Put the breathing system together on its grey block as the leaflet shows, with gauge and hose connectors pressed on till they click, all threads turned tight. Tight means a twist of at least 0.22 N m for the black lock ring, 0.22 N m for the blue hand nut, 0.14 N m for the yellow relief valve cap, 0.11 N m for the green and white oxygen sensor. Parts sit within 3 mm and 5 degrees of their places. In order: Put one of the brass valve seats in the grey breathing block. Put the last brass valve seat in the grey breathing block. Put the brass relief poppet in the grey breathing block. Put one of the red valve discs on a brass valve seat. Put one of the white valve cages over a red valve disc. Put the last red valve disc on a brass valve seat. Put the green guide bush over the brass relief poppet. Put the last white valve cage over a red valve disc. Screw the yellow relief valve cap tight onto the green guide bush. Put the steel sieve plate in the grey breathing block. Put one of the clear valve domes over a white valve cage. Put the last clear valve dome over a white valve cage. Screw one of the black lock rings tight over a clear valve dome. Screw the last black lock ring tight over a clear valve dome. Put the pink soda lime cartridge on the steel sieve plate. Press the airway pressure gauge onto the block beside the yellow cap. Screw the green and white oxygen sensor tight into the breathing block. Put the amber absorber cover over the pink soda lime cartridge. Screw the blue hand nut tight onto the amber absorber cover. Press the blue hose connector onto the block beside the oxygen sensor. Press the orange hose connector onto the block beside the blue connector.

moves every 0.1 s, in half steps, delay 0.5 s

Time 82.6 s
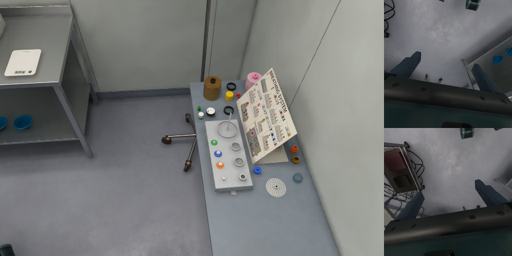C554 R322771334500600499433500574110e297737267 L283770412500600500433500574110e213729437

hold
R500496500 L500496500
R500488500e500488500 L500488500e500488500
R500476500e500474500 L500476500e500474500
R500466500e500464500 L500464500e500464500
R500456500e500458500 L500456500e500460500
R500446500e499454503 L500448500e501456497
R500452500e499456503 L500452500e501458497
R500460500e500460500 L500460500e500460500
R500462500e500460500 L500462500e500460500
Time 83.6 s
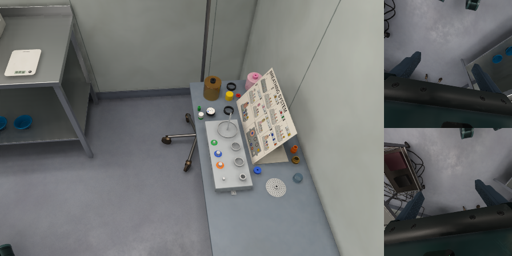C554 R322766334500600499433500574110e297732267 L283764412500600500433500574110e213724437

R500460500e500460500 L500460500e500460500
R500460500e500460500 L500460500e500460500
R500462500e500462500 L500462500e500460500
R500464500e500462500 L500462500e500460500
R500462500e500462500 L500462500e500462500
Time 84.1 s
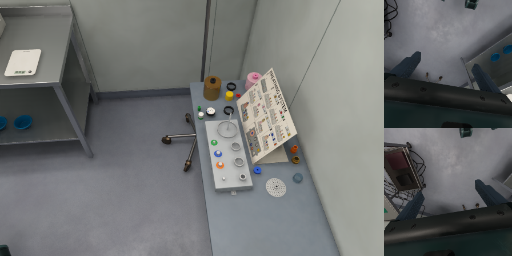C554 R322753334500600499433500574110e297720267 L283752412500600500433500574110e213712436

R500462500e500462500 L500462500e501462502
R500462500e500460500 L500462500e501460502
R500460500e500460500 L500460500e500458500
R500460500e500460500 L500460500e500460500
R500462500e500462500 L500462500e500460500
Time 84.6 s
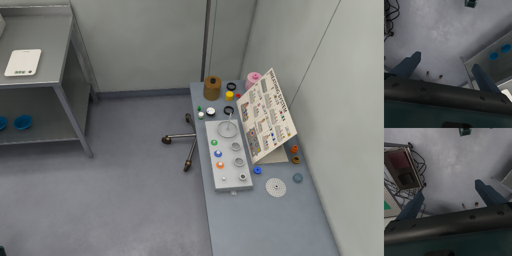C554 R322742334500600499433500574110e297709267 L283741412500600500433500574110e213701436

R500470500e501464497 L500470500e499462503
R500482500e503474497 L500482500e500472504
hold
hold
hold
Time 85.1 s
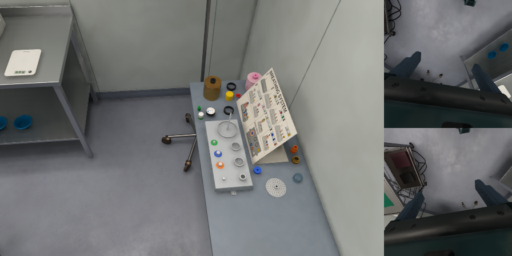C554 R322731334500600499433500574110e297697267 L283730412500600500433500574110e213690436

hold
hold
L500498500
B502500499
B506499498
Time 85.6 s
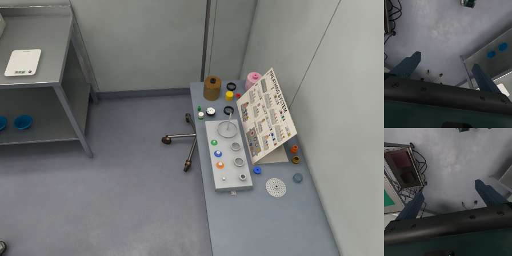C554 R322729334500600499433500574110e297694266 L283727412500600500433500574110e213686437

B511498497
B515498496
B519498494
B522497493
B526496492
B530495491
B534495490
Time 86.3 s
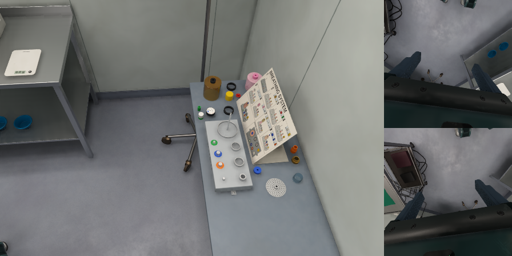C554 R325729334500600499434500575110e300694268 L286727413500600500433500575110e218686439

B538494489
B541494488
B544493486
B547493485
B550492485
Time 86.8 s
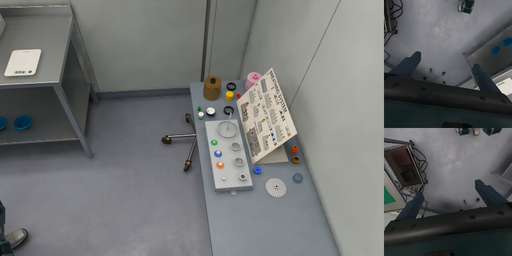C554 R337729339500600499436500577110e310694273 L300727419500600500436500577110e234686447

B553492484
B556491483
B559491482
B561490482
B563490481
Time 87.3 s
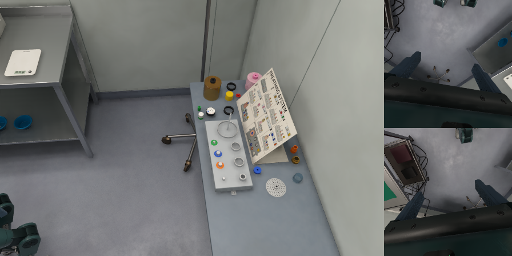C554 R357729345500600499440500580110e328694282 L325727427500600500440500580110e261686459

B565490480
B567490479
B568489479
B570489479
B571489479
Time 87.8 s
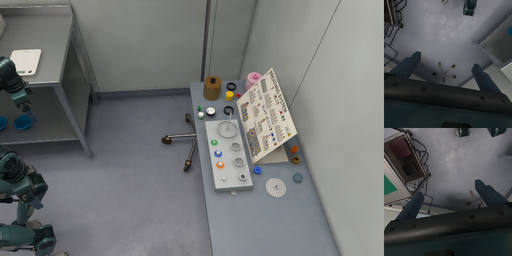C554 R384729352500600499446500584110e352694291 L358727436500600500445500584110e297686473

B571488479
B572488478
B573488478
B573488478
B573488478
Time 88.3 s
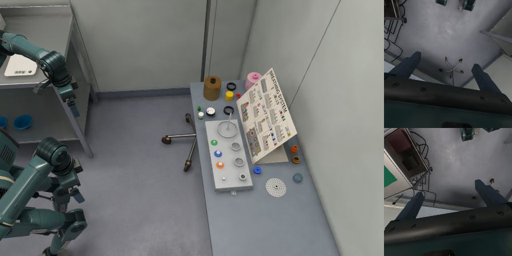C554 R417729358499600499453500588110e380694299 L398727444500600500452500588110e340686485

B573489478
B572489478
B571488478
B570488478
B570489479
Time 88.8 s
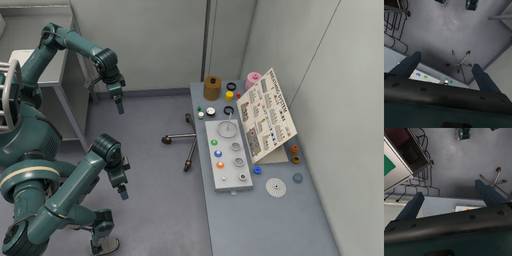C554 R453729361499600499460500592110e411694306 L440727448500600500460500592110e387686494

B568490479
B566490480
B565490480
B563490481
R500500500 B561490482
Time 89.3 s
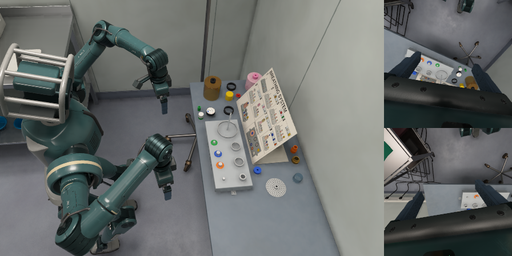C554 R488729361499600499468500595110e441694310 L483727448500600500468500595110e433686499

B558491483
B555491483
B552492484
B550492485
B547493486
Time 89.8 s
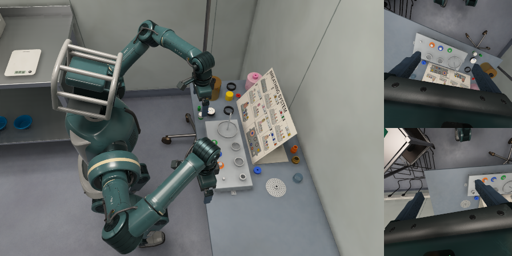C554 R519729358499600500476500597110e468694311 L521727446500600500475500597110e475686501

B544493486
B540494487
B536495489
B533495490
B529495491
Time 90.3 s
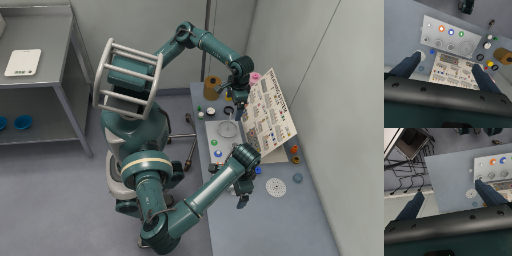C554 R545729354499600500482500598110e491694310 L553727442500600500481500598110e509686499

B526496492
B522497494
B518498495
B513498496
B509499497
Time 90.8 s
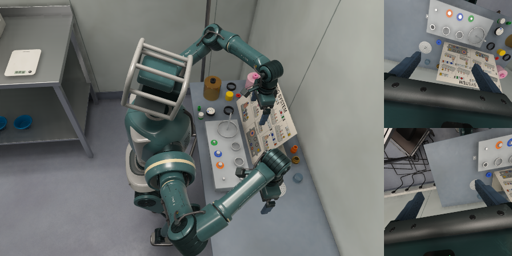C554 R563729351499600500486500599110e505694309 L574727438500600500486500599110e532686497

B506499498
hold
hold
hold
hold
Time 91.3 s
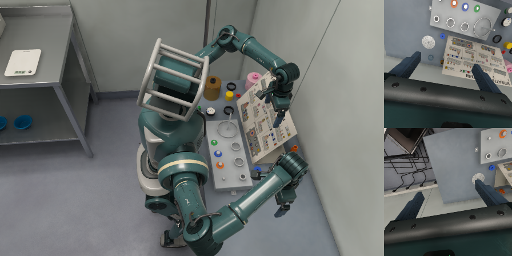C554 R572729349499600500488500599110e512694308 L585727436500600500488500599110e543686496

R502502499502502499500
R503502497504508498500
R502504495505516496500
R506506493508524493500
R507510491510530494500
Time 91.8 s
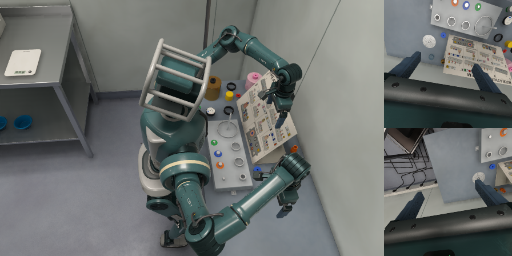C554 R572729348499600500489500599110e513694308 L586727435500600500488500599110e543686496

R509512490515536494500e481520484
R511514489518542491500e478524483
R513516490520546492500e480536478
R515520489524552495500e484544476
R518524491527556498500e486550476
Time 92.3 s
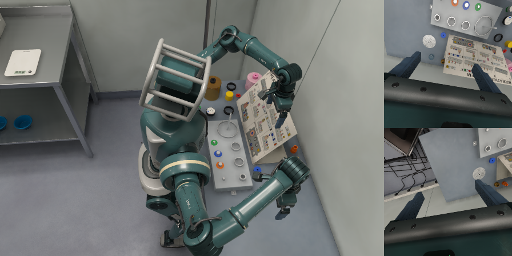C554 R573730347504600504503495600110e511698305 L586727435500600500488500599110e543686496

R520528492532558500500e490558476
R523534493536560505500e495566476
R524542495537560511500e504574479
R524550501535556518500e515578483
R525556509531548524500e530578490
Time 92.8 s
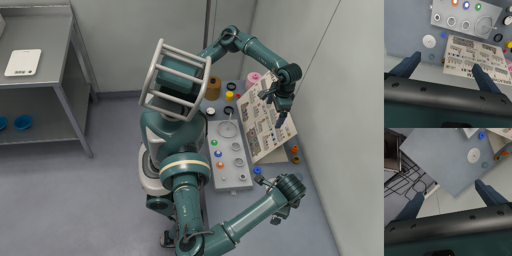C554 R577735344515597520545476586110e506708299 L586727435500600500488500599110e543686496

R527558519527542528500e543572495
R527560530521536530500e551572503
R526558543515530533500e561562512 Le498498501
R526552554509524533500e567548516
R529546566504522531500e577540525
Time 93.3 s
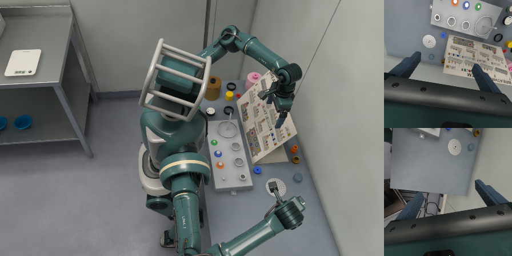C554 R583747344522589540584462538110e509729294 L586727435500600500488500599110e543686496

R527542571497520529500e580530532
R522534569491518525500e577516535
R519526568485516521500e577502540
R517522562482514518500e574492543
R514518555477514514500e565484543
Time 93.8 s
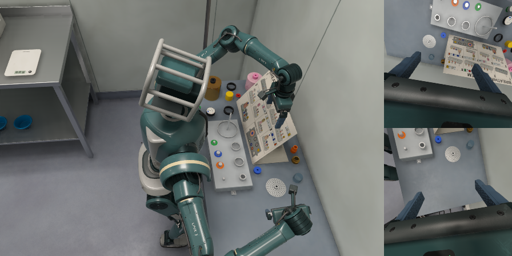C554 R591762356510587548599485506110e526745298 L586727435501600500488500599110e543686496

R513514547473512509500e559478543
R511510539472512505500e555474545
R510506530473512502500e544476538
R509502522474512500500e539472536
R509500516476510499500e528474532
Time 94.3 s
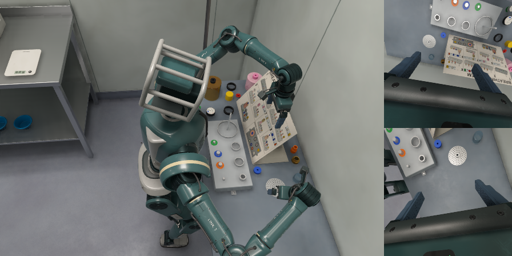C554 R596770374497593536599506491110e547745309 L586727435500600500488500599110e543686495

R507498512481508497500e521480524
R506498509486506497500e513484516
R504498505490504497500
R501498502495502498500
hold
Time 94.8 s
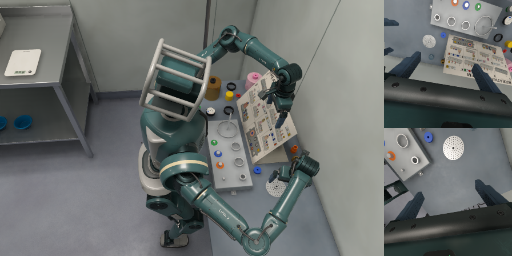C554 R599772383497599510597505478110e559738320 L586727435500600500488500599110e543686496

hold
hold
R505506507502510499460
R512514513502526499460
R520524522500548500460
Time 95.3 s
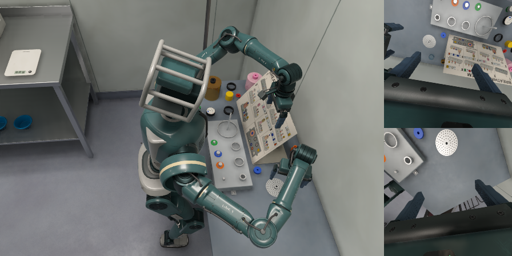C554 R600771385500600500596500473110e561735323 L586727435500600500488500599110e543687495

R528532532501568502467
R534536536499580503500
R535538538495586504500
R534538540495590509500
R534536540494590511500
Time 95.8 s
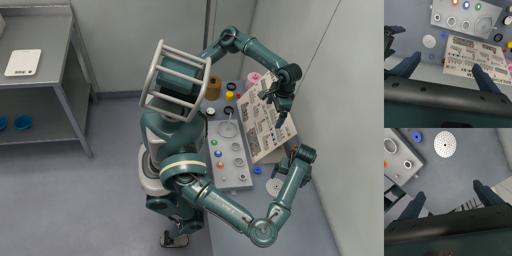C554 R602773386501600500591500460094e563736325 L586727435500600500488500599110e543687495

R531534539495590515500
R530532542499588518500
R530532542504588520500
R531530544506588521500
R532528545511586521500
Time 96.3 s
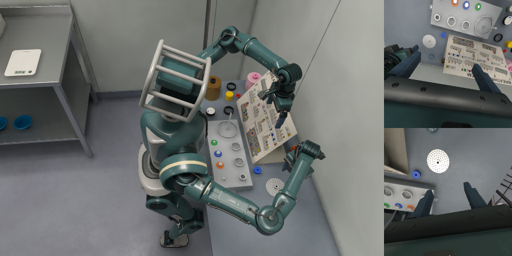C554 R611783397495600498535500406065e571740339 L586727435500600500488500599110e543687495

R534526547515584522500
R536526546519584520500
R539526547525584518500
R538522545527578513500
R535518538525570509500
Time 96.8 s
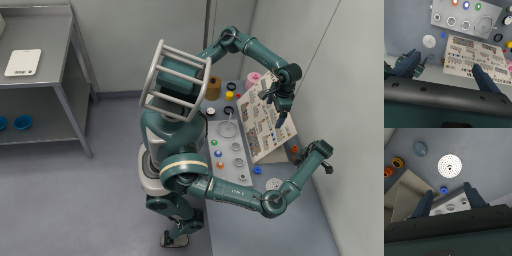C554 R620792409479597511452500412065e575745353 L586727435500600500488500599110e543687495

R526512526519552505500
R517508515512532502500
R507502508506514500500
hold
hold
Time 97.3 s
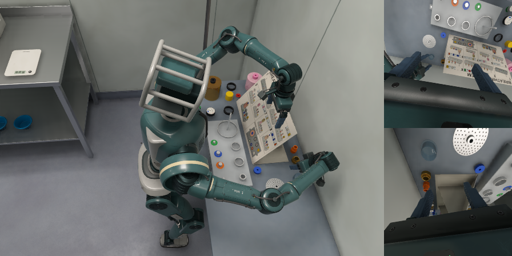C554 R630799422486587547404500471065e574754354 L586727435500600500488500599110e543687495

R500500500
R501502502500500500479
R503510507498504501500
R506522515497510499500
R511540528496516500500
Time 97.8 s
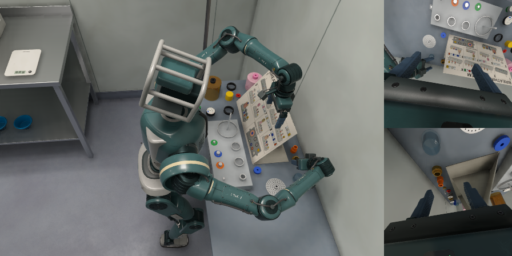C554 R633800425495583556400500492065e573756351 L586727435500600500488500599110e543687495

R516554539494522500500
R518558540492524501500
R518556538494524500500
R515550537494524500500
R514546533494520500500
R511536526496516500500
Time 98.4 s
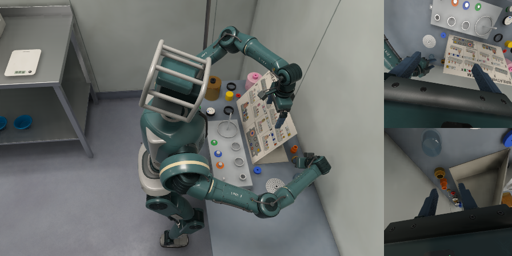C554 R635808431502584554400500504044e574759356 L586727435500600500488500599110e543687495

R507526517498512501500
R503512507
hold
hold
R503504503497502499500
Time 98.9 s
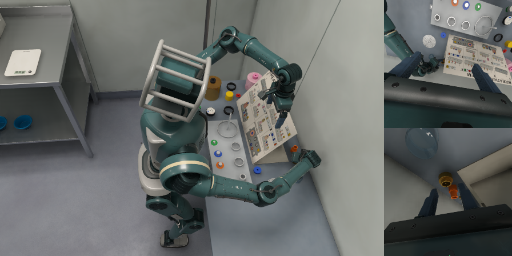C554 R639822441511587547403500523044e574763368 L586727435500600500488500599110e543687495

R505510507497504499500
R505512511498506501500
R505516511498508501500
R505516511498508501500
R504516509498506501500
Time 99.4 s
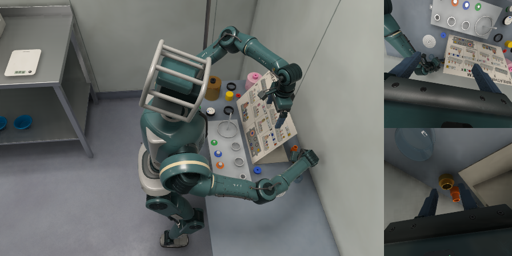C554 R640824442513588546404500526044e574763371 L586727435500600500488500599110e543687495

R505514511497506499500
R506512509497506499500
R502506506
hold
hold
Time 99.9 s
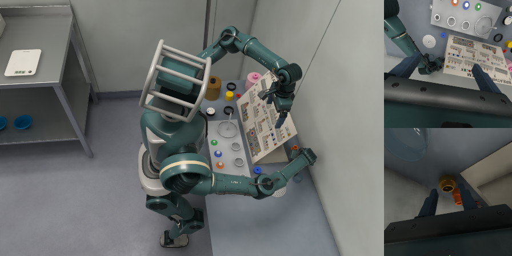C554 R641828445515589544405500532044e573764376 L586727435500600500488500599110e543687495

R499500498500500500478
hold
hold
hold
hold
hold
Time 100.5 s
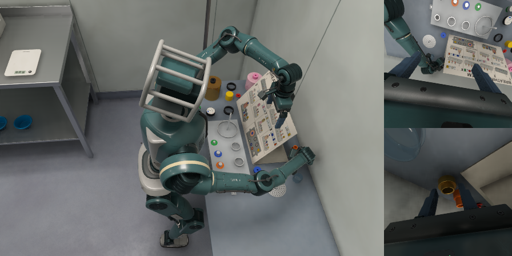C554 R642829446517589543406501535044e573764379 L586727435500600500488500599110e543687495

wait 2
R496498500501498502500
R490496497
R483490494500494500500
R475486491497492499500
R469482487498490501500
R462480485500488500500
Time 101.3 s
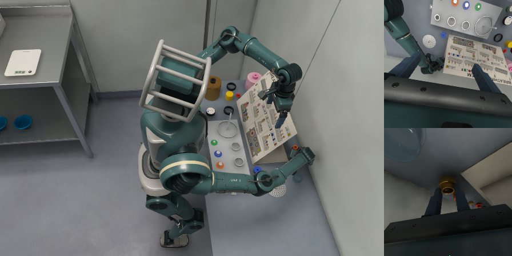C554 R641829446516589543406501534027e573764378 L586727435500600500488500599110e543687495

R455478484500486500500
R449478482498484501500
R450480484498484501500
R453482485498484501500
R453482487498486501500
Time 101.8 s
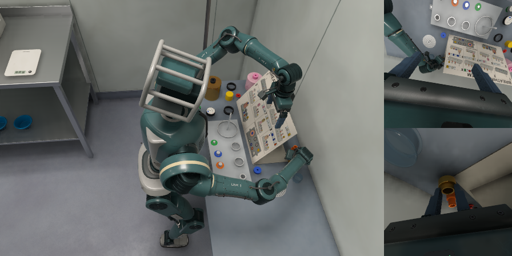C554 R634825443513589543404501527027e574764367 L586727435500600500488500599110e543687495

R455484486498486501500
R455486486498486501500
R453486487499486503500
R452486487499486503500
R452486489500486500500
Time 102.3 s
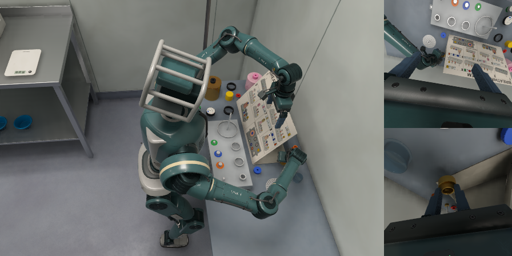C554 R620820438507590543401501513027e572762354 L586727435500600500488500599110e543687495

R453488491500488500500
R456490492500488500500
R457490494500488500500
R455490495500488500500
R454490497500486500500
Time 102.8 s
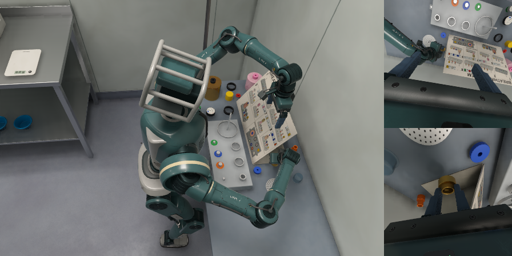C554 R607816434500591542400501499027e570760345 L586727435500600500488500599110e543687495

R454492497501486502500
R451494501501486502500
R445492503503486501500e493496488
R434494503503484501500e493494488
R429496505503480501500
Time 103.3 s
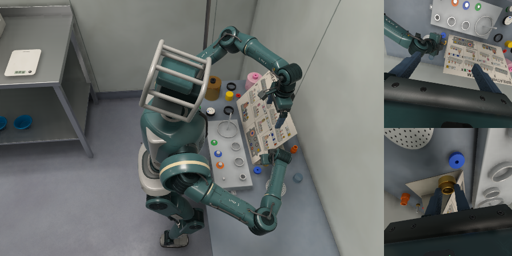C554 R594814433496591542401501488027e568760339 L586727435500600500488500599110e543687495

R428498508503480501500
R434498508503482501500
R448500506501486502500
R465500505500490500500
R484500504
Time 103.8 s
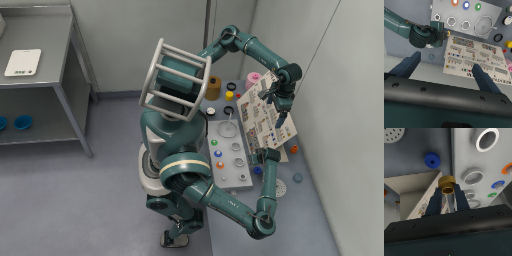C554 R577812433488590543404501472027e566759336 L586727435500600500488500599110e543686496

hold
hold
R500498500
hold
R499500498503500501500
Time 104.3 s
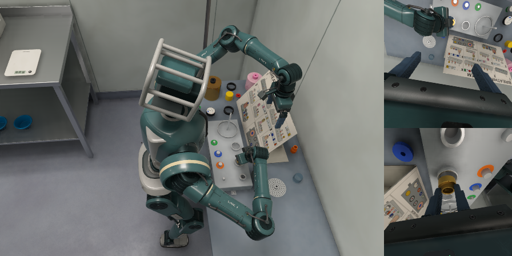C554 R565812435483589542408501462027e566761336 L586727435500600500488500599110e543686496

R499506498
R499508498503500501500
R499510498
R499510498
R499510498
R500510500
R500510500
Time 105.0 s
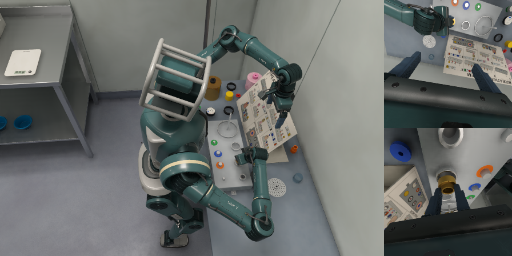C554 R565813434483588543408501462027e565761336 L586727435500600500488500599110e543686496

R500510500
R500510500
R498510501
R500508500
R500504500
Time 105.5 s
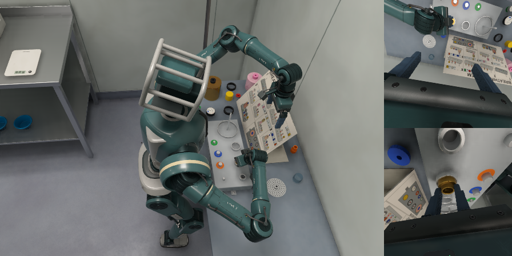C554 R565816434483588543408501462027e565763335 L586727435500600500488500599110e543686496

R500502500
hold
R500500500
hold
hold
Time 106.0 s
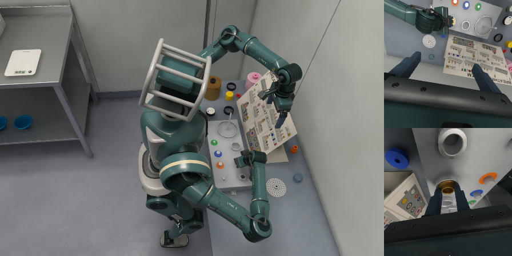C554 R565818434482588543408501462027e564764336 L586727435500600500488500599110e543686496

hold
hold
hold
R500500500500500500512
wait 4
R501492497499498498500
R501482491497496499500
R502474480493490499500
R502470467490482496500
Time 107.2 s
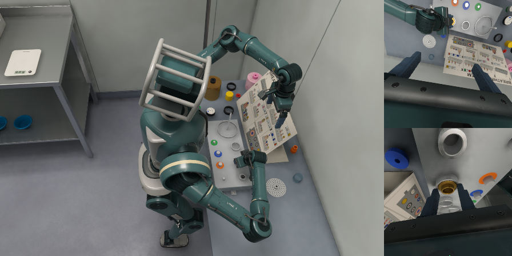C554 R565818434482588543408501462039e564764336 L586727435500600500488500599110e543686496

R505464448483472490500
R508460430477462486500
R511456416474456483500
R512454409474452478500
R513458410475450476500
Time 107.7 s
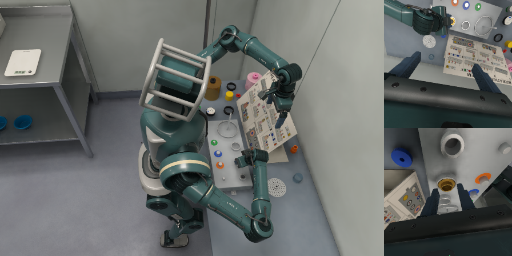C554 R565813430481591538411501454039e565760334 L586727435500600500488500599110e543686496

R514462419478454477500
R513472436484466481500
R508482460490478487500
R502492480495488493500
hold
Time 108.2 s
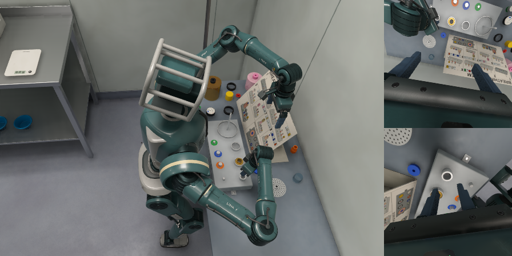C554 R569801407490599509438501422039e564747327 L586727435500600500488500599110e543686496

R502500499
hold
hold
B500503493
B499508478
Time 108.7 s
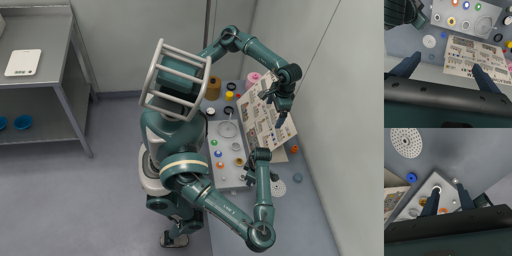C554 R571796397500600500454500411039e560743322 L586727435500600500488500599110e543686496

B499515460
R498500501 B499519448
B499521443
B499519448
B500515461
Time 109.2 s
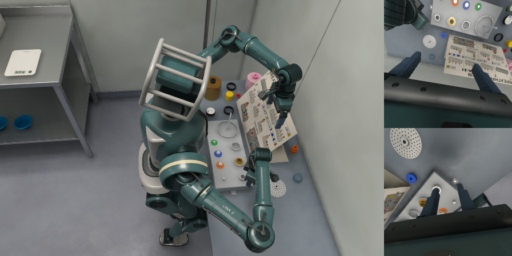C554 R570796396500600500451500413039e557743322 L586727434500600500491500600110e545686495

B500508480
hold
hold
hold
hold
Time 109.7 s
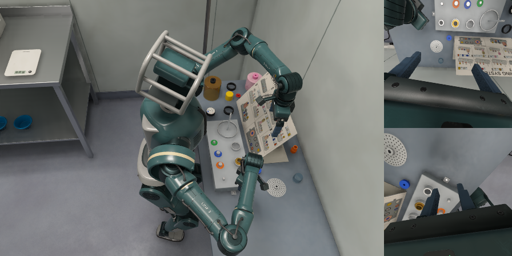C554 R561796390500600500435500424039e535743319 L584727424500600500510500599110e556686492

hold
L501504513500496500460
L501508528501492502460
L503514550501486502460
L506520573499482503460
L504526589500478504460e492506585
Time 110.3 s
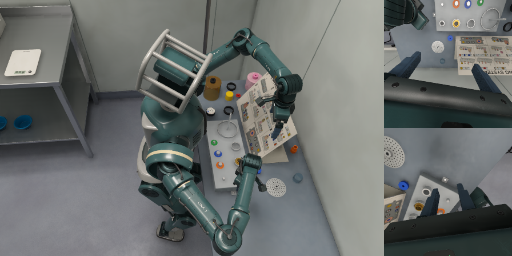C554 R561796390500600500435500424039e534743319 L584727423500600500511500599110e556686492

L505528597500474504464
L505528597500472504500
L505528597500472504500
L506530599500474504500e475522582
L507528597500474504500e471522577
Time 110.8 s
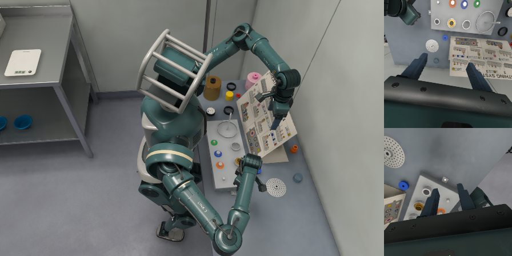C554 R561796390500600500435500424039e534743319 L585731437499600500499500600075e556687508

L505528597500474504500e471528572
L505530597500474504500e469534571
L507530597498472505500e467538567
L507530597498472505500e465540562
L505530597500472504500e463542558
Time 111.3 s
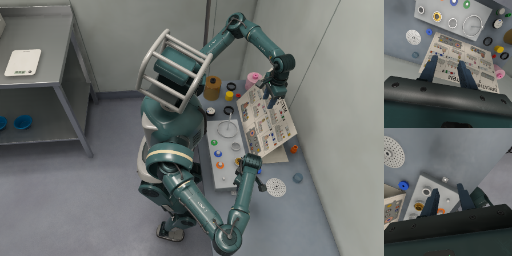C554 R561797390500600500435500424039e534743319 L586740464495600498473501596044e550693532

L504530595498472505500e463542552
L506532595498472505500
L507532597498472505500
L506534595496472506500
L506534593496472506500
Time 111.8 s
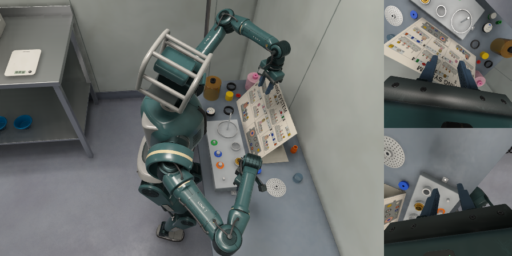C554 R561797390500600500435500424039e534743319 L587748491491599494449501586044e540704550

L507536592495470504500
L507538592493470505500e466532523
L509540591493470505500
L512540588493468505500
L514544581491468506500
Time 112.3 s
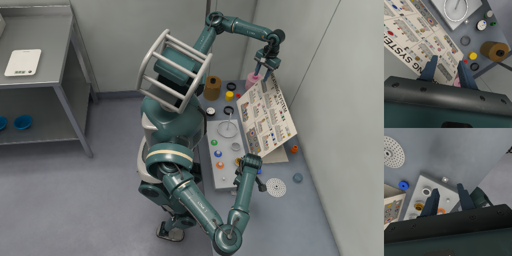C554 R561796390500600500435500424039e534743319 L589757518488598487427500569044e530717562

L514544572491470504500
L517544562491470504500
L519546553489470505500e511518500
L528554543486468503500e516516496
L537566532484466502500e527512491
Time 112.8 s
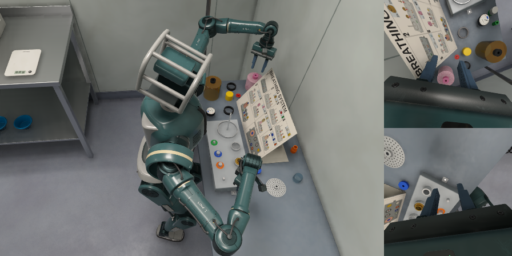C554 R561796390500600500435500424039e534743319 L591768543489596476410500544044e524726567

L548572511481464501500
L555578491480464499500
L557572475480468499500
L553564465481474497500
L545552462483480496500
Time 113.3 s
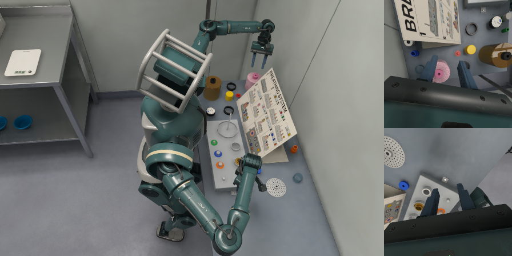C554 R561796390500600500435500424039e534743319 L597782558494592462401500515044e527730566

L539544463486484497500
L536538461488486496500
L534536460488486496500
L534536460488486496500
L535536458488486496500
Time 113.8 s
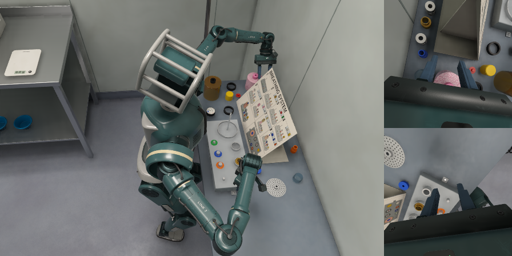C554 R561796390500600500435500424039e534743319 L611802554508584446401500486044e539736561

L536536455488488496500
L534534456490488496500
L525526466492490497500
L517518478495494498500
L509508490
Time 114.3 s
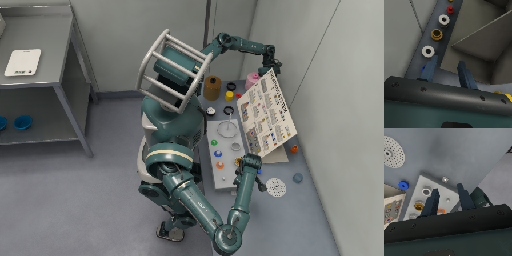C554 R561796390500600500435500424039e534743319 L621813544518577438404500472044e545743556

hold
hold
L500500500
hold
L501502497498498501500
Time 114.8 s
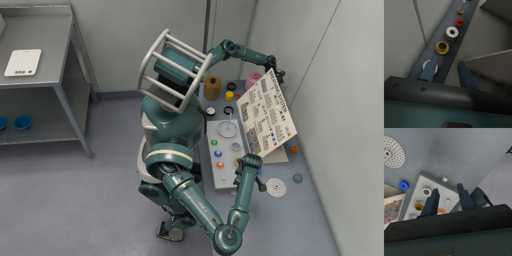C554 R561796390500600500435500424039e534743319 L628820534526571435407501464044e549748553

L502506495497498499500
L507508491497498499500
L513510488497496497500
L514512486497494497500
L513514484495496498500
L513514484495496498500
L514514486496494500500
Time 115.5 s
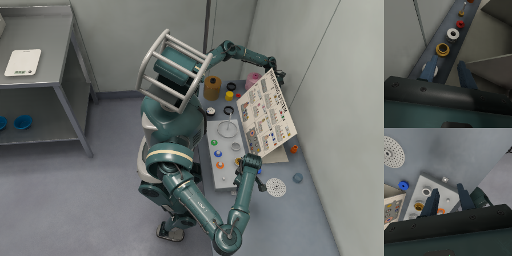C554 R561796390500600500435500424039e534743319 L628821534527570434407501463044e549749552

L515512483495494498500
L513514484497496497500
L511512485497496497500
L510512483497496499500
L509510485497496499500
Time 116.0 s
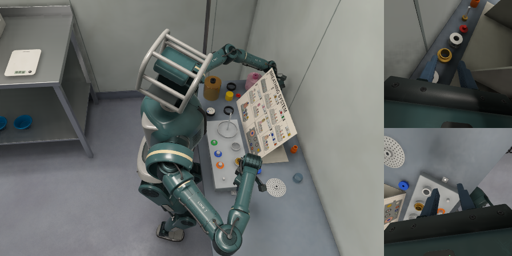C554 R561796390500600500435500424039e534743319 L632824529531567432409501459044e551753549

L509506490
L506504493497498499500
hold
L500502500
hold
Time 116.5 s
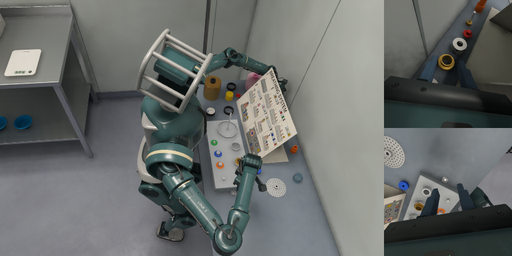C554 R561796390500600500435500424039e534743319 L635828525535564432410501456044e553756547

L500500500500500500479
hold
hold
hold
hold
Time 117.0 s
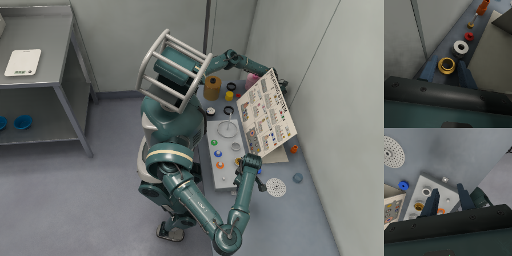C554 R561796390500600500435500424039e534743319 L636829524536563431411501454044e553757546

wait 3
L494494507500502500500
L486488512500504500500
L478482520500506500500
L473478524500508500500
L471476529503508501500
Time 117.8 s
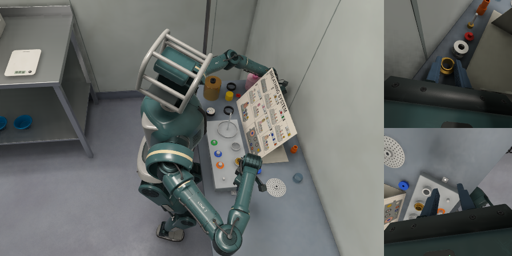C554 R561796390500600500435500424039e534743319 L636829524536563431411501454027e553757546

L472476531503506501500
L470474532503506503500
L469472534505508502500
L468468539510508503500
L471466540512506504500
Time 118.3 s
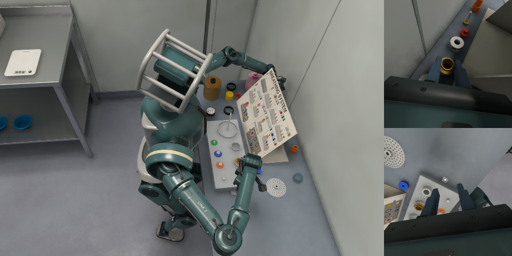C554 R561796390500600500435500424039e534743319 L631825529533563430409501459027e549753551

L473466539513504505500
L477468538516504507500
L478468537518502508500
L482468535520500507500
L486468534522500506500
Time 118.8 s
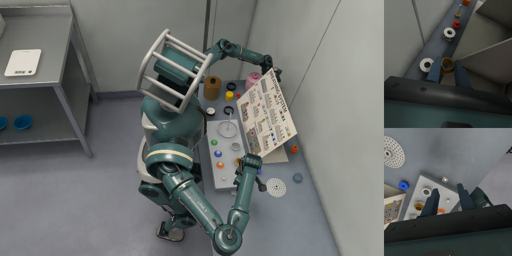C554 R561796390500600500435500424039e534743319 L623817539527569432406501465027e542746558

L488470533523498510500
L489468531526498511500
L489466531529496512500e490470502
L491460530534494514500e496468500
L489454531539492516500e499470498
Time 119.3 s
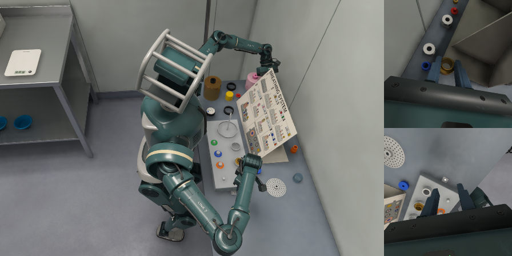C554 R561796390500600500435500424039e534743319 L617808549521581445406501466027e536739562

L485446528547488520500e505472496
L479438524550486523500e510472492
L471432509548482523500
L460434492542480524500
L451444475526480515500
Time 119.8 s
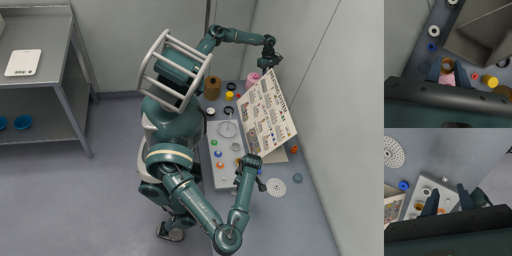C554 R561796390500600500435500424039e534743319 L614798558512595470407500463027e534731563

L447458459509482505500
L444472452495488498500
L443480445486492493500
L446488442480498489500
L450494441477502486500
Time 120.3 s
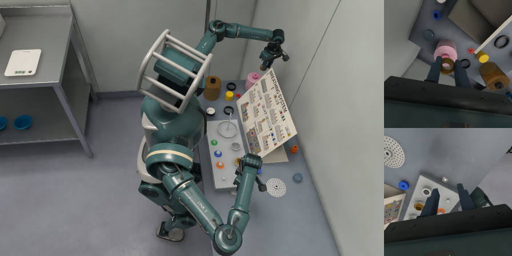C554 R561796390500600500435500424039e534743319 L606781560493599512415500448027e534724562

L452498442474506485500
L452500442472510485500
L453504437472514483500
L452506429469518482500
L450508419465526482500
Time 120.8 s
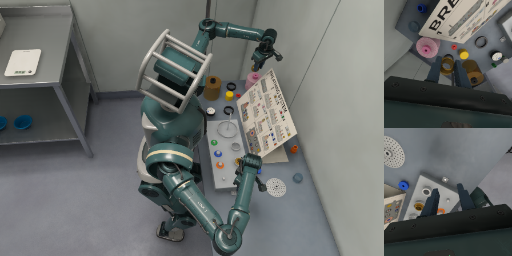C554 R561796390500600500435500424039e534743319 L591774546499600503419501441027e520731568

L448510411465532484500e450554499
L454512402469536489500e474540495
L461514395473542492500e496508500
L473516397483544496500
L484518398491544499500
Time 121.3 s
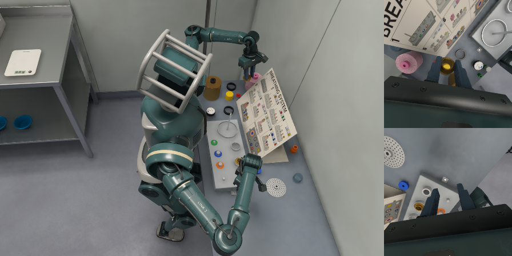C554 R561796390500600500435500424039e534743319 L578775527514596476413501451027e503744571

L495518409496540500500
L499520425498534501500
L501522435498530501500
L503524438496526500500
L504526440494524500500
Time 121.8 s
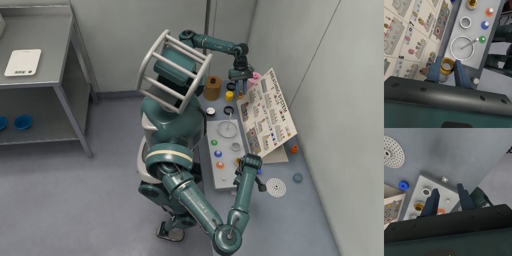C554 R561796390500600500435500424039e534743319 L568779500508587451401501486027e506743571

L503528445492524501500
L501532445490522502500
L500538446486520503500
L497542451484518504500
L495542457483516505500
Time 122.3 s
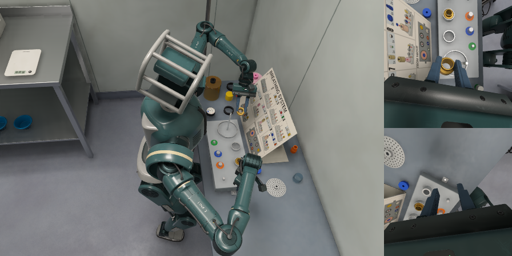C554 R561796390500600500435500424039e534743319 L568785480493585448401501516027e527730566

L495538465485512506500
L496534474487508505500
L495532478487506505500
L494530479487504505500
L492530481487504505500
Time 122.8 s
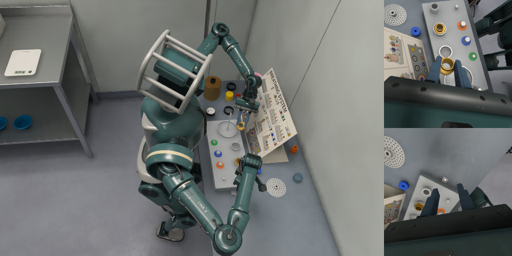C554 R561796390500600500435500424039e534743319 L567795466479578442406501535027e542730558

L493532483487504505500
L494528485489504505500
L495522487491502504500
L497512493
L499504498498500501500
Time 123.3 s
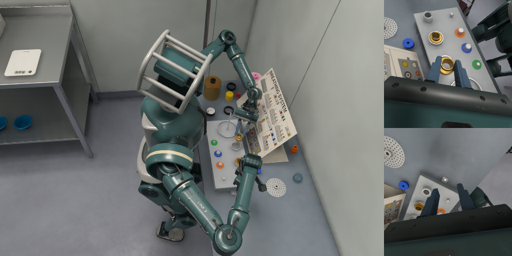C554 R561796390500600500435500424039e534743319 L566805459471569434409501541027e548737554

hold
hold
hold
L498502501501500502500
L498506501
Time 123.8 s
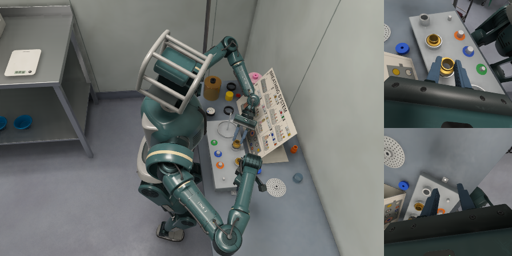C554 R561796390500600500435500424039e534743319 L564811456467563429410502543027e550742553

L498508501
L499508498
L499510498
L500510500
L501508502
L500508500
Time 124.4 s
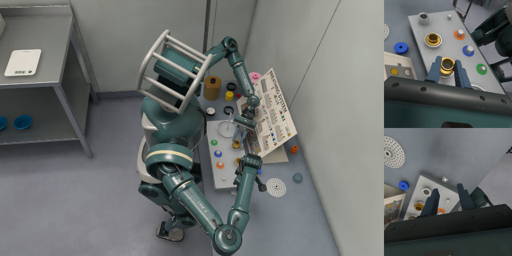C554 R561796390500600500435500424039e534743319 L564812456466562429410501544027e550743552

L500510500
L500510500
L498508501
L498508501
L500508500
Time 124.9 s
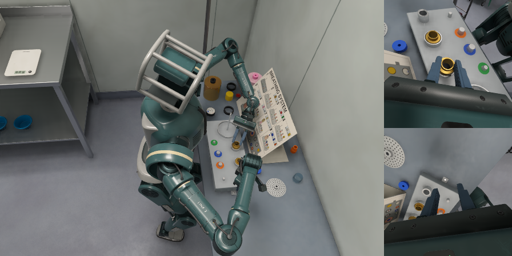C554 R561796390500600500435500424039e534743319 L564815456466562429410501543027e550744552

hold
L500502500
hold
hold
R498494490500496500495 L500502500500500500512
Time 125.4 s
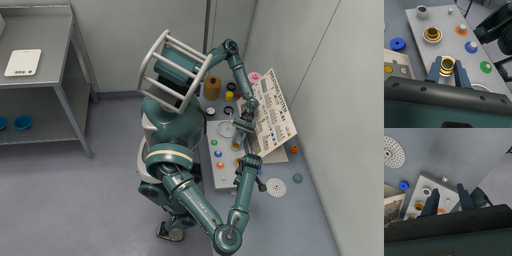C554 R561796390500600500435500424039e534743319 L564818456466562430410501544027e551746551

R496488476501490502500
R494476453501480502500 L500500500
R491466435503472501500 L500498500
R485458422501466502500 L503488501
R484456414498462501500 L507478501502502499500e504480498
R481456411498460496500 L514470503506502498500
R479456411498460494500 L522464506509504496500
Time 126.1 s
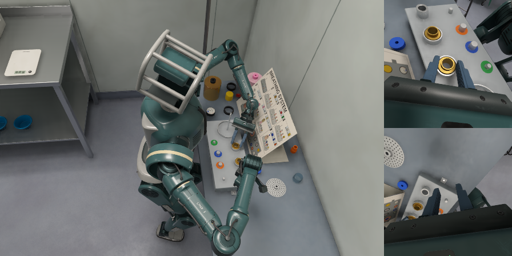C554 R560795386499600500439499421034e529742315 L564818456466562429410501544039e551746551

R475456413496460491500 L533454512512506493500
R475454413497458486500 L545444520518504491500
R473456414498458484500 L545432531525502488500
R470456417499460481500 L537426539527498487500
R469456418499460477500 L526424548527492487500e472440516
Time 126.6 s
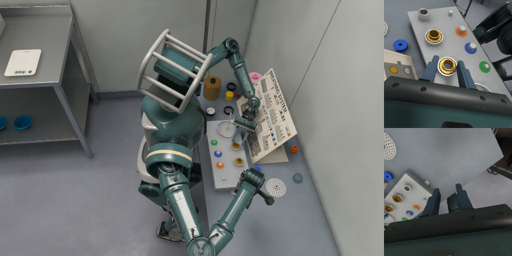C554 R556783363500600500470500405034e505737305 L566813456466565432411501545039e552741551

R466458421500460474500 L512422556527486487500e460446523
R466460427504462472500e395520528 L500424558526482489500e451460529
R469464439507466475500 L492426559524478490500e446470531
R476476458505474481500 L486428562525478492500
R486486476502484488500 L481428564526476494500
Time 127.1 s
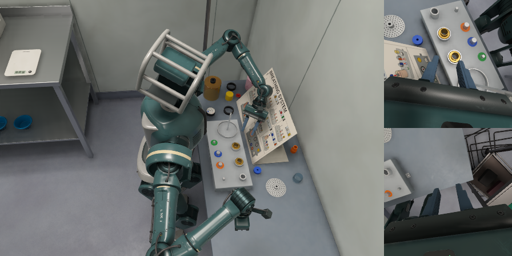C554 R549770339515599501508500400034e473737304 L577795464473580447411500545039e549726552

R494494490500494496500 L476430564524476495500
R498498496499498498500 L476430562523476497500
L477436559521476498500
L478444552519480499500
L483460537515486500500
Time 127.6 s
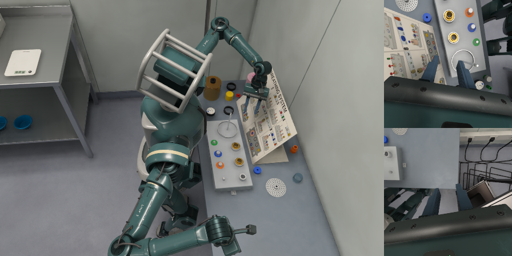C554 R541761323534593513537499407034e453741310 L576773481490593464404500527039e534719561

L489476522509492501500
L495490509
L499498503501498502500
hold
hold
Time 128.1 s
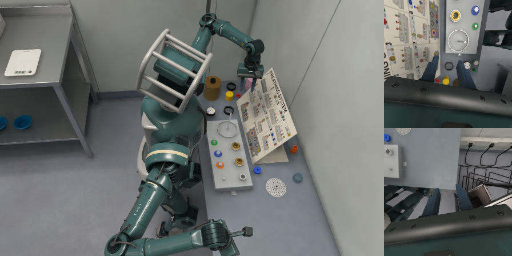C554 R540761322536592514539499408034e452742310 L570755497500598482400501506039e525718565

R500502500
R500508500e502510499 L500506500e497500499
R500518500e502522499 L500520500e497512499
R500530500e500530500 L499532498e499528498
R500542500e498538501 L500542500e500540500
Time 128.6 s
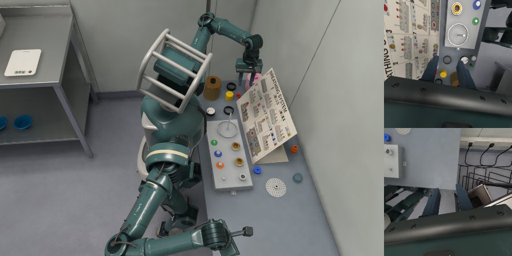C554 R540761322535593514539499408034e452742310 L569753499499599484400500503039e525718565

R500550500e496540502 L500548500e500544500
R500548500e498540501 L500548500e500544500
R500544500e500542500 L500544500e500544500
R500540500e502542499 L500542500e500542500
R500540500e502542499 L500540500e500540500
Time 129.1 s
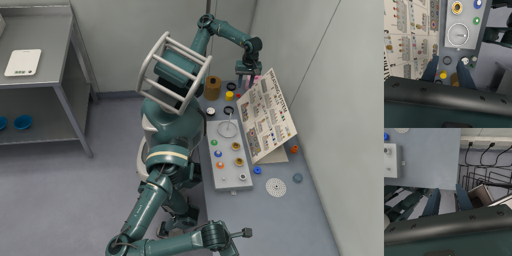C554 R540766322535593514539499408034e452748310 L569759499499599484400500503039e524724565

R500540500e502540499 L500538500e500540500
R500542500e500540500 L500540500e500542500
R500540500e500542500 L500542500e500542500
R500538500e502542499 L500540500e500540500
R500538500e502540499 L500538500e500538500
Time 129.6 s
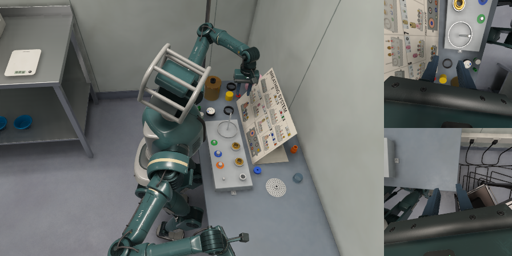C554 R540779322535593514539499408034e452760311 L569772499499599484400500503039e524736565

R500538500e500538500 L500538500e500538500
R500534500e504538498 L500532500e502536499
R500522500e507534497 L500520500e501528497
L500508500
hold
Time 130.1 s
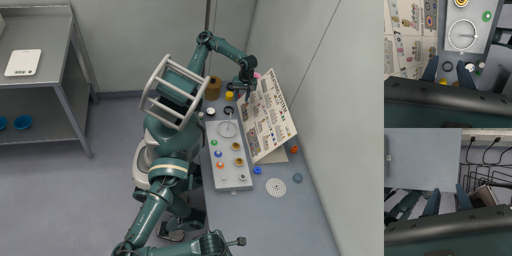C554 R540791322535592514539499408034e452771311 L569783499499599484400500503039e524747565

R500500500
hold
hold
B500500501
B499499509
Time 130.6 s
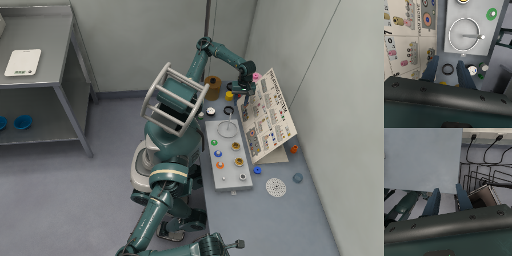C554 R541796322535593514539499408034e453778310 L569789499499599484400499503039e524753564

B498497521
B498494535
B497493548
B496492558
B495490565
B495489570
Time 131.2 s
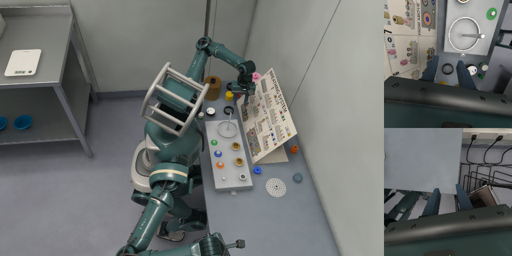C554 R542797323535593514540499409034e456778309 L567789500499599484400500501039e520753565

B495489571
B495490570
B496491566
B496492559
B496493549
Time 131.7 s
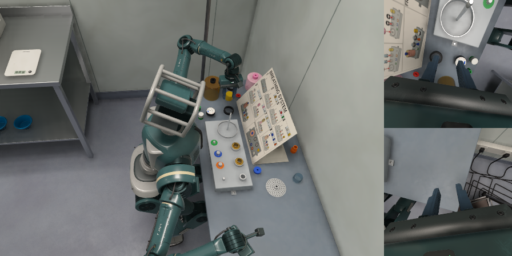C554 R563796335531593521559499419034e484778302 L550789512503599484402500480039e488753566

B497494537
B499496524
B500499510
B500500502
B499500501
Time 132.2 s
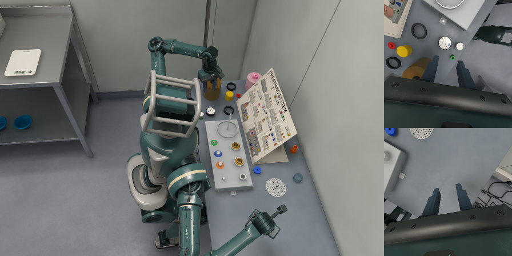C554 R583797353525593528577499436034e513778302 L527789523507599486410500456039e454753559

B499499503
B500499505
B500499507
B499499508
B499499509
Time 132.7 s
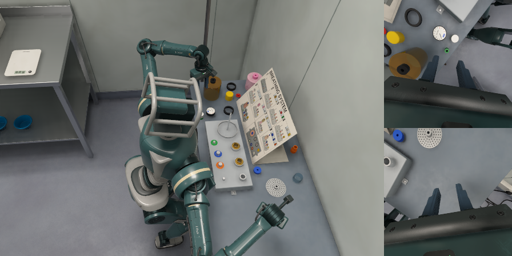C554 R588797359523593530581499441034e519778303 L520789524507599486413500451039e448753557

B499499510
B499498512
B499498513
B499498514
B499498514
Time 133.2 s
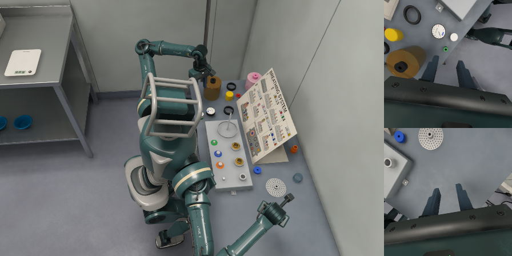C554 R589797361523593531582499443034e522778303 L518789524508599486414500448039e445753556

B499498515
B499498516
B499497516
B499497517
B499498517
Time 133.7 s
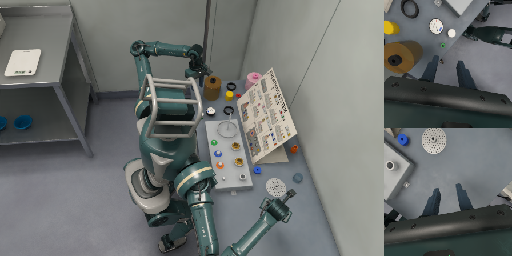C554 R592797365521593532585499447034e528778305 L513789525508599487417500444039e438753553

B498498517
B498497517
B499497517
B499498517
B499498517
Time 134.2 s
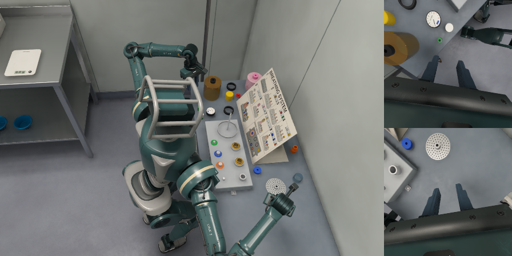C554 R596797371519593533588499453034e536778307 L507789526509599487421500439039e430753549

B499498516
B499498515
B499498514
B499498513
B499498513
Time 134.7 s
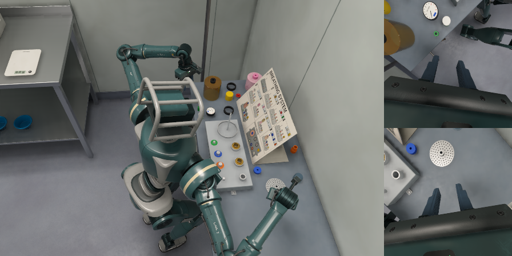C554 R599797378517593534591499459034e544778310 L500789526510599488425500434039e422753544

B499498512
B499498510
B499499509
B499499508
B500499506
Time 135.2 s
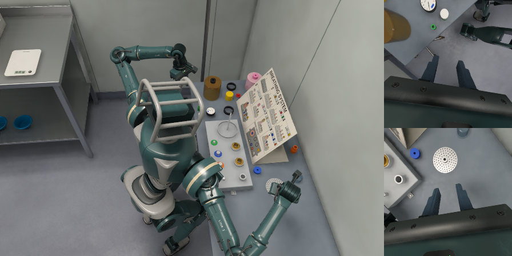C554 R602797384515593535593499464034e550778312 L495789526511599489429500430039e416753540

B500499505
B500500504
hold
hold
hold
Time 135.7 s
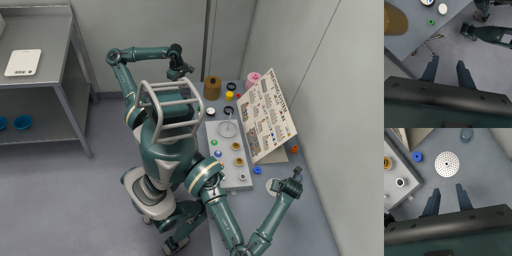C554 R603797387514593535594499467034e554778314 L491789526511599489431500427039e412753537

hold
hold
hold
hold
hold
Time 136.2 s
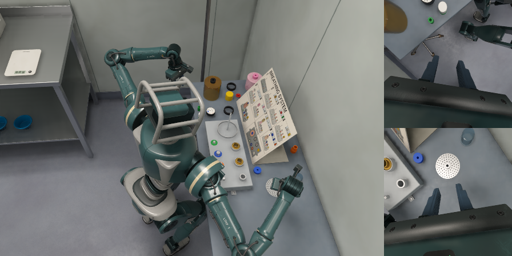C554 R604797388513593536595499468034e555778314 L490789526511599489432500427039e411753536

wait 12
R506504509496500502496
R515512520491498504500
R527522539481496506500
R538528556473494509500
R547532567471490509500
R549534573471488509500
R549534573474486506500
R547532572480484504500
R541526563486484502500
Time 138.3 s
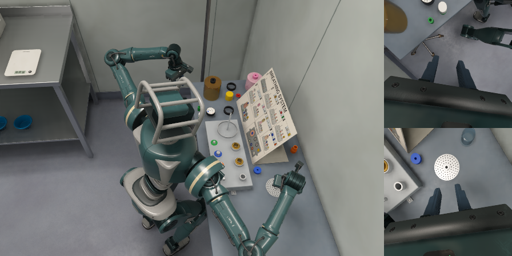C554 R608800395509596526595499470030e569773322 L490789526511599489432500427039e411753536

R536520557491484499500e535494565
R533518554497480499500
R533516554502478499500
R530516557511476500500
R526514563518472501500
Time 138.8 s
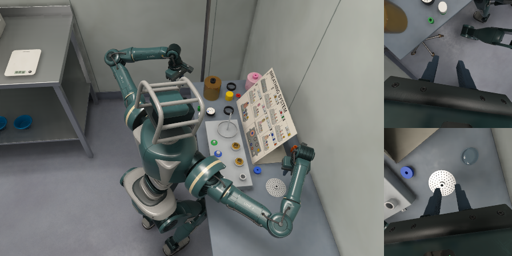C554 R621809414501600503599500483030e592772347 L490789526511599489432500427039e411753536

R519514563524472501500
R515514563529476503500
R509512559528482506500
R502510558526488505500
R499510556526494505500
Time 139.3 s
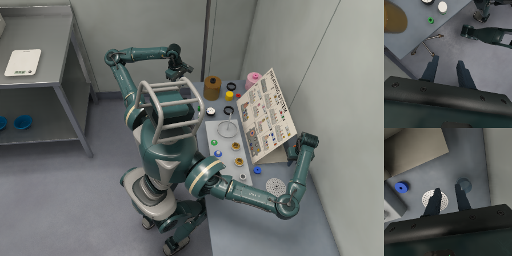C554 R630814430500600505600500504030e598772361 L490789526511599489432500427039e411753536

R499510556525498507500
R499506555522502506500
R496504554519506505500
R497500546517506506500
R501498539515506505500
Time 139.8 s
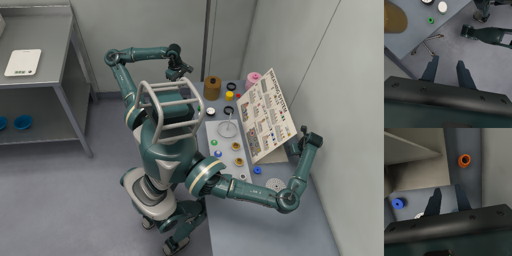C554 R632817447492595529597501523030e599776366 L490789526511599489432500427039e411753536

R504496535512508504500
R504498531512508502500
R503498529510508503500
R504498524507506501500
R503498514504504500500
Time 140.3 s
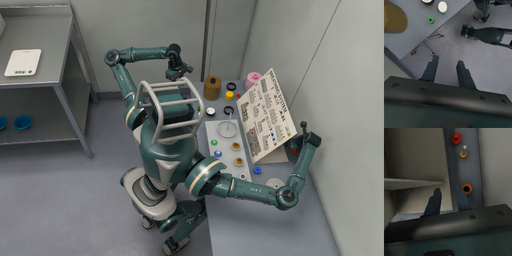C554 R631819461488587547598503520030e600779371 L490789526511599489432500427039e411753536

hold
R500500500
hold
hold
R500500506502502499500
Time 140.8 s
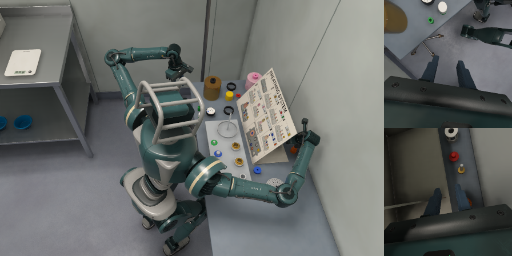C554 R632818469489583555599504514030e600781374 L490789526511599489432500427039e411753536

R503500512503504501500
R505502517503506501500
R506502519504510500500
R508504519504512500500
R508506519504512500500
R508508519503512501500
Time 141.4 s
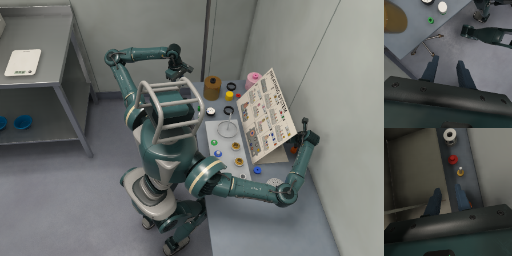C554 R633818471490582556599504512030e601781374 L490789526511599489432500427039e411753536

R508508519503512501500
R509508516503514501500
R508510514502514499500
R509512516502514499500
R508512514500514500500
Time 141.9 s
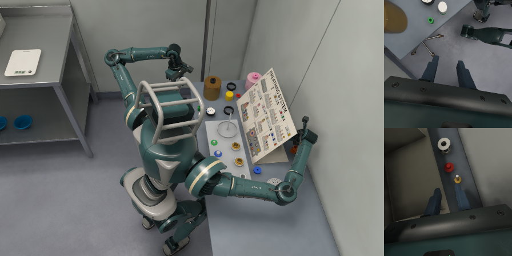C554 R634819476496580560600504502030e601782377 L490789526511599489432500427039e411753536

R510512513500516500500
R510512513500516500500
R507516512500516500500
R508516510500516500500
R507514508498514501500
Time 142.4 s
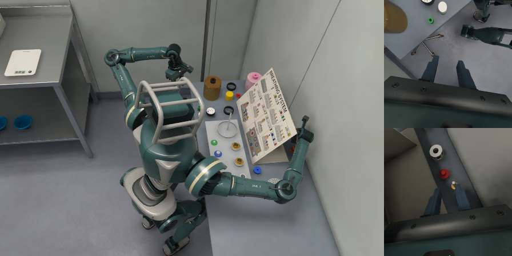C554 R637822480503579561599505488030e601783379 L490789526511599489432500427039e411753536

R505510507498510501500
R502506506500506500500e502490504
Re500494500
hold
R499500498500500500477
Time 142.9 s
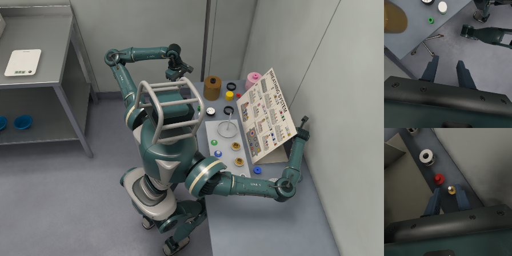C554 R639826483512579560596505474030e601784382 L490789526511599489432500427039e411753536

hold
hold
hold
hold
hold
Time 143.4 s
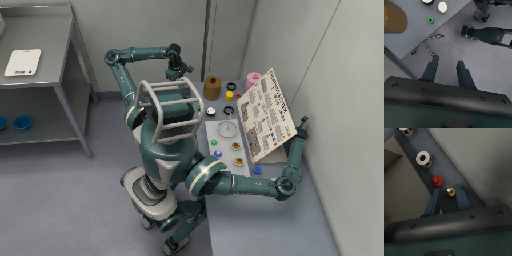C554 R639827484514579559596505471029e601783382 L490789526511599489432500427039e411753536

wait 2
R495496504502492499500
R490490508502484499500
R487484510502480499500
R486480508504476498500
R484480502504474498500
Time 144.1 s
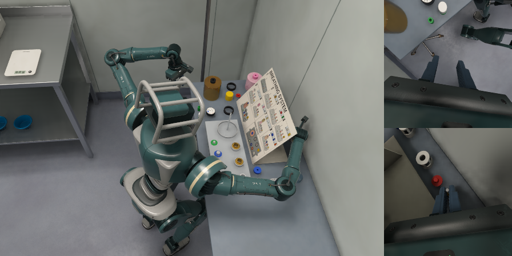C554 R639827484514579559596505471007e601783382 L490789526511599489432500427039e411753536

R484482498502476499500
R486480493500476500500
R488478486500476500500
R489482479497480499500
R492484475495484498500
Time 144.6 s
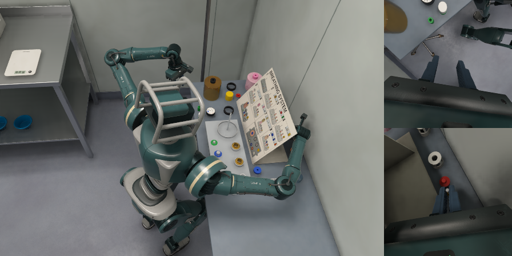C554 R636823486503577563599504491007e601783383 L490789526511599489432500427039e411753536

R493486473496488500500
R496490469496490500500
R497492467495492498500
R497490467497492497500
R497492467497494499500
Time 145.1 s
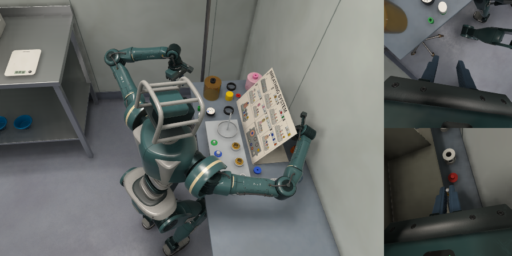C554 R632818481491579561599503511007e601782382 L490789526511599489432500427039e411753536

R498492464497496499500
R499494460497496499500
R498494458497496499500
R497494456
R497494456500498500500
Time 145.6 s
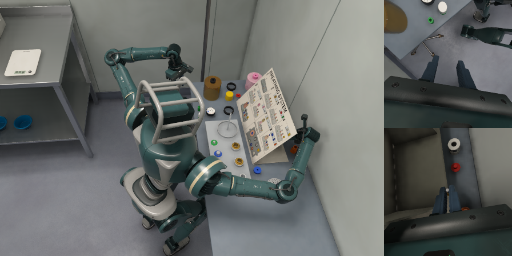C554 R632815472487581557598503518007e601780376 L490789526511599489432500427039e411753536

R494496455502498499500
R493498451502498499500
R490496444502496499500
R486494439502494499500
R481494438502492499500
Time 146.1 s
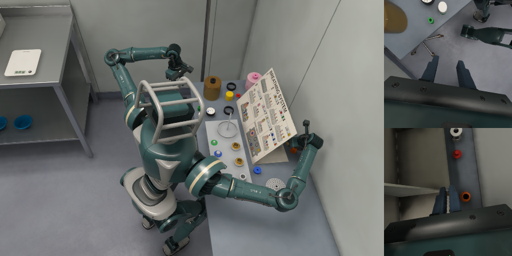C554 R631813460486582556598502521007e599779366 L490789526511599489432500427039e411753536

R478494440503490501500
R472492442503486501500
R464490443502482499500
R450488441500474500500
R436484438498468501500
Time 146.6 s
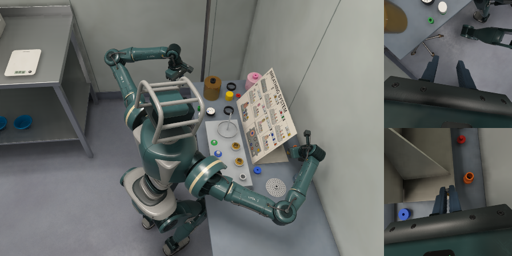C554 R628812445485581557597500525007e594778352 L490789526511599489432500427039e411753536

R419482445498462501500
R407482452498458501500
R399484459498454501500
R395486465498454501500
R394490472500454500500
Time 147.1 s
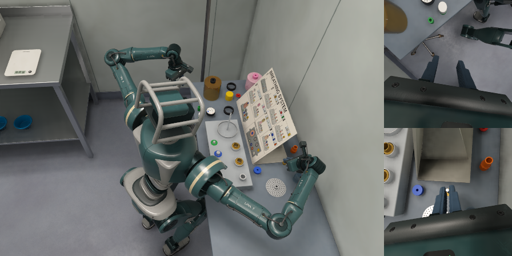C554 R616809428473580553589500545007e586775338 L490789526511599489432500427039e411753536

R393496477501454502500
R399506481501458502500
R411514484502462504500
R437516489500472504500
R465514495499482503500
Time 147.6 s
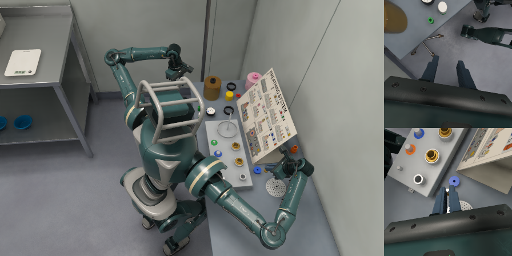C554 R588805417454581537564500577007e578772330 L490789526511599489432500427039e411753536

R485508500
hold
R500500500
hold
hold
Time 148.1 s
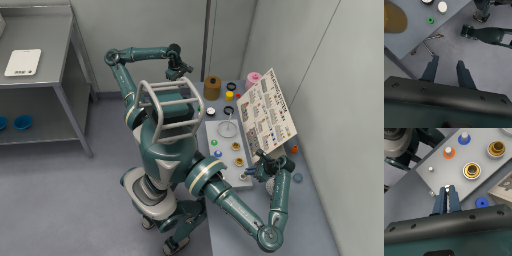C554 R568808412443579522537501593007e577771329 L490789526511599489432500427039e411753536

R500504500
R500508500503500501500
R500508500
R500508500
R500510500
R499510498
R500510500
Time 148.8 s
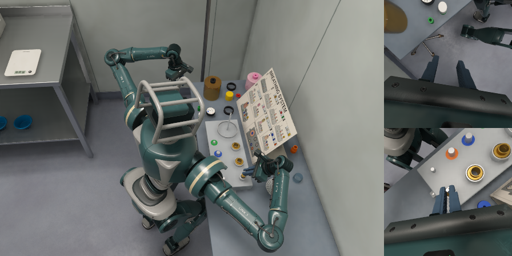C554 R567809412443579522537501593007e576771328 L490789526511599489432500427039e411753536

R500510500
R500510500
R500510500
R500510500
R500510500
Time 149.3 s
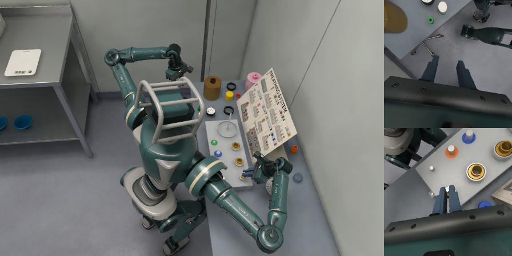C554 R567812412443579522536500593007e576771328 L490789526511599489432500427039e411753536

R500508500
R500508500
R500508500
R500506500
R500500500
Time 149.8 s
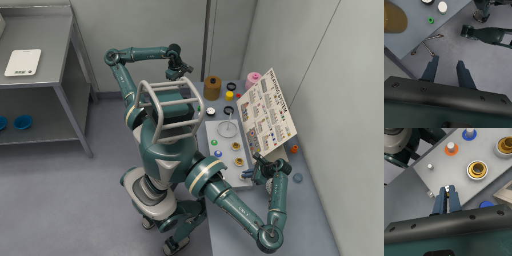C554 R567814412442579522536500593007e576771328 L490789526511599489432500427039e411753536

hold
hold
hold
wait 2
R500500500500500500513
hold
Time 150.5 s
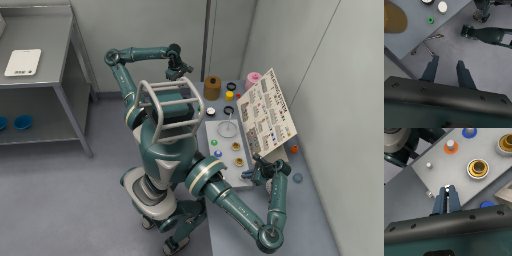C554 R567816412442579522536500593007e576771328 L490789526511599489432500427039e411753536

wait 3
R502494499
R504484500500502500500
R510480504500506500500
R517480510501510502510
R522484512502512504500
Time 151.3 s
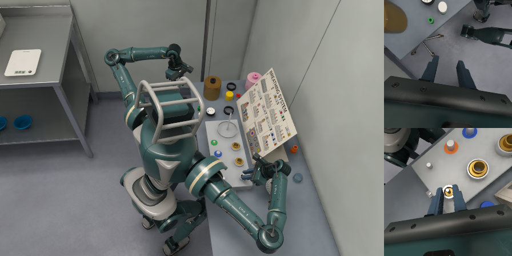C554 R567816412442579522536500593020e576771328 L490789526511599489432500427039e411753536

R527488513501514502500
R535492516501520502500
R543496521502524504500
R558500530504532505500
R576504538505542507500
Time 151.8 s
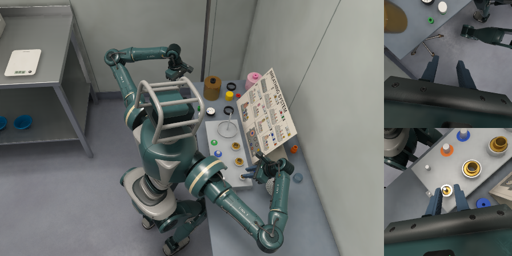C554 R571811414443578526543500590030e577771328 L490789526511599489432500427039e411753536

R582508542505546507500
R580510543506544504500
R574508539505540502500
R566506536505534502500
R562504535505532502500
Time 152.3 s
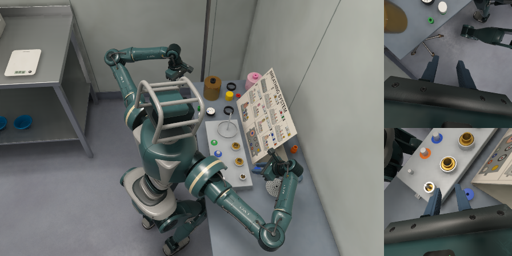C554 R585810422450575543566501575030e579772330 L490789526511599489432500427039e411753536

R561504538505530502500
R559502539507528501500
R558500541507528501500
R557498544507524501500
R553496545507520501500
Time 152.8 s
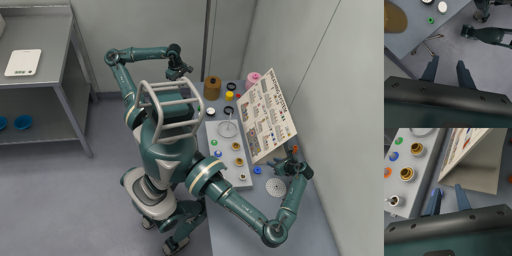C554 R605812433466571562588501547030e583775335 L490789526511599489432500427039e411753536

R548496549506518500500e523510536
R542494554504514500500e526506543
R535494555502510499500
R526496554500506500500
R518498549
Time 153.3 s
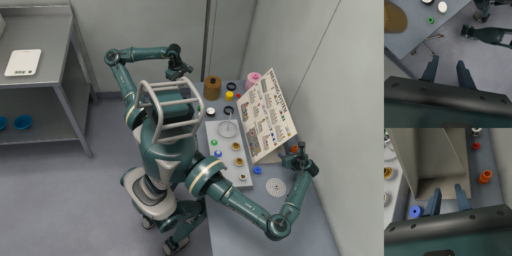C554 R621812445481566573597501525030e588779342 L490789526511599489432500427039e411753536

R513500542497502499500
R509500537497502497500
R506500536496500500500
R504500537496500500500
R503502540495500498500
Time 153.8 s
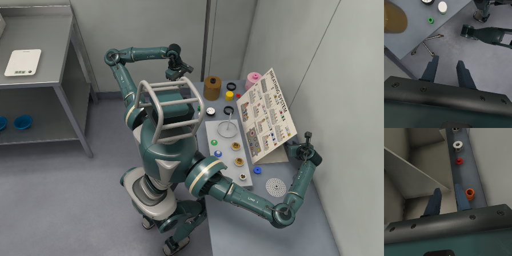C554 R630811459487565575599501517030e595782355 L490789526511599489432500427039e411753536

R503504540495500498500
R503506540493500499500
R503508538
R502506536496500500500
R502508532496502500500
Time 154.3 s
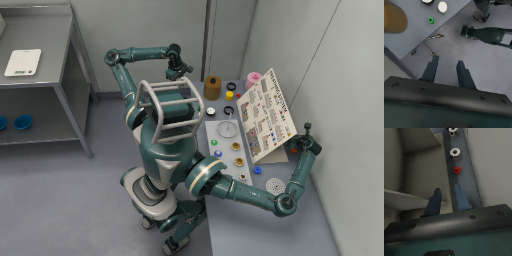C554 R631811470488568572599500516030e599782366 L490789526511599489432500427039e411753536

R501510530
R501510528500504500500
R502512527500506500500
R502512525
R501512523500504500500
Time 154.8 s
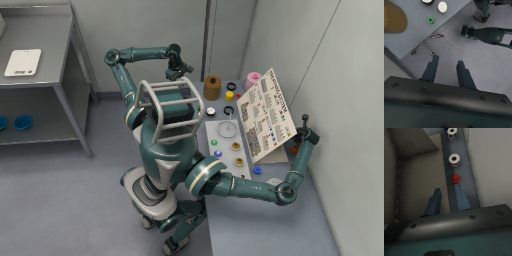C554 R632813480489572569599500516030e601782378 L490789526511599489432500427039e411753536

R501510513502504499500
R502504504
hold
hold
R500504504500502500500
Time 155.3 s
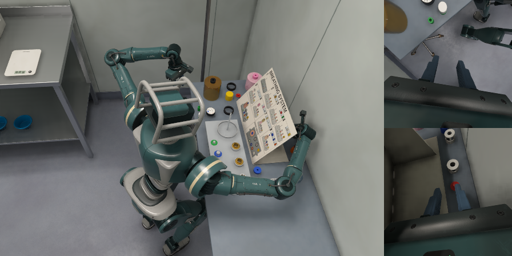C554 R632816488491572569599500512030e601783384 L490789526511599489432500427039e411753536

R500508511500504500500
R502514514500506500500
R504516516503508501500
R503516514503508501500
R503518514502508499500
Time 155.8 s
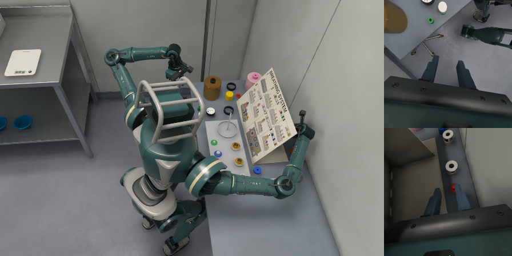C554 R633817489492571570599500511030e601784384 L490789526511599489432500427039e411753536

R503518514502510499500
R505520511502510499500
R504520509502510499500
R503522507500510500500
R505522507500510500500
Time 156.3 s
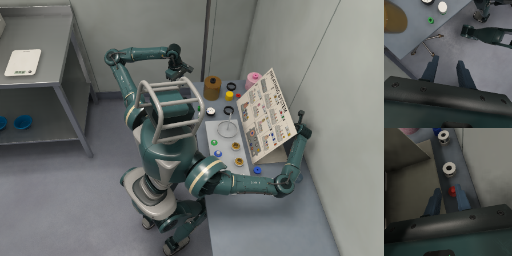C554 R633821493497570571600500504030e601786386 L490789526511599489432500427039e411753536

R506522504500510500500
R505520502498510501500
R503516501498508501500
R502508499
hold
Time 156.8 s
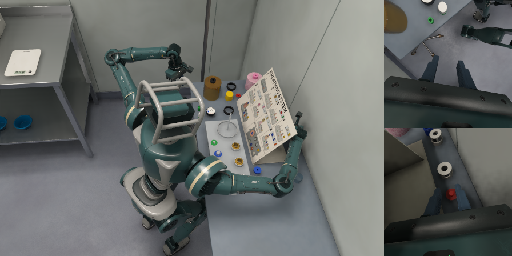C554 R634827495504570572600500495030e600788387 L490789526511599489432500427039e411753536

hold
R500500500500500500479
hold
hold
hold
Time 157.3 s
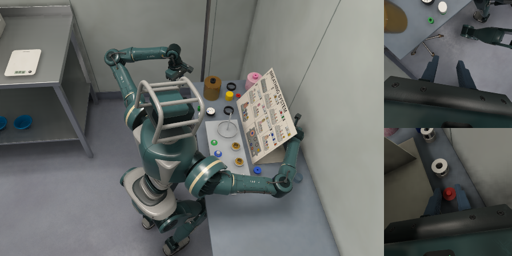C554 R635831495508570571599500489030e600788387 L490789526511599489432500427039e411753536

hold
hold
hold
hold
R496490506504496498500
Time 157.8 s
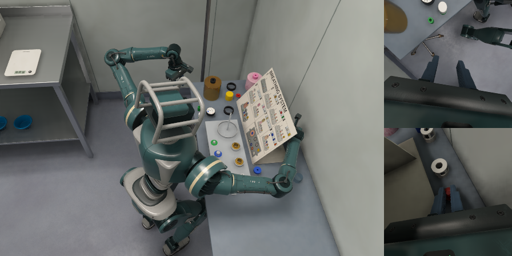C554 R635831495508570571599500489011e600788387 L490789526511599489432500427039e411753536

R494480511508490499500
R491474515511486500500
R490470513511486500500
R489466511511486500500
R491464506509486501500
R492464501509488501500
R494462496508490499500
R495466489506492500500
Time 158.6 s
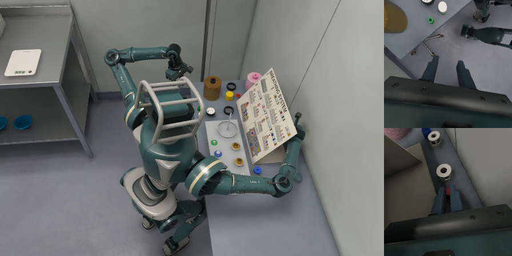C554 R633826498502566575600500497011e600789388 L490789526511599489432500427039e411753536

R496468484504492500500
R499470481503494501500
R499472477503496501500
R498476473
R501480470503498501500
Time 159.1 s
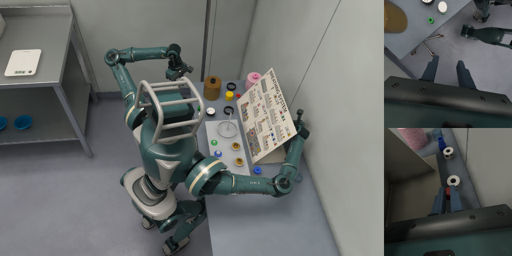C554 R631816498494559580600500508011e600788387 L490789526511599489432500427039e411753536

R501484470
R501488470502498499500
R501490470
R501494470501498502500
R499496466501496502500
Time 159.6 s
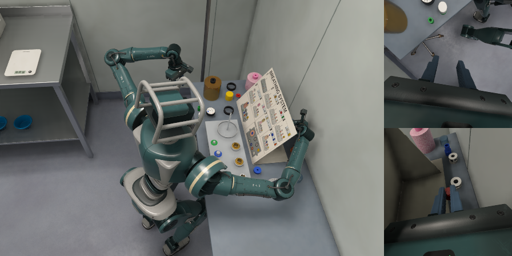C554 R631809492490557581599500512011e600787380 L490789526511599489432500427039e411753536

R500498463
R499498460502498499500
R497500456503498501500
R496504452503496501500
R493506451
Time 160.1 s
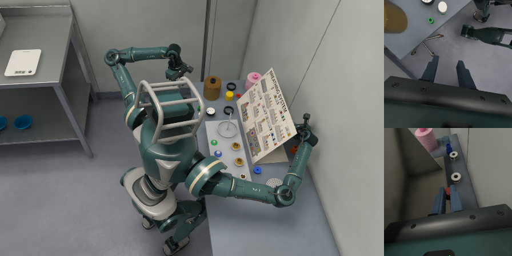C554 R631806483488556582599500514011e600786373 L490789526511599489432500427039e411753536

R490506450502496499500
R488508449
R486510450498498501500
R482508451498496501500
R477508449497496499500
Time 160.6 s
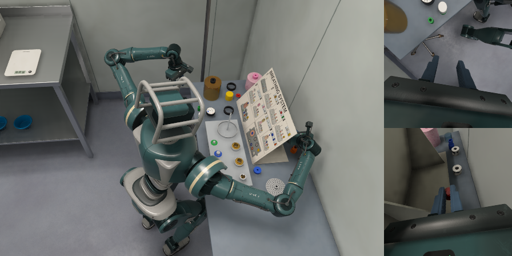C554 R630806471486554583599500517011e597786361 L490789526511599489432500427039e411753536

R472508447496496500500
R463506446494496500500
R456506445493496499500
R450508447490496497500
R447506450488496498500
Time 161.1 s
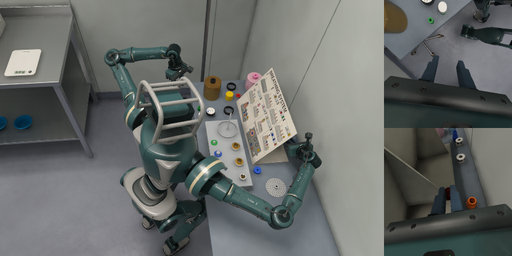C554 R626808457483554582598500520011e591784348 L490789526511599489432500427039e411753536

R448504458489496500500
R451504466491496499500
R454502473493496499500
R456500477493496499500
R454500482490496497500
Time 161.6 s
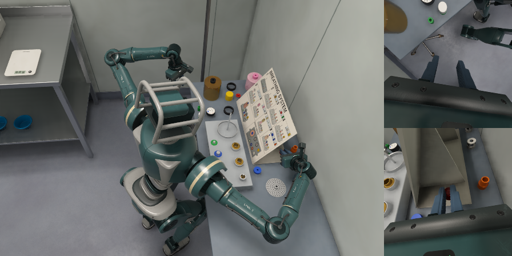C554 R614810442482560578597500523011e582776334 L490789526511599489432500427039e411753536

R449500486490494497500
R445500492490492497500
R442500500490490497500
R435500516492484497500
R430498531493478499500
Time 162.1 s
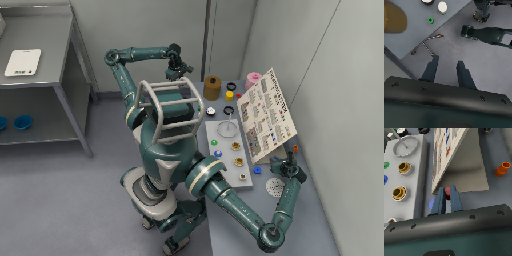C554 R601811433480567572597501526011e575769327 L490789526511599489432500427039e411753536

R432498545496472500500
R437498556498472501500
R441500563501474502500e558550567
R446500563505474502500e551540572
R453500558506478504500
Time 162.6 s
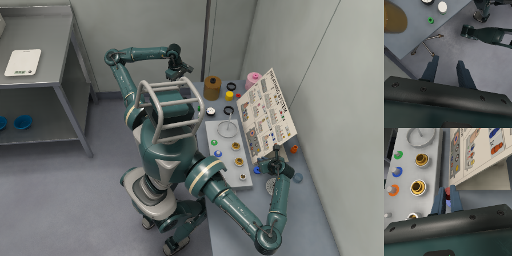C554 R585811434475573563593500536011e576769328 L490789526511599489432500427039e411753536

R458502550506482504500
R468500539505486502500
R478500526503490503500
R490500513
hold
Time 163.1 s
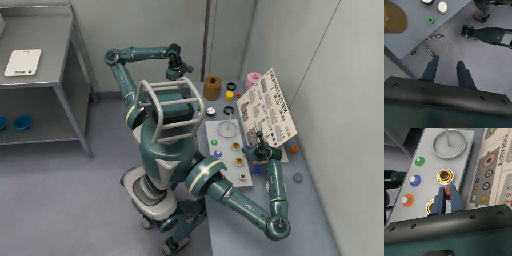C554 R568810449459573555581501559011e590782346 L490789526511599489432500427039e411753536

hold
hold
R500504500
R500508500502500499500
R500510500
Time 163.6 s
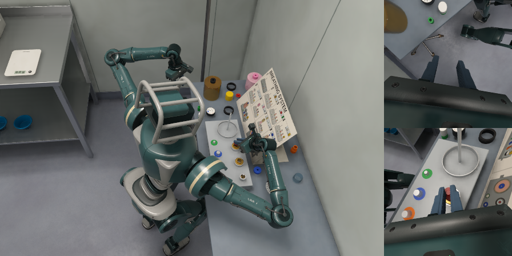C554 R562810457452570553575501566011e594786354 L490789526511599489432500427039e411753536

R500510500
R500510500
R502510499
R502510499
R500508500
R500506500
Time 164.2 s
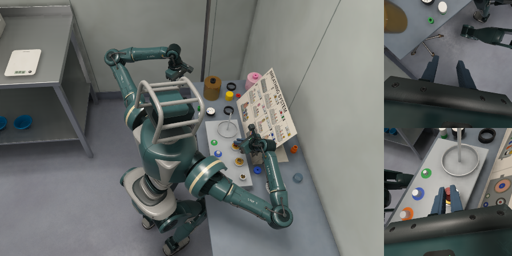C554 R562812457453570554575500566011e593786353 L490789526511599489432500427039e411753536

R500502500
hold
hold
R500502500500500500513
hold
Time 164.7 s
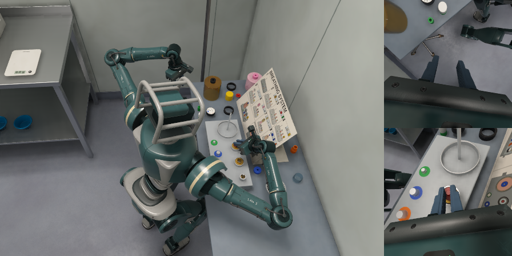C554 R562814457453570554575500566011e593787353 L490789526511599489432500427039e411753536

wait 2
R501494497
R505484491500502500500
R513478479499508498530
R525476462497514499500
R537478448498516501500
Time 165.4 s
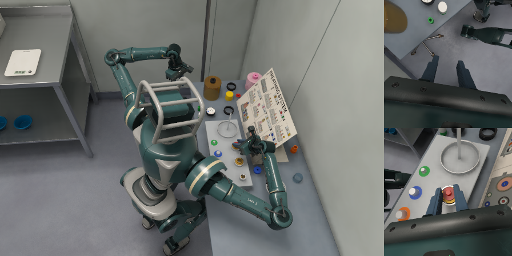C554 R562815457452569554575500566024e593787353 L490789526511599489432500427039e411753536

R546484442500518500500
R554490441499520498500
R556494442497522499500
R559496450500520500500
R559498459500516500500
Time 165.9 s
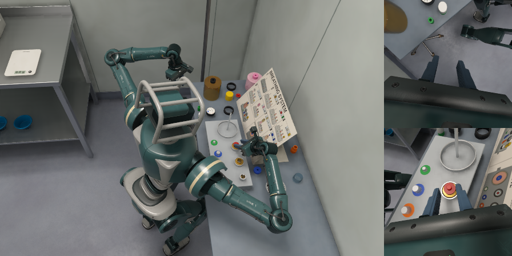C554 R566810451457570557580500560042e588781343 L490789526511599489432500427039e411753536

R553500470500514500500
R545502477500512500500
R543502483500510500500
R542502487500508500500
R548502491501510502500
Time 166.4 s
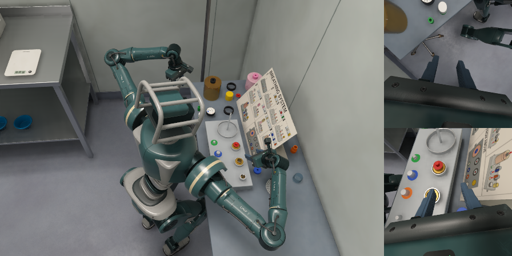C554 R581808436469571564590500544054e576770328 L490789526511599489432500427039e411753536

R558502494503512501500
R571502499504514500500
R582502510505518502500
R584500522507520501500
R579498535509518501500
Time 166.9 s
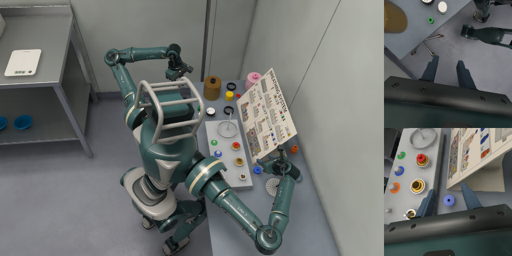C554 R594808431475570567594500535054e574768327 L490789526511599489432500427039e411753536

R572496549511518500500
R566496562511520500500
R557496570511518500500e538528551
R545494574511514500500
R536494572511512500500
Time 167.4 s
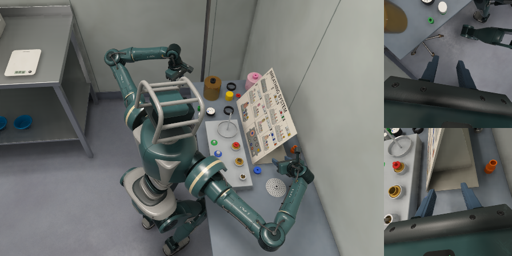C554 R615808433485567573598501520054e581774333 L490789526511599489432500427039e411753536

R525498566508510499500
R516498560506506500500
R509498555504504500500
R507500549
R504500548502502499500
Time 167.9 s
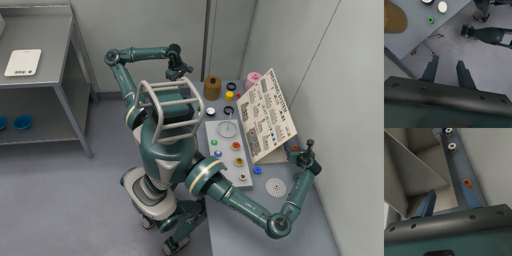C554 R631807452496559581600500505054e591783347 L490789526511599489432500427039e411753536

R501502545
R502502542502500499500
R501502540
R499504539502500499500
R498506538
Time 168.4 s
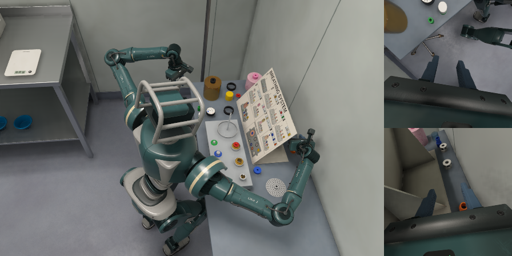C554 R634807468499555583600500500054e596786359 L490789526511599489432500427039e411753536

R499506535
R498506533
R498506531
R497508529
R499508529
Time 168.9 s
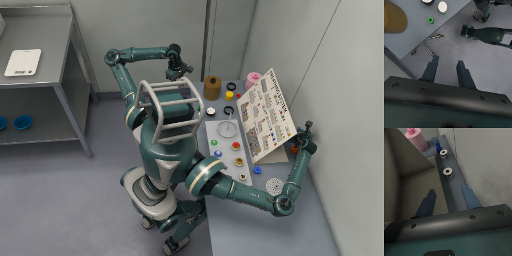C554 R634808479500554584600500500054e598789368 L490789526511599489432500427039e411753536

R499510529500498500500
R497512529
R497512529
R500514526
R498516527498500501500
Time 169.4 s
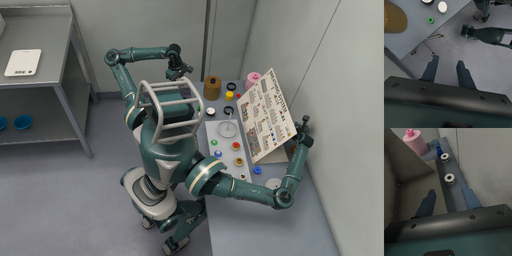C554 R634810488500554584600500500054e599790376 L490789526511599489432500427039e411753536

R498518527
R499516524
R499516520499500498500
R501512513
hold
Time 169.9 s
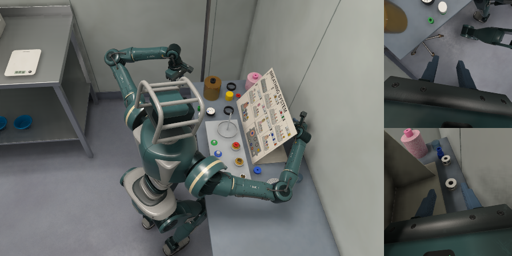C554 R633813496499554584600500501054e600791384 L490789526511599489432500427039e411753536

hold
hold
R501504502498500501500
R500508506
R499512513
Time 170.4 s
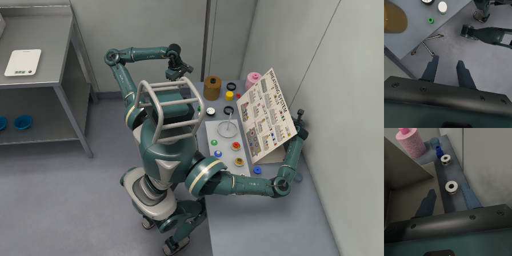C554 R633817501499555584600499502054e599793388 L490789526511599489432500427039e411753536

R500514515
R500516515498502501500
R501518513
R499518513
R501518513
R501518513498502501500
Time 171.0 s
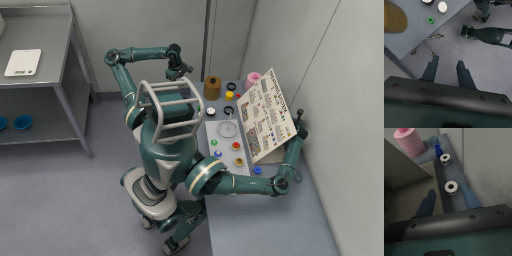C554 R633819503499555583600500502054e599793391 L490789526511599489432500427039e411753536

R501520513
R502520510
R502520510500502500500
R502518510499504498500
R501520508
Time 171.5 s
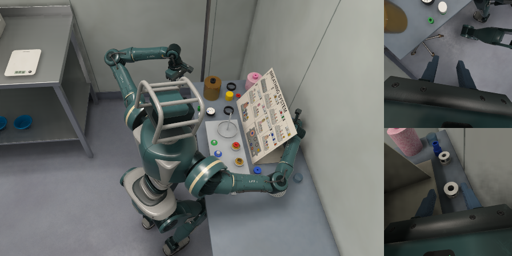C554 R633824507499556583600500501054e598795395 L490789526511599489432500427039e411753536

R501516508500502500500
R500512506
R501506502500502500500
hold
hold
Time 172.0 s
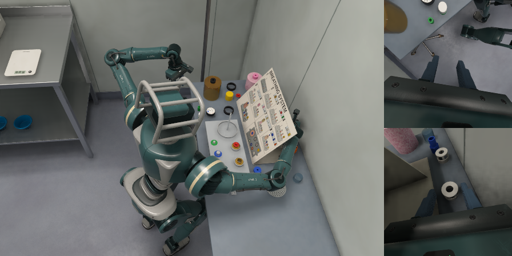C554 R633829510502557582600500498054e597797398 L490789526511599489432500427039e411753536

R500500500500500500479
hold
hold
hold
hold
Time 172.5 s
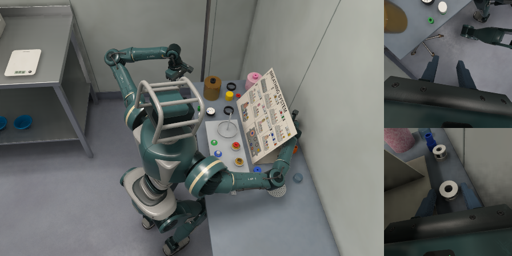C554 R634831511503557582600500497054e597798399 L490789526511599489432500427039e411753536

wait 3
R499490498500498500500
R498480494500496500500
R496472491500496500500
R494470491500494500500
R494472490500494500500
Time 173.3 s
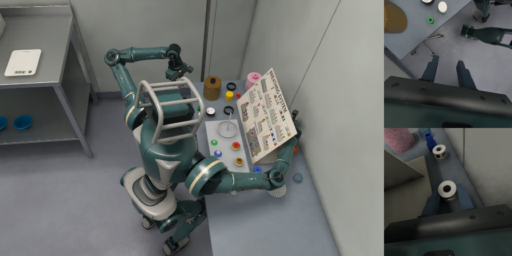C554 R634831511503557582600500497036e597798399 L490789526511599489432500427039e411753536

R495474487503494501500
R495472487503494501500
R494472485503492501500
R493472483502492499500
R494472481502492499500
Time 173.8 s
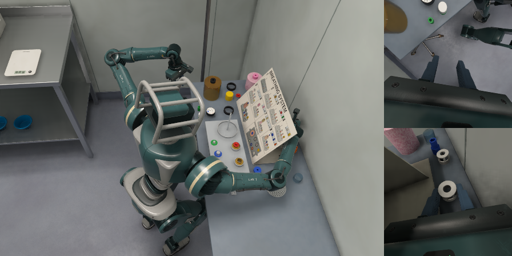C554 R633825509499557582600500501036e598795397 L490789526511599489432500427039e411753536

R494470481503494501500
R495470476503494501500
R494472474503492501500
R497474471503494501500
R497476471503494501500
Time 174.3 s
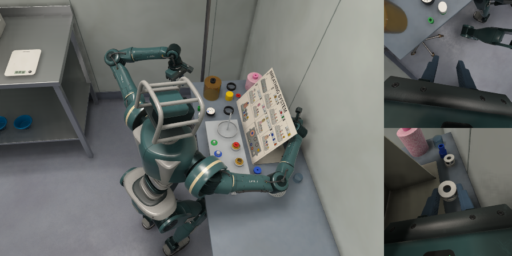C554 R631818505494555583600500508036e599793392 L490789526511599489432500427039e411753536

R498480468502496499500
R498484468502498499500
R501486470503498501500
R503488471
R502492469
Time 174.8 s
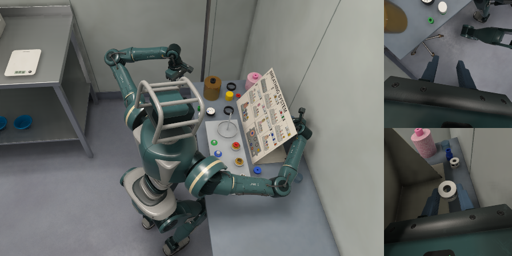C554 R630810498488553584599500513036e600791386 L490789526511599489432500427039e411753536

R501494470
R502494469502502499500
R502496469
R503496466500502500500
R506498461
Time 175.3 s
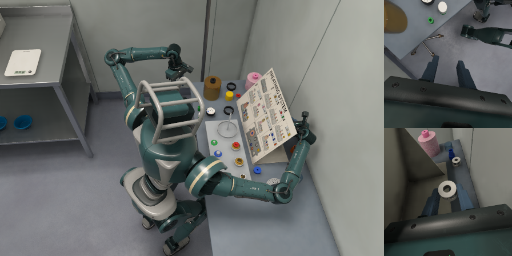C554 R630806489487552585599500515036e599790378 L490789526511599489432500427039e411753536

R504500457500504500500
R503502454
R502504452498504501500
R504504451498504501500
R503506449498504501500
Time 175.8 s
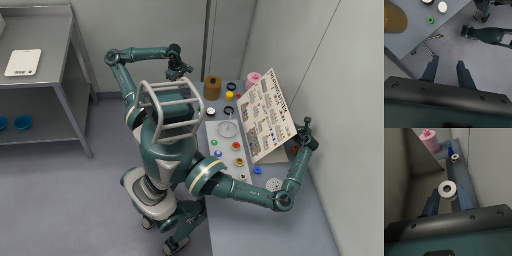C554 R631804480488551585599500514036e598790369 L490789526511599489432500427039e411753536

R500506446498506501500
R495506441496506500500
R491506437496504500500
R486504428494504500500
R475496417489506500500
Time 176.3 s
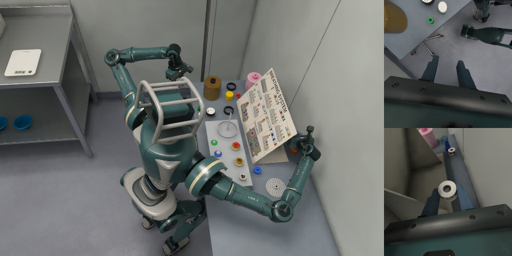C554 R632805466491552585600500510036e594788356 L490789526511599489432500427039e411753536

R462488412487506499500
R453482418485504500500
R453478428484504502500
R464482450487502501500
R478488472494500500500
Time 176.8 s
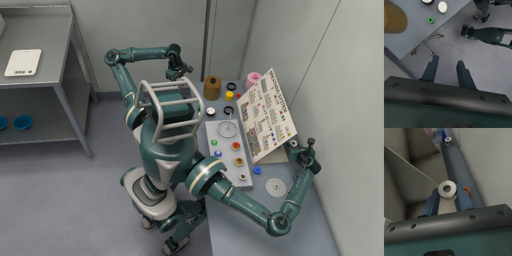C554 R629807448496556583600501504036e586780339 L490789526511599489432500427039e411753536

R489494489496500502500
R497498497
hold
hold
B500500497
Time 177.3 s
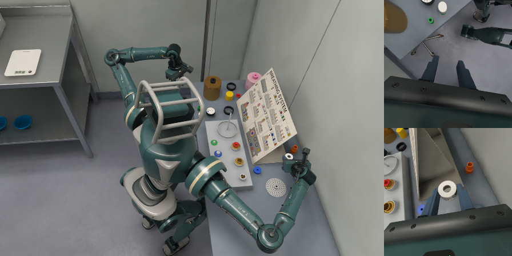C554 R619802429500566575600500500036e574767326 L490789526511599489432500427039e411753536

B501501490
B502503479
B503505468
B504506458
B505507449
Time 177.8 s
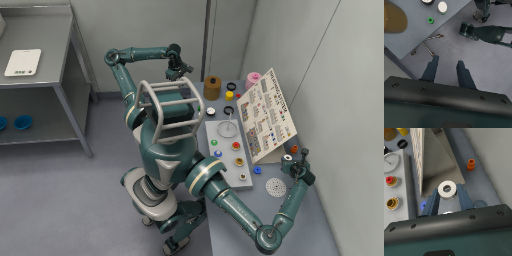C554 R618802428500567574600501499036e573767326 L490789526511599489432500427039e411753536

B506508441
B506509434
B507509429
B507510425
B507510424
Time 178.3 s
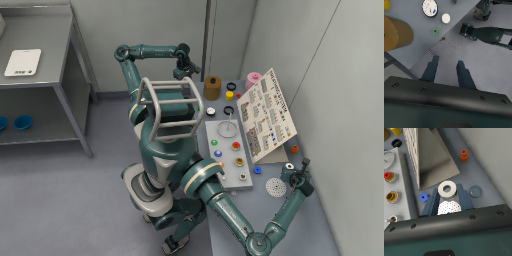C554 R617802412510567574599501486036e560767317 L504789526510599488422500437039e427753547

B508510424
B508510424
B507510427
B506509432
B506508438
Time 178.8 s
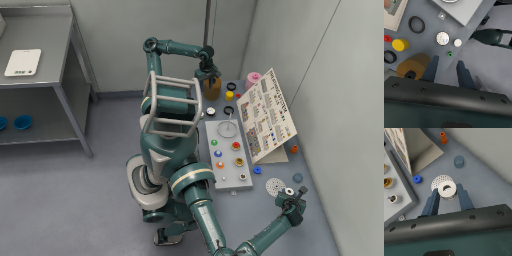C554 R610802380530567568591501459036e528767305 L532789521506599485408499461039e464753562

B505507445
B504506454
B504505464
B503504474
B501502485
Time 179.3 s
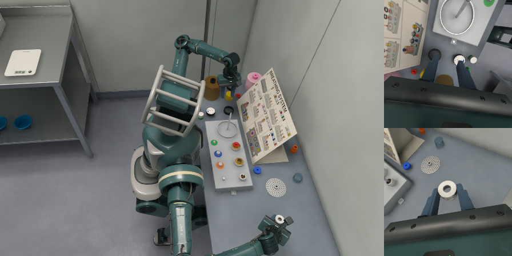C554 R594802352547567558577501436036e495767301 L557789509502599485401499487039e503753567

hold
hold
hold
hold
hold
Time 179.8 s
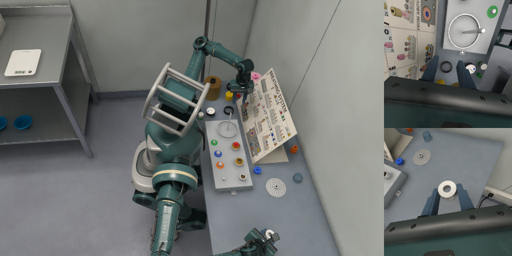C554 R584802341554567551568501427036e479767303 L568789501500599484400499500039e521753565

R500498500 L500498500
R500490500e500490500 L500490500e500490500
R500478500e500476500 L500478500e500476500
R500464500e500464500 L500466500e500464500
R500454500e500460500 L500454500e500458500
R500448500e500460500 L500448500e501456497
R500458500e500464500 L500456500e502460499
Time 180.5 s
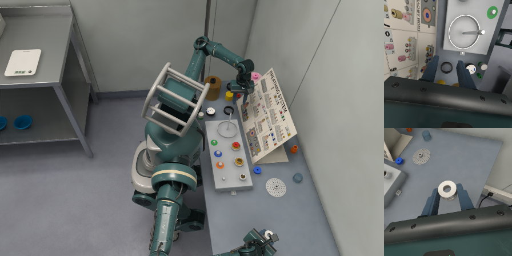C554 R584801341554567551568501427036e479766303 L567789501500599484400500499039e521752565

R500462500e500462500 L500460500e500460500
R500460500e500458500 L500462500e500460500
R500462500e500458500 L500462500e500460500
R500458500e500460500 L500460500e500460500
R500460500e500460500 L500462500e500460500
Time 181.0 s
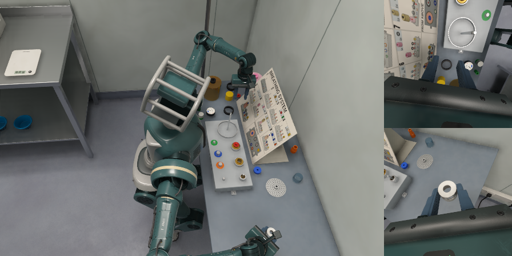C554 R584789341554567551568501427036e479756303 L567777501500599484400500499039e521741565

R500462500e500460500 L500460500e500460500
R500460500e500460500 L500460500e500460500
R500462500e500460500 L500462500e500462500
R500472500e500460500 L500472500e499466503
R500486500e500472500 L500486500e499478503
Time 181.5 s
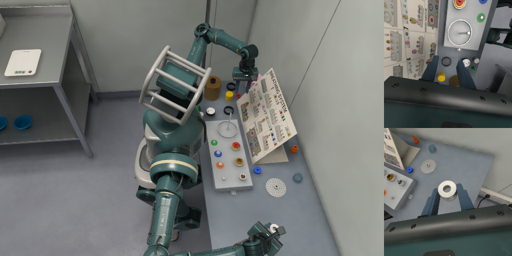C554 R584778341554567551568501427036e479744303 L567766501500599484400500499039e521730565

hold
hold
hold
hold
L500500500500500500487
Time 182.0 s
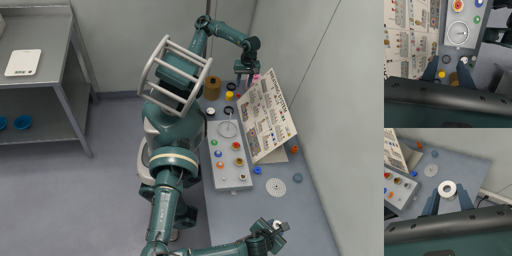C554 R584769341554567551568501427036e479734303 L567756501500599484400500500039e521720565

L499504507496494500500
L495508515489486500500
L491514530482478499500
L490522543477468496500
L492532555476458495500
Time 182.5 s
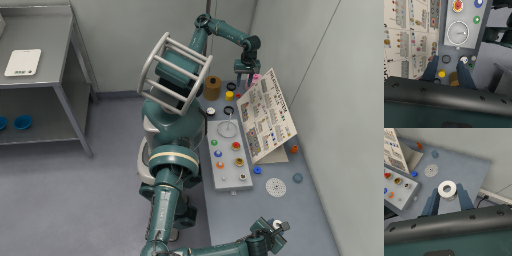C554 R584769341554567551568501427036e479734303 L567757501500599484400500499038e521720565

L495538567480450493500
L499546576487444495500
L506552584498440501500
L514558587516440513500
L522564586530442525500
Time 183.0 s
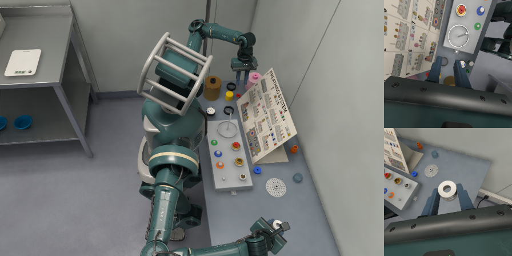C554 R584769341554567552568501427036e479734303 L565761509506595470402500478026e507740571

L525568578535448538500
L526570569535454544500
L525570555526460537500
L520568539517468526500
L516568528510474513500
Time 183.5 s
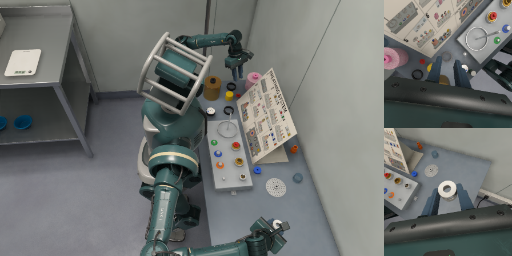C554 R584769341554567551568501427036e479734303 L567775531519596478428499431026e495754570

L512566519503478503500
L509558511498482494500
L507550508496486491500
L504544505497488488500
L503542503497490488500
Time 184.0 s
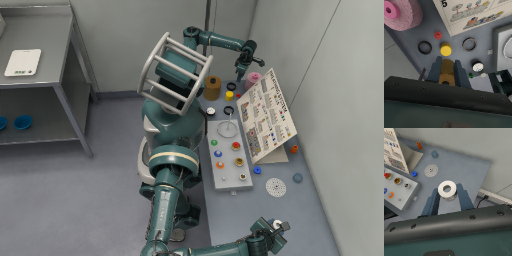C554 R584769341554567551568501427036e479734303 L573795547491599504460500408026e508741571

L503542501496492484500
L503544501498492484500
L502536499497492486500
L502526499497494488500
L502514499
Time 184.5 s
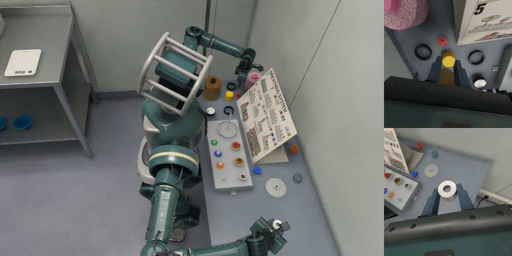C554 R584769341554567551568501427036e479734303 L574810550496600501475500403026e506743571

L500504500
hold
hold
L502506504498498496500
L504514509500498494500e493496503
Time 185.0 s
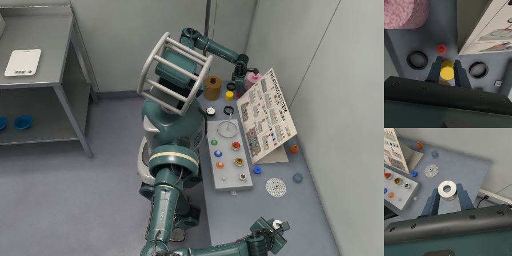C554 R584769341554567551568501427036e479734303 L575820550509600499481500402026e501745571

L505520513499496492500e494492502
L509522511498496490500
L510522513498496490500
L508524514498496490500
L506526510499496487500
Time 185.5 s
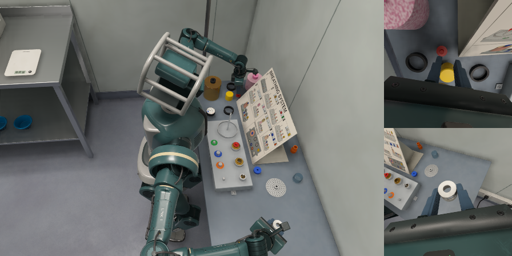C554 R584769341554567551568501427036e479734303 L575821551511599498482500402026e500745571

L503526503498494486500
L500524500499496487500
L500518500500498489500e494494502
L500510500500498494500
hold
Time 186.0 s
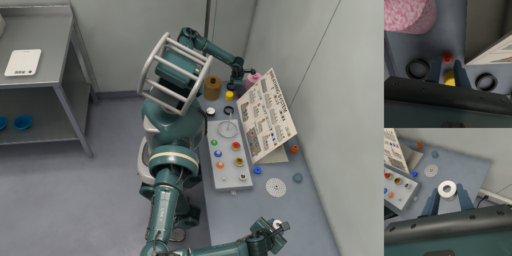C554 R584769341554567551568501427036e479734303 L578828554521598498486501401026e499745572

hold
L500500500500500500483
hold
hold
hold
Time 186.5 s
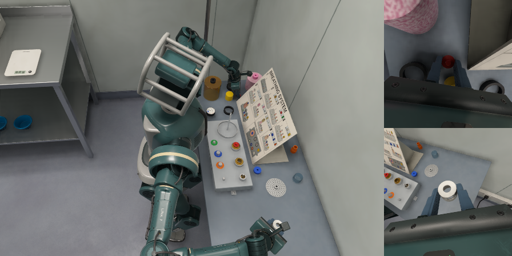C554 R584769341554567551568501427036e479735303 L578832554529596498489501401026e497744572

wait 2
L498492494499502503500
L493482488500506504500
L491476484500510506500
L491474482501512508500
L492474480502512510500
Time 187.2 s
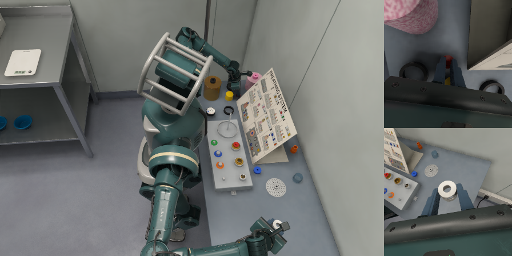C554 R584769341554567551568501427036e479735303 L578832554529596498489501401011e497744572

L493474477502512510500
L492474475502512510500
L493474473501512508500
L495476467501512508500
L496474463504514509500
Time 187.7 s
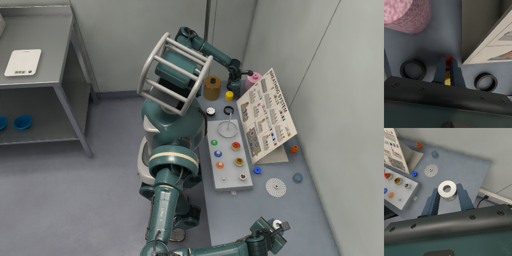C554 R584769341554567551568501427036e479735303 L576826550523597496481500402011e496744572

L497474456504514509500
L501476450502514510500
L504478442504516509500
L506478435503516507500
L505480433502514506500
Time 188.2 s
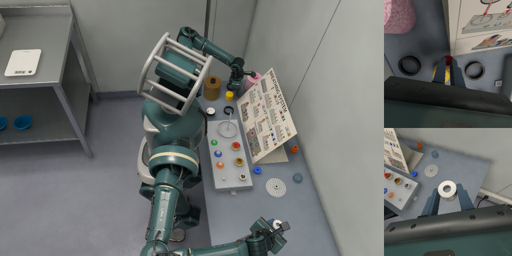C554 R584769341554567551568501427036e479735303 L574819542514599496470500405011e500743572

L507482432502512506500
L507486432502512506500e562486481
L508488430502512504500e564482478
L507490422501512502500e569482474
L506490413500512500500
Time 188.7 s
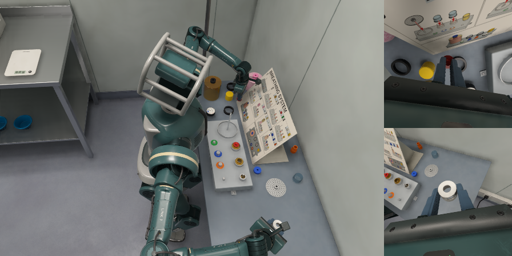C554 R584769341554567551568501427036e479735303 L575813527506600498456500410011e513741570

L504490410497512499500
L502494410497512499500
L498496416497510497500
L496498422496510495500
L493500425496510495500e549490461
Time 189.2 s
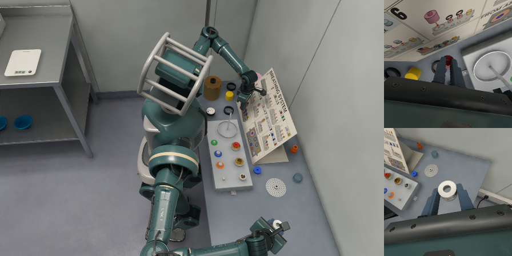C554 R584769341554567551568501427036e479734303 L577809506502600499446501416011e533737563

L491502424495508493500
L489502420493508494500
L488504418493510492500
L488506423493508492500
L486506428493508492500
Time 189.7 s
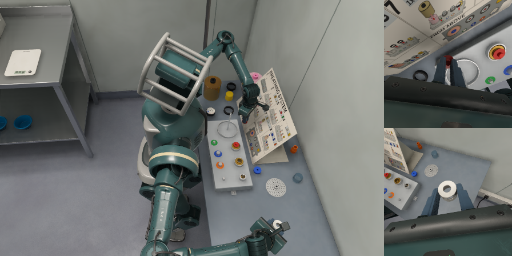C554 R584769341554567551568501427036e479735303 L577808483505600497437500422011e549735552

L486506434493506492500
L486506439493506494500e529502456
L485506437493506494500e529504449
L485506433493506492500e529508443
R500500500 L484508435493506492500
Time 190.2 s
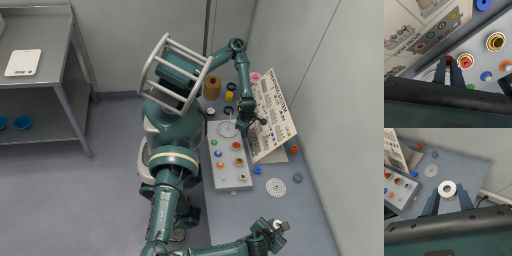C554 R584769341554567551568501427036e479735303 L574809461511599491431501427011e562737537

L485508443493506492500
L490506454493504494500
L493504468495502498500
L496502484497502499500
L498500494
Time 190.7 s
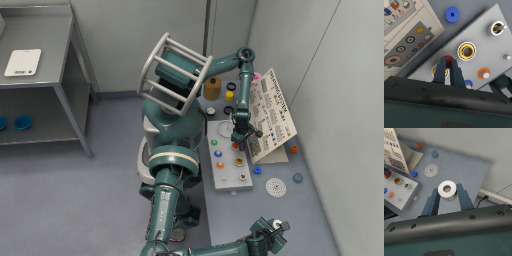C554 R584769341554567551568501427036e479734303 L570810443517597483427501432011e570739523

hold
hold
hold
L501504502
L501508502
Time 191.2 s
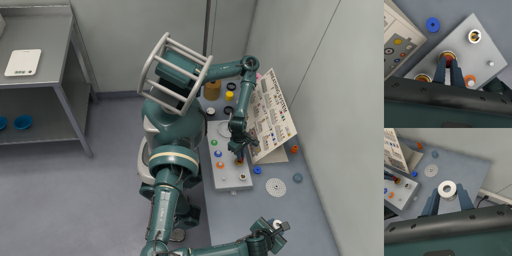C554 R584769341554567551568501427036e479734303 L568812434520596479425501434011e572741516

L499510503
L498510501
L500510500
L500510500
L500508500
L500506500
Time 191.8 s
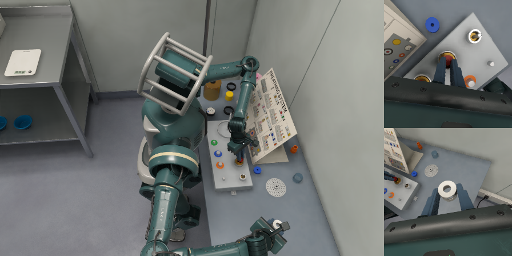C554 R584769341554567551568501427036e479734303 L567813434520596479425501434011e572742516

L500504500
hold
hold
L500502500500500500513
hold
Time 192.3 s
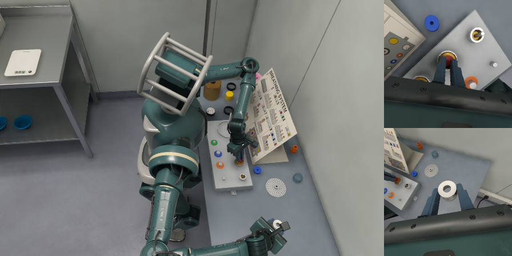C554 R584769341554567551568501427036e479734303 L567816434520596479425501434011e572743516

hold
hold
L501496502
L502488506501500502500
L505482513503500503500
L508484520506500504500
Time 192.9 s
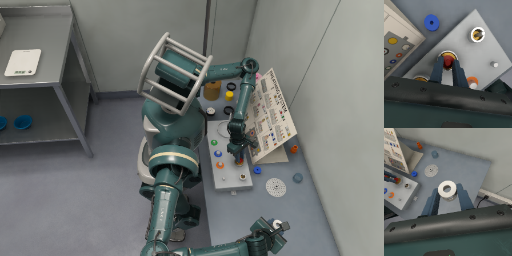C554 R584769341554567551568501427036e479734303 L567816434520596479425501434024e572744516

L511488526506500504514
L511490528504502505500e491480521
L512492530505502507500
L514494535507500506500
L517494547509502507500
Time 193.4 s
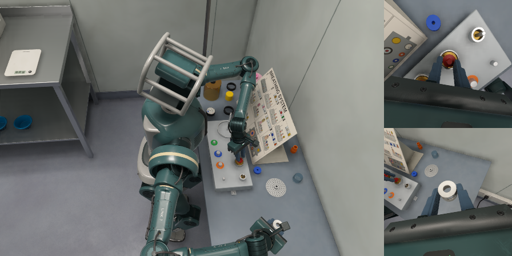C554 R584769341554567551568501427036e479734303 L568813436519596480425501434024e571741519

L521494561513504510500
L520496565513504510500
L519498562511502511500
L518498560510504509500
L518500564512506508500
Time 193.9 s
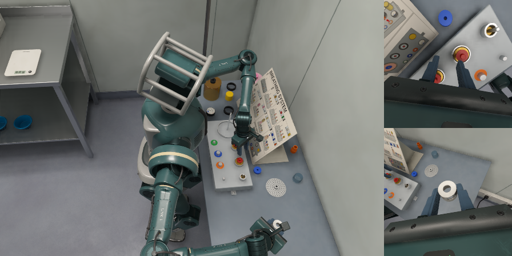C554 R584769341554567551568501427036e479734303 L572811445513598486424501435038e568737526

L515502574512506508500
L510504582512508508500e468492543
L507506581509510507500
L502508575506512504500
L496510571505512502500
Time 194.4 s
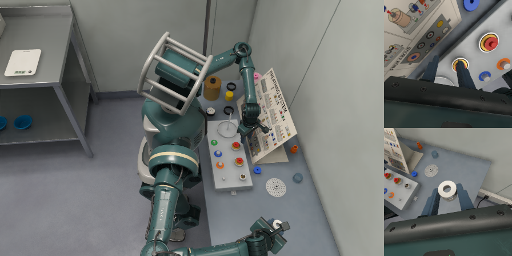C554 R584769341554567551568501427036e479734303 L577810462503600496422500438038e562736537

L492510566503512501500
L486512562500514500500
L483514559497516497500
L477516555491516495500
L472518553489518494500
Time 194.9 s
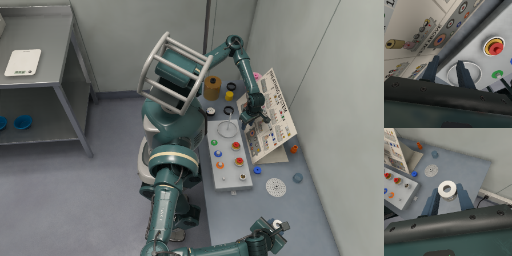C554 R584769341554567551568501427036e479734303 L579812484497600504416500445038e552735550

L468518550486518493500
L465516542483518494500
L463516537478520494500
L459516532475520493500
L447514528469522493500
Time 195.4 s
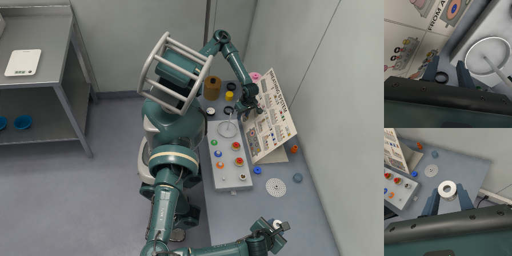C554 R584769341554567552568501427036e479734303 L573815500500600500409500458038e533739563

L434512525462524492500e364520506
L431506517462524492500
L438498508465520495500
L444494501471516497500
L446490494471514497500
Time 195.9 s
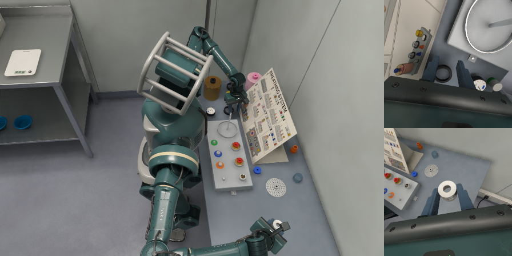C554 R584769341554567552568501427036e479734303 L563820511505598479403500476038e504742571

L443488493473512498500
L441488494476510499500e437508478
L444492495478506500500e443510476
L452496500483502500500e448502478
L459504506492498501500e457500479
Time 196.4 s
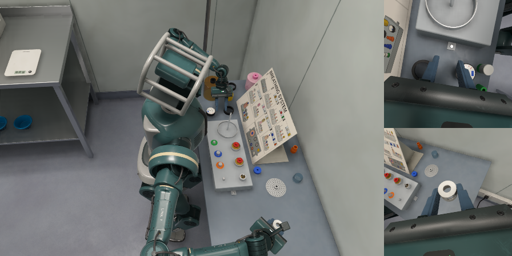C554 R584769341554567551568501427036e479734303 L545820514504585448400501494038e477745569

L463510511501492502500
L469514513507490501500
L478514515509490501500
L487512512509492501500
L494506507
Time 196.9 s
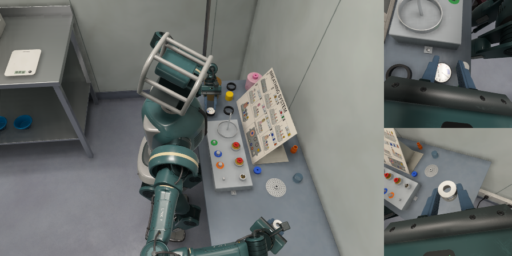C554 R584769341554567551568501427036e479734303 L531818513502573431400501498038e461747562

hold
hold
hold
L497506503504494500500
L493512509509490501500e495478498
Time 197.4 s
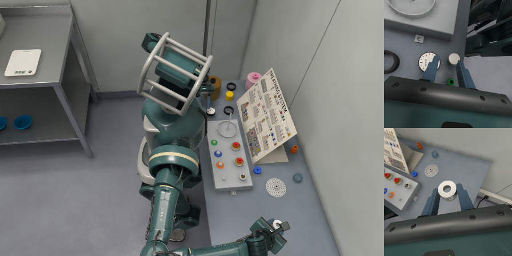C554 R584769341554567551568501427036e479734303 L524821516507577436400501490038e454744558

L488514513512488502500e499468498
L489516515514488503500e499472498
L490520517517486504500e503468501
L488520518517484504500e512462504
L488518518517484506500
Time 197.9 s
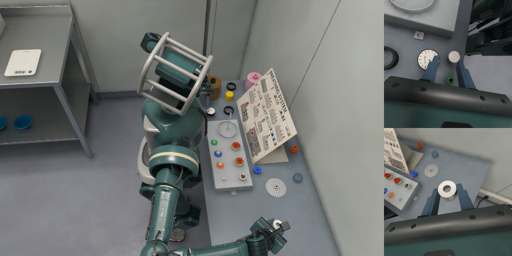C554 R584769341554567551568501427036e479734303 L523822517509579439401501486038e454742558

L490518519517486506500
L492518516515488505500
L492514512512490504500
L495508509508494503500
hold
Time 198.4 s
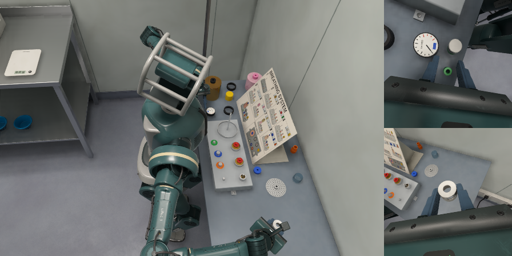C554 R584769341554567551568501427036e479735303 L520827522513588454404500473038e455733558

hold
L500500500500500500476
hold
hold
hold
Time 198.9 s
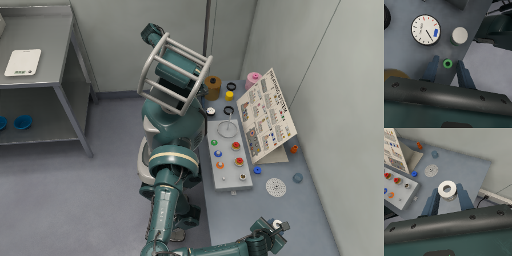C554 R584769341554567551568501427036e479735303 L518831525513592463406499466038e456731559

hold
hold
hold
hold
L501496497499502498500
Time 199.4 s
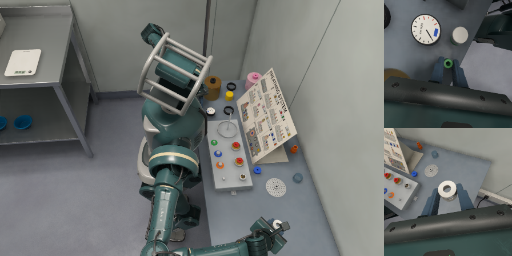C554 R584769341554567551568501427036e479735303 L518831525513592463406499466018e456731559

L501494497497504497500
L503492497495504498500
L504490494493506499500
L504488494493508499500
L504486494490508497500
L506484493490508497500
L508482493490510496500
L507482491488512496500
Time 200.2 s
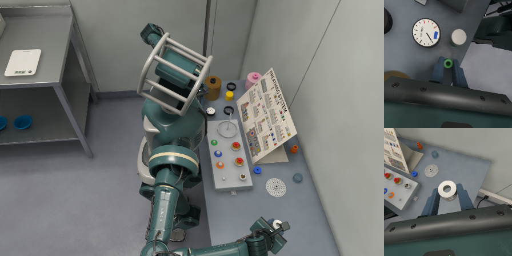C554 R584769341554567551568501427036e479735303 L519829524513590459405500469018e455731558

L509480490486512497500
L513476490486514497500
L516474491486516497500
L520474490487516499500
L527474491489516500500
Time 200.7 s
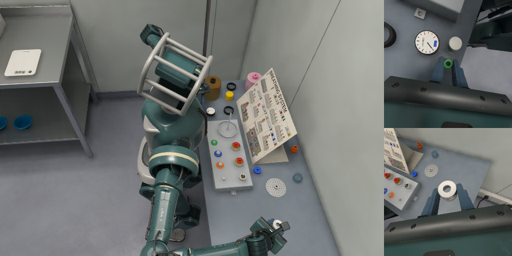C554 R584769341554567551568501427036e479735303 L520824522512585449402500478018e455732558

L529478492493514499500
L533484495496510500500
L538488497503508501500e536514520
L543494500509506501500
L549500504517504500500
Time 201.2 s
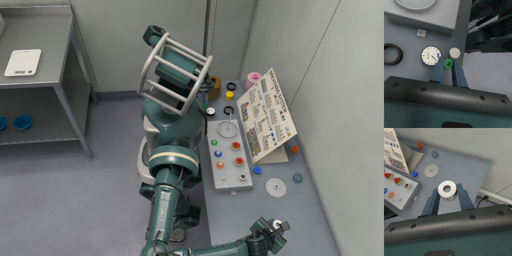C554 R584769341554567551568501427036e479735303 L526817519505578438400500493018e459735561

L556506505523500499500
L560510504530496501500
L564512502537492500500
L568512496546488501500
L568510492551486503500
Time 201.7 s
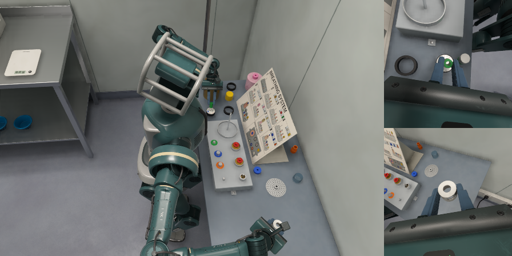C554 R584769341554567551568501427036e479734303 L537814519500581442400500500018e471738567

L566506486552482505500
L561502479550480506500
L550496475543480504500
L542490470535480505500
L540484460532478509500e623508452
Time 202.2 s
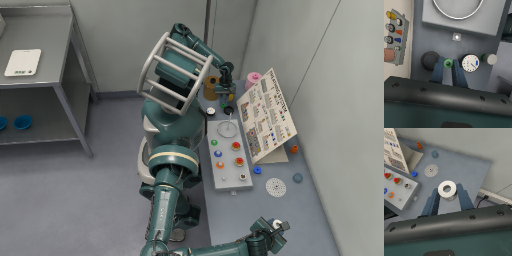C554 R584769341554567551568501427036e479734303 L555817519501597477400499493018e496740572

L541480447530476509500
L537476437525474507500
L530474430517474506500
L525476423508476503500
L519480421500478500500
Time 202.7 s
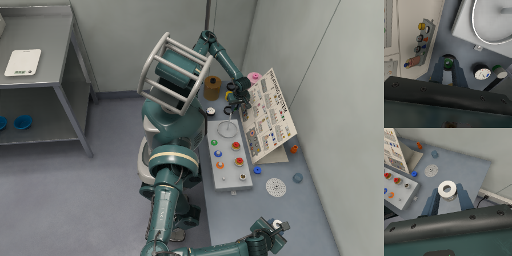C554 R584769341554567551568501427036e479734303 L569816511495599515404499474018e532745564

L511482416494478496500
L506484409489480494500
L501488402483480490500
L497490398479480487500e529502454
L494492395478482483500e527502454
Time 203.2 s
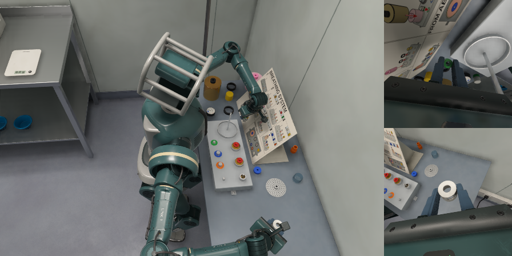C554 R584769341554567551568501427036e479734303 L577809491485595526412500452018e556746545

L490494392477484481500e526504453
L487496393477486481500
L487498395478488479500
L485500400478490479500
L484500409481492480500
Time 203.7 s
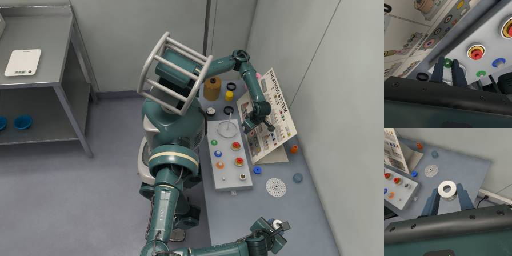C554 R584769341554567551568501427036e479734303 L578806464492599509423500436018e565747531

L486502413482492482500
L486502413482494482500
L486502419484494481500
L486502428484496483500
L489500446488498487500
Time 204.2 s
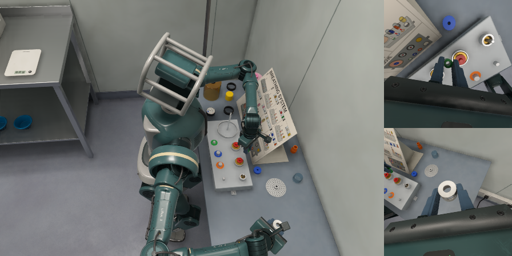C554 R584769341554567551568501427036e479735303 L574805435512599490431501428018e572750516

L495500465493498492500
L498500484
hold
hold
hold
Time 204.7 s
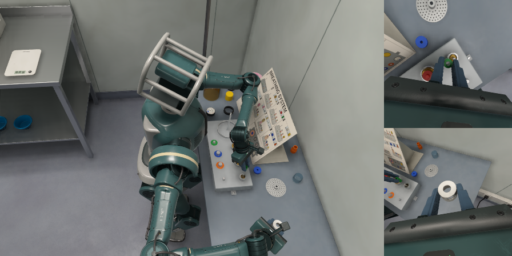C554 R584769341554567551568501427036e479735303 L570806414528593477434501425018e574754500

L498504501
L498508501
L498510501
L498512501
L500512500
L500510500
L500510500
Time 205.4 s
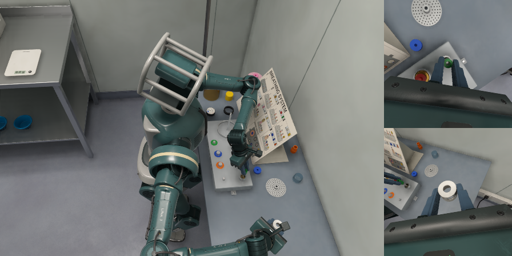C554 R584769341554567551568501427036e479735303 L570806412530592476435501424018e574755498

L500510500
L500510500
L500510500
L500510500
L500512500
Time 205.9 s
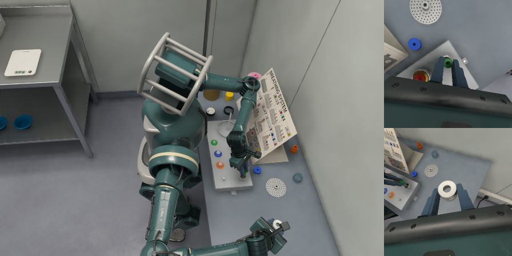C554 R584769341554567551568501427036e479735303 L570809412530592476435501424018e574757498

L500512500
L500510500
L500510500
L500510500
L500510500
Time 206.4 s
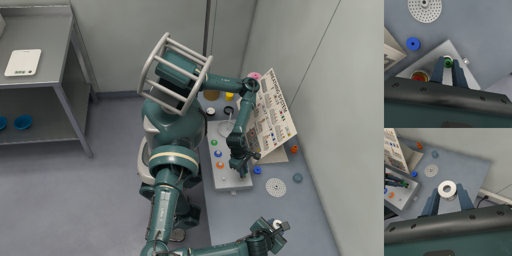C554 R584769341554567551568501427036e479735303 L570812412530592476435501424018e573758498

L500510500
L500510500
L500508500
hold
hold
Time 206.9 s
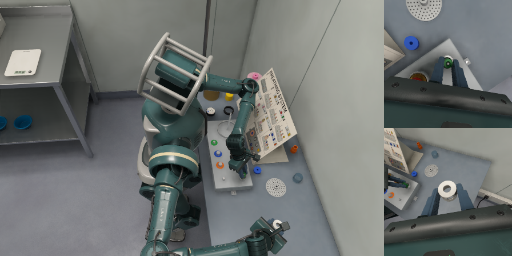C554 R584769341554567551568501427036e479735303 L570815413530592476435501424018e573760498

L500502500500500500512
hold
hold
hold
L501494502
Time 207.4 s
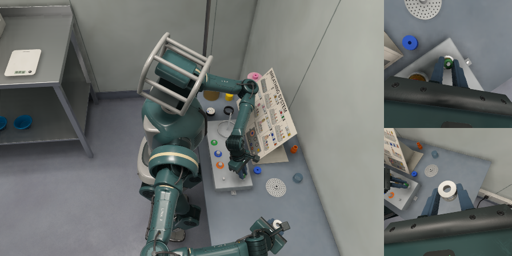C554 R584769341554567551568501427036e479735303 L570817413530592476435501424018e573761498

L502484504
L501476508503500501522
L500470515503502503500e505476511
L501468523e505470522
L502466532502502504500e501474530
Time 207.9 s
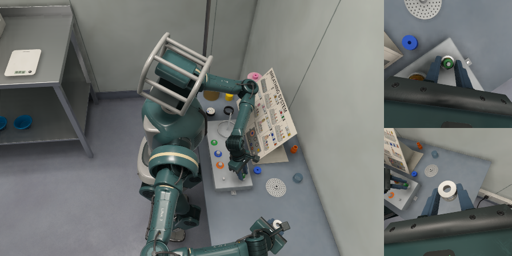C554 R584769341554567551568501427036e479735303 L570817413530592476435501424030e573761498

L502460542505504507500
L505454559507506508500
L505448571507506508500
L504446585507506508500
L505450591508506510500
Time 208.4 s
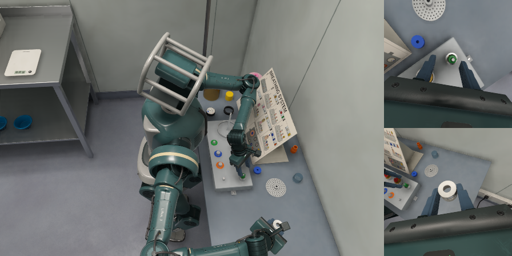C554 R584769341554567551568501427036e479734303 L570809418528593477434501425052e574754503

L506452593510506509500
L506456595510506509500
L508460598510504509500
L507464601508504510500
L507468601508504510500
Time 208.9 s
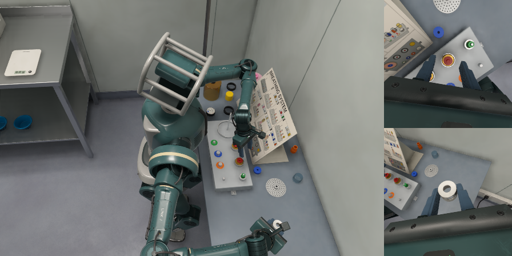C554 R584769341554567552568501427036e479734303 L571794438519596482430500429052e570745523

R499502507 L509470600510504509500e440478565
R498508516500496500500 L511472601510502509500
R495516535500492500500 L512476603509502507500
R493526561502488499500 L515480604509502507500
R491534579503484497500 L515482604509502507500
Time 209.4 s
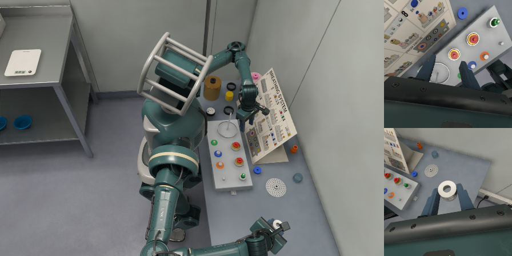C554 R584769341554567552568501427036e479734303 L573783466510599489426499432052e556740545

R488538587503480497500 L516486604509502507500
R486540592503480497500 L519488605509504507500
R487540594502480499500 L523492603509504507500
R487540594502480499500 L527496603509502507500
R487540594503482497500 L529498603509502505500
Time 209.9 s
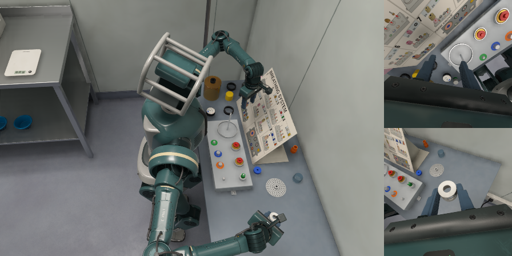C554 R582774353550565557575501433036e482736303 L576777495502600496425499434052e538738560

R484540593503482497500 L532502599508504503500
R484540593504482498500 L536508598505504502500
R484540593504482498500 L536512589
R482538594504484498500 L537514575502504499500
R480538593504486498500 L536518563499504498500e501498497
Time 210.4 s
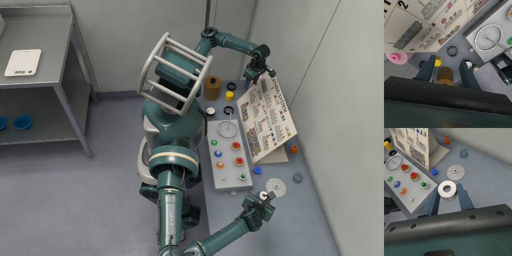C554 R578785380540563567586500449036e492746302 L582775524496600504423499436052e527739566

R481538592504486498500 L538522556496504495500e502496499
R480536593504486498500 L543528552492504490500
R479536591502488499500e553552539 L549536545487504488500
R478534584502490499500 L549540536484504487500
R481528575502492499500 L547540526481504486500
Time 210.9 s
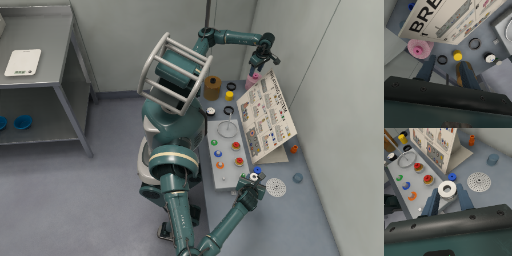C554 R573796406529559575593500463036e507761307 L592778547494600505421499439052e525739567

R483524559502494499500 L547542513481504484500
R490516539502496499500 L545546505480504482500
R494508522 L544548497478502483500
L542548492479500485500
L540546488481500486500
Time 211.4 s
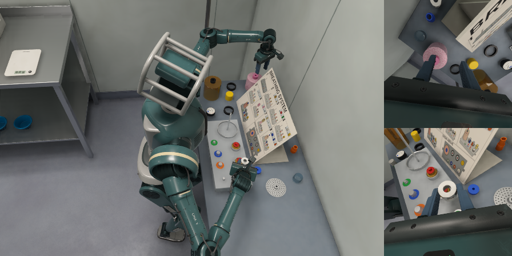C554 R567805430522557579597500474036e521776319 L604788559505600492419499442052e527741566

L535544486484500487500
L533544480484500487500
L532546478485498489500
L533548476485498489500
L534550471487498488500
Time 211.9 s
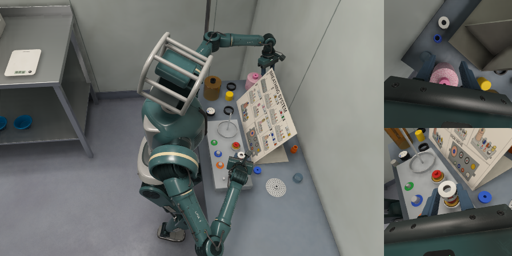C554 R565807435520556580597500476036e523781323 L616801558519594473418500443052e532746564

L528546473490498491500
L520534481491498495500
L513518488494498496500
hold
hold
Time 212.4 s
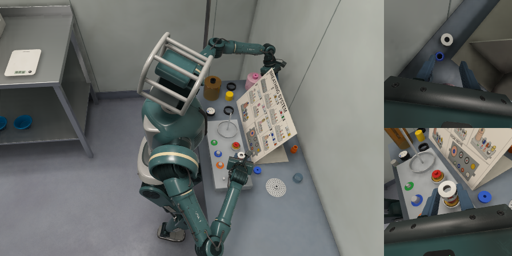C554 R565807435520556580597500476036e523780323 L626815552529587460418501442052e537753560

L500500500
hold
R500504500
R500508500
R500510500
R500510500
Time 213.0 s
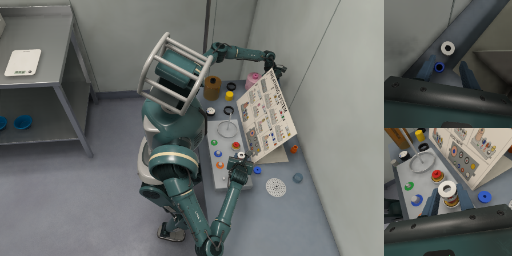C554 R565807435520556580597500476036e523780323 L629819549532584457419501442052e539756558

R500510500
R500512500
R502512499
R502510499
R500510500
R500510500
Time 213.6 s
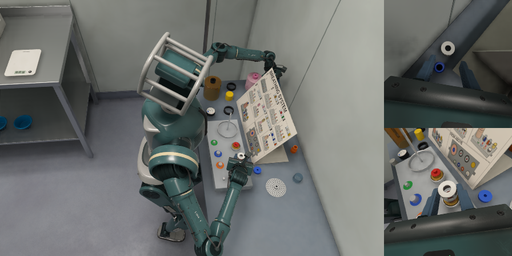C554 R565809435520556580597500476036e522781323 L629819549532584457419501442052e539756558

R500512500
R498512501
R498510501
R500510500
R500508500
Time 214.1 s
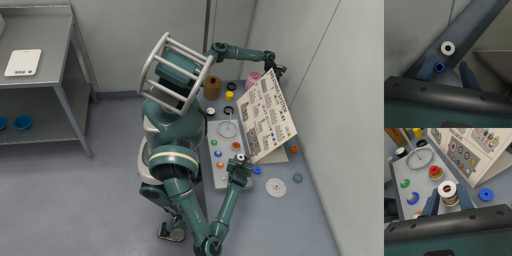C554 R565812435520556580597500476036e522782323 L629819549532584457419501442052e539756558

hold
hold
R499502498500500500512 L503506497
L506512493499498498500
L509516490497498497500
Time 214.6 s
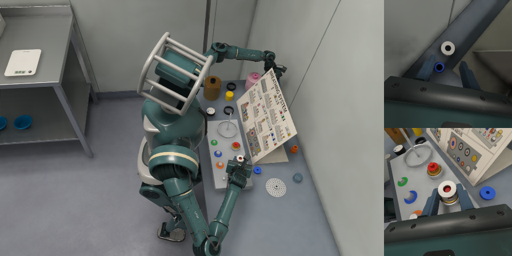C554 R565815435520556580597500476036e521783323 L629819549532584457419501442052e539756558

L512520487497498497500
L514522486497498497500
L514522486497500497500
L512524487497498497500
L511524485
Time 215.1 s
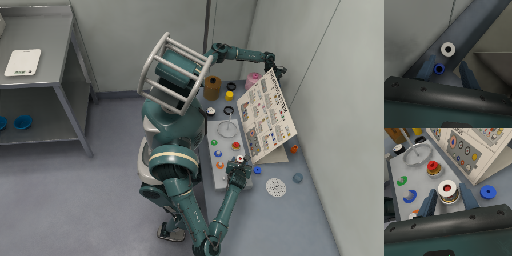C554 R565816435520556580597500476048e521783323 L630822547533583456419501441052e540757557

L512524487497498499500
L512522487
L509518490
L505514491
hold
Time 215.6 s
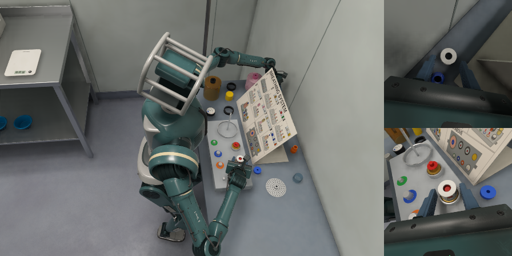C554 R565815435520556580597500476048e521783323 L633828543536581454420502440052e543761553

L502502499500498500500
L500500500500498500481
hold
hold
L500500500
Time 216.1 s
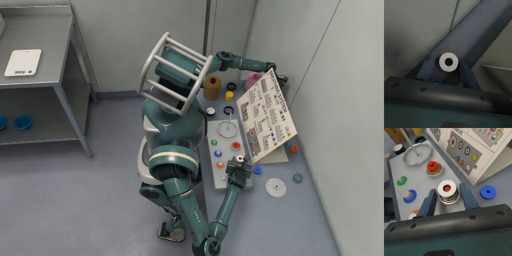C554 R565815435520556580597500476048e521783323 L635832541537581454421501439052e546764550

hold
hold
R500488500 L494494500502504499500
R500478496500500500513 L488488503503506501500
R500470485498500501500 L483480507503508503500
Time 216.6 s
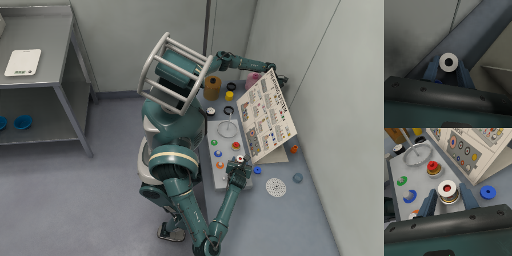C554 R565815435520556580597500476048e521783323 L635832541537581454421501439036e545764551

R500466474496500502500 L481478506506510504500
R502466458494500502500 L479476506506510504500
R504470440493502503500 L480476508506508504500
R510472425491506504500 L482476509507508506500
R518478413489512505500e466440458 L483476511507508506500
R527482407486518503500 L482476514509508505500e494476511
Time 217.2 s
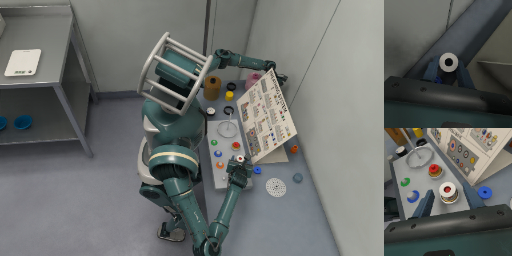C554 R565809432520557579597500476061e521779321 L632829542533583454417502444036e543761553

R533486407485522506500 L483474516509508505500
R541488405486528508500 L480470521511508506500
R548488407484536509500 L479468524515506509500
R551488408484540509500 L481464527517504510500
R553488407485544511500 L482464531517504510500
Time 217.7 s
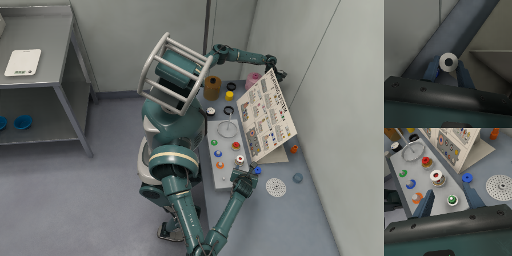C554 R570803411525566571594500467061e512765310 L627822545525587458413501450036e541756557

R555490406486546512500 L483462533519504510500
R555490408486548512500 L484462535522502511500
R554490409488552513500 L485462537522498512500
R552488412489554515500 L483458537524496512500
R548488418491550515500 L479454534528494515500
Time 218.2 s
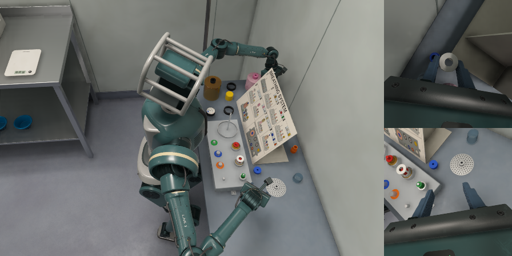C554 R583800385539578549577501437061e506756306 L621813552516594469411500455036e539750559

R541490427493544514500 L474452532528492517500
R528494447496532510500 L466448523528492517500
R516496470499520507500 L454450510526492515500
R507498486499510503500 L442456491517494510500
L434464475509496507500
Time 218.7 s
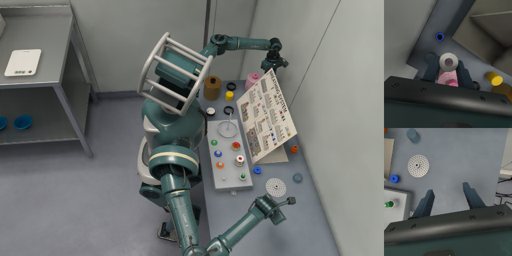C554 R598796360545587519539500408061e511755307 L616801561505600491412500453036e539744560

L434476464501500502500
L439486456495504498500
L444492452490506497500
L445496451488506496500
L448498448485508495500
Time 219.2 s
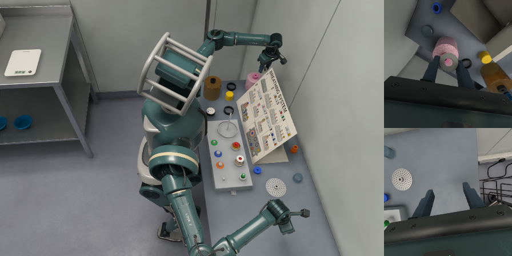C554 R602795352542590509522500402061e515755308 L603788562494599511415500448036e532740564

L452500446484510493500
L452502442484510492500
L453502433482512492500
L454502424480516493500
L455504417477518492500
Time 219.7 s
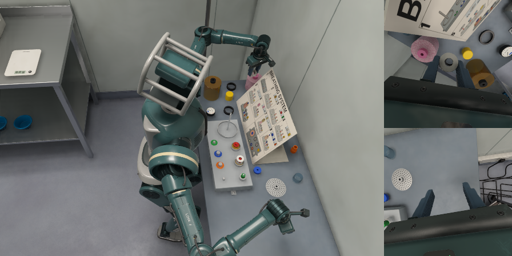C554 R602795352542590509522500402061e515755308 L587786549498600504412500452036e517740569

L462506407475522493500
L469508398475526493500
R500500500 L481510395478528494500
L488512397479528496500
L494512405481526497500
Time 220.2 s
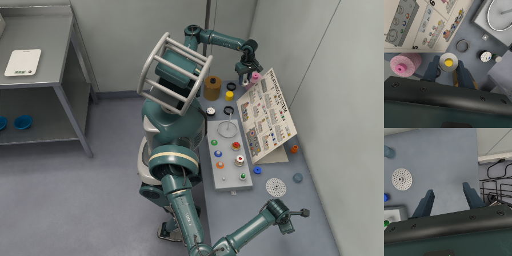C554 R602796352542590509522500402061e515755308 L574786529505599486407500464036e505740571

L498512416484524498500
Re500502500 L501512424485522500500e554500489
Re499494498 L502512430487520501500e553498487
L504510440489518500500
L502512447489516500500
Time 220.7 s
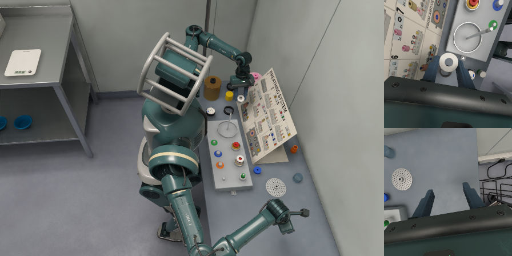C554 R602795352542590509522500402061e515755308 L569789501504594465401500489036e511741570

L502512452491514499500
L502514456492514501500
L500516457492514501500
L499516455492514501500
L499518455492514501500
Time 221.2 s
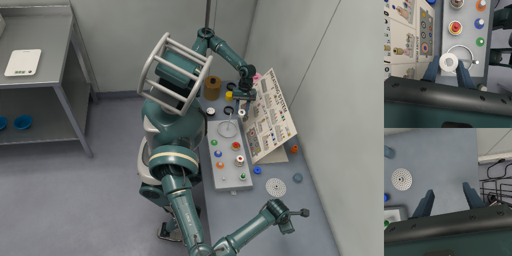C554 R602795352542590509522500402061e515755308 L569793483496589454400500508036e525741567

L497522456492516501500
L494524459492516501500
L494524464494514500500
L492524469494512502500
L491522471494510502500e523508482
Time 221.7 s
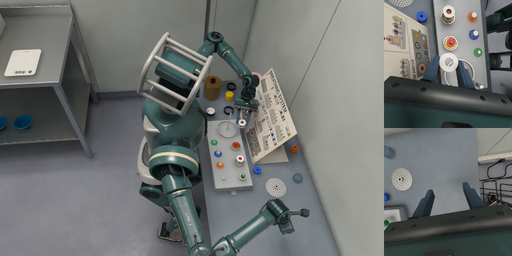C554 R602795352542590509522500402061e515755308 L569797470489585449402500522036e536744562

L488524475496510502500
L488526475496510502500
L487526479496510502500
L489520485498508501500
L494510491
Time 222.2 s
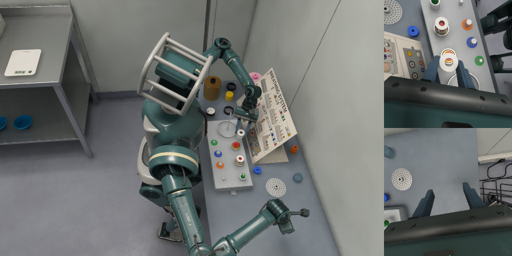C554 R602795352542590509522500402061e515754308 L567804460480582446406500534036e544748556

hold
hold
hold
L499504503498500501500
L499508503
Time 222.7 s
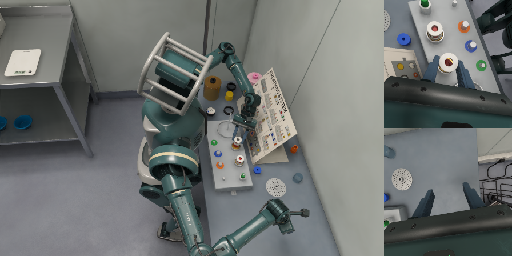C554 R602796352542590509522500402061e515754308 L564810455475580446409500542036e548751552

L499510503
L501510502
L501510502
L500512500
L500512500
L500510500
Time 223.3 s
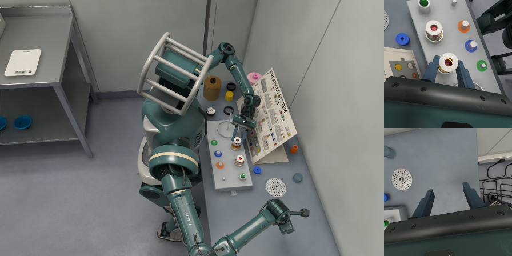C554 R602795352542590509522500402061e515754308 L564811456475580445409500542036e547752553

L500510500
L500510500
L500510500
L500510500
L499510498
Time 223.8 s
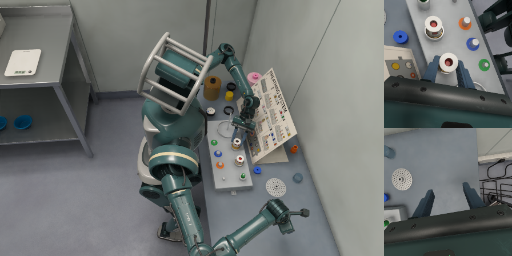C554 R602795352542590509522500402061e515754308 L564814456475580445409500541036e547753552

L499510498
L500506500
L500500500
hold
hold
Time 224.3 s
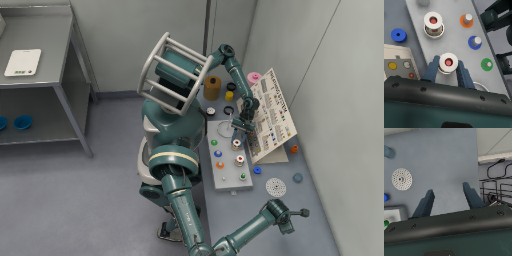C554 R602795352542590509522500402061e515754308 L564817456475580445409500542036e548754552

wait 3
L500500500500500500513
hold
hold
L501500502
L501498502
L500486500
L500470500
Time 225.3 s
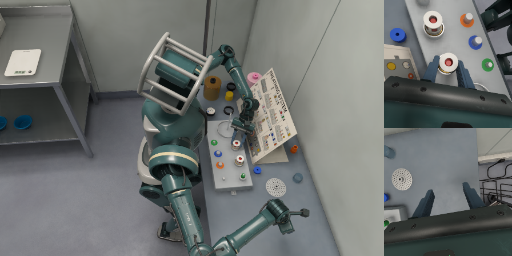C554 R602795352542590509522500402061e515754308 L564817456475580445409500542041e548754552

L502444506502498499500
L505422513502496499515
L513418527506492498500
L524426542510486498500
L536456563512476497500
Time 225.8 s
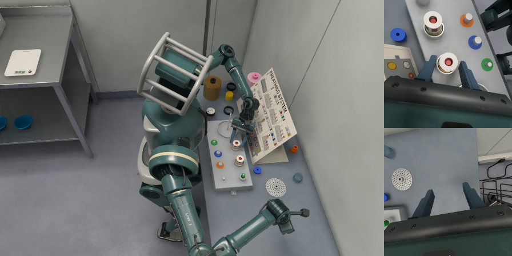C554 R602795352542590509522500402061e515754308 L564815456475580445409500541049e547753552

L547488582516468496500
L549508594520466496500
L546518596520466496500
L522522597521466498500
L498522600522464500500
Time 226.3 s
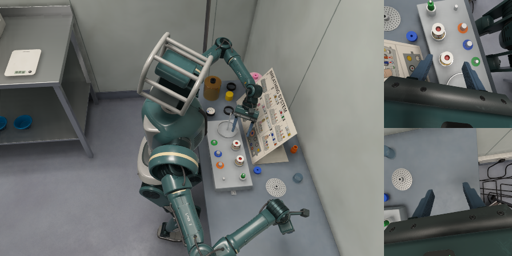C554 R602795352542590509522500402061e515754308 L568795463482583448406500533064e540745559

L485522601520464501500
L479524602520466502500
L476526600521468504500
L477526598519468505500
L475528599519466505500
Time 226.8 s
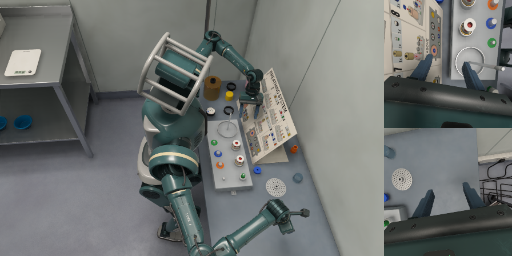C554 R602796352542590509522500402061e515754308 L578799490499592461400499500064e525743567

L475530599518466508500
L475534597516468508500e455498506
L476536594516470508500e462500503
L476538590516470508500e473498502
L478540583515472509500e484496502
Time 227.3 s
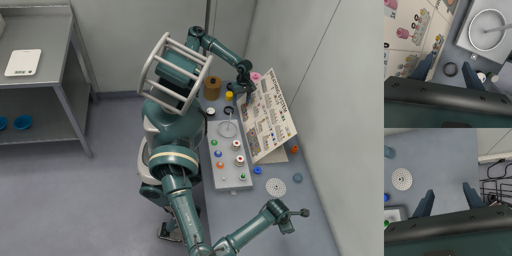C554 R602795352542590509522500402061e515754308 L572805518506598480405499467064e505741571

L485540554509482507500e496498500
L495534524503492503500e505502502
L499520507e504504500
hold
hold
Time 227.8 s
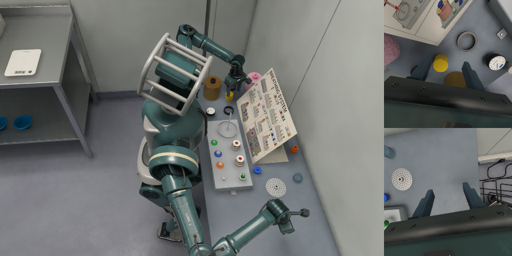C554 R602795352542590509522500402061e515754308 L564815544502600497420499441064e496740572

hold
L501510497502500499500
L501522497502502499500
L502532499
L500534500
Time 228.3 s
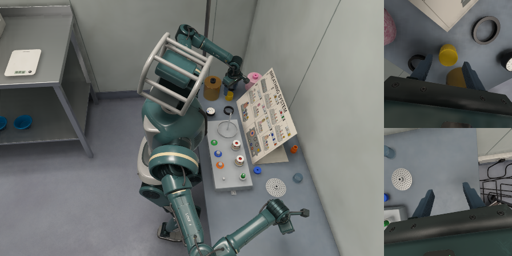C554 R602795352542590509522500402061e515755308 L563821550499600500423499436064e496740572

L500532500
L500526500500500500475
L500514500
L500506500
hold
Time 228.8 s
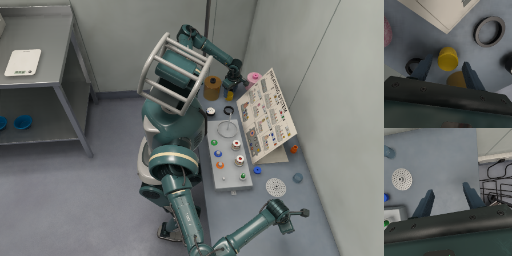C554 R602795352542590509522500402061e515755308 L563828549500600500423500436064e499741572

hold
hold
hold
hold
L500484496500498500490
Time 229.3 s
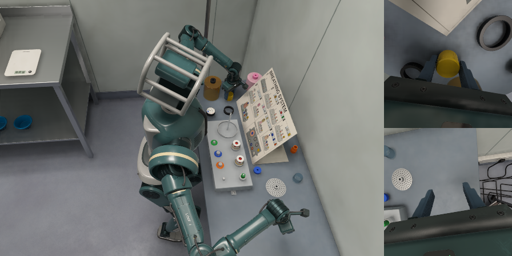C554 R602795352542590509522500402061e515755308 L563831549500600500423500436044e501741572

L501464487500494500500
L502448462502484499500
L502440436501474497500
L502436421499468498500
L502434415500464500500
L502434415501464502500
L502436415498464501500
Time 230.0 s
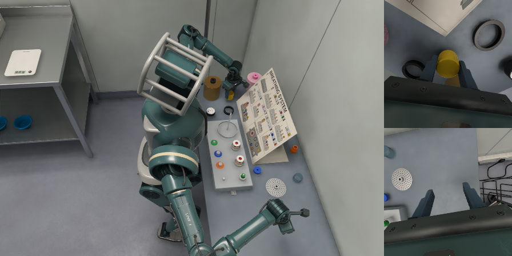C554 R602795352542590509522500402061e515755308 L563824545500600501427501432043e500741572

L505436416498464501500
L505436416500464500500
Re500498500 L504436414500462500500e580486480
L502434415498462501500
L503434417500462500500
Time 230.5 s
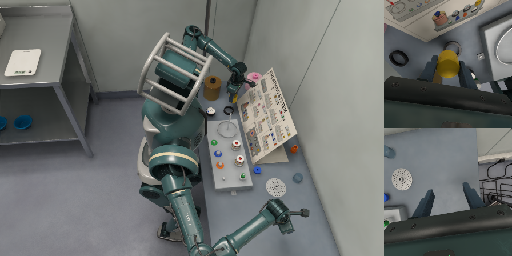C554 R602795352542590509522500402061e515755308 L564806522501600501453501412043e508742571

L502438415500464500500
L504450410497462499500
L504468403497458499500
L505496401498456501500e586476426
L506522398498456501500e581488419
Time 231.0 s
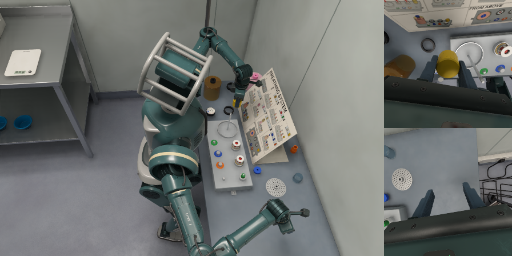C554 R602795352542590509522500402061e515754308 L565788498501600502487502401043e531738564

L505534396498456501500e576500415
L503536397497456499500
L504536399497454499500
L504536399497454499500
L506538398500456500500
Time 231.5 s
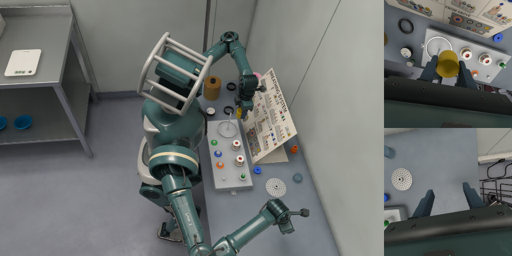C554 R602795352542590509522500402061e515754308 L567782472500600502526501403043e556732545

L506538398500456500500
L503536397497456499500
L504536399497456499500
L505536401497458499500
L504538410497460499500
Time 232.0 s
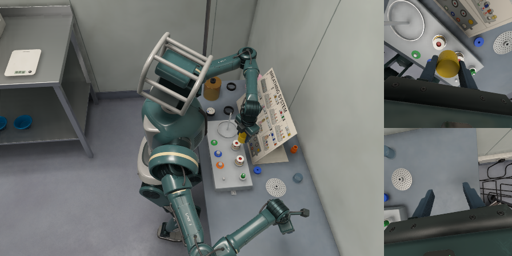C554 R602795352542590509522500402061e515754308 L568792443500600502563501423043e572735517

L504536442500474500500
L505532474500488500500
L503520492
hold
hold
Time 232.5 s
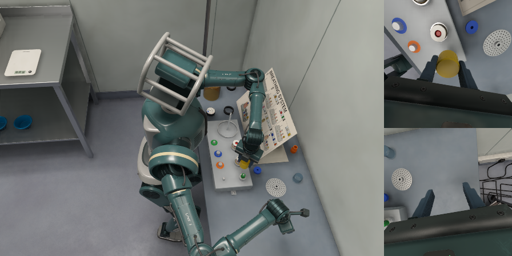C554 R602795352542590509522500402061e515754308 L569803416500600501589500454043e575741490

hold
L499502503
L499506503
L499508503498500501500
L501510502
L501510502
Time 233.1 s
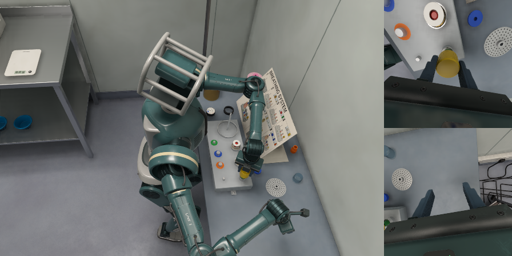C554 R602795352542590509522500402061e515754308 L570807412500600501591500459043e575744486

L500510500
L500512500
L500512500
L500510500
L500510500
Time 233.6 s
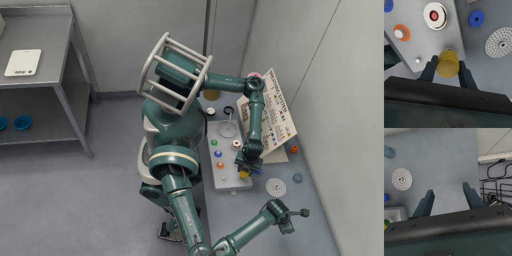C554 R602795352542590509522500402061e515754308 L569809413500600500591500459043e575745487

L500512500
L500510500
L500510500
L500510500
L500508500
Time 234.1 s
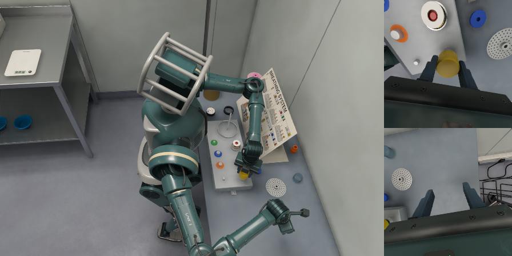C554 R602795352542590509522500402061e515754308 L569812413500600500591500459043e575747487

L500506500
L500504500
L500502500
hold
hold
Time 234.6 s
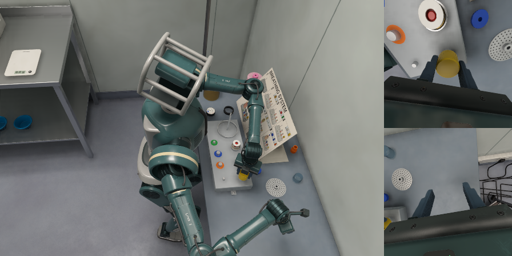C554 R602795352542590509522500402061e515754308 L569815413500600500591500459043e575748487

L500502500500546500500
L500504500500592500500
L500504500500606500500
L500504500500608500500
L500504500500608500500
L500504500500608500500
L500504500500608500500e500490496
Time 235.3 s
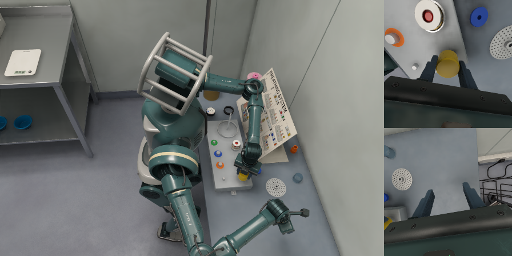C554 R602795352542590509522500402061e515754308 L570816413500600501578500438043e575748486

L500504500500608500500
L500504500500608500500
L500504500500608500500
L500504500500608500500
L500504500500608500500
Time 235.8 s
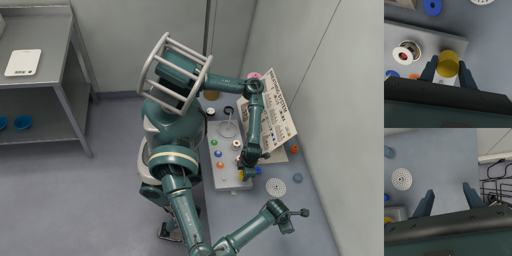C554 R602795352542590509522500402061e515754308 L570816413500600501487501401043e575746486

L500504500500608500500
L500504500500608500500
L500504500500608500500
L500504500500608500500
L500504500500608500500
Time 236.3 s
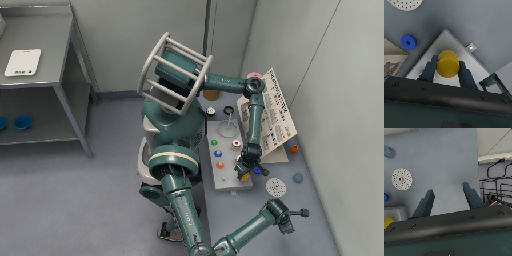C554 R602795352542590509522500402061e515754308 L570816413500600501408501460043e575745485

L500504500500610500500
L500504500500610500500
L500504500500608500500
L502504499500608500500
L502504499500608500500
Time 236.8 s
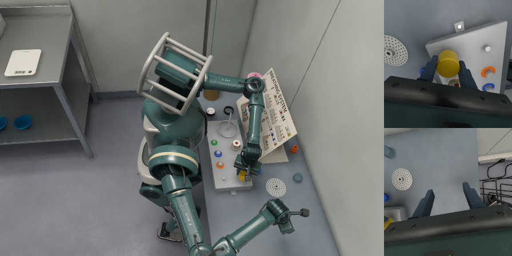C554 R602795352542590509522500402061e515754308 L569816413501600501418500558043e575744485

L502504499500608500500
L502504499500608500500
L502504499500608500500
L502504499500608500500e500494500
L502504499500608500500
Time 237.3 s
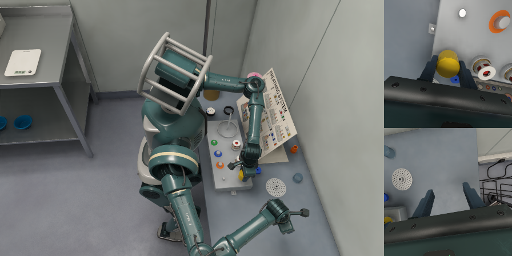C554 R602795352542590509522500402061e515754308 L569816413500600501508499600043e575743485

L502504499500600500500
L502504499500562500500
L502504499500522500500
hold
hold
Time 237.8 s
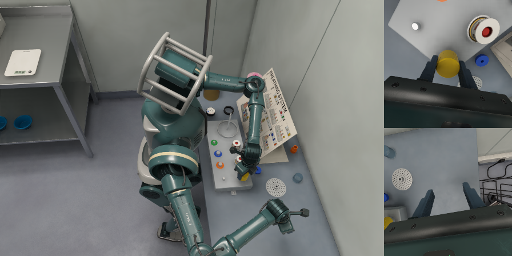C554 R602795352542590509522500402061e515754308 L569816413500600500590499544043e575742485

L500500500500500500500
hold
hold
hold
L502502499500482500511
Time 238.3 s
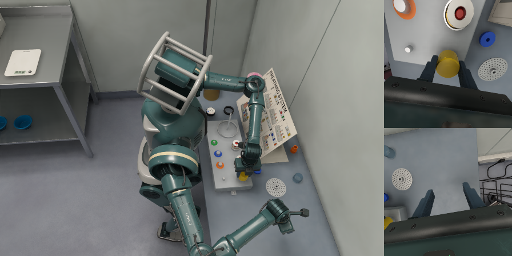C554 R602796352542590509522500402061e515754308 L569816413500600501600499507043e575742485

L502502499500460500500
L500502500500434500500
L500500500500410500500
L500498500500398500500
L500498500500396500500
L499500498500396500500
L499500498500396500500
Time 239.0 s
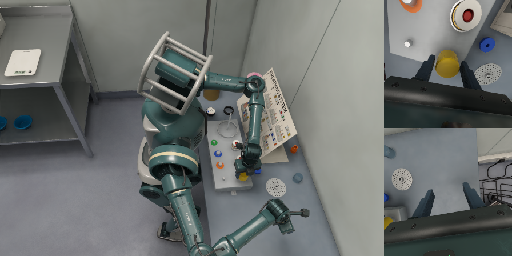C554 R602795352542590509522500402061e515754308 L570817413501600501594499535054e575742485

L500500500500398500500
L500500500500398500500
L500500500500396500500
L500500500500396500500
L500500500500396500500
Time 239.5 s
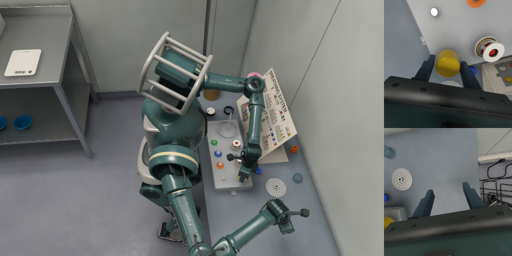C554 R602795352542590509522500402061e515754308 L570816413500600501522499598054e575743485

L500500500500396500500
L502500499500396500500
L502500499499396498500
L500500500499398498500
L500500500500398500500
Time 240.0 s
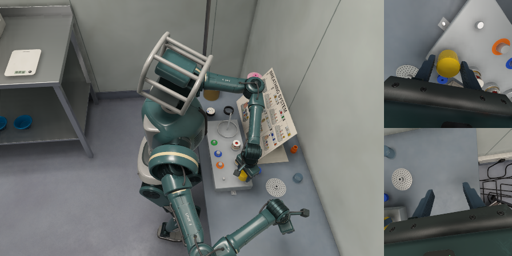C554 R602795352542590509522500402061e515754308 L570816413500600501430499572054e575745485

L500500500500396500500e500500500
L500500500500396500500
L500500500500396500500
L501502502500396500500
L501500502500396500500
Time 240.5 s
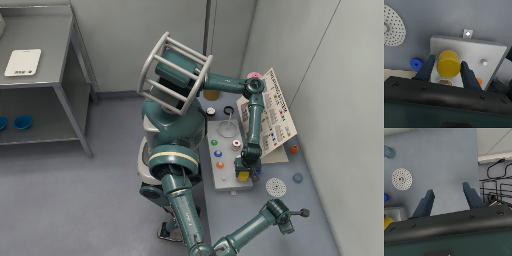C554 R602795352542590509522500402061e515754308 L570816413501600501402501481054e575746486

L500500500500398500500
L500500500500398500500
L500500500500396500500
L500500500500396500500
L500500500500396500500
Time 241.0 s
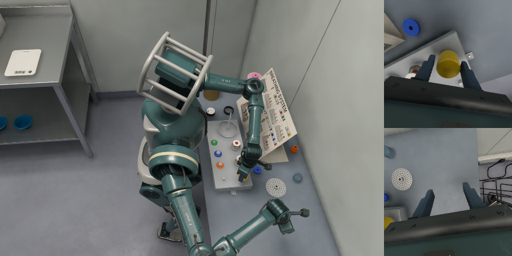C554 R602795352542590509522500402061e515754308 L570816413501600501462501407054e575747486

L500500500500396500500
L498500501500400500478
L498500501500424500500e500500500
L500500500500460500500
L502500499500522500500
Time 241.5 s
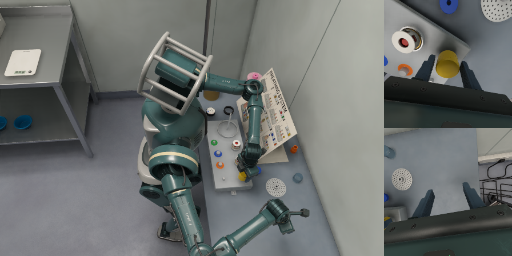C554 R602795352542590509522500402061e515754308 L570816413500600501557500418054e574750487

L502500499500580500500
L502500499500606500500
L502500499500610500500
L502500499500608500500
L502500499500610500500
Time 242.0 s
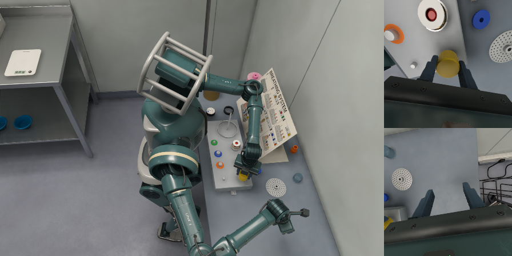C554 R602795352542590509522500402061e515754308 L569816413500600501587500451043e574750487

L502500499500610500500
L502500499500610500500
L502500499500610500500
L502500499500608500500
L502500499500608500500
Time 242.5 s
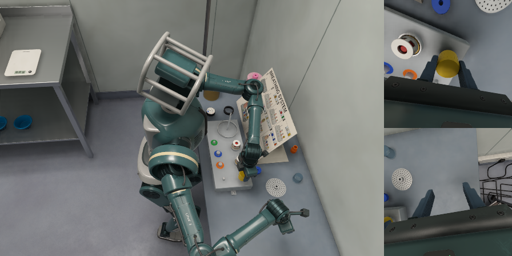C554 R602795352542590509522500402061e515754308 L570816413500600501503501400042e575748486

L502500499500610500500
L502500499500610500500
L502500499500610500500
L502500499500608500500
L502500499500608500500
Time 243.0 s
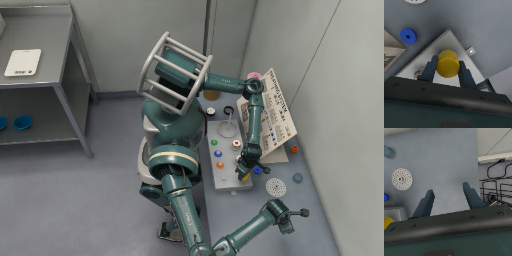C554 R602795352542590509522500402061e515754308 L570816413500600501415501447042e575747486

L503500501500610500500
L503500501500610500500
L503500501500610500500e500486496
L503500501500610500500
L503500501500610500500
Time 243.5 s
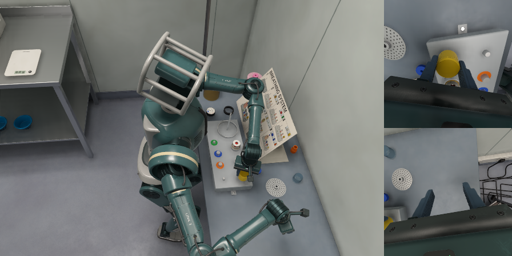C554 R602795352542590509522500402061e515754308 L569816413500600501411500546042e575745485

L503500501500608500500
L503500501500608500500
L503500501500610500500
L503500501500610500500
L503500501500610500500
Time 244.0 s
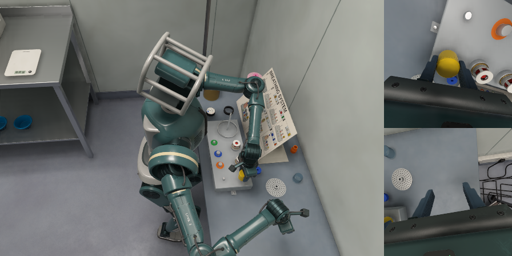C554 R602795352542590509522500402061e515754308 L569817413500600501497499600042e575743485

L503500501500610500500
L502500499500602500500
L502500499500562500500
hold
hold
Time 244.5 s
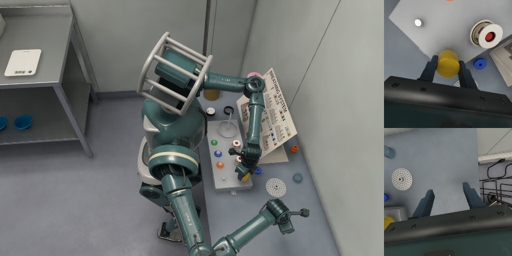C554 R602795352542590509522500402061e515754308 L569817413500600501585499553042e575743485

L502500499500500500500
hold
L502500499500498500511
L502500499500482500500
L502500499500462500500
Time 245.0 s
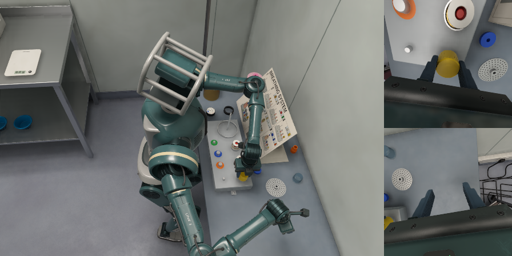C554 R602795352542590509522500402061e515754308 L569817413500600501600500507042e575742485

L502500499500434500500
L502500499500408500500
L500500500500396500500
L498500501500396500500
L497500499500396500500
L499500498500396500500
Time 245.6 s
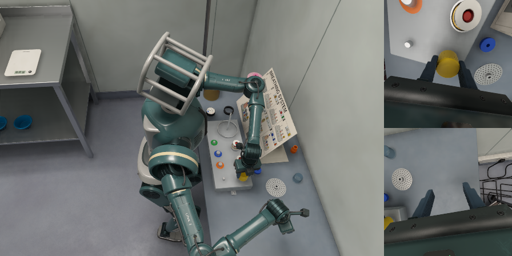C554 R602795352542590509522500402061e515754308 L570817413500600501594499534046e575743485

L500500500500396500500e500498500
L500500500500396500500
L500500500500398500500
L500500500500398500500
L500500500500396500500
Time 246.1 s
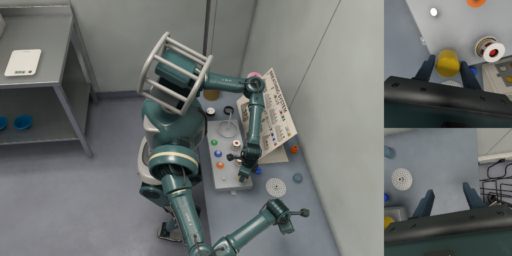C554 R602795352542590509522500402061e515754308 L570817413501600501523499597053e575744485

L500500500500396500500
L502500499500396500500
L502500499500396500500
L500500500500396500500
L500500500500398500500
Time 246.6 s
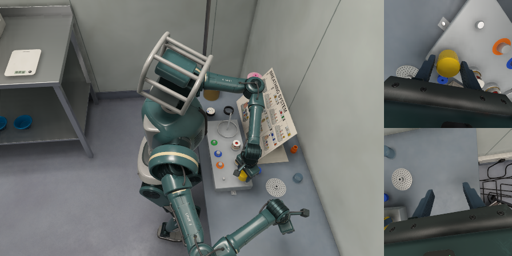C554 R602795352542590509522500402061e515754308 L570817413500600501431500572053e575744485

L500500500499398498500
L500500500499396498500
L500500500500396500500
L501500502500396500500e500500500
L501500502500396500500
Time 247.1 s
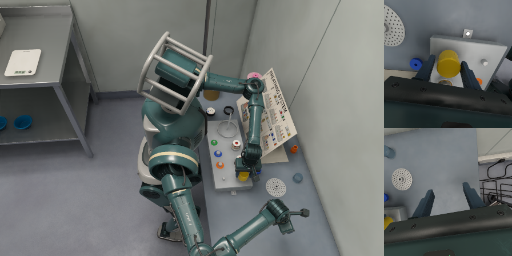C554 R602795352542590509522500402061e515754308 L570817413500600501402500482053e575746486

L500500500500398500500
L500500500500396500500
L500500500500396500500
L500500500500398500500
L500500500500396500500
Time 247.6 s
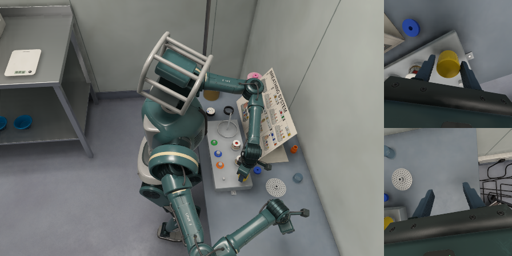C554 R602795352542590509522500402061e515754308 L570817413501600501462501408053e575747486

L500500500500396500500
L500500500500402500478
L500500500500424500500
L501500502500458500500
L502500499500522500500
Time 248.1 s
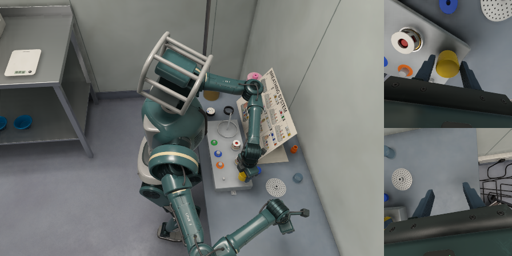C554 R602795352542590509522500402061e515754308 L570817413501600501556500417053e574749486

L502500499500580500500
L502500499500606500500e502484499
L502500499500610500500
L502500499500608500500
L502500499500610500500
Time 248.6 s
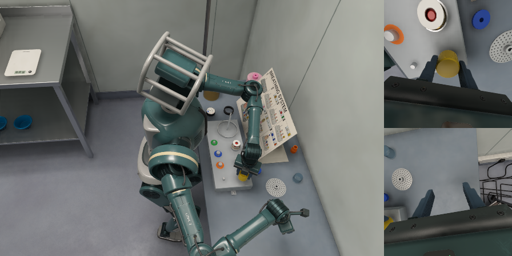C554 R602795352542590509522500402061e515754308 L569817413500600501587500451043e574751487

L502500499500610500500
L502500499500610500500
L502500499500610500500
L502500499500608500500
L502500499500608500500
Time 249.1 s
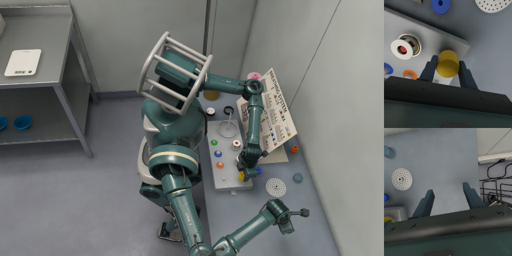C554 R602795352542590509522500402061e515754308 L570817413501600501503501400043e575748486

L503500501500610500500
L503500501500610500500
L503500501500610500500
L503500501500610500500
L503500501500608500500
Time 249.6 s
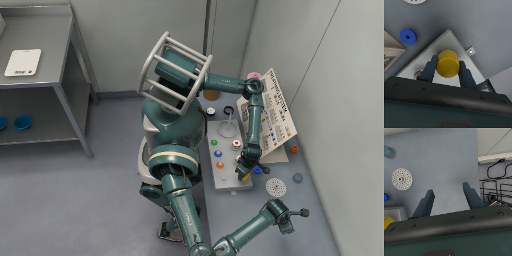C554 R602795352542590509522500402061e515754308 L570817413501600500415501447043e575746486

L503500501500608500500
L503500501500610500500
L503500501500610500500
L503500501502610499500
L503500501502610499500
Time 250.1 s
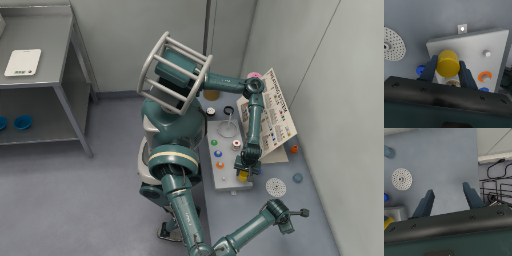C554 R602795352542590509522500402061e515754308 L569817413500600500412500547043e575745486

L503500501500608500500
L503500501499608498500
L503500501499610498500
L503500501500610500500
L504500500499610498500
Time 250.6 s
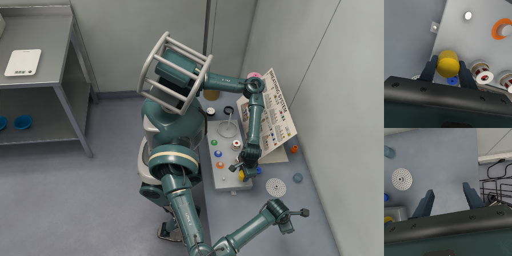C554 R602795352542590509522500402061e515754308 L569817413500600501497499600043e575744485

L504500500499610498500
L504500500499602498500
L502500499499562498500
L502500499499522498500
hold
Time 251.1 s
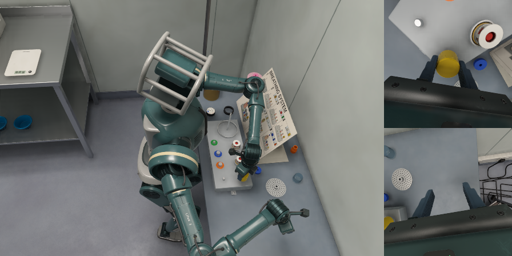C554 R602795352542590509522500402061e515754308 L569817413500600501585500553043e575743485

hold
L502500499500482500510
L502500499500460500500e500496500
L500500500499432498500
L498500501499408498500
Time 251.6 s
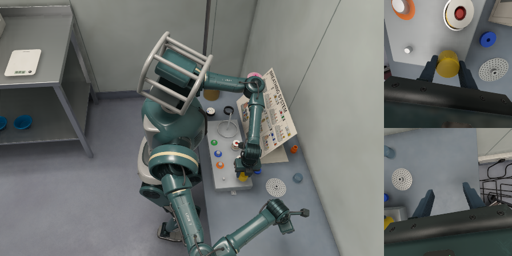C554 R602795352542590509522500402061e515754308 L569817413500600501600500506043e575743485

L498502501500396500500
L500500500500394500500
L499500498500394500500
L499500498500394500500
L499500498500394500500
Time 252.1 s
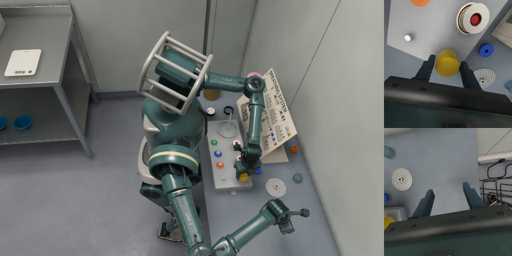C554 R602795352542590509522500402061e515754308 L570817413501600501585499552053e575743485

L500500500498394501500e501496502
L500500500498394501500
L500498500500394500500
L500498500500394500500
L502500499500400500478
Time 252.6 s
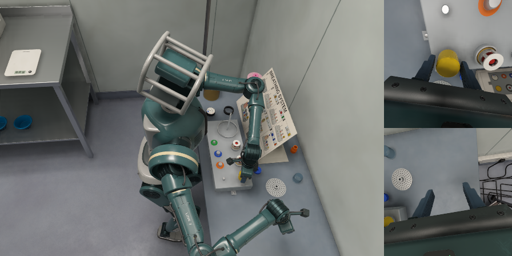C554 R602795352542590509522500402061e515754308 L570817413501600501500499600053e575744485

L502502499500424500500
L500502500500458500500
L502500499500520500500
L502500499500578500500
L502500499499604498500
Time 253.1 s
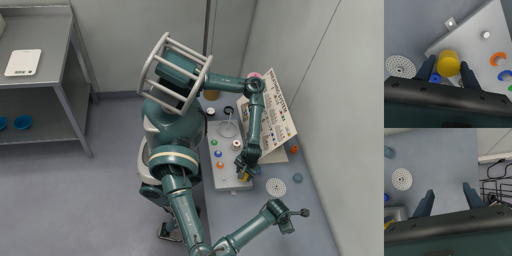C554 R602795352542590509522500402061e515754308 L570817413500600500416500555051e575744485

L502500499499610498500
L502500499500610500500
L500500500500608500500
L500500500499606498500
L500500500500602500500
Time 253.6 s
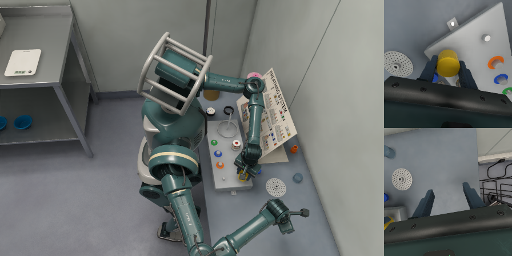C554 R602795352542590509522500402061e515754308 L570817413500600501436500577043e575744485

L500500500500580500500
L500500500500552500500
L500500500500524500500
hold
L501500502500502500500
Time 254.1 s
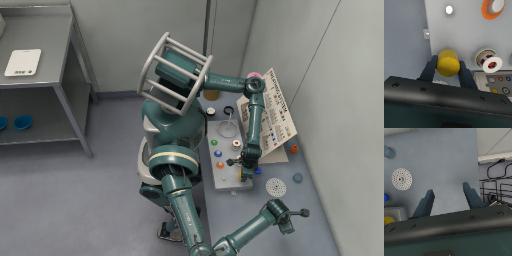C554 R602795352542590509522500402061e515754308 L570817413500600501532499595043e575743485

hold
hold
L501500502500516500500
L501500502500532500500
L501500502500540500500
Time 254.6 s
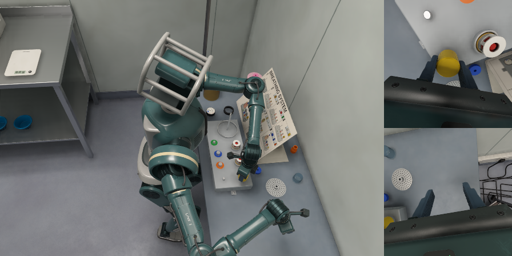C554 R602795352542590509522500402061e515754308 L570817413501600501554499584043e575743485

L501500502500538500500
L501500502500524500500
hold
hold
L501500502500502500512
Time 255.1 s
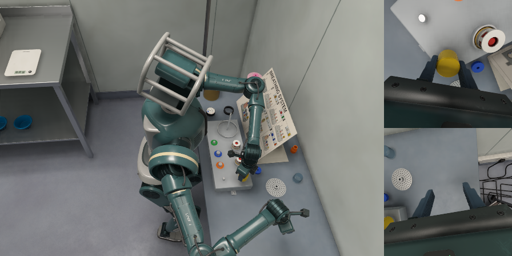C554 R602795352542590509522500402061e515754308 L570817413501600501569499573043e575743485

hold
hold
hold
L499496498
L500484500
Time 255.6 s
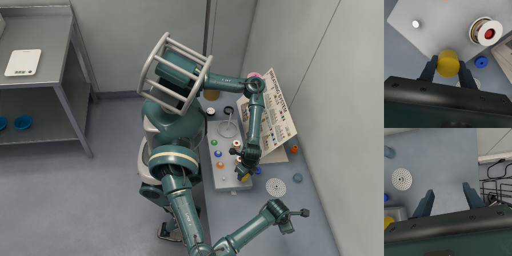C554 R602795352542590509522500402061e515754308 L570817413501600501576499565044e575743485

L502470499500496500500
L511458500501478502500
L519454499504456505500
L532466498505434507500
L537484496506420510490
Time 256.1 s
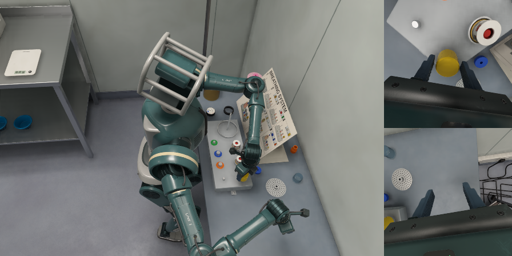C554 R602795352542590509522500402061e515754308 L570816413501600501576499565055e575742485

L537498496505416511500
L539506495503416512500e499506498
L541512494499416513500
L540520492496414512500
L540524492496414510500
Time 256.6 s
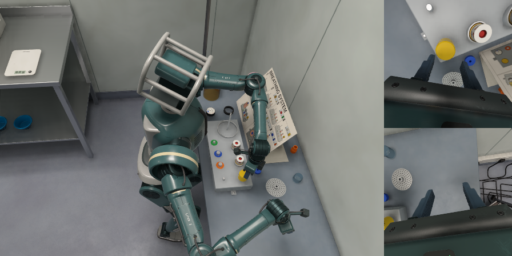C554 R602795352542590509522500402061e515754308 L576806413495600503537499593054e575739485

L542524492494416511500
L543522489491416510500
L544522491490416508500
L546524490490416506500
L548524491489416505500
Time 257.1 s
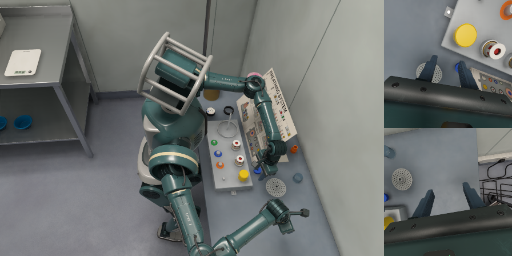C554 R602795352542590509522500402061e515754308 L587810411484598493457500590045e575743486

L548522491488414503500
L548522491487414501500
L549524493488418498500
L546528496490424497500e500496496
L531528496493448499500
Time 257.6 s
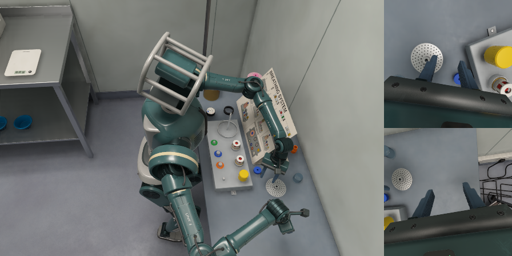C554 R602795352542590509522500402061e515754308 L600817408491596472405501531045e575749491

L516528498496472500500
L505520502
L501506502
L500500500499500498500
hold
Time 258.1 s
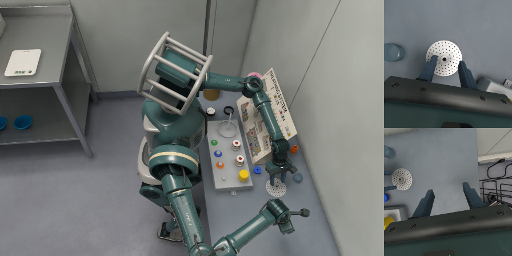C554 R602795352542590509522500402061e515754308 L612824407516592465407501463045e575750492

hold
L500510500
L498522501503502501500
L498528501
L499526498500500500472
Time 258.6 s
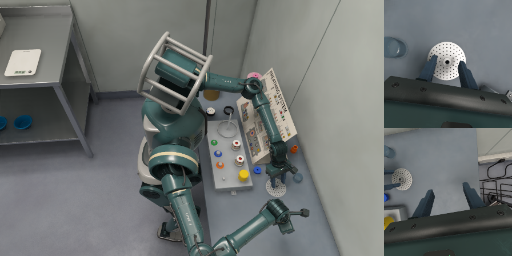C554 R602795352542590509522500402061e515754308 L613826407518592464409502458045e575751491

L500516500
L500506500
hold
hold
hold
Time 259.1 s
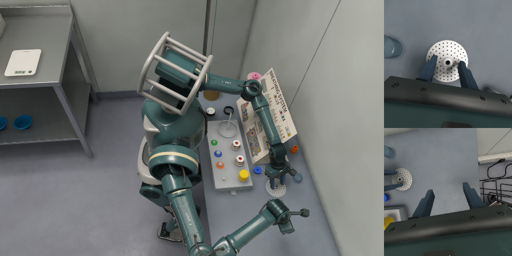C554 R602795352542590509522500402061e515754308 L612832407518592465409502459045e574754490

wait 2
L499484503500500500504
R501500502 L496466506500502500500
R507504512500502500500 L487440516500506500500
R515508526500504500500 L476420527498510501500
R527516550500506500500 L473408535498510501500
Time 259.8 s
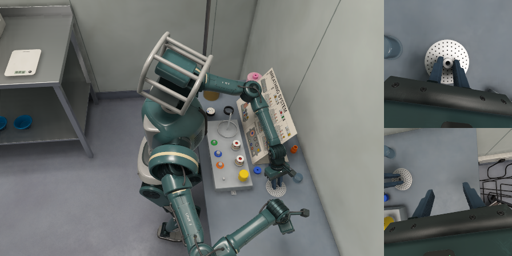C554 R602795352542590509522500402061e515754308 L612833407518592465409502458021e574755490

R537522569500508500500 L470406538501512502500
R543526580500510500500 L470406538501512502500
R547528582500510500500 L469408541499512503500
R547528582500510500500 L463414547499514503500e484452561
R545526583499510498500 L458424556500518500500
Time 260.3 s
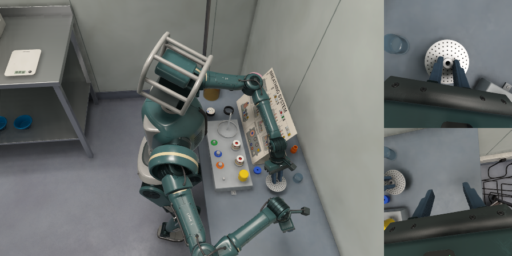C554 R605797356542590508520500402061e521757311 L609818411516592463407501463021e575744500

R545526583499510498500 L450446568500520500500
R545526583500510500500 L444466579500524500500
R546526585500510500500 L440478585500526500500
R545528583499510498500 L438482586501524502500
R545528583499510498500 L438484586501524502500
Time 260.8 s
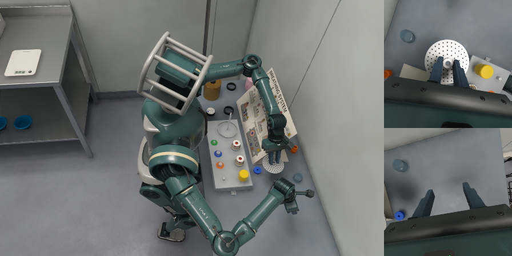C554 R617804378543590505511500401061e540765327 L600793423510592461403500474021e571731517

R545526583500510500500 L438484586500526500500
R543526580502510499500 L438484586500526500500e433502573
R537530569499508498500 L438484586503526501500e427502571
R524532544 L438486586503526501500e422508564
R512528519502502499500 L439486588500524500500
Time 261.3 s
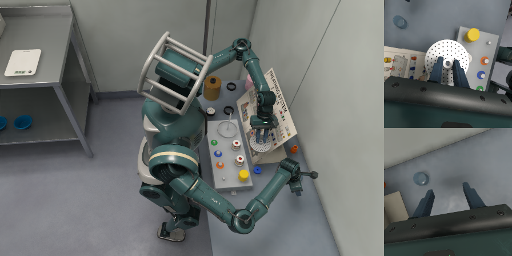C554 R630812402543590500501499400061e555768350 L583785445502592460400500496021e559731541

R503518503 L440490585500524500500
L445496577503524501500
L463510552501516502500
L482520525501508502500
L493516509
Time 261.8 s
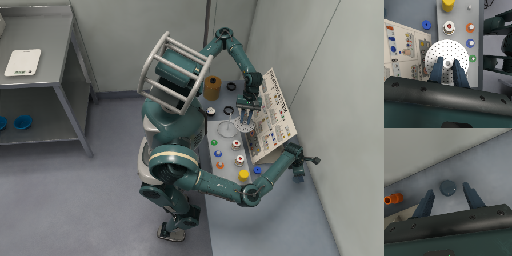C554 R639819419544590496494499400061e560769370 L566780469492592461402500520021e537733560

L499506503
hold
hold
hold
L500504500
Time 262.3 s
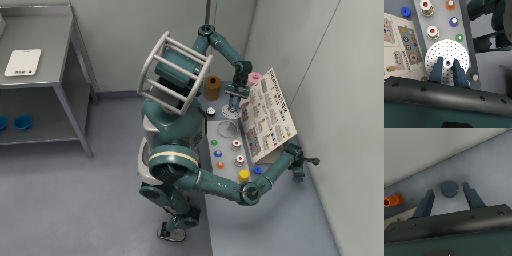C554 R639821419544590497494500400061e560770370 L556782483486592462406500534021e524736567

L500508500
L500510500
L500510500
L500510500
L500510500
L500510500
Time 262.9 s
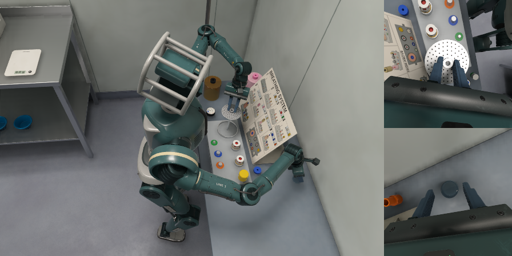C554 R639821419544590497494500400061e560770370 L556783483486592463406500534021e524737567

L500510500
L500510500
L500510500
L500508500
L500506500
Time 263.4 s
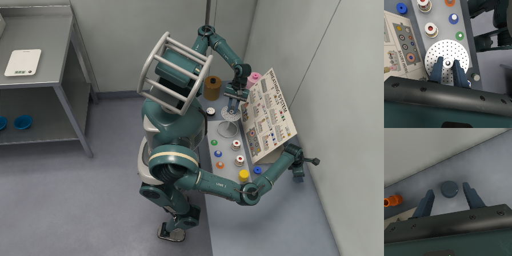C554 R639821419544590497494500400061e560770370 L556786483486592463406500534021e524737567

hold
hold
hold
L500516500
L500534500
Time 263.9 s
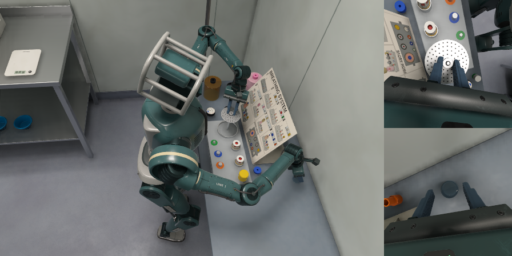C554 R639821419544590497494500400061e560770370 L556789483486592463406500534021e524738567

L500548500
L500556500
L501560502
L503560501
L500560500e511510495
L500558500e511508495
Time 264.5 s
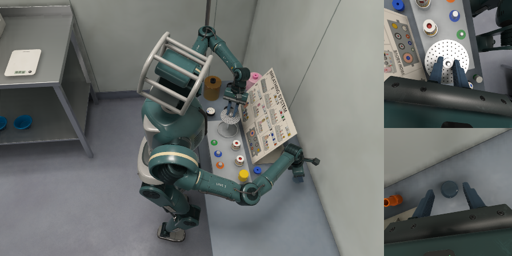C554 R639821419544590497494500400061e560770370 L556794483486592463406500534021e524740567

L500550500e511508495
L500540500
L500526500
L500518500
L500516500
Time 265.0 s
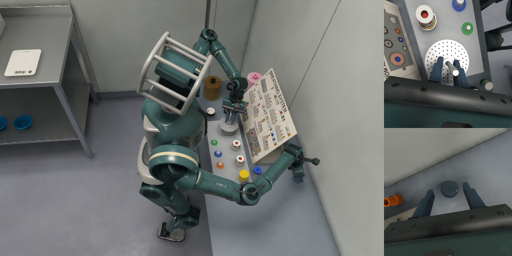C554 R639821419544590497494500400061e560770370 L555811483486592463406500534021e526743566

L500514500
hold
hold
R500512500 L500500500500500500512
R500524500497498499500
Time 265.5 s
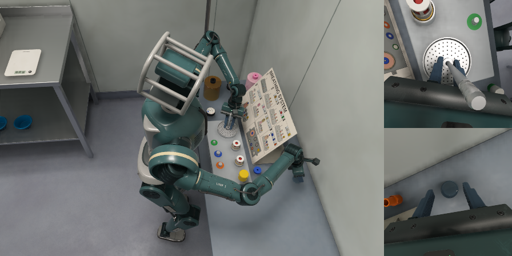C554 R639821419544590497494500400061e560770370 L555820483486592463406500534021e528745565

R502532499
R502532499500498500500
R500530500
R500526500500500500477
R500516500
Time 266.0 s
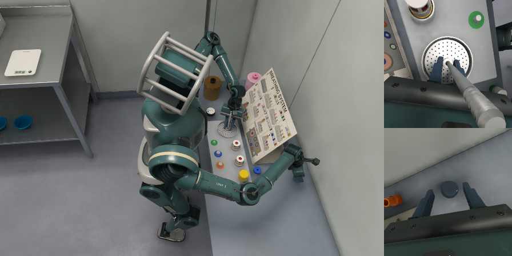C554 R639823419544590497494500400061e559771370 L555821483486592463406500534027e529745565

R500506500
hold
hold
hold
hold
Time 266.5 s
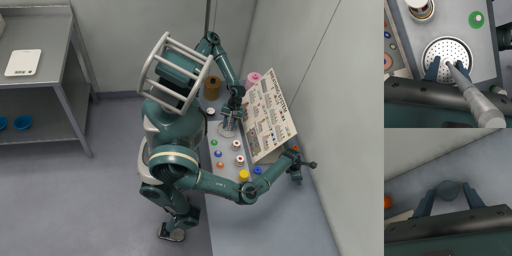C554 R639831419544590497495499400054e559773372 L555821483486592463406500534033e529745565

R498486501 L500486500
R496466502 L500466500
R489438505502500499500 L500436500
R479418506 L498412501
R473406507 L498402501
R468404507500498500500 L499400503
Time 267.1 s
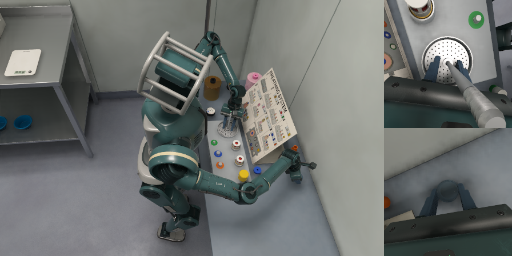C554 R639831419544590497495499400042e559773372 L555821483486592463406500534033e528745565

R469404508 L502402510502494499500
R467408509 L509414522502484499526
R449424512 L524456553504464500500
R431446515 L537498584506446500500
R417480519 L542516597506438500500
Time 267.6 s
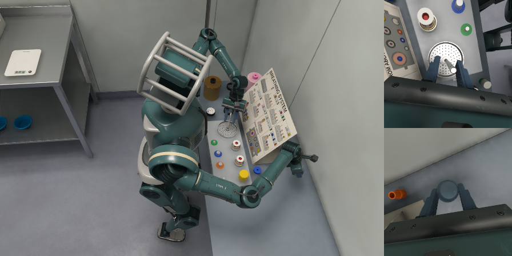C554 R634810421545590498495500400042e560766364 L556800483487592463406500534033e523740567

R406508519501502502500 L543518599506436500500
R402524520e490518487 L543518599507436501500e441514505
R402528520e495502489 L541520600507436501500
R402528520498502501500e501488491 L541518600507436501500
R403526522e506482500 L541518600508438503500
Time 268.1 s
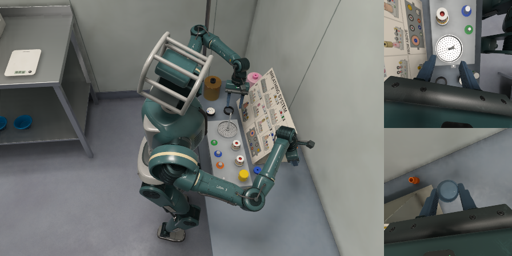C554 R619790424545589498496500400042e561761360 L562787497499593464400500502059e507740571

R403526522e510472504 L541518600506438504500
R401528523e514462514 L539518601506436504500
R405528521501502502500e514470524 L536518600506436504500
R415528520e514472535 L538518599504436505500
R444530512e509486527 L547518593503434507500
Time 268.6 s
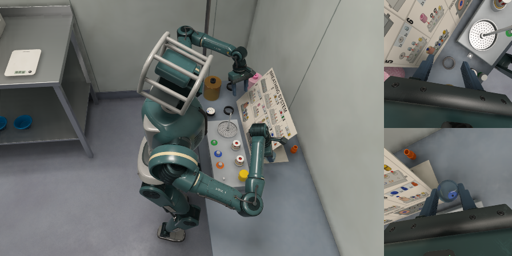C554 R592796429545589497494500400042e560761357 L573792525517595475417500444059e496743572

R476530505 L556520585503434507500
R492520501 L575520562503434507500
R498508501 L590518541500434506500
L598518529500436506500
L599520525500436504500
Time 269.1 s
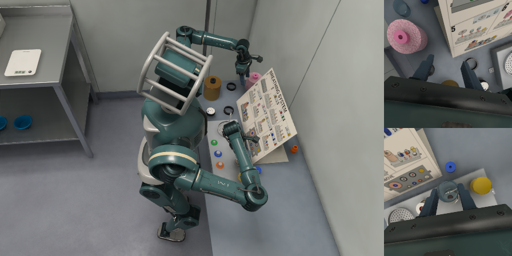C554 R568803434545589497493500400042e563754363 L583797553522597492465500406059e499742572

L594532520500440504500
L587548516498446505500
L571568514497456503500
L551578509498468501500
L529564503500482500500
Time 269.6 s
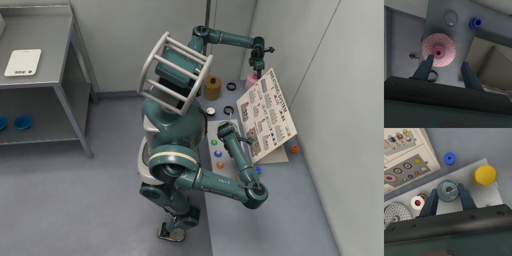C554 R566807434544590497493500400042e563755363 L606802568515599505528501404059e526740566

L513544499500494500500
L506522498
hold
L501500497
hold
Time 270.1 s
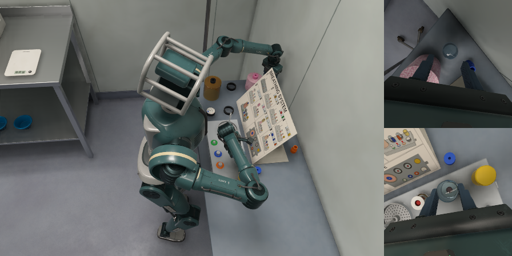C554 R566807434544590497493500400042e563755363 L624818574509599509565501424059e548747552

hold
R502504499
R502508499
R499510498499500503500
R499510498
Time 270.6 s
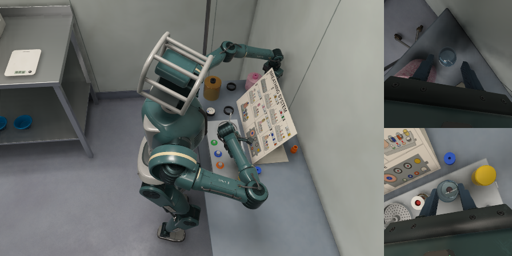C554 R566807434544590497493500400042e563755363 L625822573509599509566501425059e550748551

R500512500
R500512500
R500510500
R500510500
R500512500
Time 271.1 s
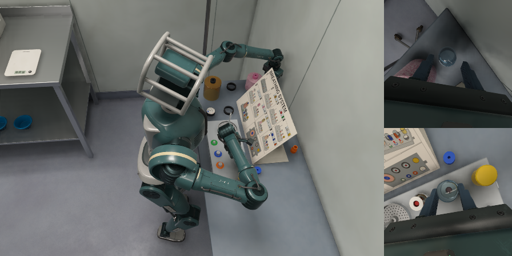C554 R566809434543590497493500400042e563756363 L625822573509599509566501425059e550748551

R500512500
R500510500
R499510498
R499510498
R500512500
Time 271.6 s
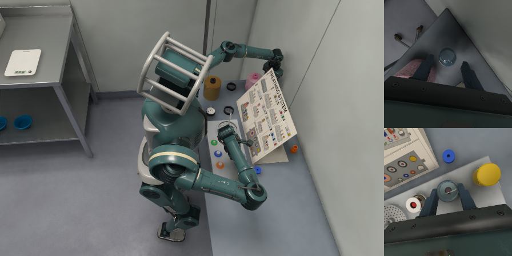C554 R566812434543590497493499400042e562758363 L625822573509599509566501425059e550748551

R500510500
R500508500
hold
hold
R500502500500500500512 L500512500
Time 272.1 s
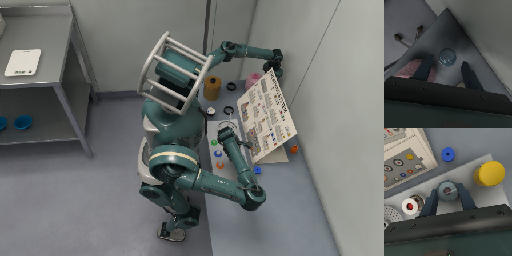C554 R566815434543590497493500400042e562759363 L625822573509599509566501425059e550748551

L501524502500502500500
L501532502
L500534500
L500532500
L498526501500500500479
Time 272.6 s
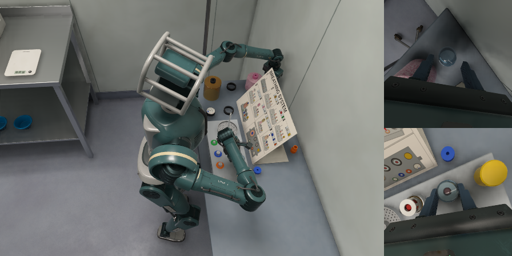C554 R566816434543590497493499400046e562760363 L625823573509599509566501425059e550749551

L500516500
hold
hold
hold
R498482501 L500482500
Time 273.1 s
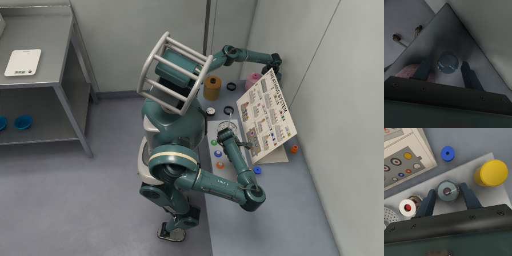C554 R566816434543590497493500400054e562760363 L625831574509599509565501424054e552753548

R498464496 L497460499
R499448477500498504500 L492432497500502500500
R500442448500498511511 L487408495
R500454420501500513500 L485394491500504500500e466448533
R499470403502500514500 L485392489e468450528
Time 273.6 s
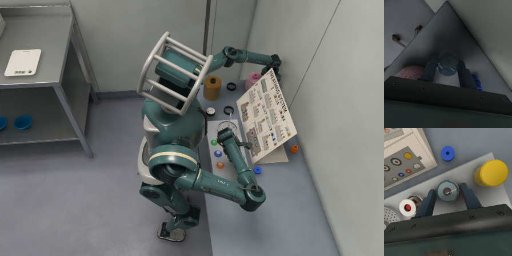C554 R566815434543590497493500400054e562759363 L625831573509599509565501424042e552753548

R500478394500500517500 L485392489498504501500e473456518
R500480394500500517500 L483394490498504501500
R498478395500500517500e421474401 L474402485500504500500
R500476394500502517500e413470408 L460412477500506500500
R499478392500502517500e406476417 L439434467500512500500
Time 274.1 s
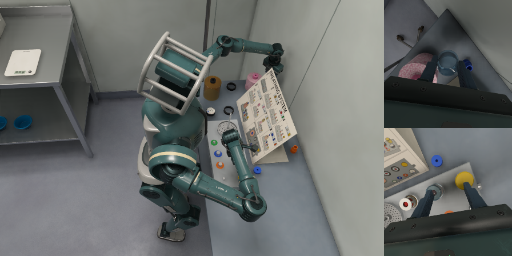C554 R566802417535594498494500400065e556751344 L622806572510599509563501423042e543741557

R499478392500500517500e405482431 L419458455501516502500
R500476394500500517500e411484446 L410480448499516503500
R498478395500502517500e418484458 L407496447498518501500
R499478397500502515500 L408510445498518501500
R499478403500500515500 L415518440499518503500
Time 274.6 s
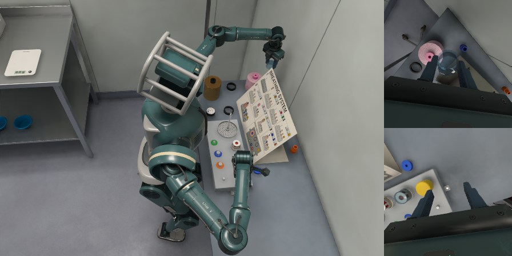C554 R566796388519598498494499400065e533745316 L612781565510599508558500419042e532733563

R500484426500500511500 L437524424499518503500
R500492452500500506500 L461528406499516503500
R502496478500500504500 L475530396499516503500
R501500493 L477530395498518501500
L477528397498518501500
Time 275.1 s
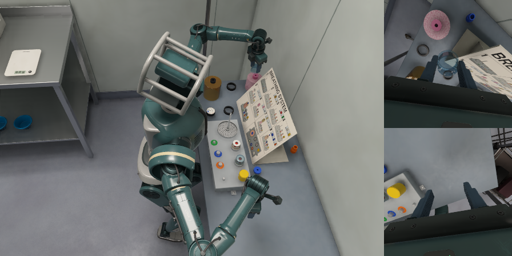C554 R566790359503600499493499400065e511741306 L587780550511599506544500410042e511738570

L477528395500518500500
L477528395500516500500
R500500500 L477526397498516501500e567484475
L477526397498516501500e574482470
L477526397498518501500e582484458
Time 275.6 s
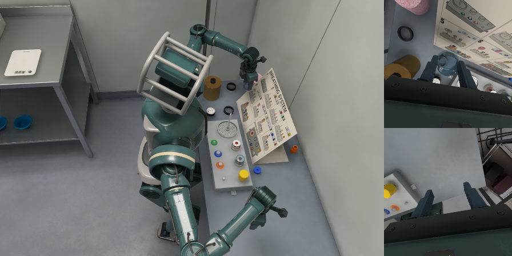C554 R566789353499600499493499400065e508741305 L579787523511599504528501404042e516738569

L477526397498518501500
L477526397500516500500
L477526397498516501500
L477526397498516501500
L478526399497516499500
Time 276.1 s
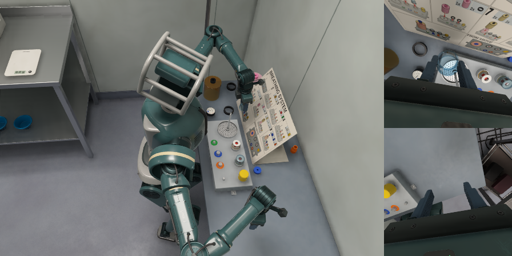C554 R566789353499600499493499400065e508741305 L573795493512599502512501401042e537734561

L479528407499516498500e565508406
L486530439500510500500
L493530473498504501500
L500518494498502501500
L500506500
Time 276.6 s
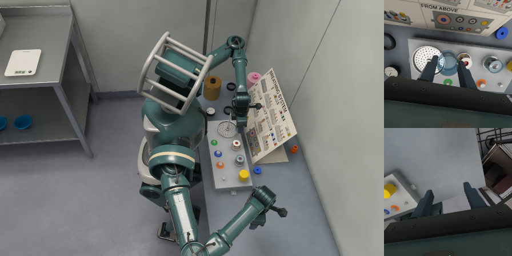C554 R566789353499600499493499400065e508741305 L566802465512599500497501400042e561735539

hold
hold
hold
L501504502
L500508500499500498500
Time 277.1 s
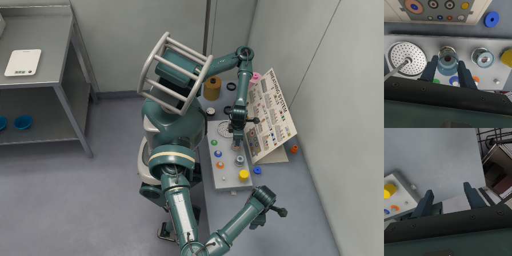C554 R566789353499600499493499400065e508741305 L565808456512599499492500400042e567738529

L500510500
L500508500
L500508500
L500510500
L500512500
L500510500
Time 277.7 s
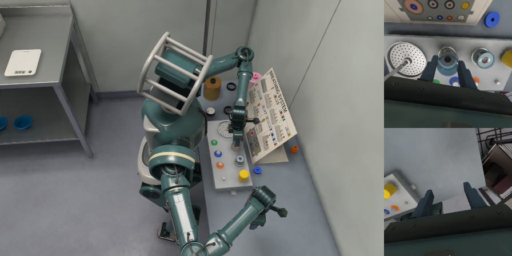C554 R566789353499600499493499400065e508741305 L565809456512599499492500400042e567739529

L500510500
L500510500
L500510500
L500510500
L500510500
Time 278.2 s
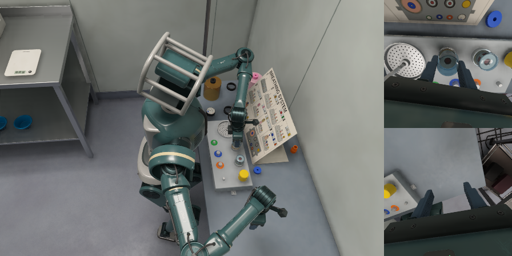C554 R566789353499600499493499400065e508741305 L564812456512599499491500400042e567740529

L500510500
L500510500
L500510500
L500508500
L500506500
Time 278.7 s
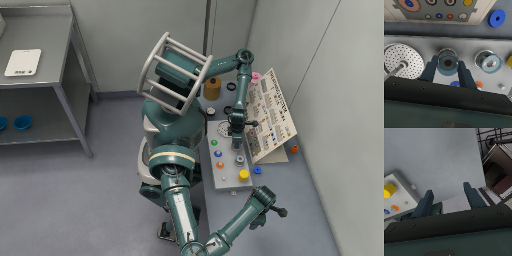C554 R566789353499600499493499400065e508741305 L565815456512599499492500400042e567742529

hold
L500500500
hold
hold
hold
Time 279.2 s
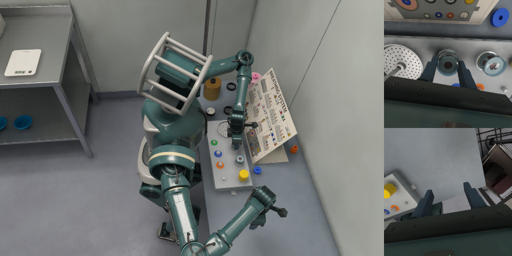C554 R566789353499600499493499400065e508741305 L565817456512599499491500400042e567743529

hold
hold
L500500500502500499512
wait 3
L500496500
L500480500
L500460500499500503500
L497432499499500509500
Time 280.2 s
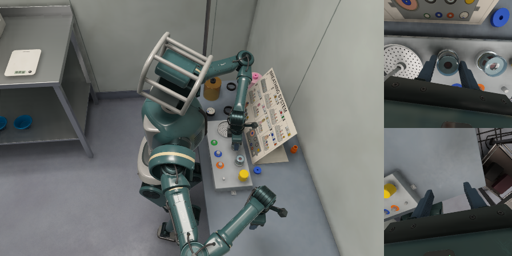C554 R566789353499600499493499400065e508741305 L565817456513599500491501400054e567743528

L496418502502502516524
L496430502502502516500
L498454501502500514500
L500480500
L499496498499500503500
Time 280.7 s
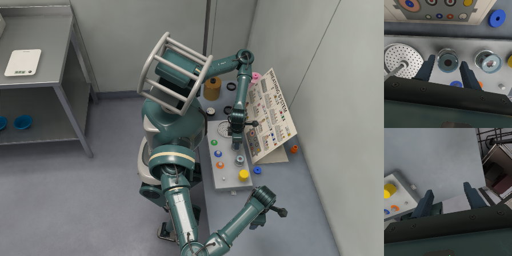C554 R566789353499600499493499400065e508741305 L564811456511599500492501400054e567739529

hold
hold
hold
hold
R500498500 L500498500
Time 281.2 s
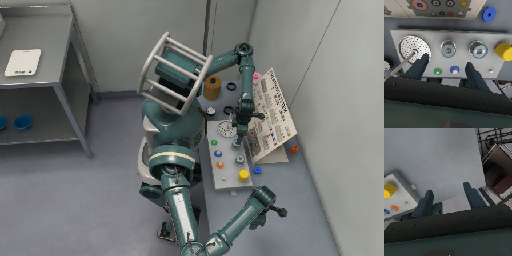C554 R566789353499600499493499400065e508741305 L564797456500600501491501400078e566734531

R500488500e500488500 L500488500e500482500
R500472500e500472500 L500472500e500464500
R500460500e500458500 L500458500e500456500
R500452500e500454500 L500452500e500454500
R500452500e500454500 L500452500e500454500
R500460500e500456500 L500460500e500458500
R500474500e500468500 L500474500e500470500
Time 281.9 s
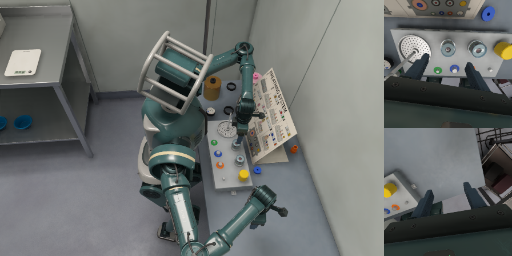C554 R566785353499600499493499400065e508738305 L564794456500600500491500400078e566730531

hold
hold
hold
hold
hold
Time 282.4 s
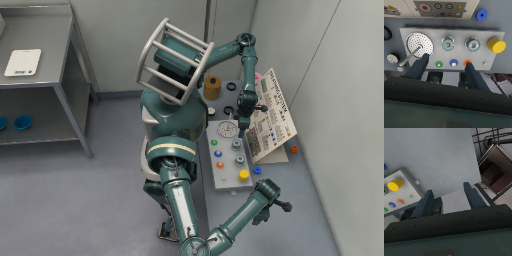C554 R566774353499600499493499400065e508726305 L564783456500600500491500400078e566718531

B500499502
B500497512
B501493529
B502488546
B502485557
B502484562
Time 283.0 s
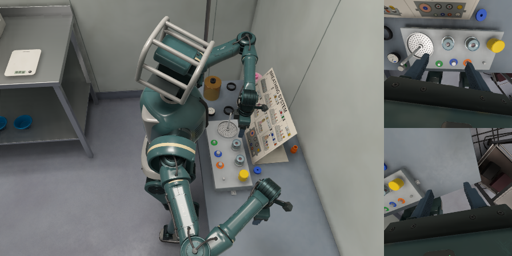C554 R566774353499600499493499400065e509726305 L564783456500600500491500400078e566718531

B502484561
B502486555
B502489544
B501493528
hold
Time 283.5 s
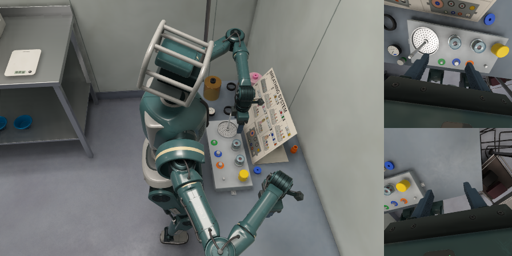C554 R580774362499600499511499401065e532726305 L560783464500600500509500400078e549718538

hold
hold
hold
hold
hold
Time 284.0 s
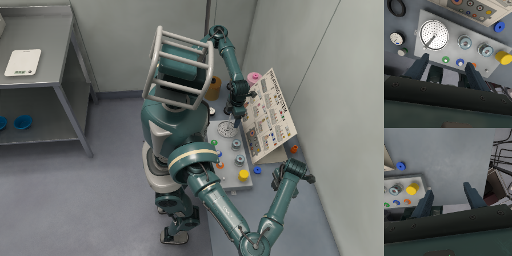C554 R590774372499600499525499403065e551726309 L556783470500600500523500403078e534718541

L500500517
L503500540
L506502569
L509502591
L510504604
L512514603503500501500
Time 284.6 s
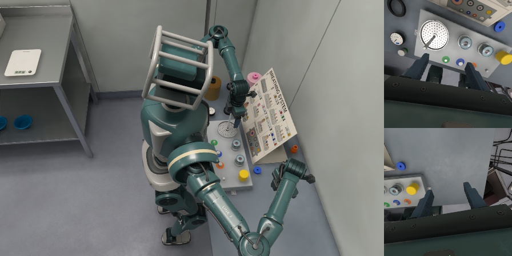C554 R590774372500600499524499403065e550726308 L556783470500600500522500402078e534718542

L510544587
L507572571e458524519
L508586562e467524515
L507590560
L507590560
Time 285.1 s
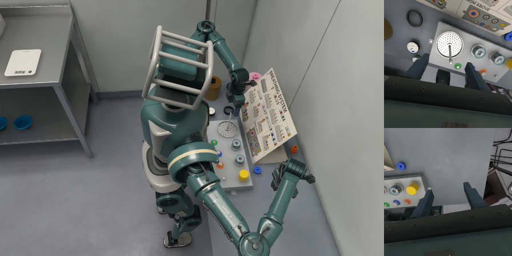C554 R590774372500600499525499403065e550726308 L558783493500600500522500403078e514721555

L507588560
L506586558499498498500
L507582553
L505564533
L502544514
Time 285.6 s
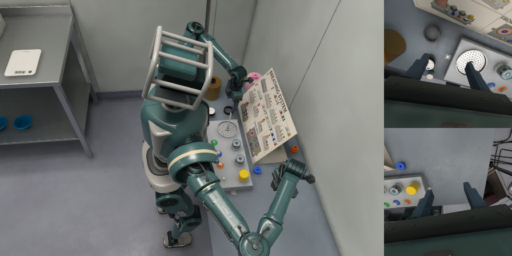C554 R590774372500600499524499403065e550726308 L560805512499600501522501402078e506729559

L502522504
Le506498498
hold
hold
L497512499500502500500
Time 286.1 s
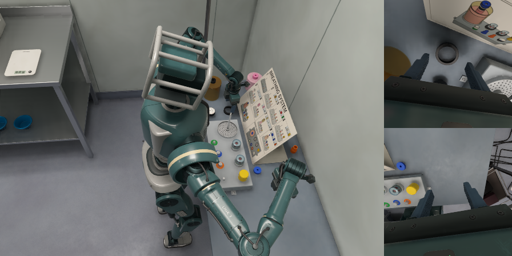C554 R590774372500600499525499403065e550726308 L561826525499600500523501403078e505736558

L497526497
L499530498
L500526500500500500475
L500518500
hold
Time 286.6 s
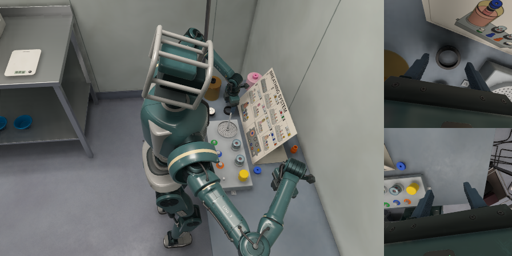C554 R590774372500600499525499403065e550726308 L561828525500600501523501403078e506736558

hold
L500500500
hold
hold
hold
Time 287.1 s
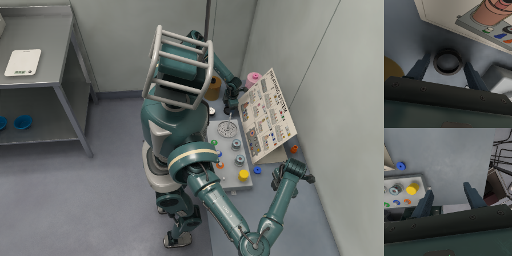C554 R590774372500600499525499403065e550726308 L561835525499600501522501402064e507739557

hold
L501486497500500500490
L503468490500498500500
L508448473499490498500
L516436450499482498500e518478497
L520430438500478500500
L522428433501476502500
L523430430500474500500
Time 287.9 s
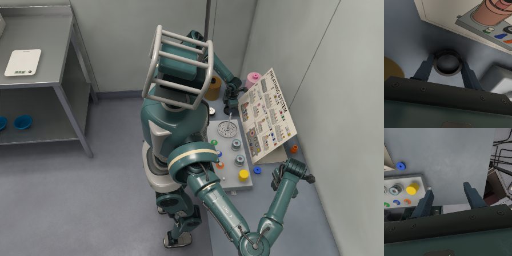C554 R590774372500600499525499403065e550726308 L561832524499600501522501402057e507738557

L523432430500472500500
L519432430500472500500
L512432428500474500500
L505432427500474500500e547470472
L498434425498472501500
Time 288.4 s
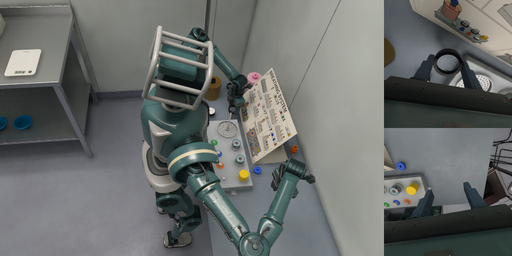C554 R590774372500600499524499403065e550726308 L566814509500600501540501408057e515732555

L495446420498470501500
L495466414500468500500
L494498407500466500500
L496526405498464501500
L496538406498464501500
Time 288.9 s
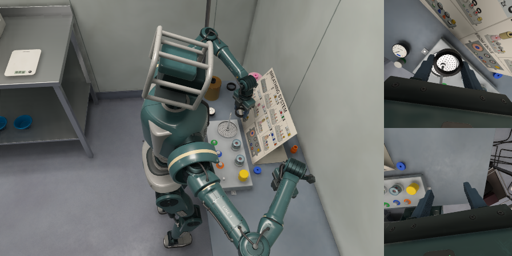C554 R590774372500600499525499403065e550726308 L570795489501600501563501422057e527725547

L494540407500464500500
L494540407499464498500e548522422
L494540407497464499500
L496538411498466501500
L495538420500470500500
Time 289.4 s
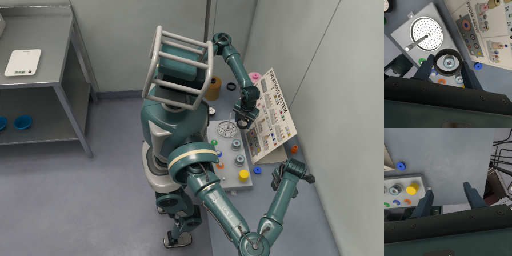C554 R590774372500600499525499403065e550726308 L569793464500600501584501446057e544728531

L499536449499480498500
L500532478
L500518496
L500504500500500500500
hold
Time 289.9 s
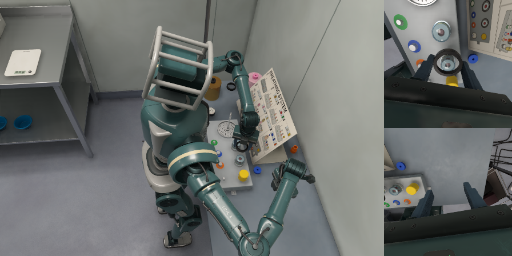C554 R590774372500600499525499403065e550726308 L567804439500600501597500476057e555735509

hold
L498508501
L496518502498500501500
L498520501
L500518500
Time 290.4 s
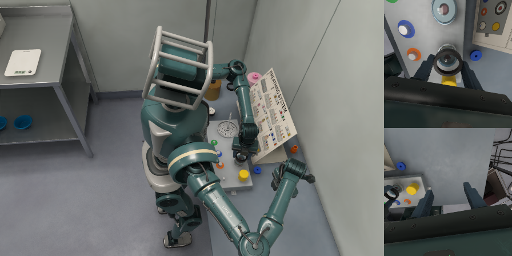C554 R590774372500600499525499403065e550726308 L567809434501600501598500482057e555738506

L500510500
hold
L500500500
hold
hold
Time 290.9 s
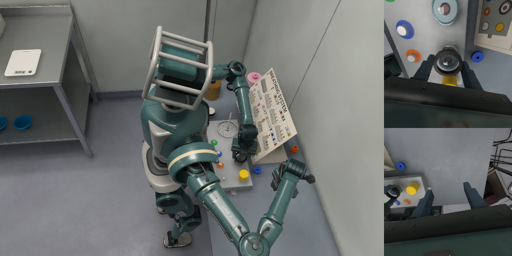C554 R590774372500600499525499403065e550726308 L567813434500600500598500482057e555741506

L500502500
L500504500
L500504500
L500504500
L500504500
L500506500
L500508500
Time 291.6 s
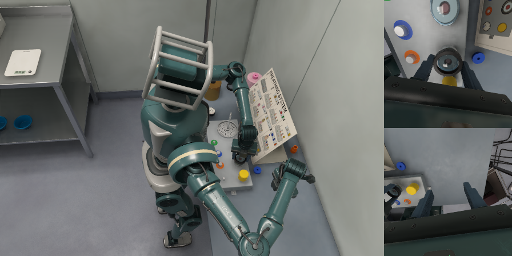C554 R590774372500600499524499403065e550726308 L567814434500600500598500482057e555741506

L500508500
L500508500
L500510500
L500512500
L498510501
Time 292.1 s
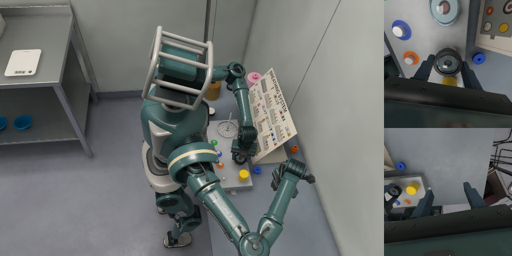C554 R590774372500600499525499403065e550726308 L567816434500600500598500482057e554742506

L498508501
L500506500
L502506499
L500500500
hold
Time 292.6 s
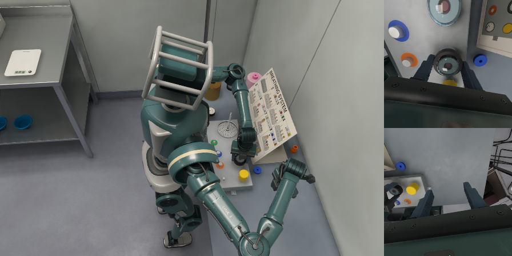C554 R590774372500600499525499403065e550726308 L567818434500600500598500482057e554744505

hold
hold
hold
hold
hold
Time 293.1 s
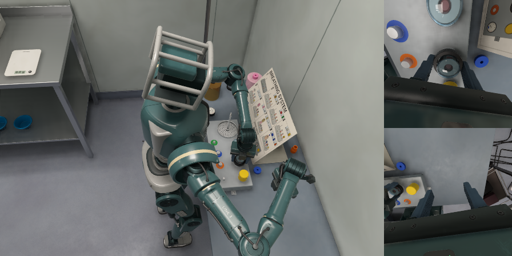C554 R590774372500600499525499403065e550726308 L567819434500600500598500482057e554744505

L500498500
L500496500
hold
L502498499
L503502501
L500504500
L500506500
L500506500
L500504500
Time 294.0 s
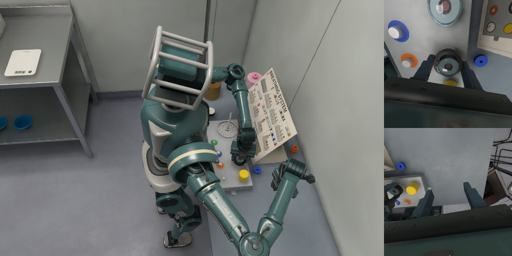C554 R590774372500600499525499403065e550726308 L567818434500600500598500482057e554744505

L500504500
L500504500
L500504500
hold
L500500500
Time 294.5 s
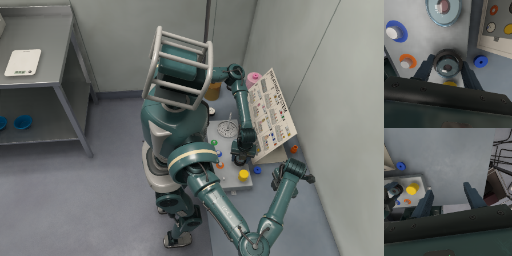C554 R590774372500600499525499403065e550726308 L567819434500600500598500482057e554744505

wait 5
L502500499499546498500
L502502499501592497500
L502502499501606497500
L502502499499606498500
L502502499499608498500
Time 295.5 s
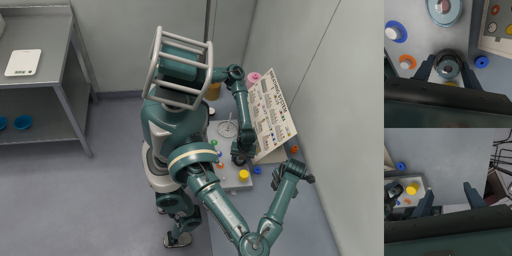C554 R590774372500600499525499403065e550726308 L567820434500600500598500482057e554745505

L502504499499608498500
L502504499499608498500e506476493
L502504499499608498500
L502504499499608498500
L502504499499608498500
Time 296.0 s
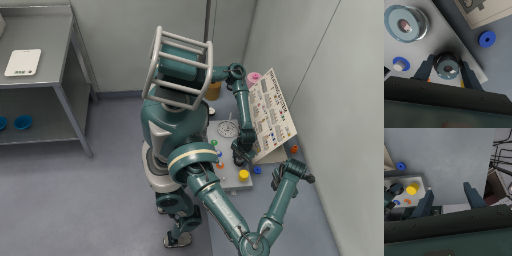C554 R590774372500600499525499403065e550726308 L567820434500600501551501414057e555741504

L502504499499608498500
L503504501499608498500
L503504501499608498500
L503504501500608500500
L502504499500608500500
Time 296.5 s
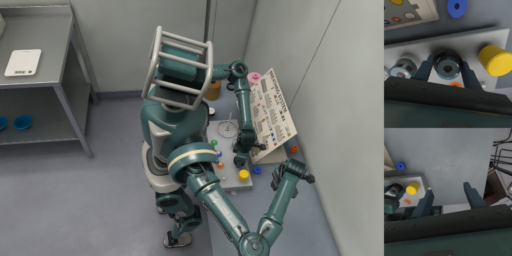C554 R590774372500600499525499403065e550726308 L567820434500600501452501412057e557736502

L502504499499608498500
L503504501500608500500
L503504501500608500500e503488490
L503504501500608500500
L503504501502608499500
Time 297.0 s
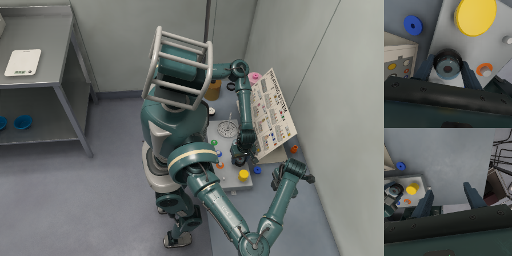C554 R590774372500600499525499403065e550726308 L567820434500600501400501496057e557733501

L503504501501608497500
L503504501502608499500
L503504501502608499500
L503504501501608497500
L503504501501608497500
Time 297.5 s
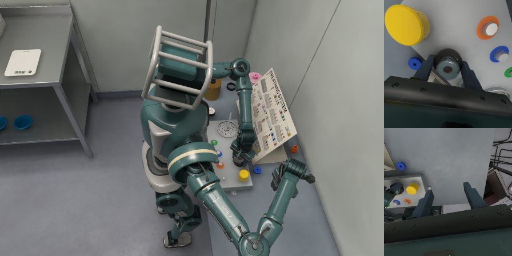C554 R590774372500600499525499403065e550726308 L567820434501600501445500584057e558730499

L503504501502608499500
L503504501501608497500
L503504501501600497500
L503504501501562497500
hold
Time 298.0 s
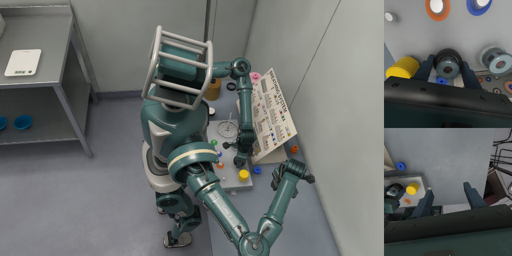C554 R590774372500600499525499403065e550726308 L567820434501600500544499590057e558728499

hold
hold
L500500500500500500500
hold
hold
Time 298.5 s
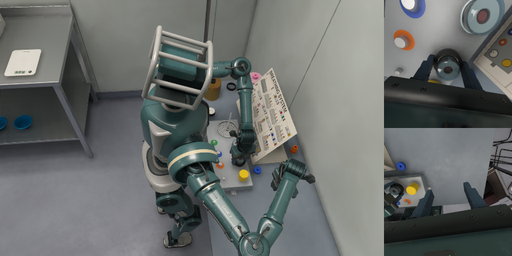C554 R590774372500600499525499403065e550726308 L567820434501600500595499532057e558727498

hold
L503500501502482499511
L503502501502462499500
L500502500499434498500
L500500500499410498500
L500498500498400501500
L500498500498398501500
L500500500500396500500
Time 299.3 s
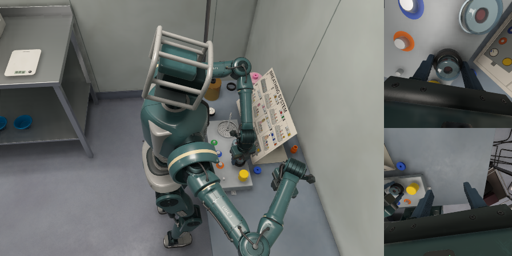C554 R590774372500600499525499403065e550726308 L567821435501600501591499541067e558727498

L500500500500398500500
L500500500500398500500e500502500
L500500500500396500500
L499500498500396500500
L500500500498398501500
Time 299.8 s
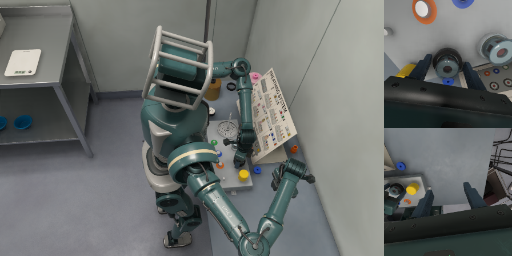C554 R590774372500600499525499403065e550726308 L567820435501600501528499596068e558730499

L500500500497398499500
L500500500500398500500
L500500500500398500500
L500502500500396500500
L500500500500396500500
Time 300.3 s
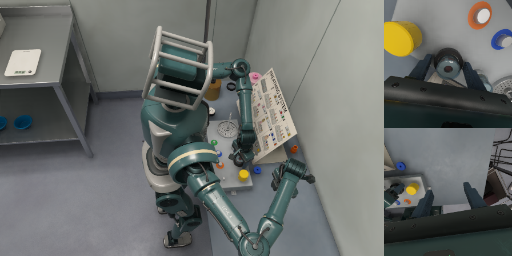C554 R590774372500600499524499403065e550726308 L567820434501600501435499576068e557732500

L500500500500398500500
L500500500500398500500e498506505
L500500500499398498500
L500500500499398498500
L500502500500398500500
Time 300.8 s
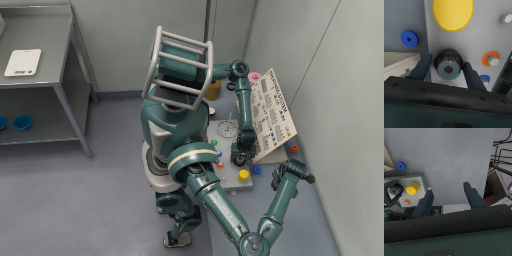C554 R590774372500600499525499403065e550726308 L567821434500600501401500488068e557735502

L500500500500398500500
L500500500498398501500
L500500500498396501500
L500500500500396500500e497512503
L500500500500398500500
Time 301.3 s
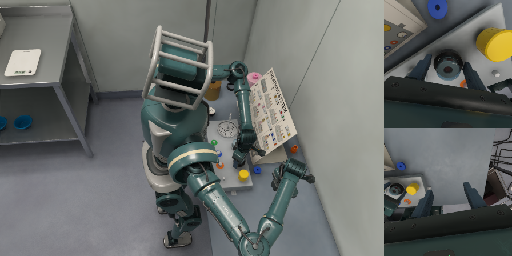C554 R590774372500600499525499403065e550726308 L567821434501600501455501411068e556739503

L500500500500398500500
L500500500500398500500
L498502501500402500478
L500500500500424500500
L500500500500458500500
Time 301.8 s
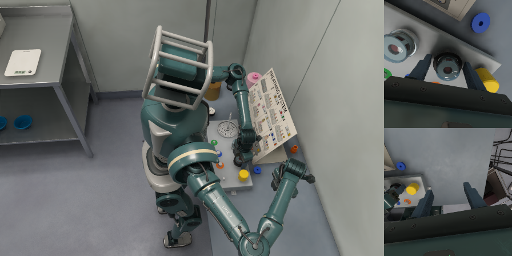C554 R590774372500600499525499403065e550726308 L567821434500600500549500413068e554743505

L500500500500522500500
L502500499500580500500
L502500499500606500500e509472494
L502500499500610500500
L502500499500610500500
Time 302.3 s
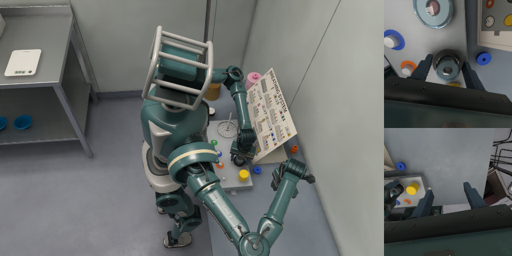C554 R590774372500600499524499403065e550726308 L567821435500600501597500478058e553748506

L502500499500610500500
L500500500500610500500
L500500500500608500500
L500500500502608499500
L500500500502610499500e506480489
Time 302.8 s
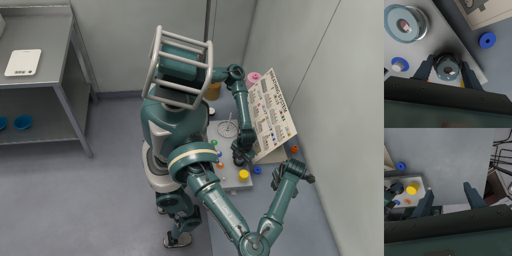C554 R590774372500600499525499403065e550726308 L567821434500600500552500415057e555743504

L501500502502610499500
L501500502502610499500
L501500502502610499500
L501500502502610499500
L503500501501610497500
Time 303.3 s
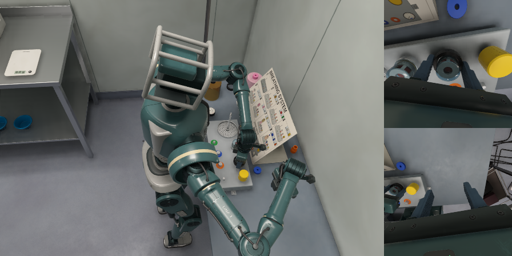C554 R590774372500600499525499403065e550726308 L567821434500600501453500412057e556738503

L503500501501608497500e504480490
L503500501501608497500
L503500501501610497500
L503500503501610497500
L503500501499610498500
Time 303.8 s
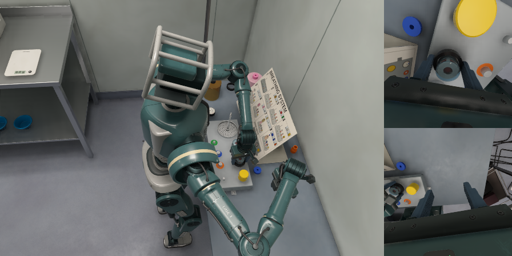C554 R590774372500600499524499403065e550726308 L567821434500600501400500497057e557735501

L503500501499608498500
L504500500499608498500
L504500500499610498500
L504500500499610498500
L504500500499610498500
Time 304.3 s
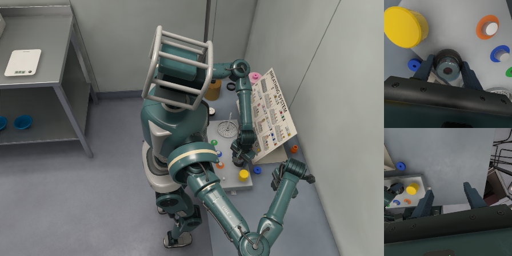C554 R590774372500600499524499403065e550726308 L567821434500600501448499585057e557731499

L504500500499610498500
L504500500499610498500e501486497
L504500500500602500500
L504500498500562500500
L504500498500520500500
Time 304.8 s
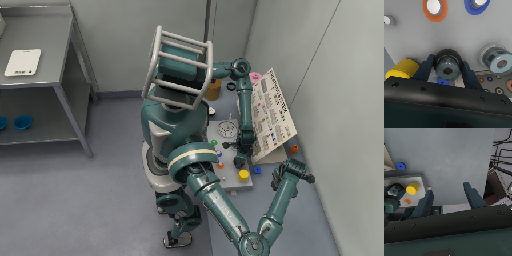C554 R590774372500600499525499403065e550726308 L567821435501600501547499588057e558729499

hold
L502500499500500500500
L500500500
hold
hold
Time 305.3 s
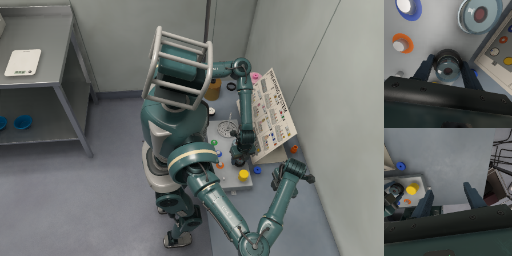C554 R590774372500600499525499403065e550726308 L567821435501600501596499527057e558727498

hold
L502500499500484500510
L502500499500462500500
L502500499500432500500
L500500500500408500500
L500500500497398499500
L500500500497396499500
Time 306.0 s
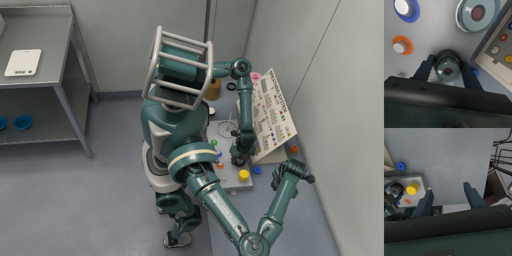C554 R590774372500600499525499403065e550726308 L567821435501600501595499531062e558727498

L500500500500396500500
L500500500500396500500
L499500498500396500500e500502500
L499500498498396501500
L500500500498396501500
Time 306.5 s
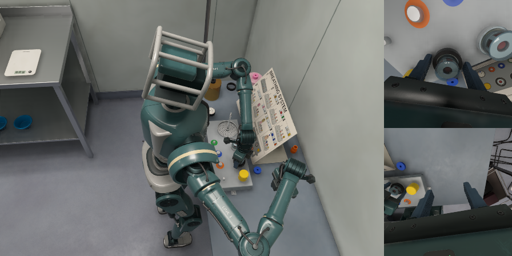C554 R590774372500600499525499403065e550726308 L567821435502600500540499592067e558729499

L500500500500402500478
L500500500500424500500
L500500500500458500500
L502500499500520500500
L502500499500578500500
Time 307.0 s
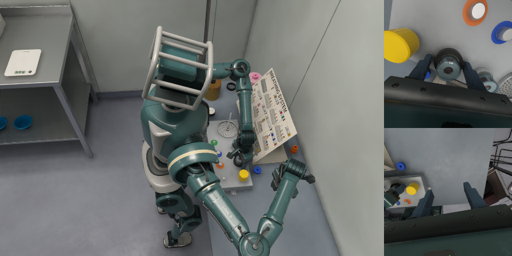C554 R590774372500600499524499403065e550726308 L567821434501600501445500583067e557731500

L502500499500604500500
L500500500500608500500
L500500500500606500500e503484490
L500500500500602500500
L500500500500578500500
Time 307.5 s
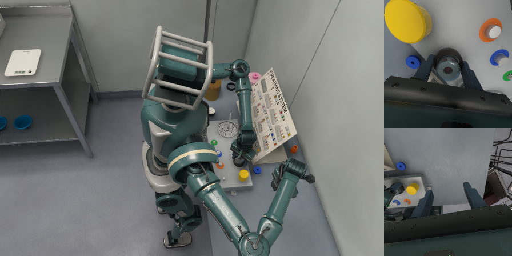C554 R590774372500600499525499403065e550726308 L567821435501600501438499579057e557732500

L500500500500550500500
L501500502500526500500
hold
hold
L501500502500506500513
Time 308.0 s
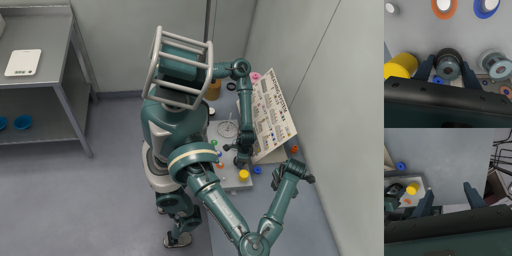C554 R590774372500600499525499403065e550726308 L567821434501600501526499597057e558729498

hold
hold
hold
L499496498
L500484500
L500466504500496500500
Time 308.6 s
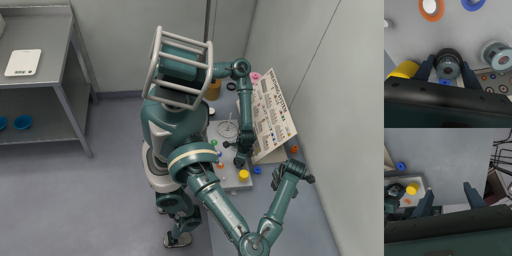C554 R590774372500600499525499403065e550726308 L567821434501600501535499594062e558729499

L500442517501486502500
L505428533501470502508
L511446565501448502500
L517476590500428500500
L520490602500420500500
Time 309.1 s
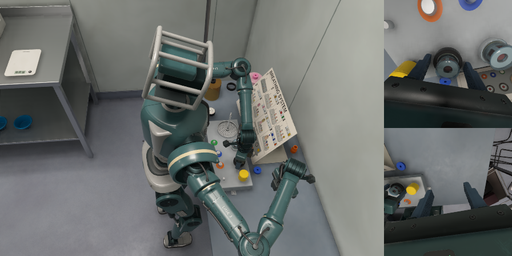C554 R590774372500600499525499403065e550726308 L568819435501600501536499593070e558727500

L520492602500420500500e460480577
L518494603500420500500e455482575
L517492601500420500500
L512494603500420500500
L504496604502418499500
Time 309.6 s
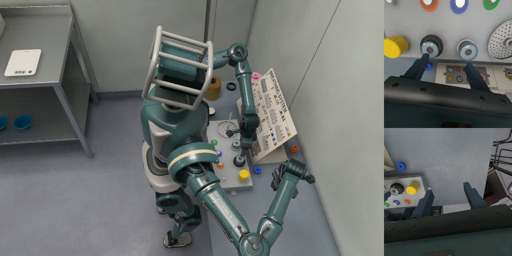C554 R590774372500600499525499403065e550726308 L570806451500600501490499600078e551718518

L499496602502420499500
L495496604500420500500
L495496604500420500500e438498549
L495498604500420500500e439498542
L495498604500420500500
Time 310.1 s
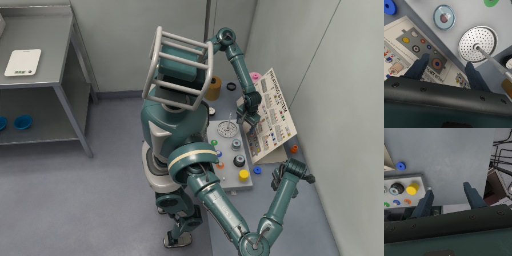C554 R590774372500600499524499403065e550727308 L574804480500600500423500564078e537715538

L493498604502420499500e435518537
L492502603502420499500e439522531
L494508602500420500500
L496518601500422500500
L495528599500424500500
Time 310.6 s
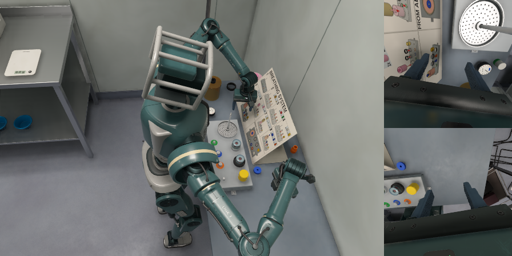C554 R590774372500600499525499403065e550726308 L573803509500600500400500491078e518716552

L494534597500426500500
L494538595500428500500
L494546591502428499500
L495552588502432499500e506518500
L495554584500436500500e513520495
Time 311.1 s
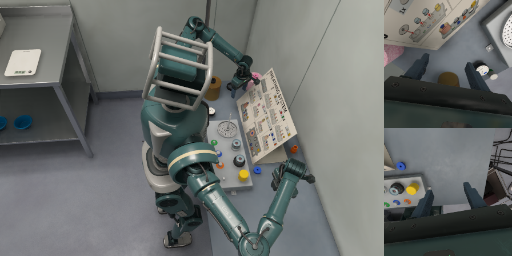C554 R590774372500600499524499403065e550727308 L571806537500600501435501424078e505721559

L496552575499442498500e517526495
L498546548502462499500e517520493
L500534522502484499500
L502518504
L500506500500500500500
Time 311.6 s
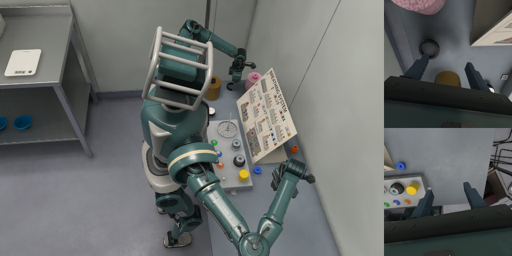C554 R590774372500600499525499403065e550726308 L569818563500600501498501400078e504727559

hold
hold
L501512497
L499524498500502500500
L500530500
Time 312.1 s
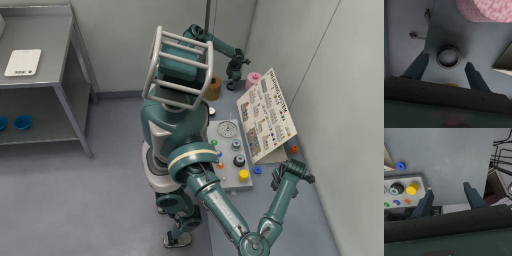C554 R590774372500600499525499403065e550726308 L568827572500600501523501403078e507731558

L500528500500500500475
L500518500
hold
L500502500
hold
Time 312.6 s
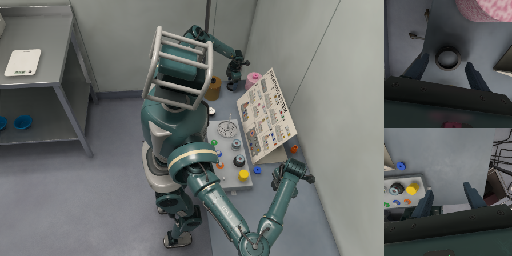C554 R590774372500600499525499403065e550726308 L568831572500600501522501402078e509733557

hold
hold
hold
L500486496500500500490
L499470487500498500500
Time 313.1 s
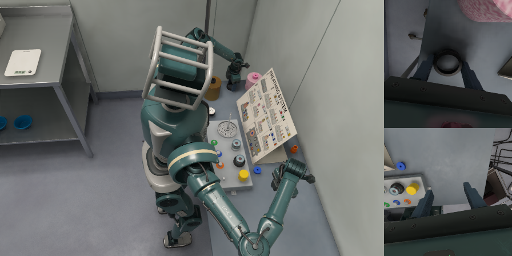C554 R590774372500600499525499403065e550726308 L568834572500600501522501402058e510734557

L499456460500488500500e472480511
L496448432500478500500
L497444419500476500500
L497446413500474500500
L496448411500472500500
L496446411498472501500
L496446411498472501500
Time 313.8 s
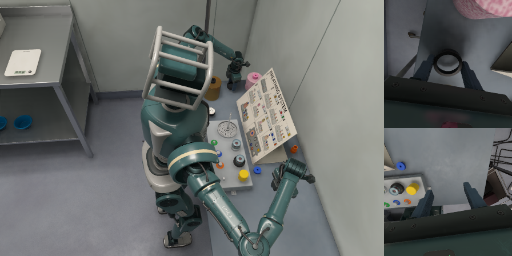C554 R590774372500600499525499403065e550726308 L568827566500600501528501404057e505730559

L496448411498472501500
L496448411498474501500e522474491
L496446411500474500500e528470489
L496446411501472502500e531476487
L496448411498472501500
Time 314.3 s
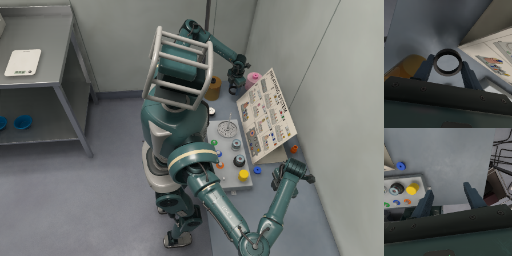C554 R590774372500600499524499403065e550726308 L567812541501600501552501414057e502724560

L496448411498472501500
L496448411500472500500
L495450409500472500500
L494456407498472501500
L496470405498472501500e562470455
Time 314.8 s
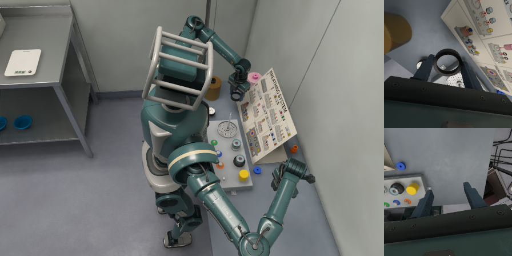C554 R590774372500600499525499403065e550727308 L566797516500600501572501431057e509717557

L496488400498470501500
L498512399500468500500
L496534406500470500500
L498558421497476499500
L500576435497480499500
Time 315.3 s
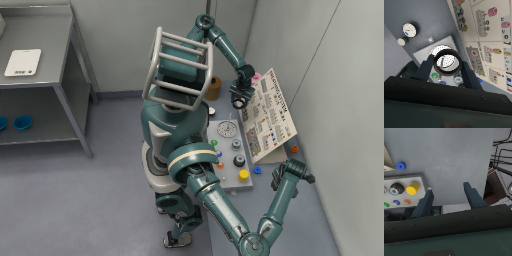C554 R590774372500600499524499403065e550727308 L565783491500600501588500452057e524709547

L498582442497480499500
L499578449500484500500e542542448
L500560468500490500500e527532461
L501542487
L499520498
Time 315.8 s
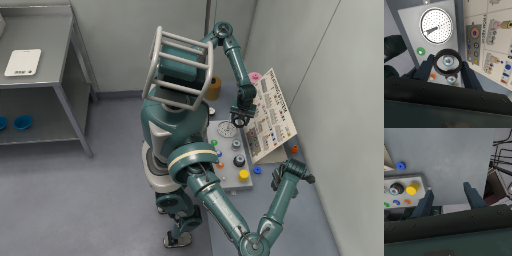C554 R590774372500600499525499403065e550726308 L565792466500600501597500476057e543713530

hold
L500500500
hold
hold
L500508500
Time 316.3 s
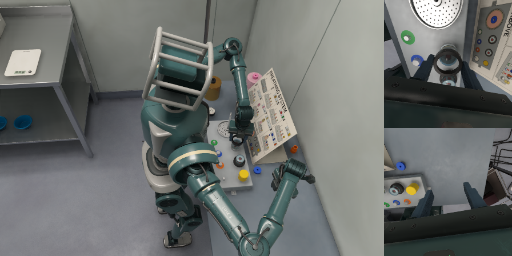C554 R590774372500600499525499403065e550727308 L564809457500600501599500486057e549722522

L500516500
L500518500
L503516501
L501510502
L500504500
hold
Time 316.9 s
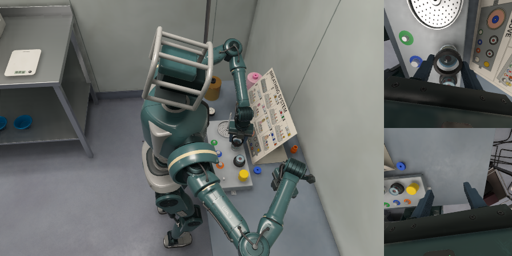C554 R590774372500600499525499403065e550727308 L564810457500600501599500486057e549723522

hold
hold
L500502500
hold
L500504500
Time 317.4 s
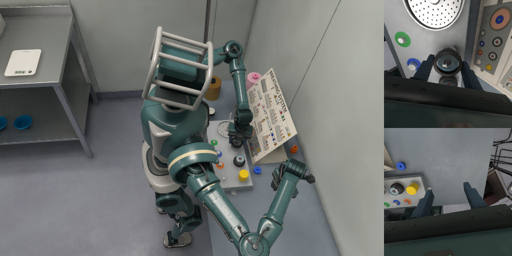C554 R590774372500600499525499403065e550727308 L565813457500600501599500486057e550724522

L500504500
L500504500
L500506500
L500508500
L500508500
L500510500498500501500
L500510500
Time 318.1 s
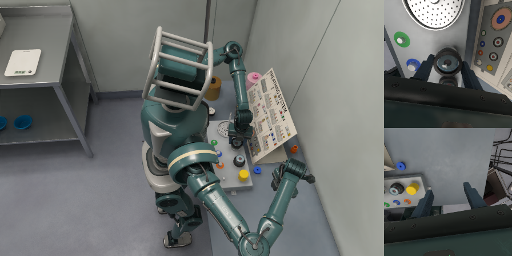C554 R590774372500600499525499403065e550727308 L565814457500600501599500486057e550725521

L498510501
L498510501
L500508500
L500506500
L500506500
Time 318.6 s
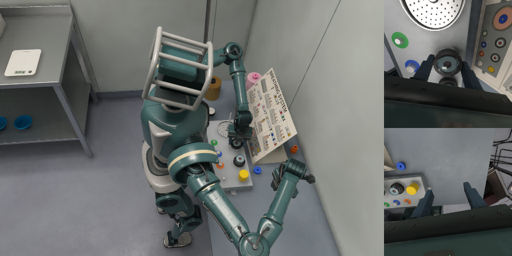C554 R590774372500600499525499403065e550727308 L565817457500600500599500486057e550727521

hold
L500504500
L500504500
L500500500
hold
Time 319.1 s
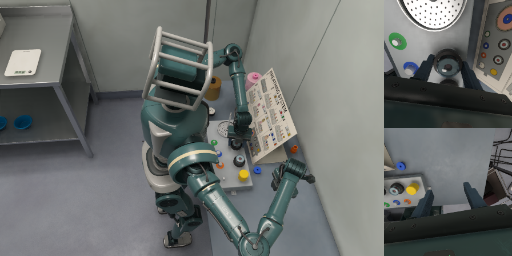C554 R590774372500600499525499403065e550727308 L564819457500600500599500486057e550728521

hold
hold
hold
hold
hold
L500502500
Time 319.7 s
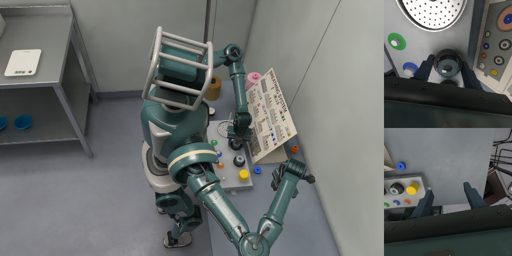C554 R590774372500600499525499403065e550727308 L564819457500600500599500486057e550728521

L500506500
L500508500
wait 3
L500506500
L501506502
hold
L502506499
L501506497
L499506498
hold
hold
L497506499
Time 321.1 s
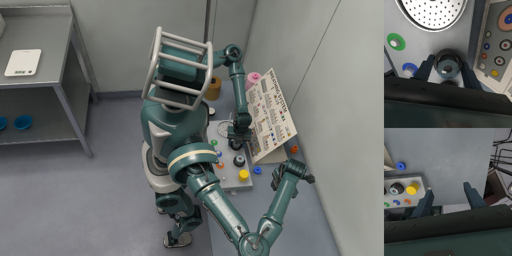C554 R590774372500600499525499403065e550727308 L564820457500600500599500486057e550729521

L496506502
L498506501500500500500
hold
L497506503
L500506504
L502506504
hold
L503508503
hold
L505506502
L506506500
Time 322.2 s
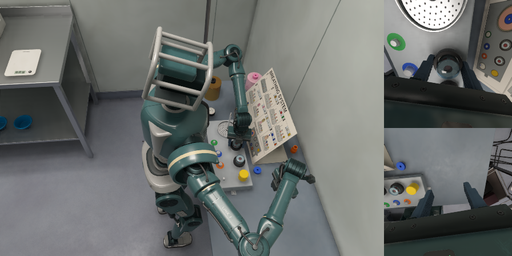C554 R590774372500600499524499403065e550727308 L564820457500600500599500486057e550729521

hold
L506506498
hold
L505506496
L502506495
hold
L502504495
L500504494
L498504494
L497504497
L497506497
hold
L496506500
L496506502
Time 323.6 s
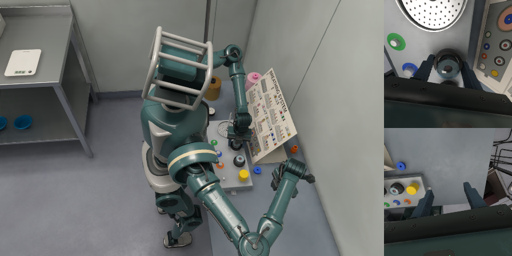C554 R590774372500600499524499403065e550727308 L564820457500600501599500486057e550729521

hold
L499506503
L500506504
hold
L502508504
L504508505
hold
L505506502
hold
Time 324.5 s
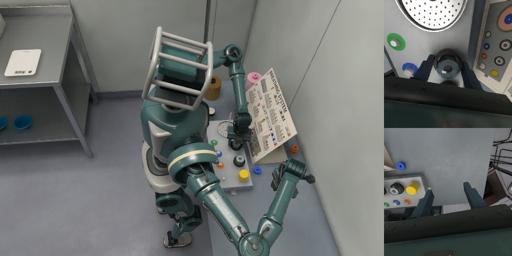C554 R590774372500600499524499403065e550727308 L564820457500600500599500486057e550729521

L506506500
hold
hold
L504506498
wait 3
L504504500
L504504498
L504506498500502500500
L504506498500504500500
L504506500500500500500
L504506498500494500500
L504504498500492500500
L504506500500498500500
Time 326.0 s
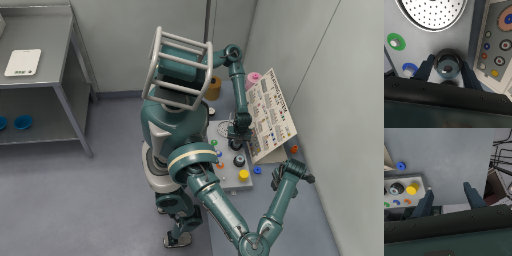C554 R590774372500600499525499403065e550727308 L564820457500600500599500486057e550729521

L504506500500504500500
L506506498500508500500
L504506498500504500500
L504504498500496500500
L506504498500492500500
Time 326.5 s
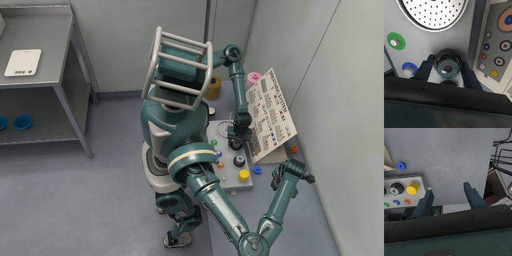C554 R590774372500600499525499403065e550727308 L564820457500600500599500488057e550729521

L504506498
L504506498500502500500
L503506497500508500500
L504504498
L502504499500498500500
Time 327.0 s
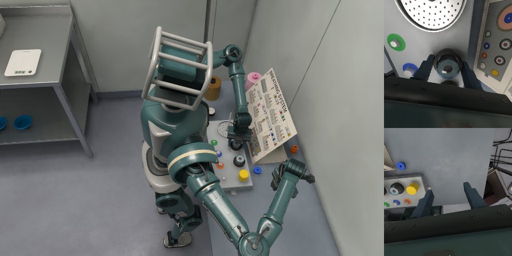C554 R590774372500600499525499403065e550727308 L564820457500600500599500486057e550729521

L502506499500492500500
hold
L503506501500500500500
L503506501500506500500
L504504500500506500500
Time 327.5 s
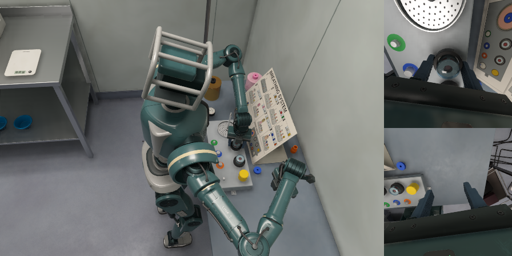C554 R590774372500600499525499403065e550727308 L564820457500600500599500485057e550729521

L504506500500500500500
L505506502500494500500
L505506502500494500500
L506506500500498500500
L506506500500504500500
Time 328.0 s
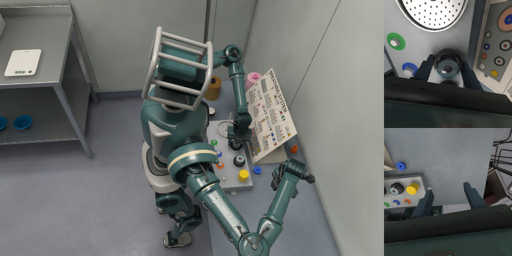C554 R590774372500600499524499403065e550727308 L564820457500600500599500485057e550730521

L506506500500506500500
L506504500
L506504498500496500500
L506506498500492500500
L505506496500496500500
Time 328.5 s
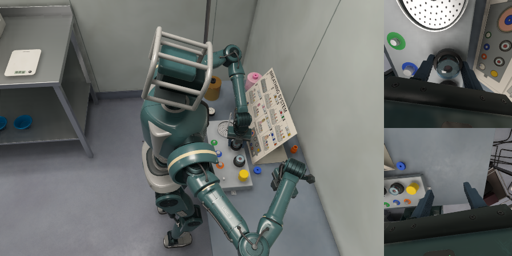C554 R590774372500600499525499403065e550727308 L564820457500600500599500487057e550730521

L503504497500504500500
L504504498500508500500
L502504499
L501506497500498500500
L502506499500492500500
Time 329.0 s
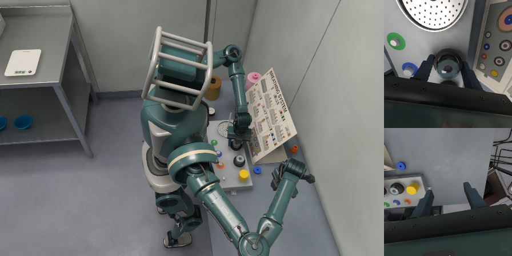C554 R590774372500600499525499403065e550727308 L564820457500600500599500488057e550730521

L503506501
L501504502500502500500
L503506503500506500500
L503506503500506500500
L504506505500500500500
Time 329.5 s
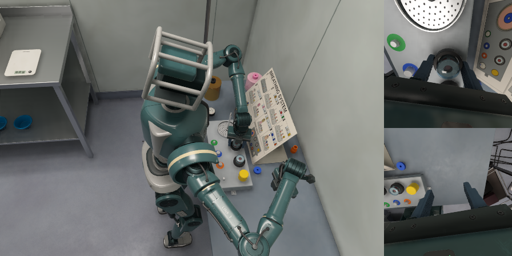C554 R590774372500600499524499403065e550727308 L564820457500600501599500486057e550730521

L506506504500494500500
L508506503500492500500
L508506503500498500500
L508506503500506500500
L510506503502506499500
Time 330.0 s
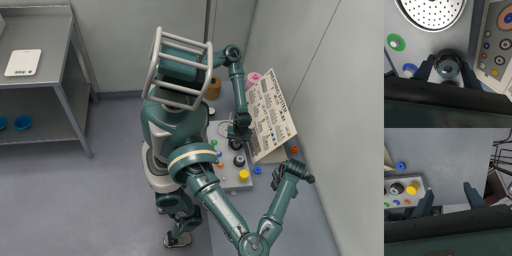C554 R590774372500600499524499403065e550727308 L564820457500600500599500484057e550730522

L512506502502500499500
L511506500502494499500
L510504498502492499500
L506504500
L504506498500500500500
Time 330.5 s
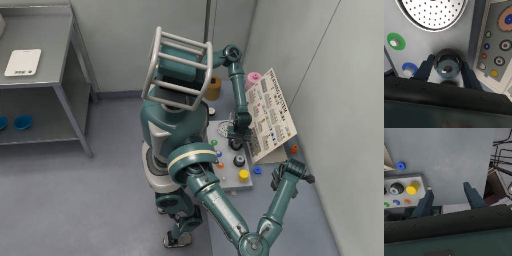C554 R590774372500600499525499403065e550727308 L564820457500600500599500485057e550730522

L500504500
L498504501
L496506502
hold
hold
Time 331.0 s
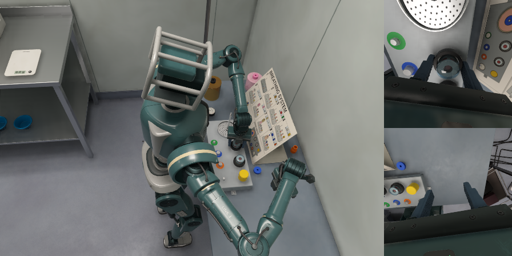C554 R590774372500600499525499403065e550727308 L564820457500600500599500488057e550730522

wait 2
L494506500500504500500
L494508500500508500500
L492508501
L490506502500498500500
L487506501500492500500
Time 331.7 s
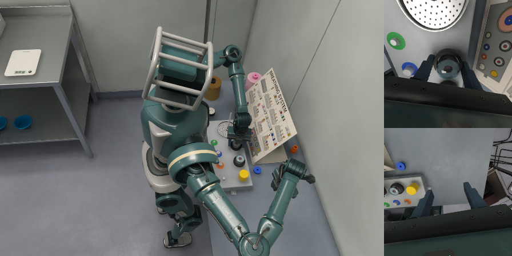C554 R590774372500600499524499403065e550727308 L564820457500600500599500488057e550730522

hold
L498500501500502500500
hold
hold
hold
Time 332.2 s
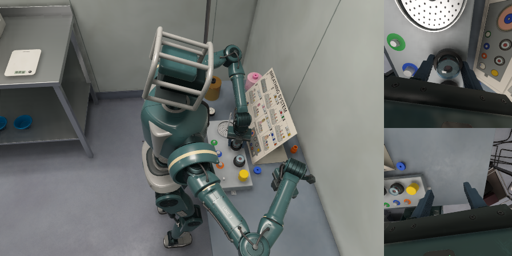C554 R590774372499600499524499403065e550727308 L564820457501600500599499487057e550730522

hold
L498500501500546500500
L498500501500592500500
L498502501500606500500e506482489
L498502501500608500500
L498502501500610500500
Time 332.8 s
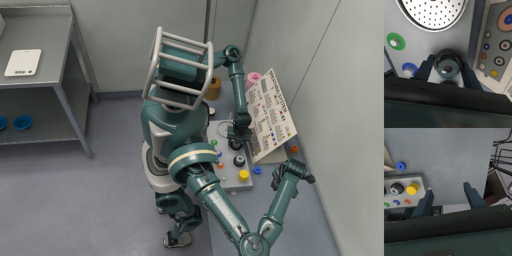C554 R590774372500600499525499403065e550727308 L564820457501600500599499487057e550730522

L498502501500610500500
L498502501501608502500e505486487
L498502501501608502500
L499502503500608500500
L499502503502608499500e504490490
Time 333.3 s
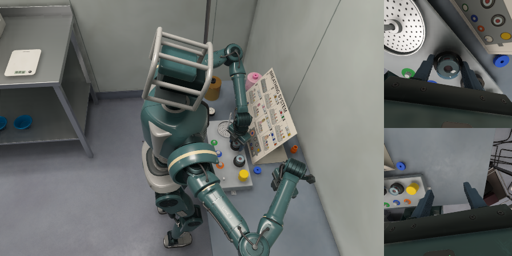C554 R590774372500600499524499403065e550727308 L564820457500600500546500411057e551727520

L499502503502608499500
L499502503502608499500e504484490
L499502503502608499500
L499502503502608499500
L499502503502608499500
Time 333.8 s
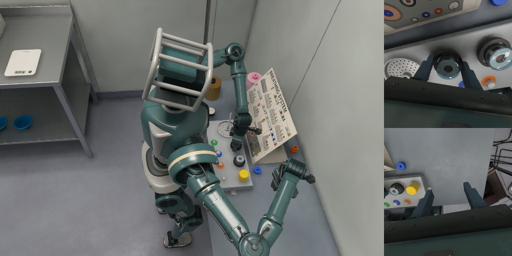C554 R590774372500600499524499403065e551727308 L564820457500600500447500415057e552724518

L501502502502608499500e503488492
L501502502502608499500
L501502502501608497500
L501502502499608498500e502488488
L501502502500608500500
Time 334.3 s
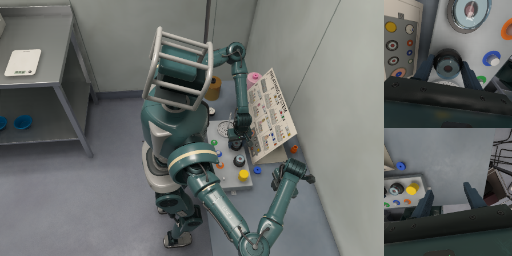C554 R590774372500600499525499403065e550727308 L565820457500600501400500502057e552721516

L501502502500608500500
L501502502500610500500
L501502502500610500500e499504507
L501502502500608500500e497512510
L501502502500608500500
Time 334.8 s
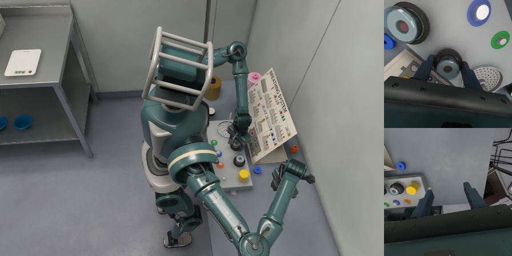C554 R590774372500600499524499403065e550727308 L565820457501600501450499587057e553718513

L501502502500608500500
L501502502500608500500
L501502502500600500500
L501502502500562500500
hold
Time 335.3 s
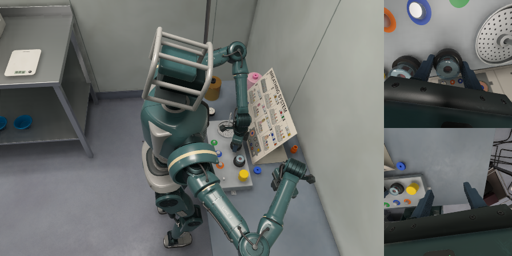C554 R590774372500600499525499403065e550727308 L565820457501600501550499587057e553719514

hold
L501502502500500500500
L501502502500498500511
L501502502500482500500e501496497
L500500500500462500500
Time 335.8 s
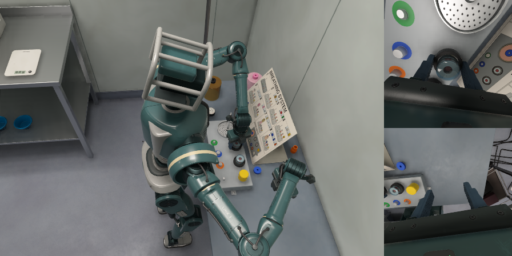C554 R590774372500600499524499403065e550727308 L565820457501600500594499535057e553718514

L499498498500434500500
L499498498498410501500
L500498500498400501500
L501500502500398500500e500504500
L500500500500398500500
L502500499500398500500
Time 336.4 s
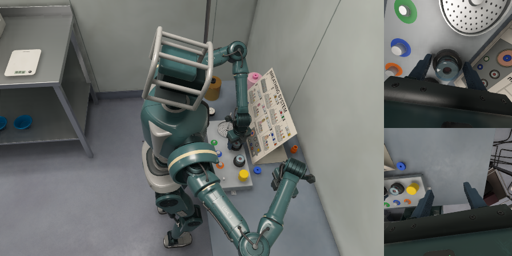C554 R590774372500600499525499403065e550727308 L565820457501600500585499553068e553718514

L500500500500396500500
L500500500500396500500
L500500500500398500500
L500500500500398500500e499508503
L500500500499398498500
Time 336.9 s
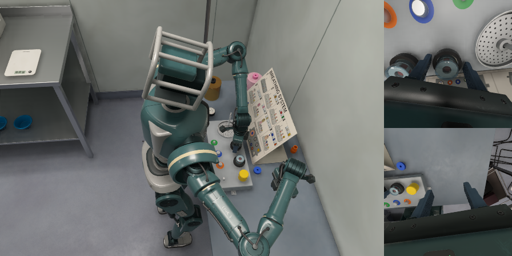C554 R590774372500600499525499403065e550727308 L565820457501600501505499600068e552720516

L500500500499398498500
L500500500500396500500
L500500500500396500500e499510503
L500500500500398500500
L498500501500398500500
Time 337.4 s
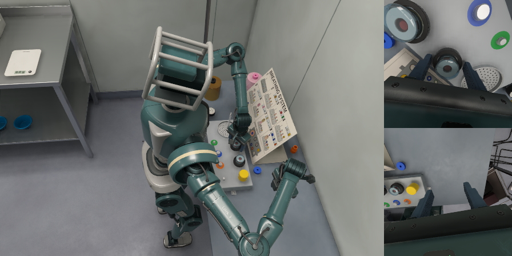C554 R590774372500600499524499403065e550727308 L565820457501600501419500559068e552723517

L498502501500396500500
L499500498500398500500e497510508
L502500499499398498500
L500500500499398498500
L497500499500398500500e496516506
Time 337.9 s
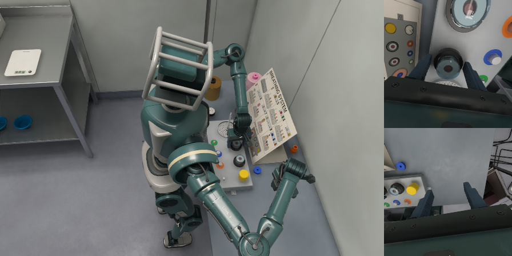C554 R590774372500600499524499403065e550727308 L564820457500600502406501466068e551727519

L500500500500396500500
L502500499500396500500e496514506
L500502500500398500500
L500500500500398500500
L500500500500398500500e494516507
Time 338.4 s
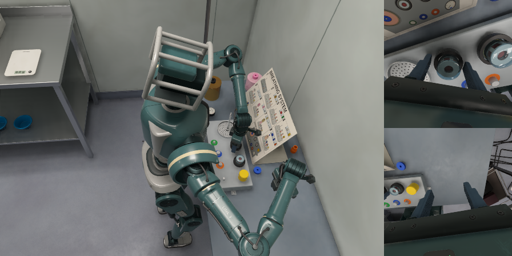C554 R590774372500600499525499403065e550727308 L564820457500600501477501403068e550731521

L500500500500398500500
L500500500500402500478e494516507
L500500500500424500500
L499500498499458498500
L500500500500522500500
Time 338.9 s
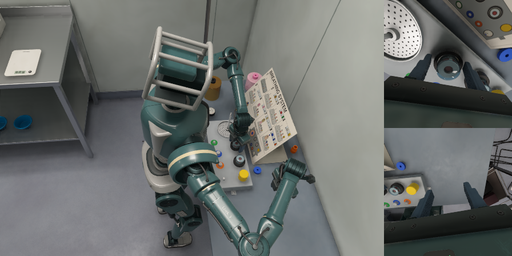C554 R590774372500600499525499403065e550727308 L564820457500600501568501427068e548735523

L500502500500580500500e508480493
L500502500500606500500
L498502501500610500500
L498502501500608500500
L498502501500610500500e507480491
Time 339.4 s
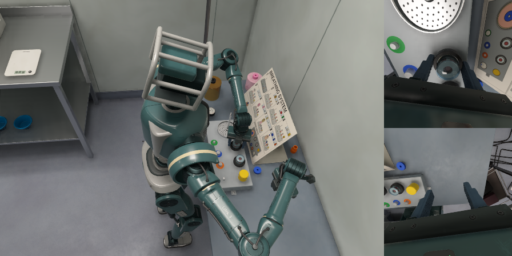C554 R590774372500600499524499403065e550727308 L564820457500600500598500481057e547738524

L498502501500610500500
L498502501500608500500
L498502501500608500500
L498502501500610500500e505484491
L499502503500610500500
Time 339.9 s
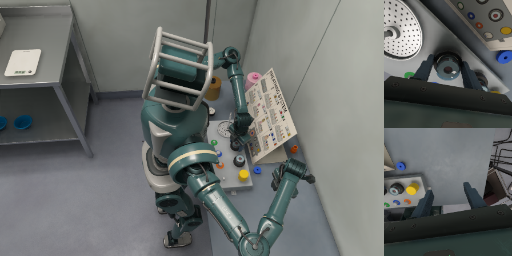C554 R590774372500600499524499403065e550727308 L564820457500600501537501407057e549732522

L499502503500610500500
L499500503500608500500e504480490
L499500503500608500500
L499500503502610499500
L499500503502610499500
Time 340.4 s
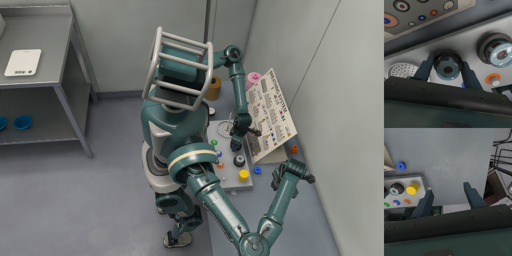C554 R590774372500600499525499403065e550727308 L565820457500600501438501421057e551728520

L501500502502608499500
L502500504502610499500
L502500504502610499500e504484488
L502500504502608499500
L501500502502608499500
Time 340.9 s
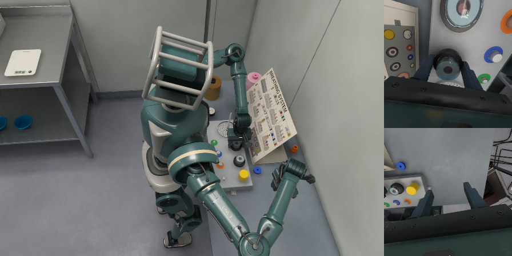C554 R590774372500600499525499403065e550726308 L564820457500600501401500514057e552724518

L501500502502610499500e503484492
L503500501500610500500
L503500501500610500500
L503500501500610500500
L503500501500610500500e501488493
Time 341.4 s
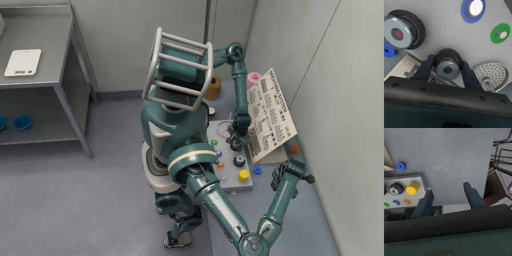C554 R590774372500600499524499403065e550727308 L564821457501600501462500592057e552721516

L503500501500608500500
L502500499500600500500
L500500500500562500500
L500500500500522500500
hold
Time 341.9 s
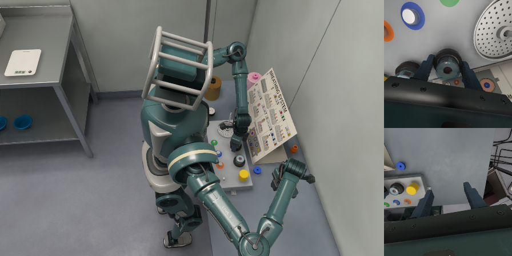C554 R590774372500600499525499403065e550727308 L564821457501600500562500579057e553718514

hold
L500500500500484500510
L500500500500462500500e500498500
L500500500500434500500
L500500500500410500500
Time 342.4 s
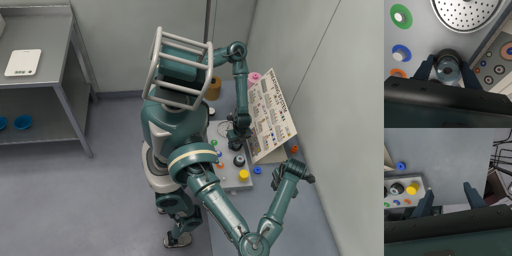C554 R590774372500600499524499403065e550727308 L565821457500600500595500531057e553718513

L500500500500398500500
L500500500500396500500e500504500
L500500500499398498500
L500500500499398498500
L500500500500396500500
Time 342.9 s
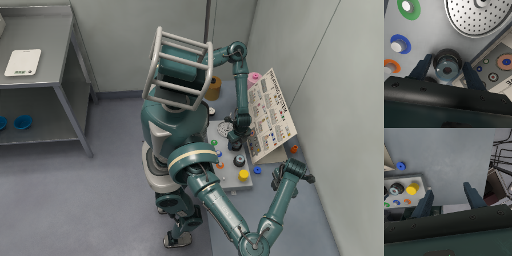C554 R590774372500600499525499403065e550727308 L565821457501600500577499564067e553718514

L500500500500396500500
L500500500500398500500
L500500500498402501478e498510505
L501502502500424500500
L500500500500458500500
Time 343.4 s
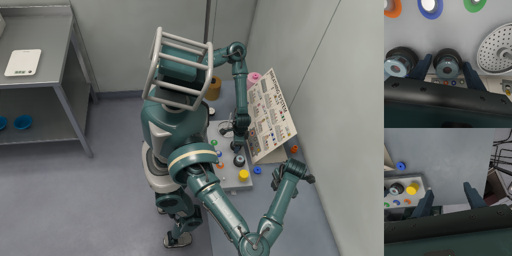C554 R590774372500600499524499403065e550727308 L565821457501600501489499599067e552721515

L500500500500520500500
L500500500500576500500
L500500500500600500500e502486495
L500500500500602500500
L500500500500602500500
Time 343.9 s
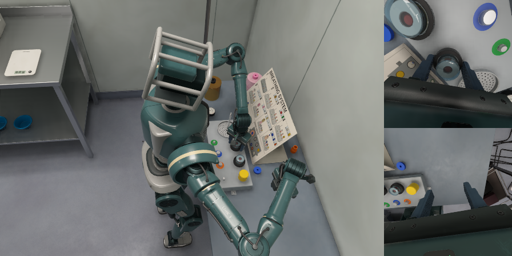C554 R590774372500600499524499403065e550727308 L565821457501600501419500559058e552723517

L498500501500600500500
L498500501500576500500
L499500503500548500500e501490493
L499500503500524500500
L499500503500510500500
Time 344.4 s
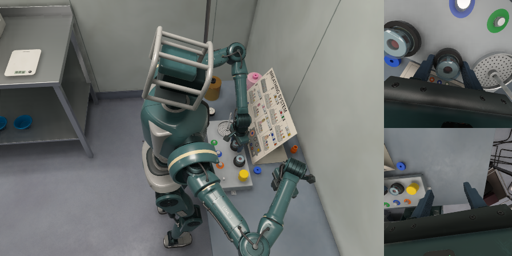C554 R590774372500600499525499403065e550726308 L565821457501600501480500598057e553721515

hold
hold
L500500500500500500500
hold
hold
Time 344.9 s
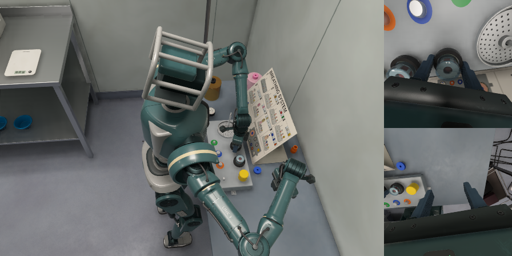C554 R590774372500600499525499403065e550727308 L565821457501600500530500595057e553719514

hold
L500500500500500500512
hold
hold
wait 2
L498486501500502500500
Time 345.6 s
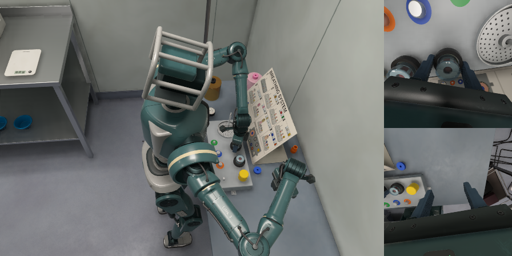C554 R590774372500600499525499403065e550727308 L565821457501600500531500595063e553719514

L499470503
L503448512503490501500
L504430526503476501500
L511434554501454502500
L516454582502428504483e454466566
L520466596500416504500e446474569
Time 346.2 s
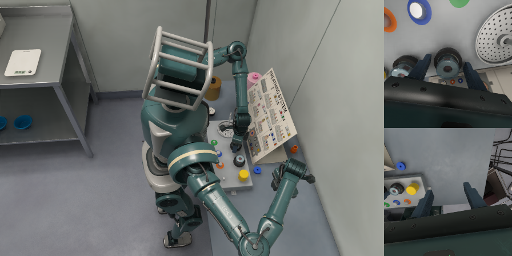C554 R590774372500600499525499403065e550727308 L565818457501600500531500595069e552717515

L520470598499414503500e437496580
L520470598499414503500e434510577
L520472598497414503500
L522470597497414503500e435514559
L522470597498414501500e437516552
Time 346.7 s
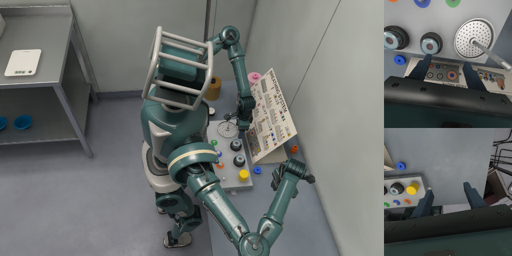C554 R590774372500600499525499403065e550727308 L568803474499600501480499598059e541707530

L522472597498414501500e444506538
L524472596498414501500
L521472595498414501500
L522470597497414499500e454514525
L523476599497414499500
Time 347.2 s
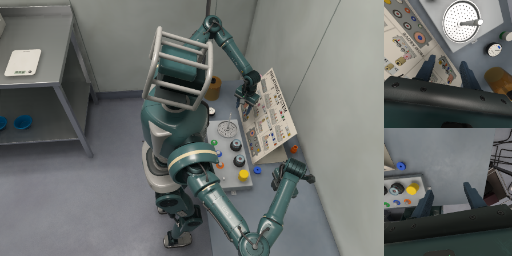C554 R590774372500600499524499403065e550727308 L573794501498600496414500550052e523710548

L525484598497414499500
L532492593498414496500
L538500593498414496500
L543510590498414496500
L549518588498414496500e532508489
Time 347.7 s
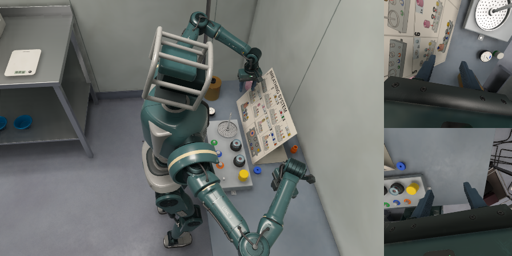C554 R590774372500600499525499403065e550727308 L579787528503600493405500469052e510712556

L551528587498416496500e539512484
L550536585500418494500e546518481
L544550577500426496500
L537564565501438497500
L524562542501460497500
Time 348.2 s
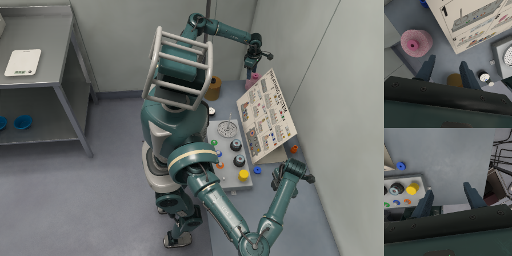C554 R590774372500600499524499403065e550727308 L590787554511599496459501409052e511714555

L511546517501482497500
L504524505
L502508499
hold
hold
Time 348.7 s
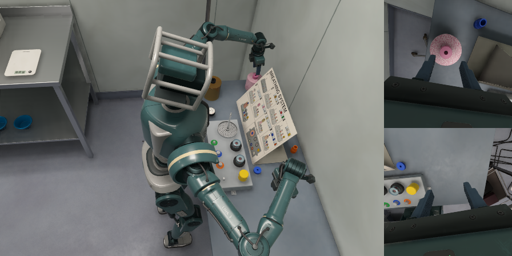C554 R590774372500600499525499403065e550727308 L600801574514599504521501402052e524723549

L501508497
L501518497
L501528497
L502530499
L500526500
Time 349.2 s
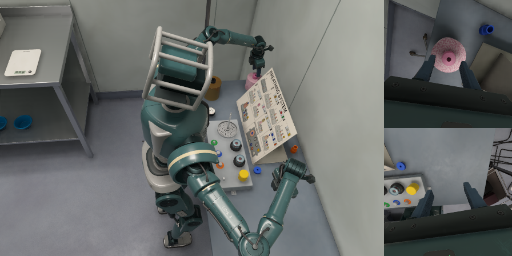C554 R590774372500600499525499403065e550727308 L601804574515599505523501403052e525725549

L500520500500500500476
L500514500
hold
hold
L500500500
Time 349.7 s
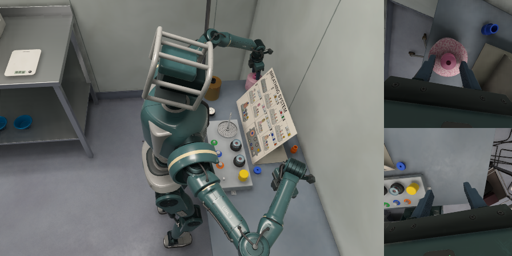C554 R590774372500600499525499403065e550727308 L601811574514599505523501403052e527729548

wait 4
L500484500500500500492
L498464496
L495430489
L490404480
L488390477
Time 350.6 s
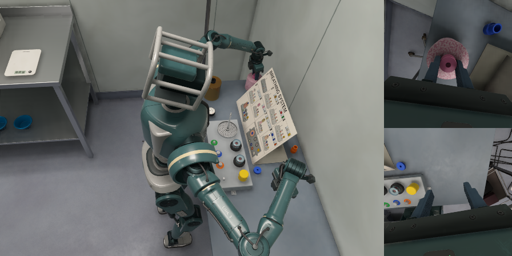C554 R590774372500600499525499403065e550727308 L601813574514599505523501403032e527730547

L488392475
L489392474
L489392474
L487392473
L487394473
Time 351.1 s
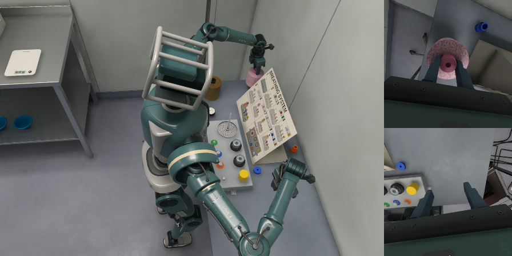C554 R590774372500600499524499403065e550727308 L599794570514599505523501403032e521719551

L485398467
L480406456
L467440436
L455474417
L451496408
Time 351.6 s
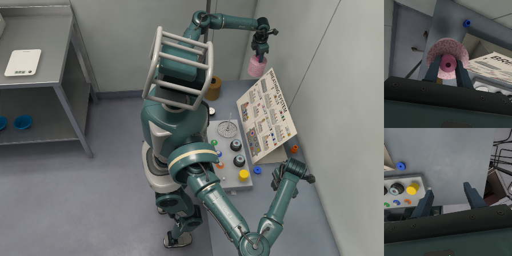C554 R590774372500600499524499403065e550727308 L596765563514599504523501403032e513707553

L451502406
L451506406
L453508405e487490501
L453510405e494486496
L451512406
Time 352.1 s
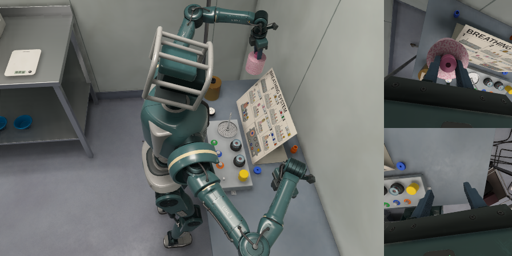C554 R590774372500600499525499403065e550727308 L586752544515599504523501403032e504701555

L451510406
L452508403
L452510403
L453510405e531468475
L454510409
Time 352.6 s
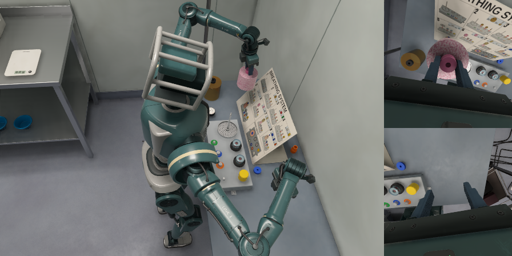C554 R590774372500600499525499403065e550727308 L573755518515599504523500403032e501699555

L457512416
L470520443
L487526473
L497518493
hold
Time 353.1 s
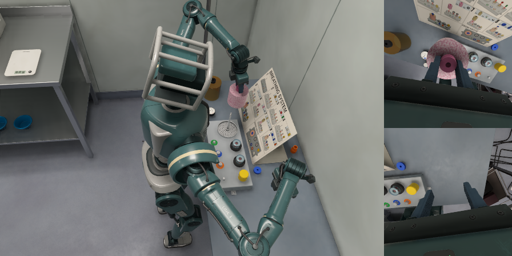C554 R590774372500600499524499403065e550727308 L560758492515599504523500403032e508692549

hold
hold
L499498498
L499502498
L499506498
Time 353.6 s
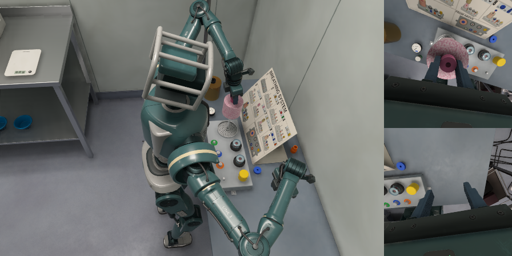C554 R590774372500600499525499403065e550727308 L556763484515599503523500403032e513691546

L500508500
L500508500
L500506500
L499506498
L499506498
L500508500
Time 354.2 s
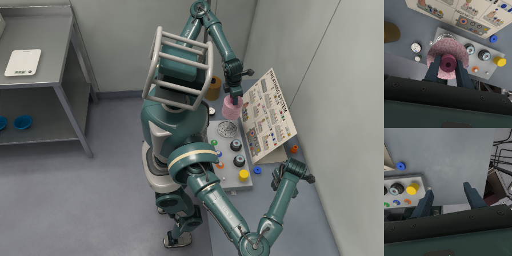C554 R590774372500600499524499403065e550727308 L556765483514599503523500403032e514692546

L500508500
L500506500
L500504500
hold
hold
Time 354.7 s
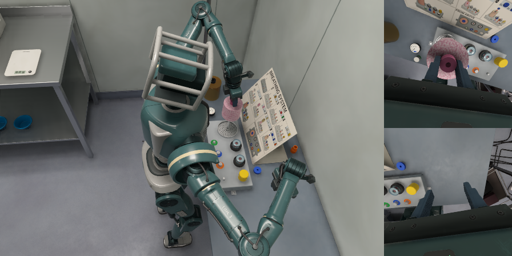C554 R590774372500600499524499403065e550727308 L556768483515599503523500403032e515693546

hold
L500512500
L500530500e512504493
L499544498
L499550498
L498556501
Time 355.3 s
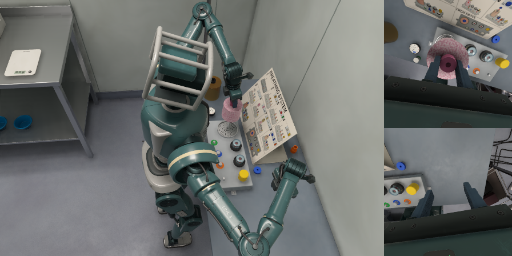C554 R590774372500600499525499403065e550727308 L556769483514599503523500403032e516693546

L500556500
L500554500
L500552500
L500546500
L498534501e512536502
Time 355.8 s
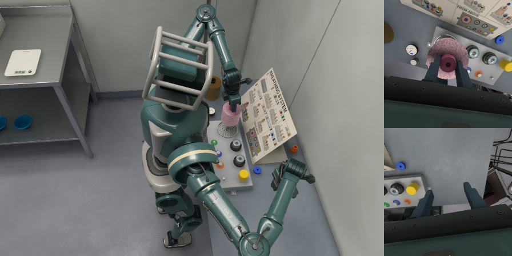C554 R590774372500600499525499403065e550727308 L556780483515599503523500403032e521698545

L498516501e504528505
Le499510503
hold
hold
hold
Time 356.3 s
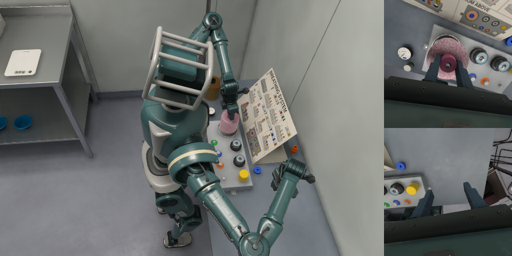C554 R590774372500600499525499403065e550727308 L556795484515599504523500403032e527707545

hold
L499498498502500499500
L499502498
L500506500
L500508500
L500508500
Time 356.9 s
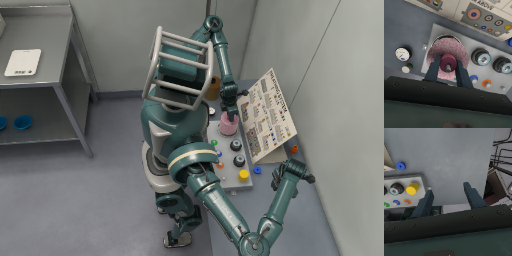C554 R590774372500600499525499403065e550727308 L556797484514599504523500403032e527708545

L500508500
L500508500
L499506498
L499502498
hold
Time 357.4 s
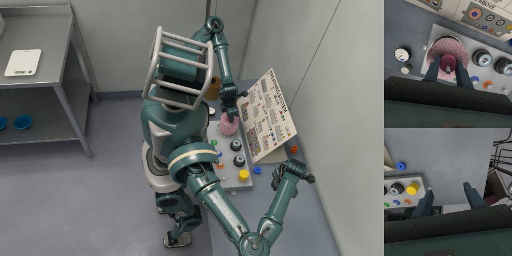C554 R590774372500600499525499403065e550727308 L556799484515599505523501403032e528710544

L500496500
hold
hold
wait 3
L500500500500500500512
hold
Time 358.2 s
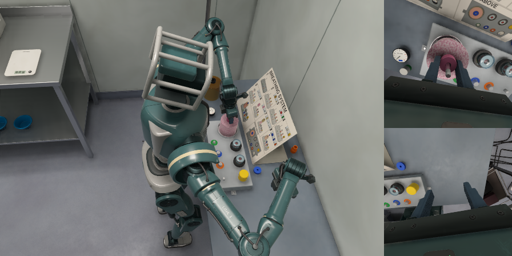C554 R590774372500600499525499403065e550727308 L556801484515599505523501403032e529711544

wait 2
L498492501
L498476501
L498450505
L497422514499500503500
L494422537500502504527
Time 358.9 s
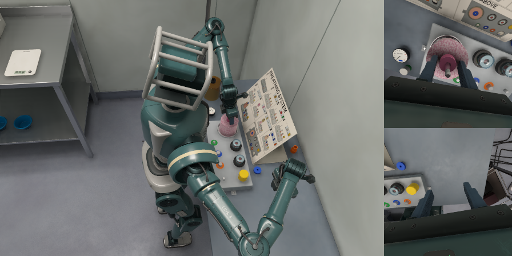C554 R590774372500600499525499403065e550727308 L556801484515599505523501403044e529711544

L487448568499500507500e412488544
L480490584497500510500e409518548
L480530584497500510500e419554546
L473560572499500509500e432572539
L462578555500500506500e443574525
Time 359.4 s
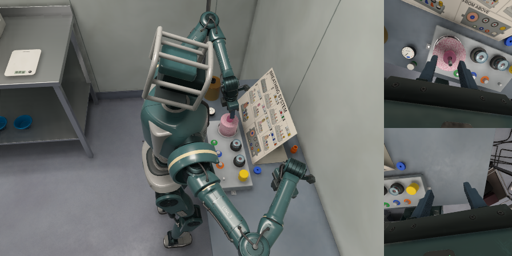C554 R590774372500600499525499403065e550727308 L555786488513599504522501403045e519704549

L453586543500498506500e448568517
L451588539500498506500
L455588538500500504500
Re502500499 L457586537498500505500e460536503
L466574527e470532501
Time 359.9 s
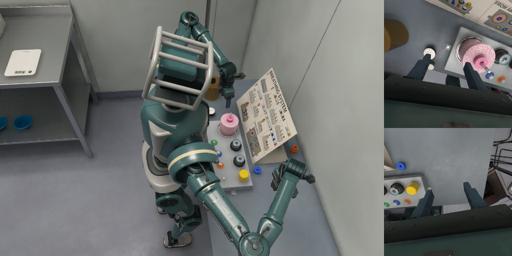C554 R590774372500600499525499403065e550727308 L547795508505600502522501402071e497718560

L482554514e491522499
L495532504500500500500e502514499
Le506508498
hold
hold
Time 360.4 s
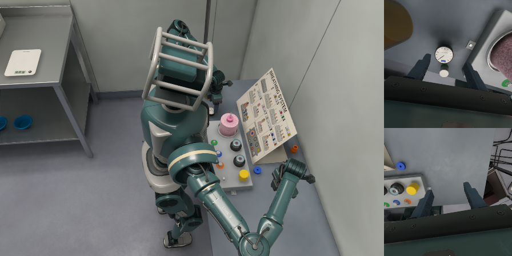C554 R590774372500600499525499403065e550727308 L535819518500600501523501403071e486730562

hold
L500510500
L500520500
L498526501
L500528500500502500500
L500526500
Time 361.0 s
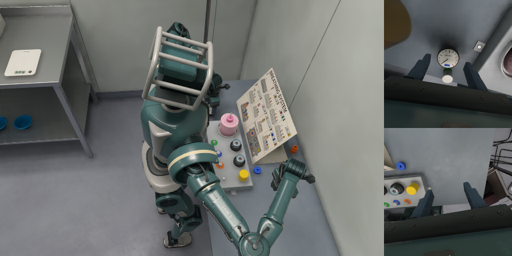C554 R590774372500600499525499403065e550726308 L534823518500600501523501403071e486731562

L500520500500500500476
L500512500
L500506500
hold
hold
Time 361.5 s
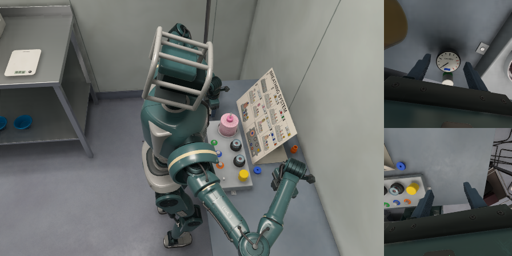C554 R590774372500600499524499403065e550726308 L534829518500600501522501402071e490734562

hold
hold
hold
L501484497500500500490
L502464495
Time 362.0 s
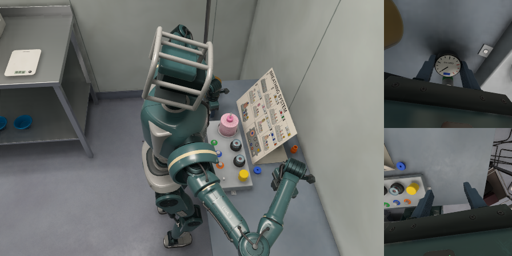C554 R590774372500600499524499403065e550726308 L534831518500600501522501402051e490734562

L508440482500502500500
L511422468e504478500
L514410460500504500500e513476499
L515408457500504500500e521476498
L514410455500504500500e530476499
L515412453e538470493
L519416445500504500500
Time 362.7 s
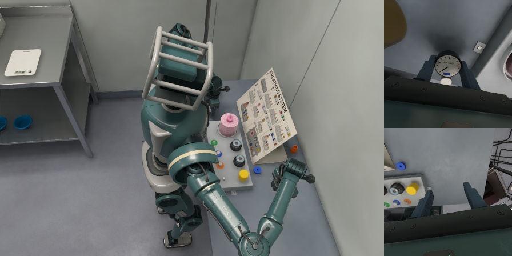C554 R590774372500600499524499403065e550726308 L535821515500600501521501402050e489731562

L523424434500504500500
L526436427500504500500
L526450420500506500500
L518472411500506500500e603472445
L507496402498506501500e602478437
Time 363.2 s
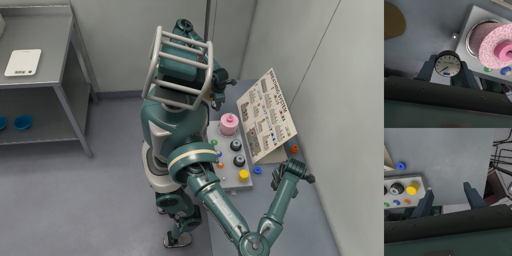C554 R590774372500600499525499403065e550726308 L540796502500600501518501402050e499723561

L502516400498506501500
L500530400
L501538402497504499500
L500542405497506499500
L500544405498506501500
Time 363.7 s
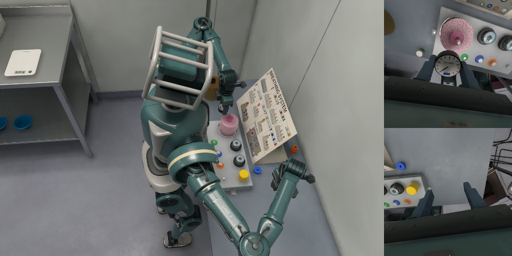C554 R590774372500600499525499403065e550726308 L546783480500600502513502401050e526715548

L502544404500506500500
L502542404500506500500
L500542405498506501500
L501542407497504499500
L501542407499504498500e517530400
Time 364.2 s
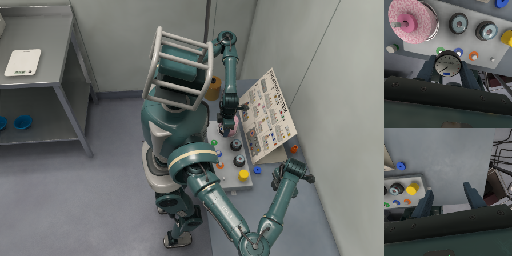C554 R590774372500600499525499403065e550726308 L546792453500600501509501400050e549721523

L502542409500506500500e510530407
L501542418e502534419
L500538448497504499500e498526447
L502532478
L503518497
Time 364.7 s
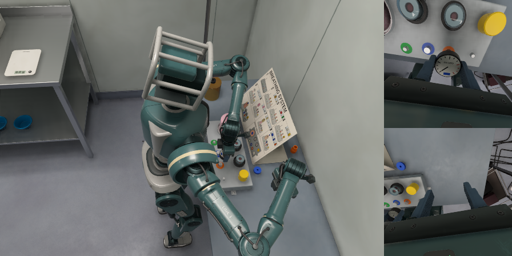C554 R590774372500600499525499403065e550726308 L547804426500600501504501400050e558731494

hold
hold
L500500500
hold
L498504501502498499500
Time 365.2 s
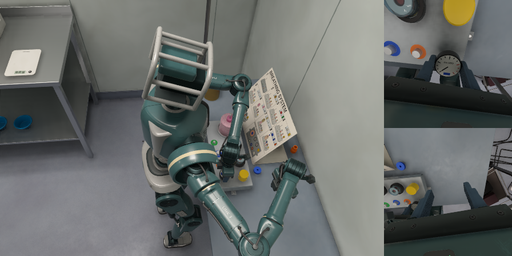C554 R590774372500600499525499403065e550726308 L547815411501600501500501400050e558737481

L498506501502496499500
L500508500
L500508500500498500500
L500508500
L500510500
L500510500
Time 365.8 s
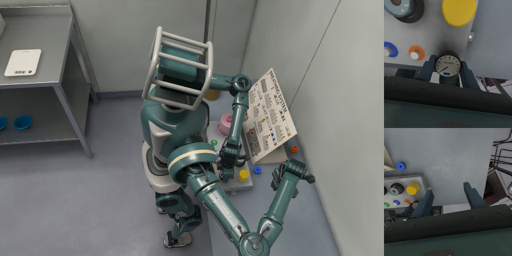C554 R590774372500600499525499403065e550726308 L547816411501600501501501400050e558738481

L500508500
L500508500
L500506500
hold
hold
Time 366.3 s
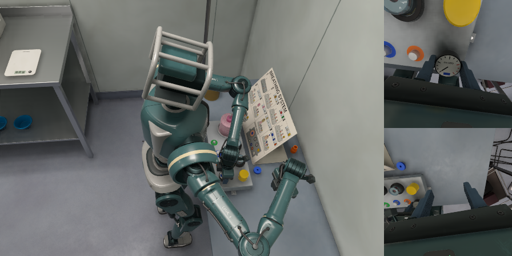C554 R590774372500600499524499403065e550726308 L547818411501600501502501400050e558739481

L500508500
L500514500
L500518500
L500524500
L501526502
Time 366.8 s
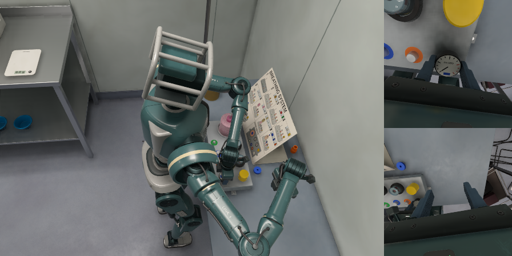C554 R590774372500600499525499403065e550726308 L547820411501600501502501400050e558740481

hold
hold
L500518500
L500512500
L500504500
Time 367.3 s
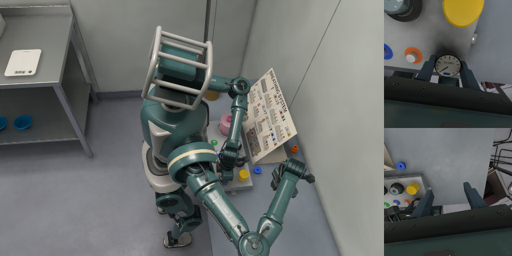C554 R590774372500600499525499403065e550726308 L547820411501600501503501400050e558740481

L500500500
L500498500
hold
hold
L500498500501500502513
hold
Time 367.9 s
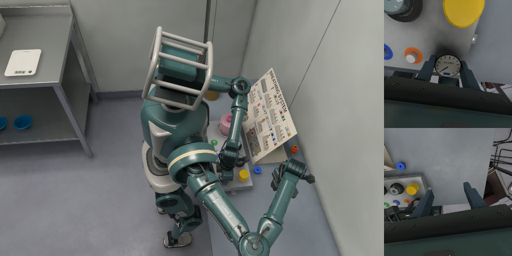C554 R590774372500600499524499403065e550727308 L547820411501600501503501400050e558740481

hold
hold
L498492501
L498476501
L497464519
L493458551498498501500
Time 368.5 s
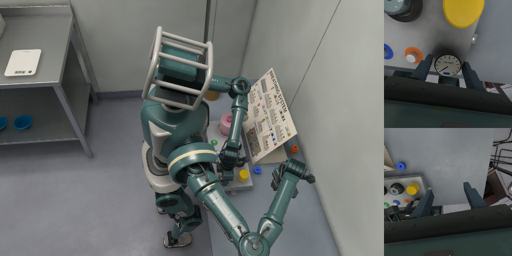C554 R590774372500600499524499403065e550726308 L547820411500600501503501400063e558740481

L489466580498496501500
L486482599499494503500
L484494604501494502486
L485496606502494499500e476480600
L485496606502494499500e468474597
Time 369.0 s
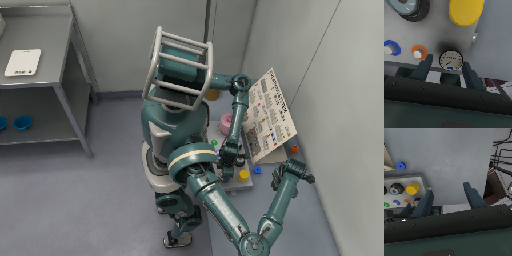C554 R590774372500600499525499403065e550726308 L546813417500600501503501400063e558736487

L485496606500494500500e457478600
L485496606500494500500e444480607
L486496607503494501500e434476603
L486500607503494501500e422482599
L485508606500494500500e409484594
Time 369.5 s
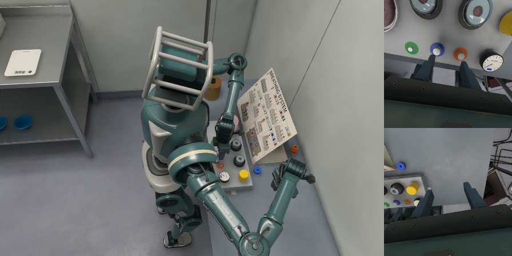C554 R590774372500600499524499403065e550726308 L541809445500600500509500400049e553730515

L480516603500494500500
L472520600502494499500e385512579
Re502498499 L461522596502494499500e362534574
L454524594503494501500e343540564
L454526594503494501500e339528544
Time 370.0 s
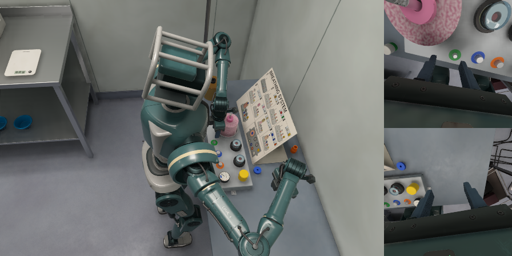C554 R590774372500600499525499403065e550726308 L537809475499600500515500401049e532725543

L455526590502494499500e345514522
L462528572502494499500e388502507
L478530541
L493526516
hold
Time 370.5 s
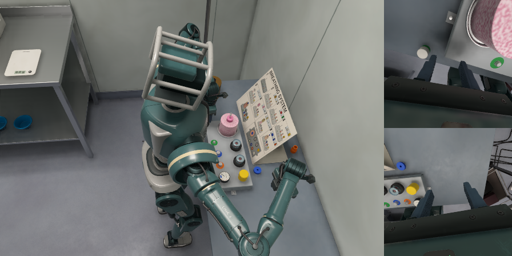C554 R590774372500600499525499403065e550726308 L526816501499600500520500402049e493731562

hold
hold
L502508499
L502518499
L500524500498502501500
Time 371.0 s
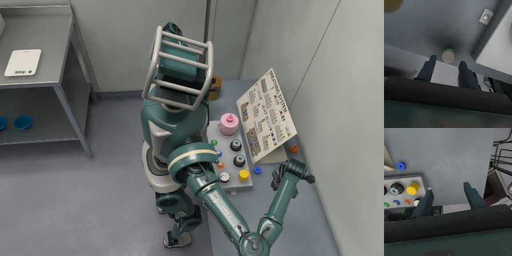C554 R590774372500600499524499403065e550726308 L520822512499600501522501403049e478732562

L501528502
L501526502
L500520500500500500475
L499510498e501512497
L499504498e497508499
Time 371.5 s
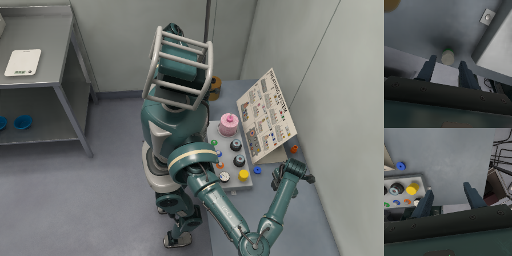C554 R590774372500600499525499403065e550726308 L520825511499600500522501402049e480733562

hold
hold
hold
L500500500
hold
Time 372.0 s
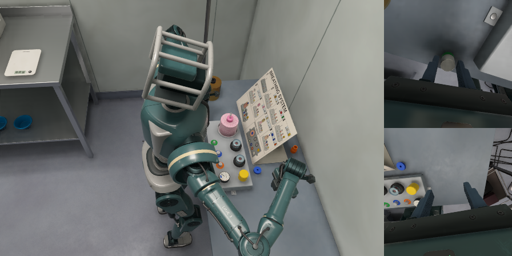C554 R590774372500600499525499403065e550726308 L520830511499600500521500402029e482735562

hold
L502486499500498500490
L508470499500496500500
L527452493500488500500
L549436488500480500500
L563430485500476500500
L567428484500474500500
L567428484500474500500
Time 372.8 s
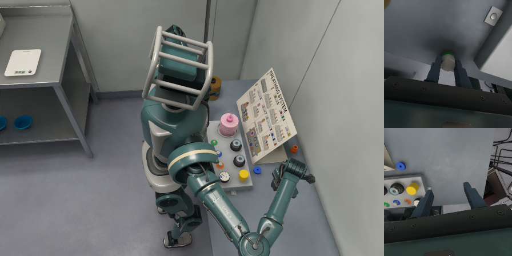C554 R590774372500600499525499403065e550726308 L521828511499600500522500403027e481734562

L566428482502474499500e560480493
L563428479502472499500e563474490
L551430473500472500500e557476487
L521440450500470500500e552478485
L489452427500466500500
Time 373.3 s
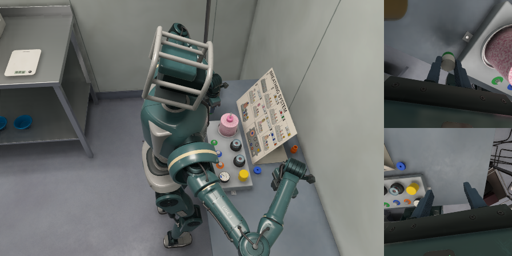C554 R590774372500600499524499403065e550726308 L536810508499600500542500409027e491731562

L473468414500464500500
L471486408500462500500
L471512408498460501500
L473534412498462501500
L478556425498468501500e576536443
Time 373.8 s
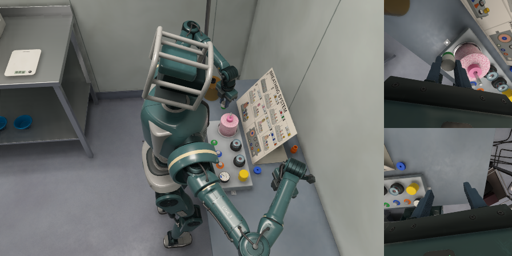C554 R590774372500600499525499403065e550726308 L548791498500600501566501425027e508725558

L482572440498472501500e559544448
L486580454497478499500e538558456
L489580463499484498500e526562463
L494562479500490500500
L496540491
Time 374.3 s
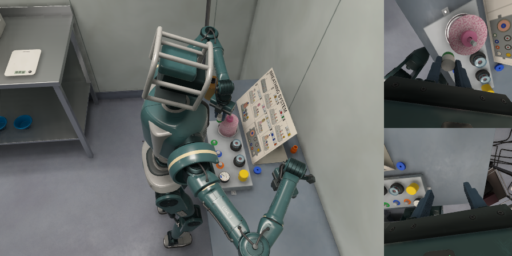C554 R590774372500600499525499403065e550726308 L540793473499600501588501452027e531729544

L499518498
hold
hold
hold
hold
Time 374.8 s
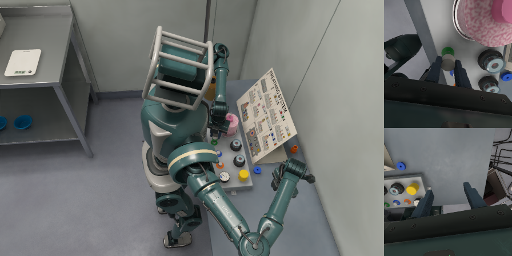C554 R590774372500600499525499403065e550726308 L537813463499600501594501466027e538743536

L500500500
L500504500
L500508500497500499500
L500508500
L498508501
L500510500
L500510500
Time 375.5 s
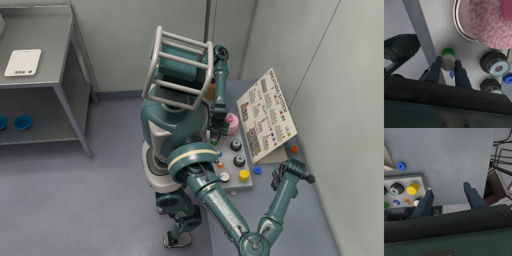C554 R590774372500600499525499403065e550726308 L537814463499600501594501466027e537743536

L500508500
L500506500
L499504498
L500500500
hold
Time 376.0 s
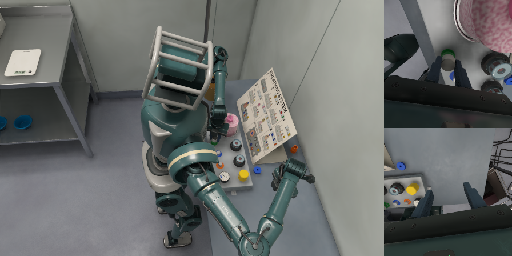C554 R590774372500600499524499403065e550726308 L537817463500600500594500466027e537745536

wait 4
L501500502500544500500
L501500502500590500500e515472489
L500502500500608500500
L501502502500608500500e520462485
L501502502500608500500
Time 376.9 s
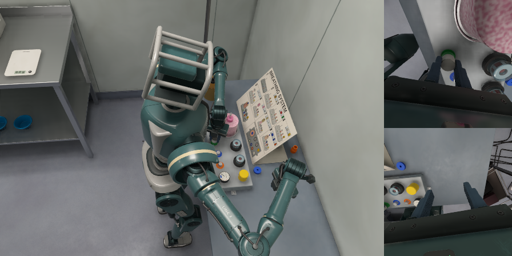C554 R590774372500600499525499403065e550726308 L537818463500600500594500466027e537745536

L501502502502608499500
L501502502502608499500e518468482
L501502502500608500500
L501504502500608500500e519460477
L503504501502606499500
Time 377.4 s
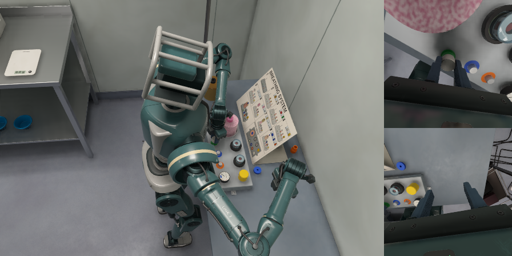C554 R590774372500600499525499403065e550726308 L537818463499600500526500403027e541736533

L503504501500606500500
L503504501500608500500e515464474
L503502501499608498500e510476481
L503502501499608498500e503490492
L503502501500608500500e500502500
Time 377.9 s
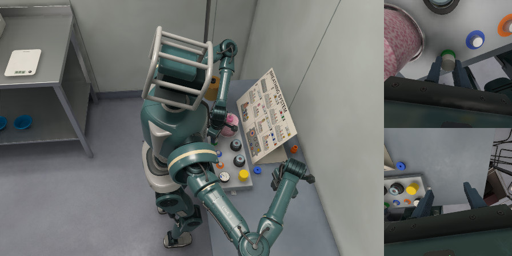C554 R590774372500600499525499403065e550726308 L537818463499600501431500428027e546726528

L503502501500608500500e500500500
L503502501499608498500e499502498
L503502501499608498500e498504501
L503502501500608500500e500500500
L503502501500606500500e499502503
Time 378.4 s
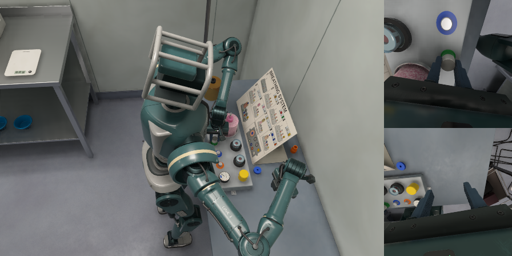C554 R590774372500600499525499403065e550726308 L537818463500600501403499522027e548721524

L503502501499606498500e498502501
L503502501499608498500e498502501
L503502501500608500500e498504505
L503502501499608498500e499500498
L503502501499608498500e498502505
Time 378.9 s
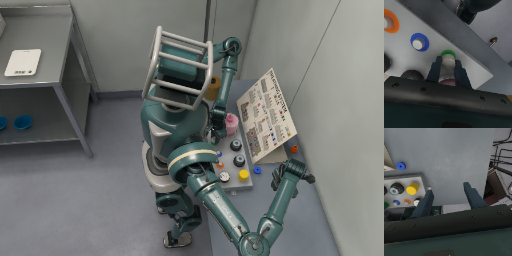C554 R590774372500600499525499403065e550726308 L537818463500600501469499595027e548721524

L503502501500608500500
L503502501502608499500
L503502501501600497500
L503502501500562500500
hold
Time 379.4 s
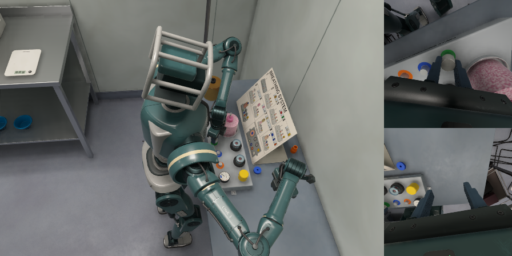C554 R590774372500600499524499403065e550726308 L537818463501600500566500575027e548720524

hold
hold
L500500500500500500500
hold
hold
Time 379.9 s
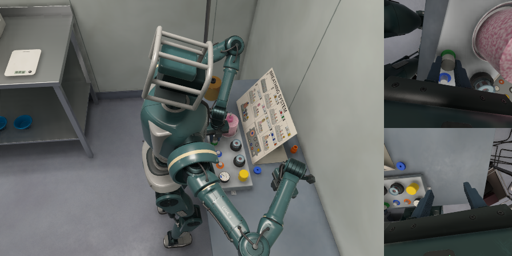C554 R590774372500600499525499403065e550726308 L537818463500600499599500516027e550715520

hold
L503500501500482500512
L503500501500460500500
L503500501500432500500
L500500500500408500500
L498500501500396500500
L500500500500394500500
L500500500500394500500
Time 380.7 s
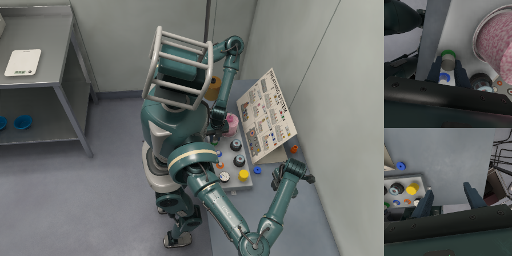C554 R590774372500600499525499403065e550726308 L538818463500600500595500530035e549716521

L500500500500394500500e487534521
L500502500500394500500
L500502500500394500500
L500500500499394498500
L500500500499394498500
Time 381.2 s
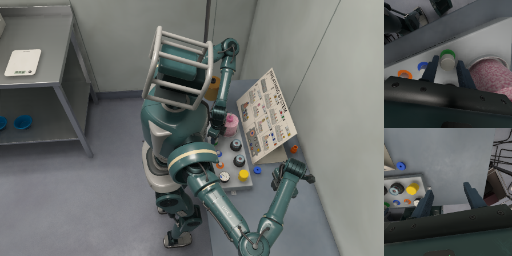C554 R590774372500600499525499403065e550726308 L538818463501600500530499595039e546727529

L498500501500394500500e486530512
L500500500500394500500
L500500500500394500500
L500500500500392500500
L498500501500392500500
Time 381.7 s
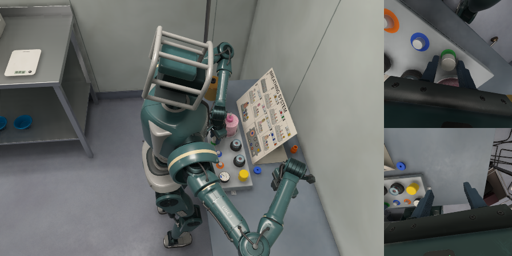C554 R590774372500600499525499403065e550726308 L537818463501600501435500576039e541737533

L498502501499394498500e481530508
L500502500499394498500
L499500498500394500500
L499500498500394500500
L500500500500394500500
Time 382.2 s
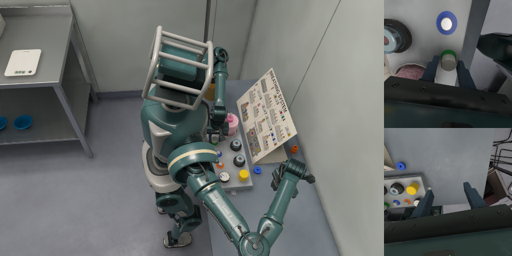C554 R590774372500600499525499403065e550726308 L537818463499600502401500483039e536747536

L500500500500394500500e482528503
L500500500500394500500
L499500498500394500500
L499500498500394500500
L500500500500394500500
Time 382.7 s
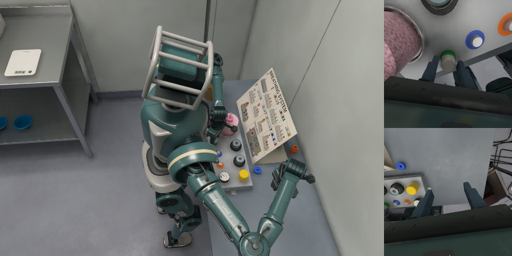C554 R590774372500600499525499403065e550726308 L537818463499600501463501407039e530756537

L500500500500398500478e480526498
L500500500500422500500
L500500500500458500500
L500502500500522500500
L500502500500582500500
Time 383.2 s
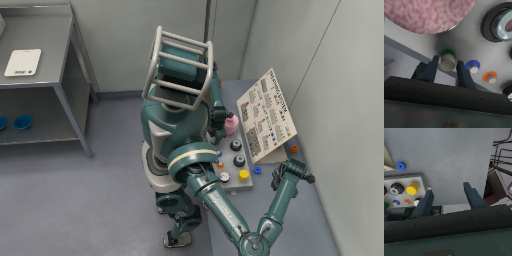C554 R590774372500600499524499403065e550726308 L537818463499600500559501420039e524765537

L500502500500606500500
L500502500500610500500e526464505
L500502500499608498500
L500502500499608498500
L500502500500610500500
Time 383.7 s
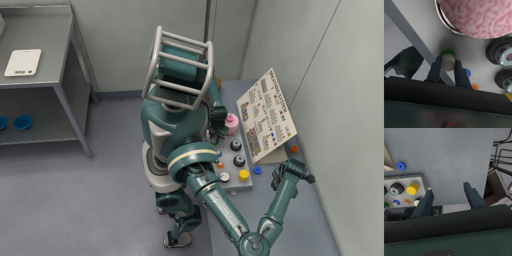C554 R590774372500600499525499403065e550726308 L537818463499600500565501424027e524766537

L500502500500610500500e523466499
L501502502500610500500
L501502502500608500500
L501502502500608500500e520464496
L501502502500610500500
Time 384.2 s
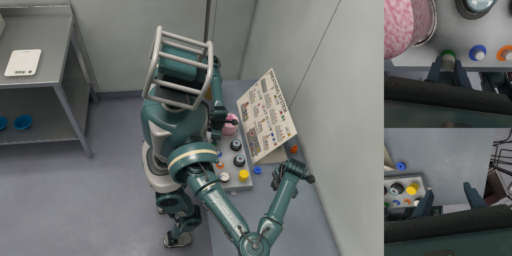C554 R590774372500600499525499403065e550726308 L537818463499600501468501405027e530757537

L501502502500610500500
L503502501500608500500
L503502501500608500500e521460489
L503502501500610500500
L503502501500610500500
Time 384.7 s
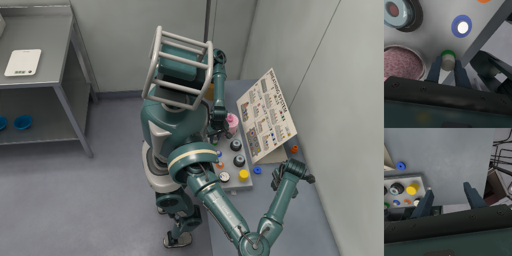C554 R590774372500600499525499403065e550726308 L537818463500600501402500481027e536747536

L503502501500608500500
L503502501500608500500
L503502501500610500500e518460480
L502502499500610500500
L502502499502610499500
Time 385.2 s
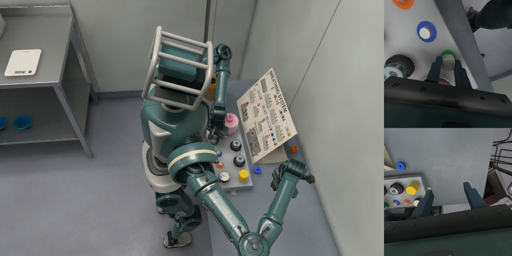C554 R590774372500600499525499403065e550726308 L537818463500600501434500575027e541737533

L502502499502608499500
L502502499500610500500
L503502501500610500500e507478486
L502502499502610499500
L502502499501608497500
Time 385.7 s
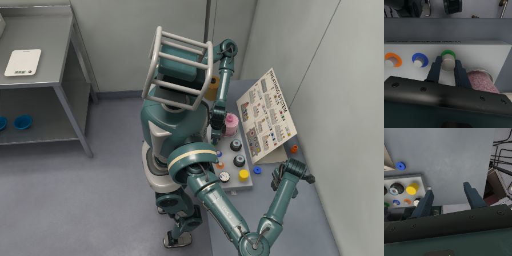C554 R590774372500600499525499403065e550726308 L537818463501600500532500595027e546726528

L502502499500600500500
L502502499500564500500
hold
hold
hold
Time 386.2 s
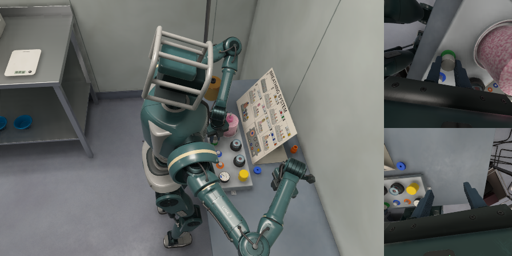C554 R590774372500600499525499403065e550726308 L537818463500600500598500520027e549718522

L500500500500500500500
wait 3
L502500499500482500512
L502502499500462500500
L500502500500434500500
L500500500500408500500
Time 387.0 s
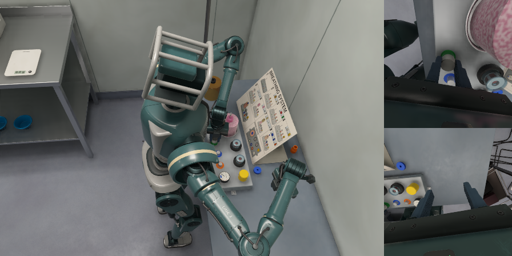C554 R590774372500600499525499403065e550726308 L537818463500600500600500491027e550715520

L500500500500398500500
L500500500499398498500
L500500500500396500500
L500500500500396500500
L500500500500398500500
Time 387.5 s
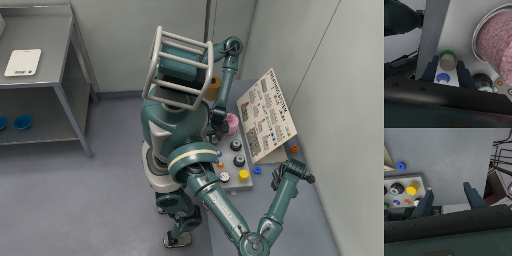C554 R590774372500600499525499403065e550726308 L537818463500600500592500539039e548721524

L500500500500396500500e487530516
L500500500500396500500
L500500500500396500500
L501502502500396500500
L501502502500396500500
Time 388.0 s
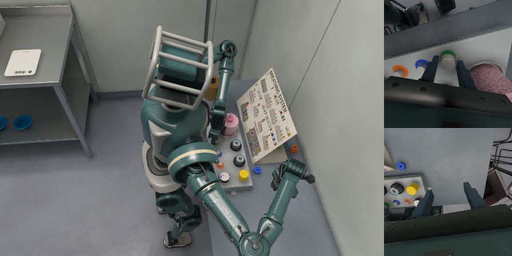C554 R590774372500600499525499403065e550726308 L537818463501600500518499598039e544732531

L500500500499396498500
L500500500499398498500e484528509
L498500501500398500500
L500500500500396500500
L500500500500396500500
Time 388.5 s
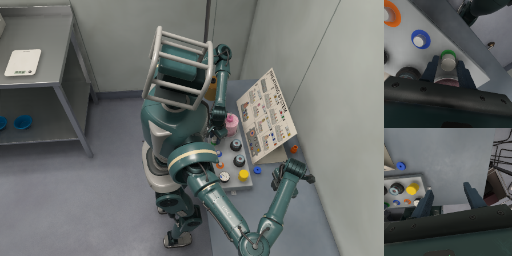C554 R590774372500600499524499403065e550726308 L537818463500600501427499568039e539741534

L500500500500396500500
L499500498500396500500
L499502498500398500500e484528502
L498502501500398500500
L498500501500396500500
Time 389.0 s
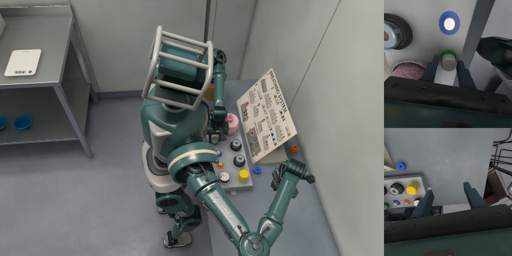C554 R590774372500600499525499403065e550726308 L537818463500600501403500477039e534750536

L499500498500396500500
L501500497500398500500
L500500500500396500500
L500500500500396500500e480526498
L500500500500396500500
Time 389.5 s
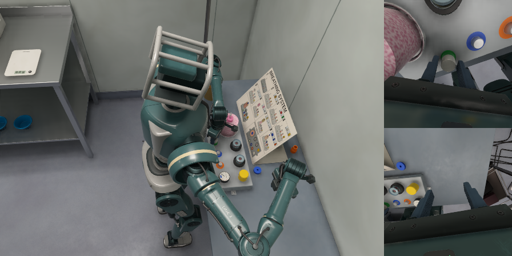C554 R590774372500600499525499403065e550726308 L537818463499600501467500406039e528759537

L500500500500402500478
L500500500500424500500
L500500500500458500500
L499500498500524500500
L499500498502582499500
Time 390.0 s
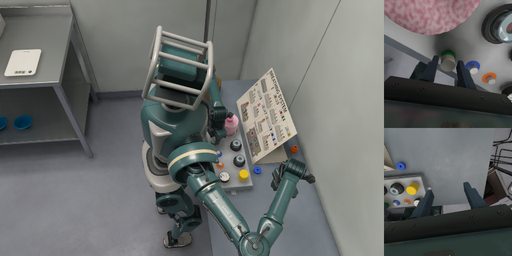C554 R590774372500600499525499403065e550726308 L537818463499600500561500421039e522768536

L500500500500606500500e530464505
L500500500500610500500
L500500500500610500500
L500500500500608500500
L500500500500608500500e524464501
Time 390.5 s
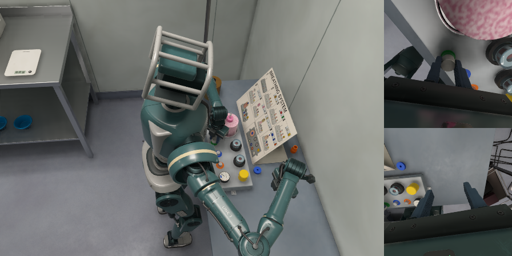C554 R590774372500600499525499403065e550726308 L537818463499600500566501425027e521769536

L500500500500610500500
L500502500499610498500
L501502502500610500500
L501502502500610500500e524462496
L501500502500608500500
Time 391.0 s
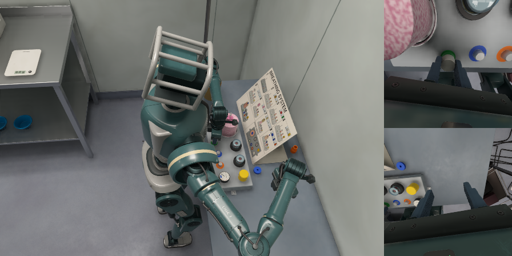C554 R590774372500600499524499403065e550726308 L537818463499600501468500405027e529759537

L501500502500608500500
L503500501500610500500
L503500501500610500500
L503500501500608500500e520460492
L503500501500610500500
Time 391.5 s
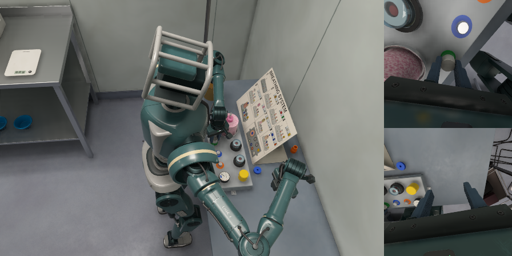C554 R590774372500600499525499403065e550726308 L537818463499600501402500480027e535750536

L503500501500610500500
L503500501500608500500
L503500501500608500500
L503500501500610500500e518460480
L502500499500610500500
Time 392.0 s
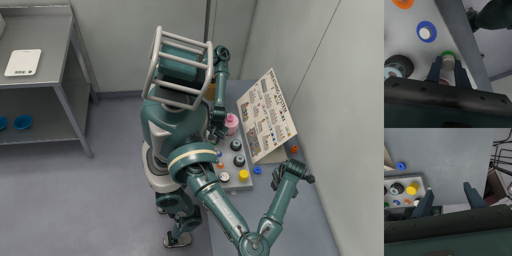C554 R590774372500600499524499403065e550726308 L537818463500600501434499575027e540740534

L502500499500608500500
L502500499500608500500
L502500499500610500500e518456469
L502500499500610500500
L502500499500610500500
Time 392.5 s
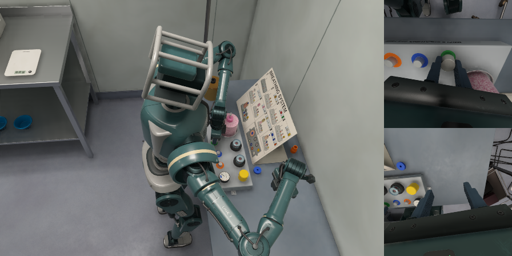C554 R590774372500600499525499403065e550726308 L537818463501600500532499595027e545730530

L502500499500602500500
L502500499500562500500
L502500499500522500500
hold
hold
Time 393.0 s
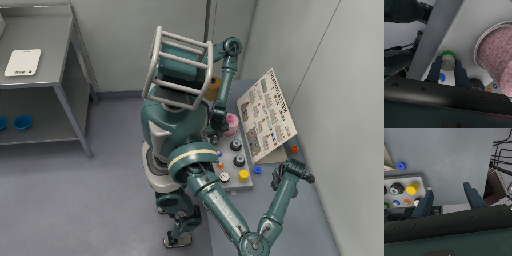C554 R590774372500600499525499403065e550726308 L537818463500600500598500520027e549719523

L502500499500482500512
L502500499500462500500
L500500500500432500500
L500500500500406500500
L500502500500396500500
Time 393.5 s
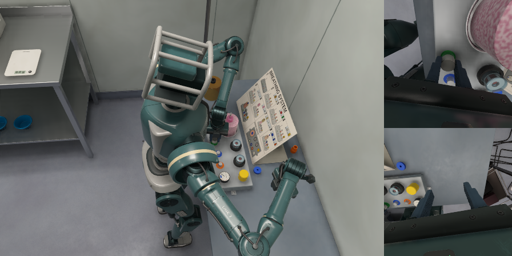C554 R590774372500600499525499403065e550726308 L537818463500600500600500492027e550716520

L500502500500394500500
L500500500500394500500e487534521
L500500500500394500500
L500500500500394500500
L500500500499394498500
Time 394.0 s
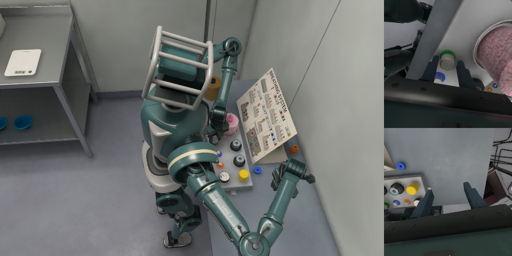C554 R590774372500600499525499403065e550726308 L538818463500600500582500558039e547724526

L500500500499396498500
L500500500498396501500
L500500500498394501500e483532511
L499500503500398500478
L498500501500422500500
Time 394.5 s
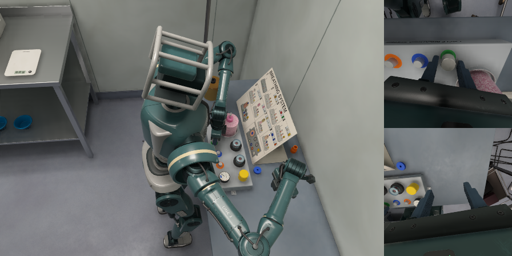C554 R590774372500600499524499403065e550726308 L537819463501600501494499600039e543734531

L500500500500458500500
L502500499500522500500
L502500499500580500500
L502500499500604500500
L502500499500608500500e520460485
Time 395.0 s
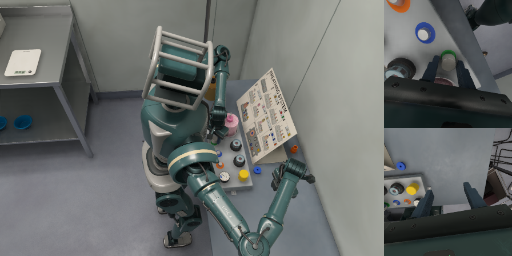C554 R590774372500600499524499403065e550726308 L537819463500600501417500555029e538743535

L502500499500608500500
L500500500502608499500
L500500500502608499500e520458481
L500500500500604500500
L500500500500580500500
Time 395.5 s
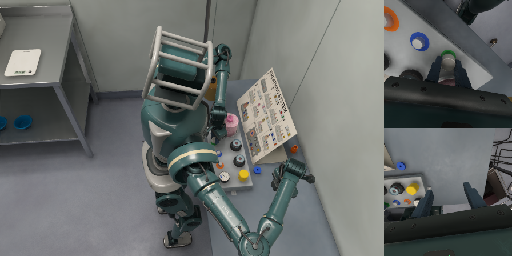C554 R590774372500600499525499403065e550726308 L537819463500600500467500595027e541737533

L500500500500550500500
L500500500500526500500
hold
hold
R500506506500488500485 L501500502499504498514
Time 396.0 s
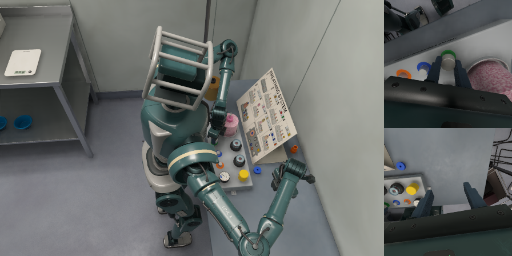C554 R590774372500600499525499403065e550726308 L537819463500600500557500582027e546727528

R500514515500470500500
R501524528500448500500
R500532537500430500500 L500498500
R500536543500418500500 L500486500
R501538545499414498500 L501466502500498500500
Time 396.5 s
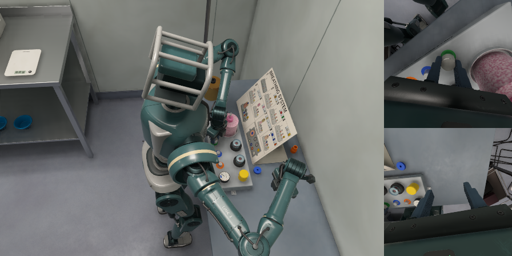C554 R590774372500600499528499404062e551726309 L537819463501600500565500576032e546726528

R501538545501414497500e530510527 L504438509501486502500
R498538544502414499500e528508525 L509416518501474502511
R498538544500414500500e529514529 L515412533501454502500
R501540545500414500500e530518531 L523418547501436502500
R502538547500414500500e531512533 L530428557501422502500
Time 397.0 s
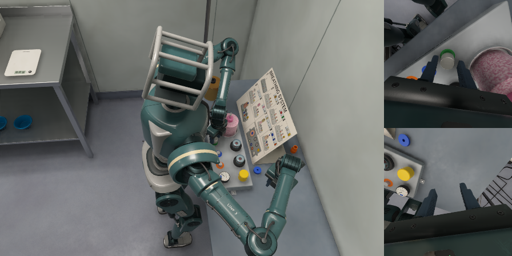C554 R590783382500600499582499442050e558730314 L538815463501600500565500576041e545723529

R501536545500414500500 L533440560500416500500e427468554
R498536544500414500500 L534448562500414500500e430476546
R498540544502414499500 L535458564501414502500e437486536
R501538545502414499500 L530474563501414502500e446498531
R501538545500414500500 L522492564502414499500e449506529
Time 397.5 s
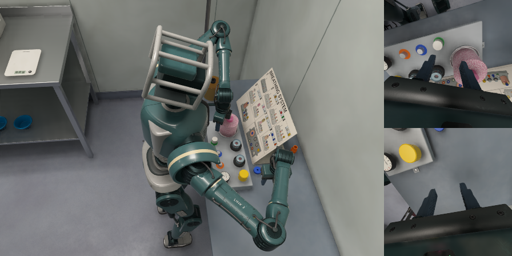C554 R590794395500600499598500522050e567733323 L543792473500600500521500598052e531709542

R499538546500414500500 L506502569502414499500e443512530
R498538544500414500500 L492506570500414500500e433518532
R500538543500414500500 L485510569500414500500
R501538545500414500500 L485514569500416500500
R500538543500414500500 L485516569500414500500e429544522
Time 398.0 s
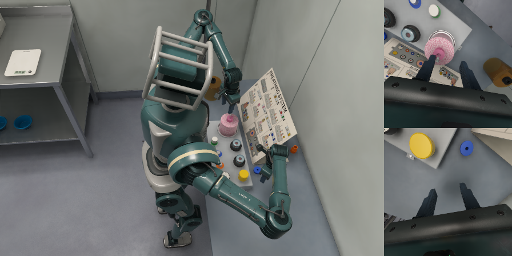C554 R590805407500600500550500587050e574737334 L551783491500600500441500581052e514706553

R498538544502414499500 L486516571502414499500
R500538543502416499500 L484516571502414499500
R501538539499424498500 L483516570500414500500
R500538526499448498500 L485516569501414502500
R499534513500474500500 L485516569501416502500
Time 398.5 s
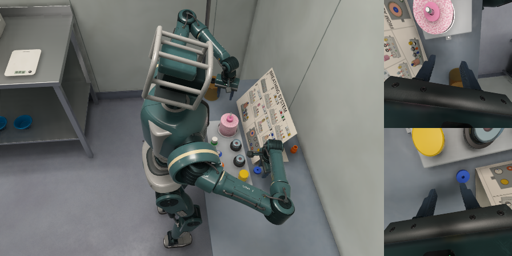C554 R590815420499600499470500595050e580741347 L548786510500600499401500511052e494714561

R502520504500490500500 L485514569500416500500
L483514570500414500500
L484516571502414499500
L485516569503414501500
L486516566500416500500
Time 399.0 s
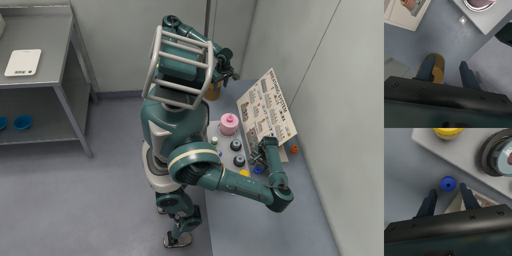C554 R590826428500600499423500563050e582746358 L543790530500600499425499434052e476723562

R500500500 L486518562500424500500
L490524543500448500500
L496528521500474500500
L500520506
hold
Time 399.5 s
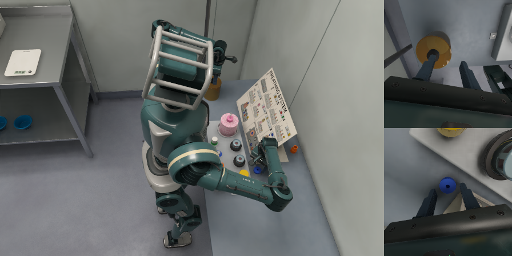C554 R590827428500600499422501562050e582746358 L538795549500600500497500400052e465728561

hold
L499498498500500500500
hold
L500502500
L500514500
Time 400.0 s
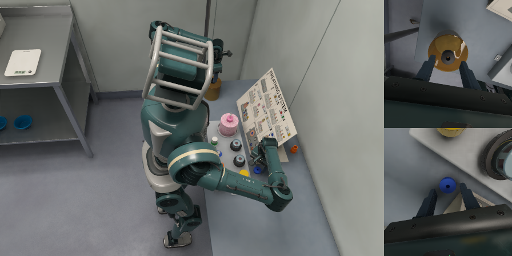C554 R590827428500600499422501562050e582746358 L537800555500600500523500403052e464728561

L500526500501502502500
L500530500
L500528500500500500475
L500518500
hold
hold
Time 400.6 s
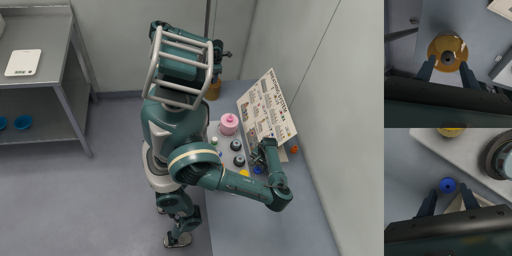C554 R590827428500600499422501562050e582746358 L537803555499600500523500403052e465728561

L500500500
hold
hold
hold
hold
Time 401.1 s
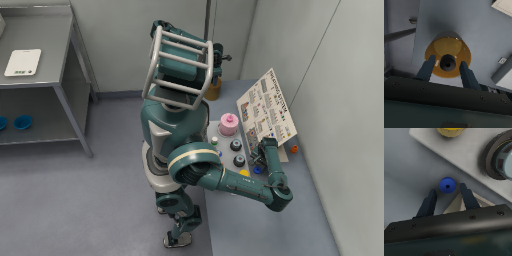C554 R590827428500600499422501562050e582746358 L537807555499600500523500403045e466728561

L501486497500500500493
L503468490500500500504
L508450467
L515438442
L518434428
L519432425
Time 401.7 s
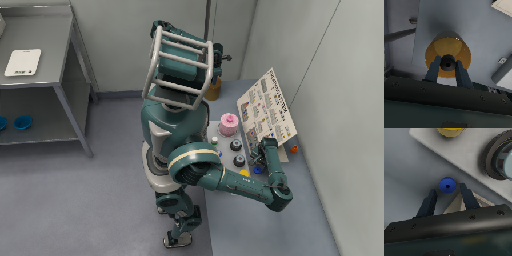C554 R590827428500600499422501562050e582746358 L537807555499600500523500403031e466728561

L518432423500500500500
L518434423
L520434423
L520434423
L519434425e562454494
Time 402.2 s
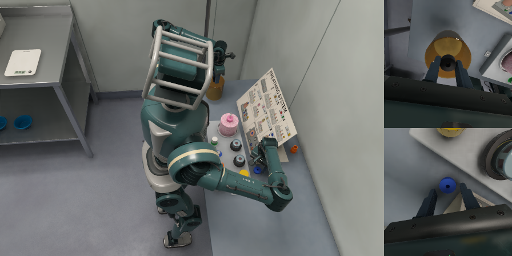C554 R590827428500600499422501562050e582746358 L540791542499600500523500403031e470726562

L519434425e566448488
L520432423
L519436421
L522448417
L525462412
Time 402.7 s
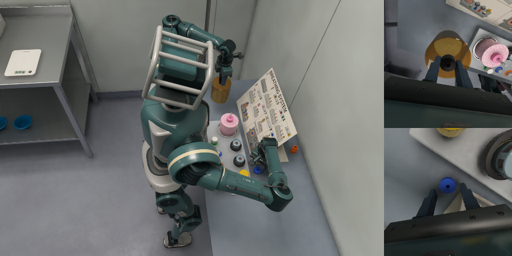C554 R590827428500600499422501562050e582746358 L546773520499600500523500403031e486717562

L523486408
L521512414
L515550446e553496472
L506578483e526520494
L500570500e512526504
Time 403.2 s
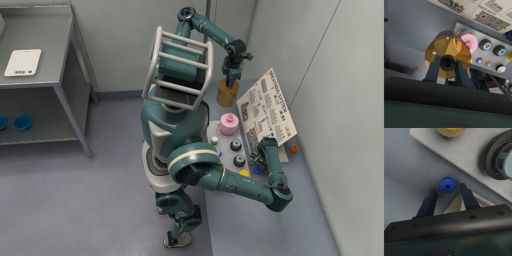C554 R590827428500600499422501562050e582746358 L552756498499600500523500403031e507703554

L499544503
L500520500
L500506500
hold
hold
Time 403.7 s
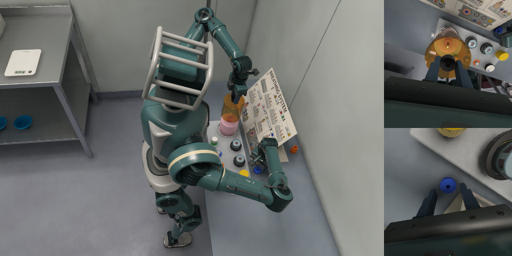C554 R590827428500600499422501562050e582746358 L556767483499600500523500403031e520704548

hold
hold
L500504500
L500508500
L500510500
L500510500
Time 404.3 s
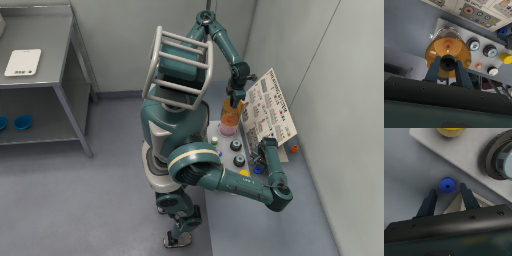C554 R590827428500600499422501562050e582746358 L556771484499600500523500403031e520705548

L500510500
L500510500
L500510500
L500510500
L500510500
L500510500
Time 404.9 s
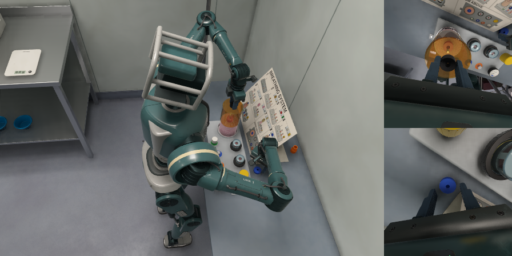C554 R590827428500600499422501562050e582746358 L556773484499600500523500403031e521706549

L500510500
L498510501
L498510501
L500510500
L500510500
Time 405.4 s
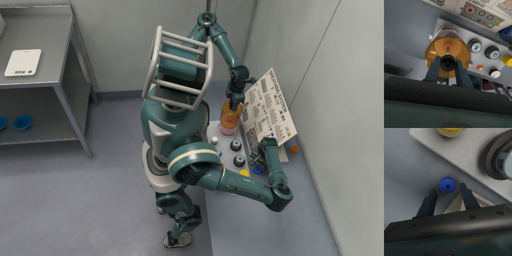C554 R590827428500600499422501562050e582746358 L556776484500600500523500403031e522708549

L500510500
L499510498
L499510498
L500510500
L500510500
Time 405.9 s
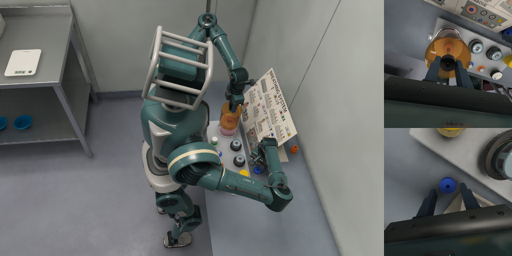C554 R590827428500600499422501562050e582746358 L556780484499600500523500403031e522709549

L500512500
L500510500
L500510500
L500510500
L500510500
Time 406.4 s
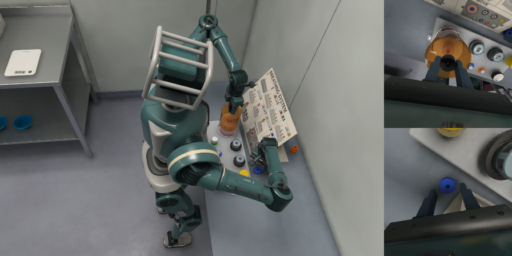C554 R590827428500600499422501562050e582746358 L556783484499600500523500403031e523711549

L500510500
L500510500
L500510500
L500510500
L500510500
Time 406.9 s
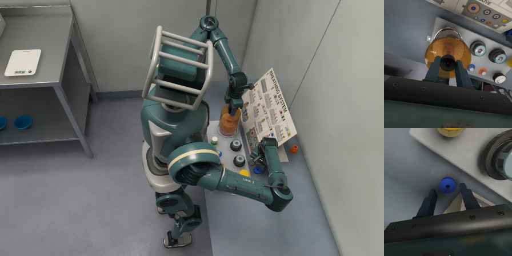C554 R590827428500600499422501562050e582746358 L556786484499600500523500403031e524712549

L500510500
L500510500e503498497
L500510500
L500510500
L500512500
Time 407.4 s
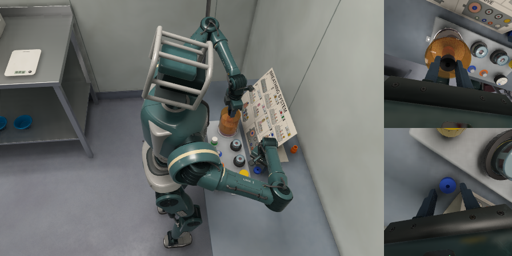C554 R590827428500600499422501562050e582746358 L556789484499600500523500403031e524714548

L500510500
L500510500
L499510498
L500508500
L500504500
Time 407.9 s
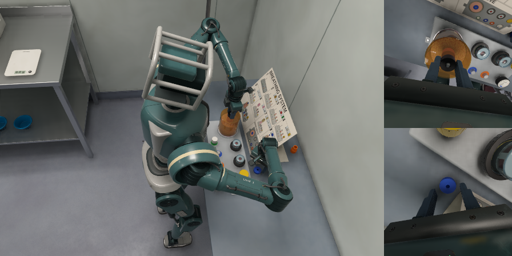C554 R590827428500600499422501562050e582746358 L556792484499600500523501403031e525714548

hold
L500502500
hold
L500500500
hold
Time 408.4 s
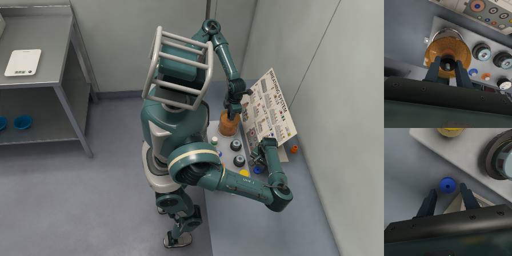C554 R590827428500600499422501562050e582746358 L556795484499600500523500403031e526716548

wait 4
R500514500500498500500 L500500500500500500513
R500526500500496500500
R500530500
R500528500500500500484
R500518500
R500508500
hold
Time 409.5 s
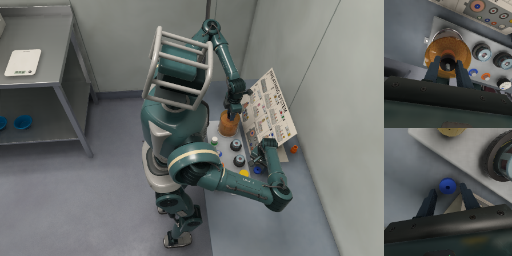C554 R590829428500600499421501561050e581748359 L556795484500600500523500403042e526716548

hold
R498486501500498500490 L500488500
R496466506500498500490 L500476500
R490438517502492499490 L501466502
R482418531501486497500 L500458506
R471414546499482498500 L505454517500502500500
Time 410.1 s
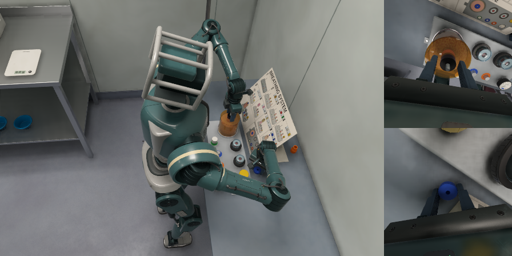C554 R590833428500600499421501561038e581750359 L556795484500600500523500403044e526716548

R461422559498478501500 L510458530501504497500
R456432568498474501500 L516474550500508496500
R452440574501472502500 L520492565502510495500
R451440576501472502500 L524506581501512493500
R453440575500472500500 L530516589501514491500e439516529
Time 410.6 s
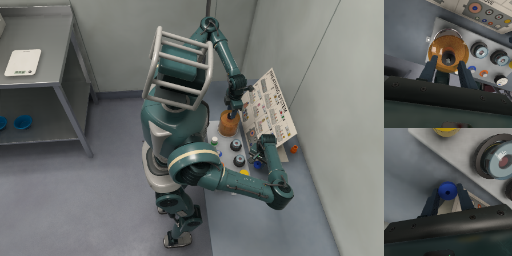C554 R587818433501600500416501555037e583742362 L556786485500600500522500403044e522712549

R450442574500472500500 L532522595503514490500
R450442574500472500500 L534524599503514490500
R453442575500470500500 L534528599500516489500
R451444576501470502500 L536528598502516488500
R449452577501470502500 L539530594502516488500
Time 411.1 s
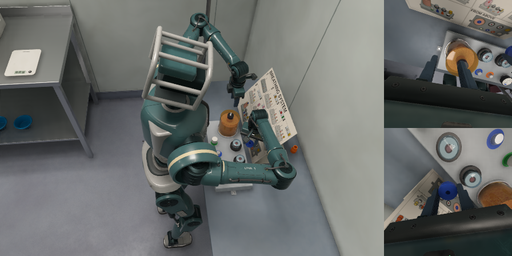C554 R574800453501600499405501532037e585734381 L561782502505600501514500401044e508714557

R454466573500472500500 L542532591501516487500
R469492551500482500500 L545534590500514485500
R484516524500492500500 L547534584498514486500e506510500
R497518508502496499500 L552536574498514486500e518508497
L553534561498512486500
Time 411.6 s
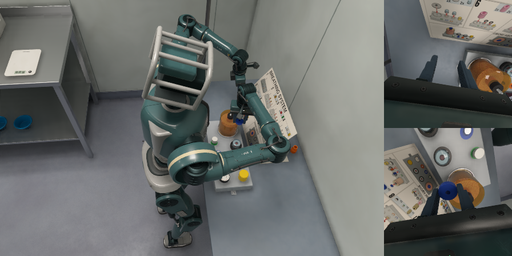C554 R560784473501600499400501504037e580727404 L571790529515599500499500400044e496720561

L549532547498510486500
L547530537498510486500
L551532529498508486500
L556536525498506486500
L561538516498506484500
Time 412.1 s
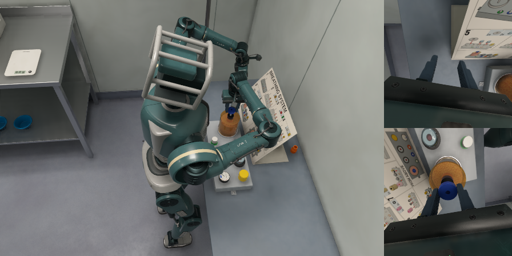C554 R554784483501600499400501491037e576727411 L583800552527596496486500401044e498724561

L561538507496506484500
L558534500497504486500
L554532495497500488500
L550528490497500488500
L547526487499500487500
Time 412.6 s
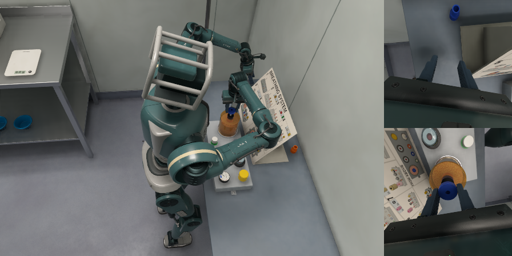C554 R554784483501600499400501491037e576727411 L598809562539592492478501403044e508731558

L544526486498498490500
L541524485499498492500
L533518486500500494500
L524512490500500494500
L513508495
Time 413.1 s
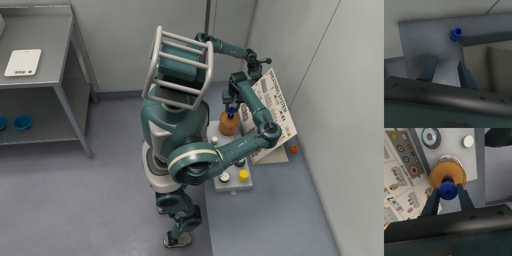C554 R555784483501600499400501491037e576727411 L613818562550586488475501403044e520741551

hold
hold
hold
R500502500
R500506500
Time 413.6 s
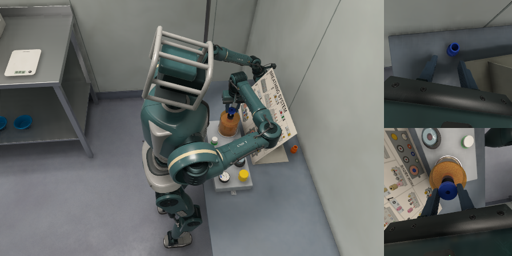C554 R555784483501600499400501491037e576727411 L622823558555582488476502403044e526747545

R500510500501500502500
R500510500
R500510500
R500510500
R500510500
R500510500
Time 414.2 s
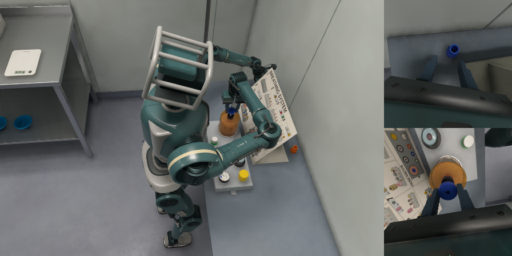C554 R554785483501600499400501491037e576728411 L622823558556582488476502403044e526747545

R498510501
R498508501
R500504500
R500500500
hold
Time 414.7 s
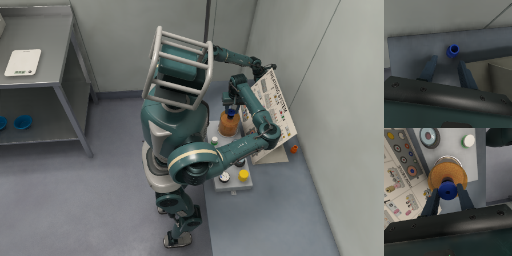C554 R555788483500600500400500491037e576729411 L622823558556582488476502403044e526747545

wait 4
R499500498500546500500
R499502498500592500500
R499502498500606500500
R499502498500608500500
R499502498500608500500
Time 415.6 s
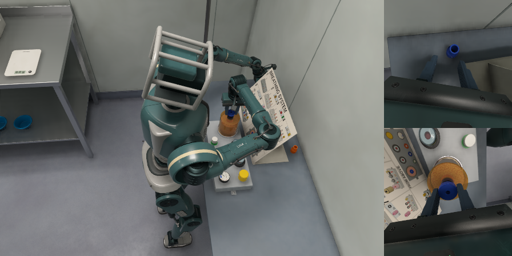C554 R554789483501600500400501491037e576729411 L622823558556582488476502403044e526747545

R499504498500608500500
R499504498500608500500
R497504499498608501500
R497504499498608501500e499512498
R497504499500608500500
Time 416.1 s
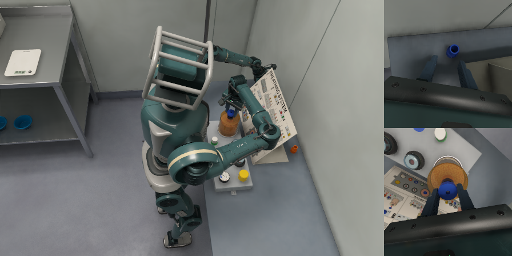C554 R555789483501600500436501577037e576730411 L622823558556582488476502403044e526747545

R497504499498610501500
R497504499498608501500
R497504499498608501500
R497504499498608501500
R497504499498608501500
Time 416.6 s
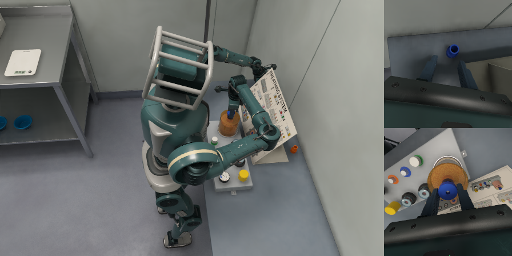C554 R555789483501600500533500594037e576731411 L622823558556582488476502403044e526747545

R498504501498608501500e498514501
R498504501498608501500
R498504501498608501500
R498504501498608501500
R498504501500610500500
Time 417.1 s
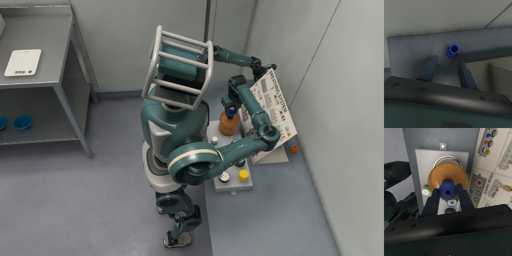C554 R554789483501600499598499519037e576732411 L622823558556582488476502403044e526747545

R498504501500608500500
R498504501499608503500e498514501
R498504501500608500500
R498504501500608500500
R500504500500608500500e497518499
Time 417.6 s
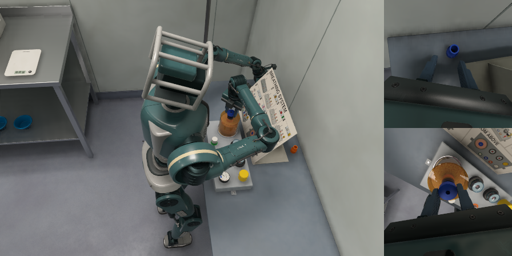C554 R554789483501600499567499425037e576734411 L622823558556582488476502403044e526747545

R500504500500608500500
R500504500500608500500
R500504500500602500500
R500504500500562500500
R500504500500520500500
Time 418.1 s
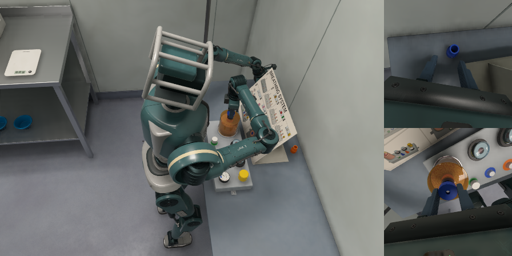C554 R554789483501600500470500405037e576737411 L622823558556582488476502403044e526747545

hold
hold
R500500500
hold
hold
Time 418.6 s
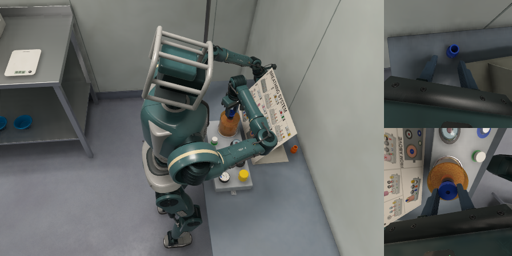C554 R554789483501600500416501445037e575740411 L622823558556582488476502403044e526747545

hold
R500502500500484500511
R500502500500462500500
R500500500500434500500
R500498500500410500500
R500498500500398500500
R500500500500396500500
R499500498500398500500
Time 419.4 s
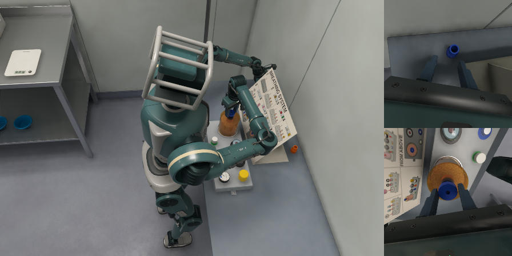C554 R554789483501600500424500434048e575739411 L622823558556582488476502403044e526747545

R499500498500398500500
R500500500500396500500
R500500500501396502500
R500500500501396502500
R500500500500396500500
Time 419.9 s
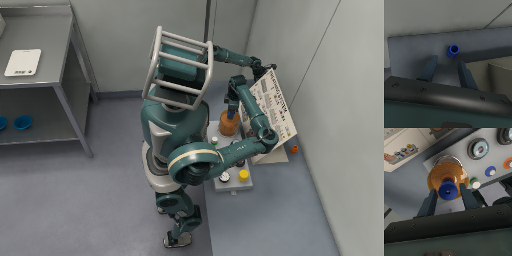C554 R554789483501600499507499400048e576736411 L622823558556582488476502403044e526747545

R500500500500398500500
R500500500500398500500
R502500499500396500500
R500500500500396500500
R500500500501398502500
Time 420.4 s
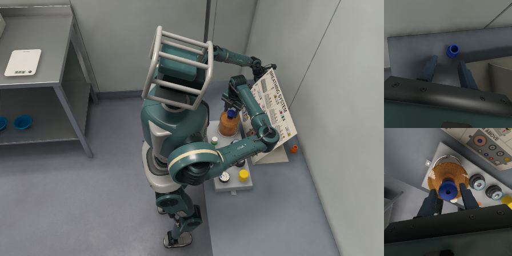C554 R554789483500600499588499452048e576734411 L622823558556582488476502403044e526747545

R500500500501398502500
R502500499500396500500
R500500500500396500500
R500500500500396500500
R500500500500396500500
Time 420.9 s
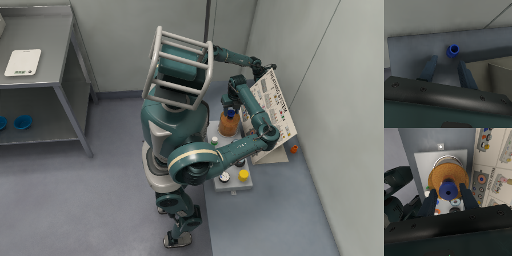C554 R554789483501600499589500546048e576732411 L622823558556582488476502403044e526747545

R500500500501398502500
R501500502501398502500
R501500502500396500500
R500500500500396500500
R500500500500396500500
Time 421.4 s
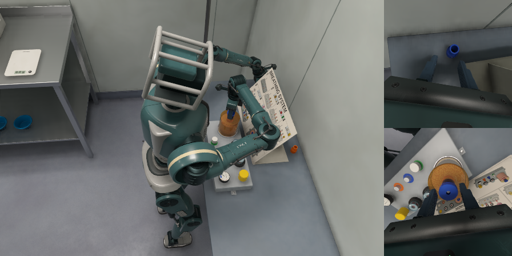C554 R554789483502600499509501600048e576730411 L622823558556582488476502403044e526747545

R500500500500398500500
R498500501500398500500
R498500501500400500478
R500500500500424500500
R500500500500458500500
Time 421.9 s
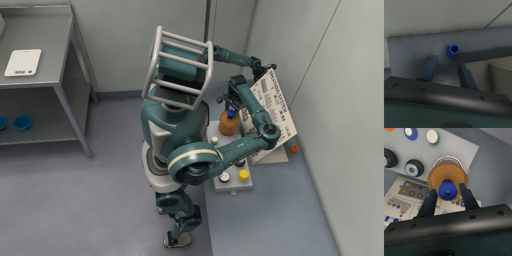C554 R554789483501600499422501563048e576729411 L622823558556582488476502403044e526747545

R502500499500522500500
R500500500500580500500
R500500500500606500500e500508500
R500500500500608500500
R499502498500608500500
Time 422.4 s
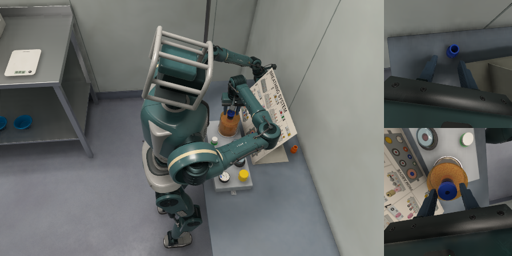C554 R554789483501600500400501492048e576729411 L622823558556582488476502403044e526747545

R499502498500610500500
R499502498500610500500
R499502498500610500500
R499502498500610500500e499510503
R499502498500608500500
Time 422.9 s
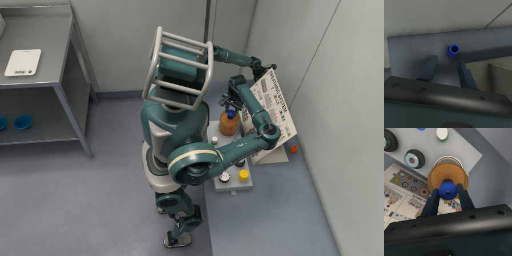C554 R555789483502600499433501574037e576730411 L622823558556582488476502403044e526747545

R499502498500608500500
R497502499500610500500
R497502499500610500500
R497502499500610500500
R497502499500610500500e498514501
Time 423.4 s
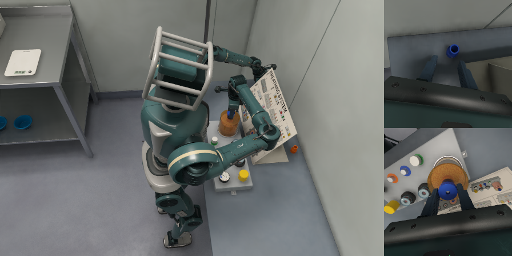C554 R555789483501600499531500595037e576731411 L622824558556582488476502403044e526747545

R497502499500610500500
R497502499500608500500
R498502501498610501500
R498502501498610501500
R498502501500610500500
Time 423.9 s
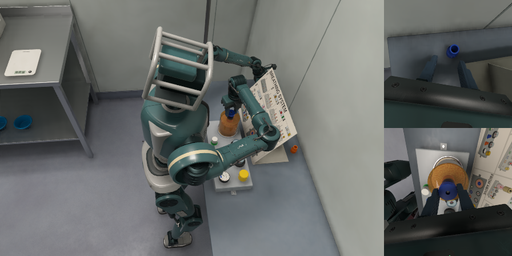C554 R554789483501600499598499521037e576733411 L622823558556582488476502403044e526747545

R498502501500610500500
R498502501498608501500
R498502501498608501500
R498502501498610501500
R498502501498610501500e497518499
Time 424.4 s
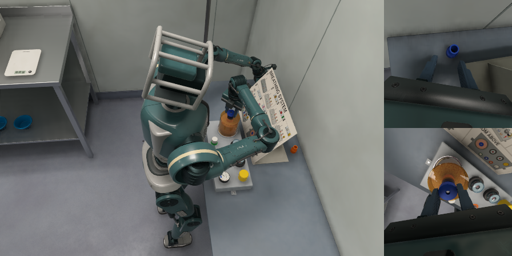C554 R554789483500600500567499426037e576735411 L622823558556582488476502403044e526747545

R500502500498608501500
R500502500498610501500
R500502500498602501500
R500502500498562501500
R500502500498522501500
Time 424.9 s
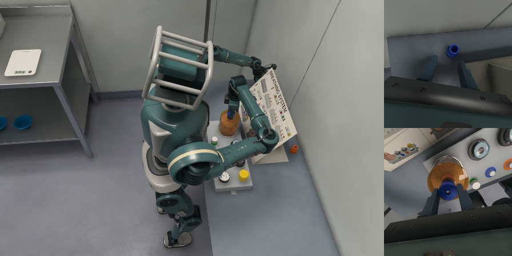C554 R554789483501600500469500405037e576737411 L622823558556582488476502403044e526747545

hold
hold
R500502500500484500510
R500502500500462500500
R500500500498432501500
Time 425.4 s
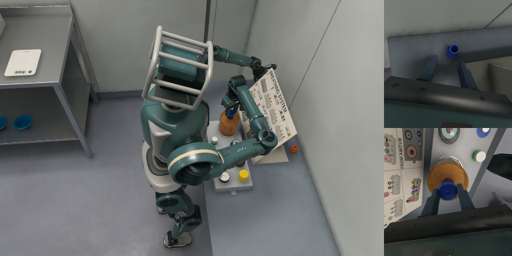C554 R554789483501600500415501447037e575739411 L622823558556582488476502403044e526747545

R500498500498408501500
R500498500500398500500
R500500500501398502500
R500500500501396502500
R500500500500396500500
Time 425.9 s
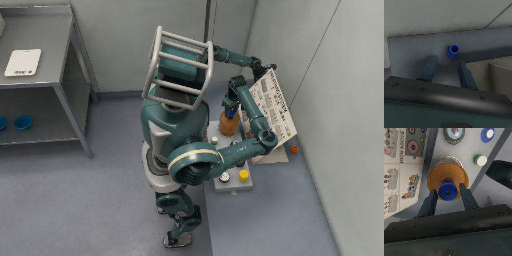C554 R554789483501600500434500425047e575738411 L622823558556582488476502403044e526747545

R499500498500396500500
R500500500500396500500
R500500500502396499500
R500500500500396500500
R502500499500398500500
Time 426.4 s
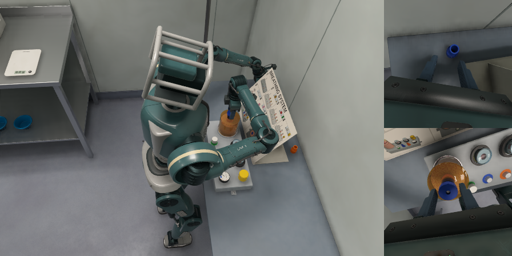C554 R554789483500600499526499403047e576735411 L622823558556582488476502403044e526747545

R500500500501396502500
R500500500501396502500
R500500500500396500500
R500500500500396500500
R500500500500396500500
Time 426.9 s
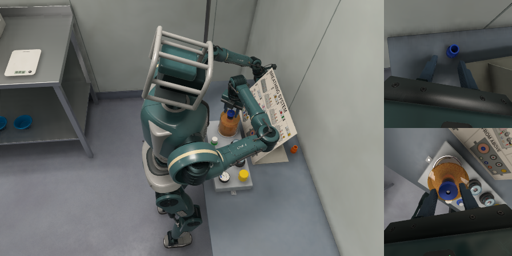C554 R554789483501600499595499469047e576733411 L622823558556582488476502403044e526747545

R502500499500398500500
R500500500500396500500
R500500500501396502500
R500500500501396502500
R502500499500396500500
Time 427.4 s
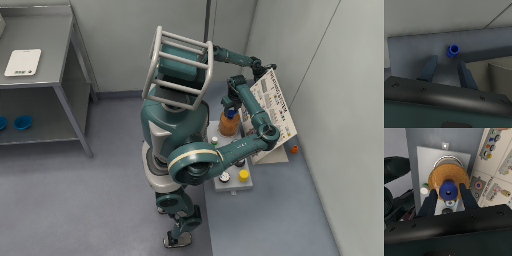C554 R554789483501600499578500563047e576731411 L622823558556582488476502403044e526747545

R500500500500396500500
R500500500500398500500
R501500502500396500500
R501500502500396500500
R498500501500396500500
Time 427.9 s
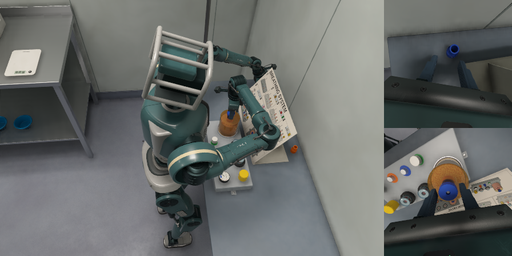C554 R555789483501600499490501599047e576730411 L622823558556582488476502403044e526747545

R498500501501396502500
R500500500501402502478
R502500499500424500500
R500500500500458500500
R500500500500522500500
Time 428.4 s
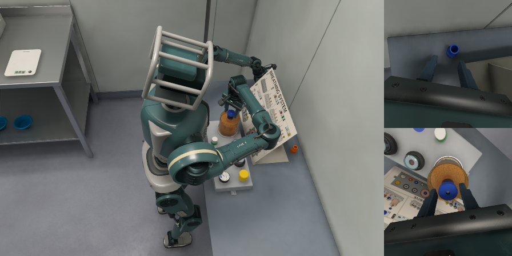C554 R554789483501600499411501546047e576729411 L622823558556582488476502403044e526747545

R500500500499580498500
R500500500499606498500e499508503
R500500500500610500500
R499500498500608500500
R499500498499608498500
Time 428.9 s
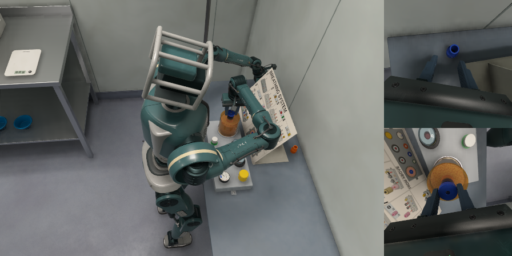C554 R554789483500600500400500501037e576729411 L622823558556582488476502403044e526747545

R499500498500610500500
R499500498500610500500
R499500498498610501500
R499500498498610501500e498512501
R499500498498608501500
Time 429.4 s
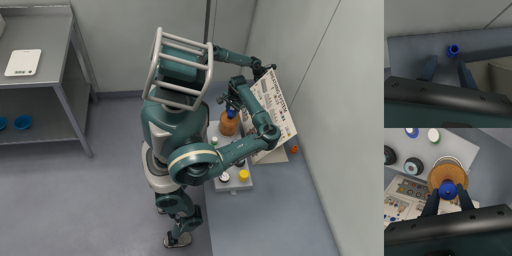C554 R555789483501600500449501586037e576730411 L622823558556582488476502403044e526747545

R497500499498608501500
R497500499498610501500
R497500499498610501500
R497500499498610501500
R497500499498610501500
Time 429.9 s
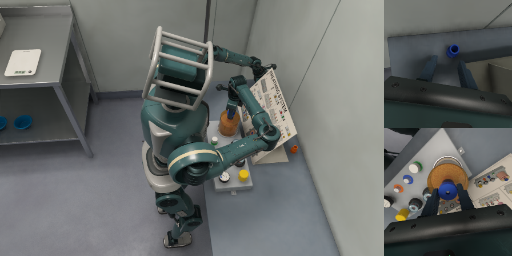C554 R555789483501600500549500587037e576732411 L622823558556582488476502403044e526747545

R498500501498610501500
R498500501499608503500
R498500501501608502500
R498500501500610500500e499514498
R498500501501610502500
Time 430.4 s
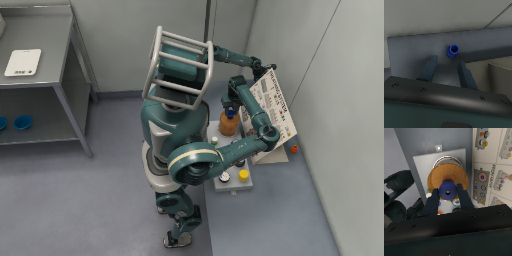C554 R554789483501600499600499500037e576733411 L622823558556582488476502403044e526747545

R498500501501610502500
R498500501500610500500
R500500500500610500500
R500500500500608500500
R500500500500610500500
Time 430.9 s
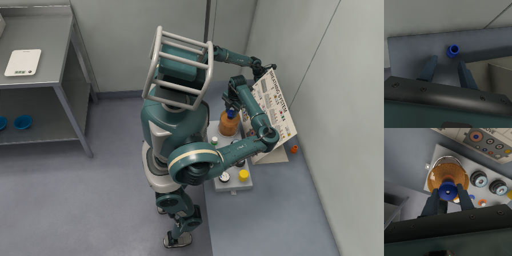C554 R554789483501600499551499414037e576735411 L622823558556582488476502403044e526747545

R500500500500610500500
R500500500500602500500e497516499
R500500500500562500500
R500500500500522500500
hold
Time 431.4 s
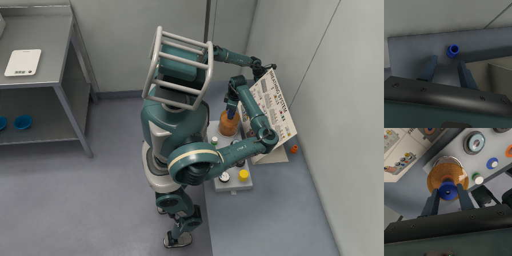C554 R554789483500600500451500413037e576737411 L622823558556582488476502403044e526747545

hold
R500500500500482500511
R500500500500462500500
R500500500500434500500
R500500500500410500500
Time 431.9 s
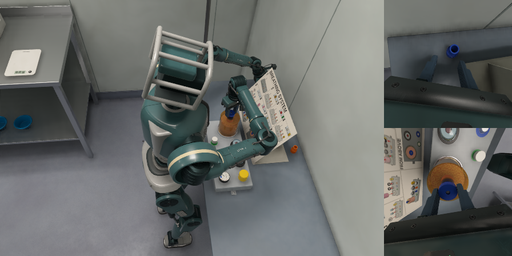C554 R554789483500600500415500447037e575739411 L622823558556582488476502403044e526747545

R500500500500398500500
R500500500500396500500
R500500500500396500500
R500500500501396502500
R500500500501396502500
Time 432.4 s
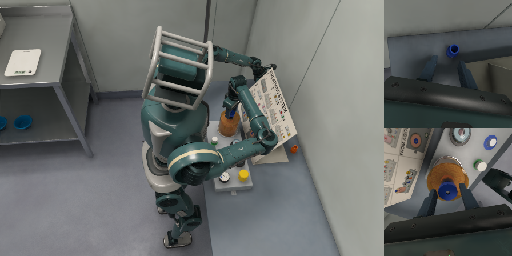C554 R554789483500600499449500414048e575738411 L622823558556582488476502403044e526747545

R499500498500398500500
R499500498502398499500
R500500500502396499500
R502500499500396500500
R500500500500396500500
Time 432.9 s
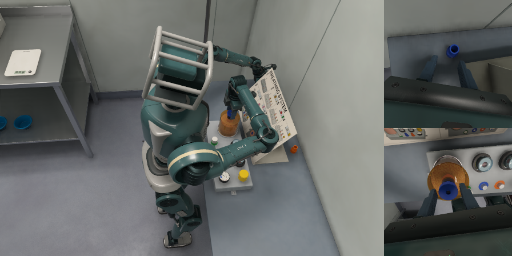C554 R554789483500600499545499411048e576735411 L622823558556582488476502403044e526747545

R500500500500396500500
R500500500500396500500
R500500500500396500500
R500500500500396500500
R500500500500398500500
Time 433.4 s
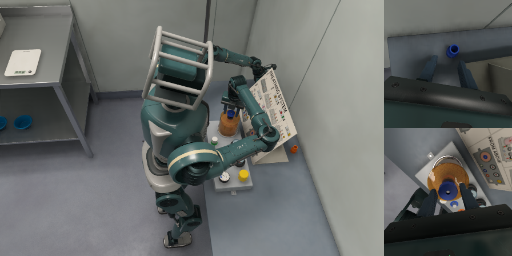C554 R554790483501600499599499489048e576733411 L622823558556582488476502403044e526747545

R500500500500398500500
R500500500498396501500
R502500499498396501500
R501500502501396502500
R501500502501396502500
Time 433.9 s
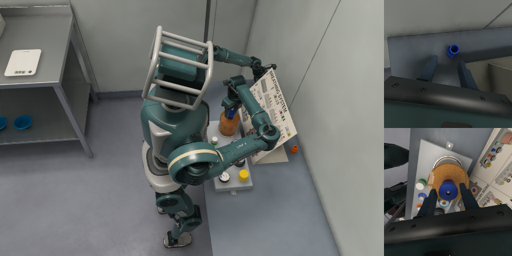C554 R554790483502600499564500577048e576731411 L622823558556582488476502403044e526747545

R500500500500398500500
R500498500500398500500
R500498500500396500500
R500500500500396500500
R500502500500396500500
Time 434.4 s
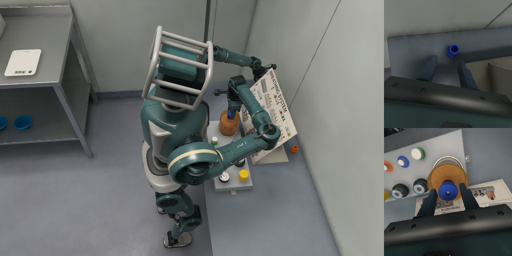C554 R554790483501600499470501595048e576730411 L622823558556582488476502403044e526747545

R500500500500400500478
R500500500500424500500
R500500500500460500500
R500500500500522500500
R500500500500580500500
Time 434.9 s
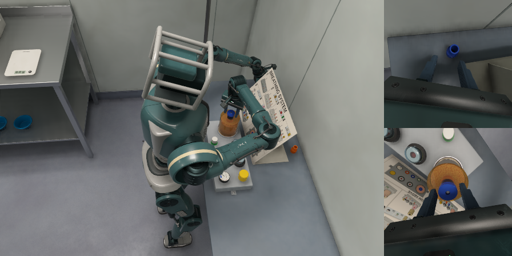C554 R554790483501600500404501528048e576729411 L622823558556582488476502403044e526747545

R500500500500604500500e500508500
R500502500500610500500
R500502500500610500500
R500502500500610500500
R499502498500610500500
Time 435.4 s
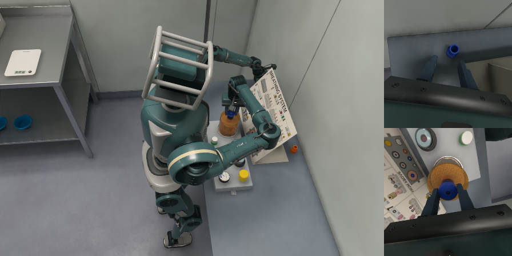C554 R554789483501600500402501521037e576729411 L622823558556582488476502403044e526747545

R499502498500610500500
R499502498500608500500
R499502498500608500500e499514498
R499502498500610500500
R499502498500610500500
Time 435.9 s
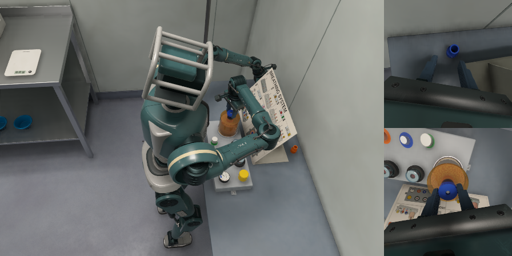C554 R555789483501600499469501595037e576730411 L622823558556582488476502403044e526747545

R499502498500610500500
R499502498500608500500
R497502499500608500500
R497502499500610500500
R498502501500610500500
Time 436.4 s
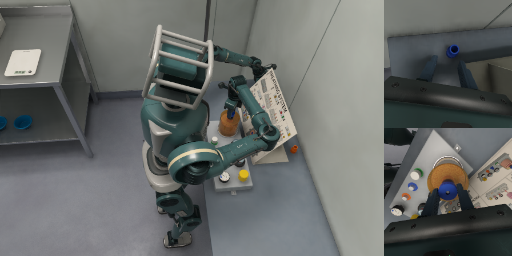C554 R555789483501600499567500574037e576732411 L622823558556582488476502403044e526747544

R498502501498610501500
R498502501498610501500
R498502501500610500500
R500502500500610500500
R500502500500608500500
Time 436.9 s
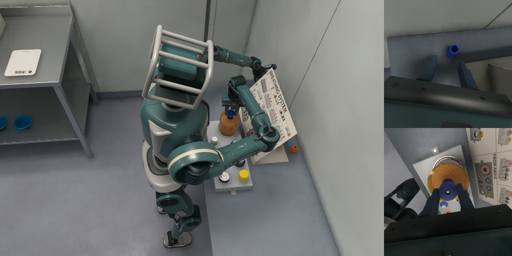C554 R554789483501600499598499480037e576733411 L622823558556582488476502403044e526747544

R500502500500608500500
R500502500498610501500
R500502500498610501500e497516503
R500502500498610501500
R500502500498610501500
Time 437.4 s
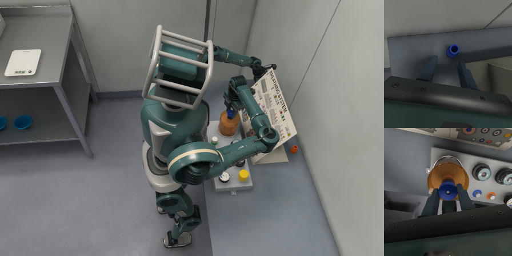C554 R554789483500600500531500405037e576735411 L622823558556582488476502403044e526747544

R500502500498602501500
R500502500498562501500
R500502500498520501500
R500502500498504501500
hold
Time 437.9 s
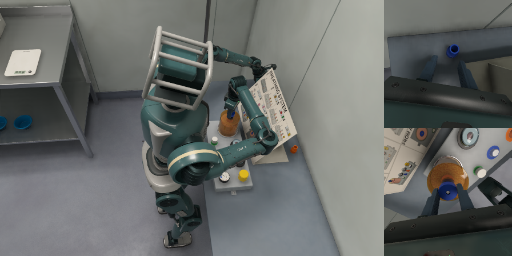C554 R554789483500600501433501425037e576738410 L622823558556582488476502403044e526747545

hold
R500502500498482501511
R500502500498462501500
R500500500498436501500
R500498500500412500500
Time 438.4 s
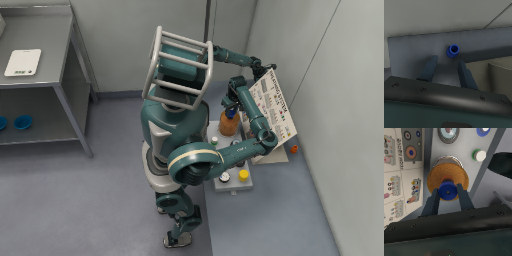C554 R554789483501600501415501447037e575739410 L622823558556582488476502403044e526747545

R500500500500404500500
R500500500500402500500
R500500500500400500500
R500500500500400500500
R500500500500402500500
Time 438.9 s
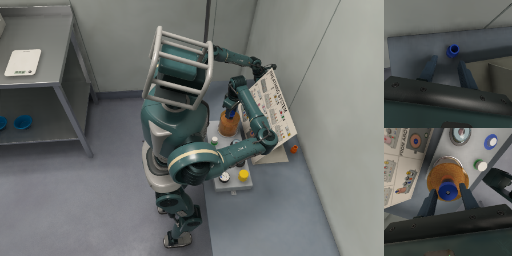C554 R554790483501600500448500414048e576737411 L622823558556582488476502403044e526747545

R499500498500402500500
R499500498501402502500
R500500500501402502500
R500500500500400500500
R500500500500400500500
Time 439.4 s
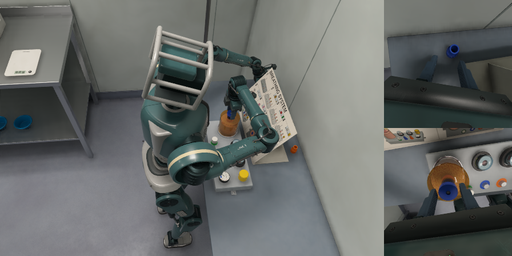C554 R554790483501600499539499408048e576735411 L622823558556582488476502403044e526747545

R500500500500402500500
R502500499500402500500
R502500499500400500500
R500500500500406500478
R500500500501428502500
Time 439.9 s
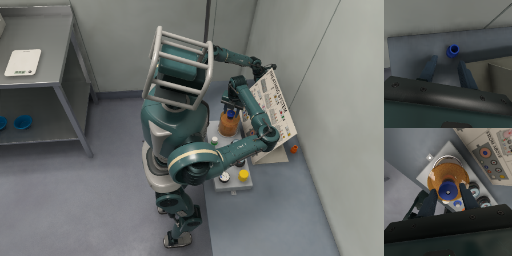C554 R554790483500600499598499478048e576733411 L622823558556582488476502403044e526747545

R500500500501458502500
R500500500500516500500
R500500500500570500500e499510503
R498500501500594500500
R498500501500600500500
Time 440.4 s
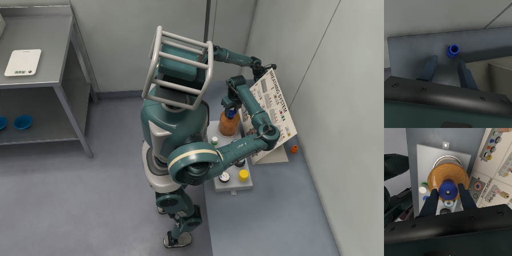C554 R555790483501600499580500560037e576731411 L622823558556582488476502403044e526747545

R498500501500598500500
R500500500500598500500
R500500500500598500500
R500500500500598500500
R500500500500598500500e498512501
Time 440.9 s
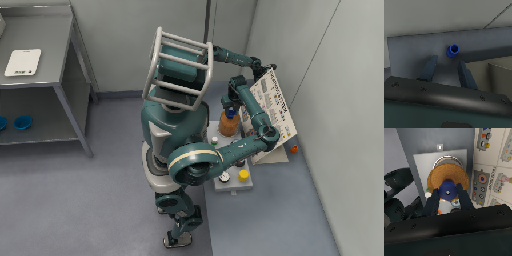C554 R554790483501600499600500507036e576733411 L622823558556582488476502403044e526747545

R500500500500598500500
R500500500500598500500
R500500500498594501500
R500500500498574501500
R500500500500548500500
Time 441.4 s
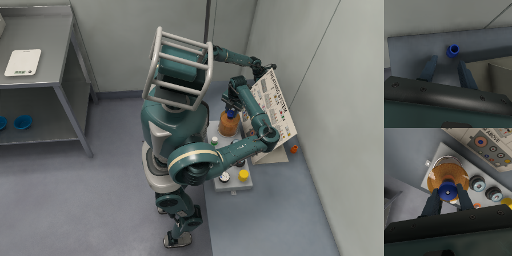C554 R554790483500600499565499424036e576735411 L622823558556582488476502403044e526747545

R500500500500524500500
hold
hold
R500500500498528501500
R500500500500554500500
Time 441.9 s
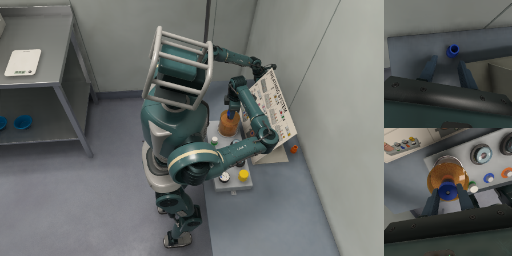C554 R554790483500600500496500400036e576736410 L622823558556582488476502403044e526747545

R500500500500552500500
R500500500498540501500
R500500500498524501500
hold
hold
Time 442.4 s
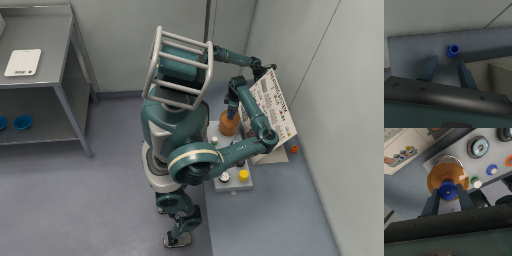C554 R554790483500600500472500404036e576737410 L622823558556582488476502403044e526747545

R500500500498520501500
R500500500498540501500
R500500500498544501500
R500500500498538501500
R500500500498524501500
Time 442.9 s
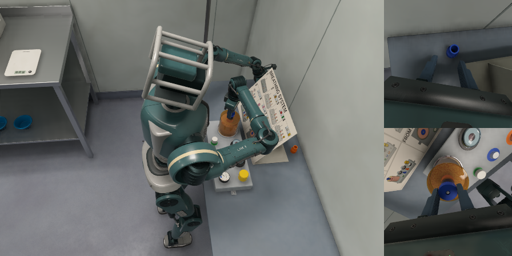C554 R554790483500600500454500411036e576737410 L622823558556582488476502403044e526747545

hold
hold
R500500500500502500513 L506504498
L512506493499500498500
L518508491498500496500
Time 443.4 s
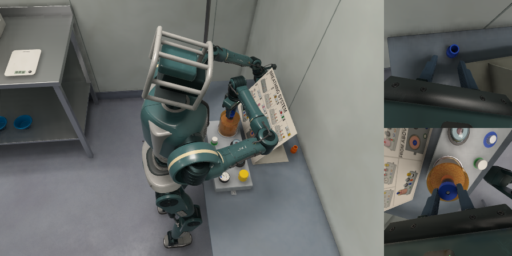C554 R554790483501600500429501430036e576738411 L622823558556582488476502403044e526747545

L520510490498498496500
L521512489500498496500
L521512489500498496500
L518510491498498496500
L514508492498500496500
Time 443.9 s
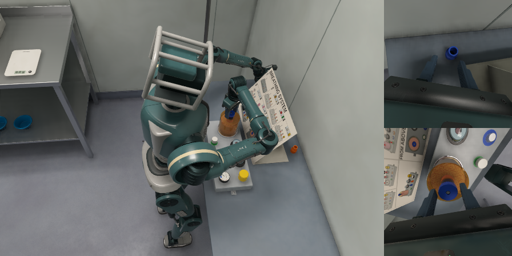C554 R554790483501600500428501431049e576738411 L624825557557581488476502403044e528749543

hold
L502502499
hold
L500500500500500500473
hold
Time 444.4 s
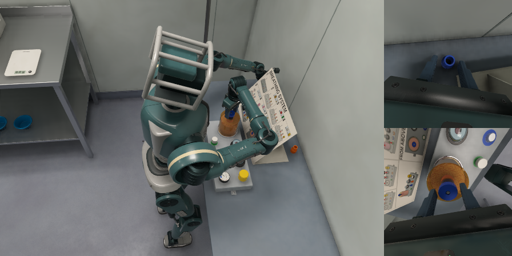C554 R554790483501600500428501431049e576738411 L630827554560579488477502403044e533753537

hold
hold
hold
hold
hold
hold
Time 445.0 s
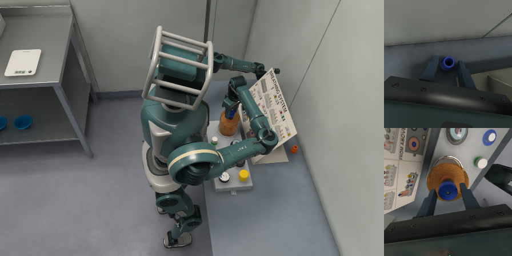C554 R554790483501600500428501431049e576738411 L630828554560579488477502403030e533753536

R500488500 L490492506501502502490
R501478497e501494502 L479486511502504506500
R505472491498496501500e503494497 L464478519502506510500
R511472485497490499500 L453472522503508512500
R518480475499484498500 L447470519503510512500
R522490465499480498500 L448470515502510510500
R528496456497476497500 L446468511502512510500
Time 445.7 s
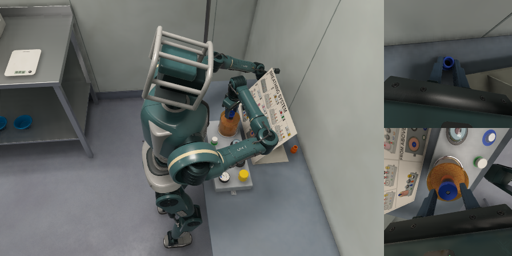C554 R554788483501600500428501431049e576737410 L628827555559580488476502403021e531751539

R533502450496470495491 L445468507502516510500
R542508440496462495500 L441466503503518507500
R550512428496456495500 L438464495503520507500
R556516421497452493500 L429460484503524507500
R560518419498450490500 L423456475502528506500
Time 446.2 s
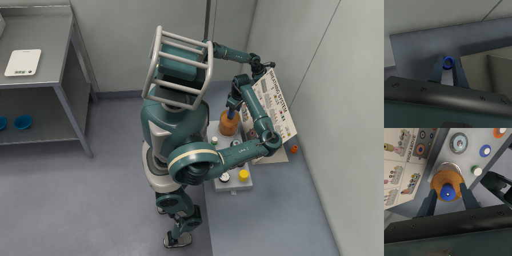C554 R559783476502600499438500422049e579735404 L615819560549586485468502405021e520742550

R560520419498448490500 L425456470499528503500
R561522421498450490500 L431460463498530501500
R564526424499450487500 L433460452497532499500
R566528428499450487500 L431456442497536497500
R568530433501450487500 L427458433495538498500
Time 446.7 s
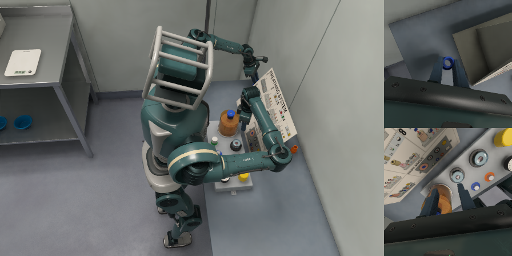C554 R572786458509600498474500404040e585734383 L597809558540589479450502413021e503733559

R569532442503450486500 L429460426492538497500
R565532452505454487500 L433460420491540495500
R561530464505460487500 L435462414491540495500
R559530476505462487500 L438466411488540496500
R559532487508464488500e487504469 L440470410488540496500
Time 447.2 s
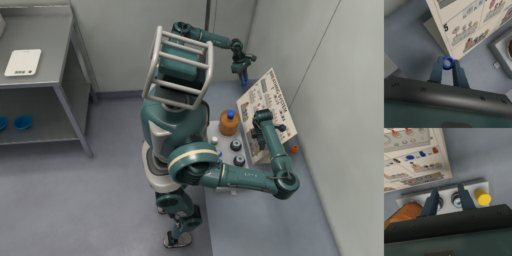C554 R590793437519598503522499402040e584735357 L577797545532589467426501432021e485729562

R565536495510464487500 L442472407486540497500
R567538505510464487500 L445474403486540497500
R563542517511466489500 L449480402486540497500e516496502
R558540530511470491500 L455484400487540499500e532496504
R549534536510474492500 L460492402487538501500e546500503
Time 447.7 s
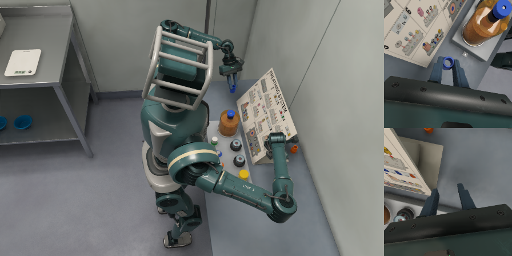C554 R607802426526595518559499419040e579737343 L558787522520584450407500464021e474728562

R540530540509480494500 L466500406488534503500e556506501
R534528542507484495500 L474506411490528502500e566508497
R531526544507486495500 L483514412492524501500e577512492
R528522543507488495500 L492524411494522500500e591516484
R526522541506490498500 L496534411496518500500e593520479
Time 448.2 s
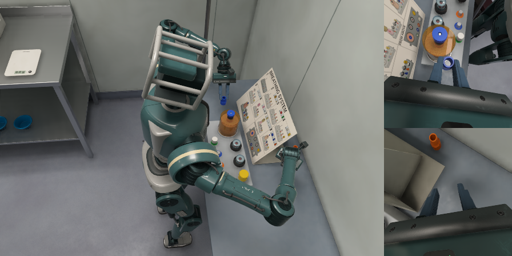C554 R624813431526590536581500441040e579743346 L544781495500577436400500501021e480728563

R524522544506492498500 L501540418e583518477
R521522546506494498500 L504544429502496499500e567524475
R517514536503496497500 L507544448504488498500e547522478
R510510524501496497500 L508540460504484498500e534514484
R505504511 L505534470504482498500e525508488
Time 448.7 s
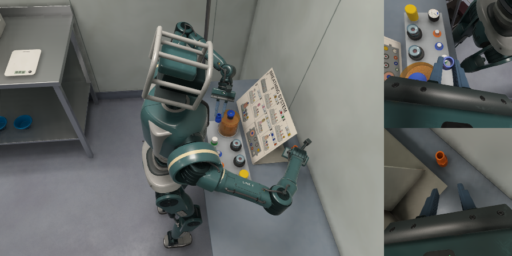C554 R633820442524586545589500454040e581749359 L539786469482572433404500526021e502731559

L503530475506480498500
R500500500 L503526481506482498500
L504522483504484500500
L503522486504484500500
L500520489504484500500
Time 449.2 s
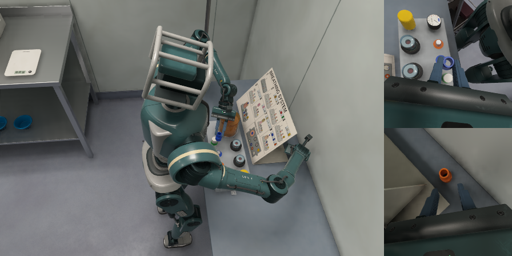C554 R638824452523584549591500459040e581753369 L540797453486573433402500520021e516736554

L501518491504484500500
L501518493504486498500
L501520491504486500500
L501518491504484500500
L501514493504486498500
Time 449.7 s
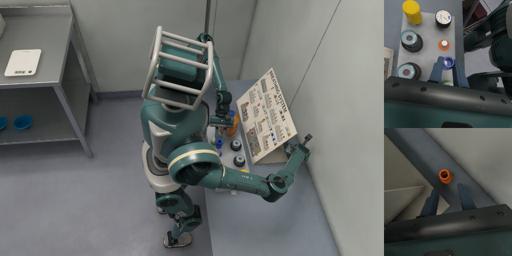C554 R638824452523584549591499459040e581753369 L541804448497577436400500504021e520739551

L500510496502490499500
L499506498500494500500
Le504494498
hold
hold
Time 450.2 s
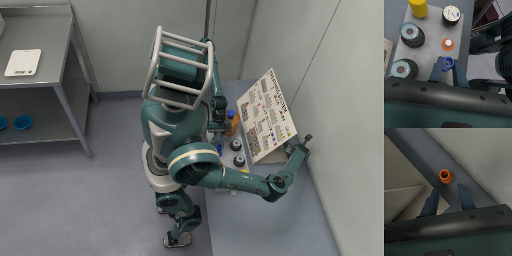C554 R638824452523584549591499459040e581753369 L541809446507579439401500490021e521745549

hold
L501502502
L502506504501500502500
L502510504
L502510504
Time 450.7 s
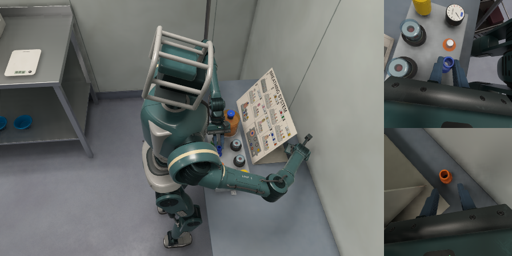C554 R638824452523584549591499459040e581753369 L541810445509579440401501486021e521745549

L501510502
L500510500
L500508500
L500508500
hold
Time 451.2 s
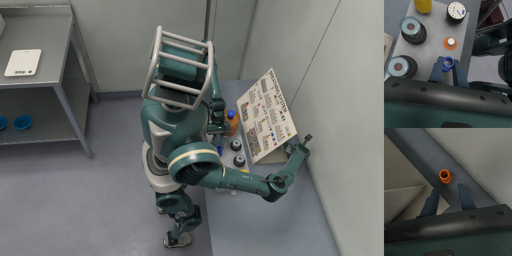C554 R638824452523584549591499459040e581753369 L541812446508579440401500486021e521746549

hold
hold
L500500500500500500515
hold
hold
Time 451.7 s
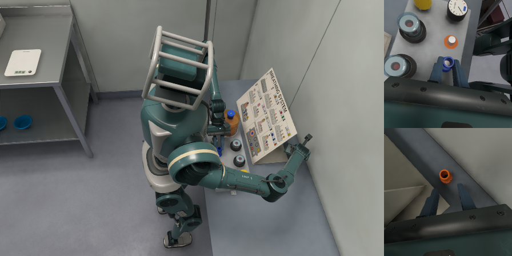C554 R638824452523584549591499459040e581753369 L541814446508579440401500486021e521747549

hold
L500502500504500500500
L500502500516500502500
L500504500530500505500
L500506500548502506500
L501506502559502508500
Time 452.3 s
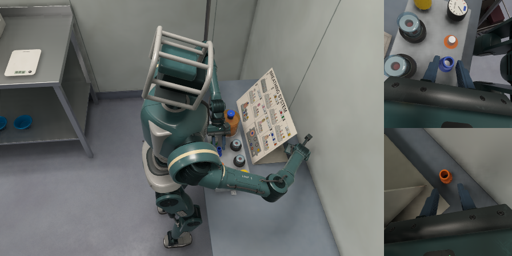C554 R638824452523584549591499459040e581753369 L541814446508579440401500486036e521747549

L501504502561500507500
L501502502552500507500e579478398
L499500503539502506500
L499500503523500504474
L500500500509500501500
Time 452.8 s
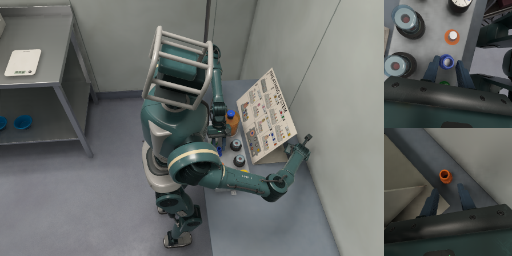C554 R638824452523584549591499459040e581753369 L541815446504593465401500487036e537746535

hold
hold
hold
hold
L500500500
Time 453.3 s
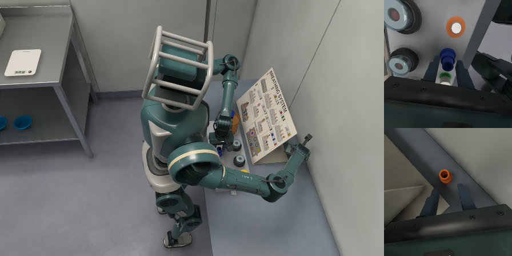C554 R638824452523584549591499459040e581753369 L541816447500600501401500487026e550742518

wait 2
L500506500
L500510500
L500514500
L500518500
L500520500
L500522500
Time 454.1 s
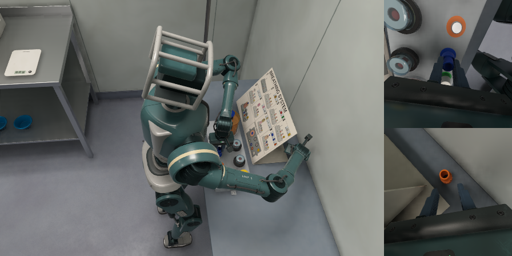C554 R638824452523584549591499459040e581753369 L541816447500600501401500487021e550742518

L500526500
L500526500
L500524500
hold
hold
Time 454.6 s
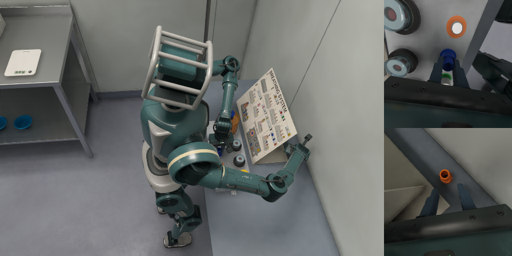C554 R638824452523584549591499459040e581753369 L541818447500600501401500488021e549744518

L500518500
L500512500
L500506500
L500500500
L500498500
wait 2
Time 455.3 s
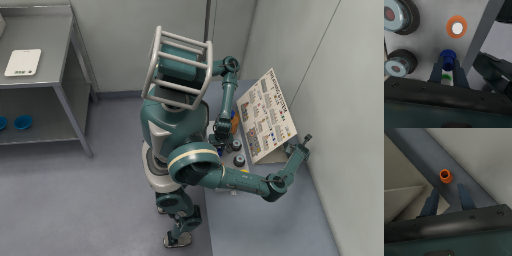C554 R638824452523584549591499459040e581753369 L541818447500600501401500488021e549744518

hold
hold
L500496500
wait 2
R502502504 L500496500500500500513
R504504509501498502500
R506506515503498501500
R507508517502498499500
R508508519
R509508518502498499500
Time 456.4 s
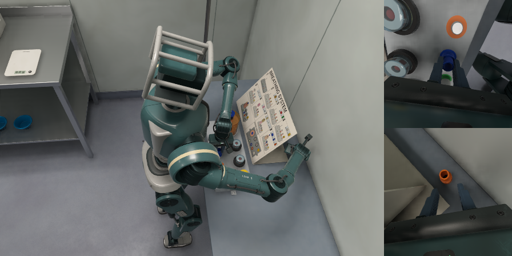C554 R638824452523584549591499459040e581753370 L541818447500600501401500488021e549744518

R508508520
R508508519502498499500
R506506515
R504504509499498498500
R502502506
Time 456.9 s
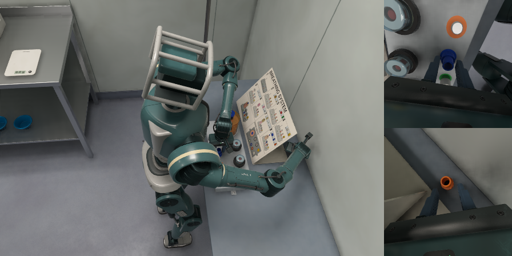C554 R640826457521583551592500461040e580756377 L541818447500600501401500488034e549744518

R501500502500500500500
R500500500
R500500500500500500477
hold
hold
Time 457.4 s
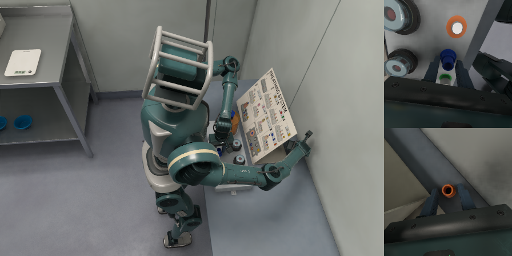C554 R642828461521583552593500462040e579757382 L541818447500600501401500488034e549744518

hold
hold
hold
hold
hold
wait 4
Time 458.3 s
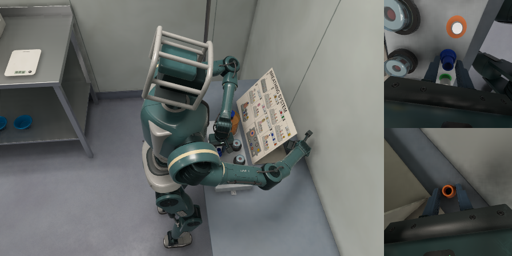C554 R642828461521583552593500462024e579757383 L541818447500600501401500488034e549744518

hold
hold
L500502500
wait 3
R498498494502500499490 L500484500
R493494488502498499500 L500462504500498500500
R484488476502494499500 L500436522500490500500
R476480467502492499500 L503418540500480500531
R466476460502490499500 L502410553501474502500
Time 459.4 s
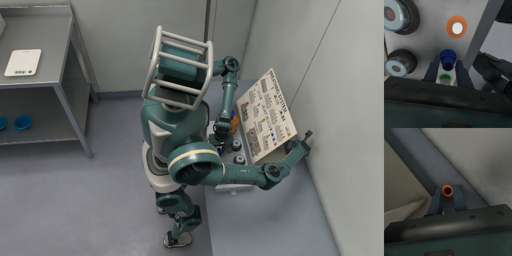C554 R642828461521583552593500462021e579757383 L541818447500600501401500488034e549744518

R463474457504488500500 L503410559501472502500
R461474458504486500500 L503414566500468500500e450442572
R459476458503486501500 L504424574500464500500
R458476461502486499500 L504448589500456500500
R455476464502486499500 L504476600501450502500
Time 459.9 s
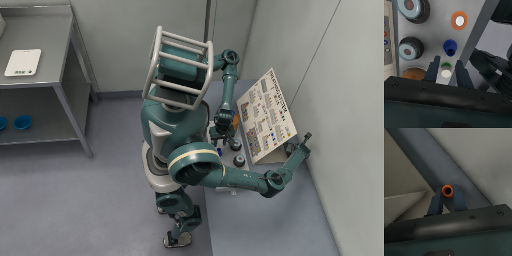C554 R637824455520582554594500466021e580755368 L542802453500600501403500477039e546733528

R454474467501484502500 L505494608501448502500
R450474467501482502500 L506502610502446499500
R443474467500482500500 L506508610502444499500
R438474469498480501500 L505510608502446499500
R436474474498478501500 L505512608503446501500
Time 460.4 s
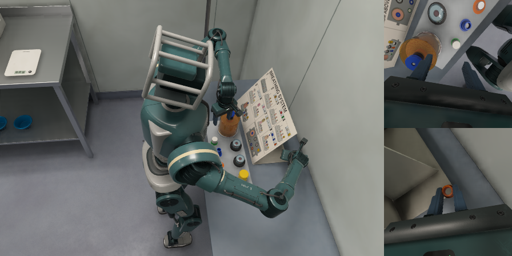C554 R626817443513580559598500478021e577751349 L543783474500600500417499444065e525723549

R434472477498478501500 L506514610501446502500
R429472479498476501500 L506514610500446500500
R420472483498474501500 L505512608502446499500
R411470484498470501500 L506512605502446499500
R406466487498468501500e488480475 L506510599502450499500
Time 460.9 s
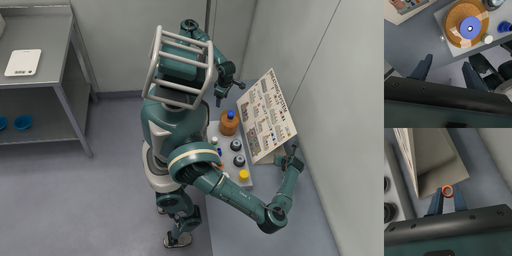C554 R610810434502580560600500496021e573747336 L544784504500600500457500410065e493725562

R403466490498466501500e492478480 L502508575502464499500
R401472495498466501500 L503506549502476499500
R398488499498464501500 L503502523
R398506503500462500500
R402526510501462502500 L500500500500500500500
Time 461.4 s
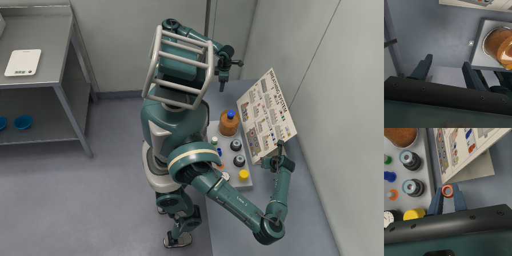C554 R588802428488581557598500521021e568743327 L545788534499600499508500400065e476727562

R409540511498464501500
R421546513498466501500
R432544513500470500500
R453532511500480500500
R471518508500488500500e510508520
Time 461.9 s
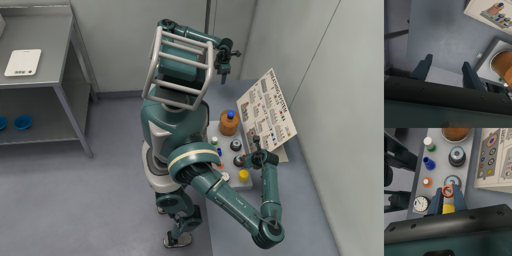C554 R560798427470582549585500553021e568743327 L546789543500600500523500403065e474727562

R488508503
R498502501
hold
hold
R500502500
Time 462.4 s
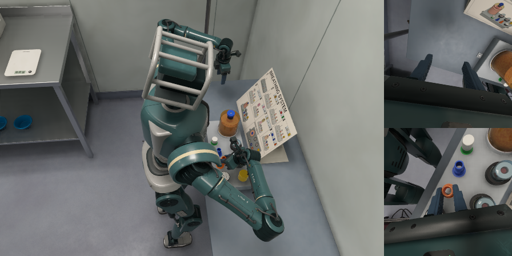C554 R542809430458582539568501573021e571750335 L546789543500600500523500403065e474727562

R500506500499500498500
R499508498
R499510498
R502510499
R500510500
R500508500
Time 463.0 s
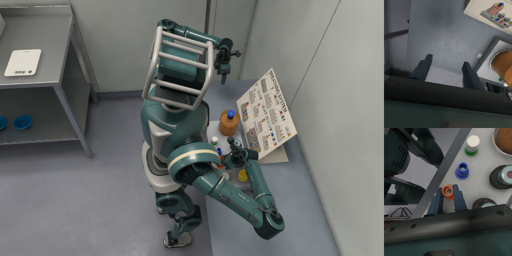C554 R541810430458582538567500574021e571750335 L546789543500600500523500403065e474727562

R500508500
R500506500
hold
hold
R500502500498500501515
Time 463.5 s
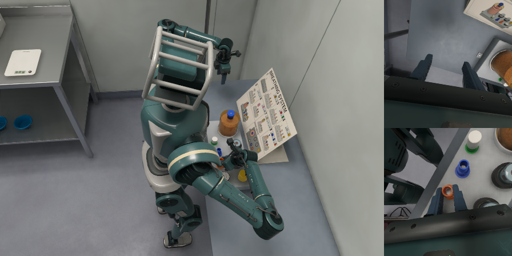C554 R541813430458582538567500574021e571751335 L546789543500600500523500403065e474727562

hold
hold
R500498500
R500498500499500498500
R500500500494500491500
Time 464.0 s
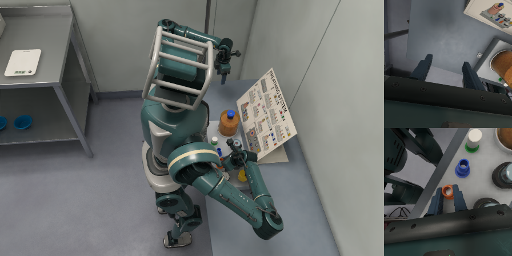C554 R541813430458582538567500574026e571752336 L546789543500600500523500403065e474727562

R500504500488498486500
R500506500475498476500
R500506500466498464500
R502504499463500457500
R504502498464500459500
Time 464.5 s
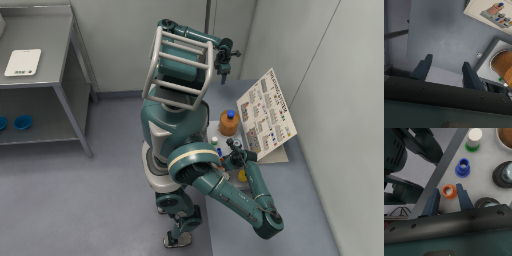C554 R541813430460584536567500574036e572752337 L546789543500600500523500403065e474727562

R504500498472500468500
R502500499481500480474
R499500498
hold
R499500498500500500500
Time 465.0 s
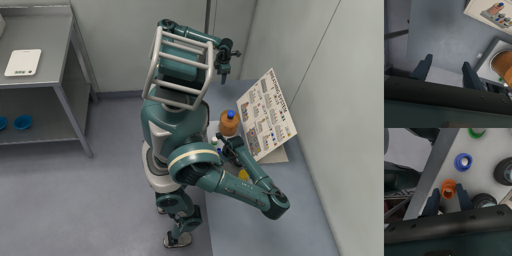C554 R542815430491599508566500575036e581750358 L546789543500600500523500403065e474727562

R500500500
hold
hold
hold
R500504500
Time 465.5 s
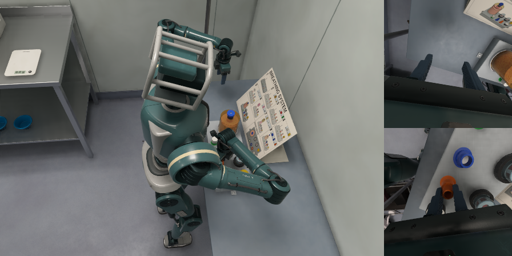C554 R542815429500600500566500575021e582750366 L546789543500600500523500403065e474727562

R500510500
R499516498
R499518498
R499520498
R499524498
R499528498
R501530497
hold
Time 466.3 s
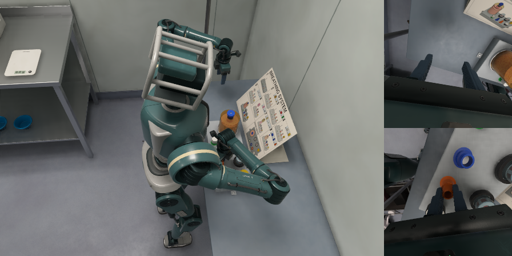C554 R542816430501600500566499575021e582750366 L546789543500600500523500403065e474727562

hold
R501516497
R499510498
R499504498
R499498498
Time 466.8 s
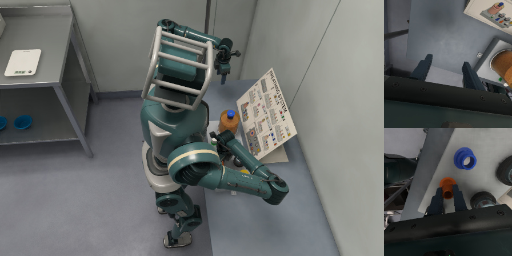C554 R542817430501600500566499575021e581751366 L545789543500600500523500403065e474727562

hold
L500500500
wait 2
R500498500498500501513
hold
R500498500
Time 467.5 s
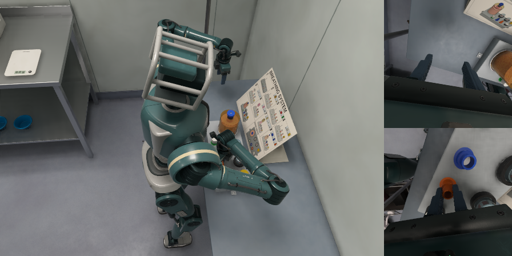C554 R542817430501600500566499575021e581751366 L546789543500600500523500403065e474727562

hold
R500492500
R502478499
R511464485500512500500
R524458458500534500500
R538460435500552500531
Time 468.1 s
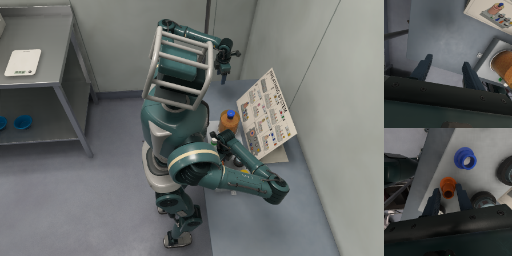C554 R542817429500600499566500575034e582751366 L546789543500600500523500403065e474727562

R545468421500562500500
R550474415500566500500
R551476414500568500500e450464384
R551476414498568501500
R551476414498570501500
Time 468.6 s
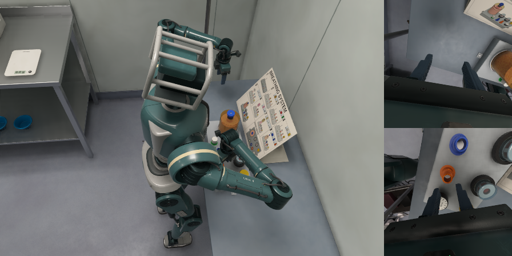C554 R547808421500600500582500558038e581746354 L546789543500600500523500403065e474727562

R551478414500570500500
R551478414499568498500
R546476412497570499500
R534476408498572501500
R515476405500572500500
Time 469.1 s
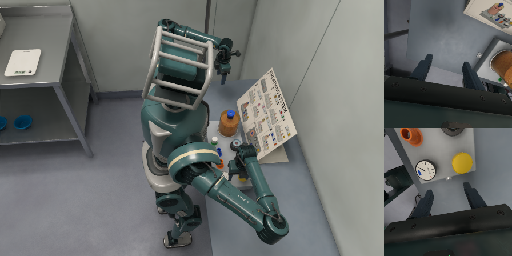C554 R561801398499600500600501495065e566737323 L546789543500600500523500403065e474727562

R493476403499570498500
R480476404499568498500
R477476408500566500500
R479482422498554501500
R485488448498536501500e440498490
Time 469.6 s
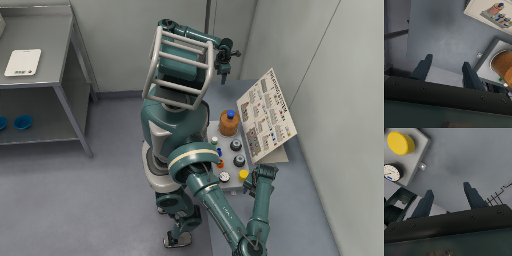C554 R571794373499600500574501433065e542730304 L546789543500600500523500403065e474727562

R492494471498520501500
R499498487
R499500498500502500500
R500500500500500500500
hold
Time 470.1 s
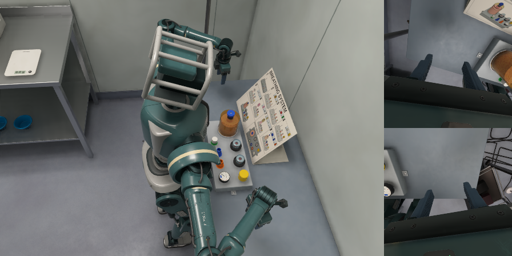C554 R566789351500600500528500404065e515725296 L546789543500600500523500403065e474727562

hold
hold
hold
hold
hold
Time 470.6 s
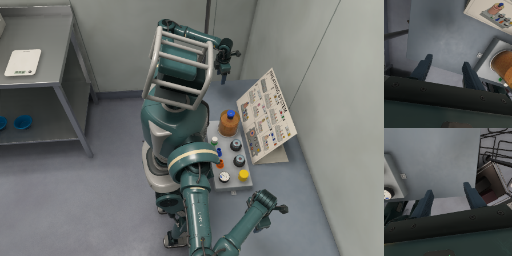C554 R566788349500600500525500403065e514725296 L546789543500600500523500403065e474727562

hold
hold
hold
hold
hold
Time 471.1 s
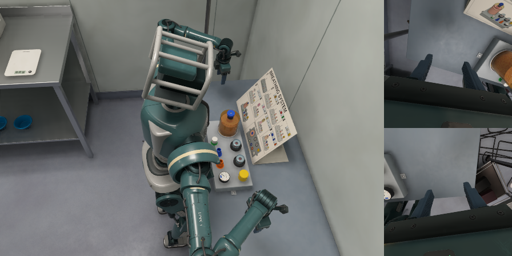C554 R566788349500600499525500403065e514725296 L546789543500600500523500403065e474727562

done
